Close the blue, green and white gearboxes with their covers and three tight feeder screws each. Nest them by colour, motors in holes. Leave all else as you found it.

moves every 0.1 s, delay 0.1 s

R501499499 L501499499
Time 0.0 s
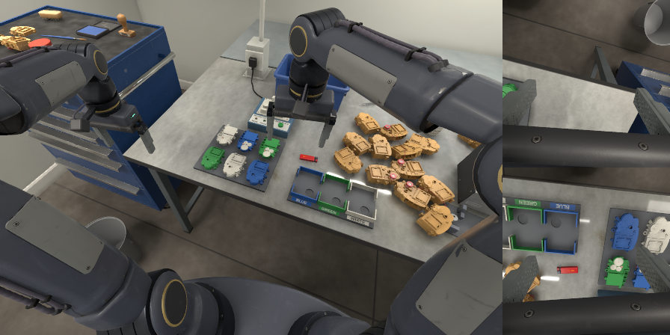C552 R520596346500600500402500520110e559536277 L414612355500600500402500520110e420534279 E511552

B503496499
B510486497
B519473494
B527461491
B532455489
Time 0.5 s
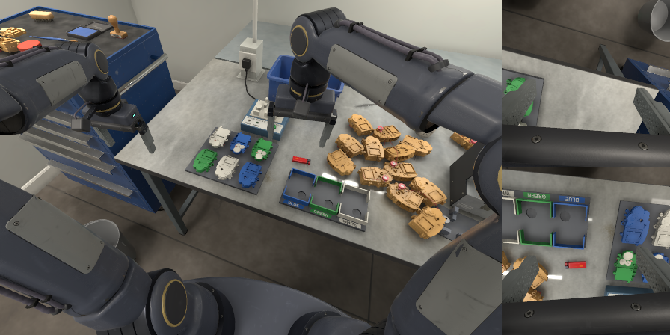C552 R521596346500600500402500520110e560536278 L414612355500600500402500520110e421534280 E511552

B532454489
B528460491
B522469493
B513482496
hold
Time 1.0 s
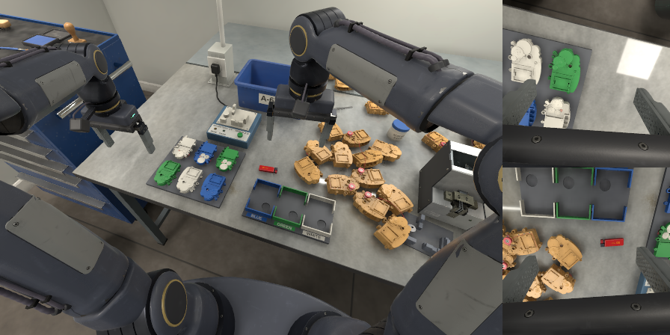C552 R520597345500600500402500520110e557536277 L413612355500600500402500520110e419534278 E511552

hold
hold
hold
hold
R501500499
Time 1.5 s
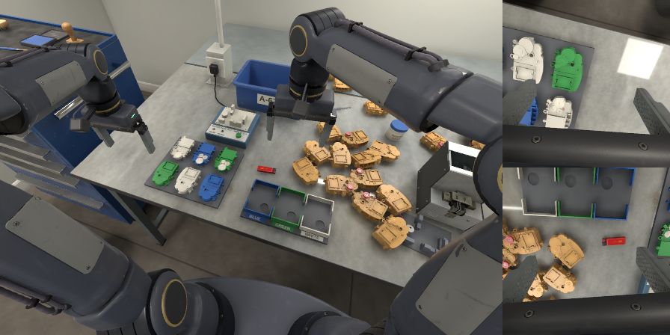C552 R520597346500600500402500520110e559536277 L414612355500600500402500520110e420534279 E511552

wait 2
L500499499
hold
L501499499 E498500
E481498
E452495
E420491
E400489
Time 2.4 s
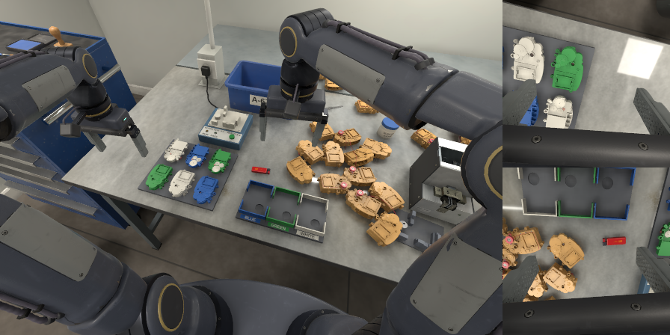C551 R508597348500600500400500509110e554536284 L401612346500600500400500509110e415535271 E505551

E402489
E425492
hold
hold
hold
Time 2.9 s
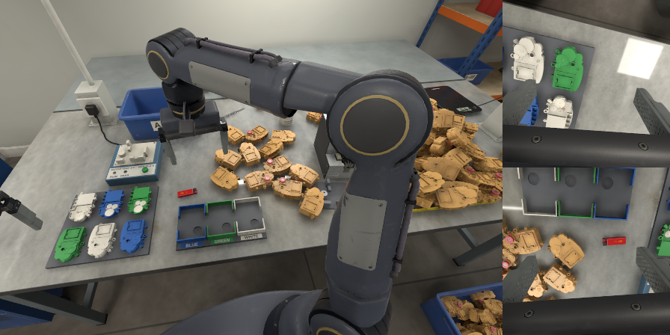C549 R460598343500600500405500469110e527537303 L363613298500600500405500469110e405536235 E482549

hold
hold
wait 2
R517501504500501500493 L502503501500493500493
R535503509500502500500 L503508502500486500500
R552505513500503500500 L505513504500479500500
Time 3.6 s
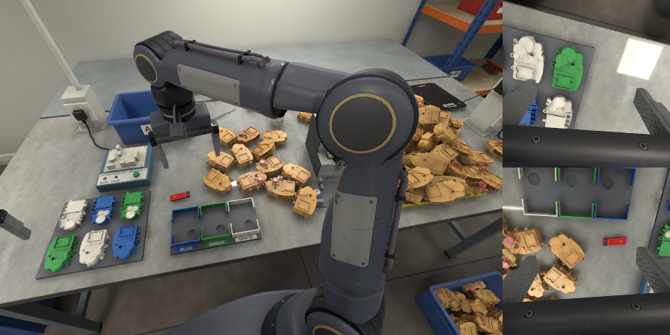C549 R463598344500600500405500469110e531536302 L362614298500600500408500462110e405536235 E481549

R562506515500504500500 L506515505500474500500
R567506517500505500500 L507517506500472500500
R567506518500505500500 L506516506500472501500
R565506517500504500500 L505517506500472501500
R565506517500504500500 L505516506501472500500
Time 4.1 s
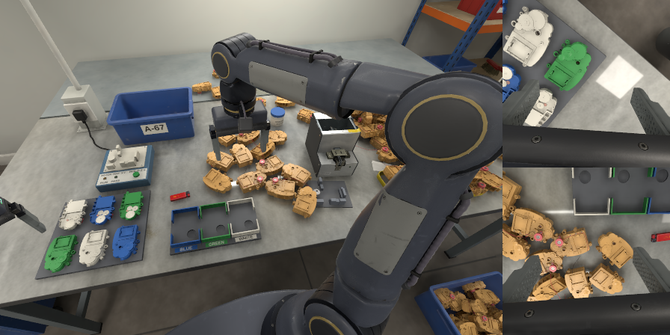C549 R494601352500600500403500476103e548534294 L364623301500600499434499425103e403537239 E481549

R567506518500504500500 L506517506501471500500
R566506517500504500500 L506517506500471500500
R565506517500504499500 L506517506500472500500
R565507517501504499500 L505517505500472500500
R566507517501505499500 L504516505500472500500
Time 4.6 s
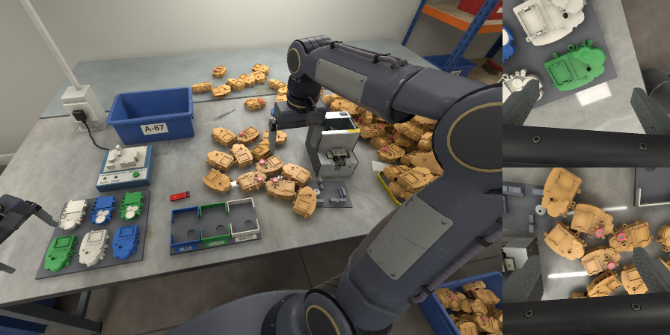C549 R532605363500600500401500484103e556534289 L367633304500600500485500401103e402538244 E481549

R565506517500505500500 L505515506500474500500
R564506517500504500500 L504513504501479500500
R561506516500504500500 L503509503501485501500
R552505513 L502504501500492500500
R536503509500502499500 L501500500500497500500
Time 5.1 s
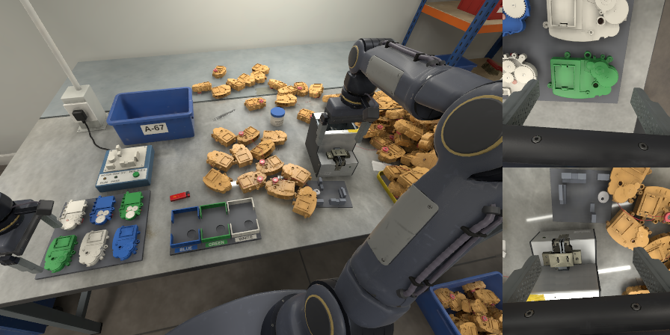C549 R563609371499600499400499491103e558537294 L369639307500600500518500402103e401539249 E481549

R518501504
hold
R500499500501501500500
hold
R500499499
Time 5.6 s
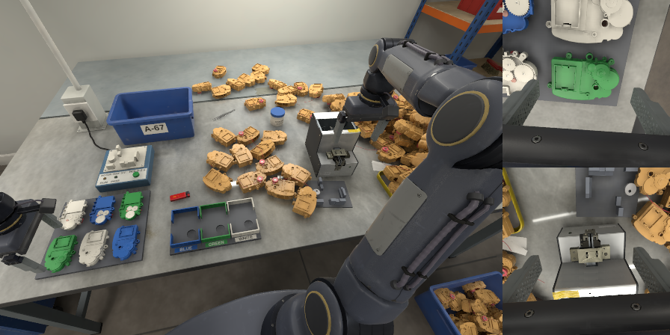C549 R568609372500600500400500492103e559537296 L369639307500600500519500402103e401539248 E481549

hold
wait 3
R500499498
hold
hold
hold
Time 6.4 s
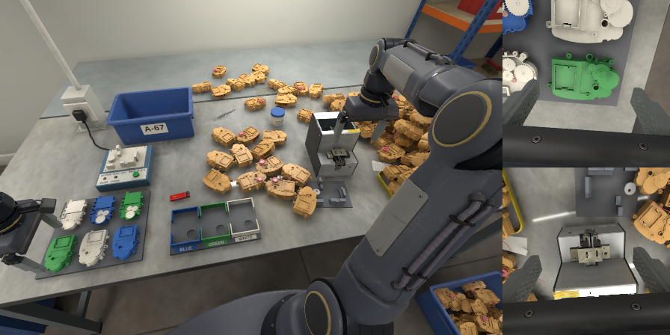C549 R568609372500600500400500493103e559537295 L369639307500600500519500402103e401539248 E481549

R502495514503499500460 L500512499
R505490530506499500460 L500525499500501500500
R508487546509499501460 L500530500
R511488555511500501500 L500524500500500500477
R512492561513500501500 L501513499
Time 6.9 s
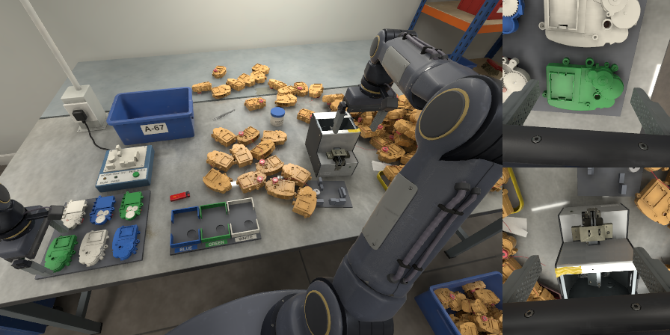C549 R570605386499600509400500491098e558542306 L369648307500600500518500402103e399541254 E481549

R511497562513499501460
R510502555512499501460 L500500499
R509508545511500501460
R506516528507500500460
R502523512504500500460
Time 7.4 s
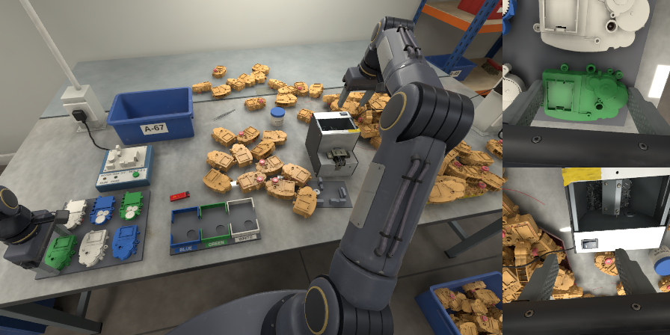C549 R576608414497596528400500491049e559554321 L369650306500600500518500402091e398542254 E481549

R500521502502500500460
R500514499501500500466
R500509499
R500508499
R500508499
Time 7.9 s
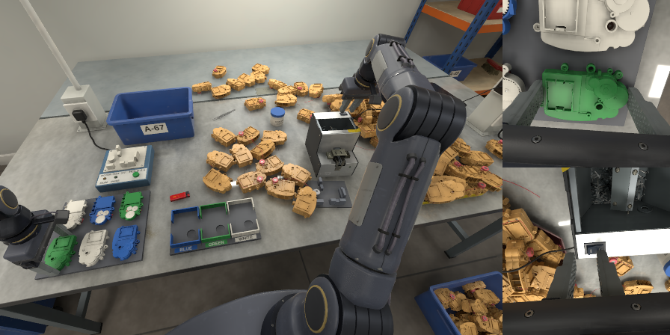C548 R575614416496595530400499490014e559554322 L369651307500600500518500402091e399542254 E481549

hold
hold
hold
hold
hold
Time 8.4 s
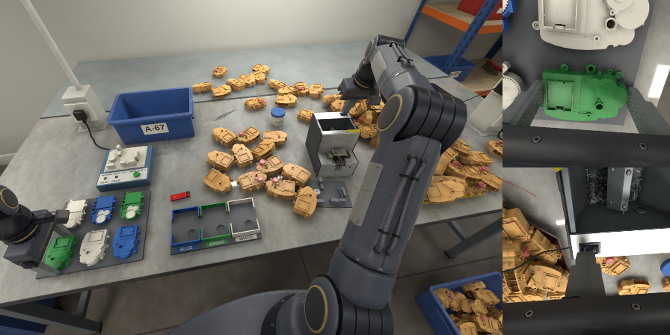C548 R575614416496595530401499490000e560554322 L369650307500600500518500402091e399542255 E481549

hold
hold
E491499
E467497
E434495
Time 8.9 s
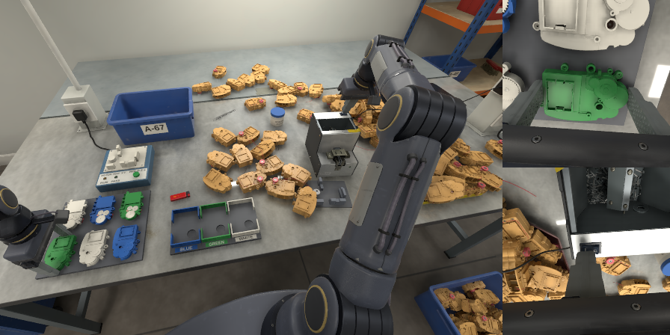C548 R569614418495595530401499487000e556554324 L366651302500600500522500402091e398542251 E479549

E403492
E388491
E392491
E418493
hold
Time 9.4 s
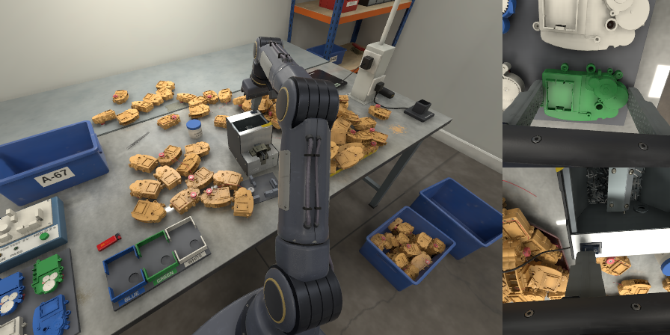C546 R476615431482595525417499444000e507555341 L347651237500600500563500423091e399543205 E452546

hold
hold
hold
hold
hold
hold
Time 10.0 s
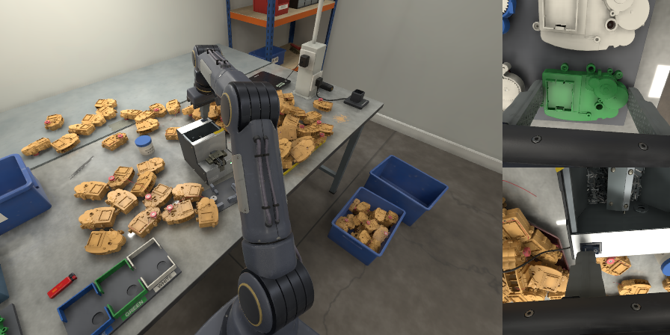C545 R452615427479595522425499434000e494555342 L347652219500600500572500431091e402543194 E446546

R504495502 L501482501
R506481501500500499540 L502467505
R512467494502499501540 L504464525
R519461483503498503540 L507473545
R530470473505496504540 L509483561
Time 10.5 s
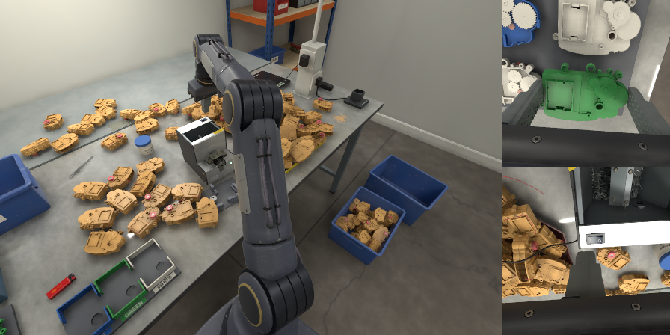C546 R456605425478595524425499433000e498550337 L349639228500600500572500431091e407540194 E446546

R537484467506495506540 L509491565
R539492465507495506540 L509495565
R538493466506496506540 L509495564
R530495473504496505528 L507496552
R522497481503497503500 L506497538
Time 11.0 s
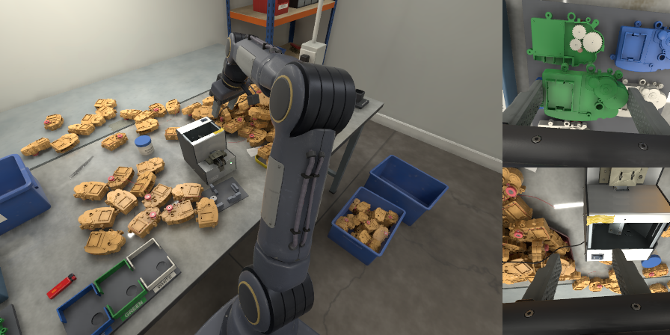C546 R474599409466589532431500428070e517537316 L353636260500600499572499431091e402543210 E446546

R511499489 L503499519
R504499495
R501499499500500500500 L500500500
hold
hold
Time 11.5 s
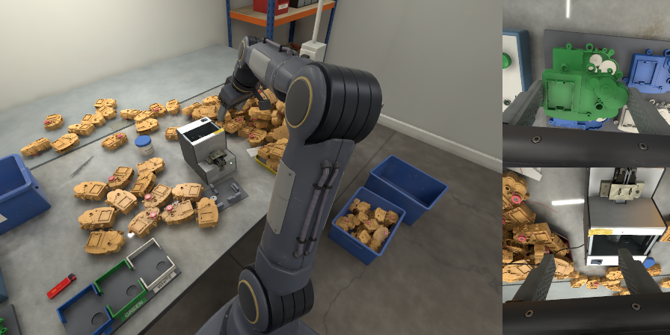C546 R477599406465588532432500427070e519536312 L354636266500600500572500431091e401544213 E446546

L503510502501500501500
R500499499 L505520504e494504503
L505523505501500501500
L503520504
L503516502501500501500
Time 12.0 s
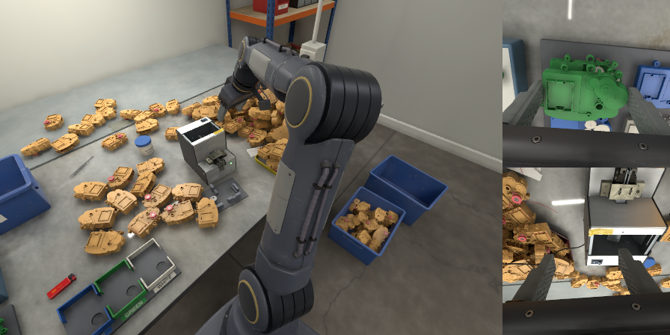C546 R477599406465588532432500427070e519536312 L356645268499600501572502431091e399546215 E446546

L501512500
L500509499
L501508499
L501511499
L501512499
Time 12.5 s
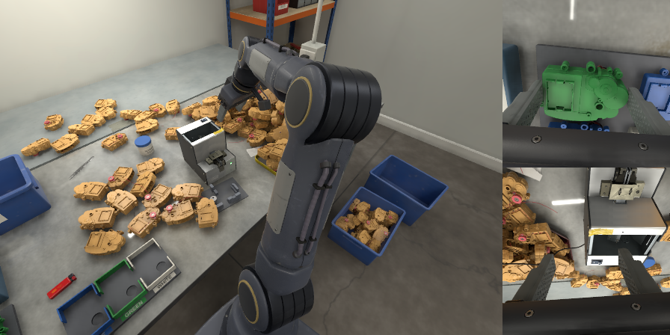C546 R477599406465588532432500427070e518536313 L355648268498600502572503431091e398547216 E446546

L501513499
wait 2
L501506499
L501500499500500500512
L501499499
hold
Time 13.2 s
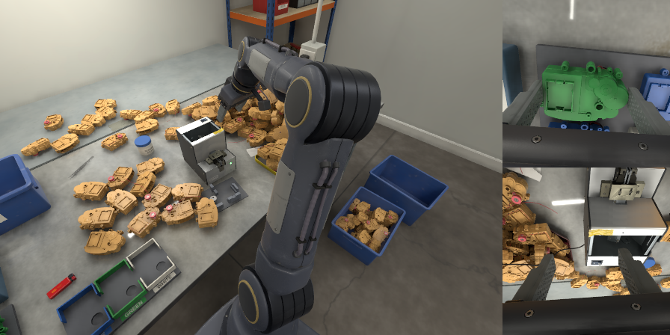C546 R477599406465588532432500427070e519536313 L356647268498600501572503431096e399546216 E446546

hold
L501496499
L501482499
L500464500
L500446500
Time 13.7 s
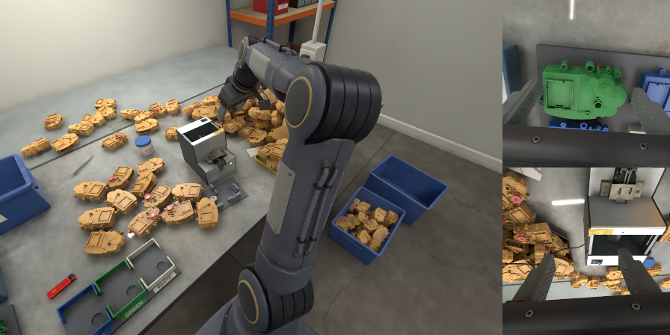C546 R477599406465588532432500427070e519536312 L356643268497600502572503431103e401544214 E446546

L500436499
L501431499
L501436499
L500447499
L500461499
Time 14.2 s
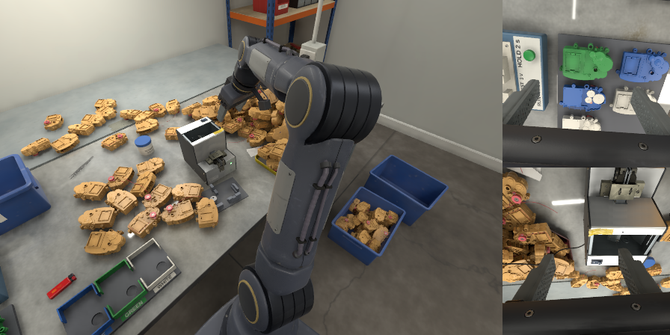C546 R477599406465588532432500427070e519536312 L356608268497600502572503431103e408539208 E446546

L500479499
hold
hold
L501500499
hold
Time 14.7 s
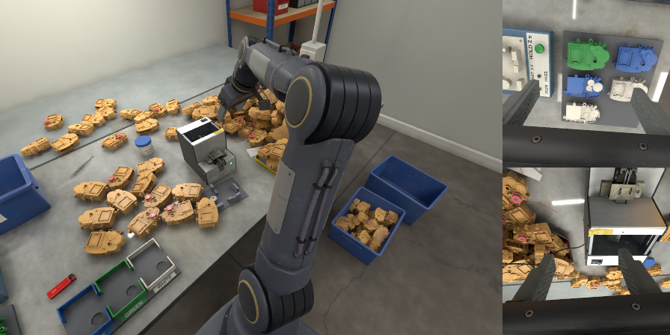C546 R477599406465588532432500427070e519536312 L356603268497600502572503431103e409539208 E446546

B500496499
B499490498
B499481498
B499473497
B499465495
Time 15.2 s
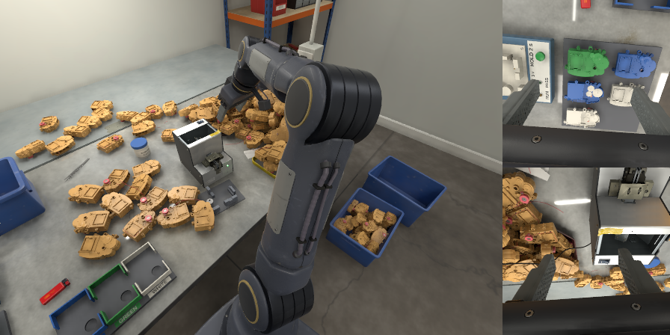C545 R477599406465588533432500427070e519536313 L356603268498600502572503431103e409539209 E446546

B498459494
B497453494
B497446493
L501499500 B497442491
B496436491
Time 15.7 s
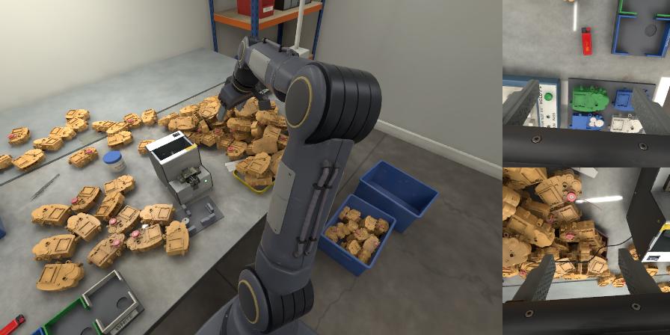C545 R477599406465588533432500427070e519536313 L356603268498600502572503431103e409539208 E446546

B496432491
B496429490
B496426489
B495426489
B495424490
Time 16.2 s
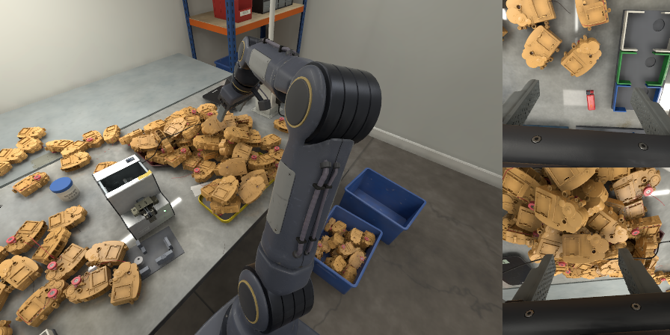C546 R477599406465588532432500427070e516536309 L356603268497600502572503431103e406539205 E446546

B495425490
B496425490
B496428489
B496430490
B496434491
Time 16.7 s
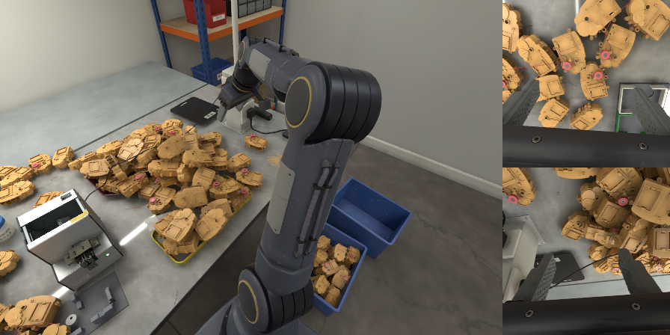C546 R477599406465588532432500427070e516536310 L356603268497600502572503431103e406539205 E446546

B497438492
B497443492
B497448492
B497454493
B498462495
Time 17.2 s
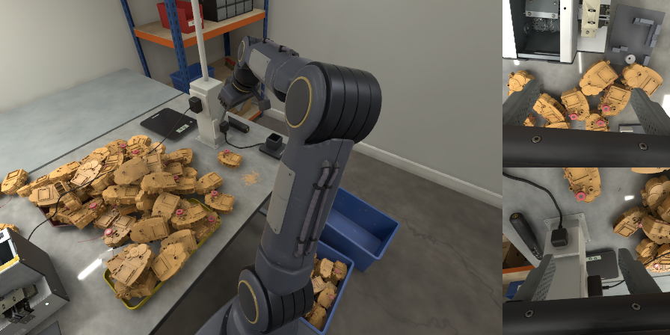C546 R477599406465588532432500427070e517536311 L356603268497600501572503431103e407539206 E446546

B498469496
B499476496
B499483497
B500491499
hold
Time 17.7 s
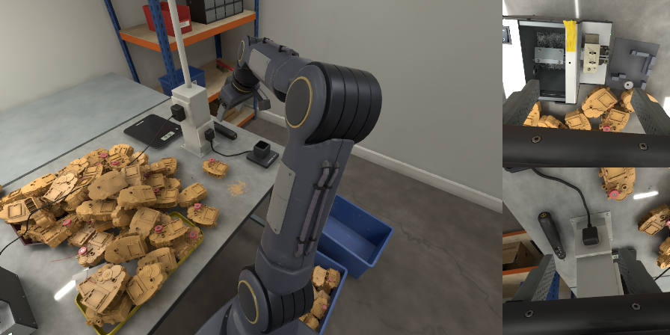C546 R477599406465588532432500427070e518536312 L356603268497600501572503431103e408539208 E446546

hold
hold
hold
hold
hold
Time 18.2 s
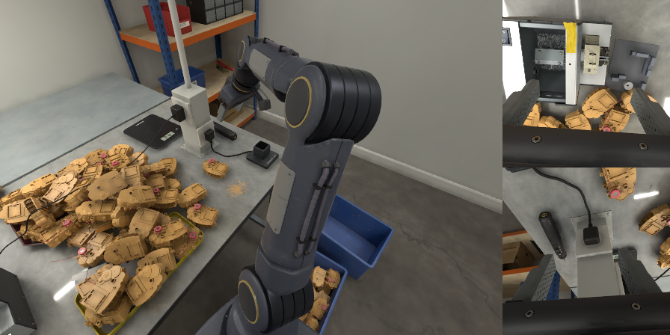C546 R477599406465588532432500427070e519536312 L356603268497600502572503431103e408539208 E446546

R500500501
R499507513499500499500
R499515528499499498500
R498525542498498498500
R497532550498498498500
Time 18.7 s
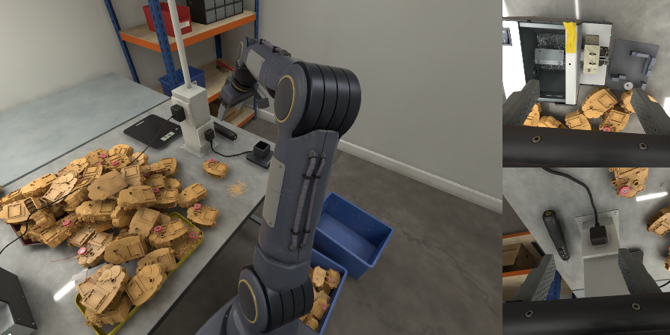C546 R476605417466589530433500426070e513541323 L356603268497600502572503431103e408539208 E446546

R497540551498499497500
R497545546498499497500
R497550539499499498500
R498551532499499499500
R499542523500499499500
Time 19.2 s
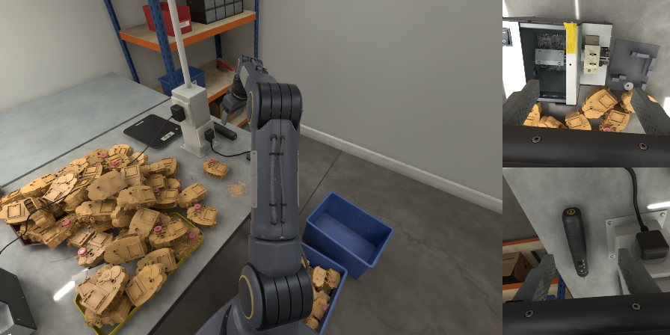C546 R475629439469592526435500424070e504561347 L356603268497600502572503431103e409539208 E446546

R499532515500499499500
R499515507
hold
hold
hold
hold
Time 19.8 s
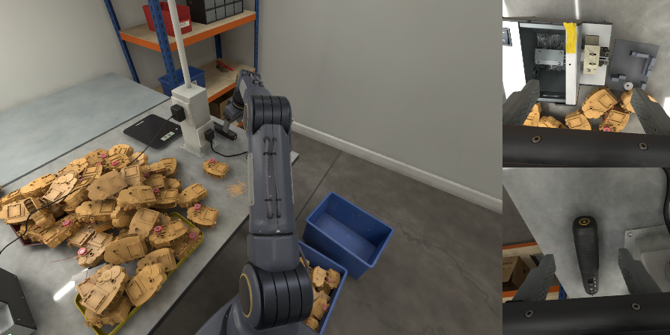C546 R475638444470592525436500424070e503568353 L356603268497600502572503431103e409539208 E446546

hold
hold
hold
R500498498
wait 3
R494509505500500500486
R488519510
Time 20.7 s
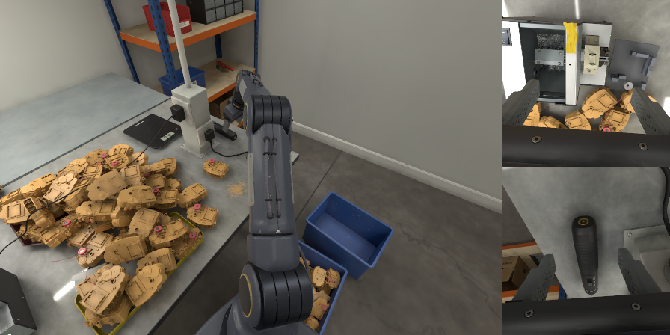C546 R474638444470592525436500424070e502568353 L356603268497600502572503431103e409539208 E446546

R486526511
R489524508
R493522505
R496519503
R498512501
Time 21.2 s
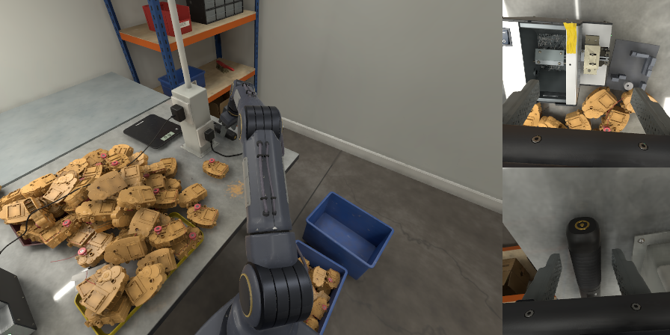C546 R469651448470592525436500424056e499579359 L356603268497600502572503431103e409539208 E446546

hold
hold
R500498499500500500464
hold
hold
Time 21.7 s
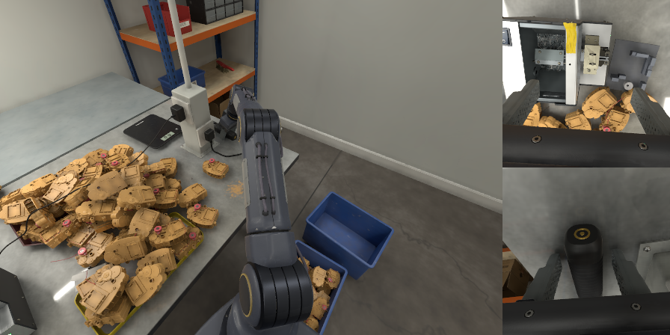C546 R468653449470592525436500424056e499579359 L356603268497600502572503431103e409539208 E446546

hold
hold
hold
hold
hold
R504483496 L504494503504494497460
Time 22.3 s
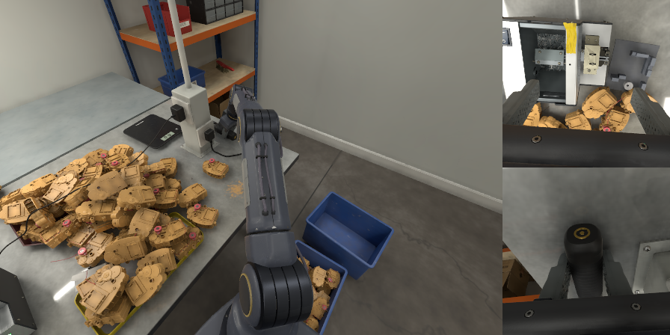C546 R468653449470592525436500424033e499579359 L356603268497600502572503431103e409539208 E446546

R508467492500501500500 L508487508508488494460
R513449486499504501500 L512481512512483492460
R517443479495507503500 L514478515515480490500
R522440474492512505500 L515476518516478488460
R525444470489516507500 L515476518516478488464
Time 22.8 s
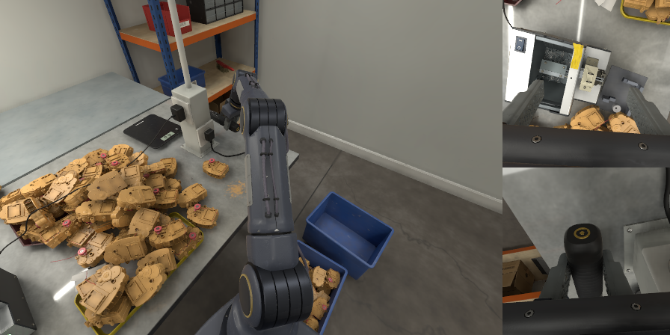C546 R476630441470593522428493431033e503565351 L362594275509597524590502457071e410538204 E446546

R526445467487518508500 L514476518516478489500
R526445466487518508500 L514475517516478489500
R525444465487519508500 L514474518517477489500
R522446464486520508500 L513474518517477489500
R514447460484522508500 L512474517517478488500
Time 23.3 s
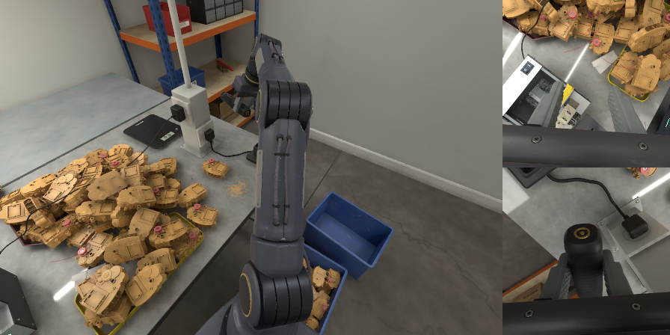C546 R487606426464592512414472458033e511552339 L368583284512585551599492491050e416535196 E446546

R503449455483523508500 L511474517516478488500
R485457452482522507500 L511475516515478489500
R471465450481522506500 L511476515515479489500
R458475451482521505500 L509479512513483491500
R452484454484519505500 L506485508510488494500
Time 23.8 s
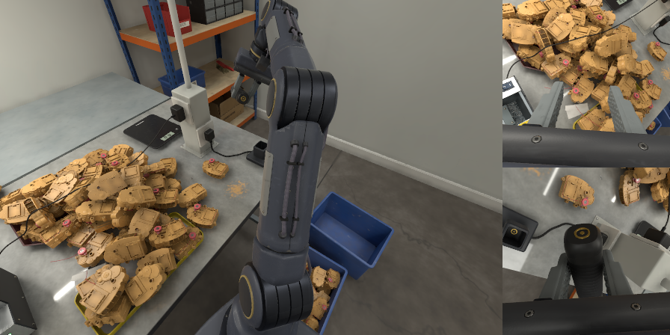C546 R481584403456590499411456506033e513541324 L374570293502566575592469524050e422534188 E446546

R448489456485517504500 L503492504505493497500
R446490457485517503500
R446491457485516503500
R447491457484516503500 L500499498
R447490457484516502500
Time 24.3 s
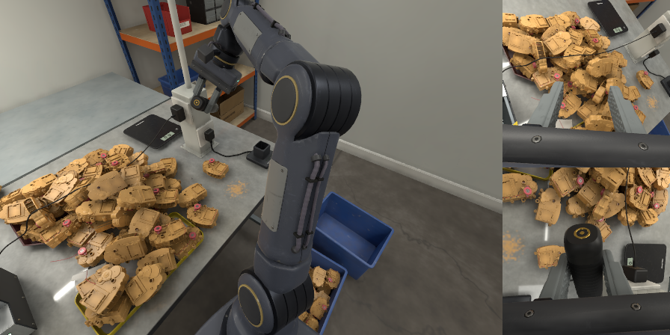C546 R452579379448585489422459548033e515537315 L375567295498561579589464529050e423534187 E446546

R448491458484516501500
R448491458484516500500
R449491459484515500500
R448491459483515500500
R448491459483515500500
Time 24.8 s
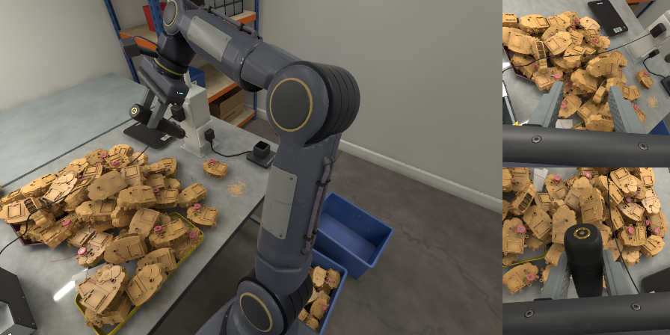C546 R424576358444580479440479577033e512536314 L375567295498561579589464529050e424534187 E446546

R448491458483515499500
R449491459483514499500
R448491458483514498500
R448491459483514497500
R448491458482514497500
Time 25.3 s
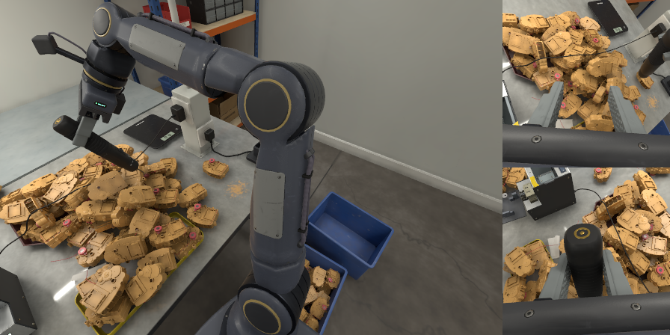C546 R396572336440574469462508592033e500537316 L375567295498561579589464529050e424534187 E446546

R449491460482514497500
R450491460482513497500
R453491462483512497500
R462493470487510498500
R472494478490508499500
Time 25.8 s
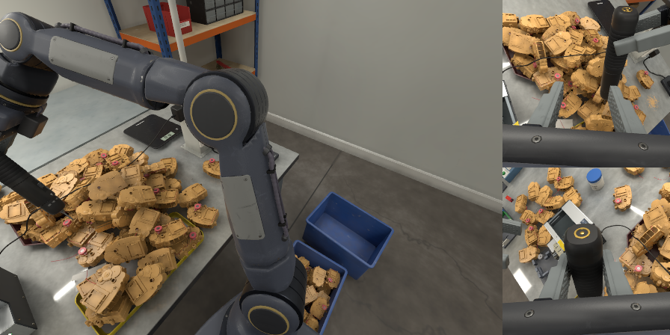C546 R371568316437567461484537591033e482540315 L375567295498561579589464529050e424534187 E446546

R487496489
hold
hold
hold
R502499500499500500500
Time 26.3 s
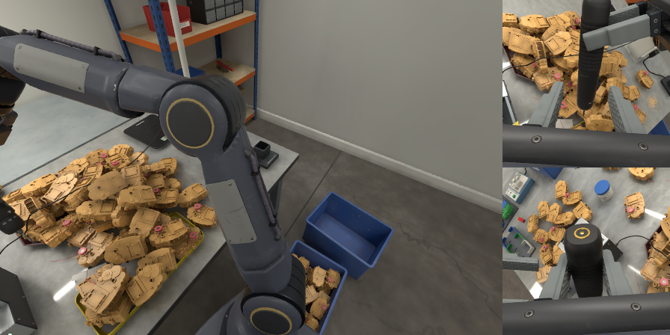C546 R367567314436566461487541590033e480540314 L375567295498561579589464529050e424534187 E446546

hold
L501505506
L500514517501500500500
L500521527
L499524530
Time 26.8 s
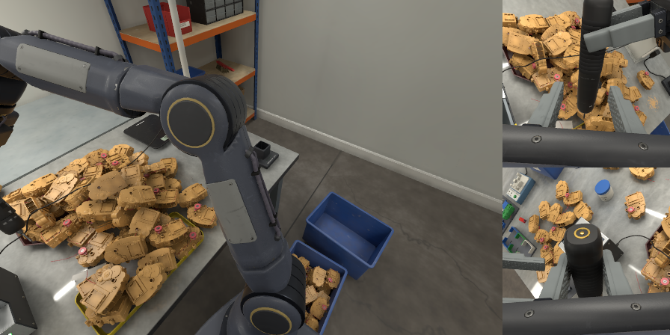C546 R368567314436565461487541590033e480540314 L375571300499561580589464529050e421534191 E446546

L500522527
L501518523
L503515515
L505513505
L506511497
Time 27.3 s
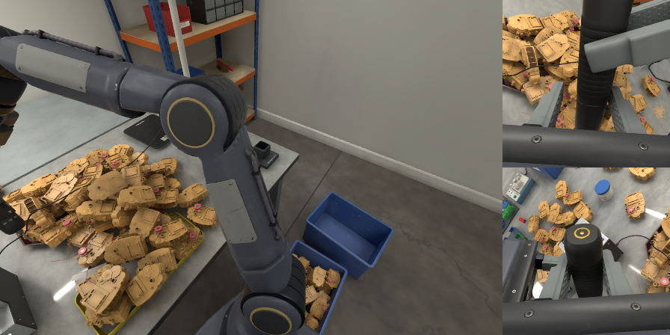C546 R368568314436565461487541590033e480540314 L375582311499561580589464529050e417535199 E446546

L505508496
L504506497
L504505498
L502498494
L500489488
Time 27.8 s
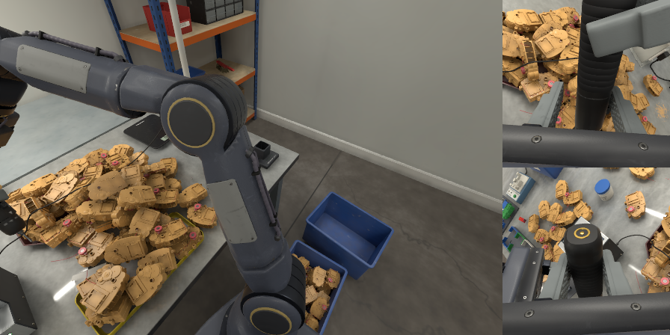C546 R368568314436566460487542590033e480540314 L376584311498560580588464529050e418535197 E446546

L500480479
L501474471
L501475470
L501481475
L501488484
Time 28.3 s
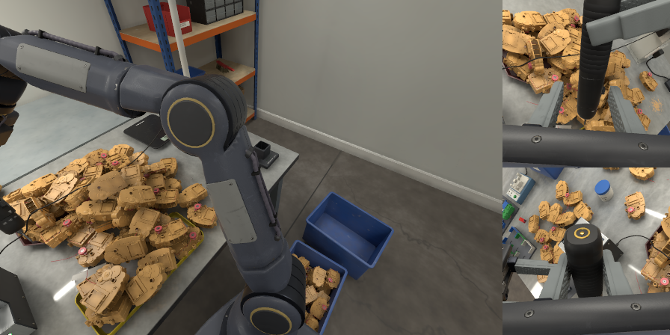C546 R368567314436565461487541590033e480540314 L376574299498560580589464529050e423534188 E446546

L501494493
L501498498
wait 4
L502499500
hold
hold
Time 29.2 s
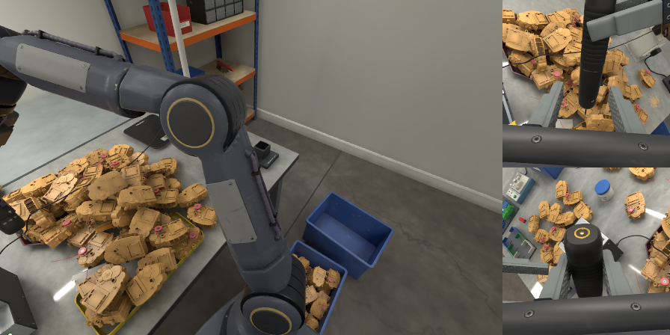C546 R368568314436565461487541590033e480540314 L376572296499560580589464529050e424534186 E446546

hold
B500502500
B500507501
B501514502
B501522503
B501530504
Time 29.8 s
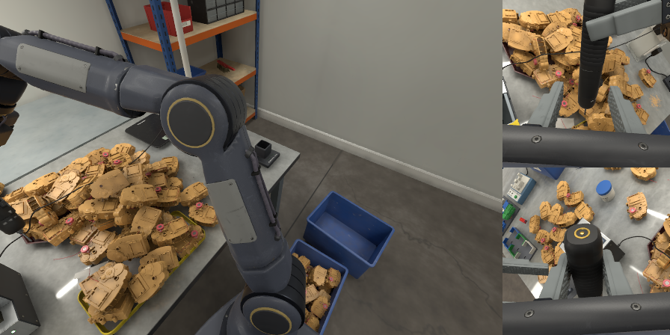C546 R367567314435565460487542590033e480540314 L376572296498561580589464529050e424534186 E446546

B502537505
B502544506
B502551507
B502557507
B503560508
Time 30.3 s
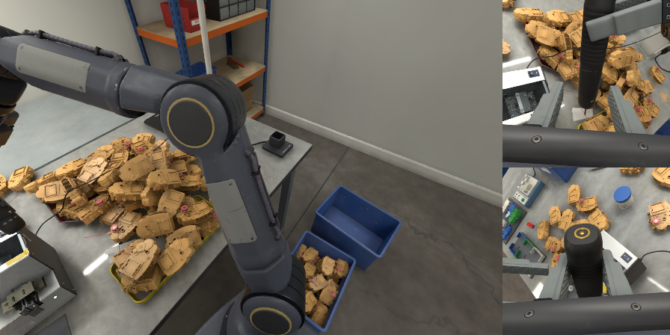C546 R368567314436565460487542590033e480540314 L376572296498560580589464529050e424534186 E446546

B503565509
B503569510
B503571509
B503575510
B503576510
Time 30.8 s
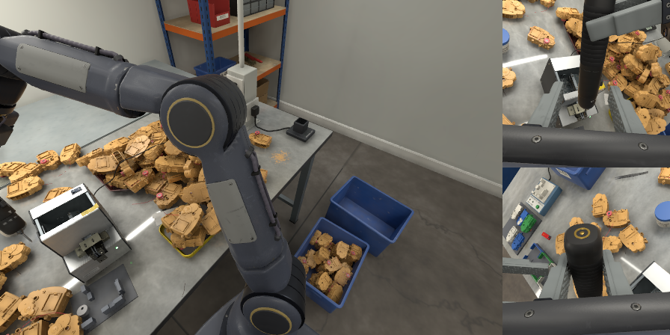C546 R368567314436565460487541590033e477540311 L376572296499560580589464529050e422534183 E446546

B503577511
B503576510
B502573510
B502571510
B503569509
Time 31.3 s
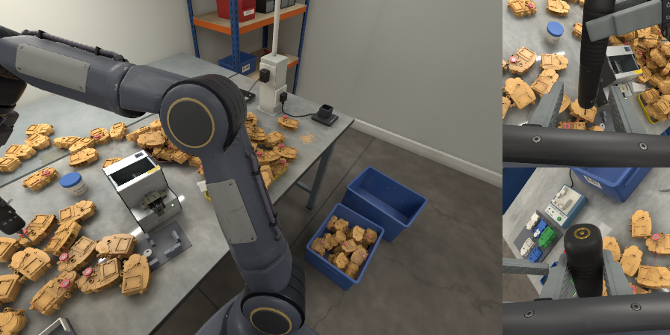C546 R368568314436566461487541590033e478540311 L376572296499560580589464529050e422534183 E446546

B503565509
B503560508
L502499501500500501500 B502555508
B502549506
B502543506
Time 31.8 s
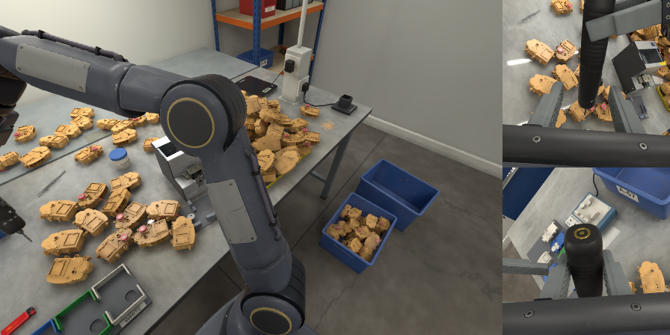C545 R368568314436566461487541590033e479540313 L376572296498560580589464529050e423534185 E446546

B502537505
B501530504
B501522503
B500514502
B500506501
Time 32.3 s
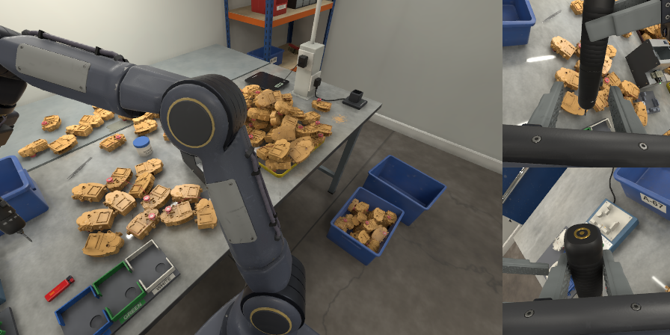C545 R368568314436566461487541590033e480540315 L376572296498560580589464529050e424534187 E446546

hold
L502499500
hold
hold
hold
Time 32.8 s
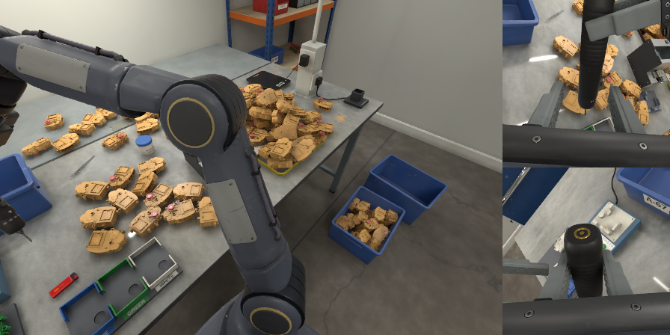C546 R368568314436565461487541590033e480540314 L376572296498560580589464529050e424534186 E446546

hold
E501500
E516502
E545504
E580507
E605509
E613509
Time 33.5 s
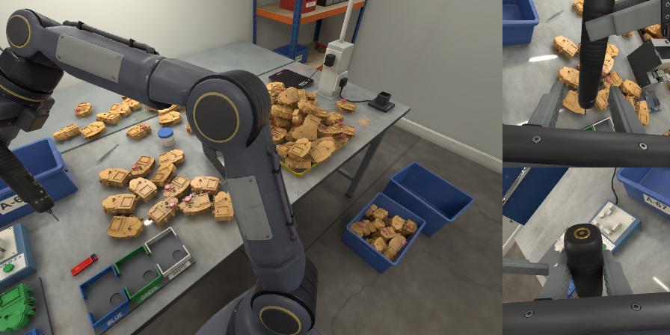C547 R393567344428565478510541590033e502540315 L397571324519560578593464505050e416533206 E460547

E599508
E569505
hold
hold
hold
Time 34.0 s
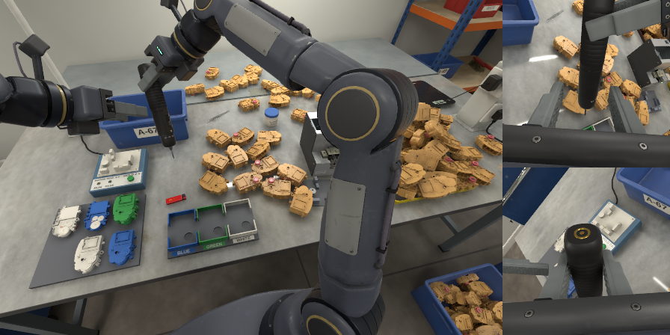C548 R440566372425565505541541581033e532539307 L437571352544560566589464472050e412533235 E481549

hold
hold
hold
R516501499502501500500 L494514497502504502460
R533503499504503500500 L486531494503508504460
R550505499506505501500 L478547492505511507460
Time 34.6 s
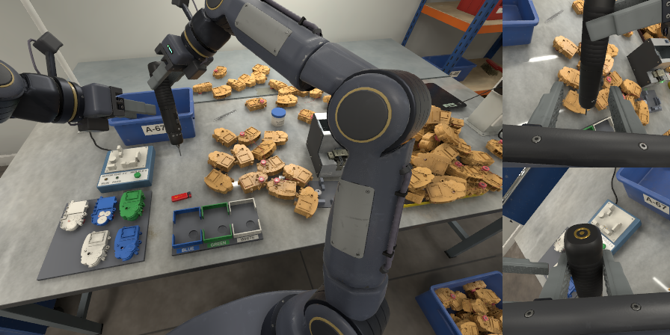C548 R445567372425565507543540581033e537537304 L436575352546560565589467468050e412533236 E481549

R558506499507506501500 L475554491506513508500
R564508499508506501500 L472560491506514509460
R565508499509506500500 L471561490506515509500
R564508499508506500500 L472560490506515509500
R565507500508506500500 L471561490506515509500
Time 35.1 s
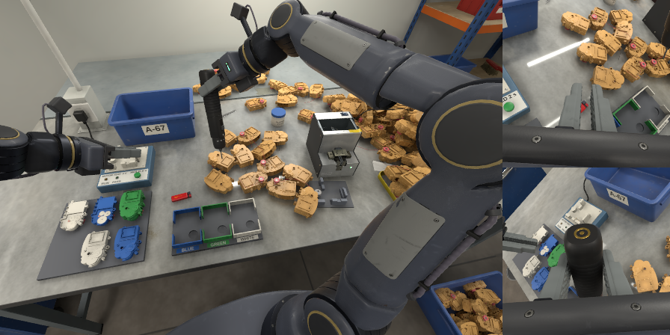C548 R475571372425562525551529581033e556534286 L422604348553561559582483445004e406536245 E481549

R564507500508506500500 L472559491506515509500
R565507499509506500500 L472559491506514509500
R563508498508506500500 L478549492505512507500
R563507499508506501500 L484538493504509505500
R565507499509507501500 L490527496503505504500
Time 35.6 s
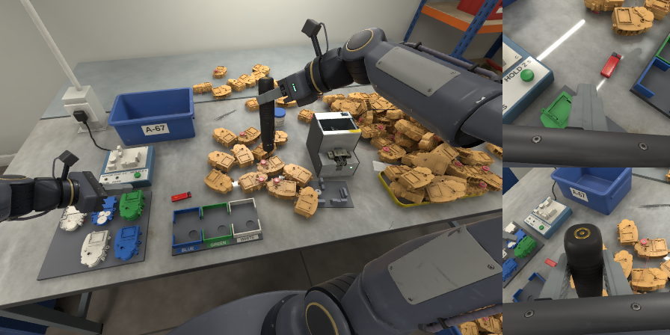C548 R508576372429556542559517579033e564534270 L408633344558563552568499426000e395545259 E481549

R565507499509507500500 L495517498501502502500
R563507499508506500500 L499511499
R563508501508506501500 L499511499
R558509503508506501500 L500511499
R553510505507506501500 L501510499
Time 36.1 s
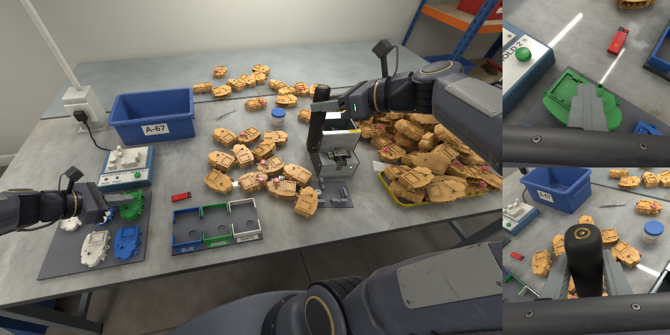C548 R541580372434547558568506573033e564534264 L406641343558563552565502424000e392549262 E481549

R545511507506505501500 L501506499
R542513509505506501500
R535512509505505501500
R527508507504504501500
R516505504
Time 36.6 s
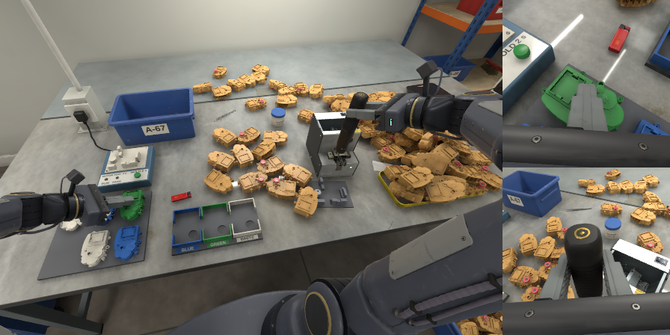C548 R564587377439539569575500566033e562534275 L406642344558562552565503424000e392549262 E481549

R505501501
hold
hold
hold
hold
R499503500
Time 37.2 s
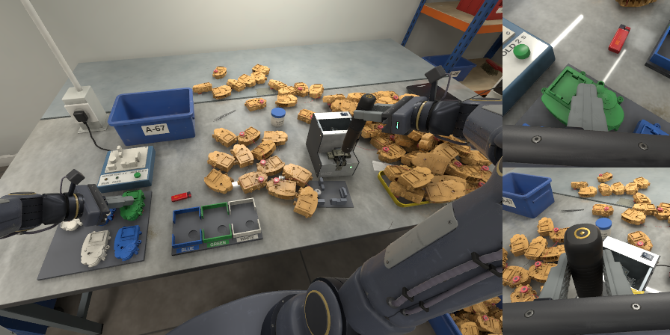C548 R565587377439539569575500566033e562534276 L406642344558562552565503424000e392549262 E481549

R499507500
R500507500
R500505499
hold
R499499499
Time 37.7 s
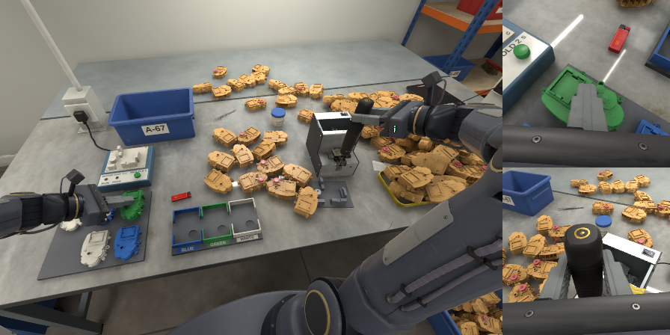C548 R565590378439539569575500566033e562534278 L406642344558562552565503424000e392549262 E481549

R499495499
R499489499
R495480497
R487475493501498500500
R469478484501494500500
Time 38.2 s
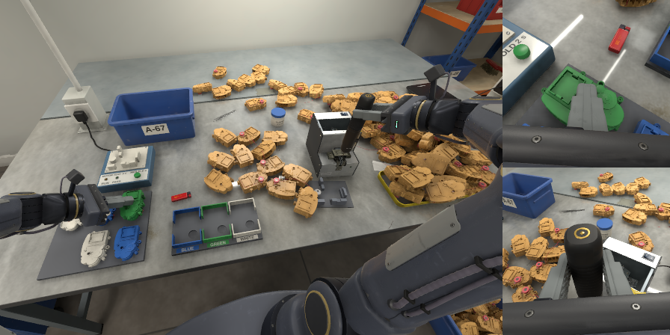C548 R563584376439539569575500566033e562533273 L406642344558562552565503424000e392549262 E481549

R452487476501491500500
R439492474501489500500
R432494475501487500500
R432497479500487500500
R432499482500488500500
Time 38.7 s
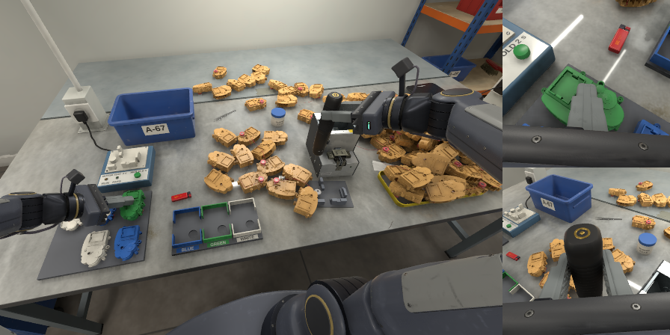C548 R533580365427538556561499579033e565535258 L406642344558562552565503424000e392549263 E481549

R430499483500488500500
R430498483500488500500
R430498483501487500500
R430498483501487501500
R431499482500488501500
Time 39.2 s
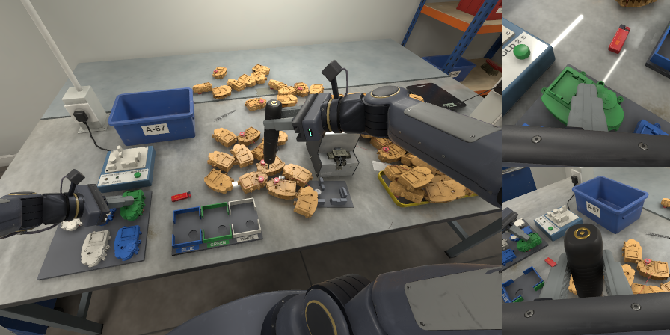C548 R497580357416538539542498591033e567535261 L406642344558562552565503424000e392549263 E481549

R432499483500488500500
R431498483500488500500
R433498484501488500500
R433499483501488500500
R433501483500488501500
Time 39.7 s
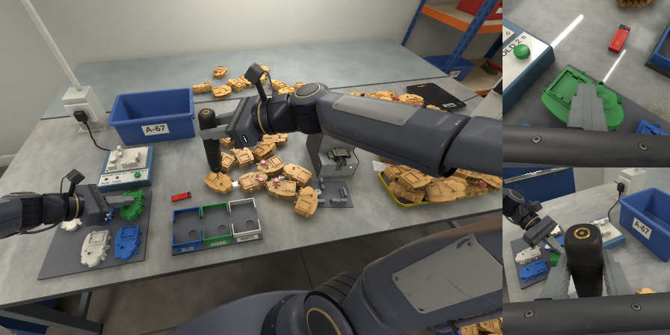C548 R461580348410539520521497598033e561534277 L406642344558562552565503424000e392549263 E481549

R433504484500488501500
R433509483500488500500
R434515483500489500500
R435520482501489500500
R441522484501489500500
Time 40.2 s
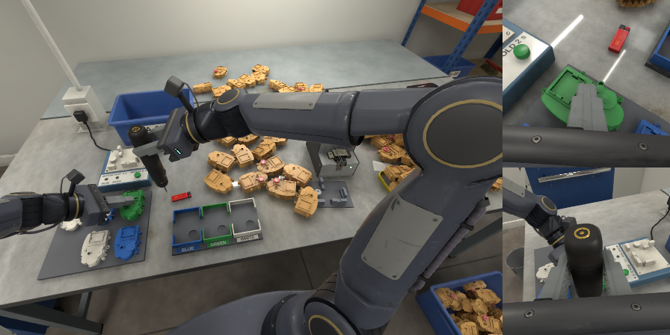C548 R427586338408539502500497600033e543535298 L406642344558562552565503424000e392549262 E481549

R447524485500490500500e455513531
R463525491500494501500
R480523495500497501500
R494514500500499500500
R499506501
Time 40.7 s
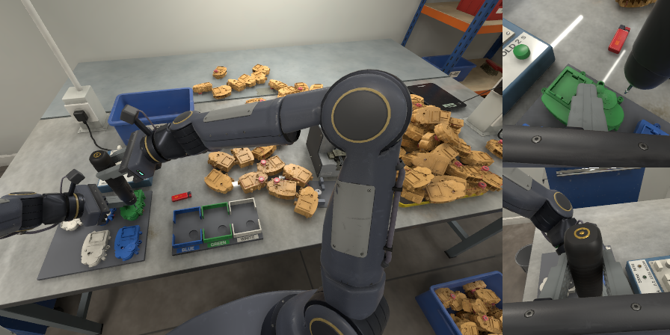C548 R411597334408539492490497599033e529540310 L406642343558562552565503424000e392549262 E481549

hold
hold
hold
hold
R502500500
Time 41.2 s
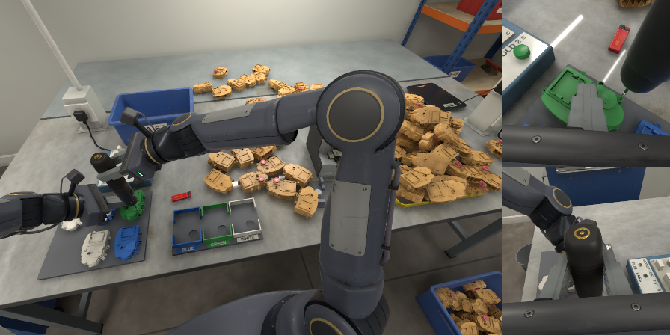C548 R410597334408539492490497599033e529541310 L406642344558562552565503424000e392549262 E481549

R502500501
hold
hold
hold
R501503498
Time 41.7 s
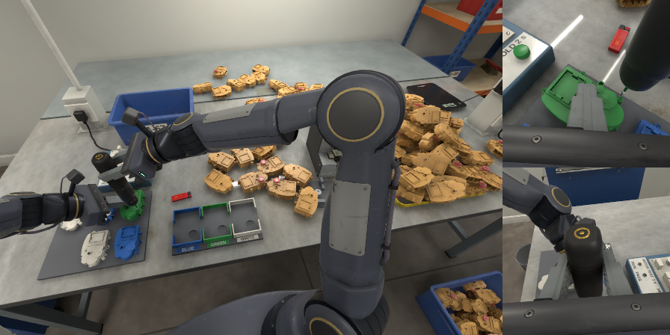C548 R411598334408539492490497599033e529541310 L406642344558562552565503424000e392549262 E481549

R501507497
R501507498
hold
R501500500
hold
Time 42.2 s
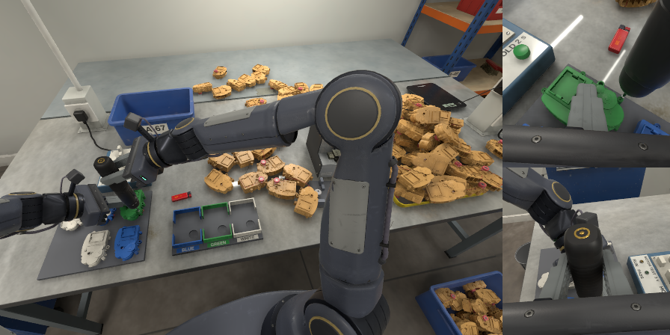C548 R411600334408539492490497599033e529542311 L406642344558562552565503424000e392549262 E481549

hold
R500499500
R500500500
R500501500
R501501499
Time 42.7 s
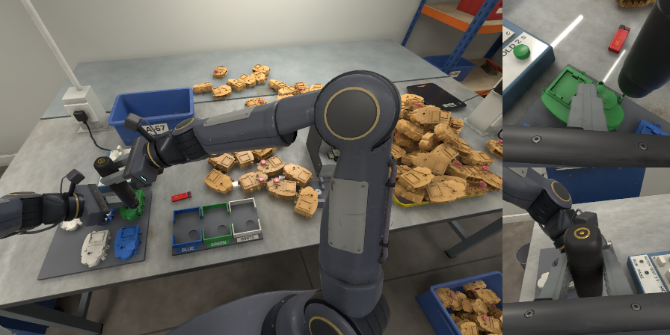C548 R411601334408539492490497599033e529542312 L406642344558562552565503424000e392549262 E481549

R501502499
hold
hold
R501501500
hold
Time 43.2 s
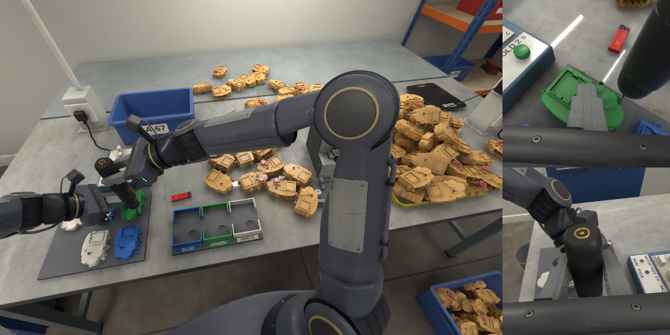C548 R411601334408539492490497599033e529542312 L406642344558562552565503424000e392549262 E481549

hold
hold
R500501499
hold
hold
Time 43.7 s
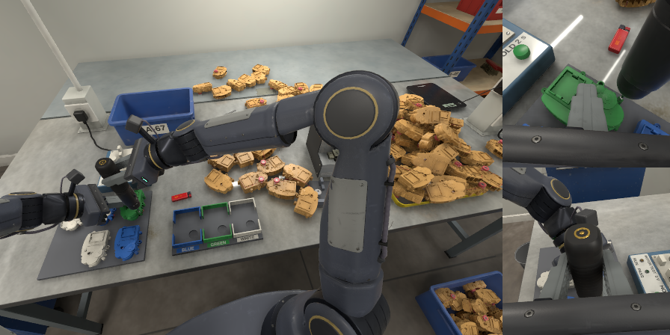C548 R411602334408539492490497599033e529542313 L406642344558562552565503424000e392549262 E481549

R501500500
R501501500
hold
hold
hold
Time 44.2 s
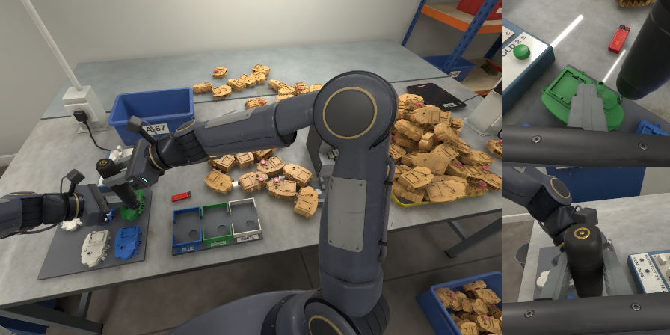C548 R411602334408539492490497599033e529542313 L406642344558562552565503424000e392549262 E481549

R501501499
hold
hold
R500501499
hold
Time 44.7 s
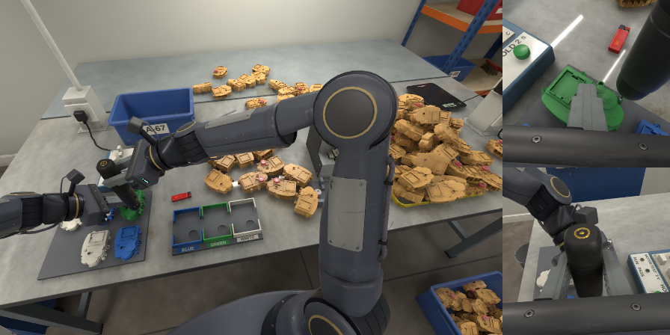C548 R411603334408539492490497599033e529543313 L406642344558562552565503424000e392549262 E481549

hold
R501500500
R501501500
hold
R500501499
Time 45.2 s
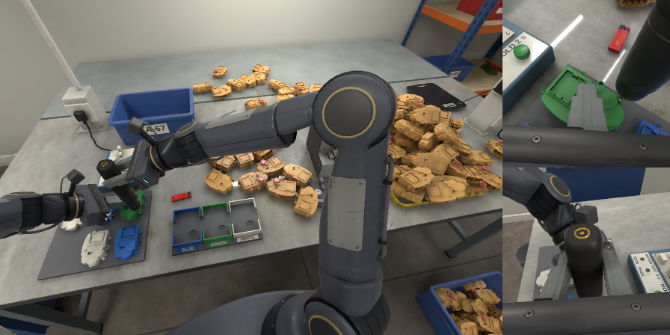C548 R411603334408539492490497599033e529543313 L406642344558562552565503424000e392549262 E481549

R500501499
R500502499
hold
R501502500
hold
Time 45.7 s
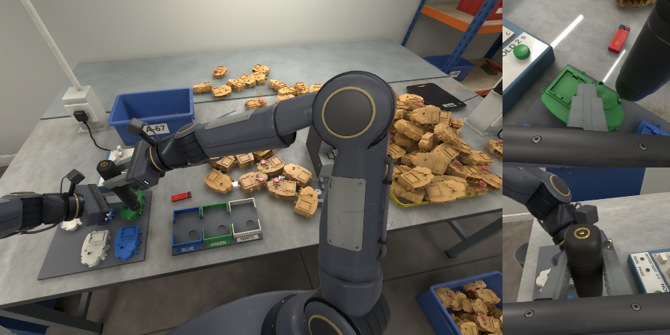C548 R411603334408539492490497599033e529543314 L406642344558562552565503424000e392549263 E481549

hold
hold
hold
hold
hold
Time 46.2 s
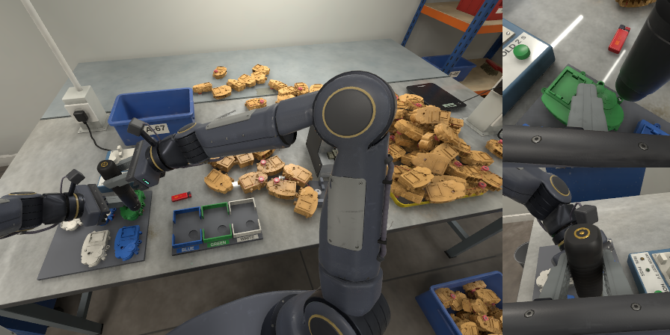C548 R411603334408538492490497599033e529543314 L406642344558562552565503424000e392549263 E481549

hold
hold
hold
hold
hold
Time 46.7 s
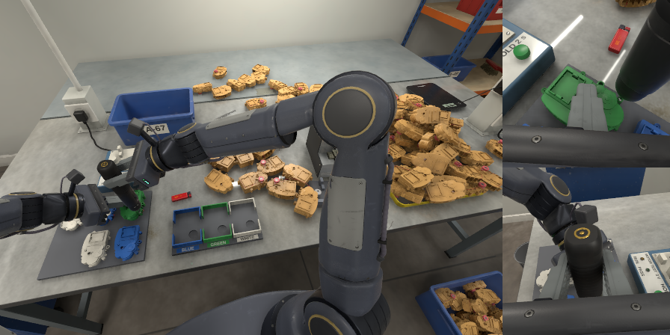C548 R411603334408538492490497599033e529543314 L406642344558562552565503424000e392549263 E481549

hold
hold
R500497499
R501489499
R504475500500501500500
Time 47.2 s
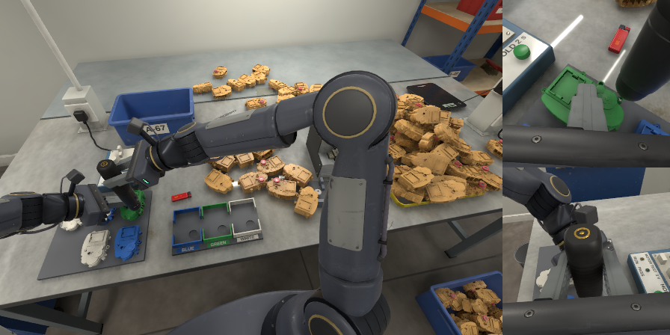C548 R411601334408539492490497599033e529542312 L406642344558562552565503424000e392549262 E481549

R511463501500502501500
R530460506500505501500
R549464512500508500500
R561469516500511500500
R564475516500511501500
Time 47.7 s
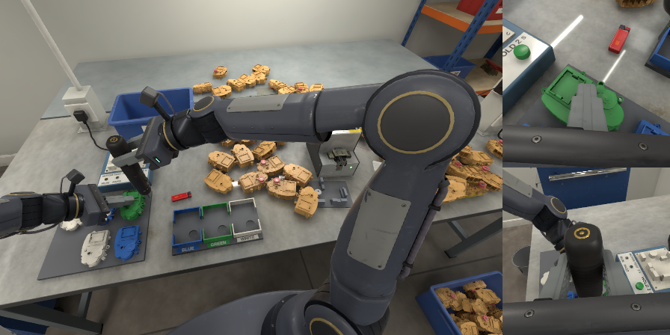C548 R432583339408539504503497600033e544534296 L406642344558562552565503424000e392549262 E481549

R566482517500512501500
R568489518500512500500
R569495518500512500500
R570498518499512500500
R568500517499512500500
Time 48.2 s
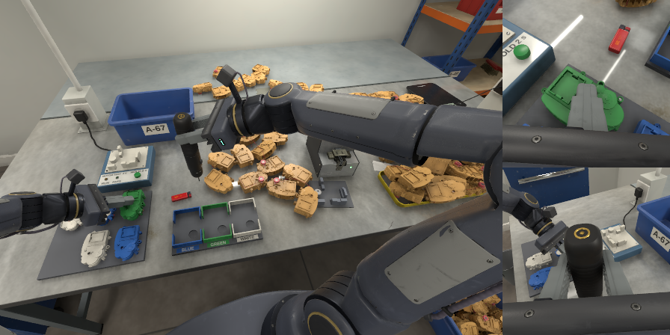C548 R467579348411538523524499597033e562534276 L406642344558562552565503424000e392549263 E481549

R569501518500512500500
R569501518500512500500
R569500518500513500500
R569500518500513500500
R569501517500512500500
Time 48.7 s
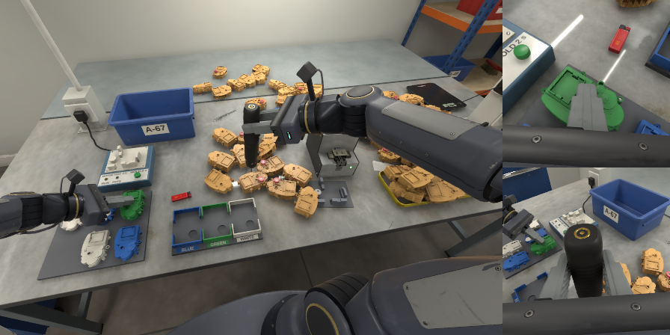C548 R502580357418538542545499589033e567535260 L406642344558562552565503424000e392549263 E481549

R571501518500512500500
R570500518500513500500
R571500519500513500500
R569501518500512500500
R566504519500512500500
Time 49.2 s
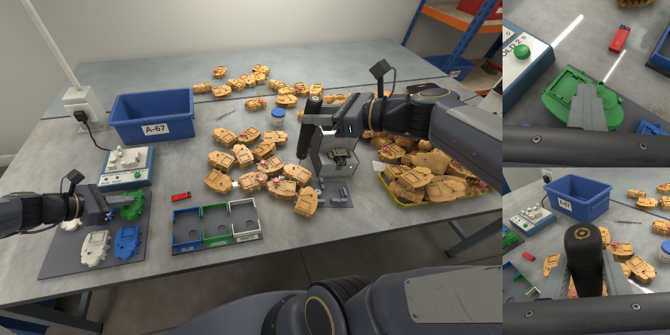C548 R539581366428539558563500578033e565535258 L406642344558562553565503424000e392549263 E481549

R559506520500511500500
R552510521500510500500
R545512520500509500500
R537512518500507500500
R529510515500506500500
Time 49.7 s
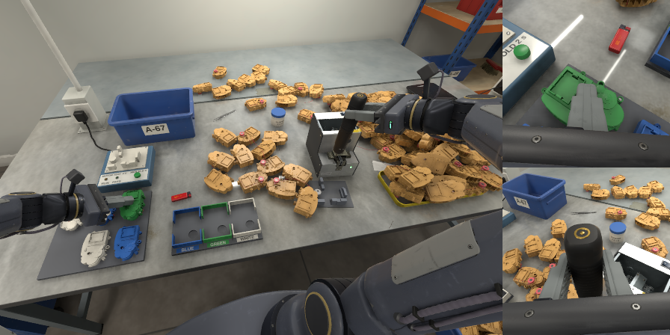C548 R563586376438539568574500567033e562533272 L406642344558562553565503424000e392549262 E481549

R518507509
hold
hold
hold
hold
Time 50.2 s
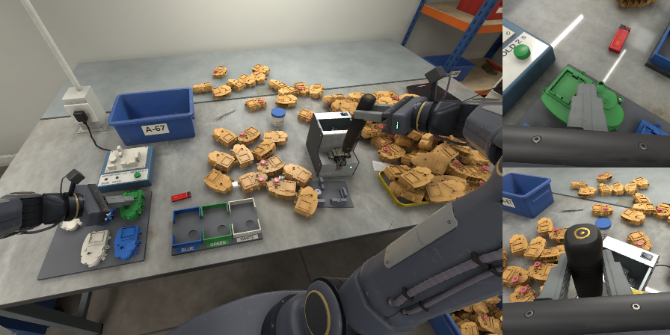C548 R566587378440539570576500565033e562534276 L406642344558562552565503424000e392549262 E481549

hold
R498498499
hold
hold
hold
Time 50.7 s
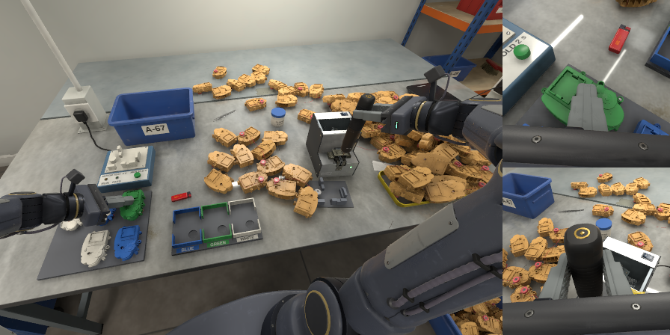C548 R565587378440539570576500566033e562534276 L406642344558562552565503424000e392549262 E481549

hold
hold
hold
hold
hold
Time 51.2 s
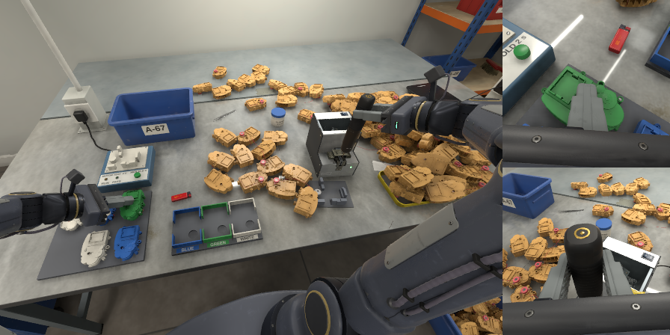C548 R565587378440539570576500566033e562534276 L406642344558562552565503424000e392549262 E481549

hold
hold
hold
hold
hold
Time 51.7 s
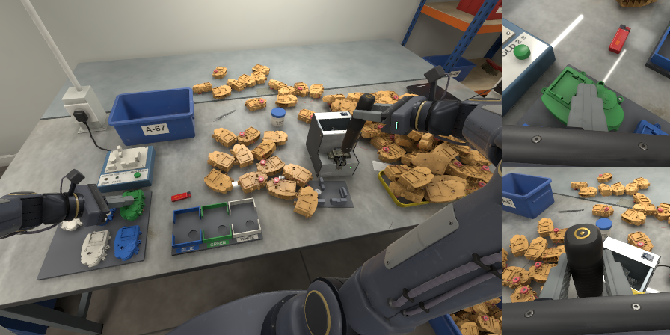C548 R565587378440539570576500566033e562534276 L406642344558562552565503424000e392549262 E481549

hold
hold
hold
hold
hold
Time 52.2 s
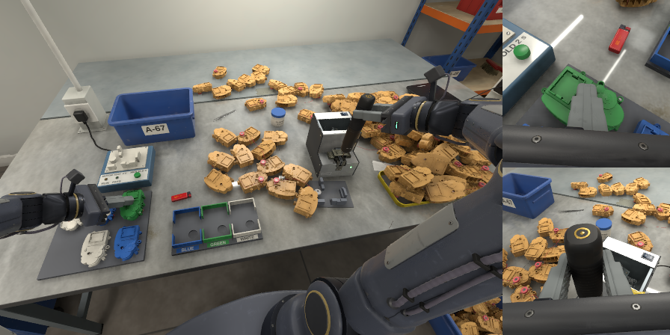C548 R565587378440539570576500566033e562534276 L406642344558562552565503424000e392549262 E481549

hold
hold
hold
hold
hold
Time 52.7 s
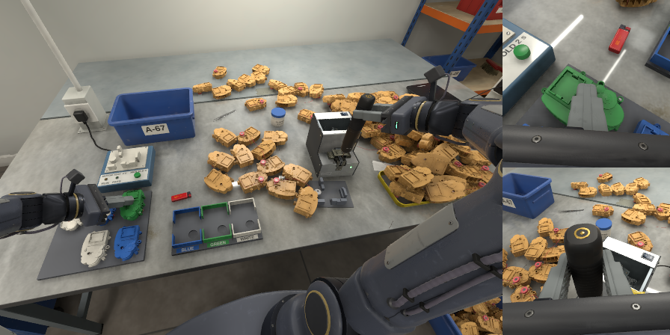C548 R565587378440539570576500566033e562534276 L406642344558562552565503424000e392549262 E481549

hold
hold
hold
hold
hold
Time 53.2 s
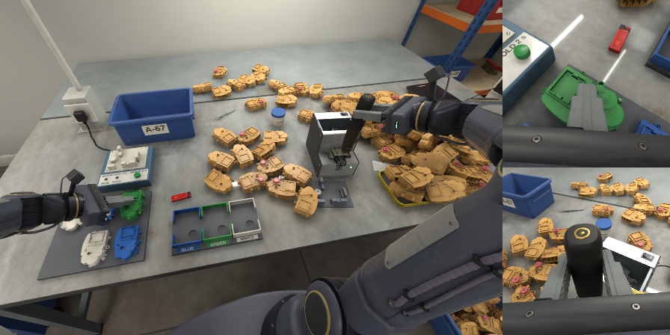C548 R565587378440539570576500566033e562534276 L406642344558562552565503424000e392549262 E481549

R500503499
R500506499
R500507499
R500505499
hold
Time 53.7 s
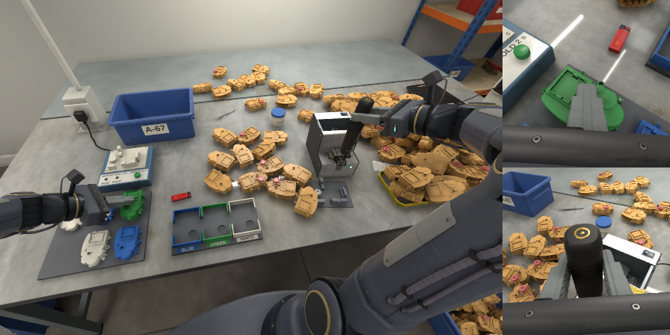C548 R565590377440539570576500566033e562534278 L406642344558562552565503424000e392549262 E481549

R499499499
R499494499
R499488499
R495480497500499500500
R487476493501498500500
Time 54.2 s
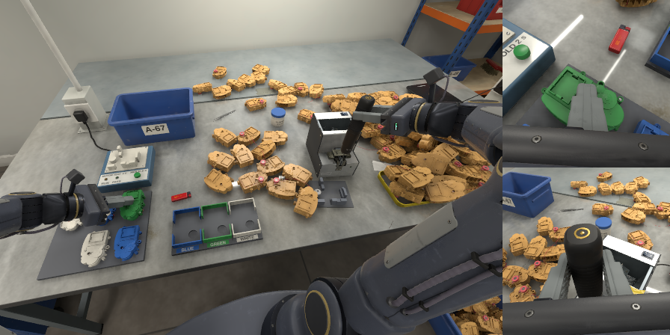C548 R564585377439539569575500566033e562534275 L406642344558562552565503424000e392549262 E481549

R470480484501494500500
R452488476501491501500
R438493476500489500500
R432495480500488500500
R429497485500487500500
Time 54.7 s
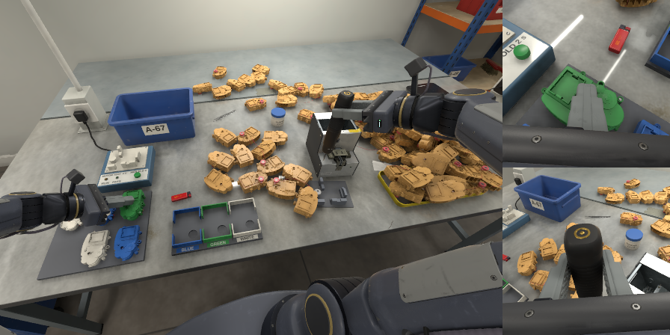C548 R540580368429539559564500577033e564534260 L406642344558562553565503424000e392549263 E481549

R431498489501487500500
R431498490501487500500
R429498490500488500500
R430498490500488500500
R432499490500488501500
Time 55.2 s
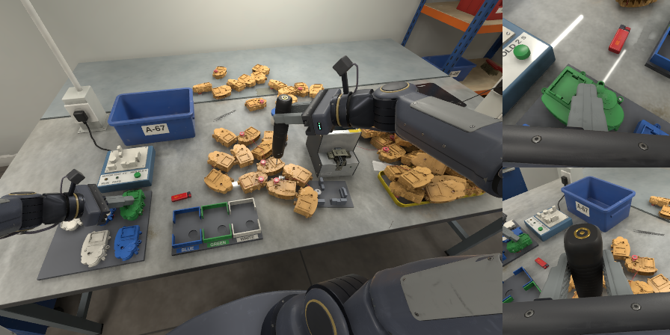C548 R503580363418539543546499589033e566535264 L406642344558562553565503424000e392549263 E481549

R432499490501488501500
R430498490501488500500
R431498491501488500500
R431498491500488500500
R431499491500488501500
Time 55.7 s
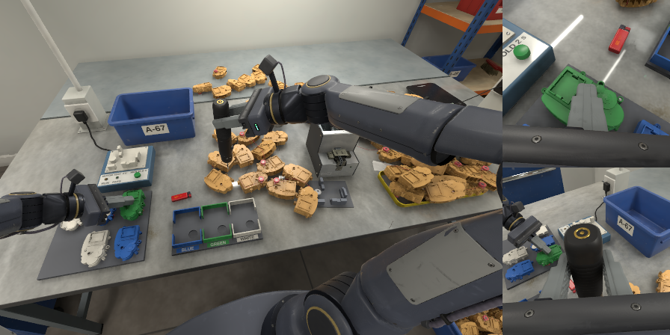C548 R468580358411538524526499597033e560533280 L406642344558562553565503424000e392549262 E481549

R431500490501488501500
R431504490501488500500
R434508490500488500500e460505536
R434514489500488500500
R435519488501489500500
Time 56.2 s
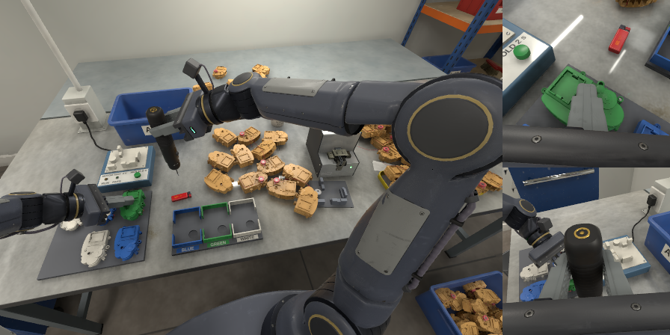C548 R429584352408539502502498600033e541535300 L406642344558562552565503424000e392549262 E481549

R440521489501490501500
R447523490500491501500
R462524494500493500500
R480523498
R494514500
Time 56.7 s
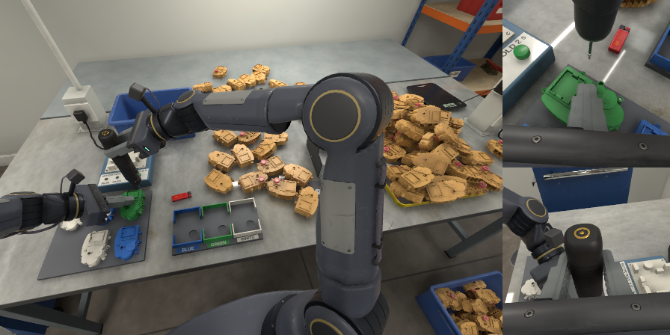C548 R409595348408539492490497599033e524543312 L407642344558562552565503424000e392549262 E481549

hold
hold
R501499501
hold
hold
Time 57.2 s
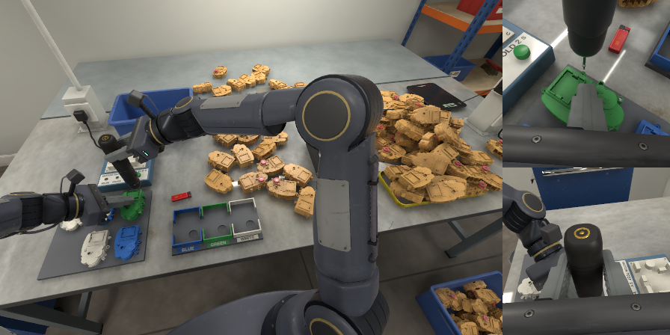C548 R409597348408539492490497599033e523543313 L406642344558562552565503424000e392549262 E481549

hold
R501504500
R501508500
R501508499
R501504499
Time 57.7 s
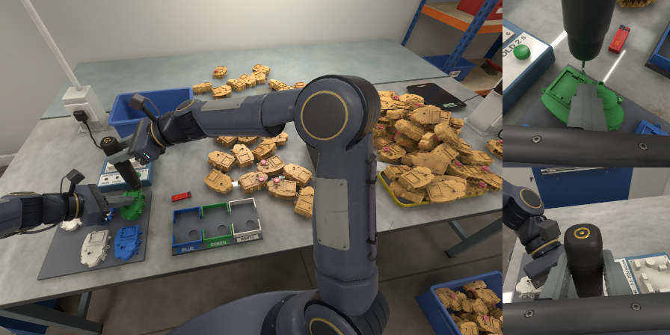C548 R409599348408539492490497599033e523544315 L406642344558562552565503424000e392549262 E481549

hold
hold
hold
hold
hold
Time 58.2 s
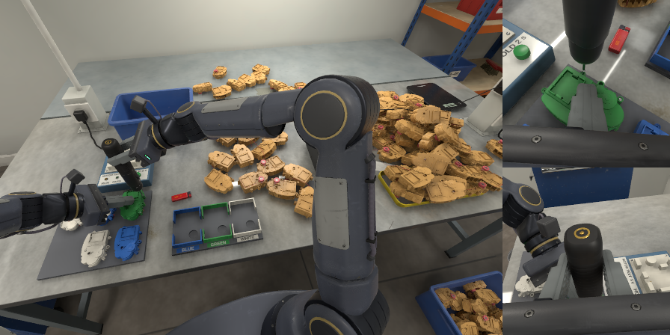C548 R409600348408539492490497599033e523544315 L406642344558562552565503424000e392549262 E481549

R502499500
hold
hold
hold
hold
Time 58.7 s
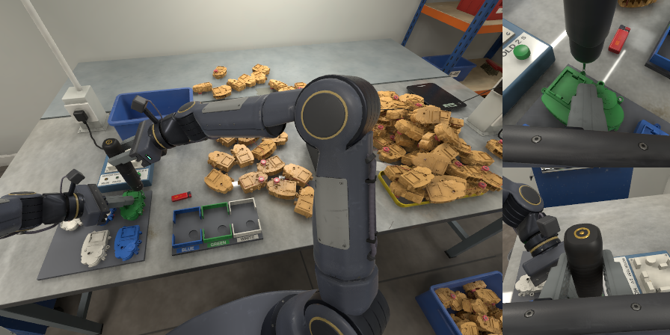C548 R409600348408539492490497599033e524544315 L406642344558562552565503424000e392549262 E481549

hold
hold
hold
hold
hold
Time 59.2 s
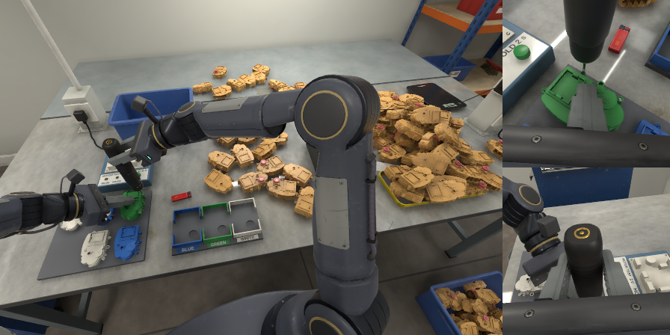C548 R409600348408539492490497599033e524544315 L406642344558562552565503424000e392549262 E481549

hold
hold
hold
hold
hold
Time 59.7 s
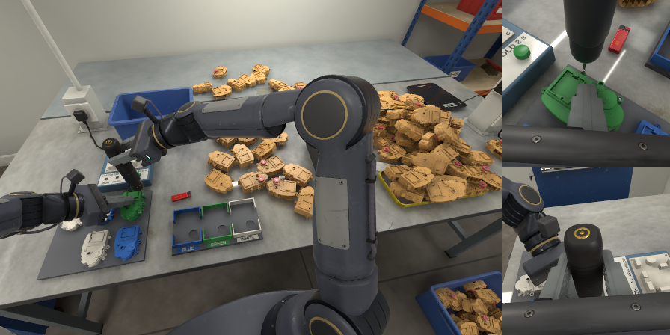C548 R409600348408539492490497599033e524544315 L406642344558562552565503424000e392549262 E481549

hold
hold
hold
hold
hold
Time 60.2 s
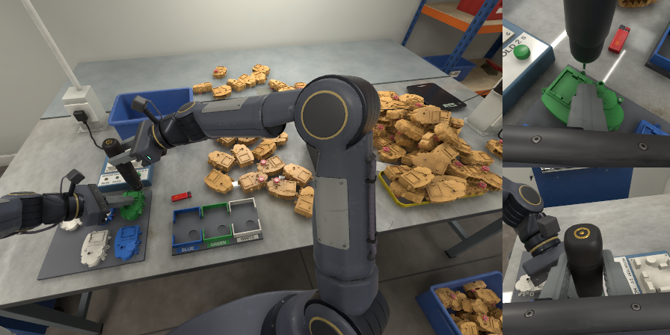C548 R409600348408539492490497599033e524544315 L406642344558562552565503424000e392549262 E481549

hold
hold
hold
R500499499
R500500500
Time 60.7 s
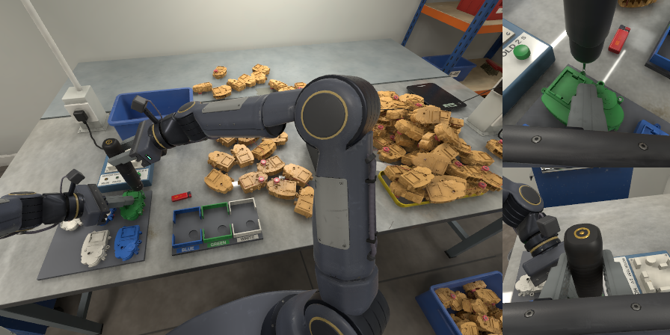C548 R409600348408539492490497599033e524544315 L406642344558562552565503424000e392549262 E481549

R500501500
R501502500
hold
hold
R500501499
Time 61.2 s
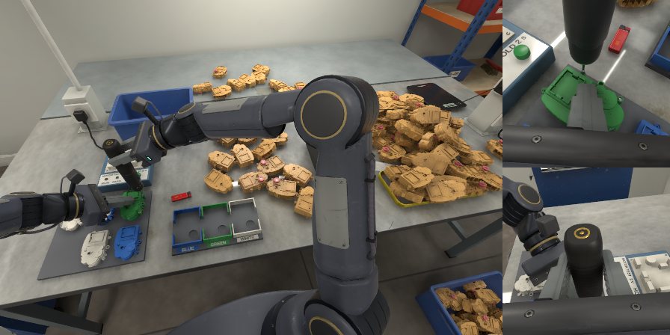C548 R409601348408538492490497599033e523545315 L406642344558562552565503424000e392549262 E481549

hold
R501501500
R501501500
hold
hold
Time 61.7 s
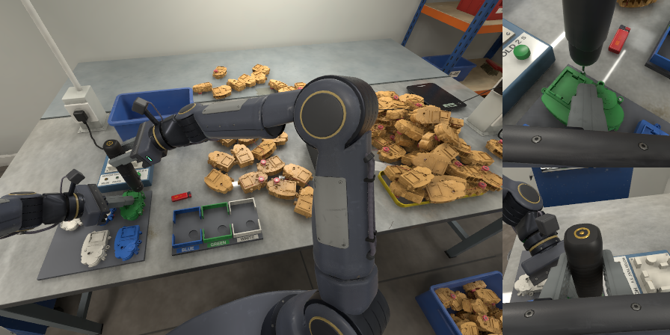C548 R409601348408538492490498599033e523545316 L406642344558562552565503424000e392549262 E481549

hold
R501501499
hold
hold
R500501500
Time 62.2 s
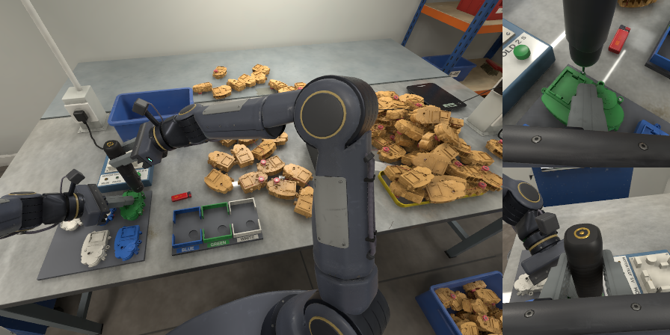C548 R409602348408538492490497599033e523545316 L406642344558562552565503424000e392549262 E481549

hold
hold
R501500499
hold
R501501500
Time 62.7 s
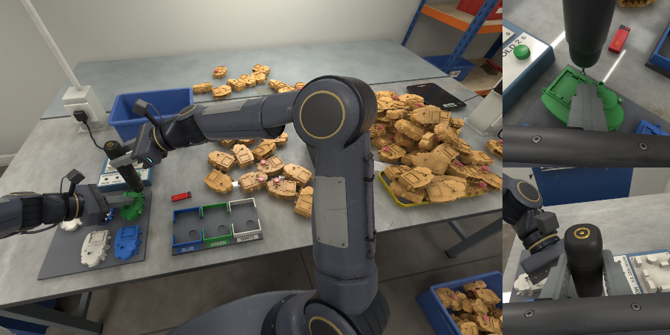C548 R409602348408538492490497599033e523545316 L406642344558562552565503424000e392549262 E481549

hold
hold
R500501499
R500501499500500500500
hold
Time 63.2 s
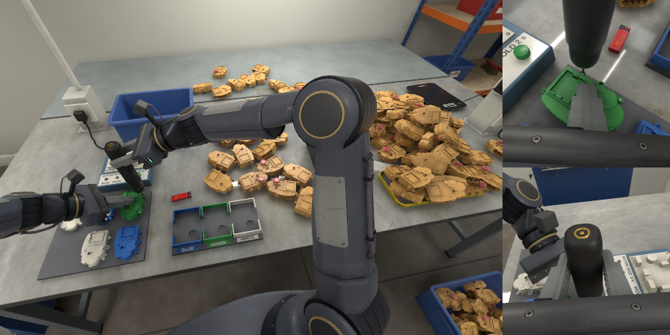C548 R409603348408538492490497599033e523546316 L406642344558562552565503424000e392549262 E481549

hold
R501501499
hold
R501502500
hold
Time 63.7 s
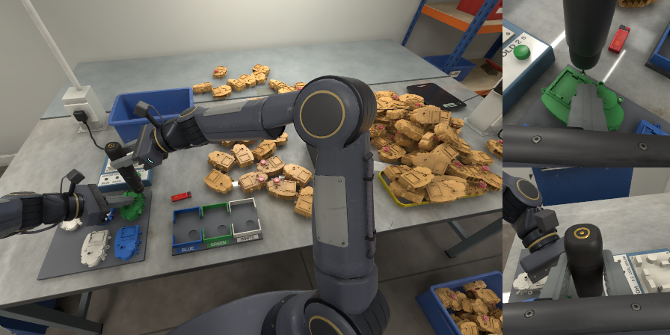C548 R409603348408538492490497599033e523546317 L406642344558562552565503424000e392549262 E481549

hold
hold
hold
hold
hold
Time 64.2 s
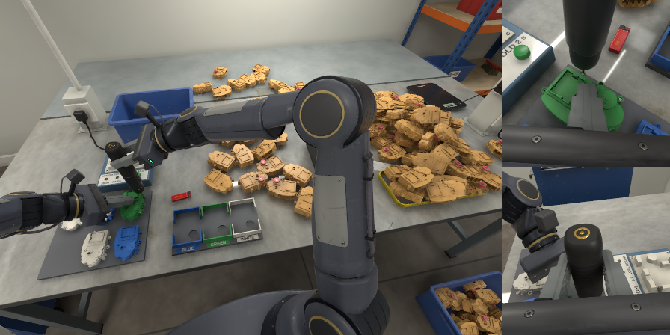C548 R409603348408538492490498599033e523546317 L406642344558562553565503424000e392549262 E481549

hold
hold
hold
hold
hold
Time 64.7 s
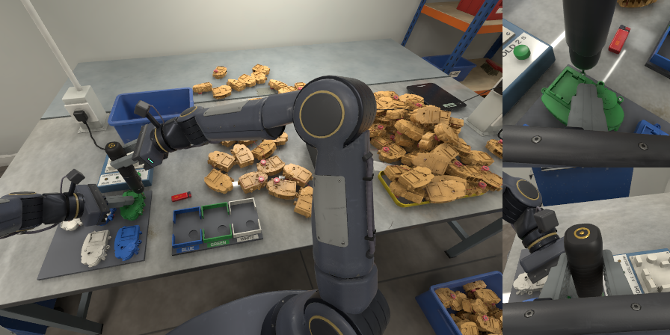C548 R409603348408538492490498599033e523546317 L406642344558562553565503424000e392549262 E481549

hold
R500496499
R501489499
R504475499
R511464500500501500500
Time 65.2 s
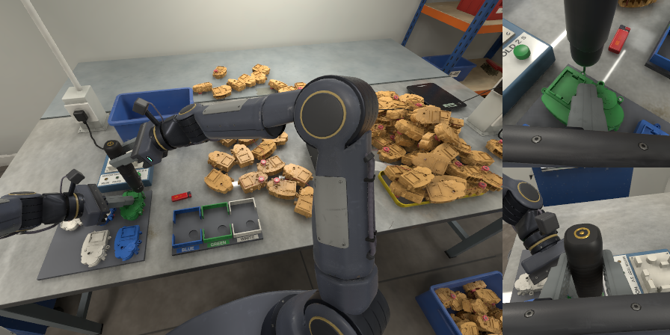C548 R410599348408539492490498599033e524544314 L406642344558562552565503424000e392549262 E481549

R530460504500505501500
R550464507500509501500
R562470509500511501500
R565476509500511500500
R567483510500512500500
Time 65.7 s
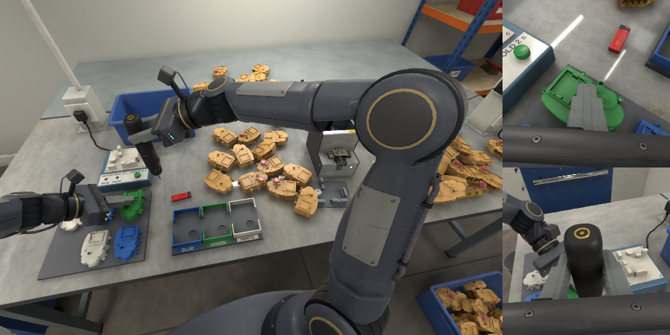C548 R437581352408538507507498600033e543535298 L406642344558562552565503424000e392549262 E481549

R569489511500512500500
R570494510500512500500
R571498510499512500500
R570500510499512500500
R570501511500512500500
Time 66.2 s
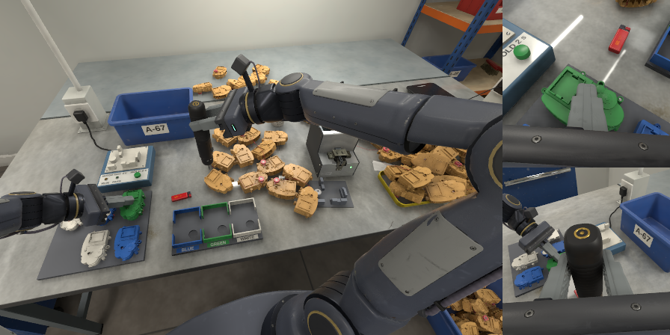C548 R469579357411538524526499597033e560533279 L406642344558562552565503424000e392549262 E481549

R571500511500513500500
R570500510500513500500
R571500510500512500500
R570501510500512500500
R572500511500513500500
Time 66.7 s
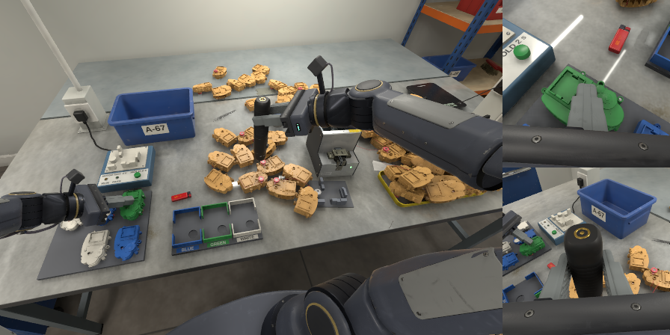C548 R506580362418538543547499589033e566535263 L406642344558562552565503424000e392549263 E481549

R572500511500513500500
R571500511500512500500
R571501511500512500500
R566503513500512500500
R560507515500511500500
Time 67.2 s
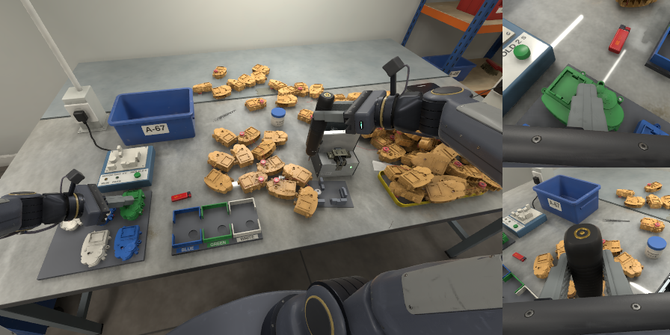C548 R541580368429538560565500576033e564534261 L406642344558562553565503424000e392549263 E481549

R553510517500510500500
R545512518500508500500
R537512518500507500500
R530511515500506500500
R516506508500504499500
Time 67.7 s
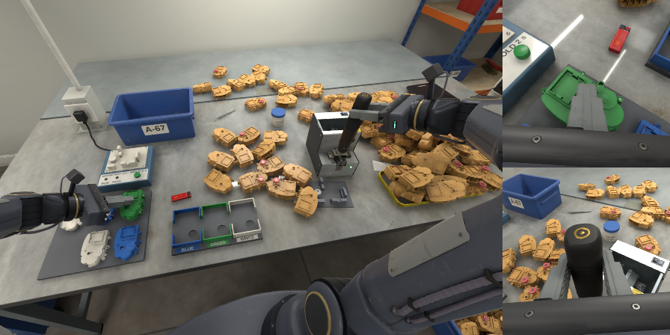C548 R564586377438538569575500567033e562534275 L406642344558562552565503424000e392549262 E481549

R506502503
hold
hold
hold
hold
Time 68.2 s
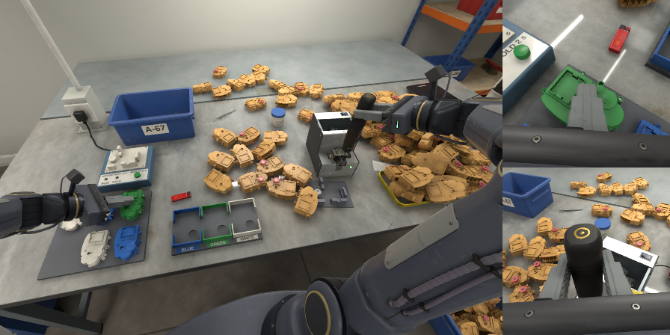C548 R566587378440539570576500565033e562534276 L406642344558562553565503424000e392549262 E481549

R499499499
R498499499
hold
hold
hold
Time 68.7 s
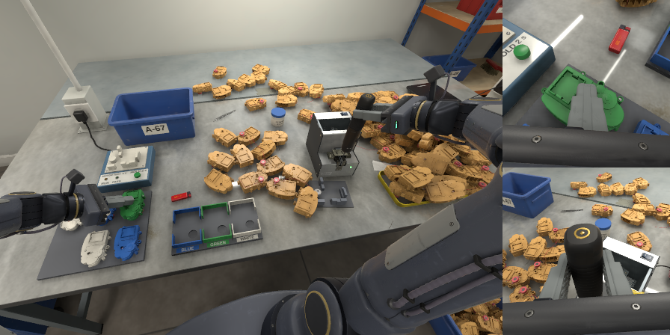C548 R565587378440539570576500565033e562534276 L406642344558562553565503424000e392549262 E481549

hold
hold
hold
hold
hold
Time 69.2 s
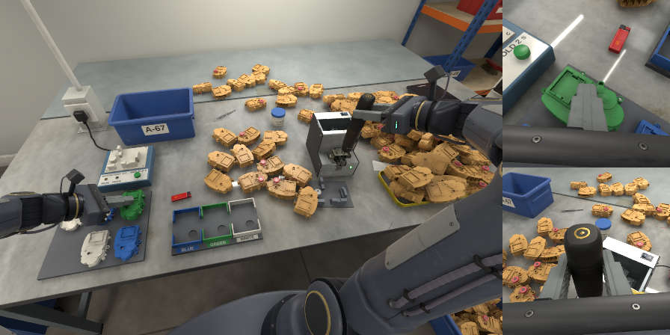C548 R565587378440539570576500565033e562534276 L406642344558562553565503424000e392549262 E481549

hold
hold
hold
hold
hold
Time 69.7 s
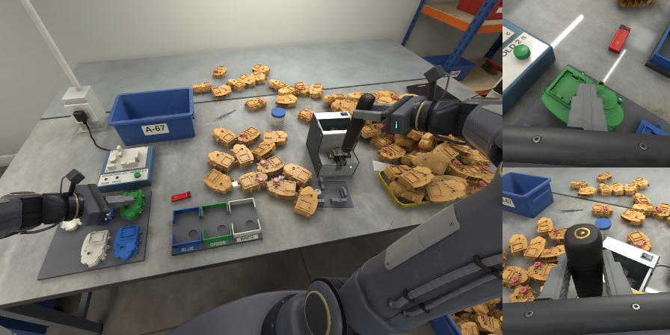C548 R565587378440539570576500565033e562534276 L406642344558562553565503424000e392549262 E481549

hold
hold
hold
hold
hold
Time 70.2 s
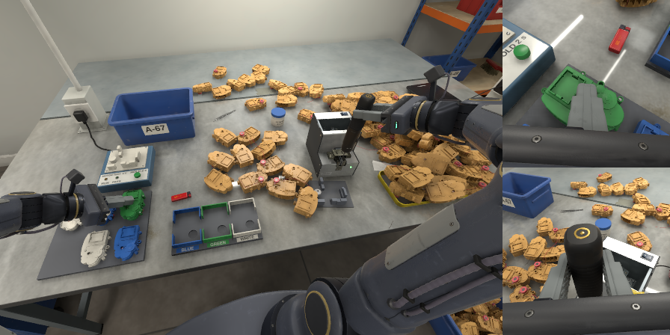C548 R565587378440539570576500565033e562534276 L406642344558562553565503424000e392549262 E481549

hold
hold
hold
hold
hold
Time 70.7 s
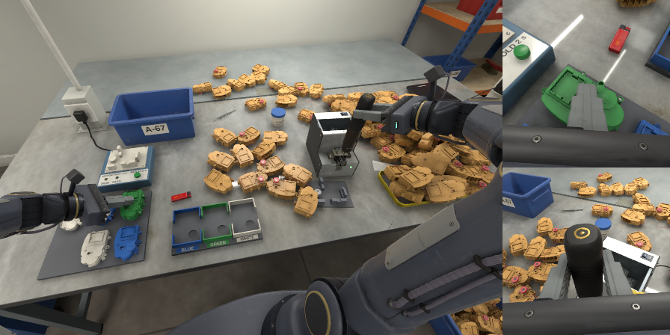C548 R565587378440539570576500565033e562534276 L406642344558562553565503424000e392549262 E481549

R500502498
R500506498
R500506499
R499504499
R499502499
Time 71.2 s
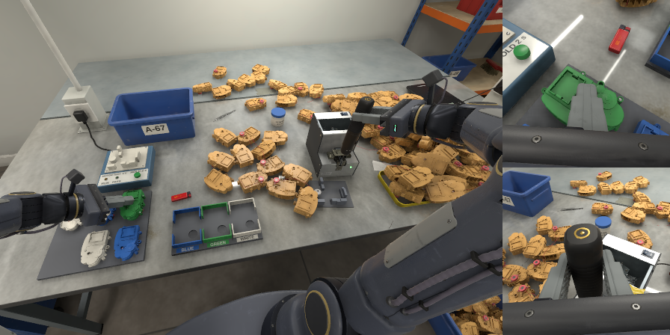C548 R565590377440539570576500565033e562534277 L406642344558562552565503424000e392549262 E481549

R499500499
R500494499
R499488499
R495481497500499500500
R488476493500498501500
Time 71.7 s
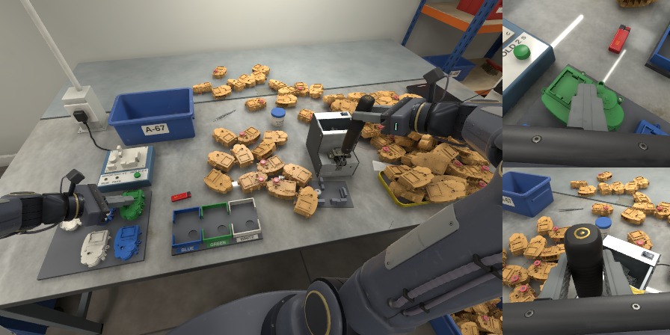C548 R564585377439539569575500566033e562534274 L406642344558562552565503424000e392549262 E481549

R470479484501495501500
R452487477501492500500
R438493477501489500500
R434495482500488500500
R430497488500488500500
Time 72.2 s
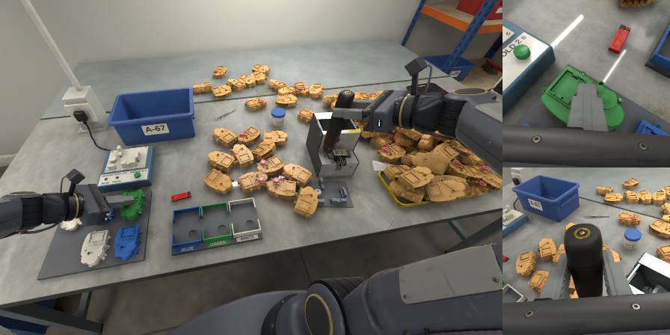C548 R541580368430538560565500576033e564534260 L406642344558562553565503424000e392549263 E481549

R430498491500489500500
R431499493501489500500
R430499493501489500500
R432498493500489501500
R430498492500488501500
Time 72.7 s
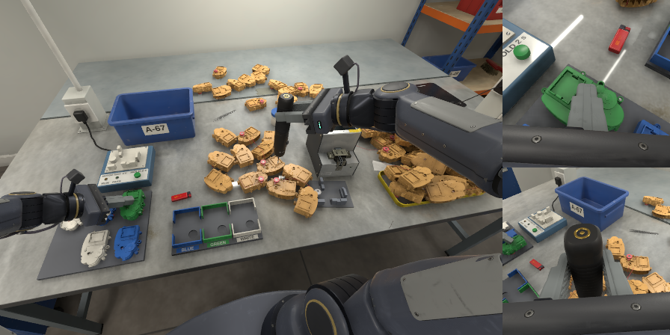C548 R505580365420538546549499587033e566535264 L406642344558562553565503424000e392549262 E481549

R431498493500488500500
R431498493500489500500
R432498494501490500500
R432499493501489500500
R433498494500489501500
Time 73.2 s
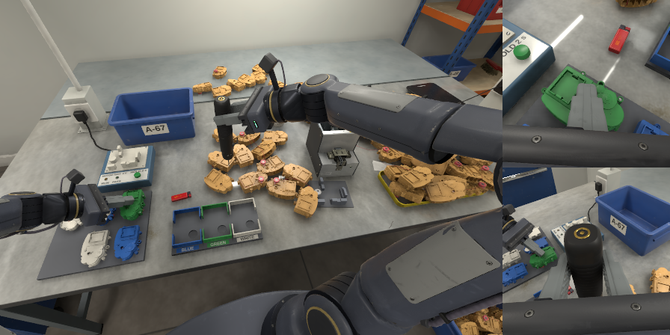C548 R469579361412539529530498595033e559533281 L406642344558562553565503424000e392549262 E481549

R433498494500489501500
R433499493500489500500e465502535
R432501493501489500500
R432504493501489500500
R434509493500490501500
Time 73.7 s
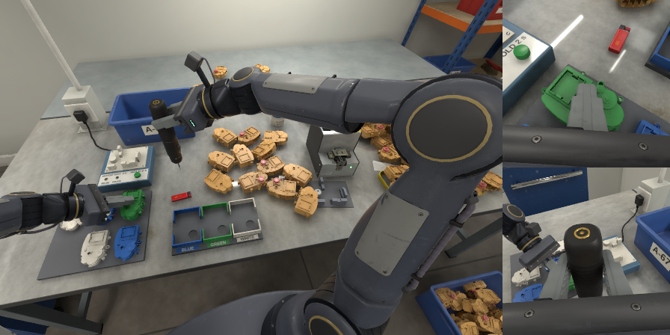C548 R430581357408539509509498600033e542535299 L406642344558562552565503424000e392549262 E481549

R434514492500490501500
R437518492501490500500
R442521492501490500500
R446523492500491500500
R464523496500494501500
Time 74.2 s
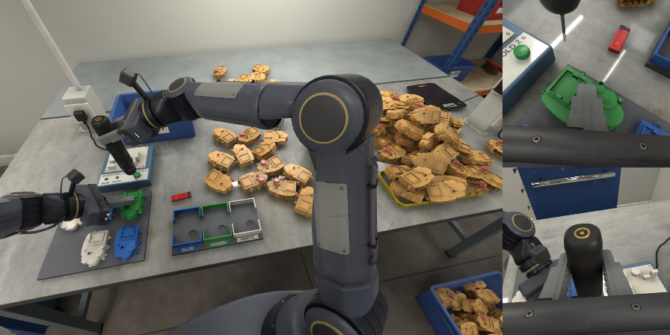C548 R402590353408539494493498600033e518545313 L407642344558562552565503424000e392549262 E481549

R480523499
R495514502
R500505501500500500500
hold
R501499500
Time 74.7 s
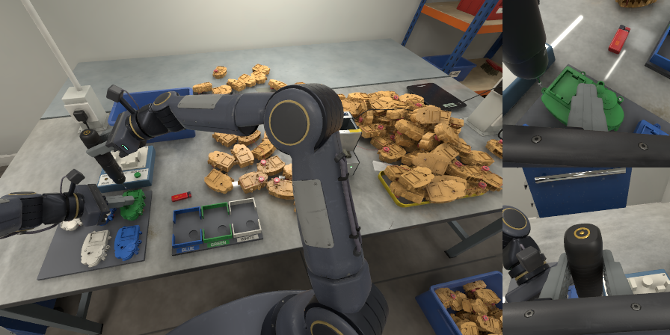C548 R397596352408538492490498599033e513549317 L407642344558562552565503424000e392549262 E481549

hold
hold
hold
hold
R502499500
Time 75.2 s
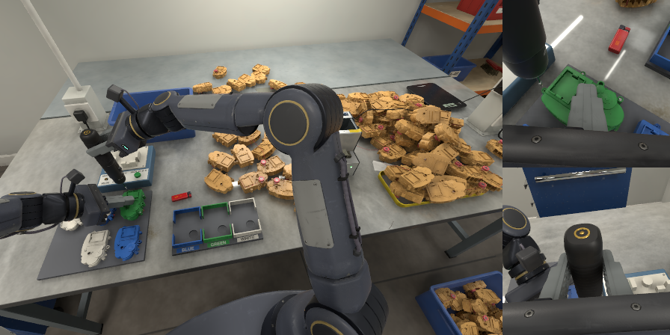C548 R397596352408538492490498599033e513549317 L407642344558562552565503424000e392549262 E481549

hold
hold
hold
hold
hold
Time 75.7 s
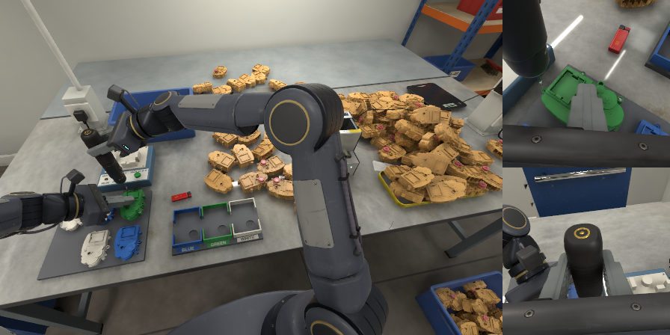C548 R397596353408538492490498599033e513549317 L407642344558562552565503424000e392549262 E481549

hold
hold
hold
hold
R501504499
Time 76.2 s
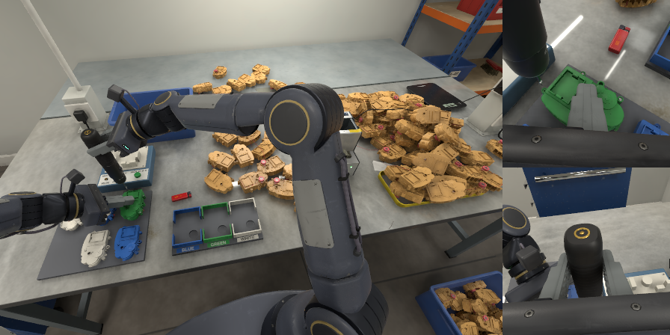C548 R397597353408538492490498599033e513549317 L407642344558562552565503424000e392549262 E481549

R501508499
R501507499
R500503499
hold
R501500500
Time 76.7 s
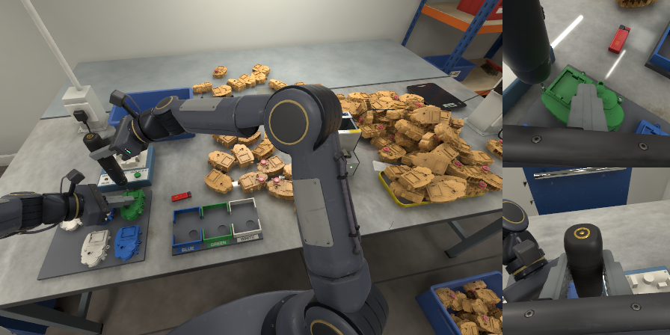C548 R397600352408538492490498599033e513550318 L407642344558562552565503424000e392549262 E481549

hold
hold
hold
hold
hold
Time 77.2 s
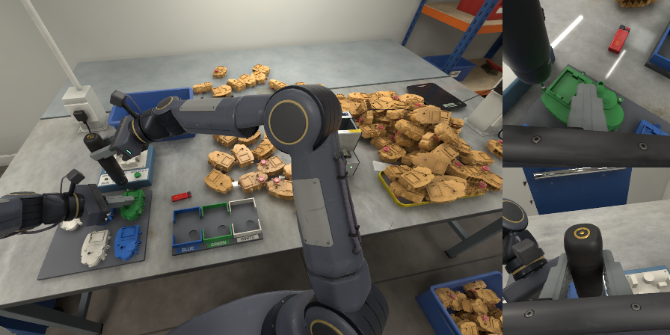C548 R397600352408538492490498599033e513550318 L407642344558562552565503424000e392549262 E481549

hold
hold
hold
R501500499
R501501499
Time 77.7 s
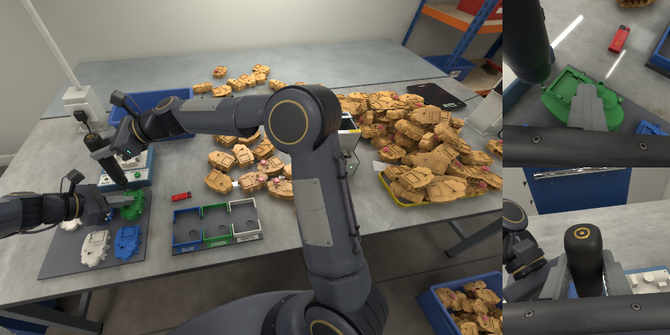C548 R397600352408538492490498599033e513550318 L407642344558562552565503424000e392549262 E481549

R501502500
hold
R501501500
hold
hold
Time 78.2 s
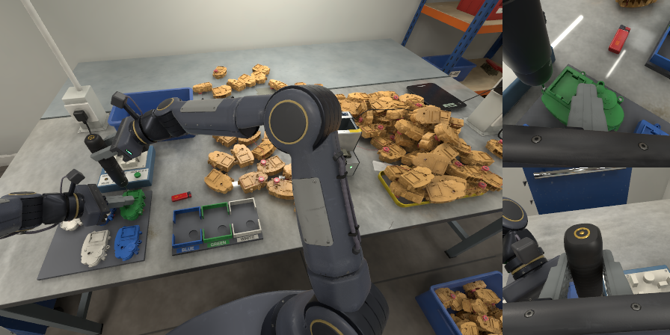C548 R397600352408538492490498599033e513550319 L406642344558562553565503424000e392549262 E481549

R501501500
hold
R500501499
R500501499
hold
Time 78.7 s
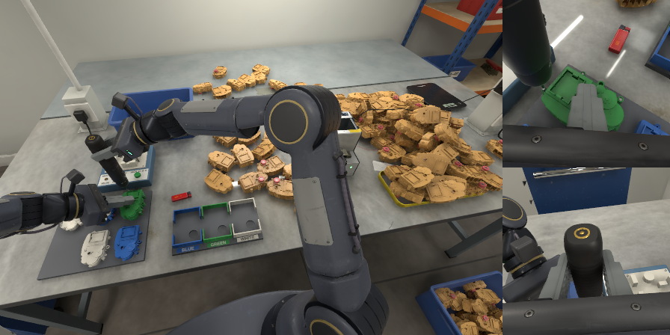C548 R397601353408538492490498599033e513550319 L406642344558562552565503424000e392549262 E481549

hold
R501501499
hold
hold
R501500500
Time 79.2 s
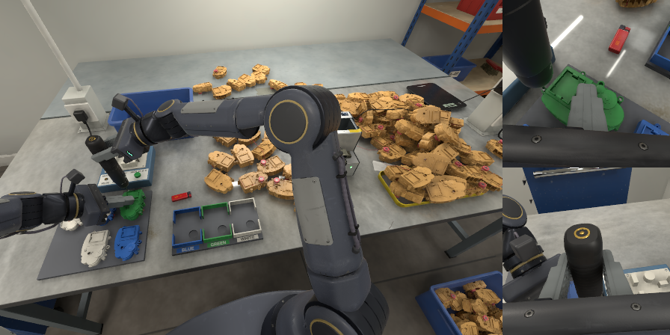C548 R397601352408538492490498599033e513550319 L406642344558562552565503424000e392549262 E481549

R501501500
hold
hold
R500500499
R500501499
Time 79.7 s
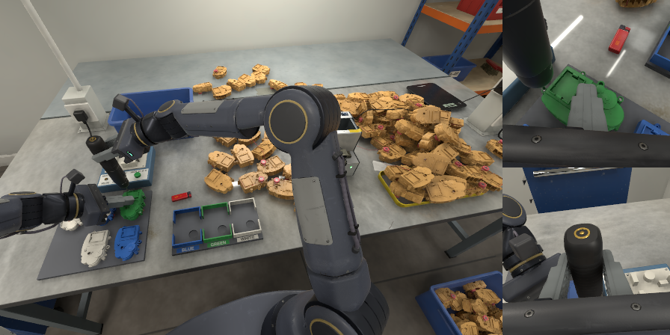C548 R397602353408538492490498599033e513551320 L406642344558562552565503424000e392549262 E481549

hold
R501501500
hold
R501501500
hold
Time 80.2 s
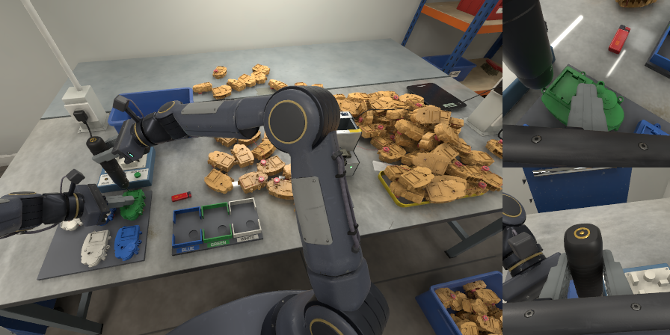C548 R397602353408538492490498599033e513551320 L406642344558562552565503424000e392549262 E481549

R501501499
R501501499
R501501499
R501502500
hold
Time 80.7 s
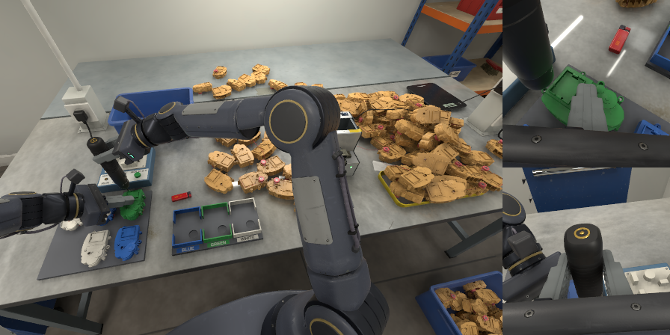C548 R397603353408538492490498599033e514551320 L406642344558562553565503424000e392549262 E481549

hold
L501507498498500501500
hold
hold
hold
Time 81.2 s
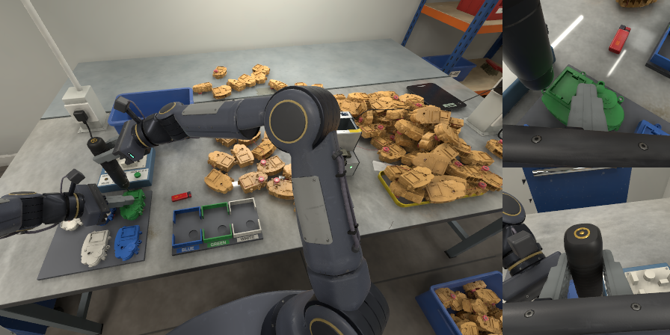C548 R397603353408538492490498599033e514551320 L406642344558562553565503424000e392549262 E481549

hold
hold
hold
hold
hold
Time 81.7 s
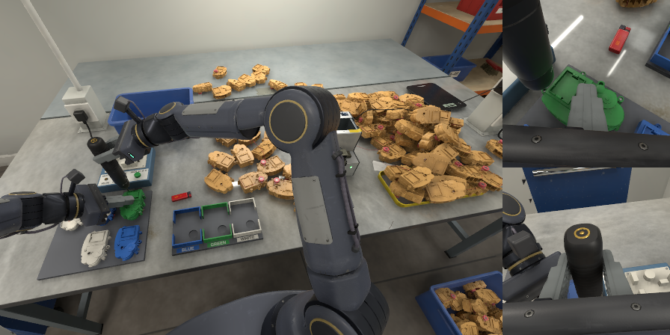C548 R397603353408538492490498599033e514551320 L406642344558562553565503424000e392549262 E481549

hold
hold
hold
hold
hold
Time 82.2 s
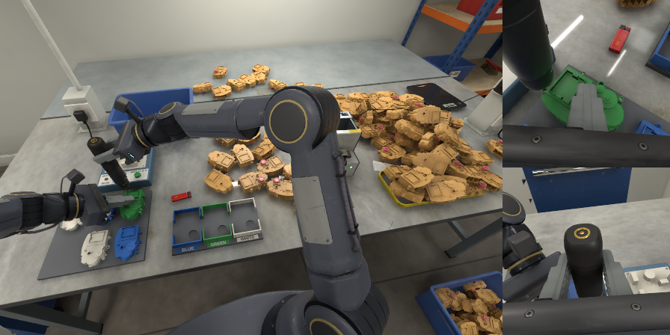C548 R397603353408538492490498599033e514551320 L406642344558562553565503424000e392549262 E481549

hold
hold
hold
hold
hold
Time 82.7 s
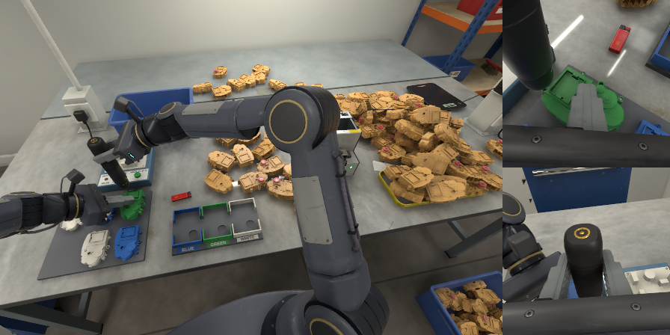C548 R397603353408538492490498599033e514551320 L406642344558562553565503424000e392549262 E481549

hold
hold
hold
hold
hold
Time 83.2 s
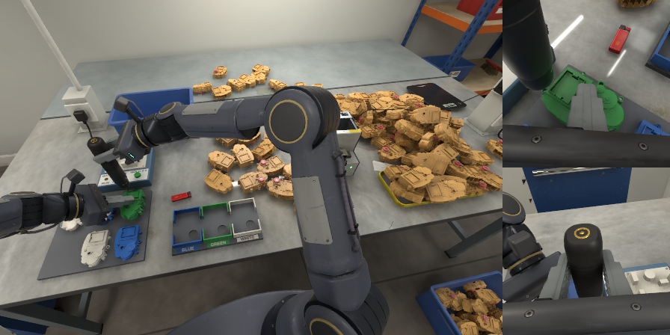C548 R397603353408538492490498599033e514551320 L406642344558562553565503424000e392549262 E481549

hold
hold
hold
hold
hold
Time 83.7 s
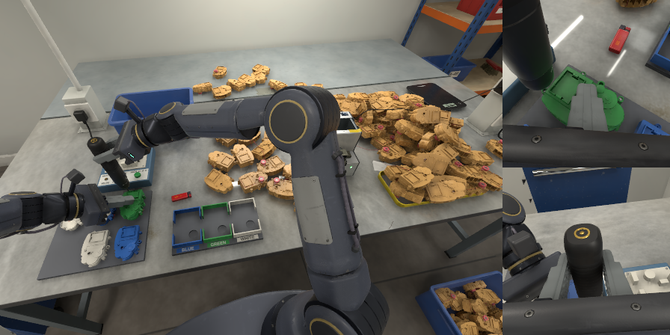C548 R397603353408538492490498599033e514551320 L406642344558562553565503424000e392549262 E481549

hold
hold
hold
hold
hold
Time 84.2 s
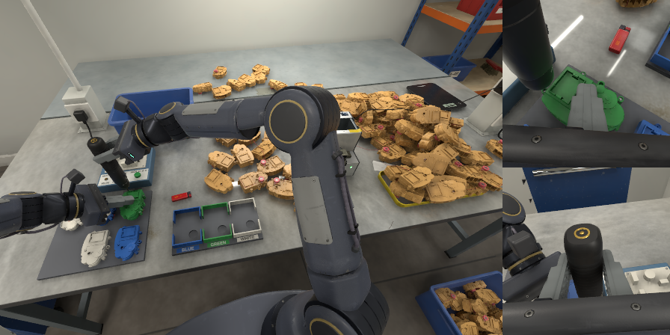C548 R397603353408538492490498599033e514551320 L406642344558562553565503424000e392549262 E481549

hold
hold
hold
hold
hold
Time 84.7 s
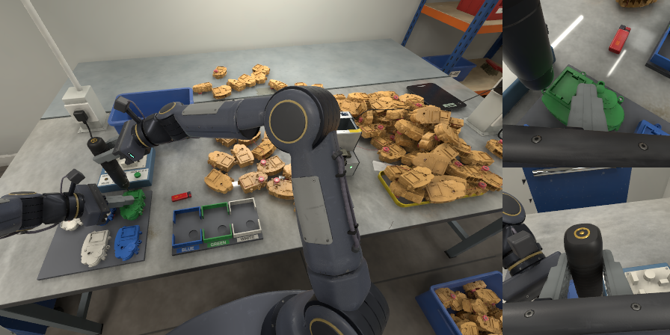C548 R397603353408538492490498599033e514551320 L406642344558562553565503424000e392549262 E481549

R500496499
R501489499
R504475499
R511463500500501500500 L500506499
R530460502500505500500 L500505499
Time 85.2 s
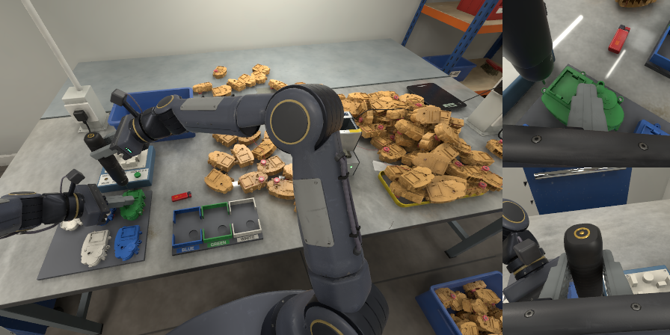C548 R400593353408539493491498600033e515547316 L407642344558562552565503424000e392549262 E481549

R549464504500508501500 L500502499498500501540
R562470507500510501500 L501491499497501504540
R565475507500510500500 L501481499496503507540
R567481506500510500500 L502483499494508513540
R568487506500511500500 L502495498490512520540
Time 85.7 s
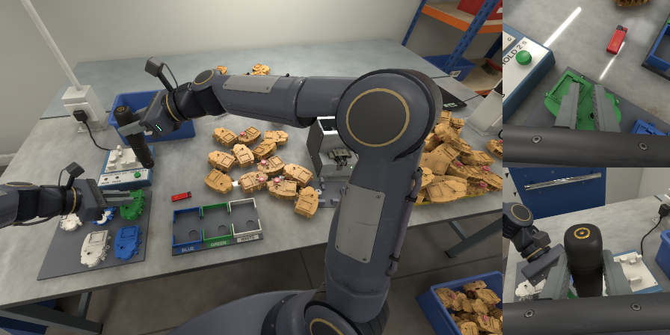C548 R432580356408538509509498600033e539536301 L407637343553573543558505419036e397545261 E481549

R571495508500512500500 L502502498488514524540
R570499507500511500500 L501502498488513524540
R570500507500511501500 L499502498488513524540
R570500507500511500500 L499502499488514524531
R570500508500511500500 L499502499488514523500
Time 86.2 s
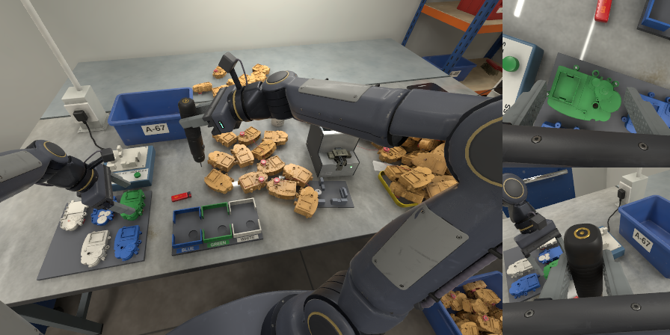C548 R467579360412538528529499596033e558533282 L406638343523596515534506406103e409541268 E481549

R570500507500511500500 L499501499488513522500
R569501507500511500500 L498500499490511518500
R570501507500511500500 L499499499493508514500
R571500507500512500500 L499499499497504508500
R570500507500512500500
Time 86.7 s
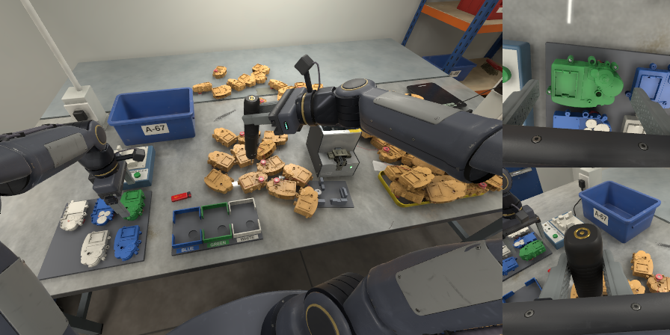C548 R503580363419538545548499588033e566535265 L406638343500600500519501402103e419542275 E481549

R571500507500512500500
R570500507500511500500
R572500508500511500500
R570501508500511500500 L500500499
R564503510500511500500
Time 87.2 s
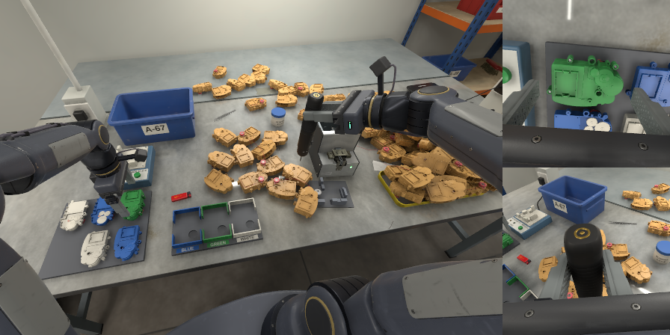C548 R539580367429538559564500577033e565535259 L406638343500600501519501402103e419542275 E481549

R558506513500510500500
R551510516500509500500
R544512517500508499500
R537512516500507499500
R529510513500505500500
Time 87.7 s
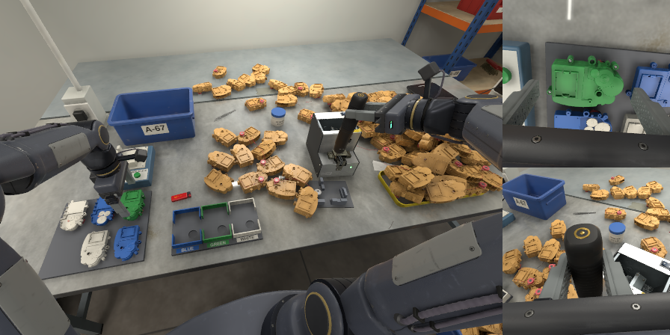C548 R561585375438539568574500567033e562533271 L406638343500600501519501402103e419542275 E481549

R517506508500503500500
hold
hold
hold
hold
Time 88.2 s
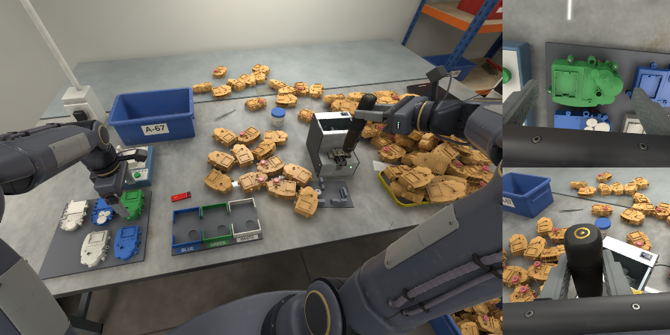C548 R566587377440539570576500565033e562534276 L406638343500600501519501402103e419542275 E481549

L499500499
R498498498
L498501499
R498498498 L499500499
hold
L500499499
L500500499
L499507498
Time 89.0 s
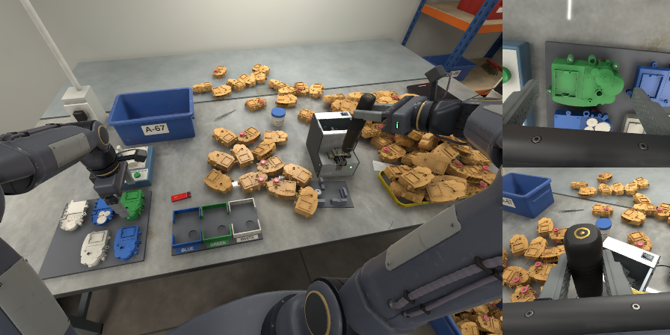C548 R565587377440539570576500565033e562534275 L405638343500600501519501402103e419542275 E481549

L499515497501501501500
L499519497
L500516498
L499510499
hold
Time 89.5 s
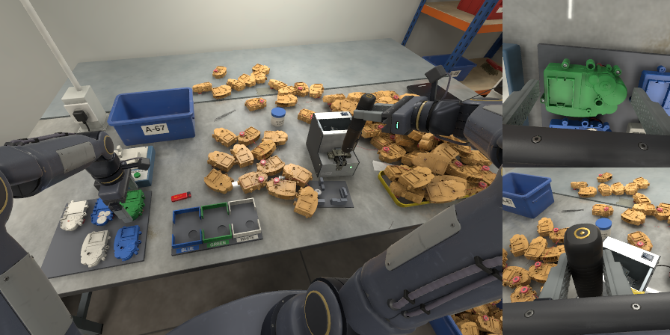C548 R565587377440539570576500565033e562534275 L405646342499600501518501402103e419543277 E481549

hold
L500499499500500500477
hold
hold
hold
hold
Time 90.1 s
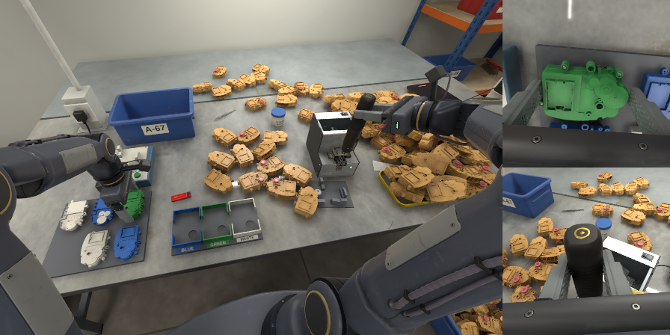C548 R565587377440539570576500565033e562534275 L405646342499600501518501402091e419543278 E481549

hold
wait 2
L500485499
L503470498
L516463495
L532467492
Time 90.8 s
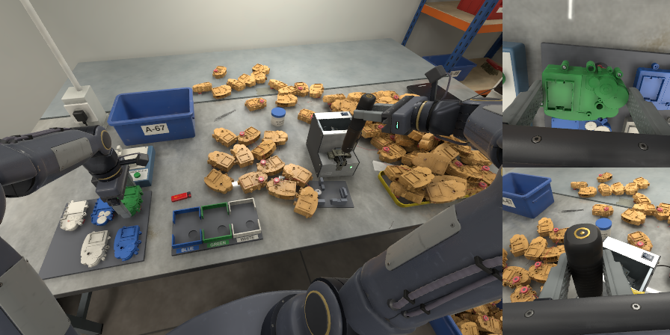C548 R565587377440539570576500565033e562534275 L410635341499600501518502402091e420540273 E481549

L548480489
L556495488
L561502487
L561503486
L560503486
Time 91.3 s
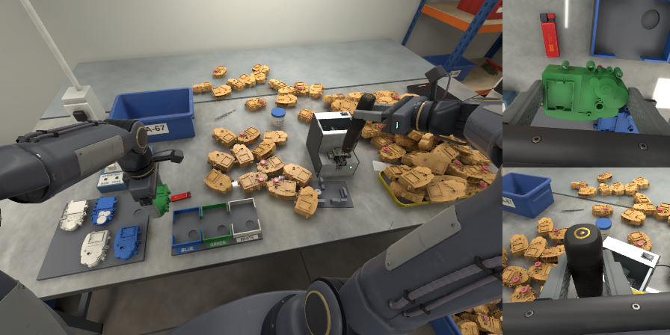C548 R565587377440539570576500565033e562534275 L439633335498600501518502402091e430536267 E481549

L560503486
L558503486
L554502487
L544502489
L532501492
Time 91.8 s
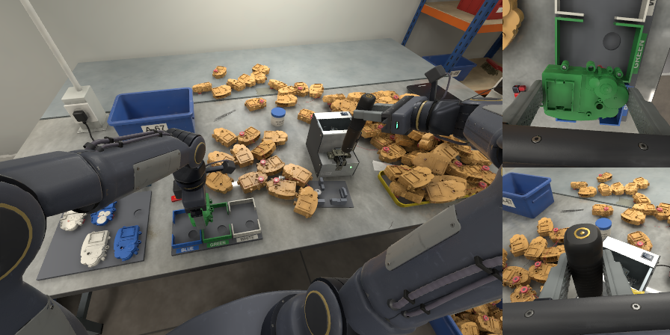C548 R565587377440539570576500565033e562534275 L465634329498600501518501402091e442535266 E481549

L516500496
hold
L500499499
hold
L499501499
L499509499502500500500
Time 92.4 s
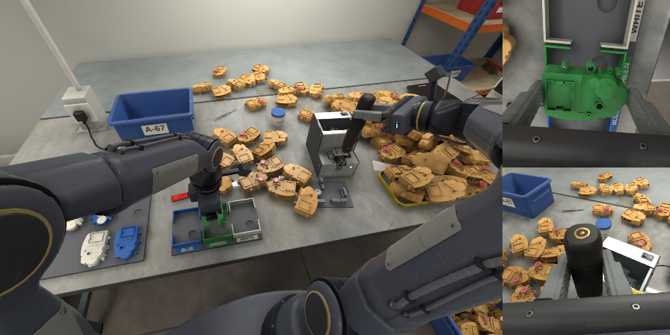C548 R565587377440539570576500565033e562534275 L469635328499600501518501402091e444535266 E481549

L499517499
L500519500
L500517500501500500500
L500512498
L499509497
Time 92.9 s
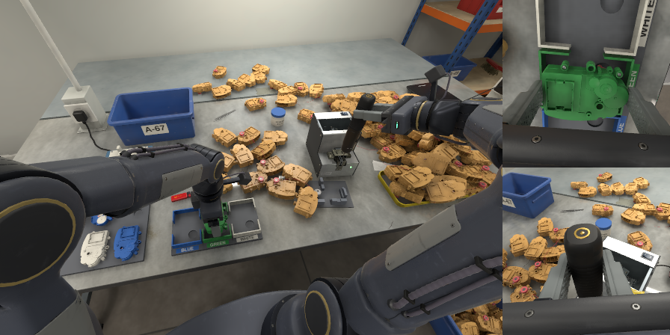C548 R565587377440539570576500565033e562534275 L469643328499600503518504402091e446536269 E481549

L499507498499500500500
L499507499498500499500
L500504500
hold
hold
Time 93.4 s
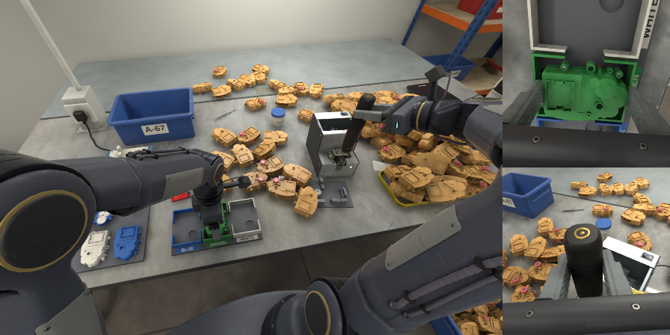C548 R565587377440539570576500565033e562534275 L469646328500600501518501402091e446538272 E481549

hold
L499500499500500501512
hold
hold
hold
hold
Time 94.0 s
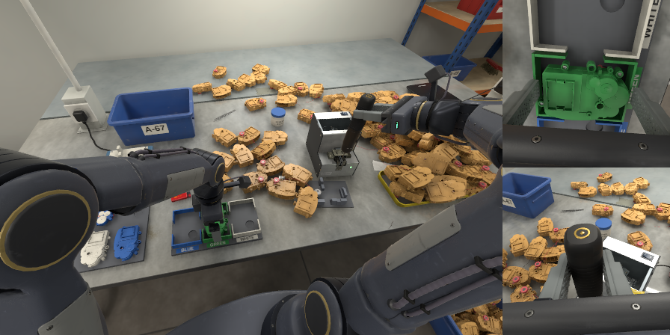C548 R565587377440539570576500565033e562534275 L469646328499600501518501402103e447538272 E481549

hold
L499490499
L499475498500500499500
L486467495
L463472490
L444482486
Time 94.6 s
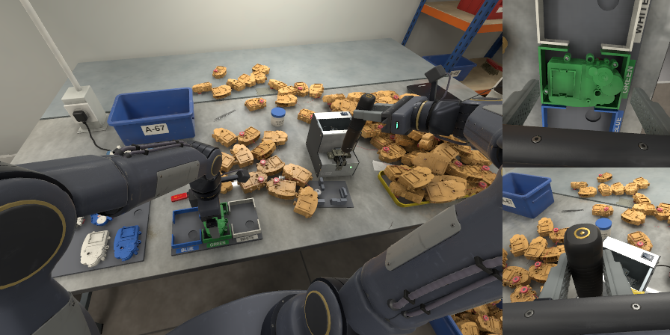C548 R565587377440539570576500565033e562534275 L465637327500600501518501402103e440534264 E481549

L434490483
L433496483
L433501483
L435505484499500500500
L437510484
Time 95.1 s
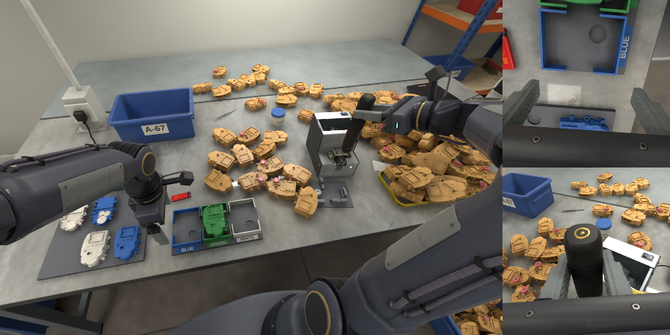C548 R565587377440539570576500565033e562534275 L432634319500600501518501402103e424532253 E481549

L444512485
L458511488
L475507493
L488503496
hold
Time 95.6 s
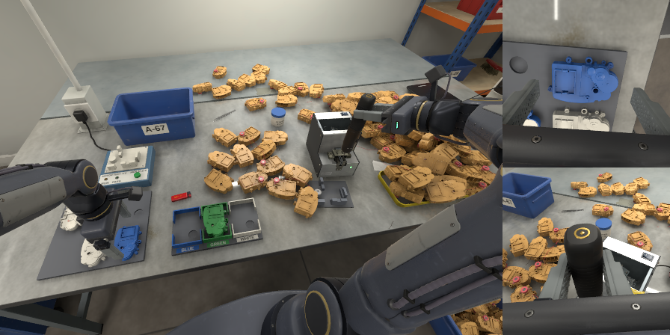C548 R565587377440539570576500565033e562534275 L410639314500600500518500402103e418533252 E481549

hold
hold
L500500500
L500502500
L500513500
L501524499
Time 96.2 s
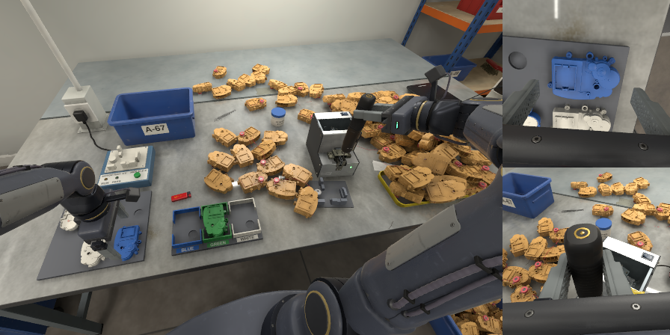C548 R565587377440539570576500565033e562534275 L410640314500600500518500402103e418533253 E481549

L501527499
L500523499
L500513499
hold
L500500499
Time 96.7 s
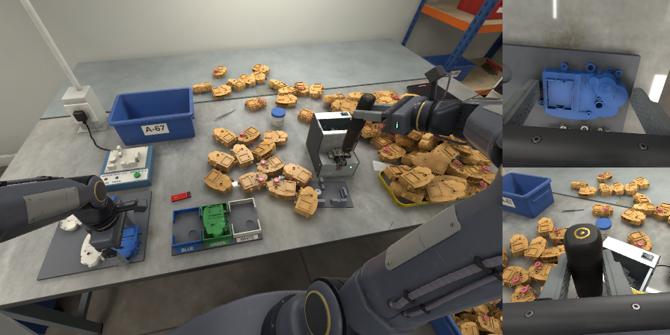C548 R565587377440539570576500565033e562534275 L410650314500600500518500402103e419535260 E481549

L499500499500500500477
hold
hold
hold
hold
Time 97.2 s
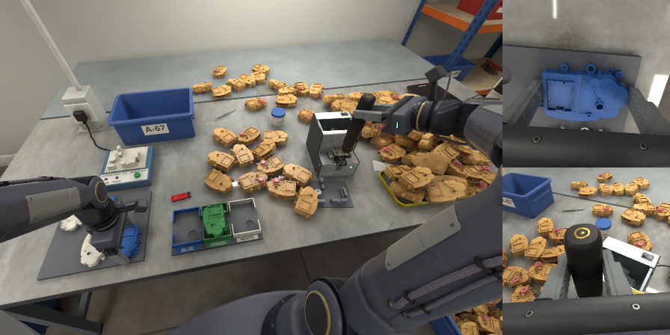C548 R565587377440539570576500565033e562534275 L410651314500600500518500402091e419535261 E481549

hold
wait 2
L500486499
L498473501
L487466509
L474469519
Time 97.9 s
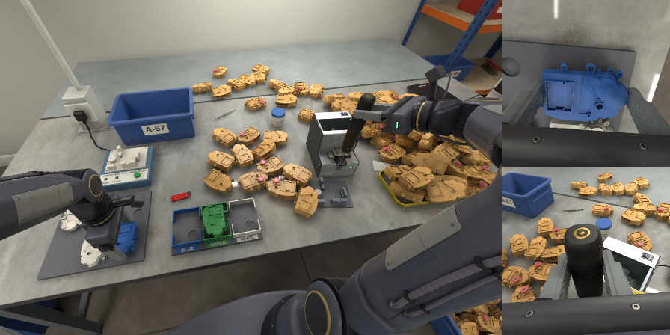C548 R565587377440539570576500565033e562534275 L408642316500600500518500402091e418534256 E481549

L463480528
L458489533500499500500
L457495534
L459495531
L466496525
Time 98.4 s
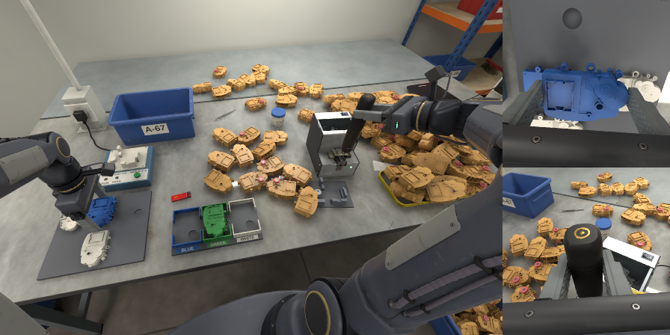C548 R565587377440539570576500565033e562534275 L386635333500600500519500402091e414540268 E481549

L476497518
L488498509
hold
hold
hold
hold
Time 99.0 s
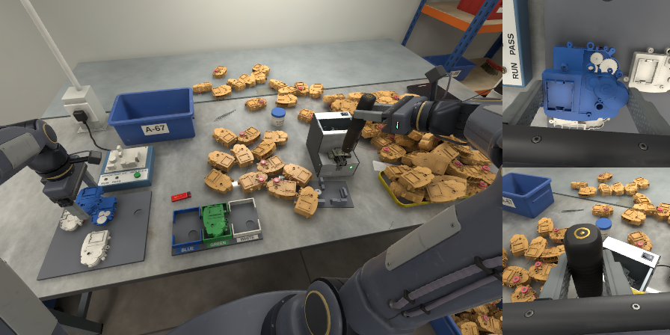C548 R565587377440539570576500565033e562534275 L382635337500600500519500402091e412543273 E481549

L504510500501500500500
L508520501502501500500
L508525501
L506521501
L503517500501500500500
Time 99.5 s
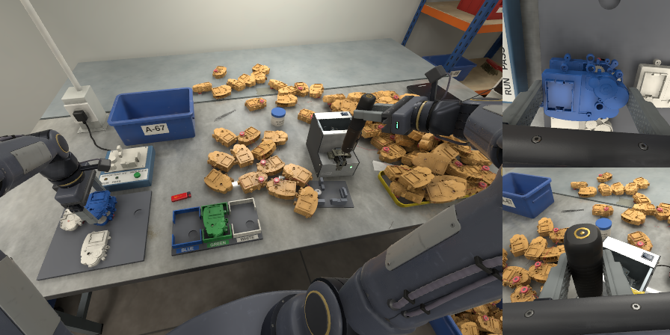C548 R565587377440539570576500565033e562534275 L385644338500600501518501402091e412544276 E481549

L501511499
L499508499
L500508499
L500511499
L500514499
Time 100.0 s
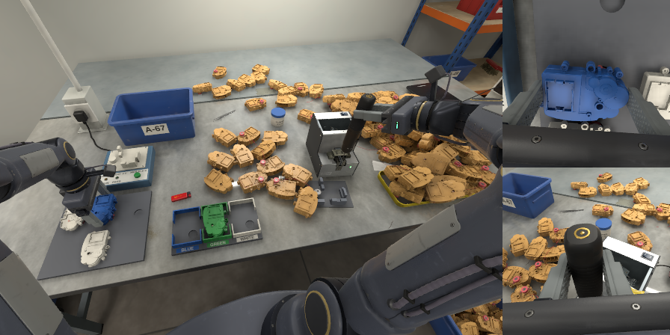C548 R565587377440539570576500565033e561534276 L385647338499600503518503402091e411545277 E481549

hold
hold
hold
L500499499500500500500
L503487500
L520480503
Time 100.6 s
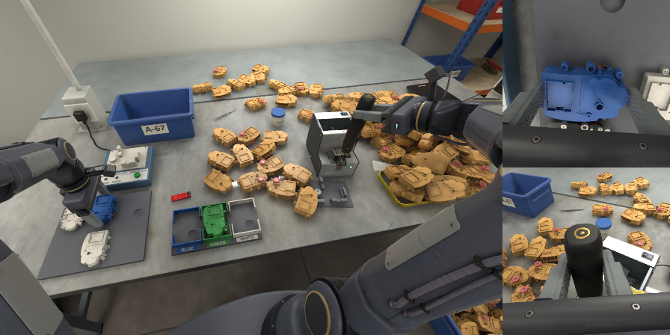C548 R565587377440539570576500565033e562534275 L386644338500600503518503402091e413544276 E481549

L539480506
L548488507
L542497507500500499500
L527507504
L512514501
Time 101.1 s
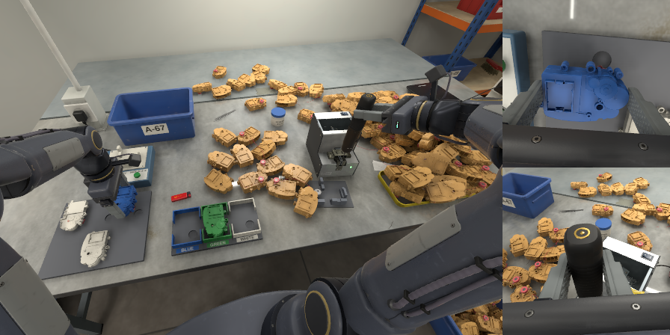C548 R565587377440539570576500565033e562534275 L404641342500600503518502402091e420541275 E481549

L502516499
L500513499
L499507499
hold
hold
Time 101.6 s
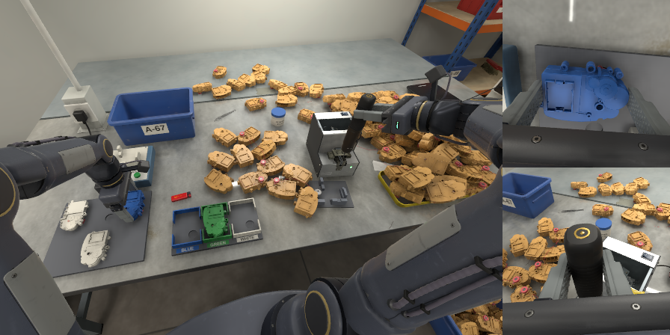C548 R565587377440539570576500565033e562534275 L405647342500600503518503402091e420543278 E481549

R500503499 L500500499500500500512
R500506499
R500507499
R500504498
hold
L499496499
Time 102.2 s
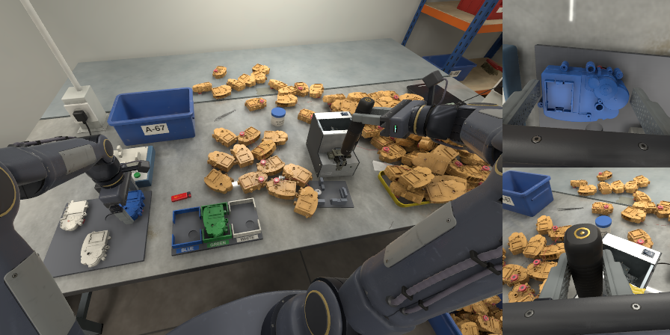C548 R565590377440539570576500565033e562534277 L405647342500600502518502402103e420543278 E481549

R499494499 L499483499
R498489499 L500470499501499498460
R495480496501499500500 L501474499505494490460
R487475492501498500500 L502484500508489482460
R469479483500494500500 L501495500510487478500
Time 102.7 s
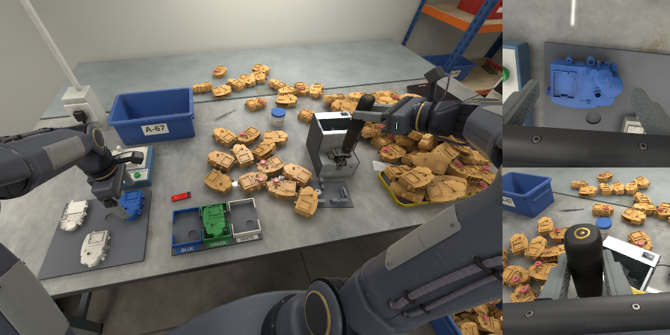C548 R564585376439539569575500566033e562533271 L405637342509599507524505403100e416540271 E481549

R451487475500491500500 L501498500511487477460
R439493473501489500500 L501500500512487477460
R434495476501488500500e510505474 L501499500512486477460
R431497479500487500500 L500499501511486477460
R431498481500487500500 L500499501511487477460
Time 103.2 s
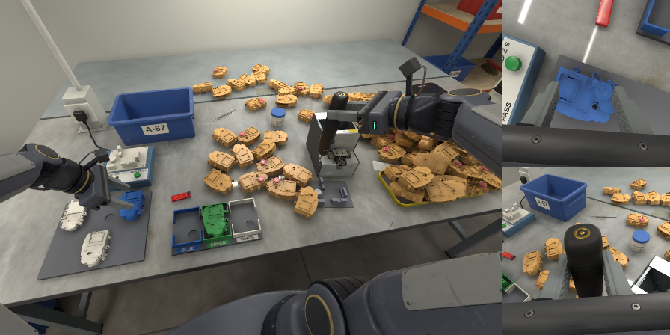C548 R536580366428539558563499578033e566535257 L406637342543585532549508413044e403542264 E481549

R431498482501488500500 L499499501510488480463
R433498482501488501500 L499499500508490484500
R433498482500488501500 L500503500505494489500
R432498483500488500500 L500508499503497494500
R433498483500488500500 L500510500
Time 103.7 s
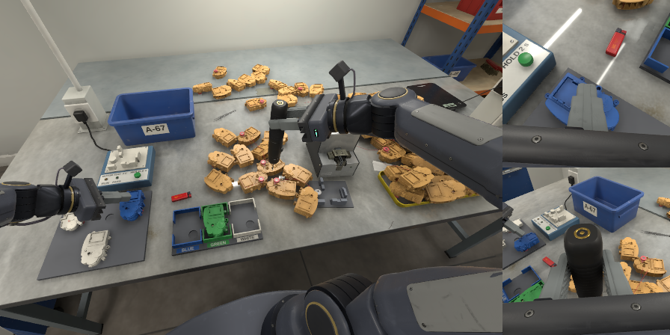C548 R497580356417539539542499591033e568536261 L406638343558564551565502424000e395546262 E481549

R433498482501488500500 L500511499
R432498482501488500500 L501511499
R433498483500488500500 L501510499
R433499483500488501500 L500506499
R433501484500488501500
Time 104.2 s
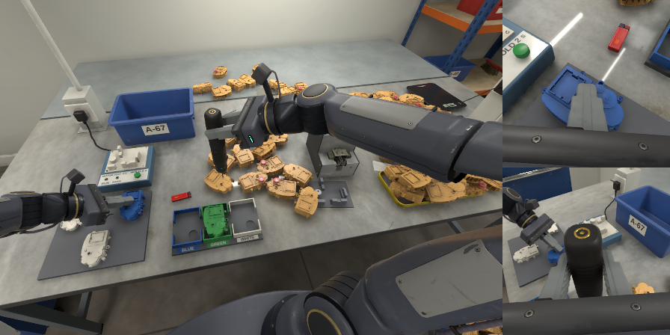C548 R465579348411539522523498597033e561534277 L406642343558563552565503424000e393548264 E481549

R432504483500488500500
R433508483501488500500
R435513483501489500500
R436518483500489500500
R440521483500489500500
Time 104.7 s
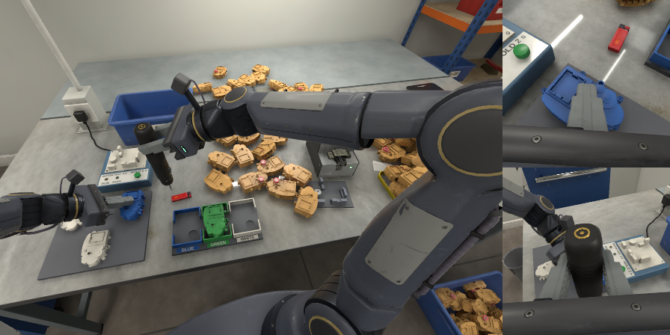C548 R430584339408539503502497600033e542535297 L406642343558562552565503424000e393548264 E481549

R447523485500491501500
R464523491500494501500
R480523495500496500500
R493514500
R499505501
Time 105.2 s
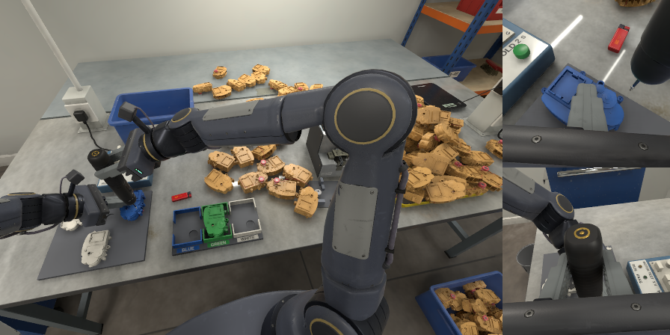C548 R410597333408539491489498599033e529540309 L406642343558562552565503424000e393548263 E481549

hold
hold
hold
hold
hold
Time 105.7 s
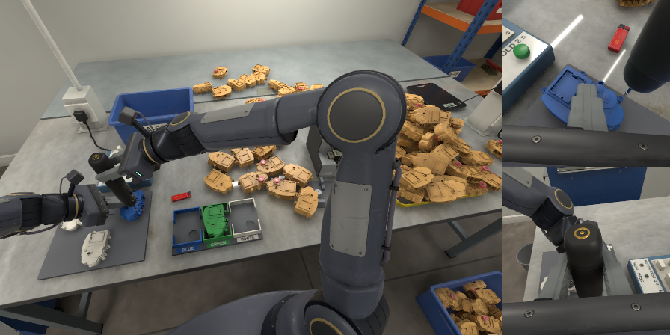C548 R410597333408539491490497599033e529540309 L406642343558562552565503424000e393548263 E481549

R501499500
R502499500
hold
hold
hold
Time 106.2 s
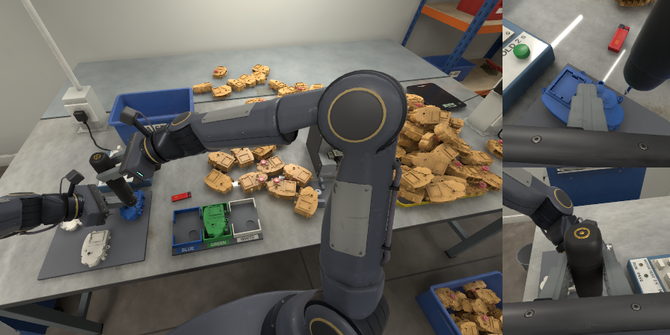C548 R411597333408539492490497599033e529540309 L406642343558562552565503424000e393548263 E481549

R500504500
R500509500
R500509500
R500504500
hold
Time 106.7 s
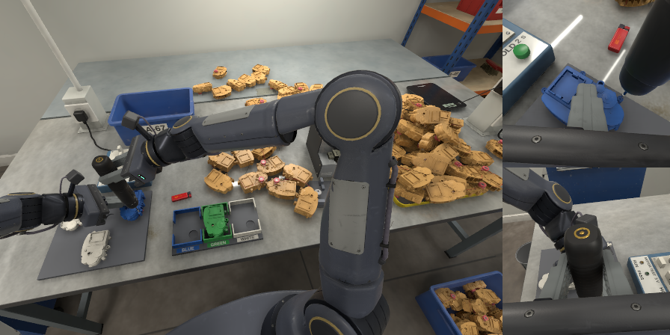C548 R410600334408539491490497599033e528542311 L406642343558562552565503424000e393548263 E481549

hold
R501499499
hold
hold
hold
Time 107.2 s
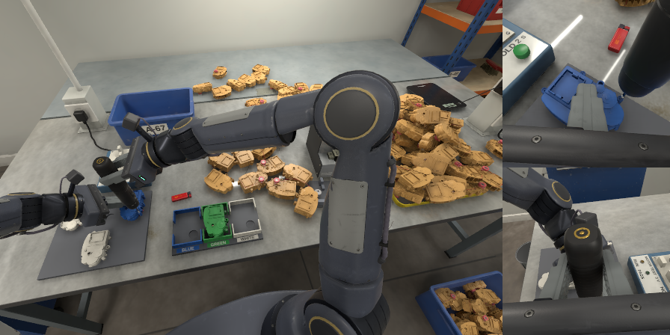C548 R410600334408539491490497599033e528542312 L406642343558562552565503424000e393548263 E481549

hold
R500500500
R500501500
R501501500
R501501500
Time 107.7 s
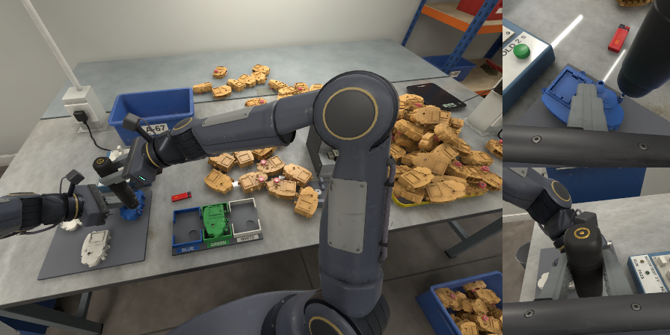C548 R410601334408539491490497599033e528542312 L406642343558562552565503424000e393548263 E481549

hold
R501501499
R501501499
hold
hold
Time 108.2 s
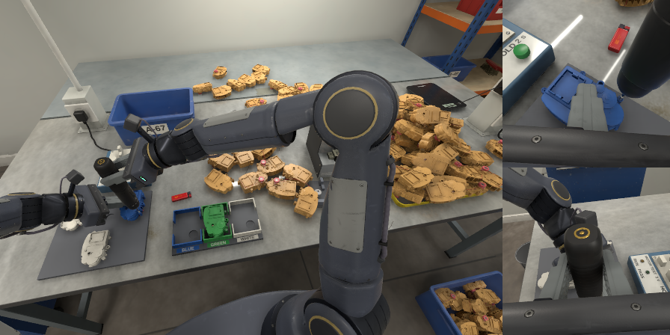C548 R410601334408539492490497599033e528542312 L406642343558562552565503424000e393548264 E481549

R500501499
hold
hold
R501500500
R501501500
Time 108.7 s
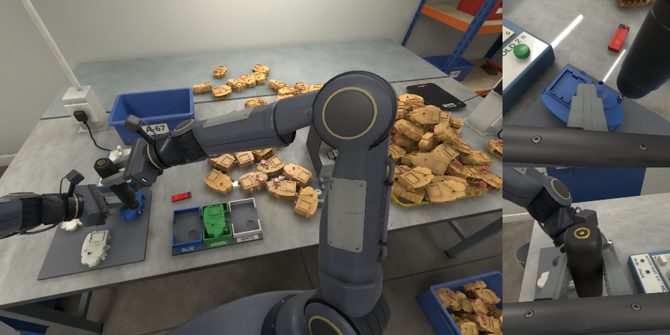C548 R410602334408539492490497599033e528542313 L406642343558562552565503424000e393548264 E481549

hold
hold
hold
R500501499
hold
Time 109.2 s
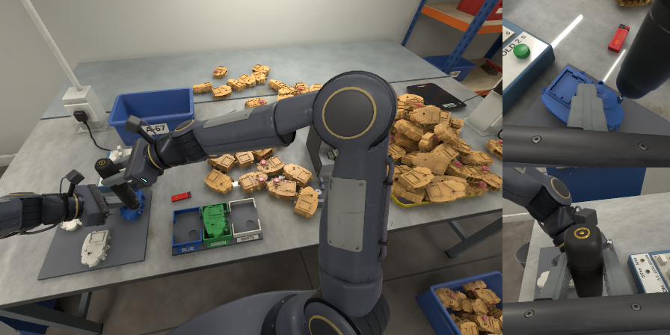C548 R410602334408539491490497599033e528542313 L406642343558562552565503424000e393548264 E481549

hold
R501501500
hold
hold
R500501500
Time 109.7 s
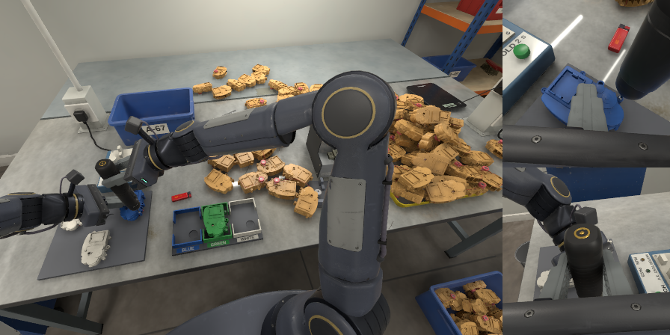C548 R410603334408539491490497599033e528543313 L406642343558562552565503424000e393548264 E481549

hold
hold
R501501499
hold
R500501500
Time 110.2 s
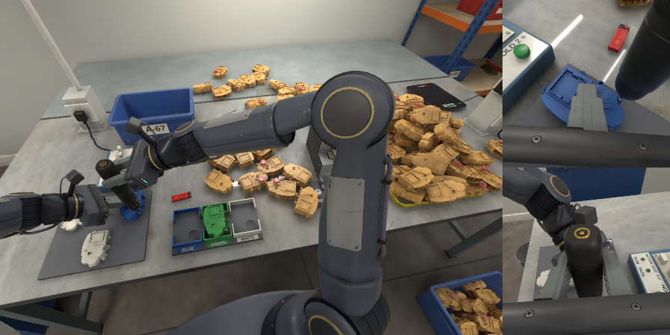C548 R410603334408539492490497599033e528543314 L406642343558562552565503424000e393548264 E481549

R500501500
R500502500
R501502499
hold
hold
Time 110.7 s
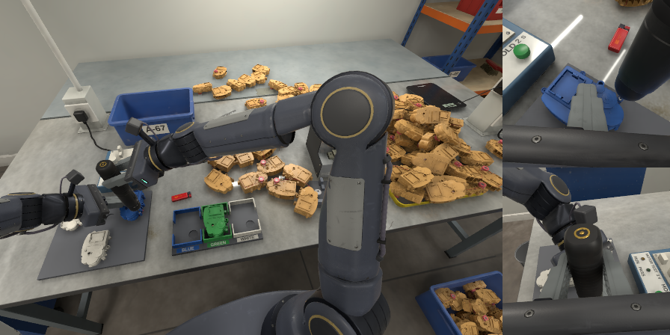C548 R410603334408539492490497599033e528543314 L406642343558562552565503424000e393548264 E481549

hold
hold
hold
hold
hold
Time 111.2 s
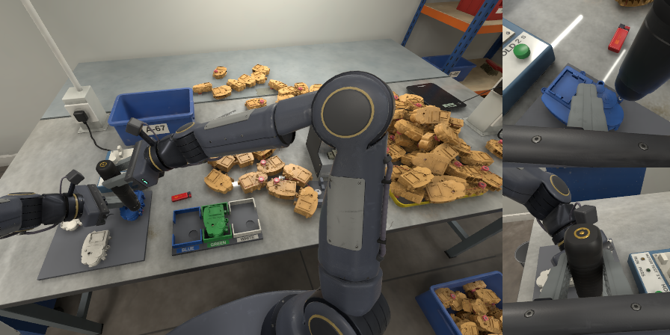C548 R410603334408539492490497599033e528543314 L406642343558562552565503424000e393548264 E481549

hold
hold
hold
hold
hold
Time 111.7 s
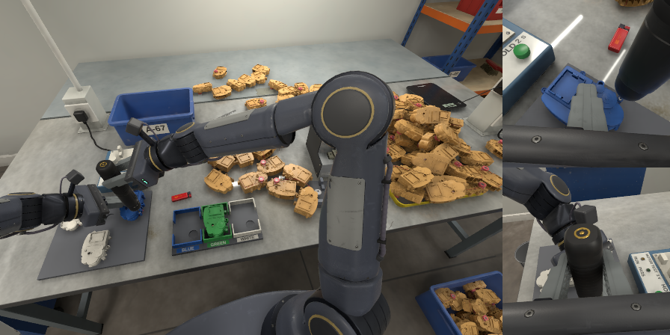C548 R410603334408539492490497599033e528543314 L406642343558562552565503424000e393548264 E481549

R500496499
R501488499
R504475500500501500500
R511463501500502501500
R530461506500505501500
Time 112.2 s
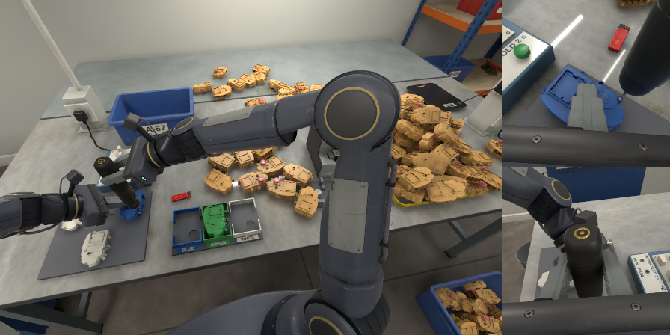C548 R412595334408539493491498600033e531539308 L406642343558562552565503424000e393548263 E481549

R549464511500508501500
R562469516500511500500
R565474517500512500500
R566482516500512501500
R569489518500512501500
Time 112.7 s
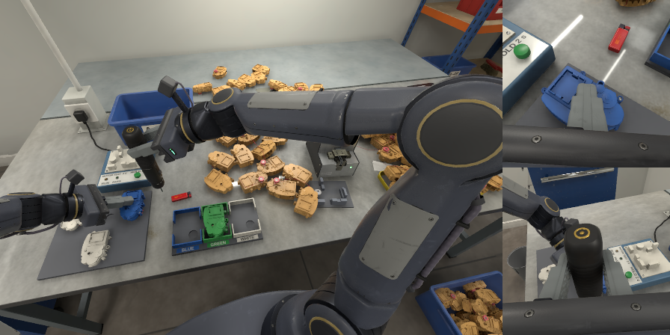C548 R438581341408539507507498600033e553533288 L406642343558562552565503424000e393548264 E481549

R569495518500512500500
R569498518500512500500
R569500517500512500500
R569501517500512500500
R569501518500512500500
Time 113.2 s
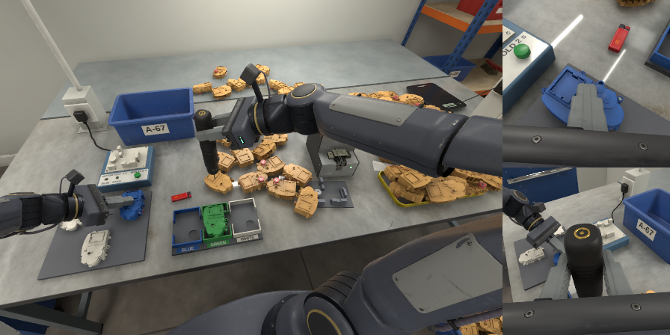C548 R474579350412539527528498596033e565534269 L406642343558562552565503424000e393548264 E481549

R571500518500513500500
R569500517500513500500
R570500517500512500500
R571501518500512500500e500501489
R570500518500513500500e499500495
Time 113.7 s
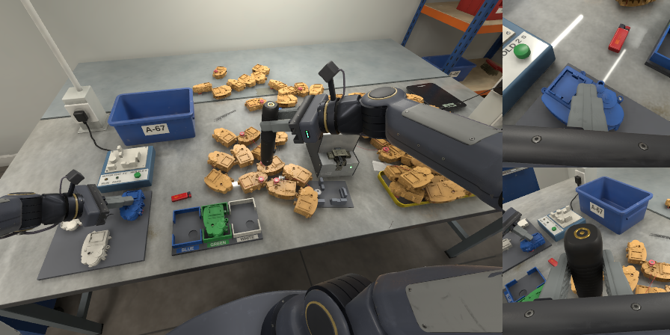C548 R510580359419539545548499588033e567536257 L406642343558562552565503424000e393548264 E481549

R570500518500513500500e497499500
R571501519500513500500
R564504519500511500500
R559507520500511500500
R553510520500510500500
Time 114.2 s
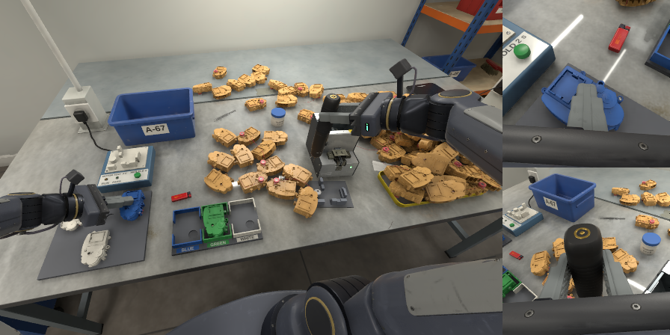C548 R545581368431539561566500575033e564534262 L406642343558562552565503424000e393548264 E481549

R545512519500509500500
R536512518500507500500
R530511516500506500500
R517506509
hold
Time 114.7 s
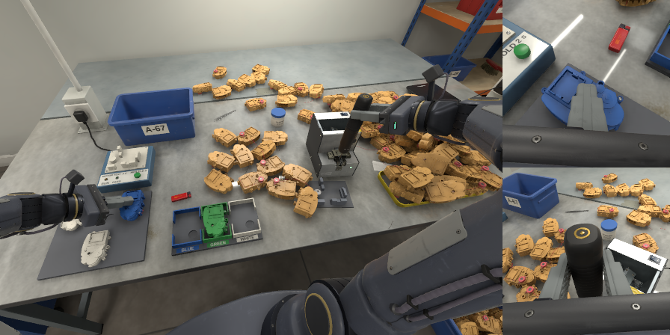C548 R565587377439539569575500566033e562534276 L406642343558562552565503424000e393548263 E481549

hold
hold
hold
hold
R498499499
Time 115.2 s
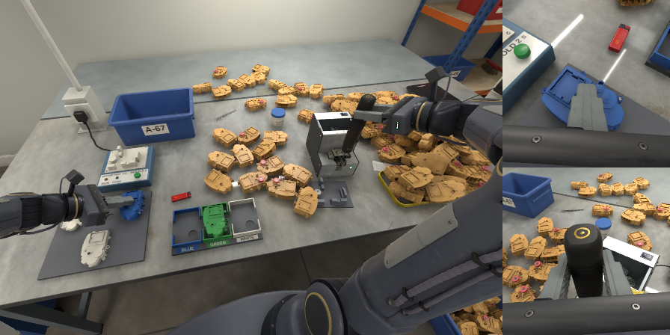C548 R566588377439539569575500566033e562534276 L406642343558562552565503424000e393548264 E481549

hold
hold
hold
hold
hold
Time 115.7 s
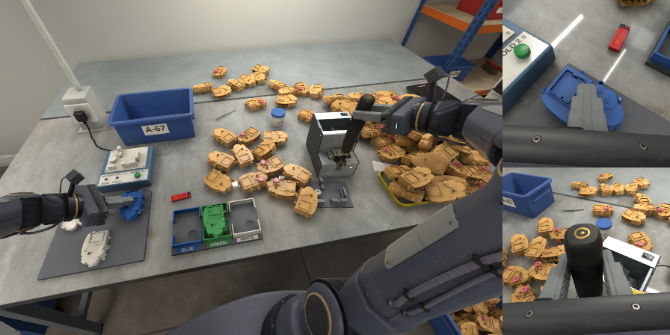C548 R565588377439539569575500566033e562534276 L406642343558562552565503424000e393548264 E481549

R500502499
R500505499
R500506499
R500505499
hold
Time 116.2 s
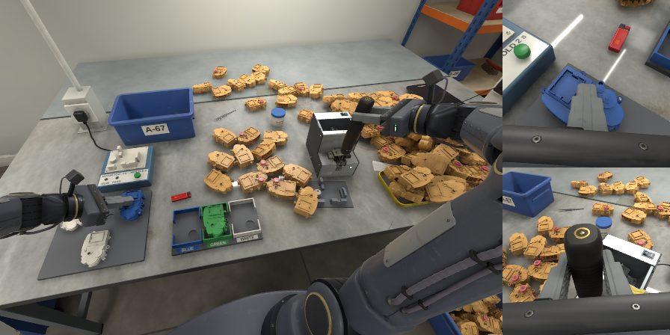C548 R565590377439539569575500566033e561534278 L406642343558562552565503424000e393548264 E481549

R499499499
R499494499
R499489499
R495481497
R487475493501498500500
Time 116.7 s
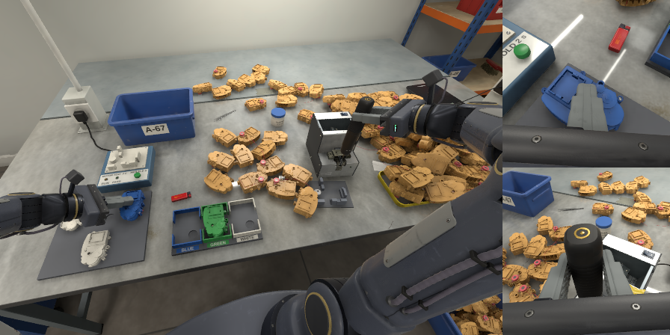C548 R565587377440539569575500566033e562534275 L406642343558562552565503424000e393548263 E481549

R469478483501494500500
R452487476500491501500
R437493475500488501500
R433495480501488500500
R430497486501487500500
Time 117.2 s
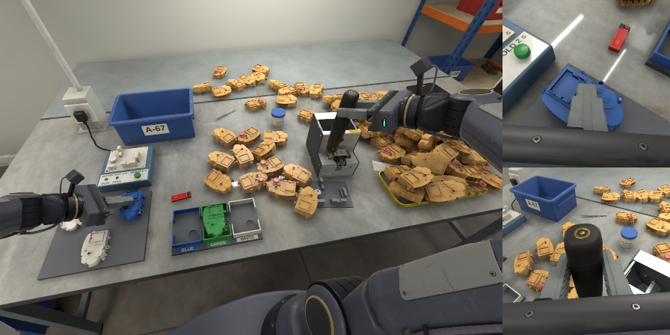C548 R540580368429538560564500576033e565535260 L406642343558562552565503424000e393548264 E481549

R429498488500487500500
R431499490500488500500
R430498490501488500500
R430498490501488500500
R430498491500488501500
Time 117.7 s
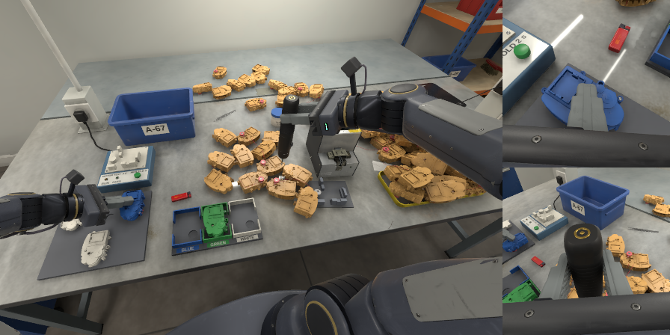C548 R507580363419538545548499588033e566535264 L406642343558562552565503424000e393548264 E481549

R430499491500488501500
R431499491500488500500
R430498490501488500500
R431498490501488500500
R431499490500488500500
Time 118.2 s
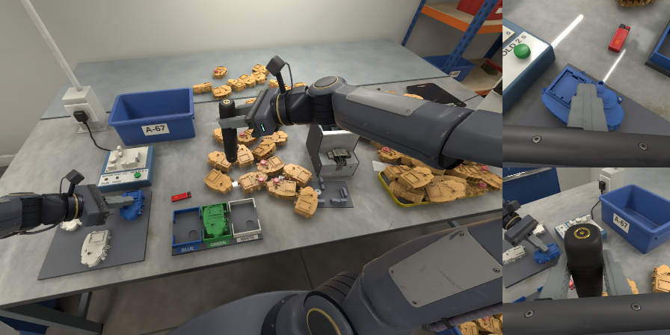C548 R468580358411538524526498597033e560533280 L406642343558562552565503424000e393548264 E481549

R431500491500488500500
R432504490500488501500
R431508490501488501500
R435514490501489501500
R437518489500489500500
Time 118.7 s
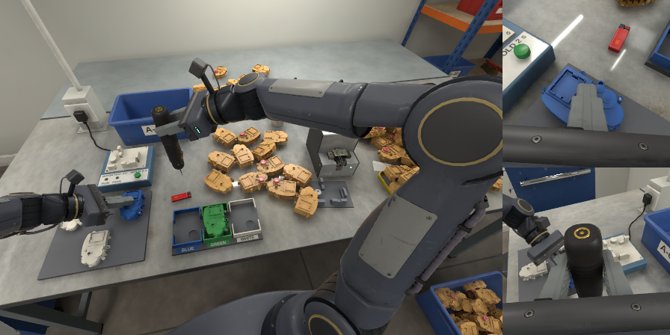C548 R436582353408538507506498600033e541536300 L406642343558562552565503424000e393548263 E481549

R440521489500489500500e453515530
R445523490500490500500
R461525493501494500500
R481522498501497501500
R495514501500499501500
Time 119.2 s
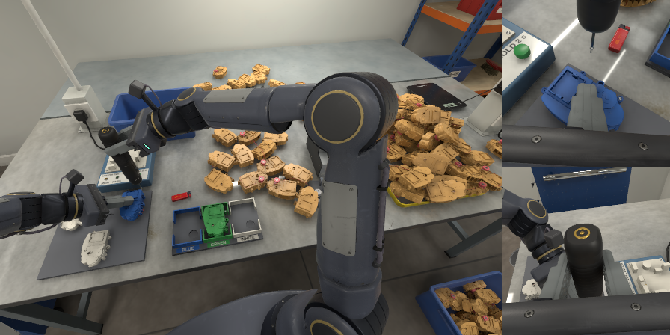C548 R410594347408539492491497600033e524543312 L406642343558562552565503424000e394548263 E481549

hold
hold
hold
hold
hold
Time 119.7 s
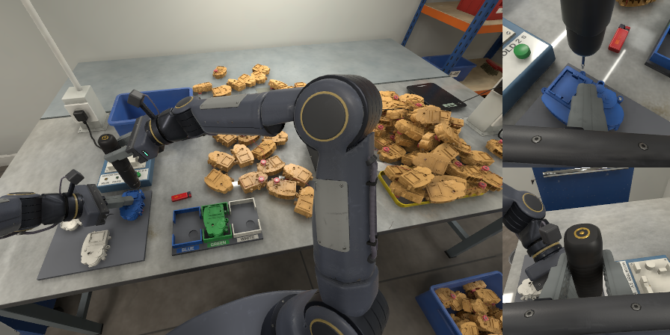C548 R409597348408538492490498599033e523543313 L406642343558562552565503424000e393548263 E481549

R502499500
hold
hold
hold
hold
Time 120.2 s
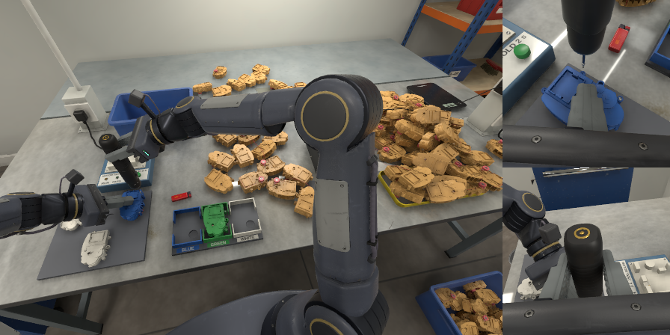C548 R409597348408538492490498599033e523543313 L406642343558562552565503424000e393548263 E481549

hold
hold
hold
hold
hold
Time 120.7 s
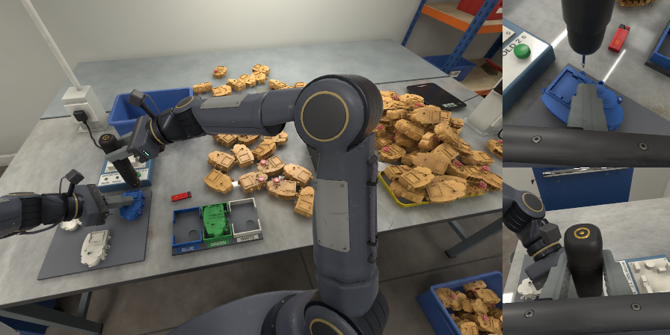C548 R409597348408538492490498599033e523543313 L406642343558562552565503424000e393548263 E481549

hold
hold
hold
hold
hold
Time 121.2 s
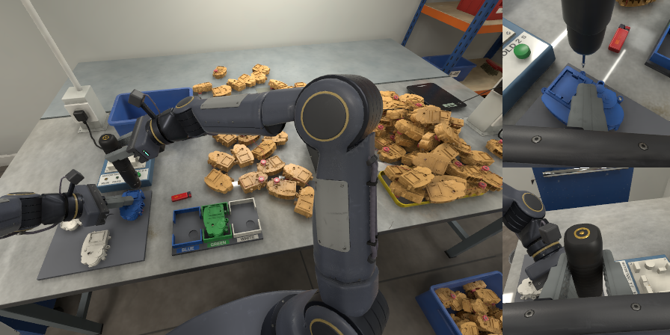C548 R409597348408538492490498599033e523543313 L406642343558562552565503424000e393548263 E481549

hold
hold
hold
hold
hold
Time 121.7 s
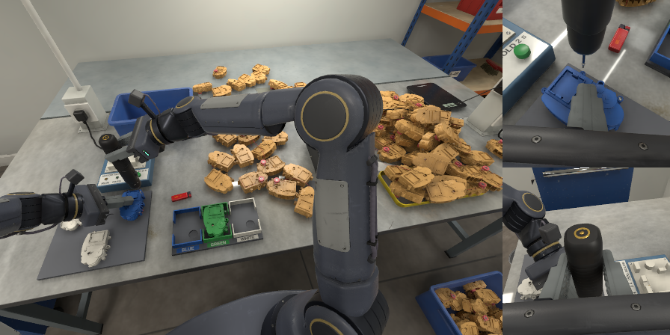C548 R409597348408538492490498599033e523543313 L406642343558562552565503424000e393548263 E481549

hold
hold
R500503499
R500508499
R501508500
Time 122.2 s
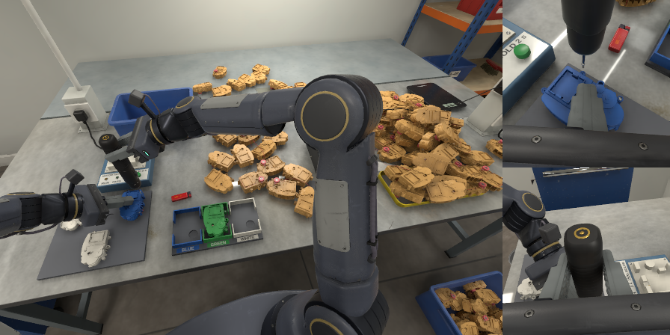C548 R409598348408538492490498599033e523544314 L406642343558562552565503424000e393548263 E481549

R501504500
R501501500
hold
hold
hold
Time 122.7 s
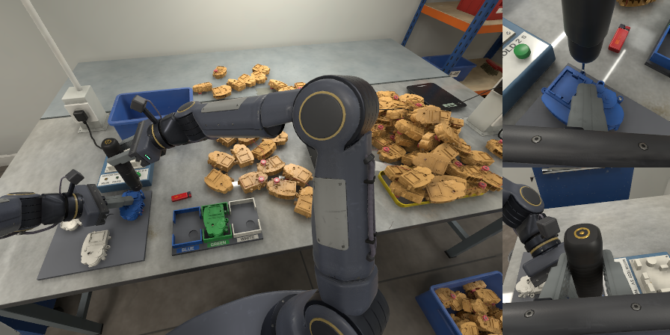C548 R409600348408538492490498599033e523544314 L406642343558562552565503424000e393548263 E481549

hold
hold
hold
hold
R501500500
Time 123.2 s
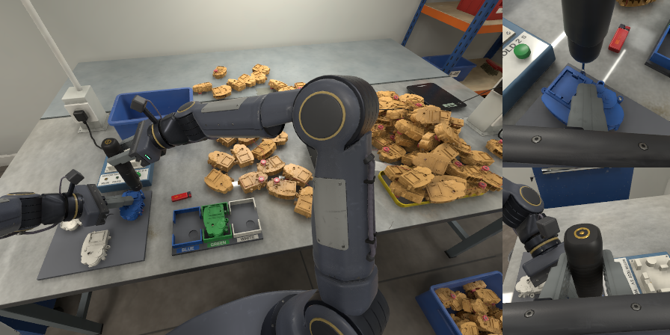C548 R409600348408538492490498599033e523544314 L406642343558562552565503424000e393548263 E481549

R501501500
hold
R500501499
hold
R501501499
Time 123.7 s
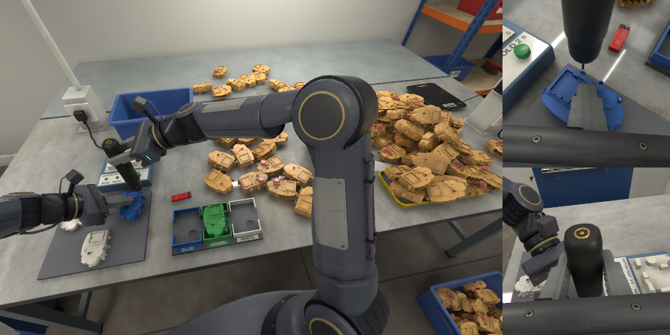C548 R409600348408538492490498599033e523545315 L406642343558562552565503424000e393548263 E481549

hold
hold
R500501499
hold
hold
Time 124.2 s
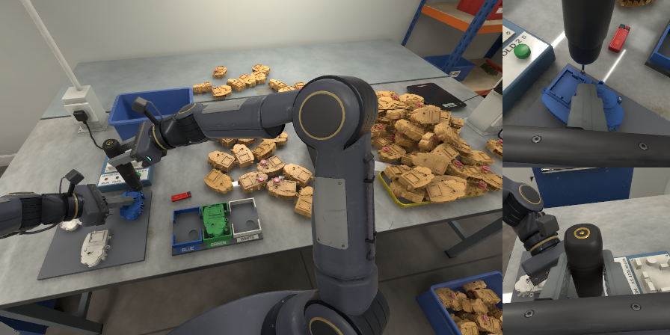C548 R409601348408538492490498599033e523545315 L406642343558562552565503424000e393548263 E481549

R501501500
hold
hold
hold
R500501499
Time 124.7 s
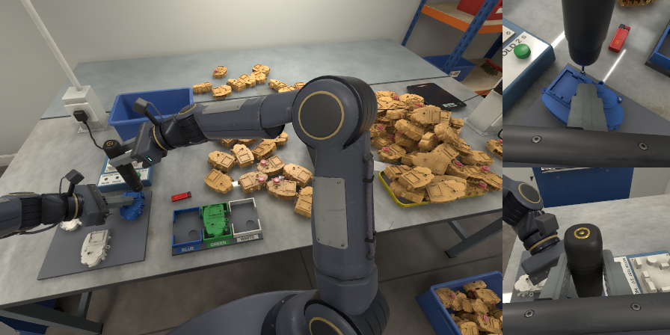C548 R409601348408538492490498599033e523545315 L406642343558562552565503424000e393548263 E481549

hold
hold
R501500500
R501501500
hold
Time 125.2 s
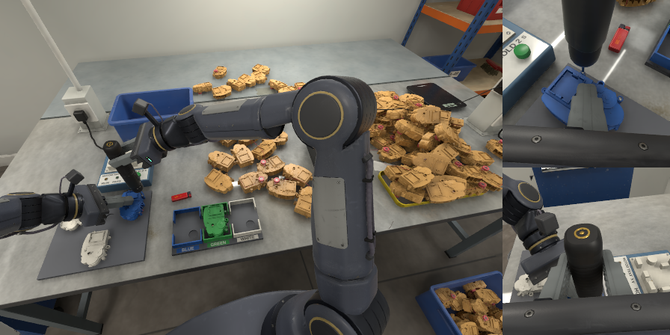C548 R409602348408538492490498599033e523545316 L406642343558562552565503424000e393548263 E481549

hold
hold
R500501499
hold
hold
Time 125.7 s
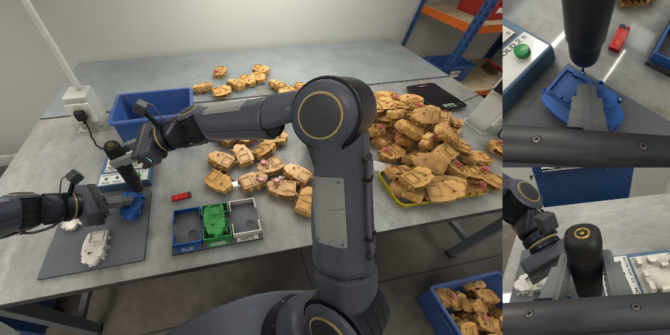C548 R409602348408538492490498599033e523545316 L406642343558562552565503424000e393548263 E481549

R501501500
hold
R501501500
R501501500
R501502500
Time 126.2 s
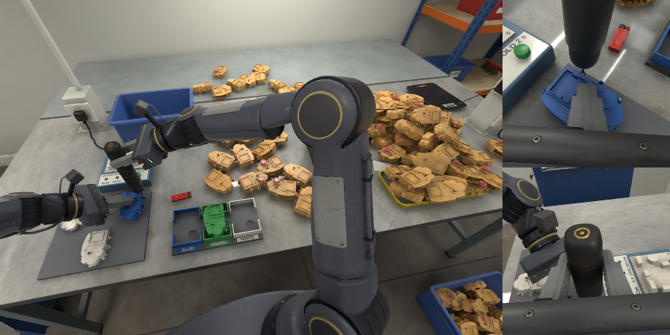C548 R409603348408538492490498599033e523546316 L406642343558562552565503424000e393548263 E481549

hold
hold
hold
hold
hold
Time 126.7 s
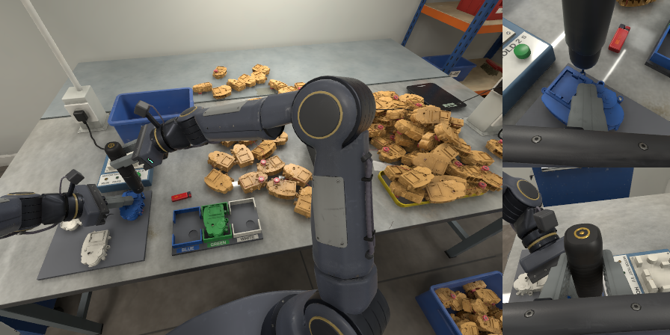C548 R409603348408537492490498599033e523546316 L406642343558562552565503424000e393548263 E481549

hold
hold
hold
hold
hold
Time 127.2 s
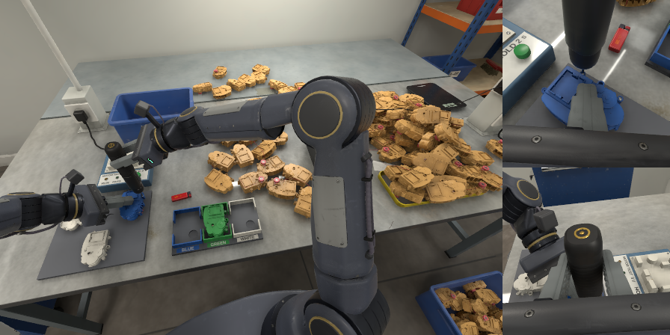C548 R409603348408537492490498599033e523546316 L406642343558562552565503424000e393548263 E481549

hold
R500496499
R501488499
R504475499
R511463500500502500500
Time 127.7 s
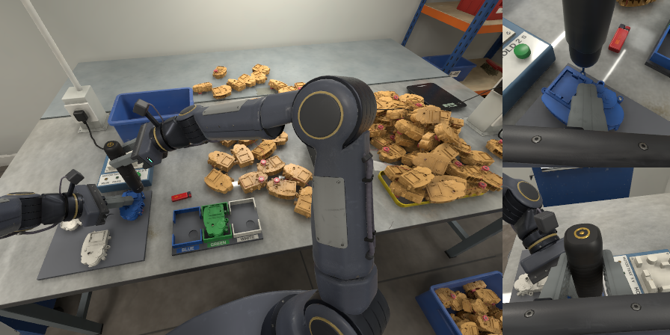C548 R410599348408538492490498599033e523544314 L406642343558562552565503424000e394548263 E481549

R530460503500505500500
R550464506500509501500
R563469510500511501500
R566475509500511500500
R568483510500512500500
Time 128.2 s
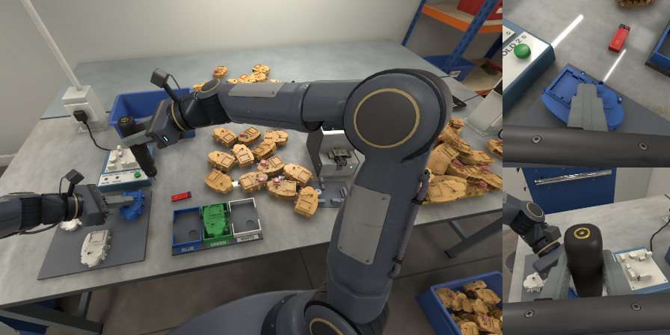C548 R430583351408538503503498600033e543535298 L406642343558562552565503424000e393548263 E481549

R568489510500512500500
R570495511500512500500
R569499510499512500500
R572500510499513501500
R570500510500512500500
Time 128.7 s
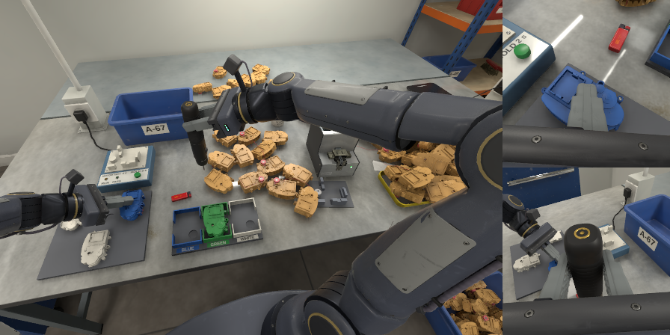C548 R466579356410538523524499597033e560533278 L406642343558562552565503424000e393548263 E481549

R571500510500512500500
R570501510500512500500
R570501510500512500500
R570500510500512500500
R570500510500512500500
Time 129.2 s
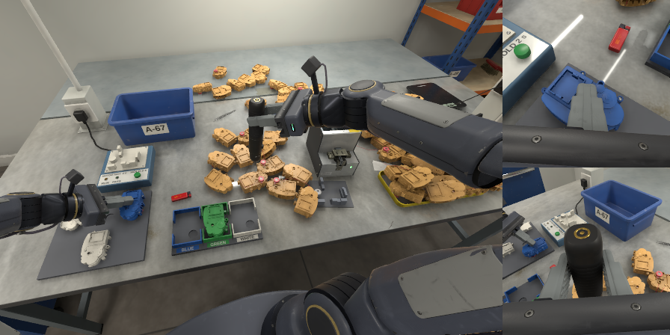C548 R502580362417538542545499589033e567535263 L406642343558562552565503424000e393548264 E481549

R571500511500512500500
R571500511500513500500
R571501511500513500500
R565503512500512500500
R560506515500511500500
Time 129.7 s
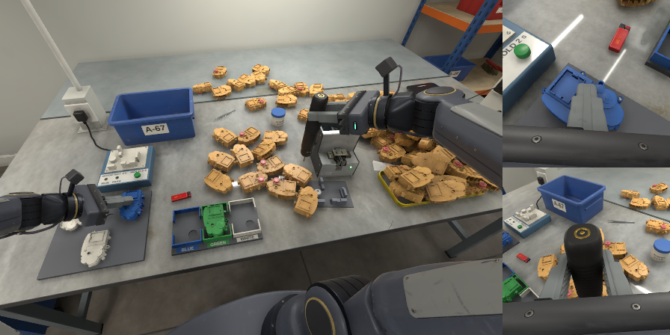C548 R538580367428538558563500578033e565535260 L406642343558562552565503424000e393548264 E481549

R554510518500510500500
R546512519500508500500
R537513518500507499500
R529511515500506499500
R517506508500504500500
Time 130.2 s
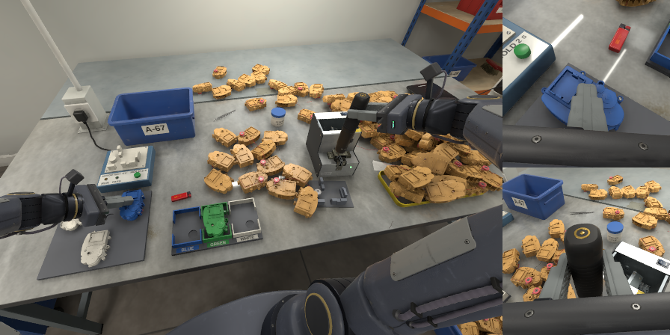C548 R564587377439539569575500566033e562534274 L406642343558562552565503424000e393548263 E481549

hold
hold
hold
hold
hold
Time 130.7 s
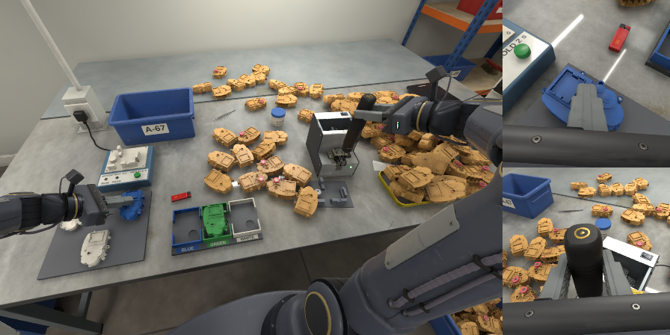C548 R566587377440539570576500565033e562534276 L406642343558562552565503424000e393548263 E481549

R499499499
R498499499
hold
hold
hold
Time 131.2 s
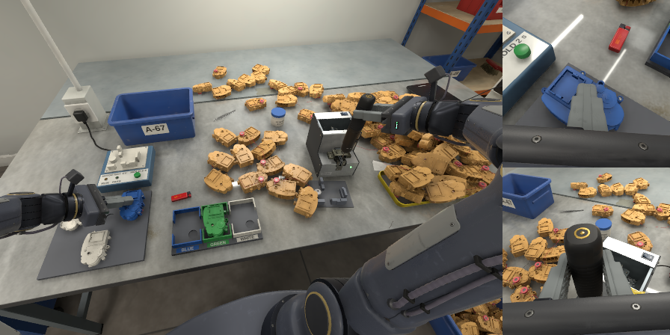C548 R565587377440539570576500565033e562534276 L406642343558562552565503424000e393548263 E481549

hold
hold
hold
hold
hold
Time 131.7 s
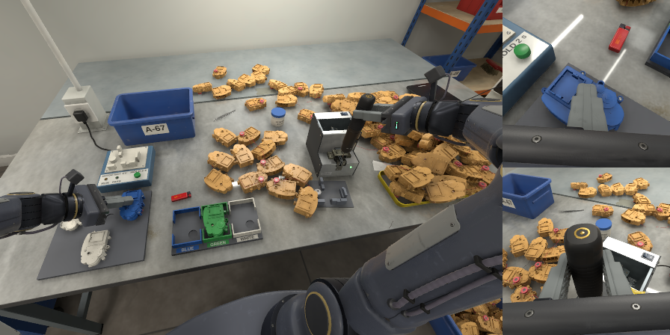C548 R565587377440539570576500565033e562534275 L406642343558562552565503424000e393548263 E481549

hold
hold
hold
hold
hold
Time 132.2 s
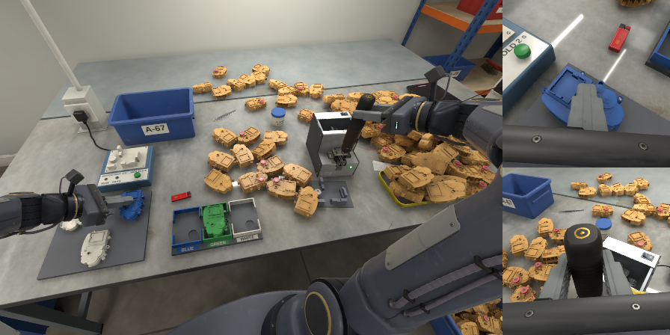C548 R565587377440539570576500565033e562534276 L406642343558562552565503424000e393548263 E481549

hold
hold
hold
hold
hold
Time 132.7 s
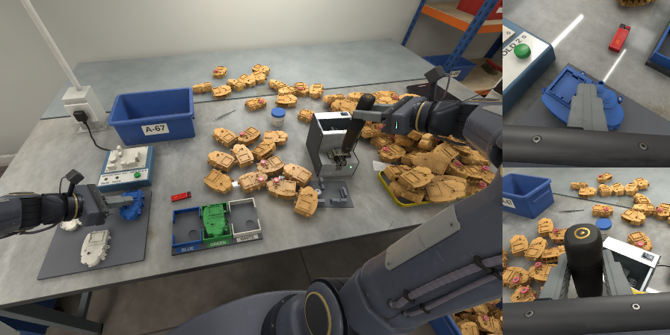C548 R565587377440539570576500565033e562534276 L406642343558562552565503424000e393548263 E481549

hold
hold
hold
hold
R500502499
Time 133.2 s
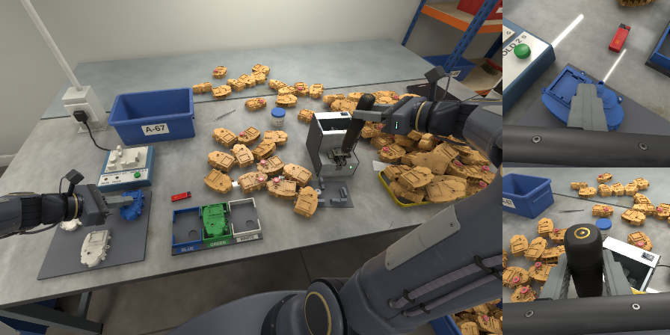C548 R565587377440539570576500565033e562534276 L406642343558562552565503424000e393548263 E481549

R501506499
R501506499
R500504499
hold
hold
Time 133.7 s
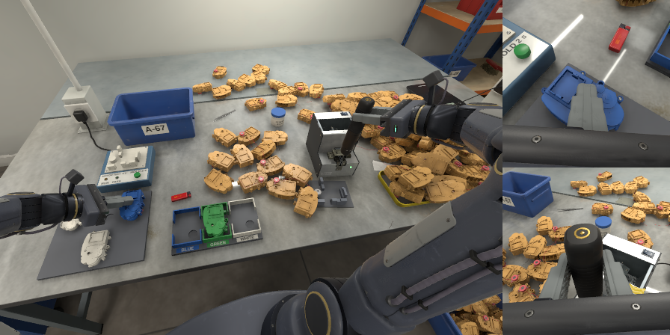C548 R565590377440539570576500565033e562534277 L406642343558562552565503424000e393548263 E481549

R500495499
R499489499
R495480497500499500500
R487476493501498500500
R470480484501495500500
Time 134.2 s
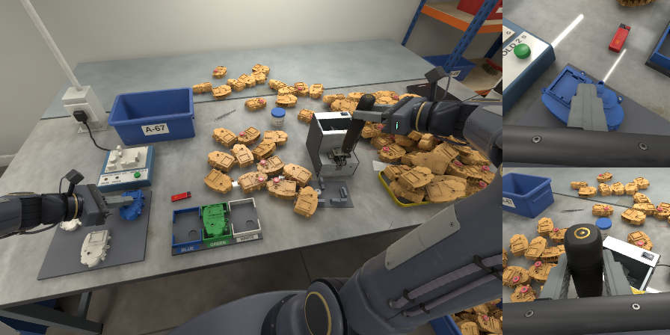C548 R564585377439539569575500566033e562533272 L406642343558562552565503424000e393548263 E481549

R452487477501491500500
R439493477500489500500
R434495482500489500500
R431497487500489500500
R430498491501489500500
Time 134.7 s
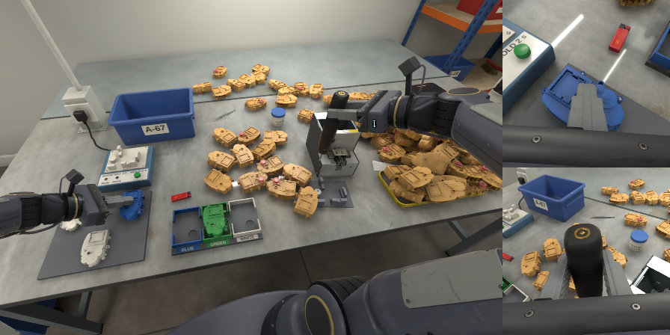C548 R537580368429539559564499577033e565535259 L406642343558562552565503424000e393548264 E481549

R430499493501488501500
R431498493500488501500
R431498493500489500500
R431498493500489500500
R430498493500489500500
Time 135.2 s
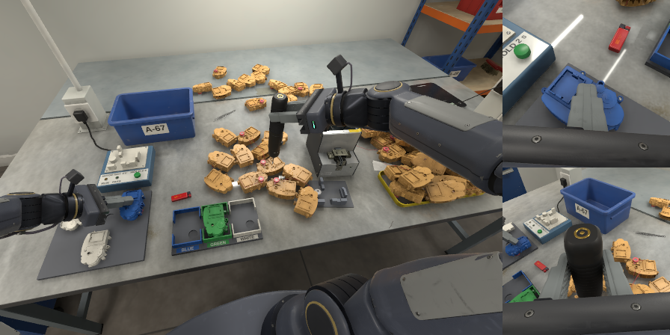C548 R497580364418538542545499589033e565534267 L406642343558562552565503424000e393548264 E481549

R430498493500489500500
R431498493501489500500
R432499493501489501500
R431498493501489501500
R432498494500489500500e468499537
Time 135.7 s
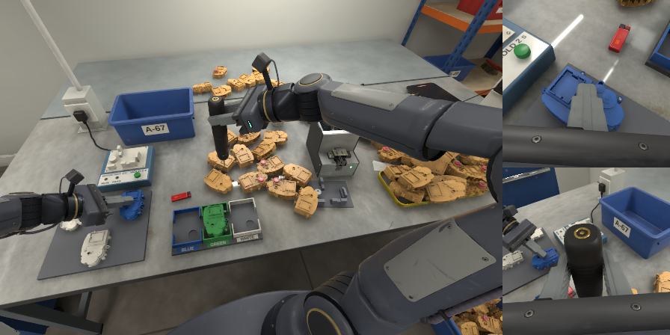C548 R462579360411538525527498596033e557533284 L406642343558562552565503424000e393548263 E481549

R431499493500489500500e462501536
R431501493500489500500
R432505493500489501500
R433508493501489501500
R435513492501489500500
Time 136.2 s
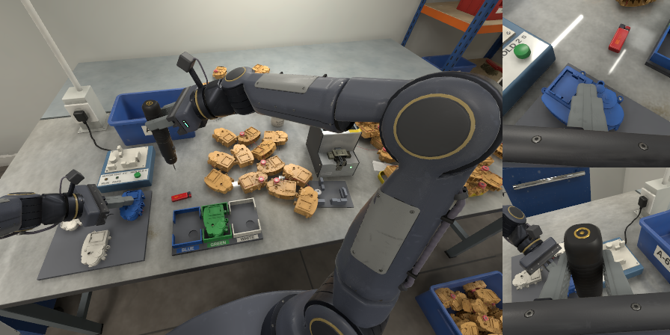C548 R427581356408538507507498600033e536536302 L406642343558562552565503424000e393548263 E481549

R436518491500490500500
R439522492500491500500
R446523493501491501500
R464523495501494501500
R482522498500497500500
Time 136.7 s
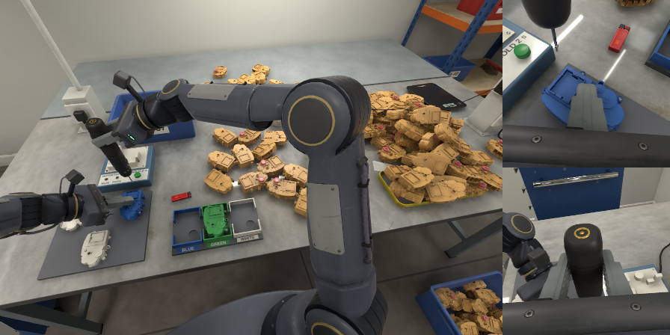C548 R399591352408538493491498600033e514546314 L406642343558562552565503424000e394548263 E481549

R494513501
hold
hold
hold
hold
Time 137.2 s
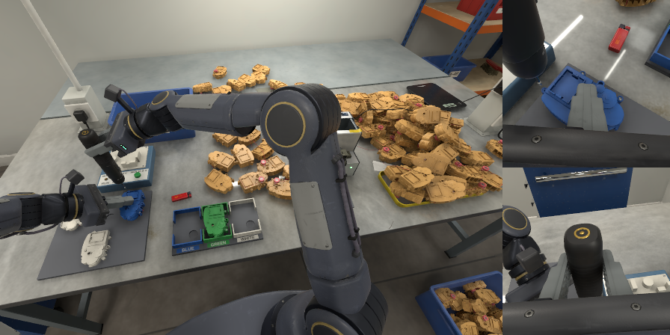C548 R396596352408539491490498599033e512548316 L406642343558562552565503424000e393548263 E481549

hold
hold
R502500500
hold
R502499500
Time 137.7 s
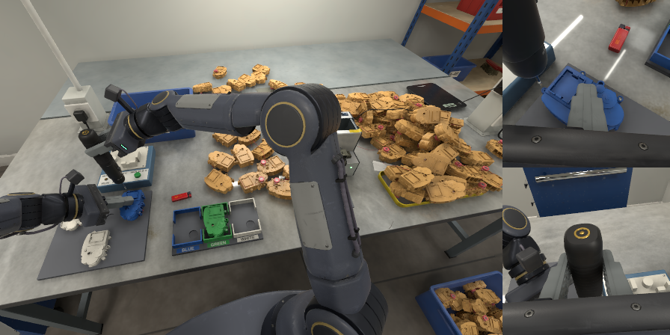C548 R396597352408539492490498599033e512548316 L406642343558562552565503424000e393548263 E481549

hold
hold
R501499499
hold
hold
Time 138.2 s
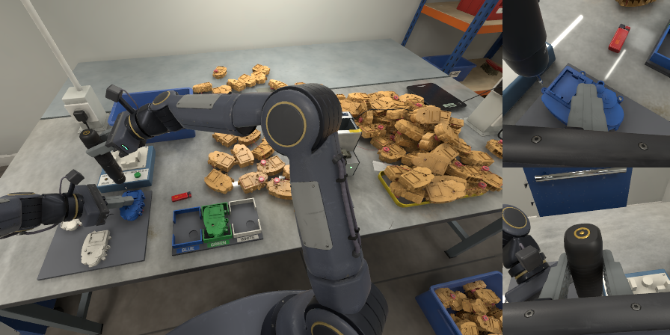C548 R396597352408539491490498599033e512548316 L406642343558562552565503424000e393548263 E481549

hold
hold
hold
hold
hold
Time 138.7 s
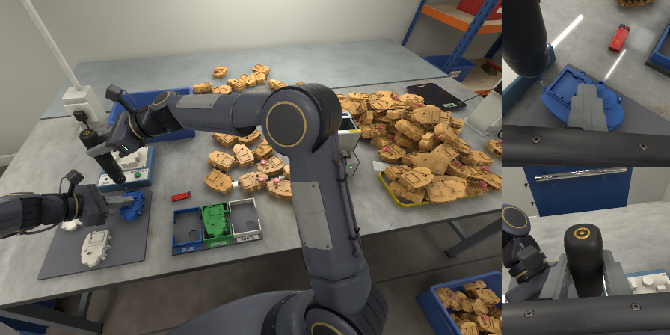C548 R396596352408539491490498599033e512548316 L406642343558562552565503424000e393548263 E481549

hold
hold
hold
hold
hold
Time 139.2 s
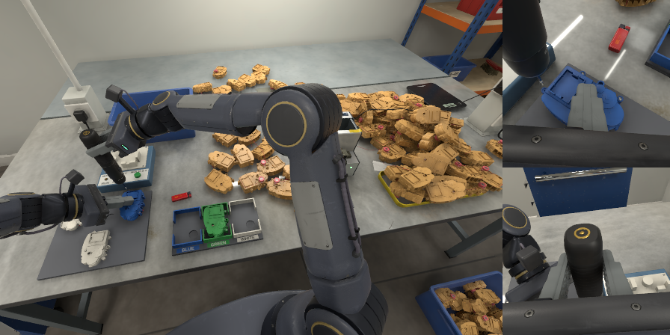C548 R396597352408539491490498599033e512548316 L406642343558562552565503424000e393548263 E481549

hold
hold
hold
hold
hold
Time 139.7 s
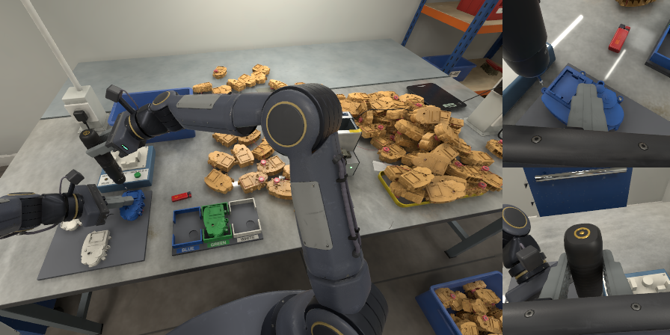C548 R396597352408539491490498599033e512548316 L406642343558562552565503424000e393548263 E481549

R500503499
R500508499
R500508500
R501504500
hold
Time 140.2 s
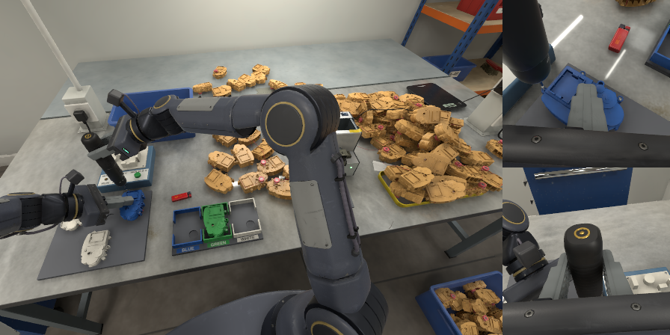C548 R396600352408539491490498599033e512549317 L406642343558562552565503424000e393548263 E481549

hold
hold
hold
hold
hold
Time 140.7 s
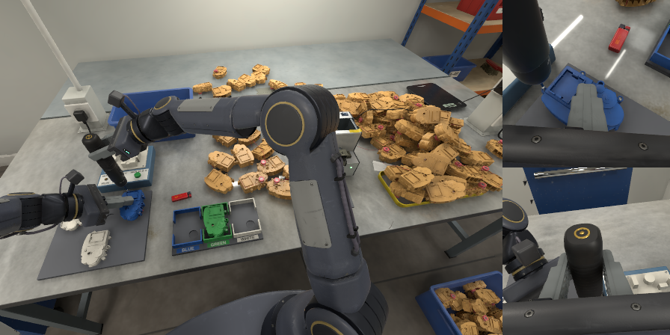C548 R396600352408539491490498599033e512549317 L406642343558562552565503424000e393548263 E481549

hold
hold
hold
hold
R501500500
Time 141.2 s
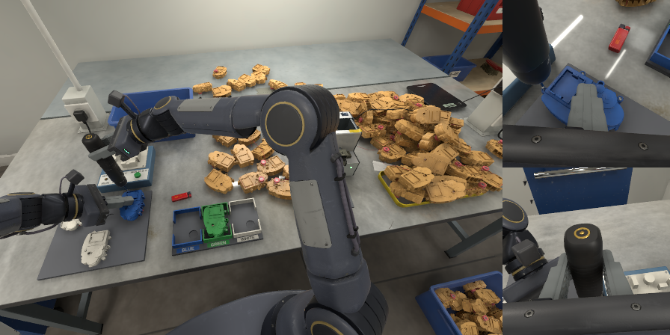C548 R396600352408539491490498599033e512549317 L406642343558562552565503424000e393548263 E481549

R501501500
R501502499
R501501499
R501501499
hold
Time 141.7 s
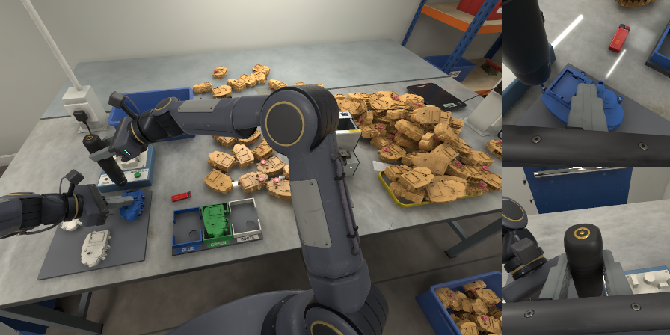C548 R396600352408539492490498599033e512550318 L406642343558562552565503424000e393548263 E481549

hold
R501501500
hold
hold
R501501499
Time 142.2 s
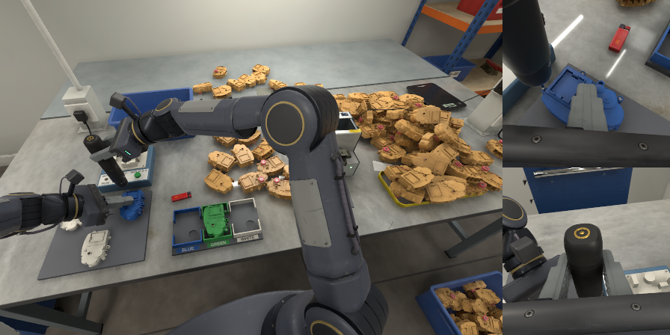C548 R396601352408538491490498599033e512550318 L406642343558562552565503424000e393548263 E481549

hold
hold
hold
R500501499
hold
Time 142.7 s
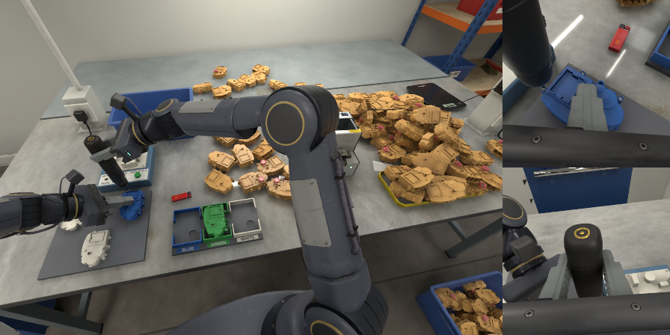C548 R396601352408539492490498599033e512550318 L406642343558562552565503424000e393548263 E481549

hold
R501500500
R501501500
hold
hold
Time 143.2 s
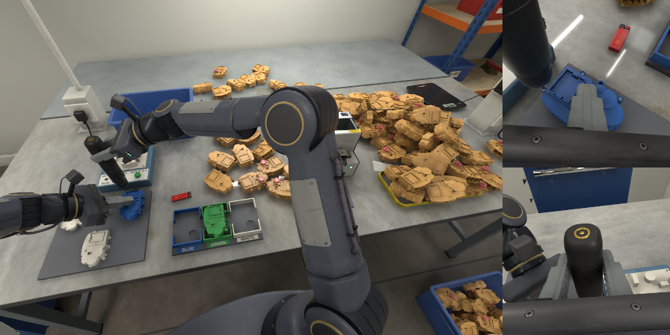C548 R396602352408538491490498599033e512550319 L406642343558562552565503424000e393548263 E481549

R501501499
hold
hold
R501501500
hold
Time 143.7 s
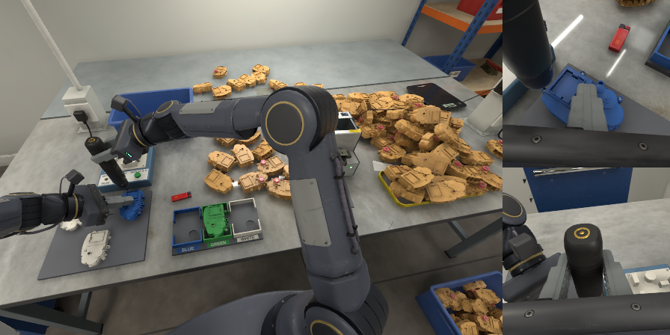C548 R396602352408538491490498599033e512550319 L406642343558562552565503424000e393548263 E481549

R500501500
R500501499
R501501499
R501501499
R501502500
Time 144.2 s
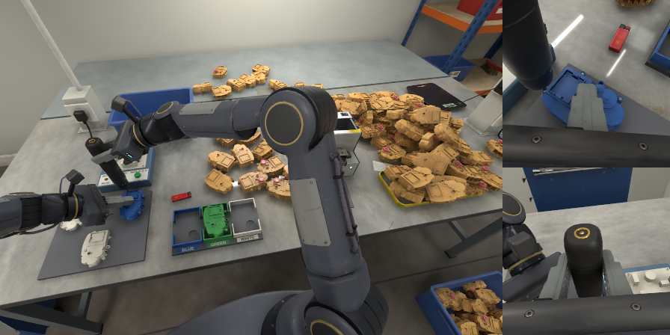C548 R396603352408538492490497599033e512551319 L406642343558562552565503424000e393548263 E481549

hold
hold
hold
hold
hold
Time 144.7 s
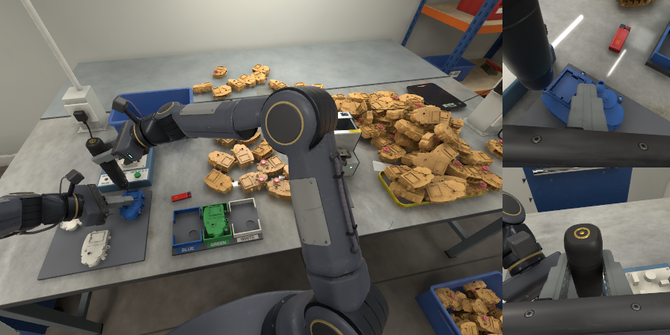C548 R396603352408538492490498599033e512551319 L406642343558562553565503424000e393548263 E481549

hold
hold
hold
hold
hold
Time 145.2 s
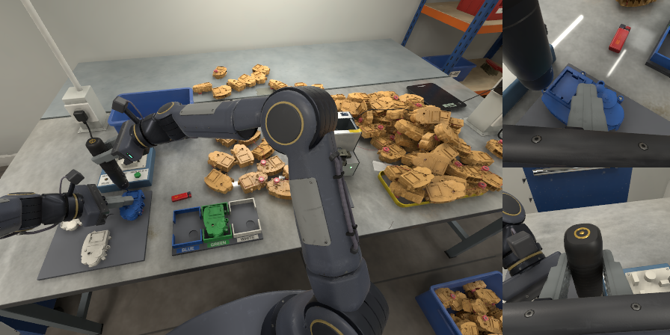C548 R396603352408538492490498599033e512551319 L406642343558562553565503424000e393548263 E481549

hold
hold
hold
hold
hold
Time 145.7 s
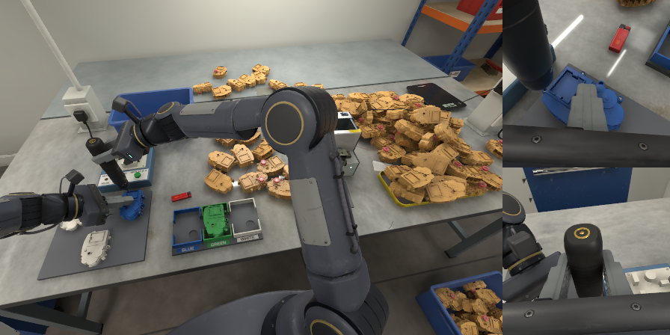C548 R396603352408538492490498599033e512551319 L406642343558562553565503424000e393548263 E481549

hold
hold
hold
hold
hold
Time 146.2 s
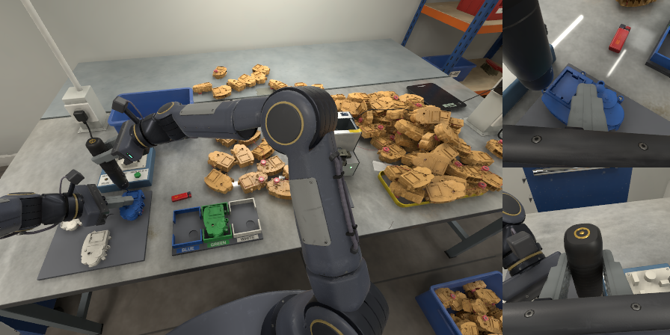C548 R396603352408538492490498599033e512551319 L406642343558562553565503424000e393548263 E481549

hold
hold
R501496499
R501488499
R504475499
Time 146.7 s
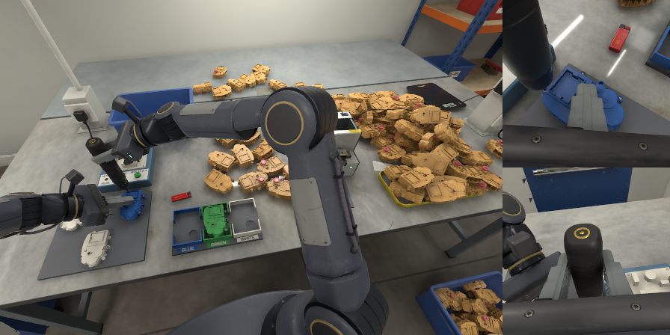C548 R397602352408539491490498599033e512550318 L406642343558562552565503424000e393548263 E481549

R511464499500502501500
R530460502500505501500 L501505499
R550464505500508501500 L501502499498500501540
R562469507500510500500 L501491499497501503540
R565475506500510500500 L501481499496503506540
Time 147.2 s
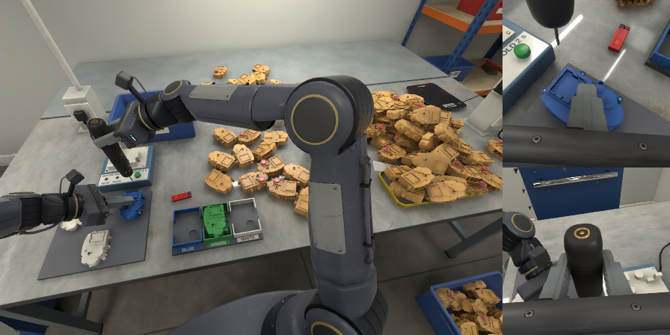C548 R414584354408538501500498600033e528539307 L406641343558564551565502424002e395547263 E481549

R567482506500510500500 L502483498493507513540
R570488507500511501500 L502494498490512520540
R571494508500511501500 L502502499488514524540
R570498508500511500500 L500503499487514524540
R570500507500511500500 L499502498488514524540
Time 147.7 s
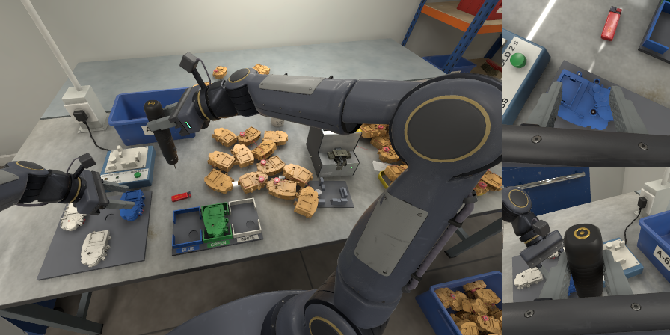C548 R449579358409538518519498598033e551533290 L406638342540587528547507412074e406542265 E481549

R570501507500511500500 L498501498488514524529
R571501507499512500500 L498501498488514524500
R570500507499511500500 L498501498488513522500
R570500507500511500500 L498500499491511518500
R571500508500511500500 L499500499494508514500
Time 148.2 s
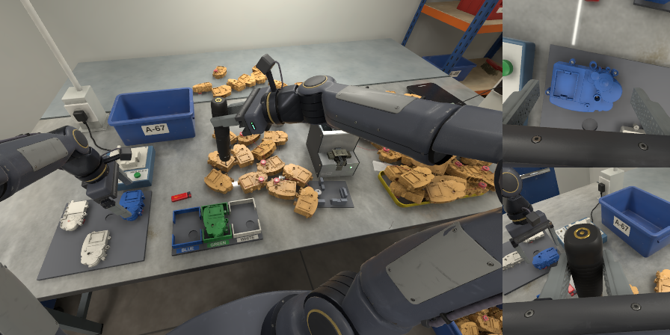C548 R481579361414538534536500593033e564534271 L405638342510599505525502403103e418541274 E481549

R571500507500512500500 L499500499497504508500
R571500507500512500500
R571500507500511500500
R570500507500511500500
R571500508500511499500
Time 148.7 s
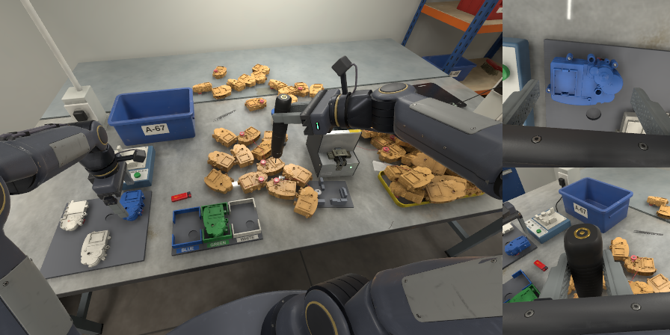C548 R521580365423538552556500583033e566535259 L405638342500600500519500402103e421541275 E481549

R571501508500512500500
R564503510500511500500
R560506513500510500500
R551510515500508499500
R544512517500508500500
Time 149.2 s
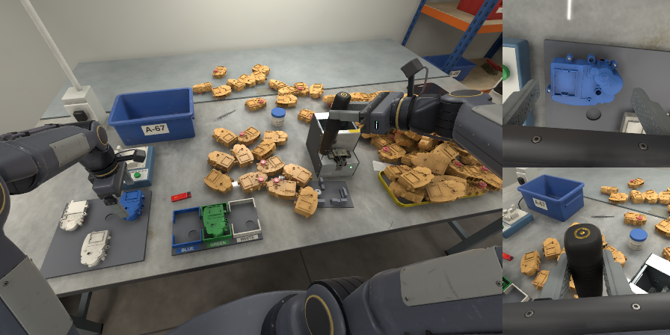C548 R551582370433539564569500572033e563534265 L405638342500600501519501402103e421541275 E481549

R536512516500507500500 L500499499
R530510514500506500500
R517505508
R505501502
hold
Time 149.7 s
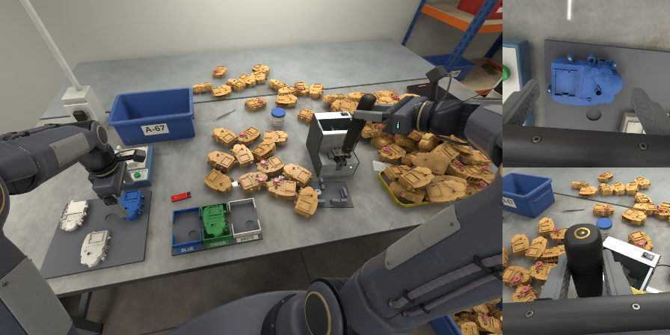C548 R566587377439539569575501566033e562534276 L405638342500600501519501402103e421541275 E481549

hold
hold
hold
R498498498
hold
R498498498
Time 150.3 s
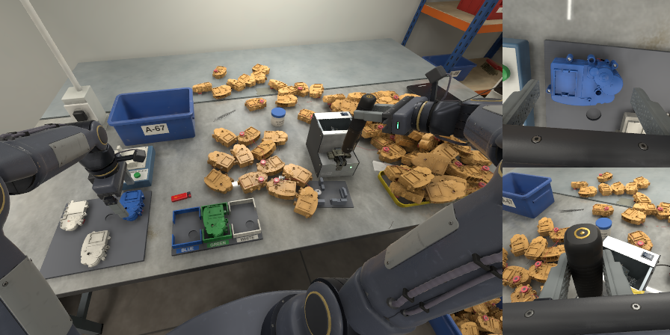C548 R565587377439539569575501566033e562534275 L405638342500600501519501402103e421541275 E481549

hold
hold
L500509498501501500500
L500517498502501500500
L499520498
L499516499
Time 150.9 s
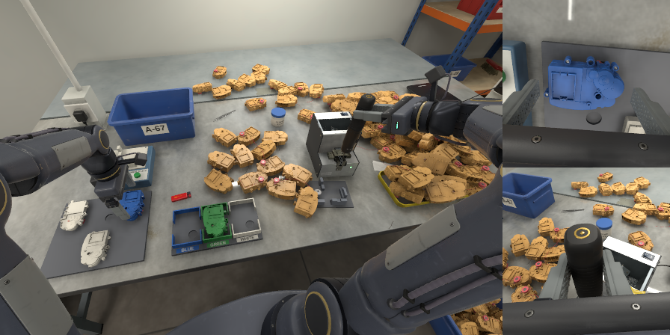C548 R565587377439539569575501566033e562534275 L405643342500600502518502402103e420542277 E481549

L500509499
L500504499
hold
L499499499500500500477
hold
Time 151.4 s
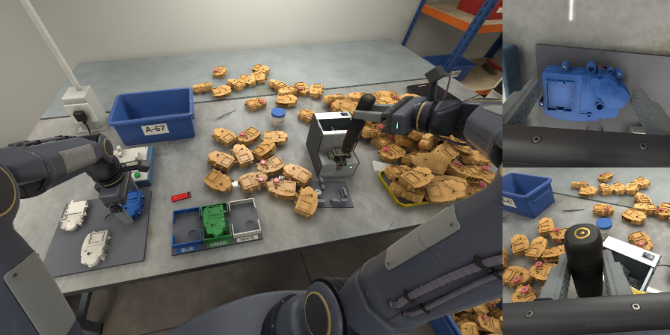C548 R565587377439539569575501566033e562534275 L405646342500600502519502402103e420543278 E481549

L500499499
hold
hold
hold
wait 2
L499486499
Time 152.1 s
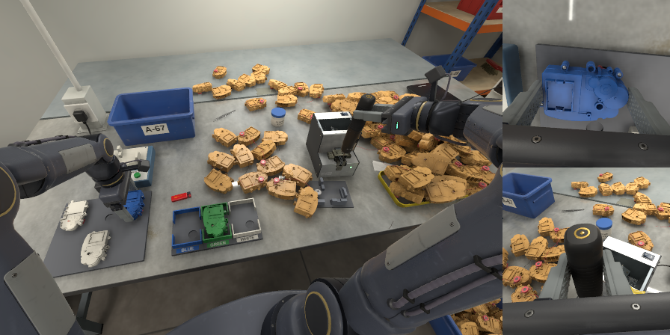C548 R565587377439539569575501566033e562534275 L405646342500600502519502402091e420543278 E481549

L502472498
R500498498 L513464494
L525466489
L540479484
L549494480
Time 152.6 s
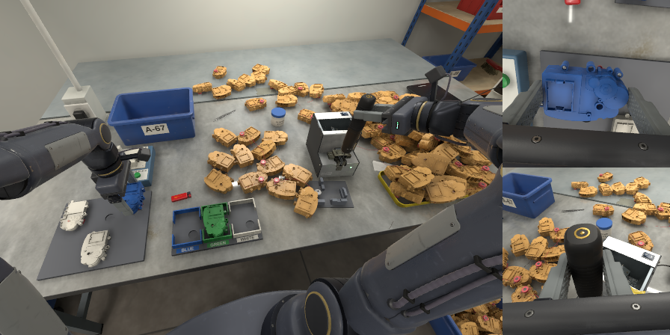C548 R565587377439539569575501566033e562534275 L417632337500600502518502402091e424537268 E481549

L553503478
L553503478
L551504479
L548503480
L538502484
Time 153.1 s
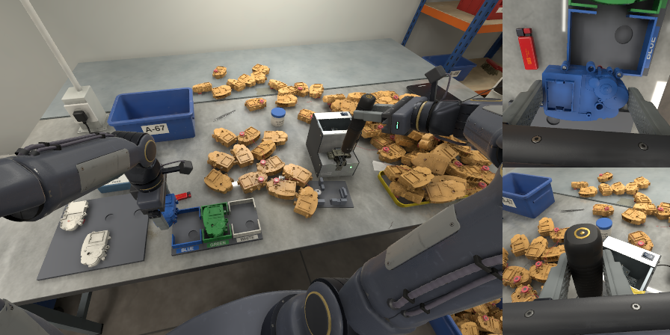C548 R565587377439539569575501566033e562534275 L441634328499600502519502402091e432533261 E481549

L528501488
L514501493
hold
hold
hold
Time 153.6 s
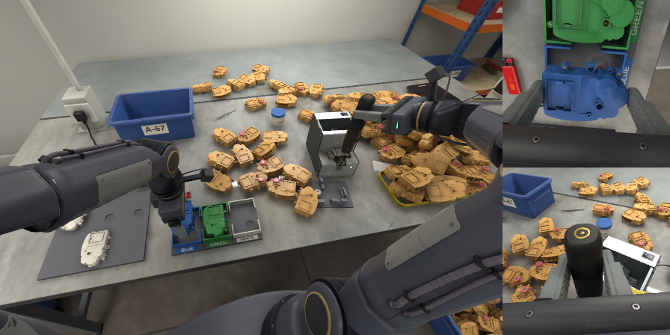C548 R565587377439539569575501566033e562534275 L449635325500600502519502402091e434533260 E481549

L500499499
hold
L500499499
L500499499
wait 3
L499509500501500500500
L499518500502500500500
L499520500502500500500
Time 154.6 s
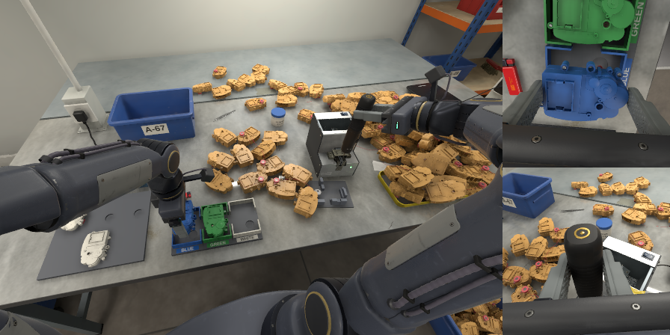C548 R565587377439539569575501566033e562534275 L449638325500600503519503402091e435533262 E481549

L499516499
L500512498
L500509497
L500508498499500500500
L499507499498500500500
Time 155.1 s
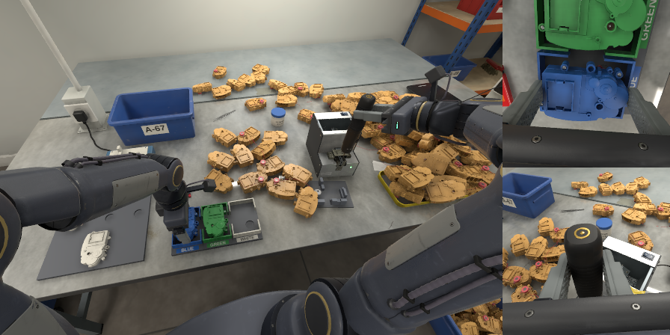C548 R565587377439539569575501566033e562534275 L449645325500600504518504402091e436534265 E481549

L499504500
L500501499
hold
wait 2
L499500499500500499512
hold
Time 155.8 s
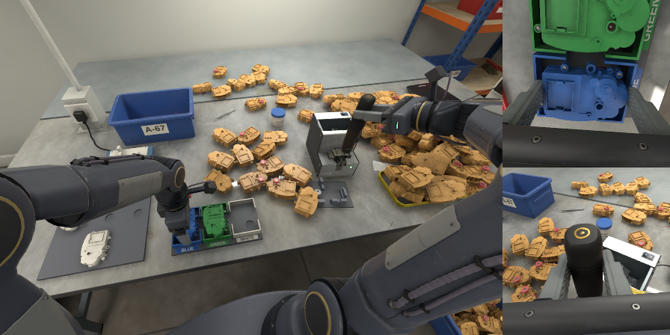C548 R565587377439539569575501566033e562534275 L449646325500600502518502402091e437535267 E481549

hold
hold
hold
hold
L499491499
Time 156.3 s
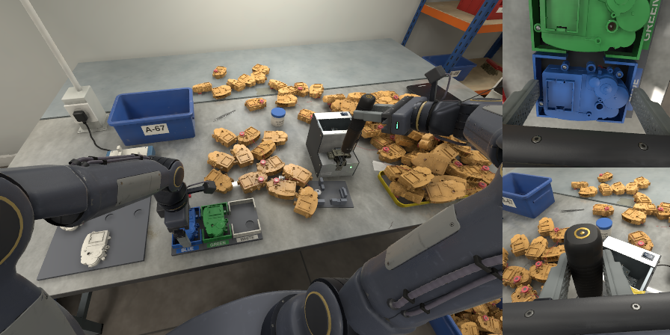C548 R565587377439539569575501566033e562534275 L449646325500600502518502402103e436535267 E481549

L499475499
L486467496
L463471490
L444482485
L435491483499500501500
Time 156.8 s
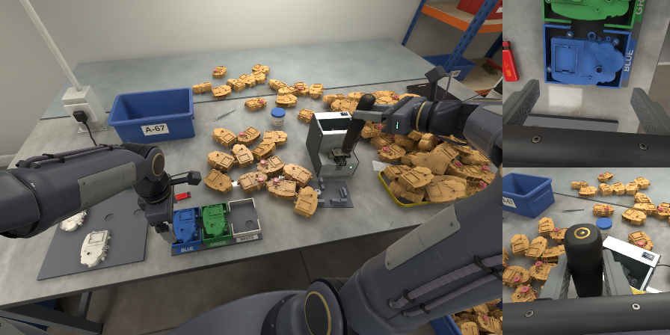C548 R565587377439539569575501566033e562534275 L436634322501600502518502402103e428532256 E481549

L433497483499500501500
L433501482
L434505482
L438509483499500500500
L445512486
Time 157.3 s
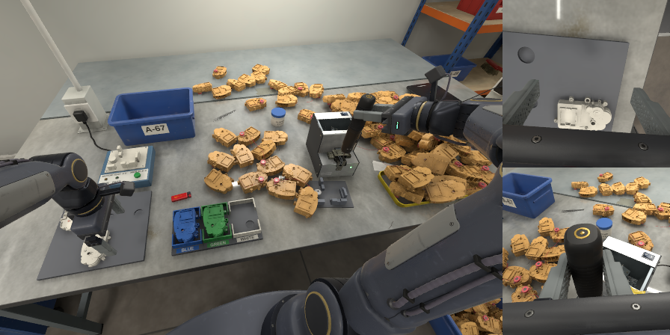C548 R565587377439539569575501566033e562534275 L402635313501600501518501402103e417533250 E481549

L457512489
L474508493
L488503496
hold
hold
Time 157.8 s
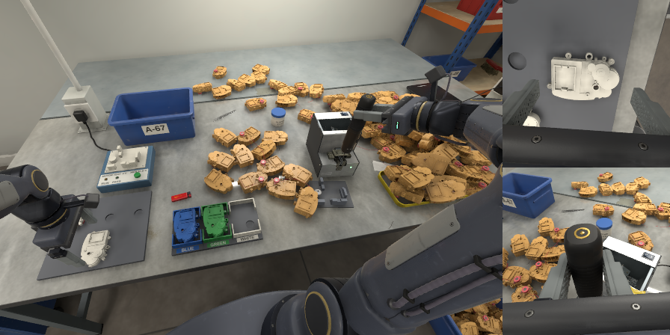C548 R565587377439539569575501566033e562534275 L390639310500600500518500402103e414534252 E481549

hold
L500512500
L500525500
L500529500
L501523499
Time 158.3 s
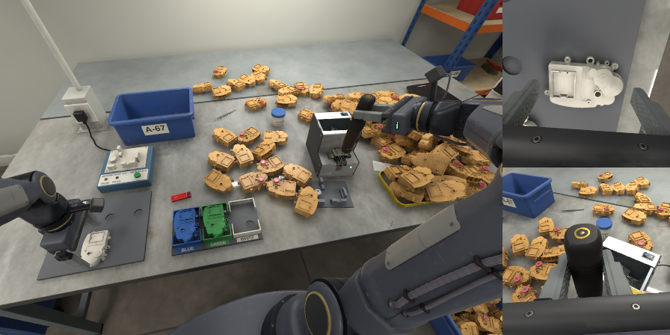C548 R565587377439539569575501566033e562534275 L390648310500600500519500402103e414536257 E481549

R500498498501500500500 L500513499
hold
hold
L500499499500500500477
hold
hold
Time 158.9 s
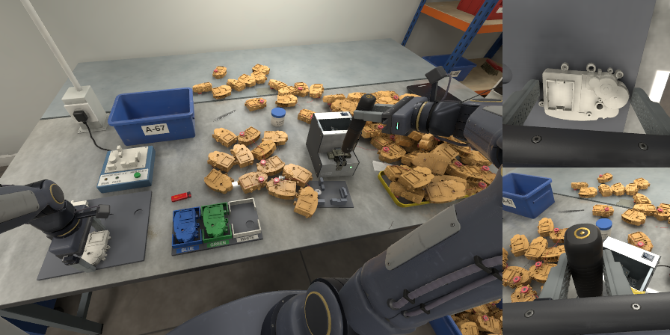C548 R565587377440539570576500566033e562534275 L390650310500600500518500402103e413537260 E481549

hold
hold
hold
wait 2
L500486499
L498473501
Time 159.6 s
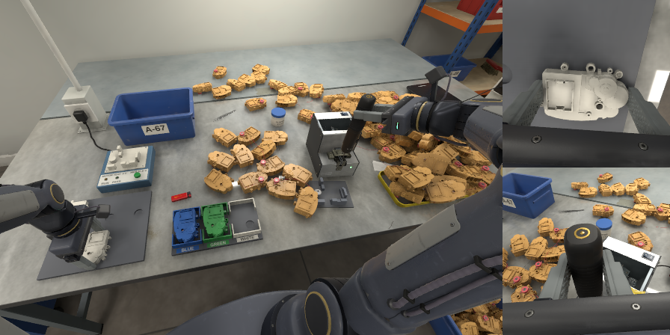C548 R565587377440539570575500566033e562534275 L390649310500600500518500402091e413536258 E481549

L487467509
L474470519
L463479529
L458489533
L456494534
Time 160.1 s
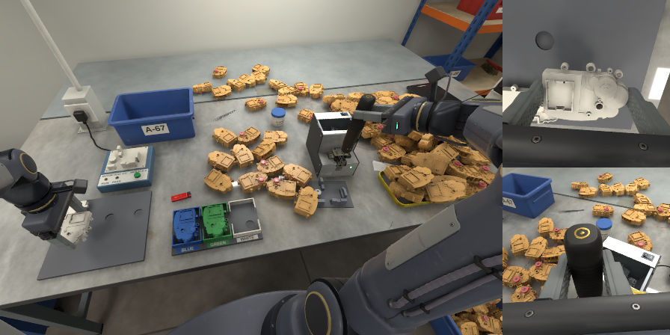C548 R565587377440539570576500566033e562534275 L374636323501600499518499402091e411539263 E481549

L460496531
L468496524
L477497518
L488498509
hold
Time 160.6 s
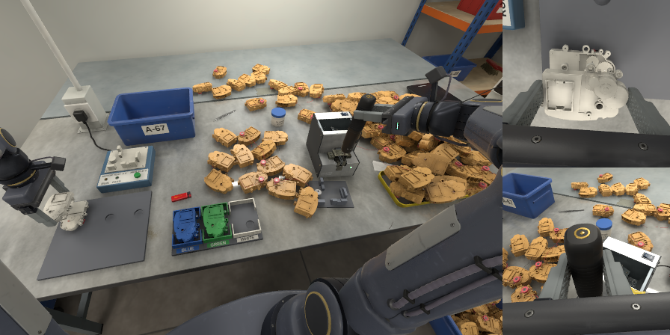C548 R565587377440539570575500566033e562534275 L362635333500600500518500402091e406547275 E481549

L499499499
hold
L500501499
L504510500501500500500
L508519501502500500500
L508523501502500501500
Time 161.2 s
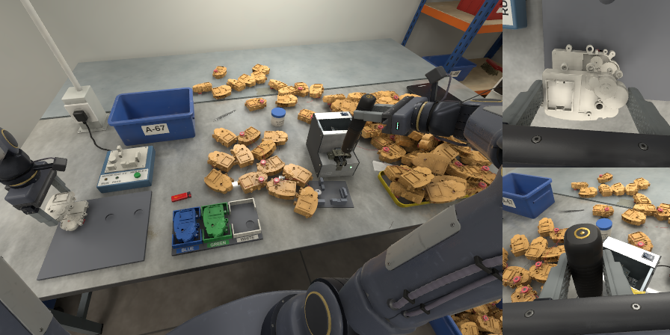C548 R565587377440539570575500566033e562534275 L364640334500600502518502402091e406547276 E481549

L506520501502500501500
L503515500
L501511499
L500509499
L500508499
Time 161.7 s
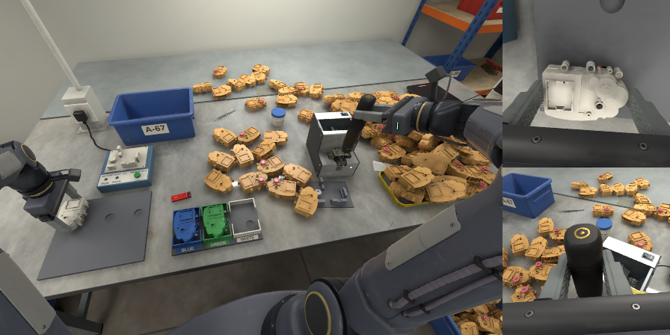C548 R565587377439539570575500566033e562534275 L365646334499600503518503402091e405549277 E481549

L500511499
R499499500 L500513499
L500513499
hold
hold
L501497499
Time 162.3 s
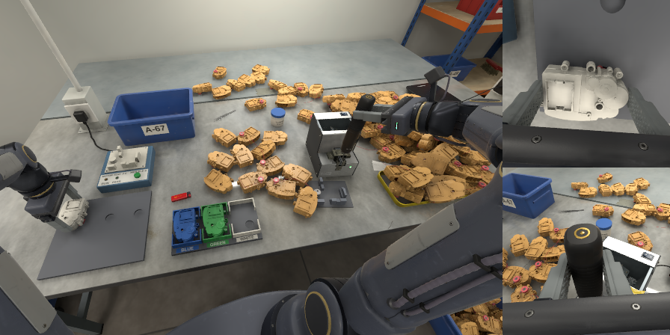C548 R565587377439539570575500566033e561534276 L364646335499600503518503402091e405549278 E481549

L506483500500500500500
L526478505
L549482508
L562492510
L565496511
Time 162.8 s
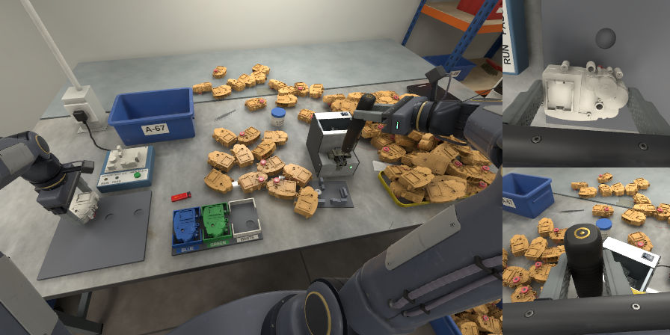C548 R565587377440539570576500566033e562534275 L382640337499600503518504402091e414543274 E481549

L560498511
L554499510500500499500
L538507506
L519515502
L507517500
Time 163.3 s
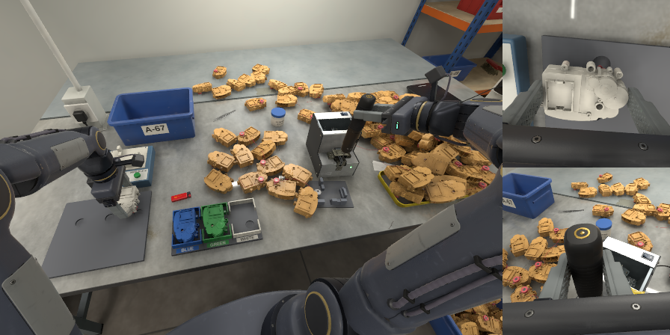C548 R565587377439539570575500566033e562534275 L405642342499600503519503402091e423542276 E481549

L501513499
L499507499
L499502499
hold
hold
R500502499 L500500499500500500512
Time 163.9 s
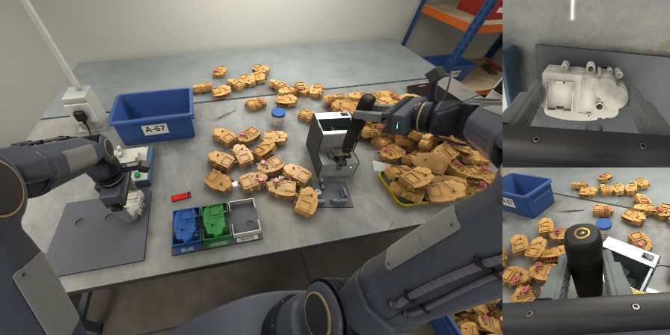C548 R565587377439539570575500566033e562534275 L405646342499600503518503402091e423543278 E481549

R501506499
R500507499
R500504498
R500501498
L499497499
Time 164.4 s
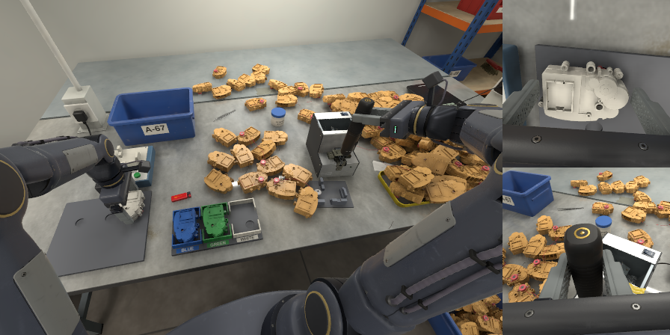C548 R566590377440539570576500566033e562534277 L405646342499600503519503402103e423543278 E481549

R499494499 L499483499
R498488499 L500470499501499498460
R495480496 L501472499505494490460
R487476492500498500500 L502484499508490482460
R469479483500494500500 L501495500510487478500
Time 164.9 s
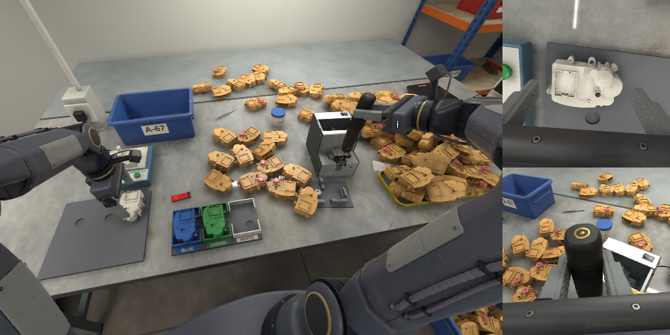C548 R562583375438539568574500567033e562533272 L406636342515598511529506404099e418540271 E481549

R451486476501490500500e510503463 L501499500511486476500
R438492473501489500500 L501500500512486476460
R432495475501488500500 L500499500512486476460
R432497479500488500500 L500500501511487477460
R432498482500487501500 L500500501511487478460
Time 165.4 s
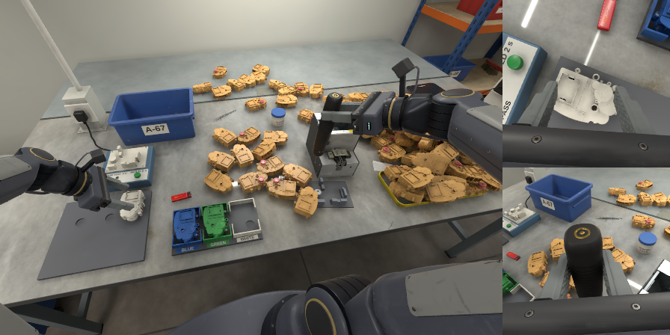C548 R529580364426539555559500581033e567536257 L406637343547580537554507416053e405542264 E481549

R431498482500487501500 L499499501510488480460
R432498482501488500500 L499499500508490483460
R432498482501488500500 L500503500506494489469
R432498482500488500500 L500508500503497494500
R431498482500488500500 L500511500
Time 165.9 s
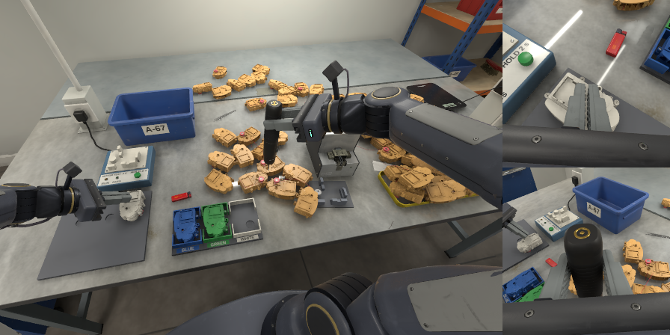C548 R494580355416539537540499592033e568536261 L406639343558564551565502424000e397546263 E481549

R432498482501488500500 L500511499
R432498482501488501500 L501511499
R432498483500488501500 L501510499
R433499483500488500500 L500506499
R434500483501488500500
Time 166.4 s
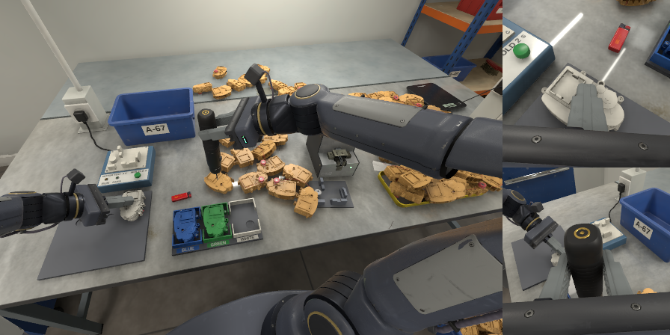C548 R458580346410539518519498598033e561534277 L406642343558563552565503424000e395548265 E481549

R433504483501488500500
R434508484500488501500
R436514483500489501500
R437518483500489500500
R440521483501489500500
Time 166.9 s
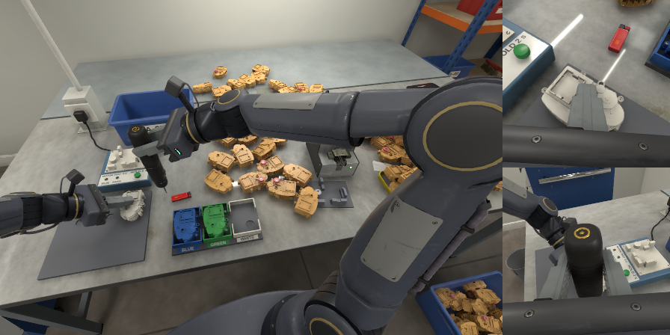C548 R427585338408538501501498600033e542534297 L406642343558562552565503424000e395548265 E481549

R446523486501490500500
R463524490500493500500
R480523496
R494514500
hold
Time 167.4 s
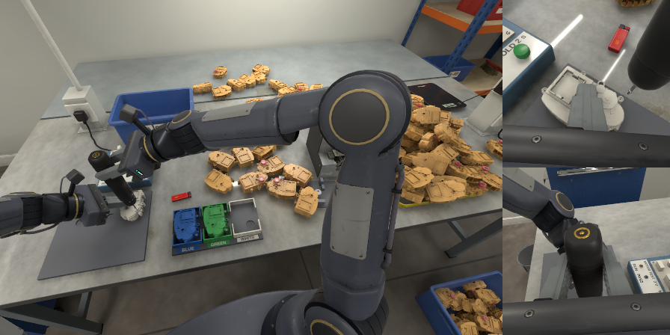C548 R410597333408539492490498599033e528540308 L406642343558562552565503424000e395548265 E481549

hold
R501499500
hold
R501502500
R501506501
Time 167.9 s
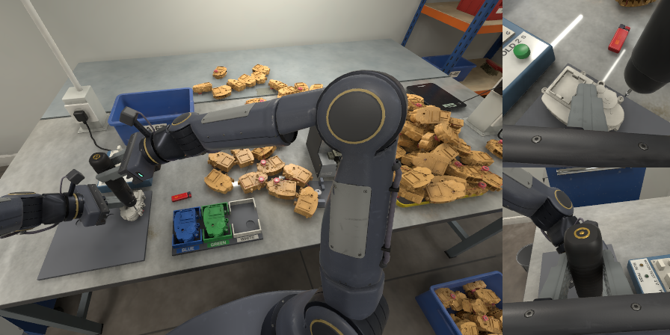C548 R410597333408539492490498599033e528540309 L406642343558562552565503424000e395548265 E481549

R501508501
R500506500
R500503500
hold
hold
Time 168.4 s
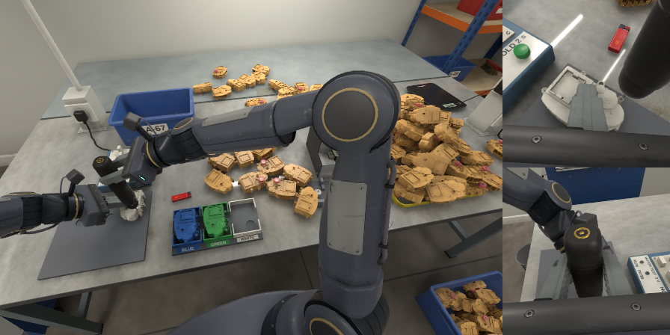C548 R410600334408539492490498600033e528541311 L406642343558562552565503424000e395548265 E481549

R501498499
hold
hold
hold
hold
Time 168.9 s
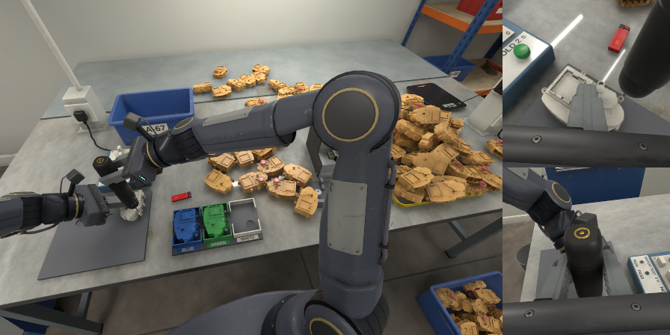C548 R410600334408539492490498600033e528541310 L406642343558562552565503424000e395548265 E481549

hold
R502499500
hold
R502499500
hold
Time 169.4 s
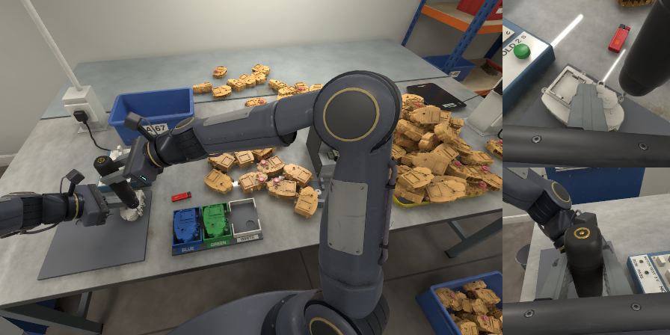C548 R411600334408539492490498600033e528541310 L406642343558562552565503424000e395548265 E481549

hold
hold
R500500499
R500501499
R500502499
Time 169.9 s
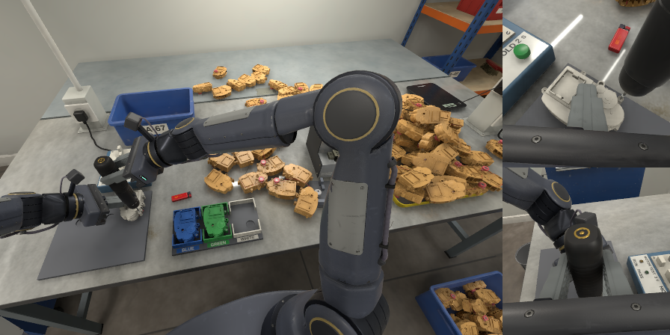C548 R411601334408539492490498599033e528541311 L406642343558562552565503424000e395548265 E481549

hold
R501501500
R501501500
hold
R501501499
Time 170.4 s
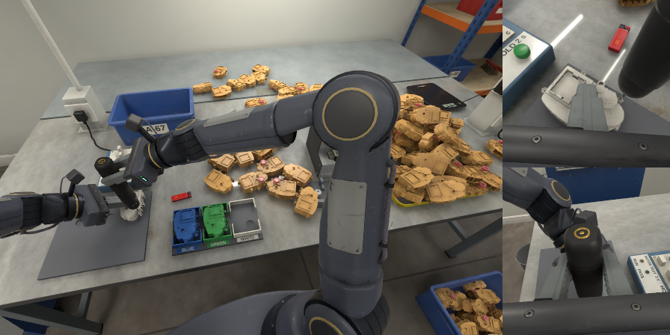C548 R411601334408539492490498599033e528541311 L406642343558562552565503424000e395548265 E481549

hold
R501501500
R500501500
hold
hold
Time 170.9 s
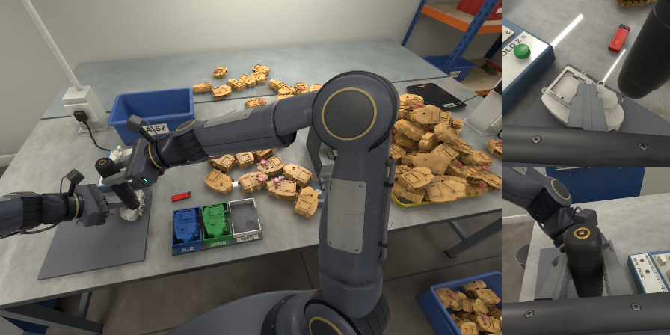C548 R411602334408539492490498599033e528542312 L406642343558562552565503424000e395548265 E481549

R501501500
hold
hold
hold
R500501499
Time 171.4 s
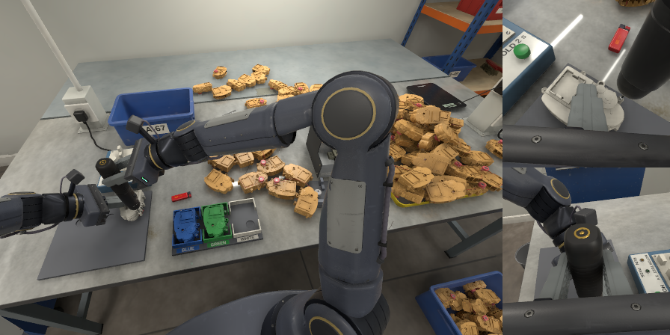C548 R411602334408539492490498600033e528542312 L406642343558562552565503424000e395548265 E481549

hold
hold
R501501499
hold
hold
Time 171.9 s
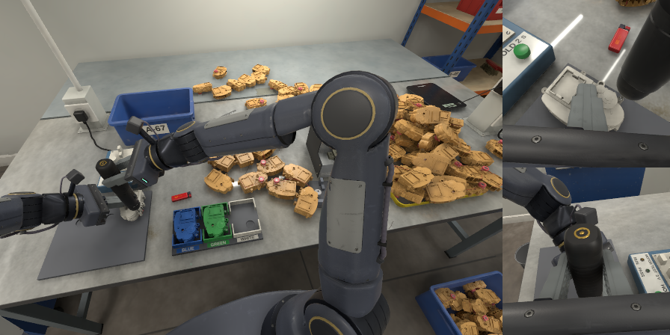C548 R411603334408538492490498599033e528542312 L406642343558562552565503424000e395548265 E481549

R500501500
hold
hold
R501501499
hold
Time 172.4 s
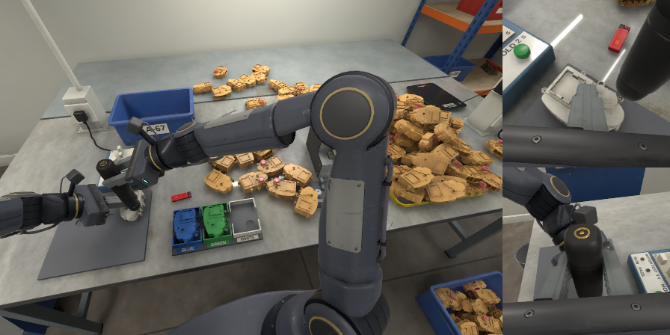C548 R411603334408538492490498599033e528542312 L406642343558562552565503424000e395548265 E481549

R501501500
R501501500
R500502500
R500502499
hold
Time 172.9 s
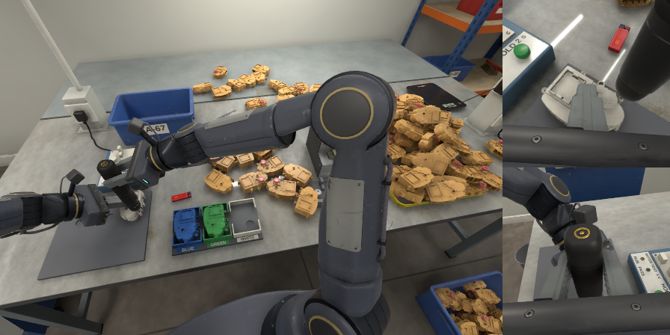C548 R411603334408538492490498599033e528542313 L406642343558562552565503424000e395548265 E481549

hold
hold
hold
hold
hold
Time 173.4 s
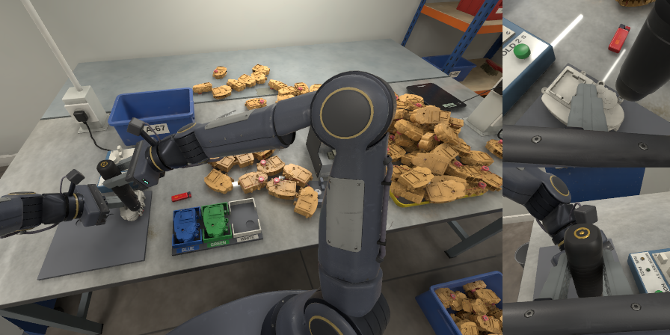C548 R411603334408538492490498600033e528542313 L406642344558562552565503424000e395548265 E481549

hold
hold
hold
hold
hold
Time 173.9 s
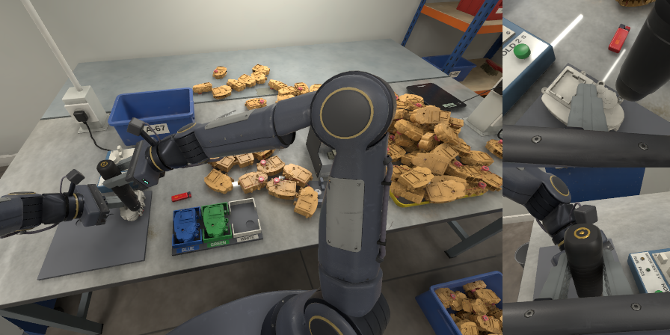C548 R411603334408538492490498600033e528542313 L406642344558562552565503424000e395548265 E481549

hold
R501496499
R501488499
R504475500
R511463501500501501500
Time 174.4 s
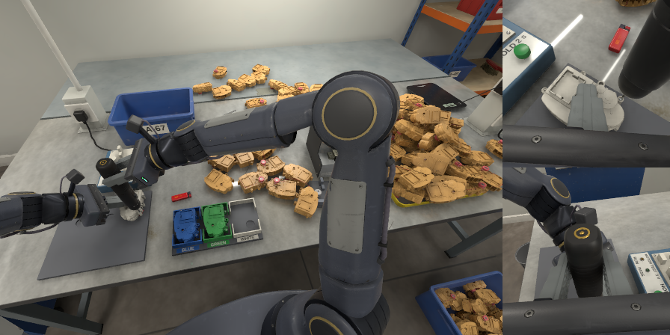C548 R412597334408539492490498600033e529541310 L406642343558562552565503424000e395548265 E481549

R530460506500505501500
R549464511500509501500
R560469515500511500500
R565474517500511500500
R567482517500511500500
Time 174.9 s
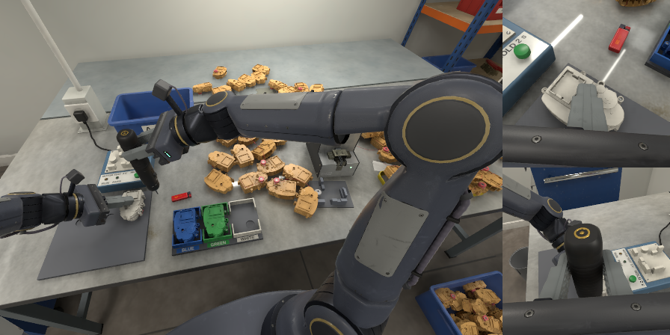C548 R439581341408539507507498600033e548533292 L406642343558562552565503424000e395548265 E481549

R567489517500512501500
R568495517500512501500
R569499517500512500500
R569500518500512500500
R570500518500513500500
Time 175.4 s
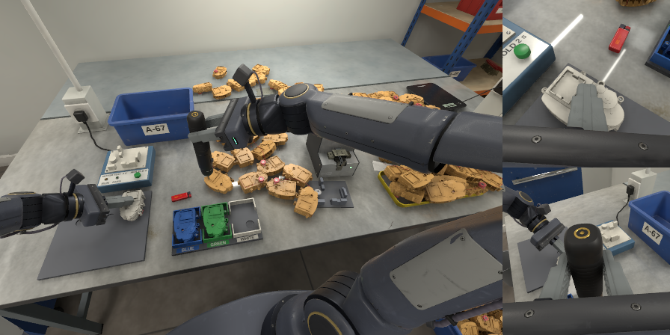C548 R474579350411538526528499596033e564534272 L406642344558563552565503424000e395548265 E481549

R570501518500513500500
R571501518500513500500
R570500518500512500500
R570500518500512500500e503503482
R570500517500512500500e501502488
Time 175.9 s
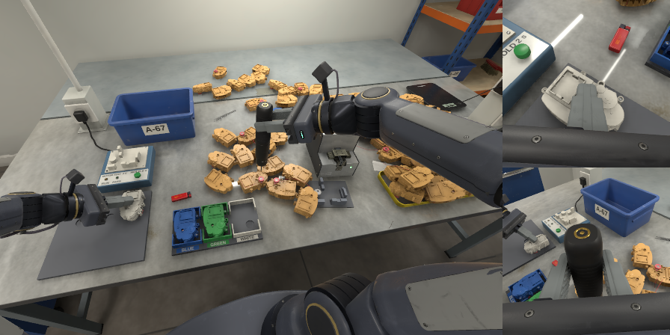C548 R510580359419538545548499588033e568536259 L406642344558563552565503424000e395548265 E481549

R570500518500513500500
R571500518500513500500
R569501518500512500500
R566503519500512500500
R559507519500511500500
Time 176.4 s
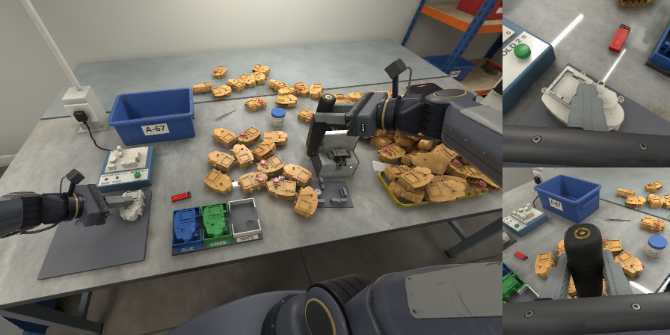C548 R542581367429538559564500577033e566535259 L406642344558563552565503424000e394548265 E481549

R552510520500510500500
R545512520500509500500
R537512518500508500500
R529511514500506500500
R516506508
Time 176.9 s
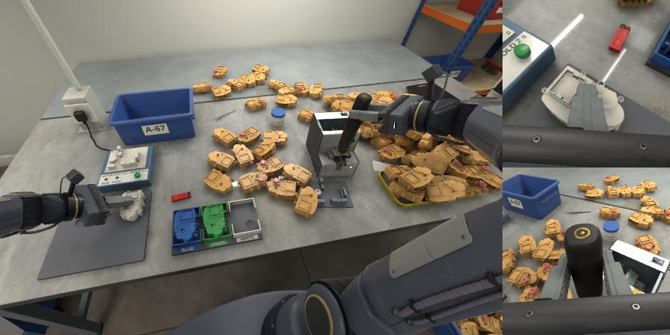C548 R564587376439538569575500566033e562534274 L406642343558563552565503424000e394548265 E481549

R506501503
hold
hold
hold
hold
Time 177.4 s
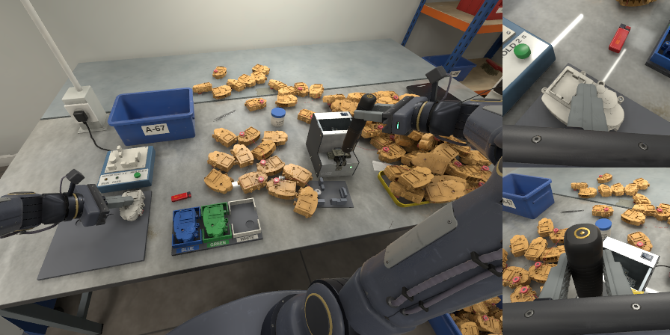C548 R566587377439538570575500566033e562534276 L406642343558563552565503424000e394548265 E481549

R498499499
hold
hold
hold
hold
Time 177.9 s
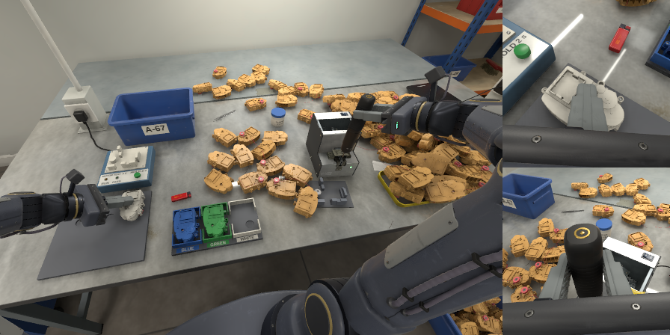C548 R565587377439538570575500566033e562534276 L406642343558563552565503424000e394548265 E481549

hold
hold
hold
hold
hold
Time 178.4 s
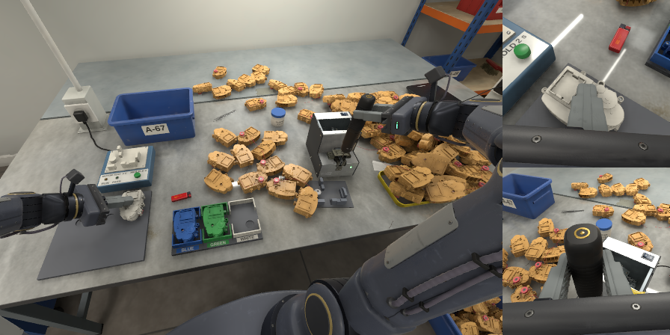C548 R565587377439538570575500566033e562534276 L406642343558563552565503424000e394548265 E481549

hold
hold
hold
hold
hold
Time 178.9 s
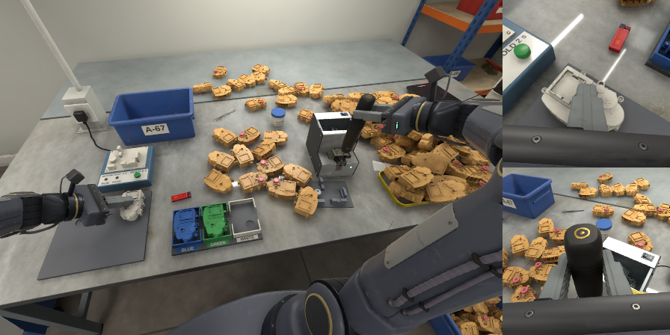C548 R565587377439538570575500566033e562534276 L406642343558563552565503424000e394548265 E481549

hold
hold
hold
hold
hold
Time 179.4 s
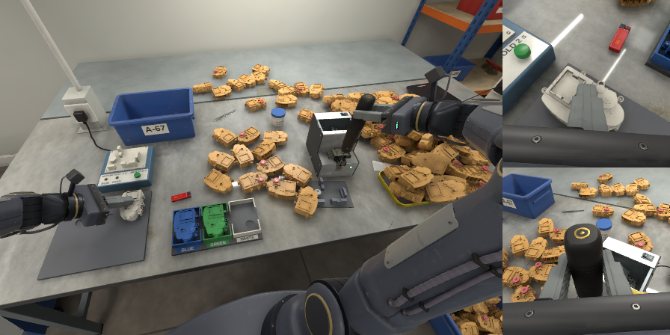C548 R565587377439538570575500566033e562534276 L406642343558563552565503424000e394548265 E481549

hold
hold
hold
hold
hold
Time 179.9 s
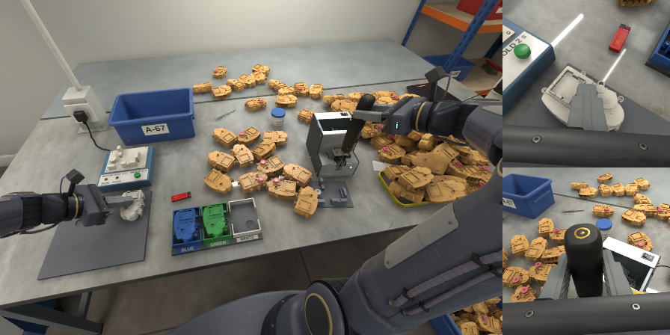C548 R565587377439538570575500566033e562534276 L406642343558563552565503424000e394548265 E481549

hold
hold
hold
R500502499
R500506498
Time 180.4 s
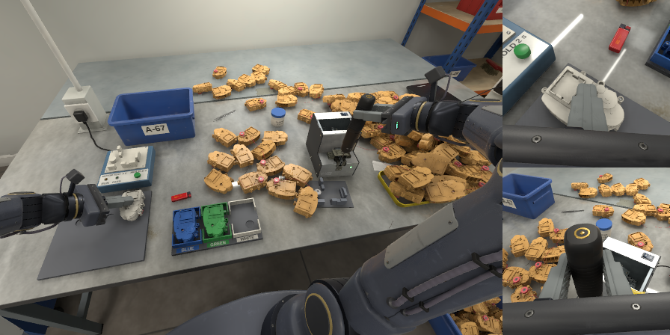C548 R565588377439538570575500566033e562534276 L406642344558563552565503424000e394548265 E481549

R500507498
R500505499
hold
hold
R500494499
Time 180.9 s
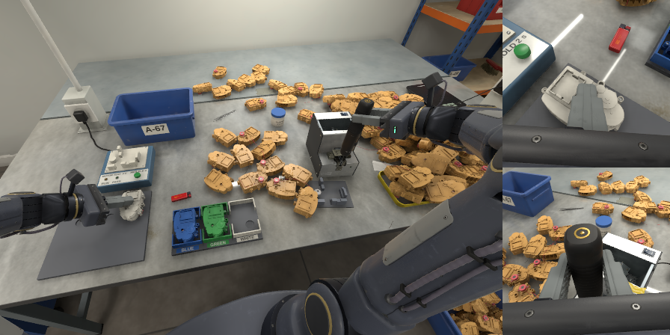C548 R565590377439539570575500566033e561534278 L406642343558563552565503424000e394548265 E481549

R499488499
R495480497
R487476493500498500500
R469479484501494500500
R451487476501491500500
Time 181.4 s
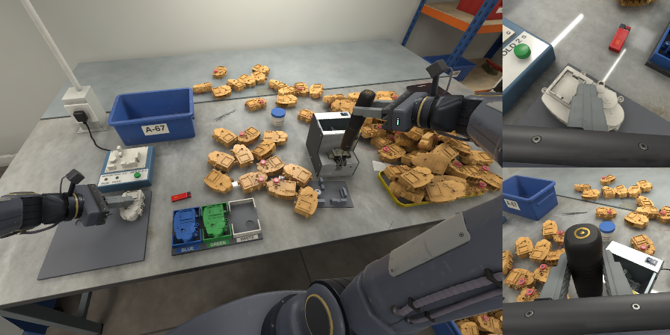C548 R560582374437539567573500568033e563534269 L406642343558563552565503424000e394548265 E481549

R438493475501489500500
R432495480500488500500
R430497485500487500500
R430497488501487500500
R430498490501487500500
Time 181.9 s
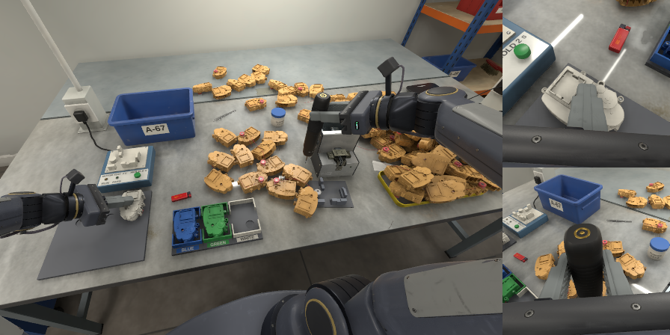C548 R526580365424538553557499582033e567535259 L406642344558563552565503424000e395548265 E481549

R429498490500488500500
R431499490500488500500
R432498490501488501500
R430499490500488501500
R430498490500488500500
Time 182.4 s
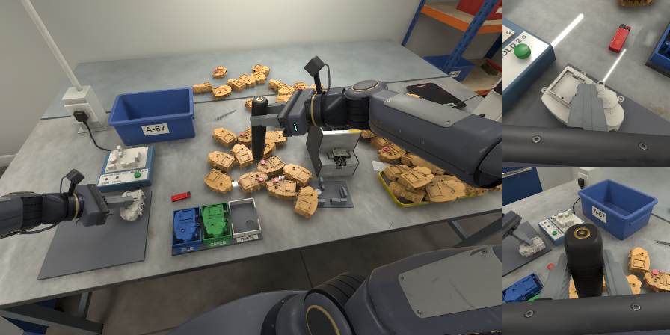C548 R489580360415538536538499592033e565534269 L406642344558563552565503424000e395548265 E481549

R431498490501488500500
R432498490501488501500
R431499490500488501500
R432500491500488500500
R432503490501488500500
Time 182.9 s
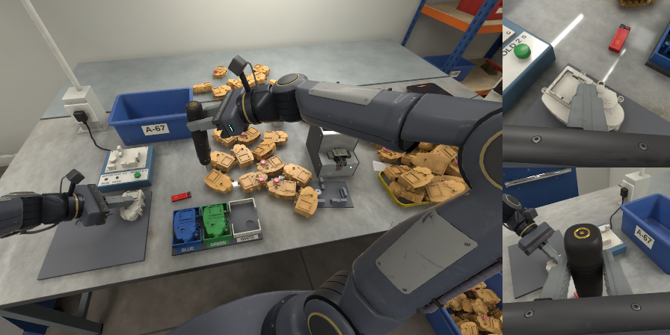C548 R450580355409538514515498599033e553533288 L406642343558563552565503424000e395548265 E481549

R433508489501488500500
R434514489501489501500e455507534
R437518489500489501500e453511532
R440521489500490500500e454514531
R445523490500490500500
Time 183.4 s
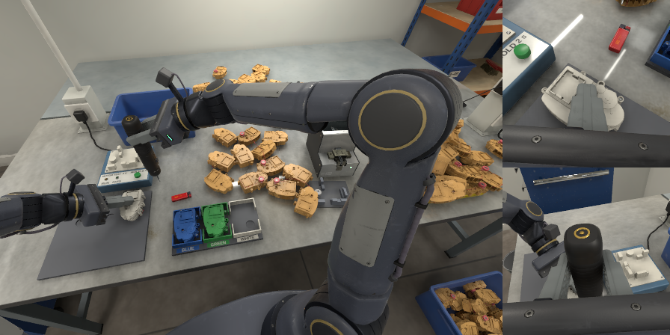C548 R417589349408538496495498600033e532538305 L406642343558562552565503424000e395548265 E481549

R462524493501493500500
R480523497
R494514501
hold
hold
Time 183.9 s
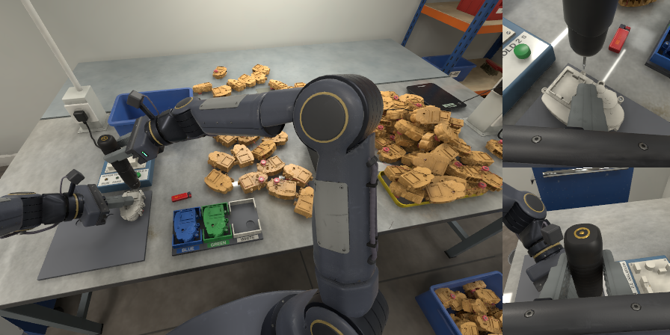C548 R409597348408538492490497599033e522543312 L406642343558562552565503424000e395548265 E481549

hold
hold
hold
R501499499
hold
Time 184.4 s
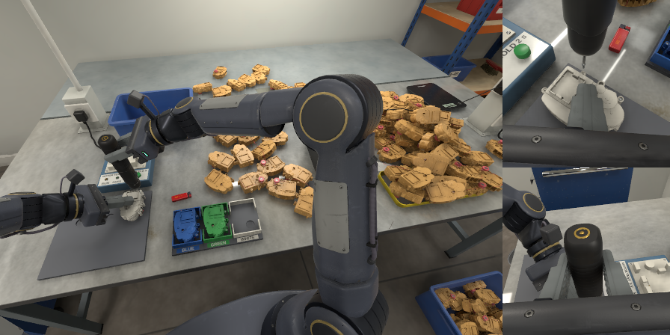C548 R409597348408538492490497599033e522543312 L406642343558562552565503424000e395548265 E481549

hold
hold
hold
hold
hold
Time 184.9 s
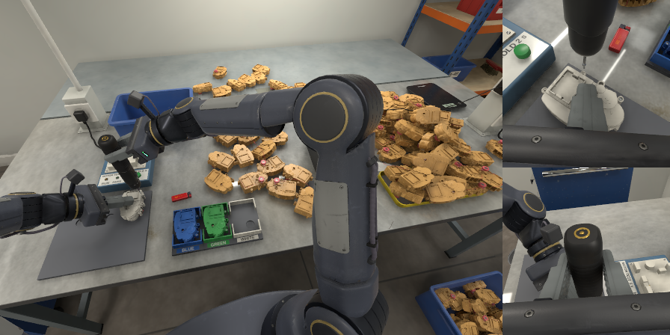C548 R409597348408538492490497600033e523543312 L406642343558562552565503424000e395548265 E481549

R501504500
R500508500
R500508500
R501504499
R501501499500499500500
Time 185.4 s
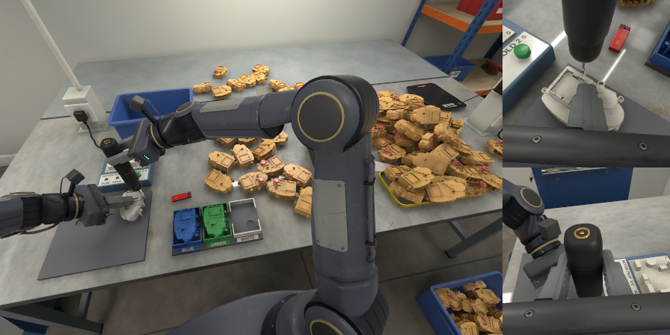C548 R409600348408538492491497600033e522544313 L406642343558562552565503424000e395548265 E481549

hold
hold
hold
hold
hold
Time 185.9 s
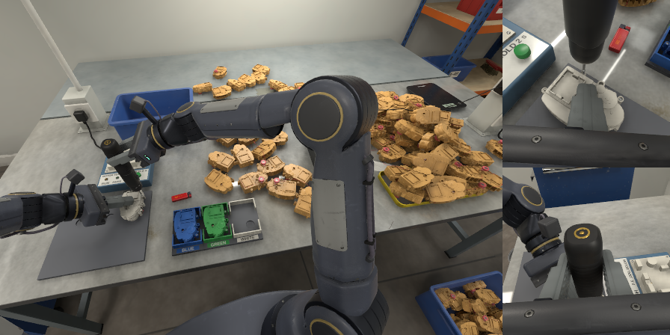C548 R409600348408538491490497599033e522544314 L406642343558562552565503424000e395548265 E481549

R502499499
hold
R502499500
hold
hold
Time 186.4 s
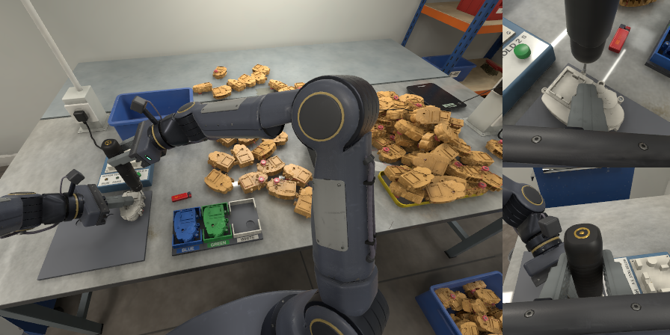C548 R409600348408538491490497599033e522544314 L406642343558562552565503424000e395548265 E481549

hold
hold
hold
R500500499
R500501500
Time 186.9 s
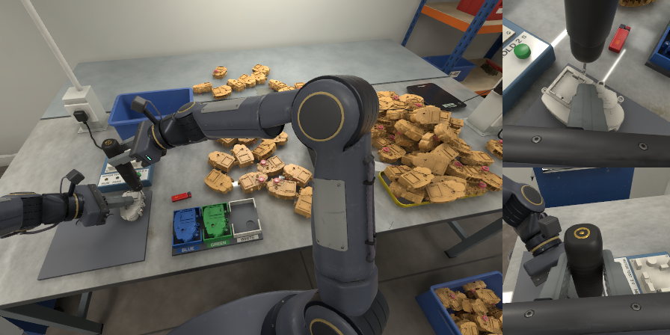C548 R409600348408538491490497599033e522544314 L406642343558562552565503424000e395548265 E481549

R500501500
R501501500
hold
R501501499
hold
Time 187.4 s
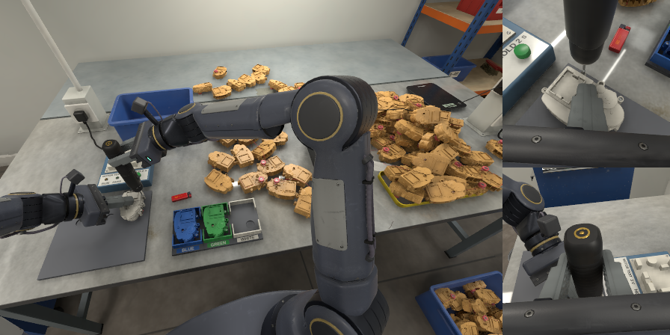C548 R409601348408538491490497599033e522544314 L406642343558562552565503424000e395548265 E481549

hold
R501501500
hold
R500501500
R500501499
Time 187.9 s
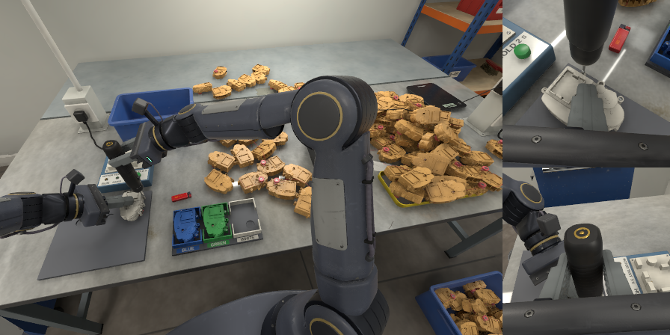C548 R409601348408538491490497599033e522544314 L406642343558562552565503424000e395548265 E481549

hold
R501500499
R501500500
hold
R501501500
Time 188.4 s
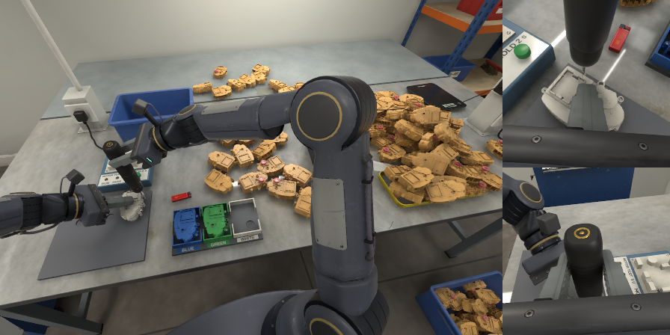C548 R409602348408538491490497599033e522545315 L406642343558562552565503424000e395548265 E481549

hold
R500501499
R500501499
hold
hold
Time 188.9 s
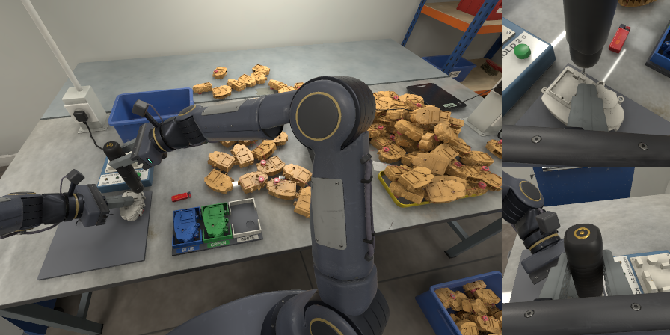C548 R409602348408538491489497599033e522545315 L406642343558562552565503424000e395548265 E481549

R501500500
R501501500
hold
hold
R501501499
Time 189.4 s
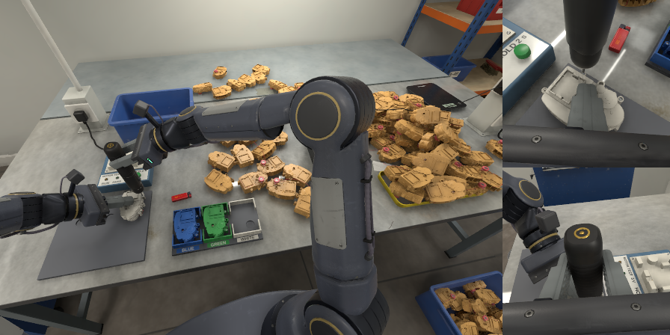C548 R409603348408538491489497599033e522545315 L406642343558562552565503424000e395548265 E481549

hold
R500501499
R500501500
R500502500
R501502500
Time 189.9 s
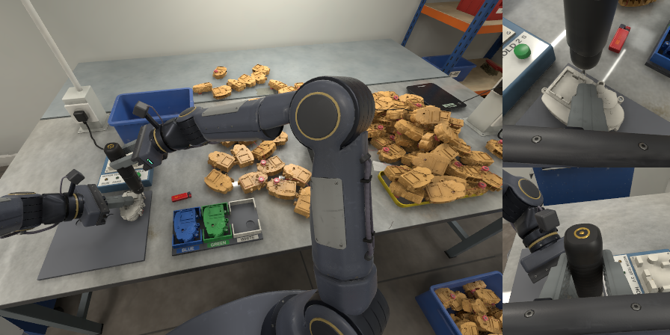C548 R409603348408538491490497599033e522545315 L406642343558562552565503424000e395548265 E481549

hold
hold
hold
hold
hold
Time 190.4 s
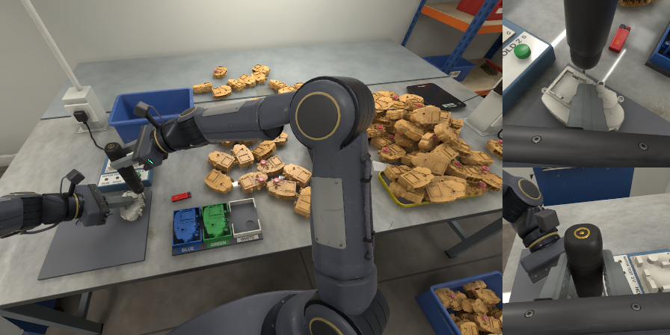C548 R409603348408538491490497599033e522545316 L406642344558562552565503424000e395548265 E481549

hold
hold
hold
hold
hold
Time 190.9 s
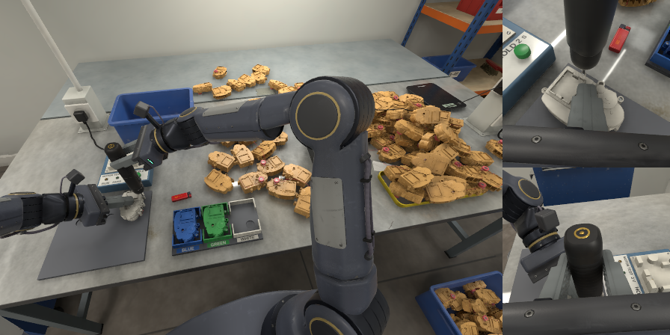C548 R409603348408538491490497599033e522545316 L406642344558562552565503424000e395548265 E481549

hold
hold
R500496499
R501488499
R504475499500501500500
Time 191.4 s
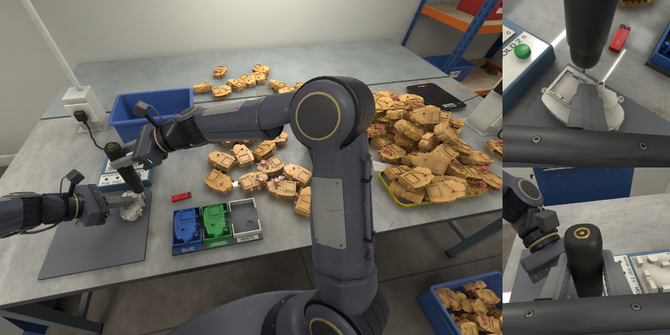C548 R409602348408539491490498599033e522544314 L406642343558562552565503424000e395548265 E481549

R511463500500502501500
R530461503500505501500 L501506498
R550464507500509501500
R562470509500511500500
R566475509500511500500
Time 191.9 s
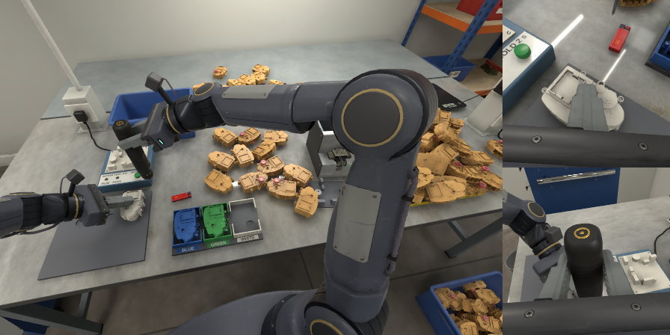C548 R430583351408538504503498600033e537536301 L406642343558562552565503424000e395548265 E481549

R568482510500511500500
R569489510499512500500
R569495510499512500500
R570499510500512500500
R570501511500512500500
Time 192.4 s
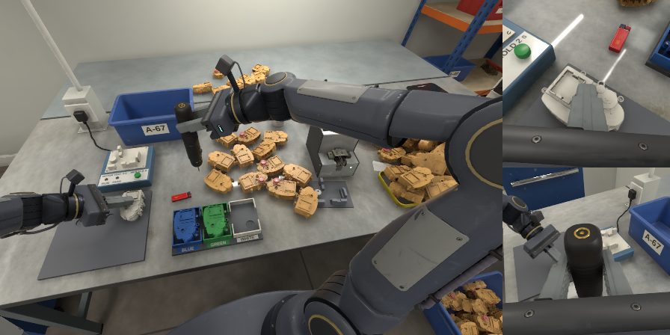C548 R466579356410538523524498597033e558533282 L406642343558563552565503424000e395548265 E481549

R569501510500512500500
R571500510500512500500
R571500510500512500500
R572500511500513500500
R570501510500512500500
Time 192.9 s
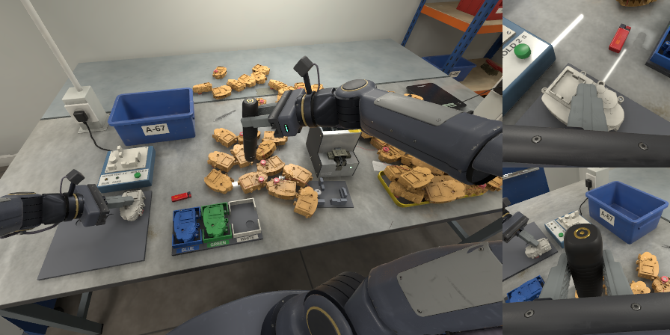C548 R502580362417538542545499589033e567535265 L406642344558563552565503424000e395548265 E481549

R570500510499512500500
R571500511499512500500
R572500511500513500500
R570501511500513500500e499500498
R566503512500512500500
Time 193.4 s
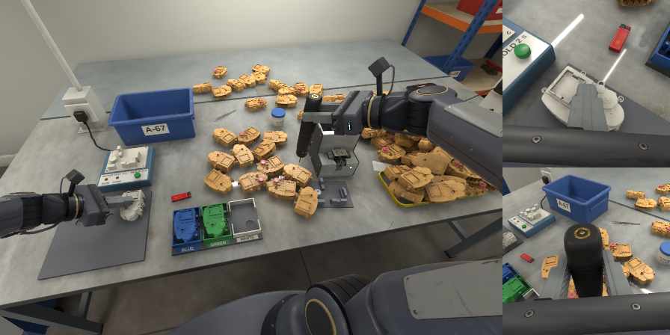C548 R538580367428538558563500577033e566535259 L406642344558563552565503424000e394548265 E481549

R559507515500510500500
R553511518500510500500
R546512519500509500500
R537512517500507499500
R529511514500506499500
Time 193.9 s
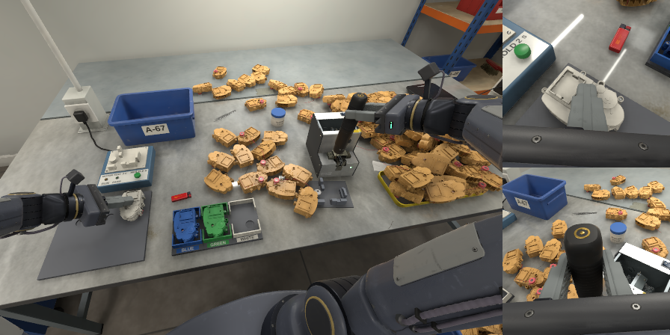C548 R563586376438539568574500567033e563534272 L406642343558563552565503424000e394548265 E481549

R516506508
R506501503
hold
hold
hold
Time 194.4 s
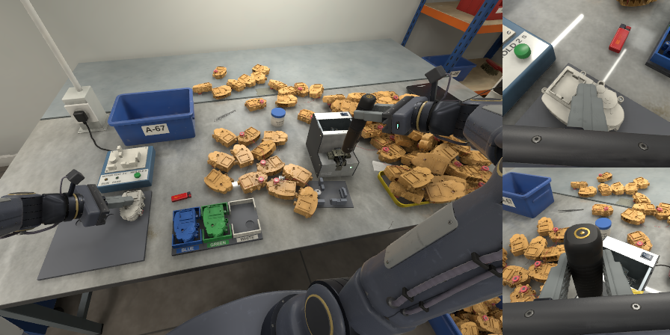C548 R566587377440539569576500566033e562534276 L406642343558563552565503424000e394548265 E481549

hold
R499499499
R498499499
hold
hold
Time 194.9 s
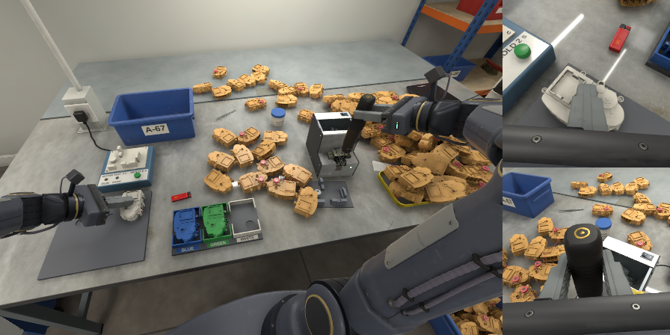C548 R565587377440539569576500566033e562534276 L406642343558563552565503424000e394548265 E481549

hold
hold
hold
R500502499
R500506499
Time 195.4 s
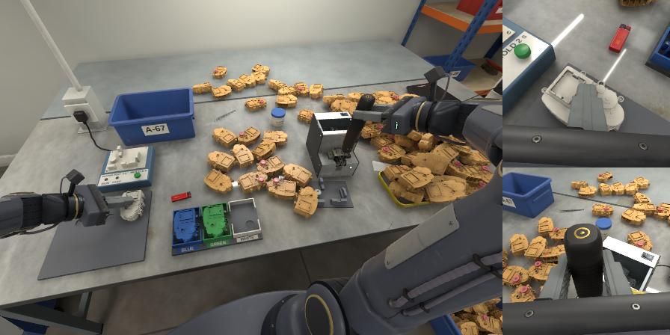C548 R565588377440539570575500566033e562534276 L406642344558563552565503424000e394548265 E481549

R500507499
R500504499
R500502499
R499499499
R499494499
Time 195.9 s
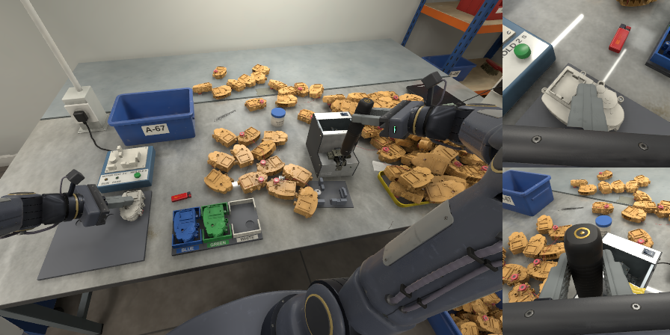C548 R565590377440539569576500566033e561534278 L406642343558563552565503424000e394548265 E481549

R499488499
R496481497
R488476493501498500500
R470479484501495500500
R452487477501491501500
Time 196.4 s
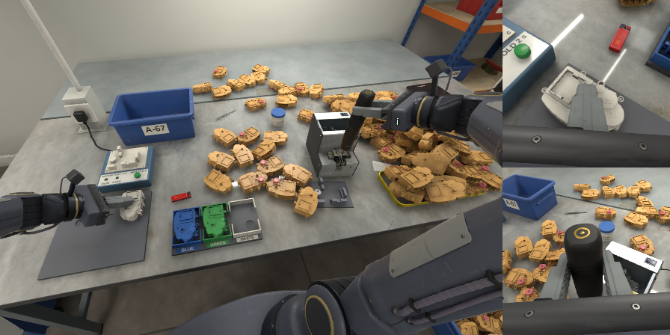C548 R560582375438539568574500568033e563534268 L406642343558563552565503424000e394548265 E481549

R439493477500489501500
R434495482500489500500
R431497487500489500500
R432498490501489500500
R430499492501488500500
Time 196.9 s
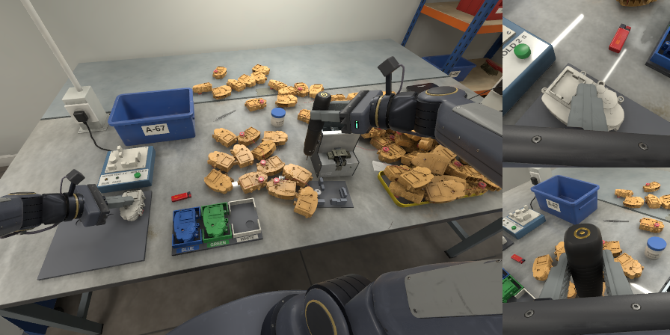C548 R523580366425538553558499582033e567535259 L406642344558563552565503424000e395548265 E481549

R432498493500489500500
R430499493500488501500
R432498493500489501500
R433498493500489500500
R432498493501489500500
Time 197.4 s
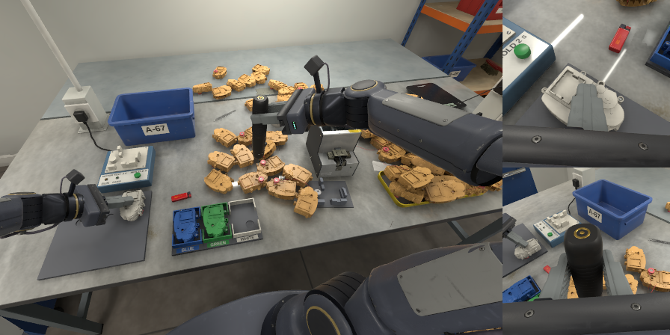C548 R487580363415538537540499592033e565534270 L406642344558563552565503424000e395548265 E481549

R431498493501489501500
R431498493501489501500
R432498493500489500500
R433498494500489500500
R432499493501489500500
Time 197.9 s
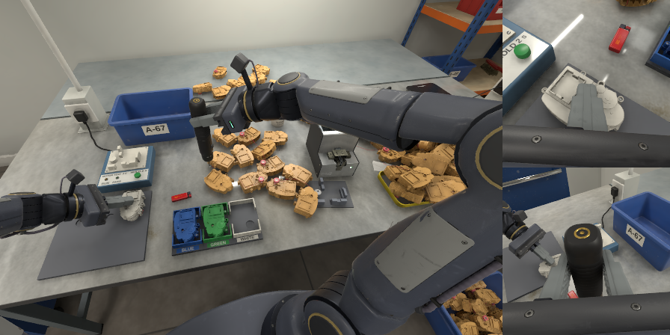C548 R451580359410538519520499598033e553533288 L406642343558563552565503424000e395548265 E481549

R432500493501489501500
R433503493501489501500
R434508493500490500500e453510531
R435514492500490500500e450514529
R435519491501490500500
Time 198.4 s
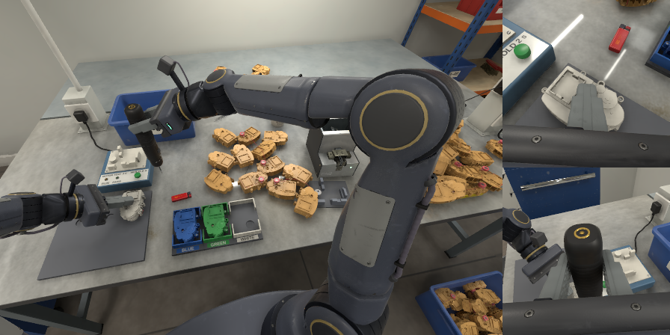C548 R420583355408538503503499600033e531537304 L406642343558562552565503424000e395548265 E481549

R439521492501490501500
R447521493501491501500
R465522496500494501500
R482522498500497500500
R495514501
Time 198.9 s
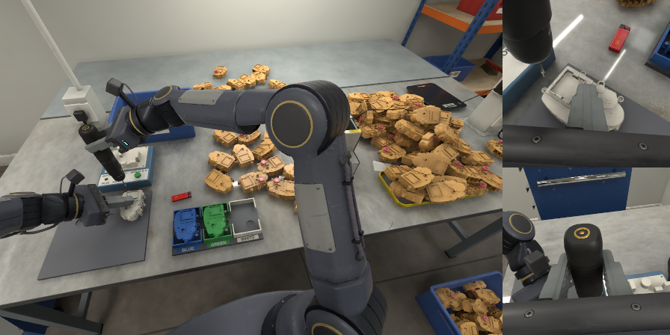C548 R397595352408538491490498599033e513547315 L406642343558562552565503424000e395548264 E481549

hold
R501499501
R501499500
hold
hold
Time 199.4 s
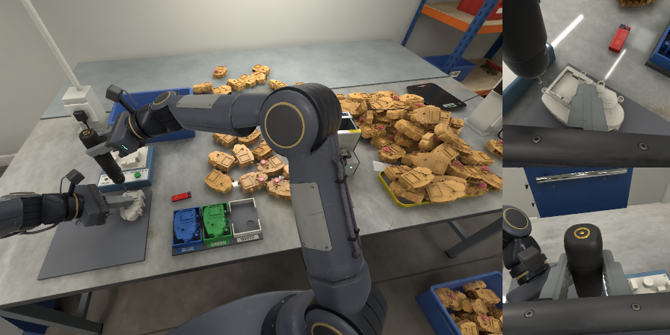C548 R397596352408538491490498599033e512548315 L406642343558562552565503424000e395548264 E481549

hold
hold
R502499500
hold
R502499500
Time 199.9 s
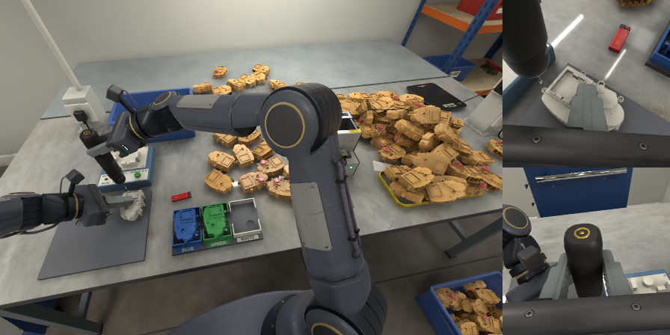C548 R397596352408538491490498599033e512548316 L406642343558562552565503424000e395548264 E481549

hold
hold
hold
hold
hold
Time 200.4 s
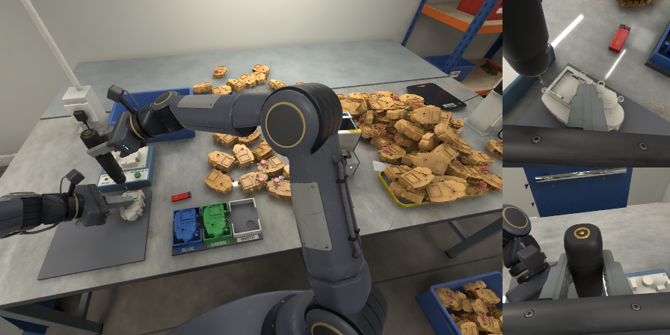C548 R397596352408538491490498599033e512548316 L406642343558562552565503424000e395548264 E481549

hold
hold
hold
hold
hold
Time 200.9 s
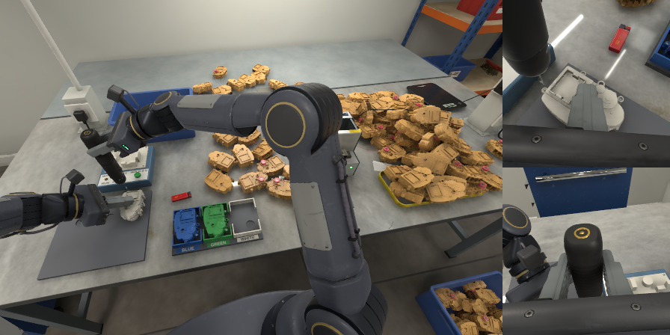C548 R397596352408538491490498599033e512548316 L406642343558562552565503424000e395548264 E481549

hold
R500504500
R500508500
R500508500
R501503499
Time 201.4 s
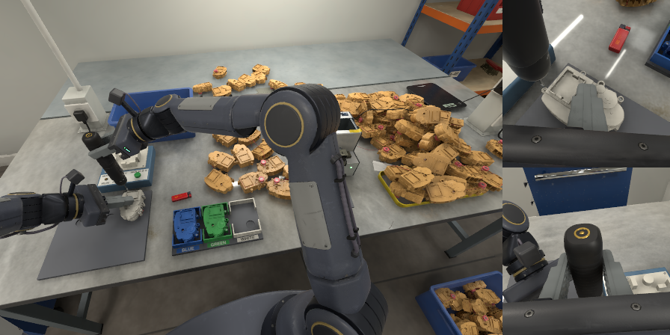C548 R397599352408538491490498599033e512549317 L406642343558562552565503424000e395548264 E481549

hold
R501499499
hold
hold
hold
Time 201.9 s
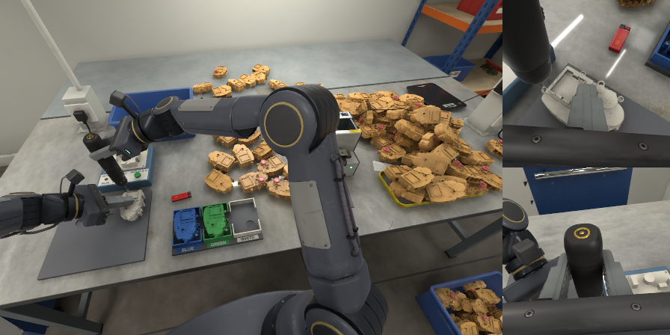C548 R397600352408538491490498599033e512549317 L406642343558562552565503424000e395548264 E481549

hold
hold
hold
hold
hold
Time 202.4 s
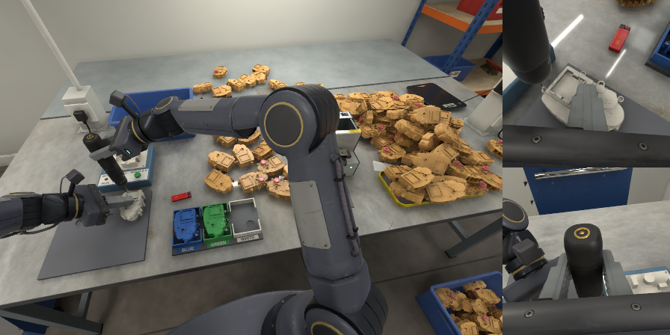C548 R397600352408538491490498599033e512549317 L406642343558562552565503424000e395548264 E481549

hold
hold
hold
hold
R501500500
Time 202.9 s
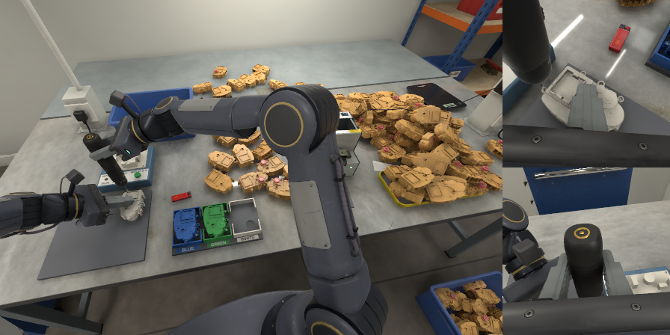C548 R397600352408538491490498599033e512549317 L406642343558562552565503424000e395548264 E481549

R501501500
R501502499
R501502499
hold
R501501500
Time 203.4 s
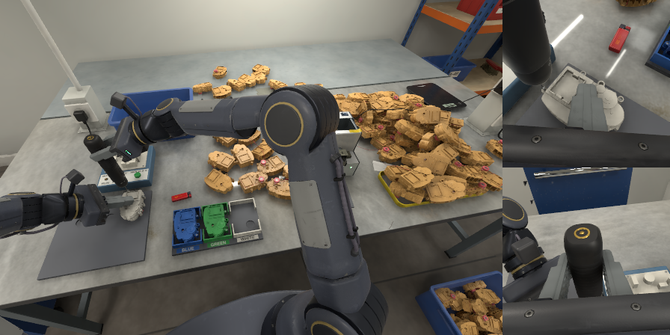C548 R397600352408538491490498599033e512549317 L406642343558562552565503424000e395548264 E481549

R501501500
hold
R501501500
hold
R501501499
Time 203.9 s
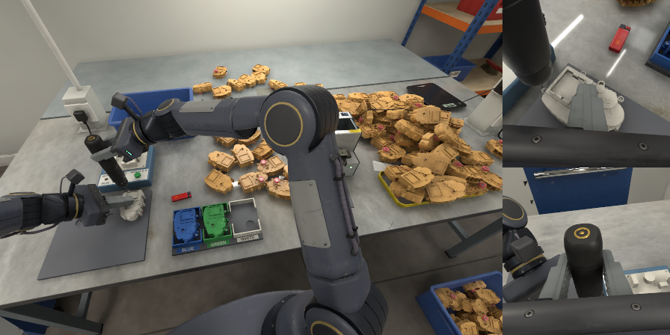C548 R397601352408538491490498599033e512550318 L406642343558562552565503424000e395548264 E481549

hold
hold
R501500500
hold
R501501500
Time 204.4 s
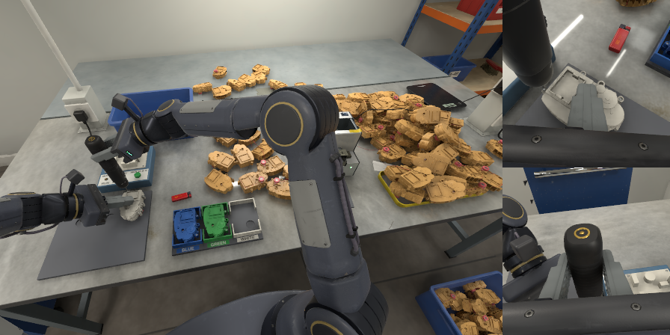C548 R397601352408538491490498599033e512550318 L406642343558562552565503424000e395548264 E481549

hold
R501501499
hold
R501501499
hold
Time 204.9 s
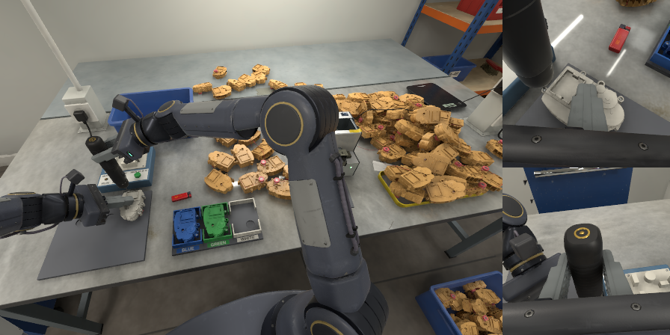C548 R397602352408538491490498599033e512550318 L406642343558562552565503424000e395548265 E481549

R500501500
hold
hold
R501501499
hold
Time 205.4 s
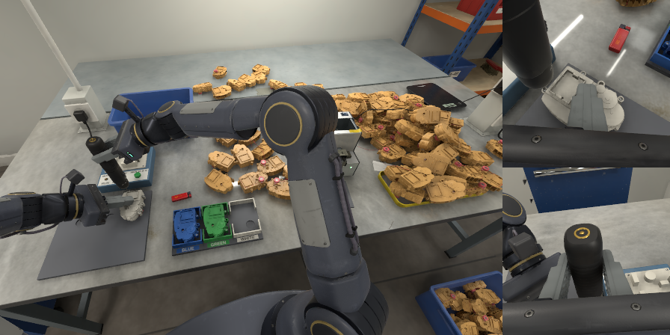C548 R397602352408538491490498599033e512550318 L406642343558562552565503424000e395548265 E481549

R501501500
R501501500
hold
R501502499
hold
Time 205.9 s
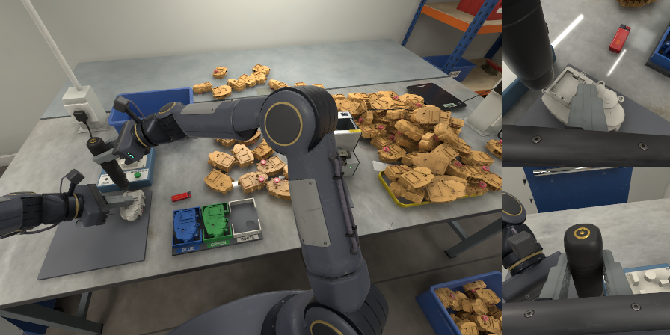C548 R397603352408538491490498599033e512550319 L406642344558562552565503424000e395548264 E481549

R501502499
hold
hold
hold
hold
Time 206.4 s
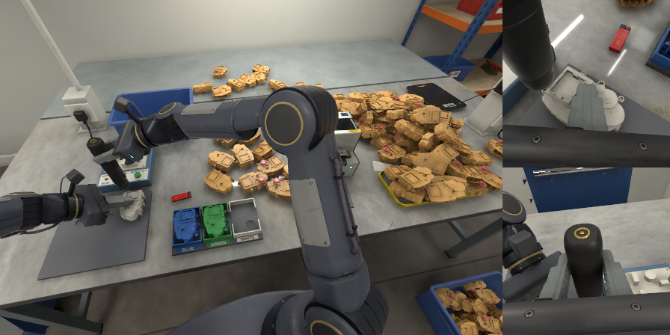C548 R397603352408537491490498599033e512550319 L406642344558562553565503424000e395548265 E481549

hold
hold
hold
hold
hold
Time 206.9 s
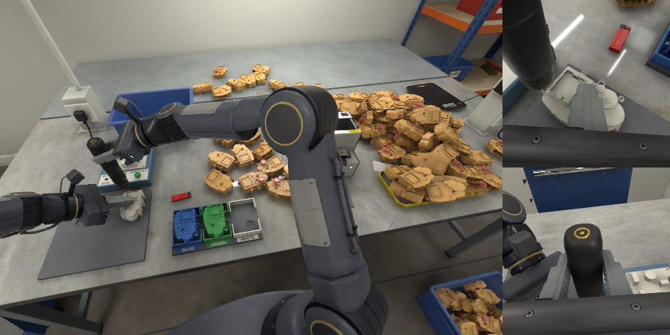C548 R397603352408537491490498599033e512550319 L406642344558562553565503424000e395548265 E481549

hold
hold
hold
hold
hold
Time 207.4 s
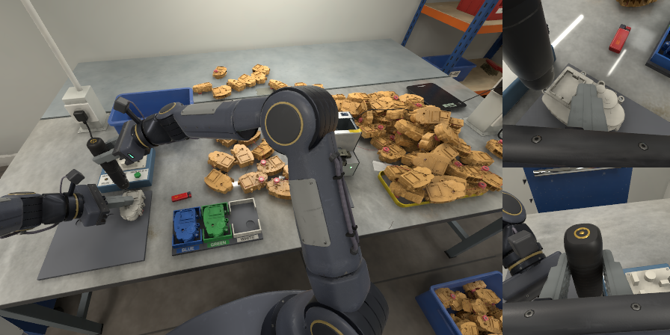C548 R397603352408537491490498599033e512550319 L406642344558562553565503424000e395548265 E481549

hold
hold
hold
hold
hold
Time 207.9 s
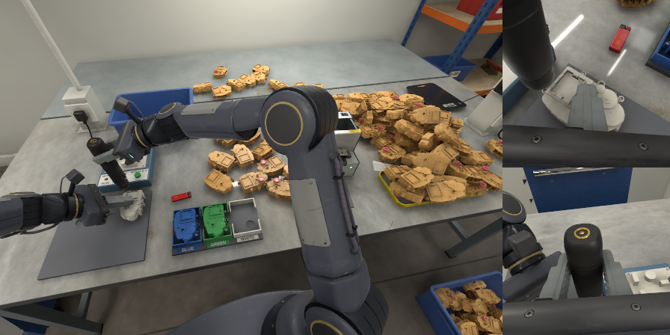C548 R397603352408537491490498599033e512550319 L406642344558562553565503424000e395548265 E481549

hold
hold
hold
hold
hold
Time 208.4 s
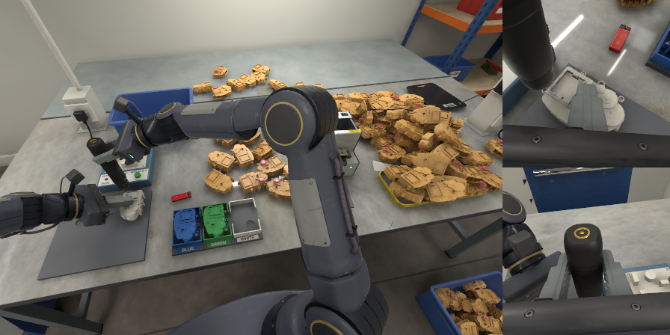C548 R397603352408537491490498599033e512550319 L406642344558562553565503424000e395548265 E481549

hold
hold
hold
hold
hold
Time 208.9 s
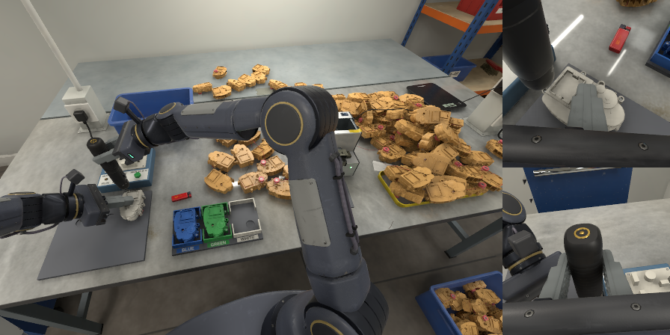C548 R397603352408537491490498599033e512550319 L406642344558562553565503424000e395548265 E481549

hold
hold
hold
hold
hold
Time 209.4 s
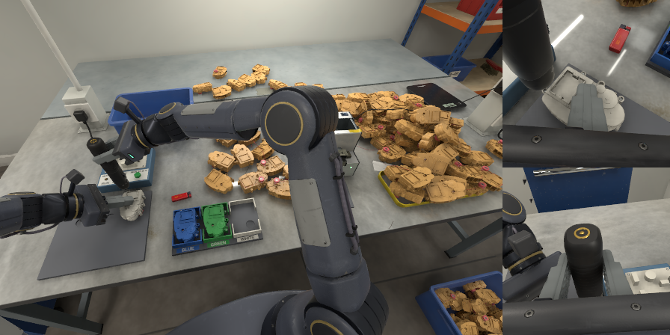C548 R397603352408537491490498599033e512550319 L406642344558562553565503424000e395548265 E481549

hold
hold
hold
hold
hold
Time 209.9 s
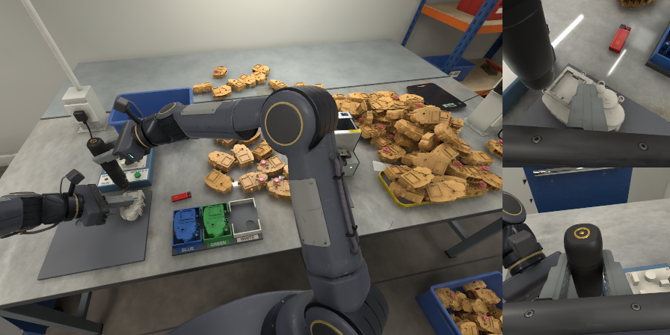C548 R397603352408537491490498599033e512550319 L406642344558562553565503424000e395548265 E481549

hold
hold
hold
hold
R500496500
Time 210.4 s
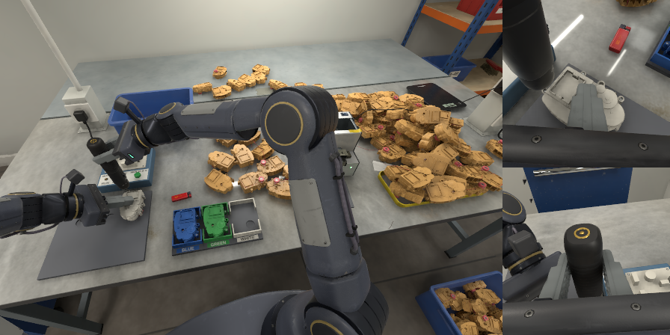C548 R397603352408537491490498599033e512550319 L406642344558562553565503424000e395548265 E481549

R501489500
R502477500
R506467501498502499500
R521463508493507496500 L501504499
R537465515488511493500 L501501499498500501540
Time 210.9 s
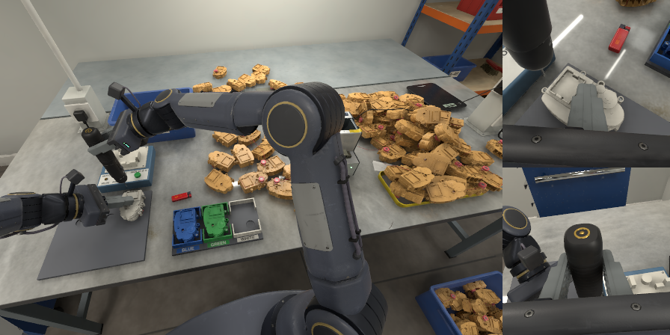C548 R400592354409541493494503600033e514545313 L406642343558562552565503424000e395548264 E481549

R548467521485514491500 L502489499498499501540
R549469522485515491500 L504474499499498500540
R550468521485515491500 L514458500498494497540
R550469521484515490500 L523451501495490494534
R550470521484515490500 L529446502494487492500
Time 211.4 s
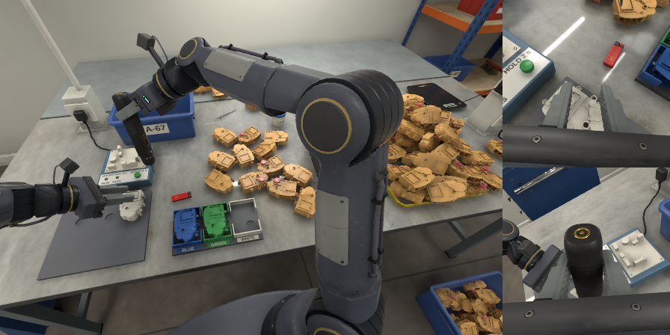C548 R425576365417555503522528593033e523537302 L411627343556563554571497430045e402541256 E481549

R546472519485514491500 L530447501494486492500
R538477515488512493500 L530447501494486492500
R527485511492508495500 L530448502494486491500
R514491506495505497500 L530446502494486491500
R505497502 L529447502494486492500
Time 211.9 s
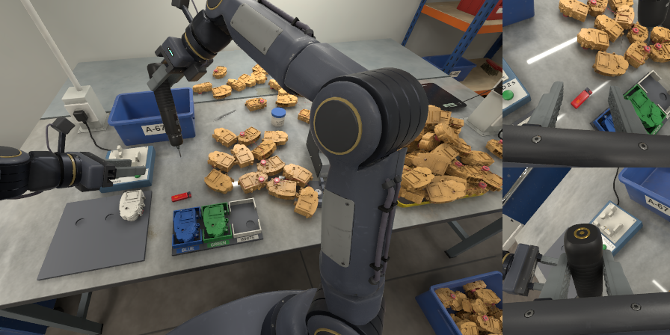C548 R442566372425565506542541581033e525536301 L428597345550561561585477453050e411534238 E481549

L528449502494486492500
L527451501495487492500
L522460501496489493500
L516472500497492495500
L508486500498496497500
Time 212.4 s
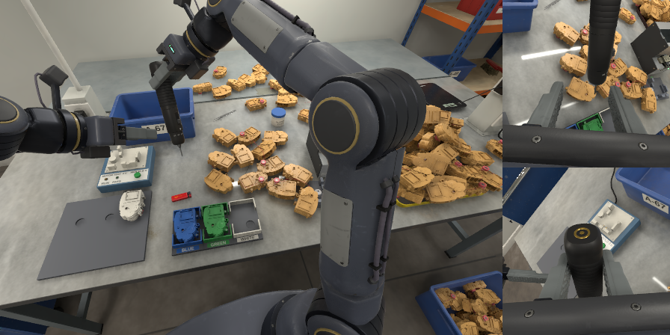C548 R442566372425565506542541581033e525536301 L438579346545561565589465471050e412533229 E481549

hold
hold
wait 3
R501498498 L501500499
hold
hold
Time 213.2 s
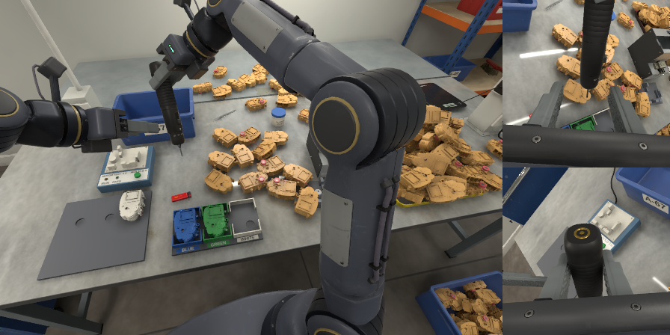C548 R442566372425565506542541581033e525536301 L439577346545561565589464472050e412533229 E481549

hold
L507508508
L514517518
L519523524
L518522523
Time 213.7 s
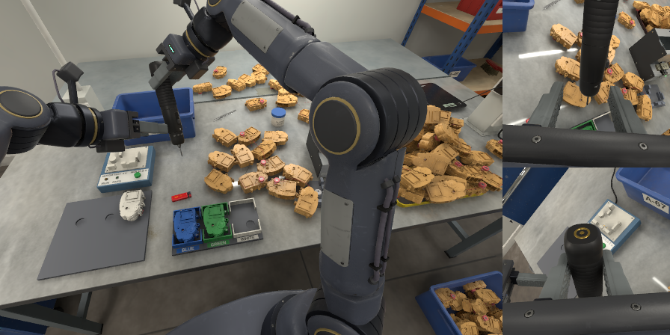C548 R442566372425565506542541581033e525536301 L443583352545561565589464472050e413533236 E481549

L516520520
L513516517
L508506513
L502496509
L499491505
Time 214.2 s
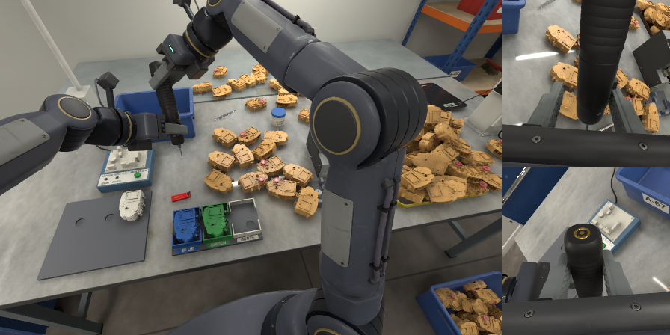C548 R442566372424565506542541581033e525536301 L448589360545561565589464472050e415533246 E481549

L499492503
L499493503501500500500
L499494500
L497495491
L493490483
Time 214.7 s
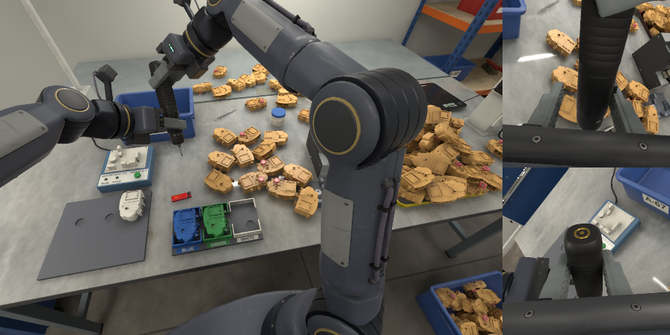C548 R442566372425565506542541581033e525536301 L447586359545561566589464472050e415533246 E481549

L486483476
L483477473
L485479476
L489484481
L494492490
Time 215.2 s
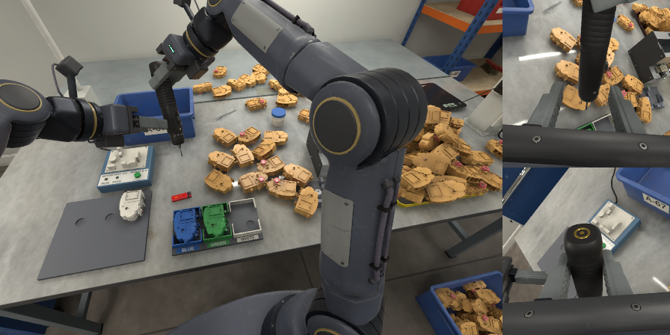C548 R442566372425565506542541581033e525536301 L440578349545560566589464472050e413533233 E481549

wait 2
L501499499
hold
L501499499
hold
L501499499
L501498499
hold
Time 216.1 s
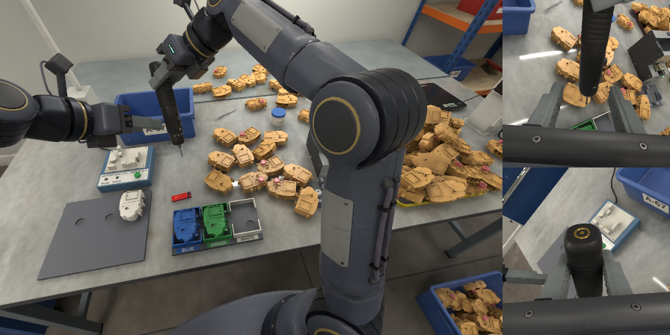C548 R442566372425565506542541581033e525536301 L440577348545561565589464472050e413533232 E481549

hold
hold
R517500498504496498500 L496510498499505505540
R536502498509493496500 L490522497497512510540
R555503498514490494500 L485533496495517514540
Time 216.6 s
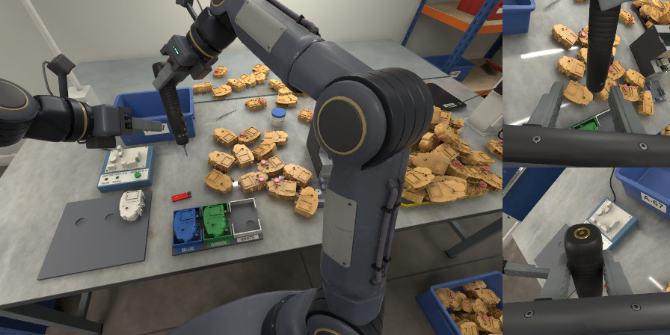C548 R451567371427568507538532587033e529535299 L437583348546566559588472463050e413533234 E481549

R565504497517488492500 L481539495494521516540
R569504497517486492500 L479542494493522518540
R569505497517486492500 L478542494493522518534
R569505497517486491500 L478542494493522518500
R570505496517485490500 L477542494493523518500
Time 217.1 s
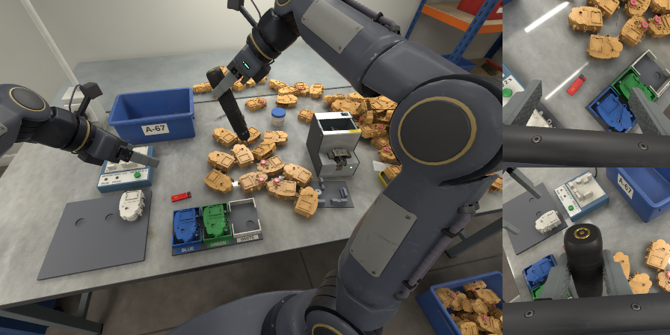C548 R482570370434574512520502598033e547533290 L427602346541584535576489435103e412534249 E481549

R570504496516485490500 L477542494494523519500
R569505497516485490500 L476541494494522519500
R569504497516484490500 L476540494494522518500
R570505497515484490500 L475540495493522518500
R568505497514484490500 L475539496493522518500
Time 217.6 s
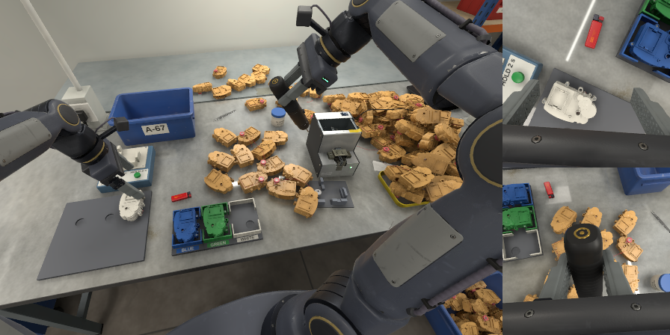C548 R518573369443580517490473596033e558533281 L415624343521597511545501411103e412539264 E481549

R570504497515483489500 L476538496494521518500
R570504497515483488500 L480531496495517514500
R568504497514484488500 L487521497497512510500
R569504497513483488500 L492511498498507506500
R569503497512482488500
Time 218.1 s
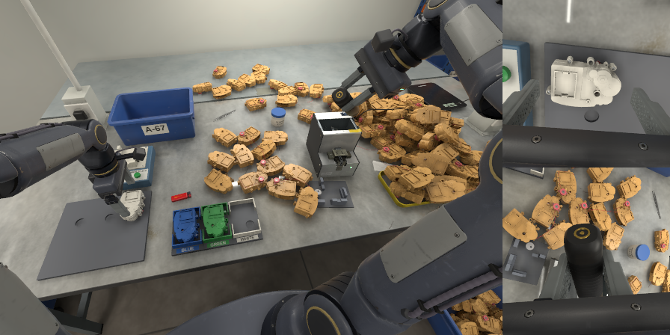C548 R554576368454586523457456579033e560534279 L406638342500600500519500402103e414542273 E481549

R570504497512482488500
R567504497512483488500
R567504497512483487500e497506527
R565504497511483487500
R552503498508486489500
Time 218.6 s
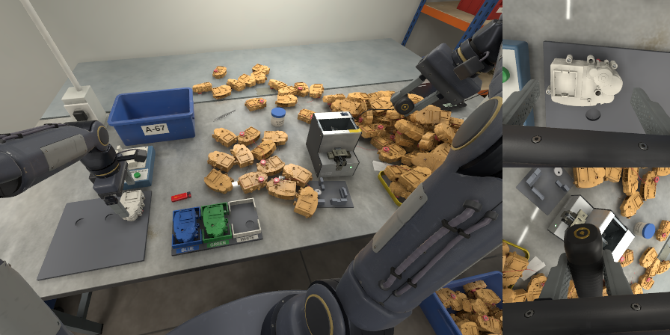C548 R589578367464589528427455551033e559536291 L405638342500600500519500402103e414542273 E481549

R538502498506490492500
R519499499504494496500
R506498499
hold
hold
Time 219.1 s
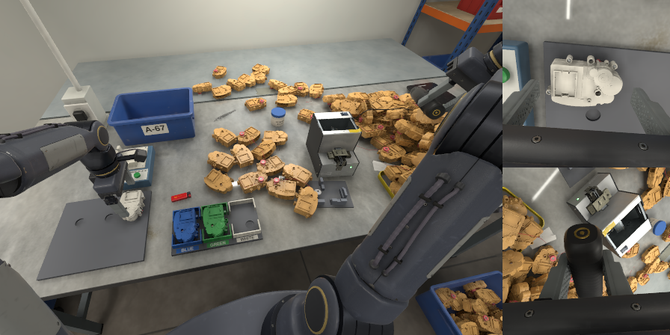C548 R599579366467590529419458541033e561539297 L405638342500600500519500402103e414542273 E481549

hold
hold
R498498498501500499500 L498500499
hold
hold
hold
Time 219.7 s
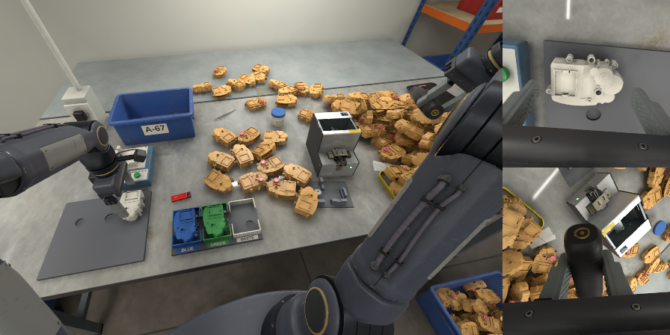C548 R599579366468590529419458541033e561539296 L405638342500600500519500402103e414542273 E481549

L500508498501500500500
L499517498502500500500
L499520498502500500500
L499517498
L499509499
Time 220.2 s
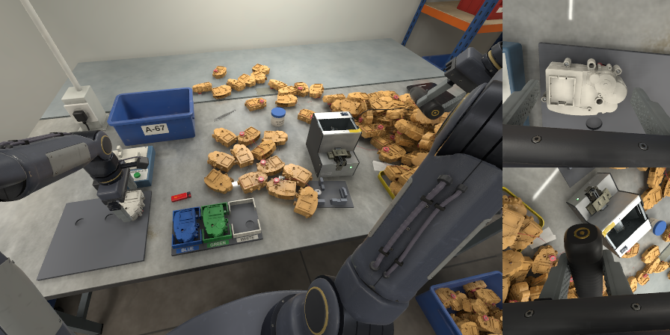C548 R599579366468590529419458541033e561539296 L405645342500600502519502402103e414544275 E481549

L500503499
hold
L500499499500500500477
hold
hold
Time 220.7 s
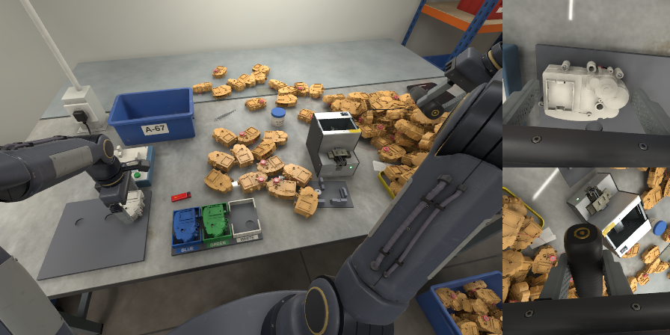C548 R599579366468590529419458541033e561539296 L405646342500600502519502402097e414544276 E481549

hold
hold
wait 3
L500484499
L503468498
L519462497
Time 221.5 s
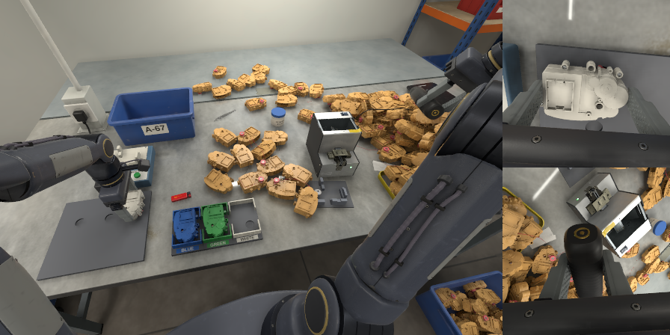C548 R599579366468590529419458541033e561539296 L406640342500600502519502402091e414542273 E481549

L538468495
R500498499 L555482493
L563495492
L564502492
L566502492
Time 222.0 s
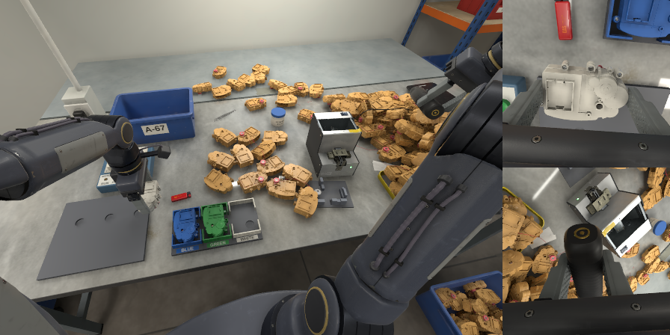C548 R599579366468590529419458541033e561539296 L429632339499600502519502402091e424537269 E481549

L565502491
L566502491
L566502492
L566502492
L564502492
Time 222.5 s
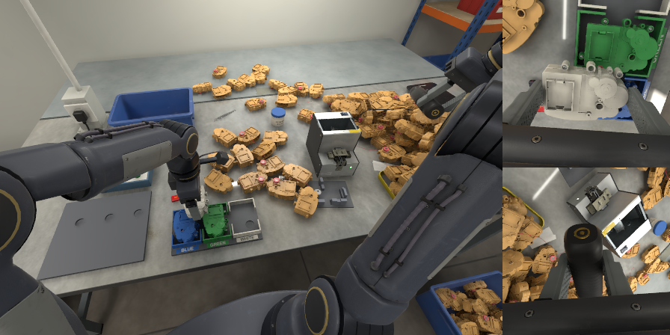C548 R599579366468590529419458541033e561539296 L463634335499600502519502402091e438537271 E481549

L561502492e528505508
L549501493
L535500495
L518500497
L506500498
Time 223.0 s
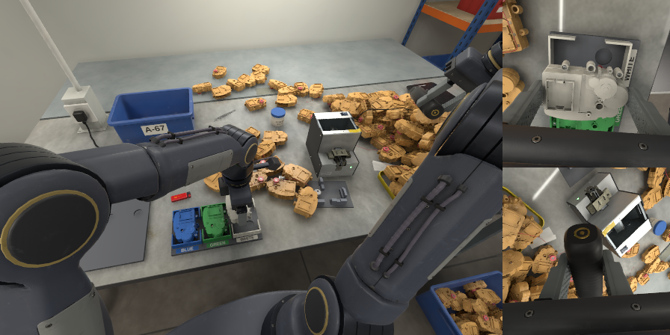C548 R599579366468590529419458541033e561539296 L489635332499600502519502402091e450539274 E481549

L499499499501500499500
hold
L499499499
hold
L499501499
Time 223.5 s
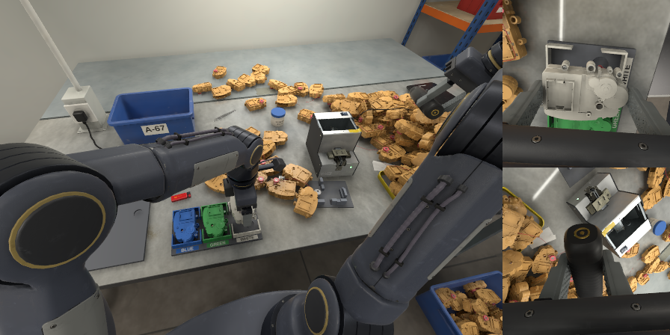C548 R599579366468590529419458541033e561539296 L489635332500600502519502402091e449539274 E481549

L499509499501500500500
L499517500502500501500
L500519500
L500516499
L499512498
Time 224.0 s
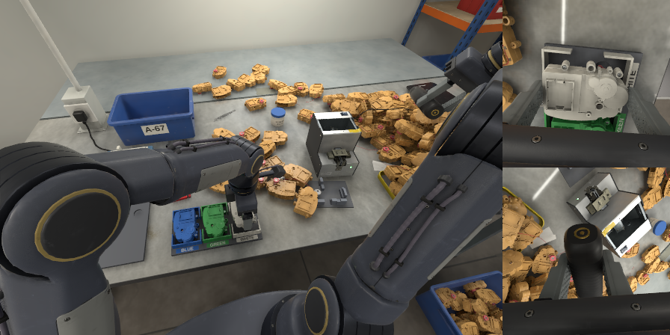C548 R599579366468590529419458541033e561539296 L489642333499600504519504402091e452541276 E481549

L499509497
L500507498499500499500
L500507499498500499500
L499505500
hold
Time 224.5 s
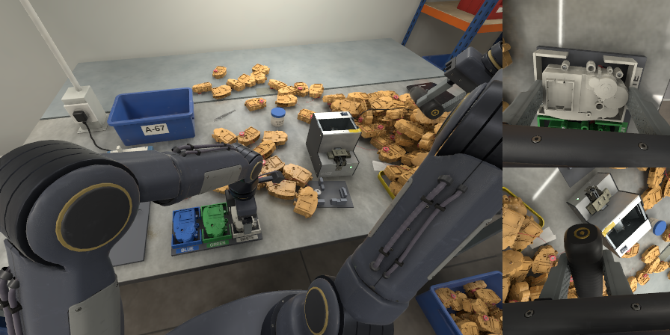C548 R599579366468590529419458541033e561539296 L489646332500600502519502402091e452542278 E481549

hold
L499500499501500500512
hold
hold
hold
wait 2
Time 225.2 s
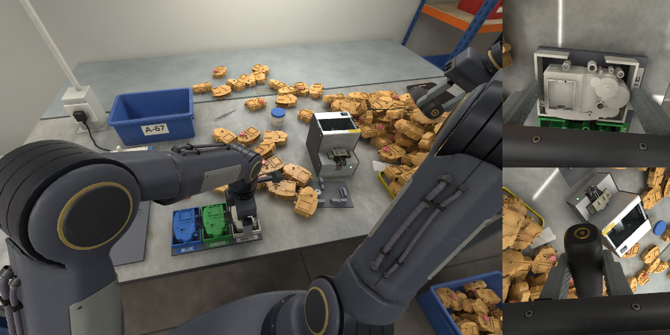C548 R599579366468590529419458541033e561539296 L489646332500600502519502402102e452542278 E481549

L500491499500500500500
L500475499
L500455500500500500500
L499439499
L500433499
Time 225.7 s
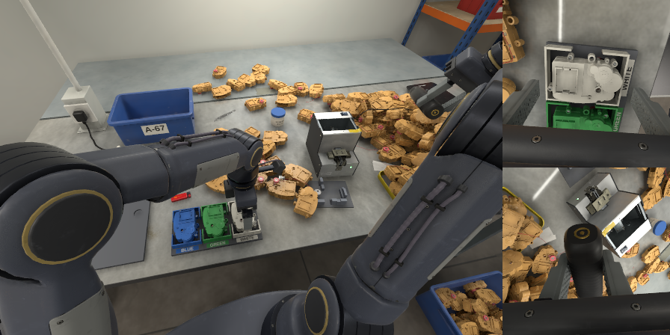C548 R599579366468590529419458541033e561539296 L489630332500600502519502402103e449538272 E481549

L500431499
L499440499
L499452499
L499470498
L500486499
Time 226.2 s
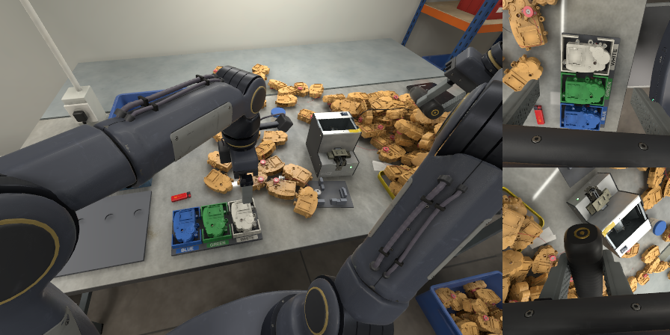C548 R599579366468590529419458541033e561539296 L489603332500600502519502402103e446535266 E481549

hold
hold
hold
B500498500
B500493499
B499486498
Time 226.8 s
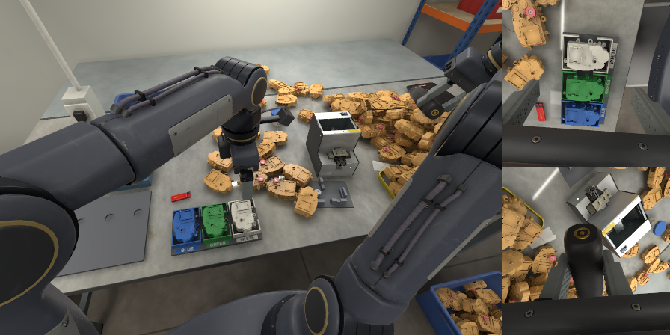C548 R599579366468590529419458541033e561539296 L489602333500600502519502402103e447535266 E481549

B499478497
B498470497
B498463496
R500498499 B498456495
B498451493
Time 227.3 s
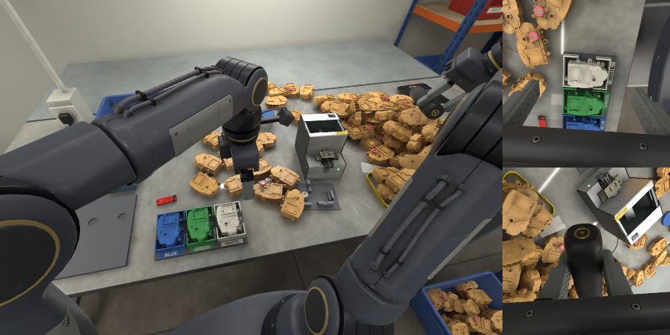C548 R599579366468590529419458541033e561539296 L489602333500600502519502402103e447535267 E481549

B497445493
B496439492
B496434492
B496431491
R499498499501500500500 B496428491
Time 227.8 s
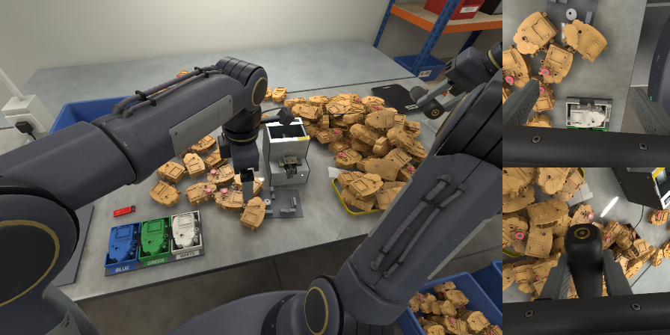C548 R599579366468590529419458541033e564539297 L489602333500600502519502402103e450535268 E481549

R499498499 B496426491
B496426491
B496425491
B495424491
B495427491
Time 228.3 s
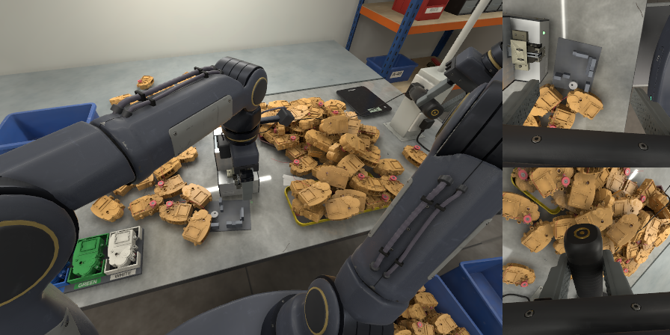C549 R599579366468590530419458541033e560539296 L489602332500600502519502402103e446535266 E481549

B496427491
B497432491
B497436492
L498499498 B496441493
B496444493
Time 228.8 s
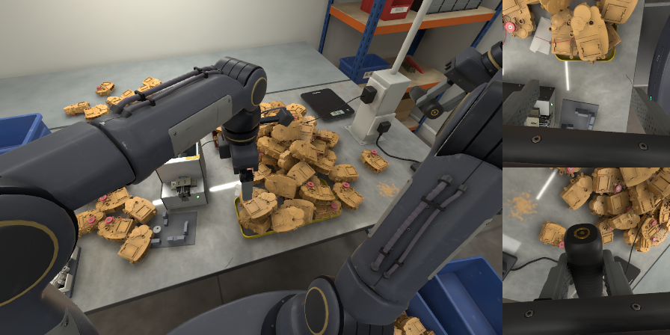C548 R599579366468590530419458541033e564538296 L489602332500600502519502402103e449535267 E481549

B497451494
B498455494
B498462495
B499469496
B499478498
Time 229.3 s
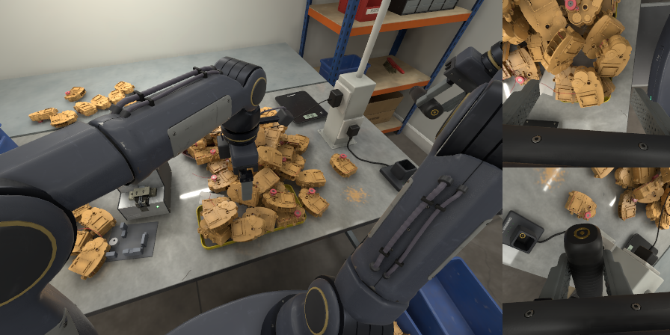C548 R598579366468590530419458541033e560538296 L489602332500600502519502402103e445535266 E481549

B499486498
hold
hold
hold
hold
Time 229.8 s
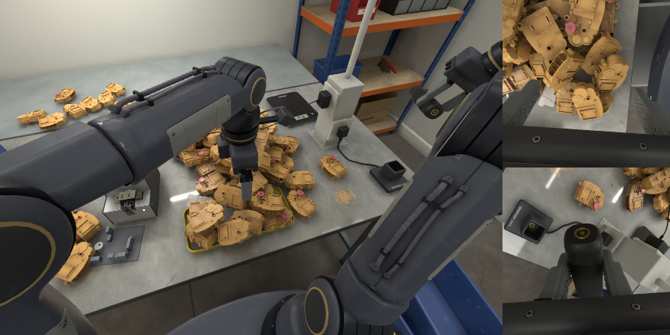C548 R598579366468590530419458541033e561538296 L489602332500600502519502402103e446535266 E481549

hold
hold
hold
R504510509503493495500 L486500505501507501460
R509524521506485489500 L472500512502514503460
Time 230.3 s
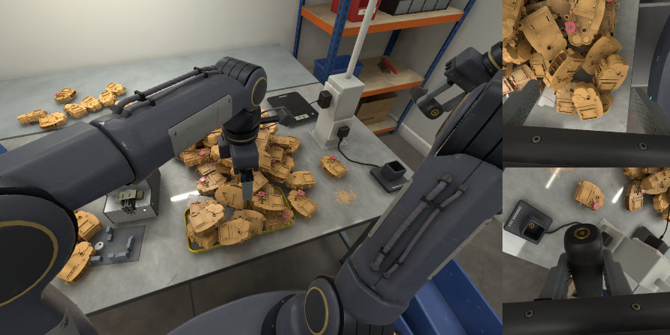C548 R599579367468590530419458540033e561539297 L489602333500600502518502402103e445535266 E481549

R513537534508479484500 L459501519502521504460
R515543540510475480500 L452501522503525505460
R516548544511473479500 L446500525503528505460
R515548545510475480500 L446500525503529505460
R511549545509479483500 L446501526503529505460
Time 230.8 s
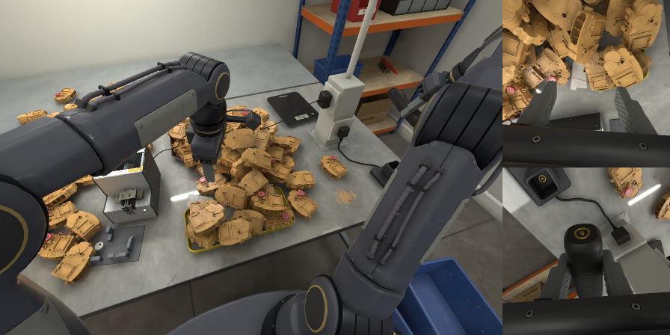C548 R607604389485593534401486493033e562547311 L463603345494599508471506405057e435536269 E481549

R505547544507485488500 L448501525504528506460
R498548544505490492500 L446500525504528506460
R493548544503495496500 L447500525503529506471
R491546541 L447501525503529505500
R491545538 L447501526504529505500
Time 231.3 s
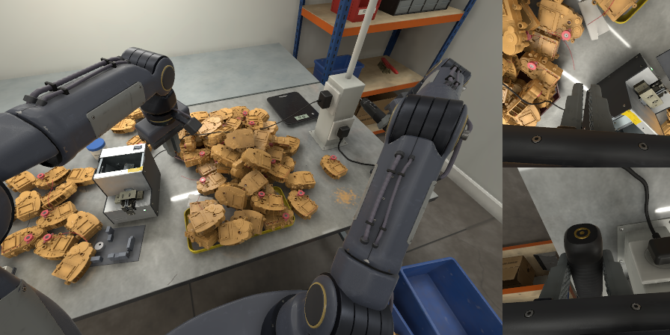C548 R607627409491592537403500476033e565564328 L439604358491598517431506428000e424539272 E481549

R493538527 L449500525504528505500
R494534520e499530519 L448500525504528506500
R496528513e499523514 L450502523503527506500
R496525509 L456505520503524505500
R499519504 L471514513502516503500
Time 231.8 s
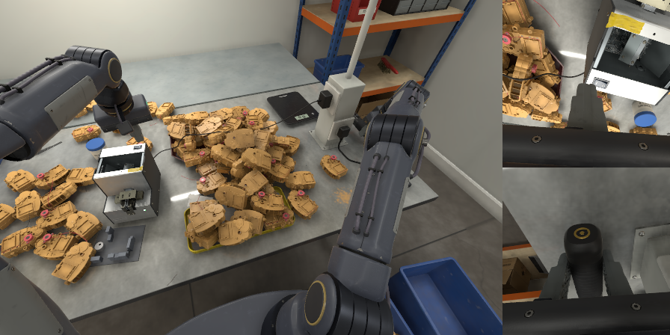C549 R604647421491592538403500476033e565577336 L413605371493596527405502469000e414545277 E481549

R499512500 L486523506501508502500
R500505499 L496523501
L498516499
L500512498
L500510499
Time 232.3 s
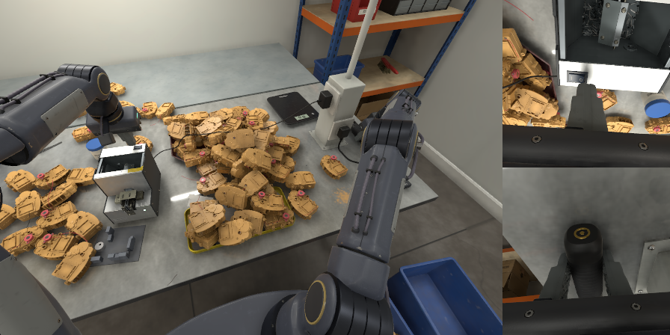C549 R604652422491592538403500477033e566579337 L407614374494596529402500480000e411547279 E481549

L501508499
hold
hold
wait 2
R499499499500500500529 L501491499
L501477497
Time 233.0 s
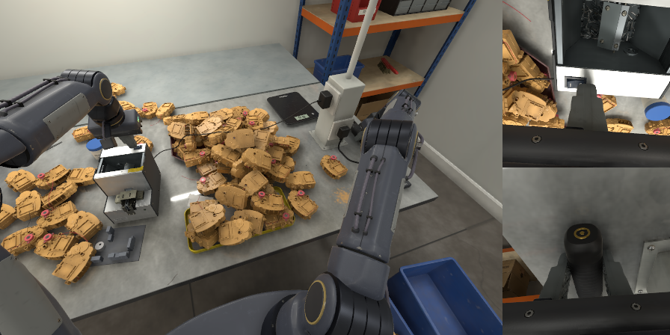C548 R604652422491592538403500477033e566579337 L407615374493595529402500479000e411547279 E481549

L501463487
L500460473
L501468458
R500497498 L501480448
R501486495 L500486445
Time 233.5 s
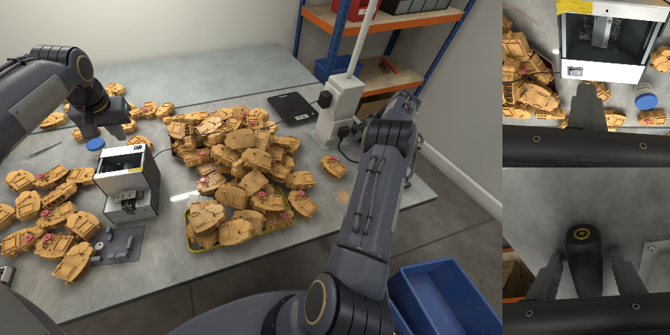C549 R604652422491592538403500477062e566579337 L408599361494596529402500479000e411539263 E481549

R502472491 L500488447
R503457485 L500490456
R504450479 L500493468
R506450470 L500497483
R508456463
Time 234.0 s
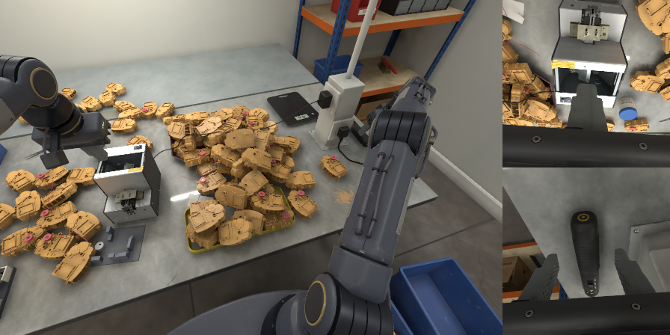C548 R606632413491592538403500477062e565565329 L408594340494595529402500479000e411534244 E481549

R509459460
R509463461
R507471468
R504479477
R502489488
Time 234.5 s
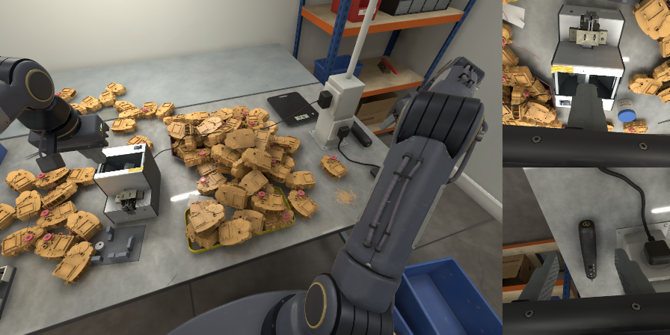C548 R610615396491592538403500477062e564551316 L408595340494596529402500479000e411534245 E481549

hold
R500499499
hold
L499499499500500500540
L499499499500500500540
L500499499500500500540
L500500498501500500540
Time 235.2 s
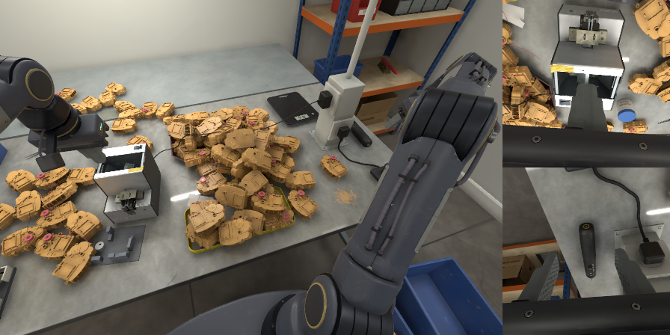C548 R611614395491592538403500477062e564551315 L408594340494596529402500479000e411534245 E481549

L500500498501500500540
L499499498500500499540
L499499499500500499539
L499500499500500500500
L500500499
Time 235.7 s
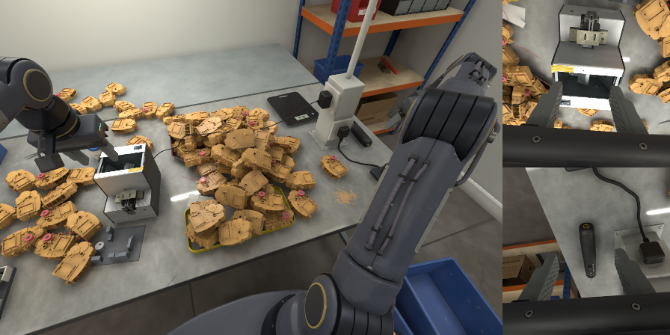C548 R611614395491592538403500477062e564551315 L408595340494596529402500479069e411534244 E481549

hold
hold
hold
hold
hold
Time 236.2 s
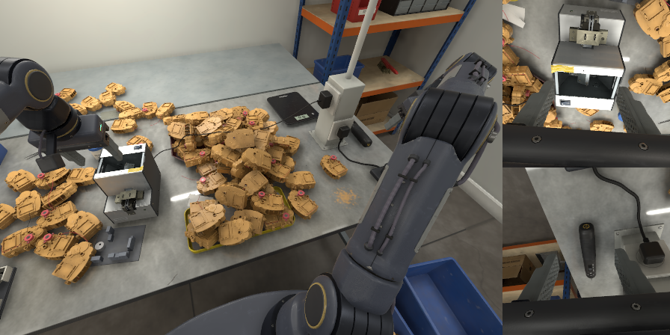C548 R611614395491592538403500477062e564551315 L408595340494596529402500479069e411534245 E481549

hold
hold
hold
hold
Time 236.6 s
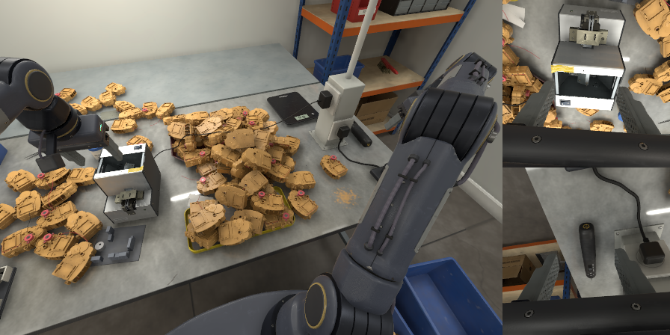C548 R611614395491592538403500477062e564551315 L408595340494596529402500479069e411534245 E481549

hold
hold
hold
hold
hold
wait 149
done
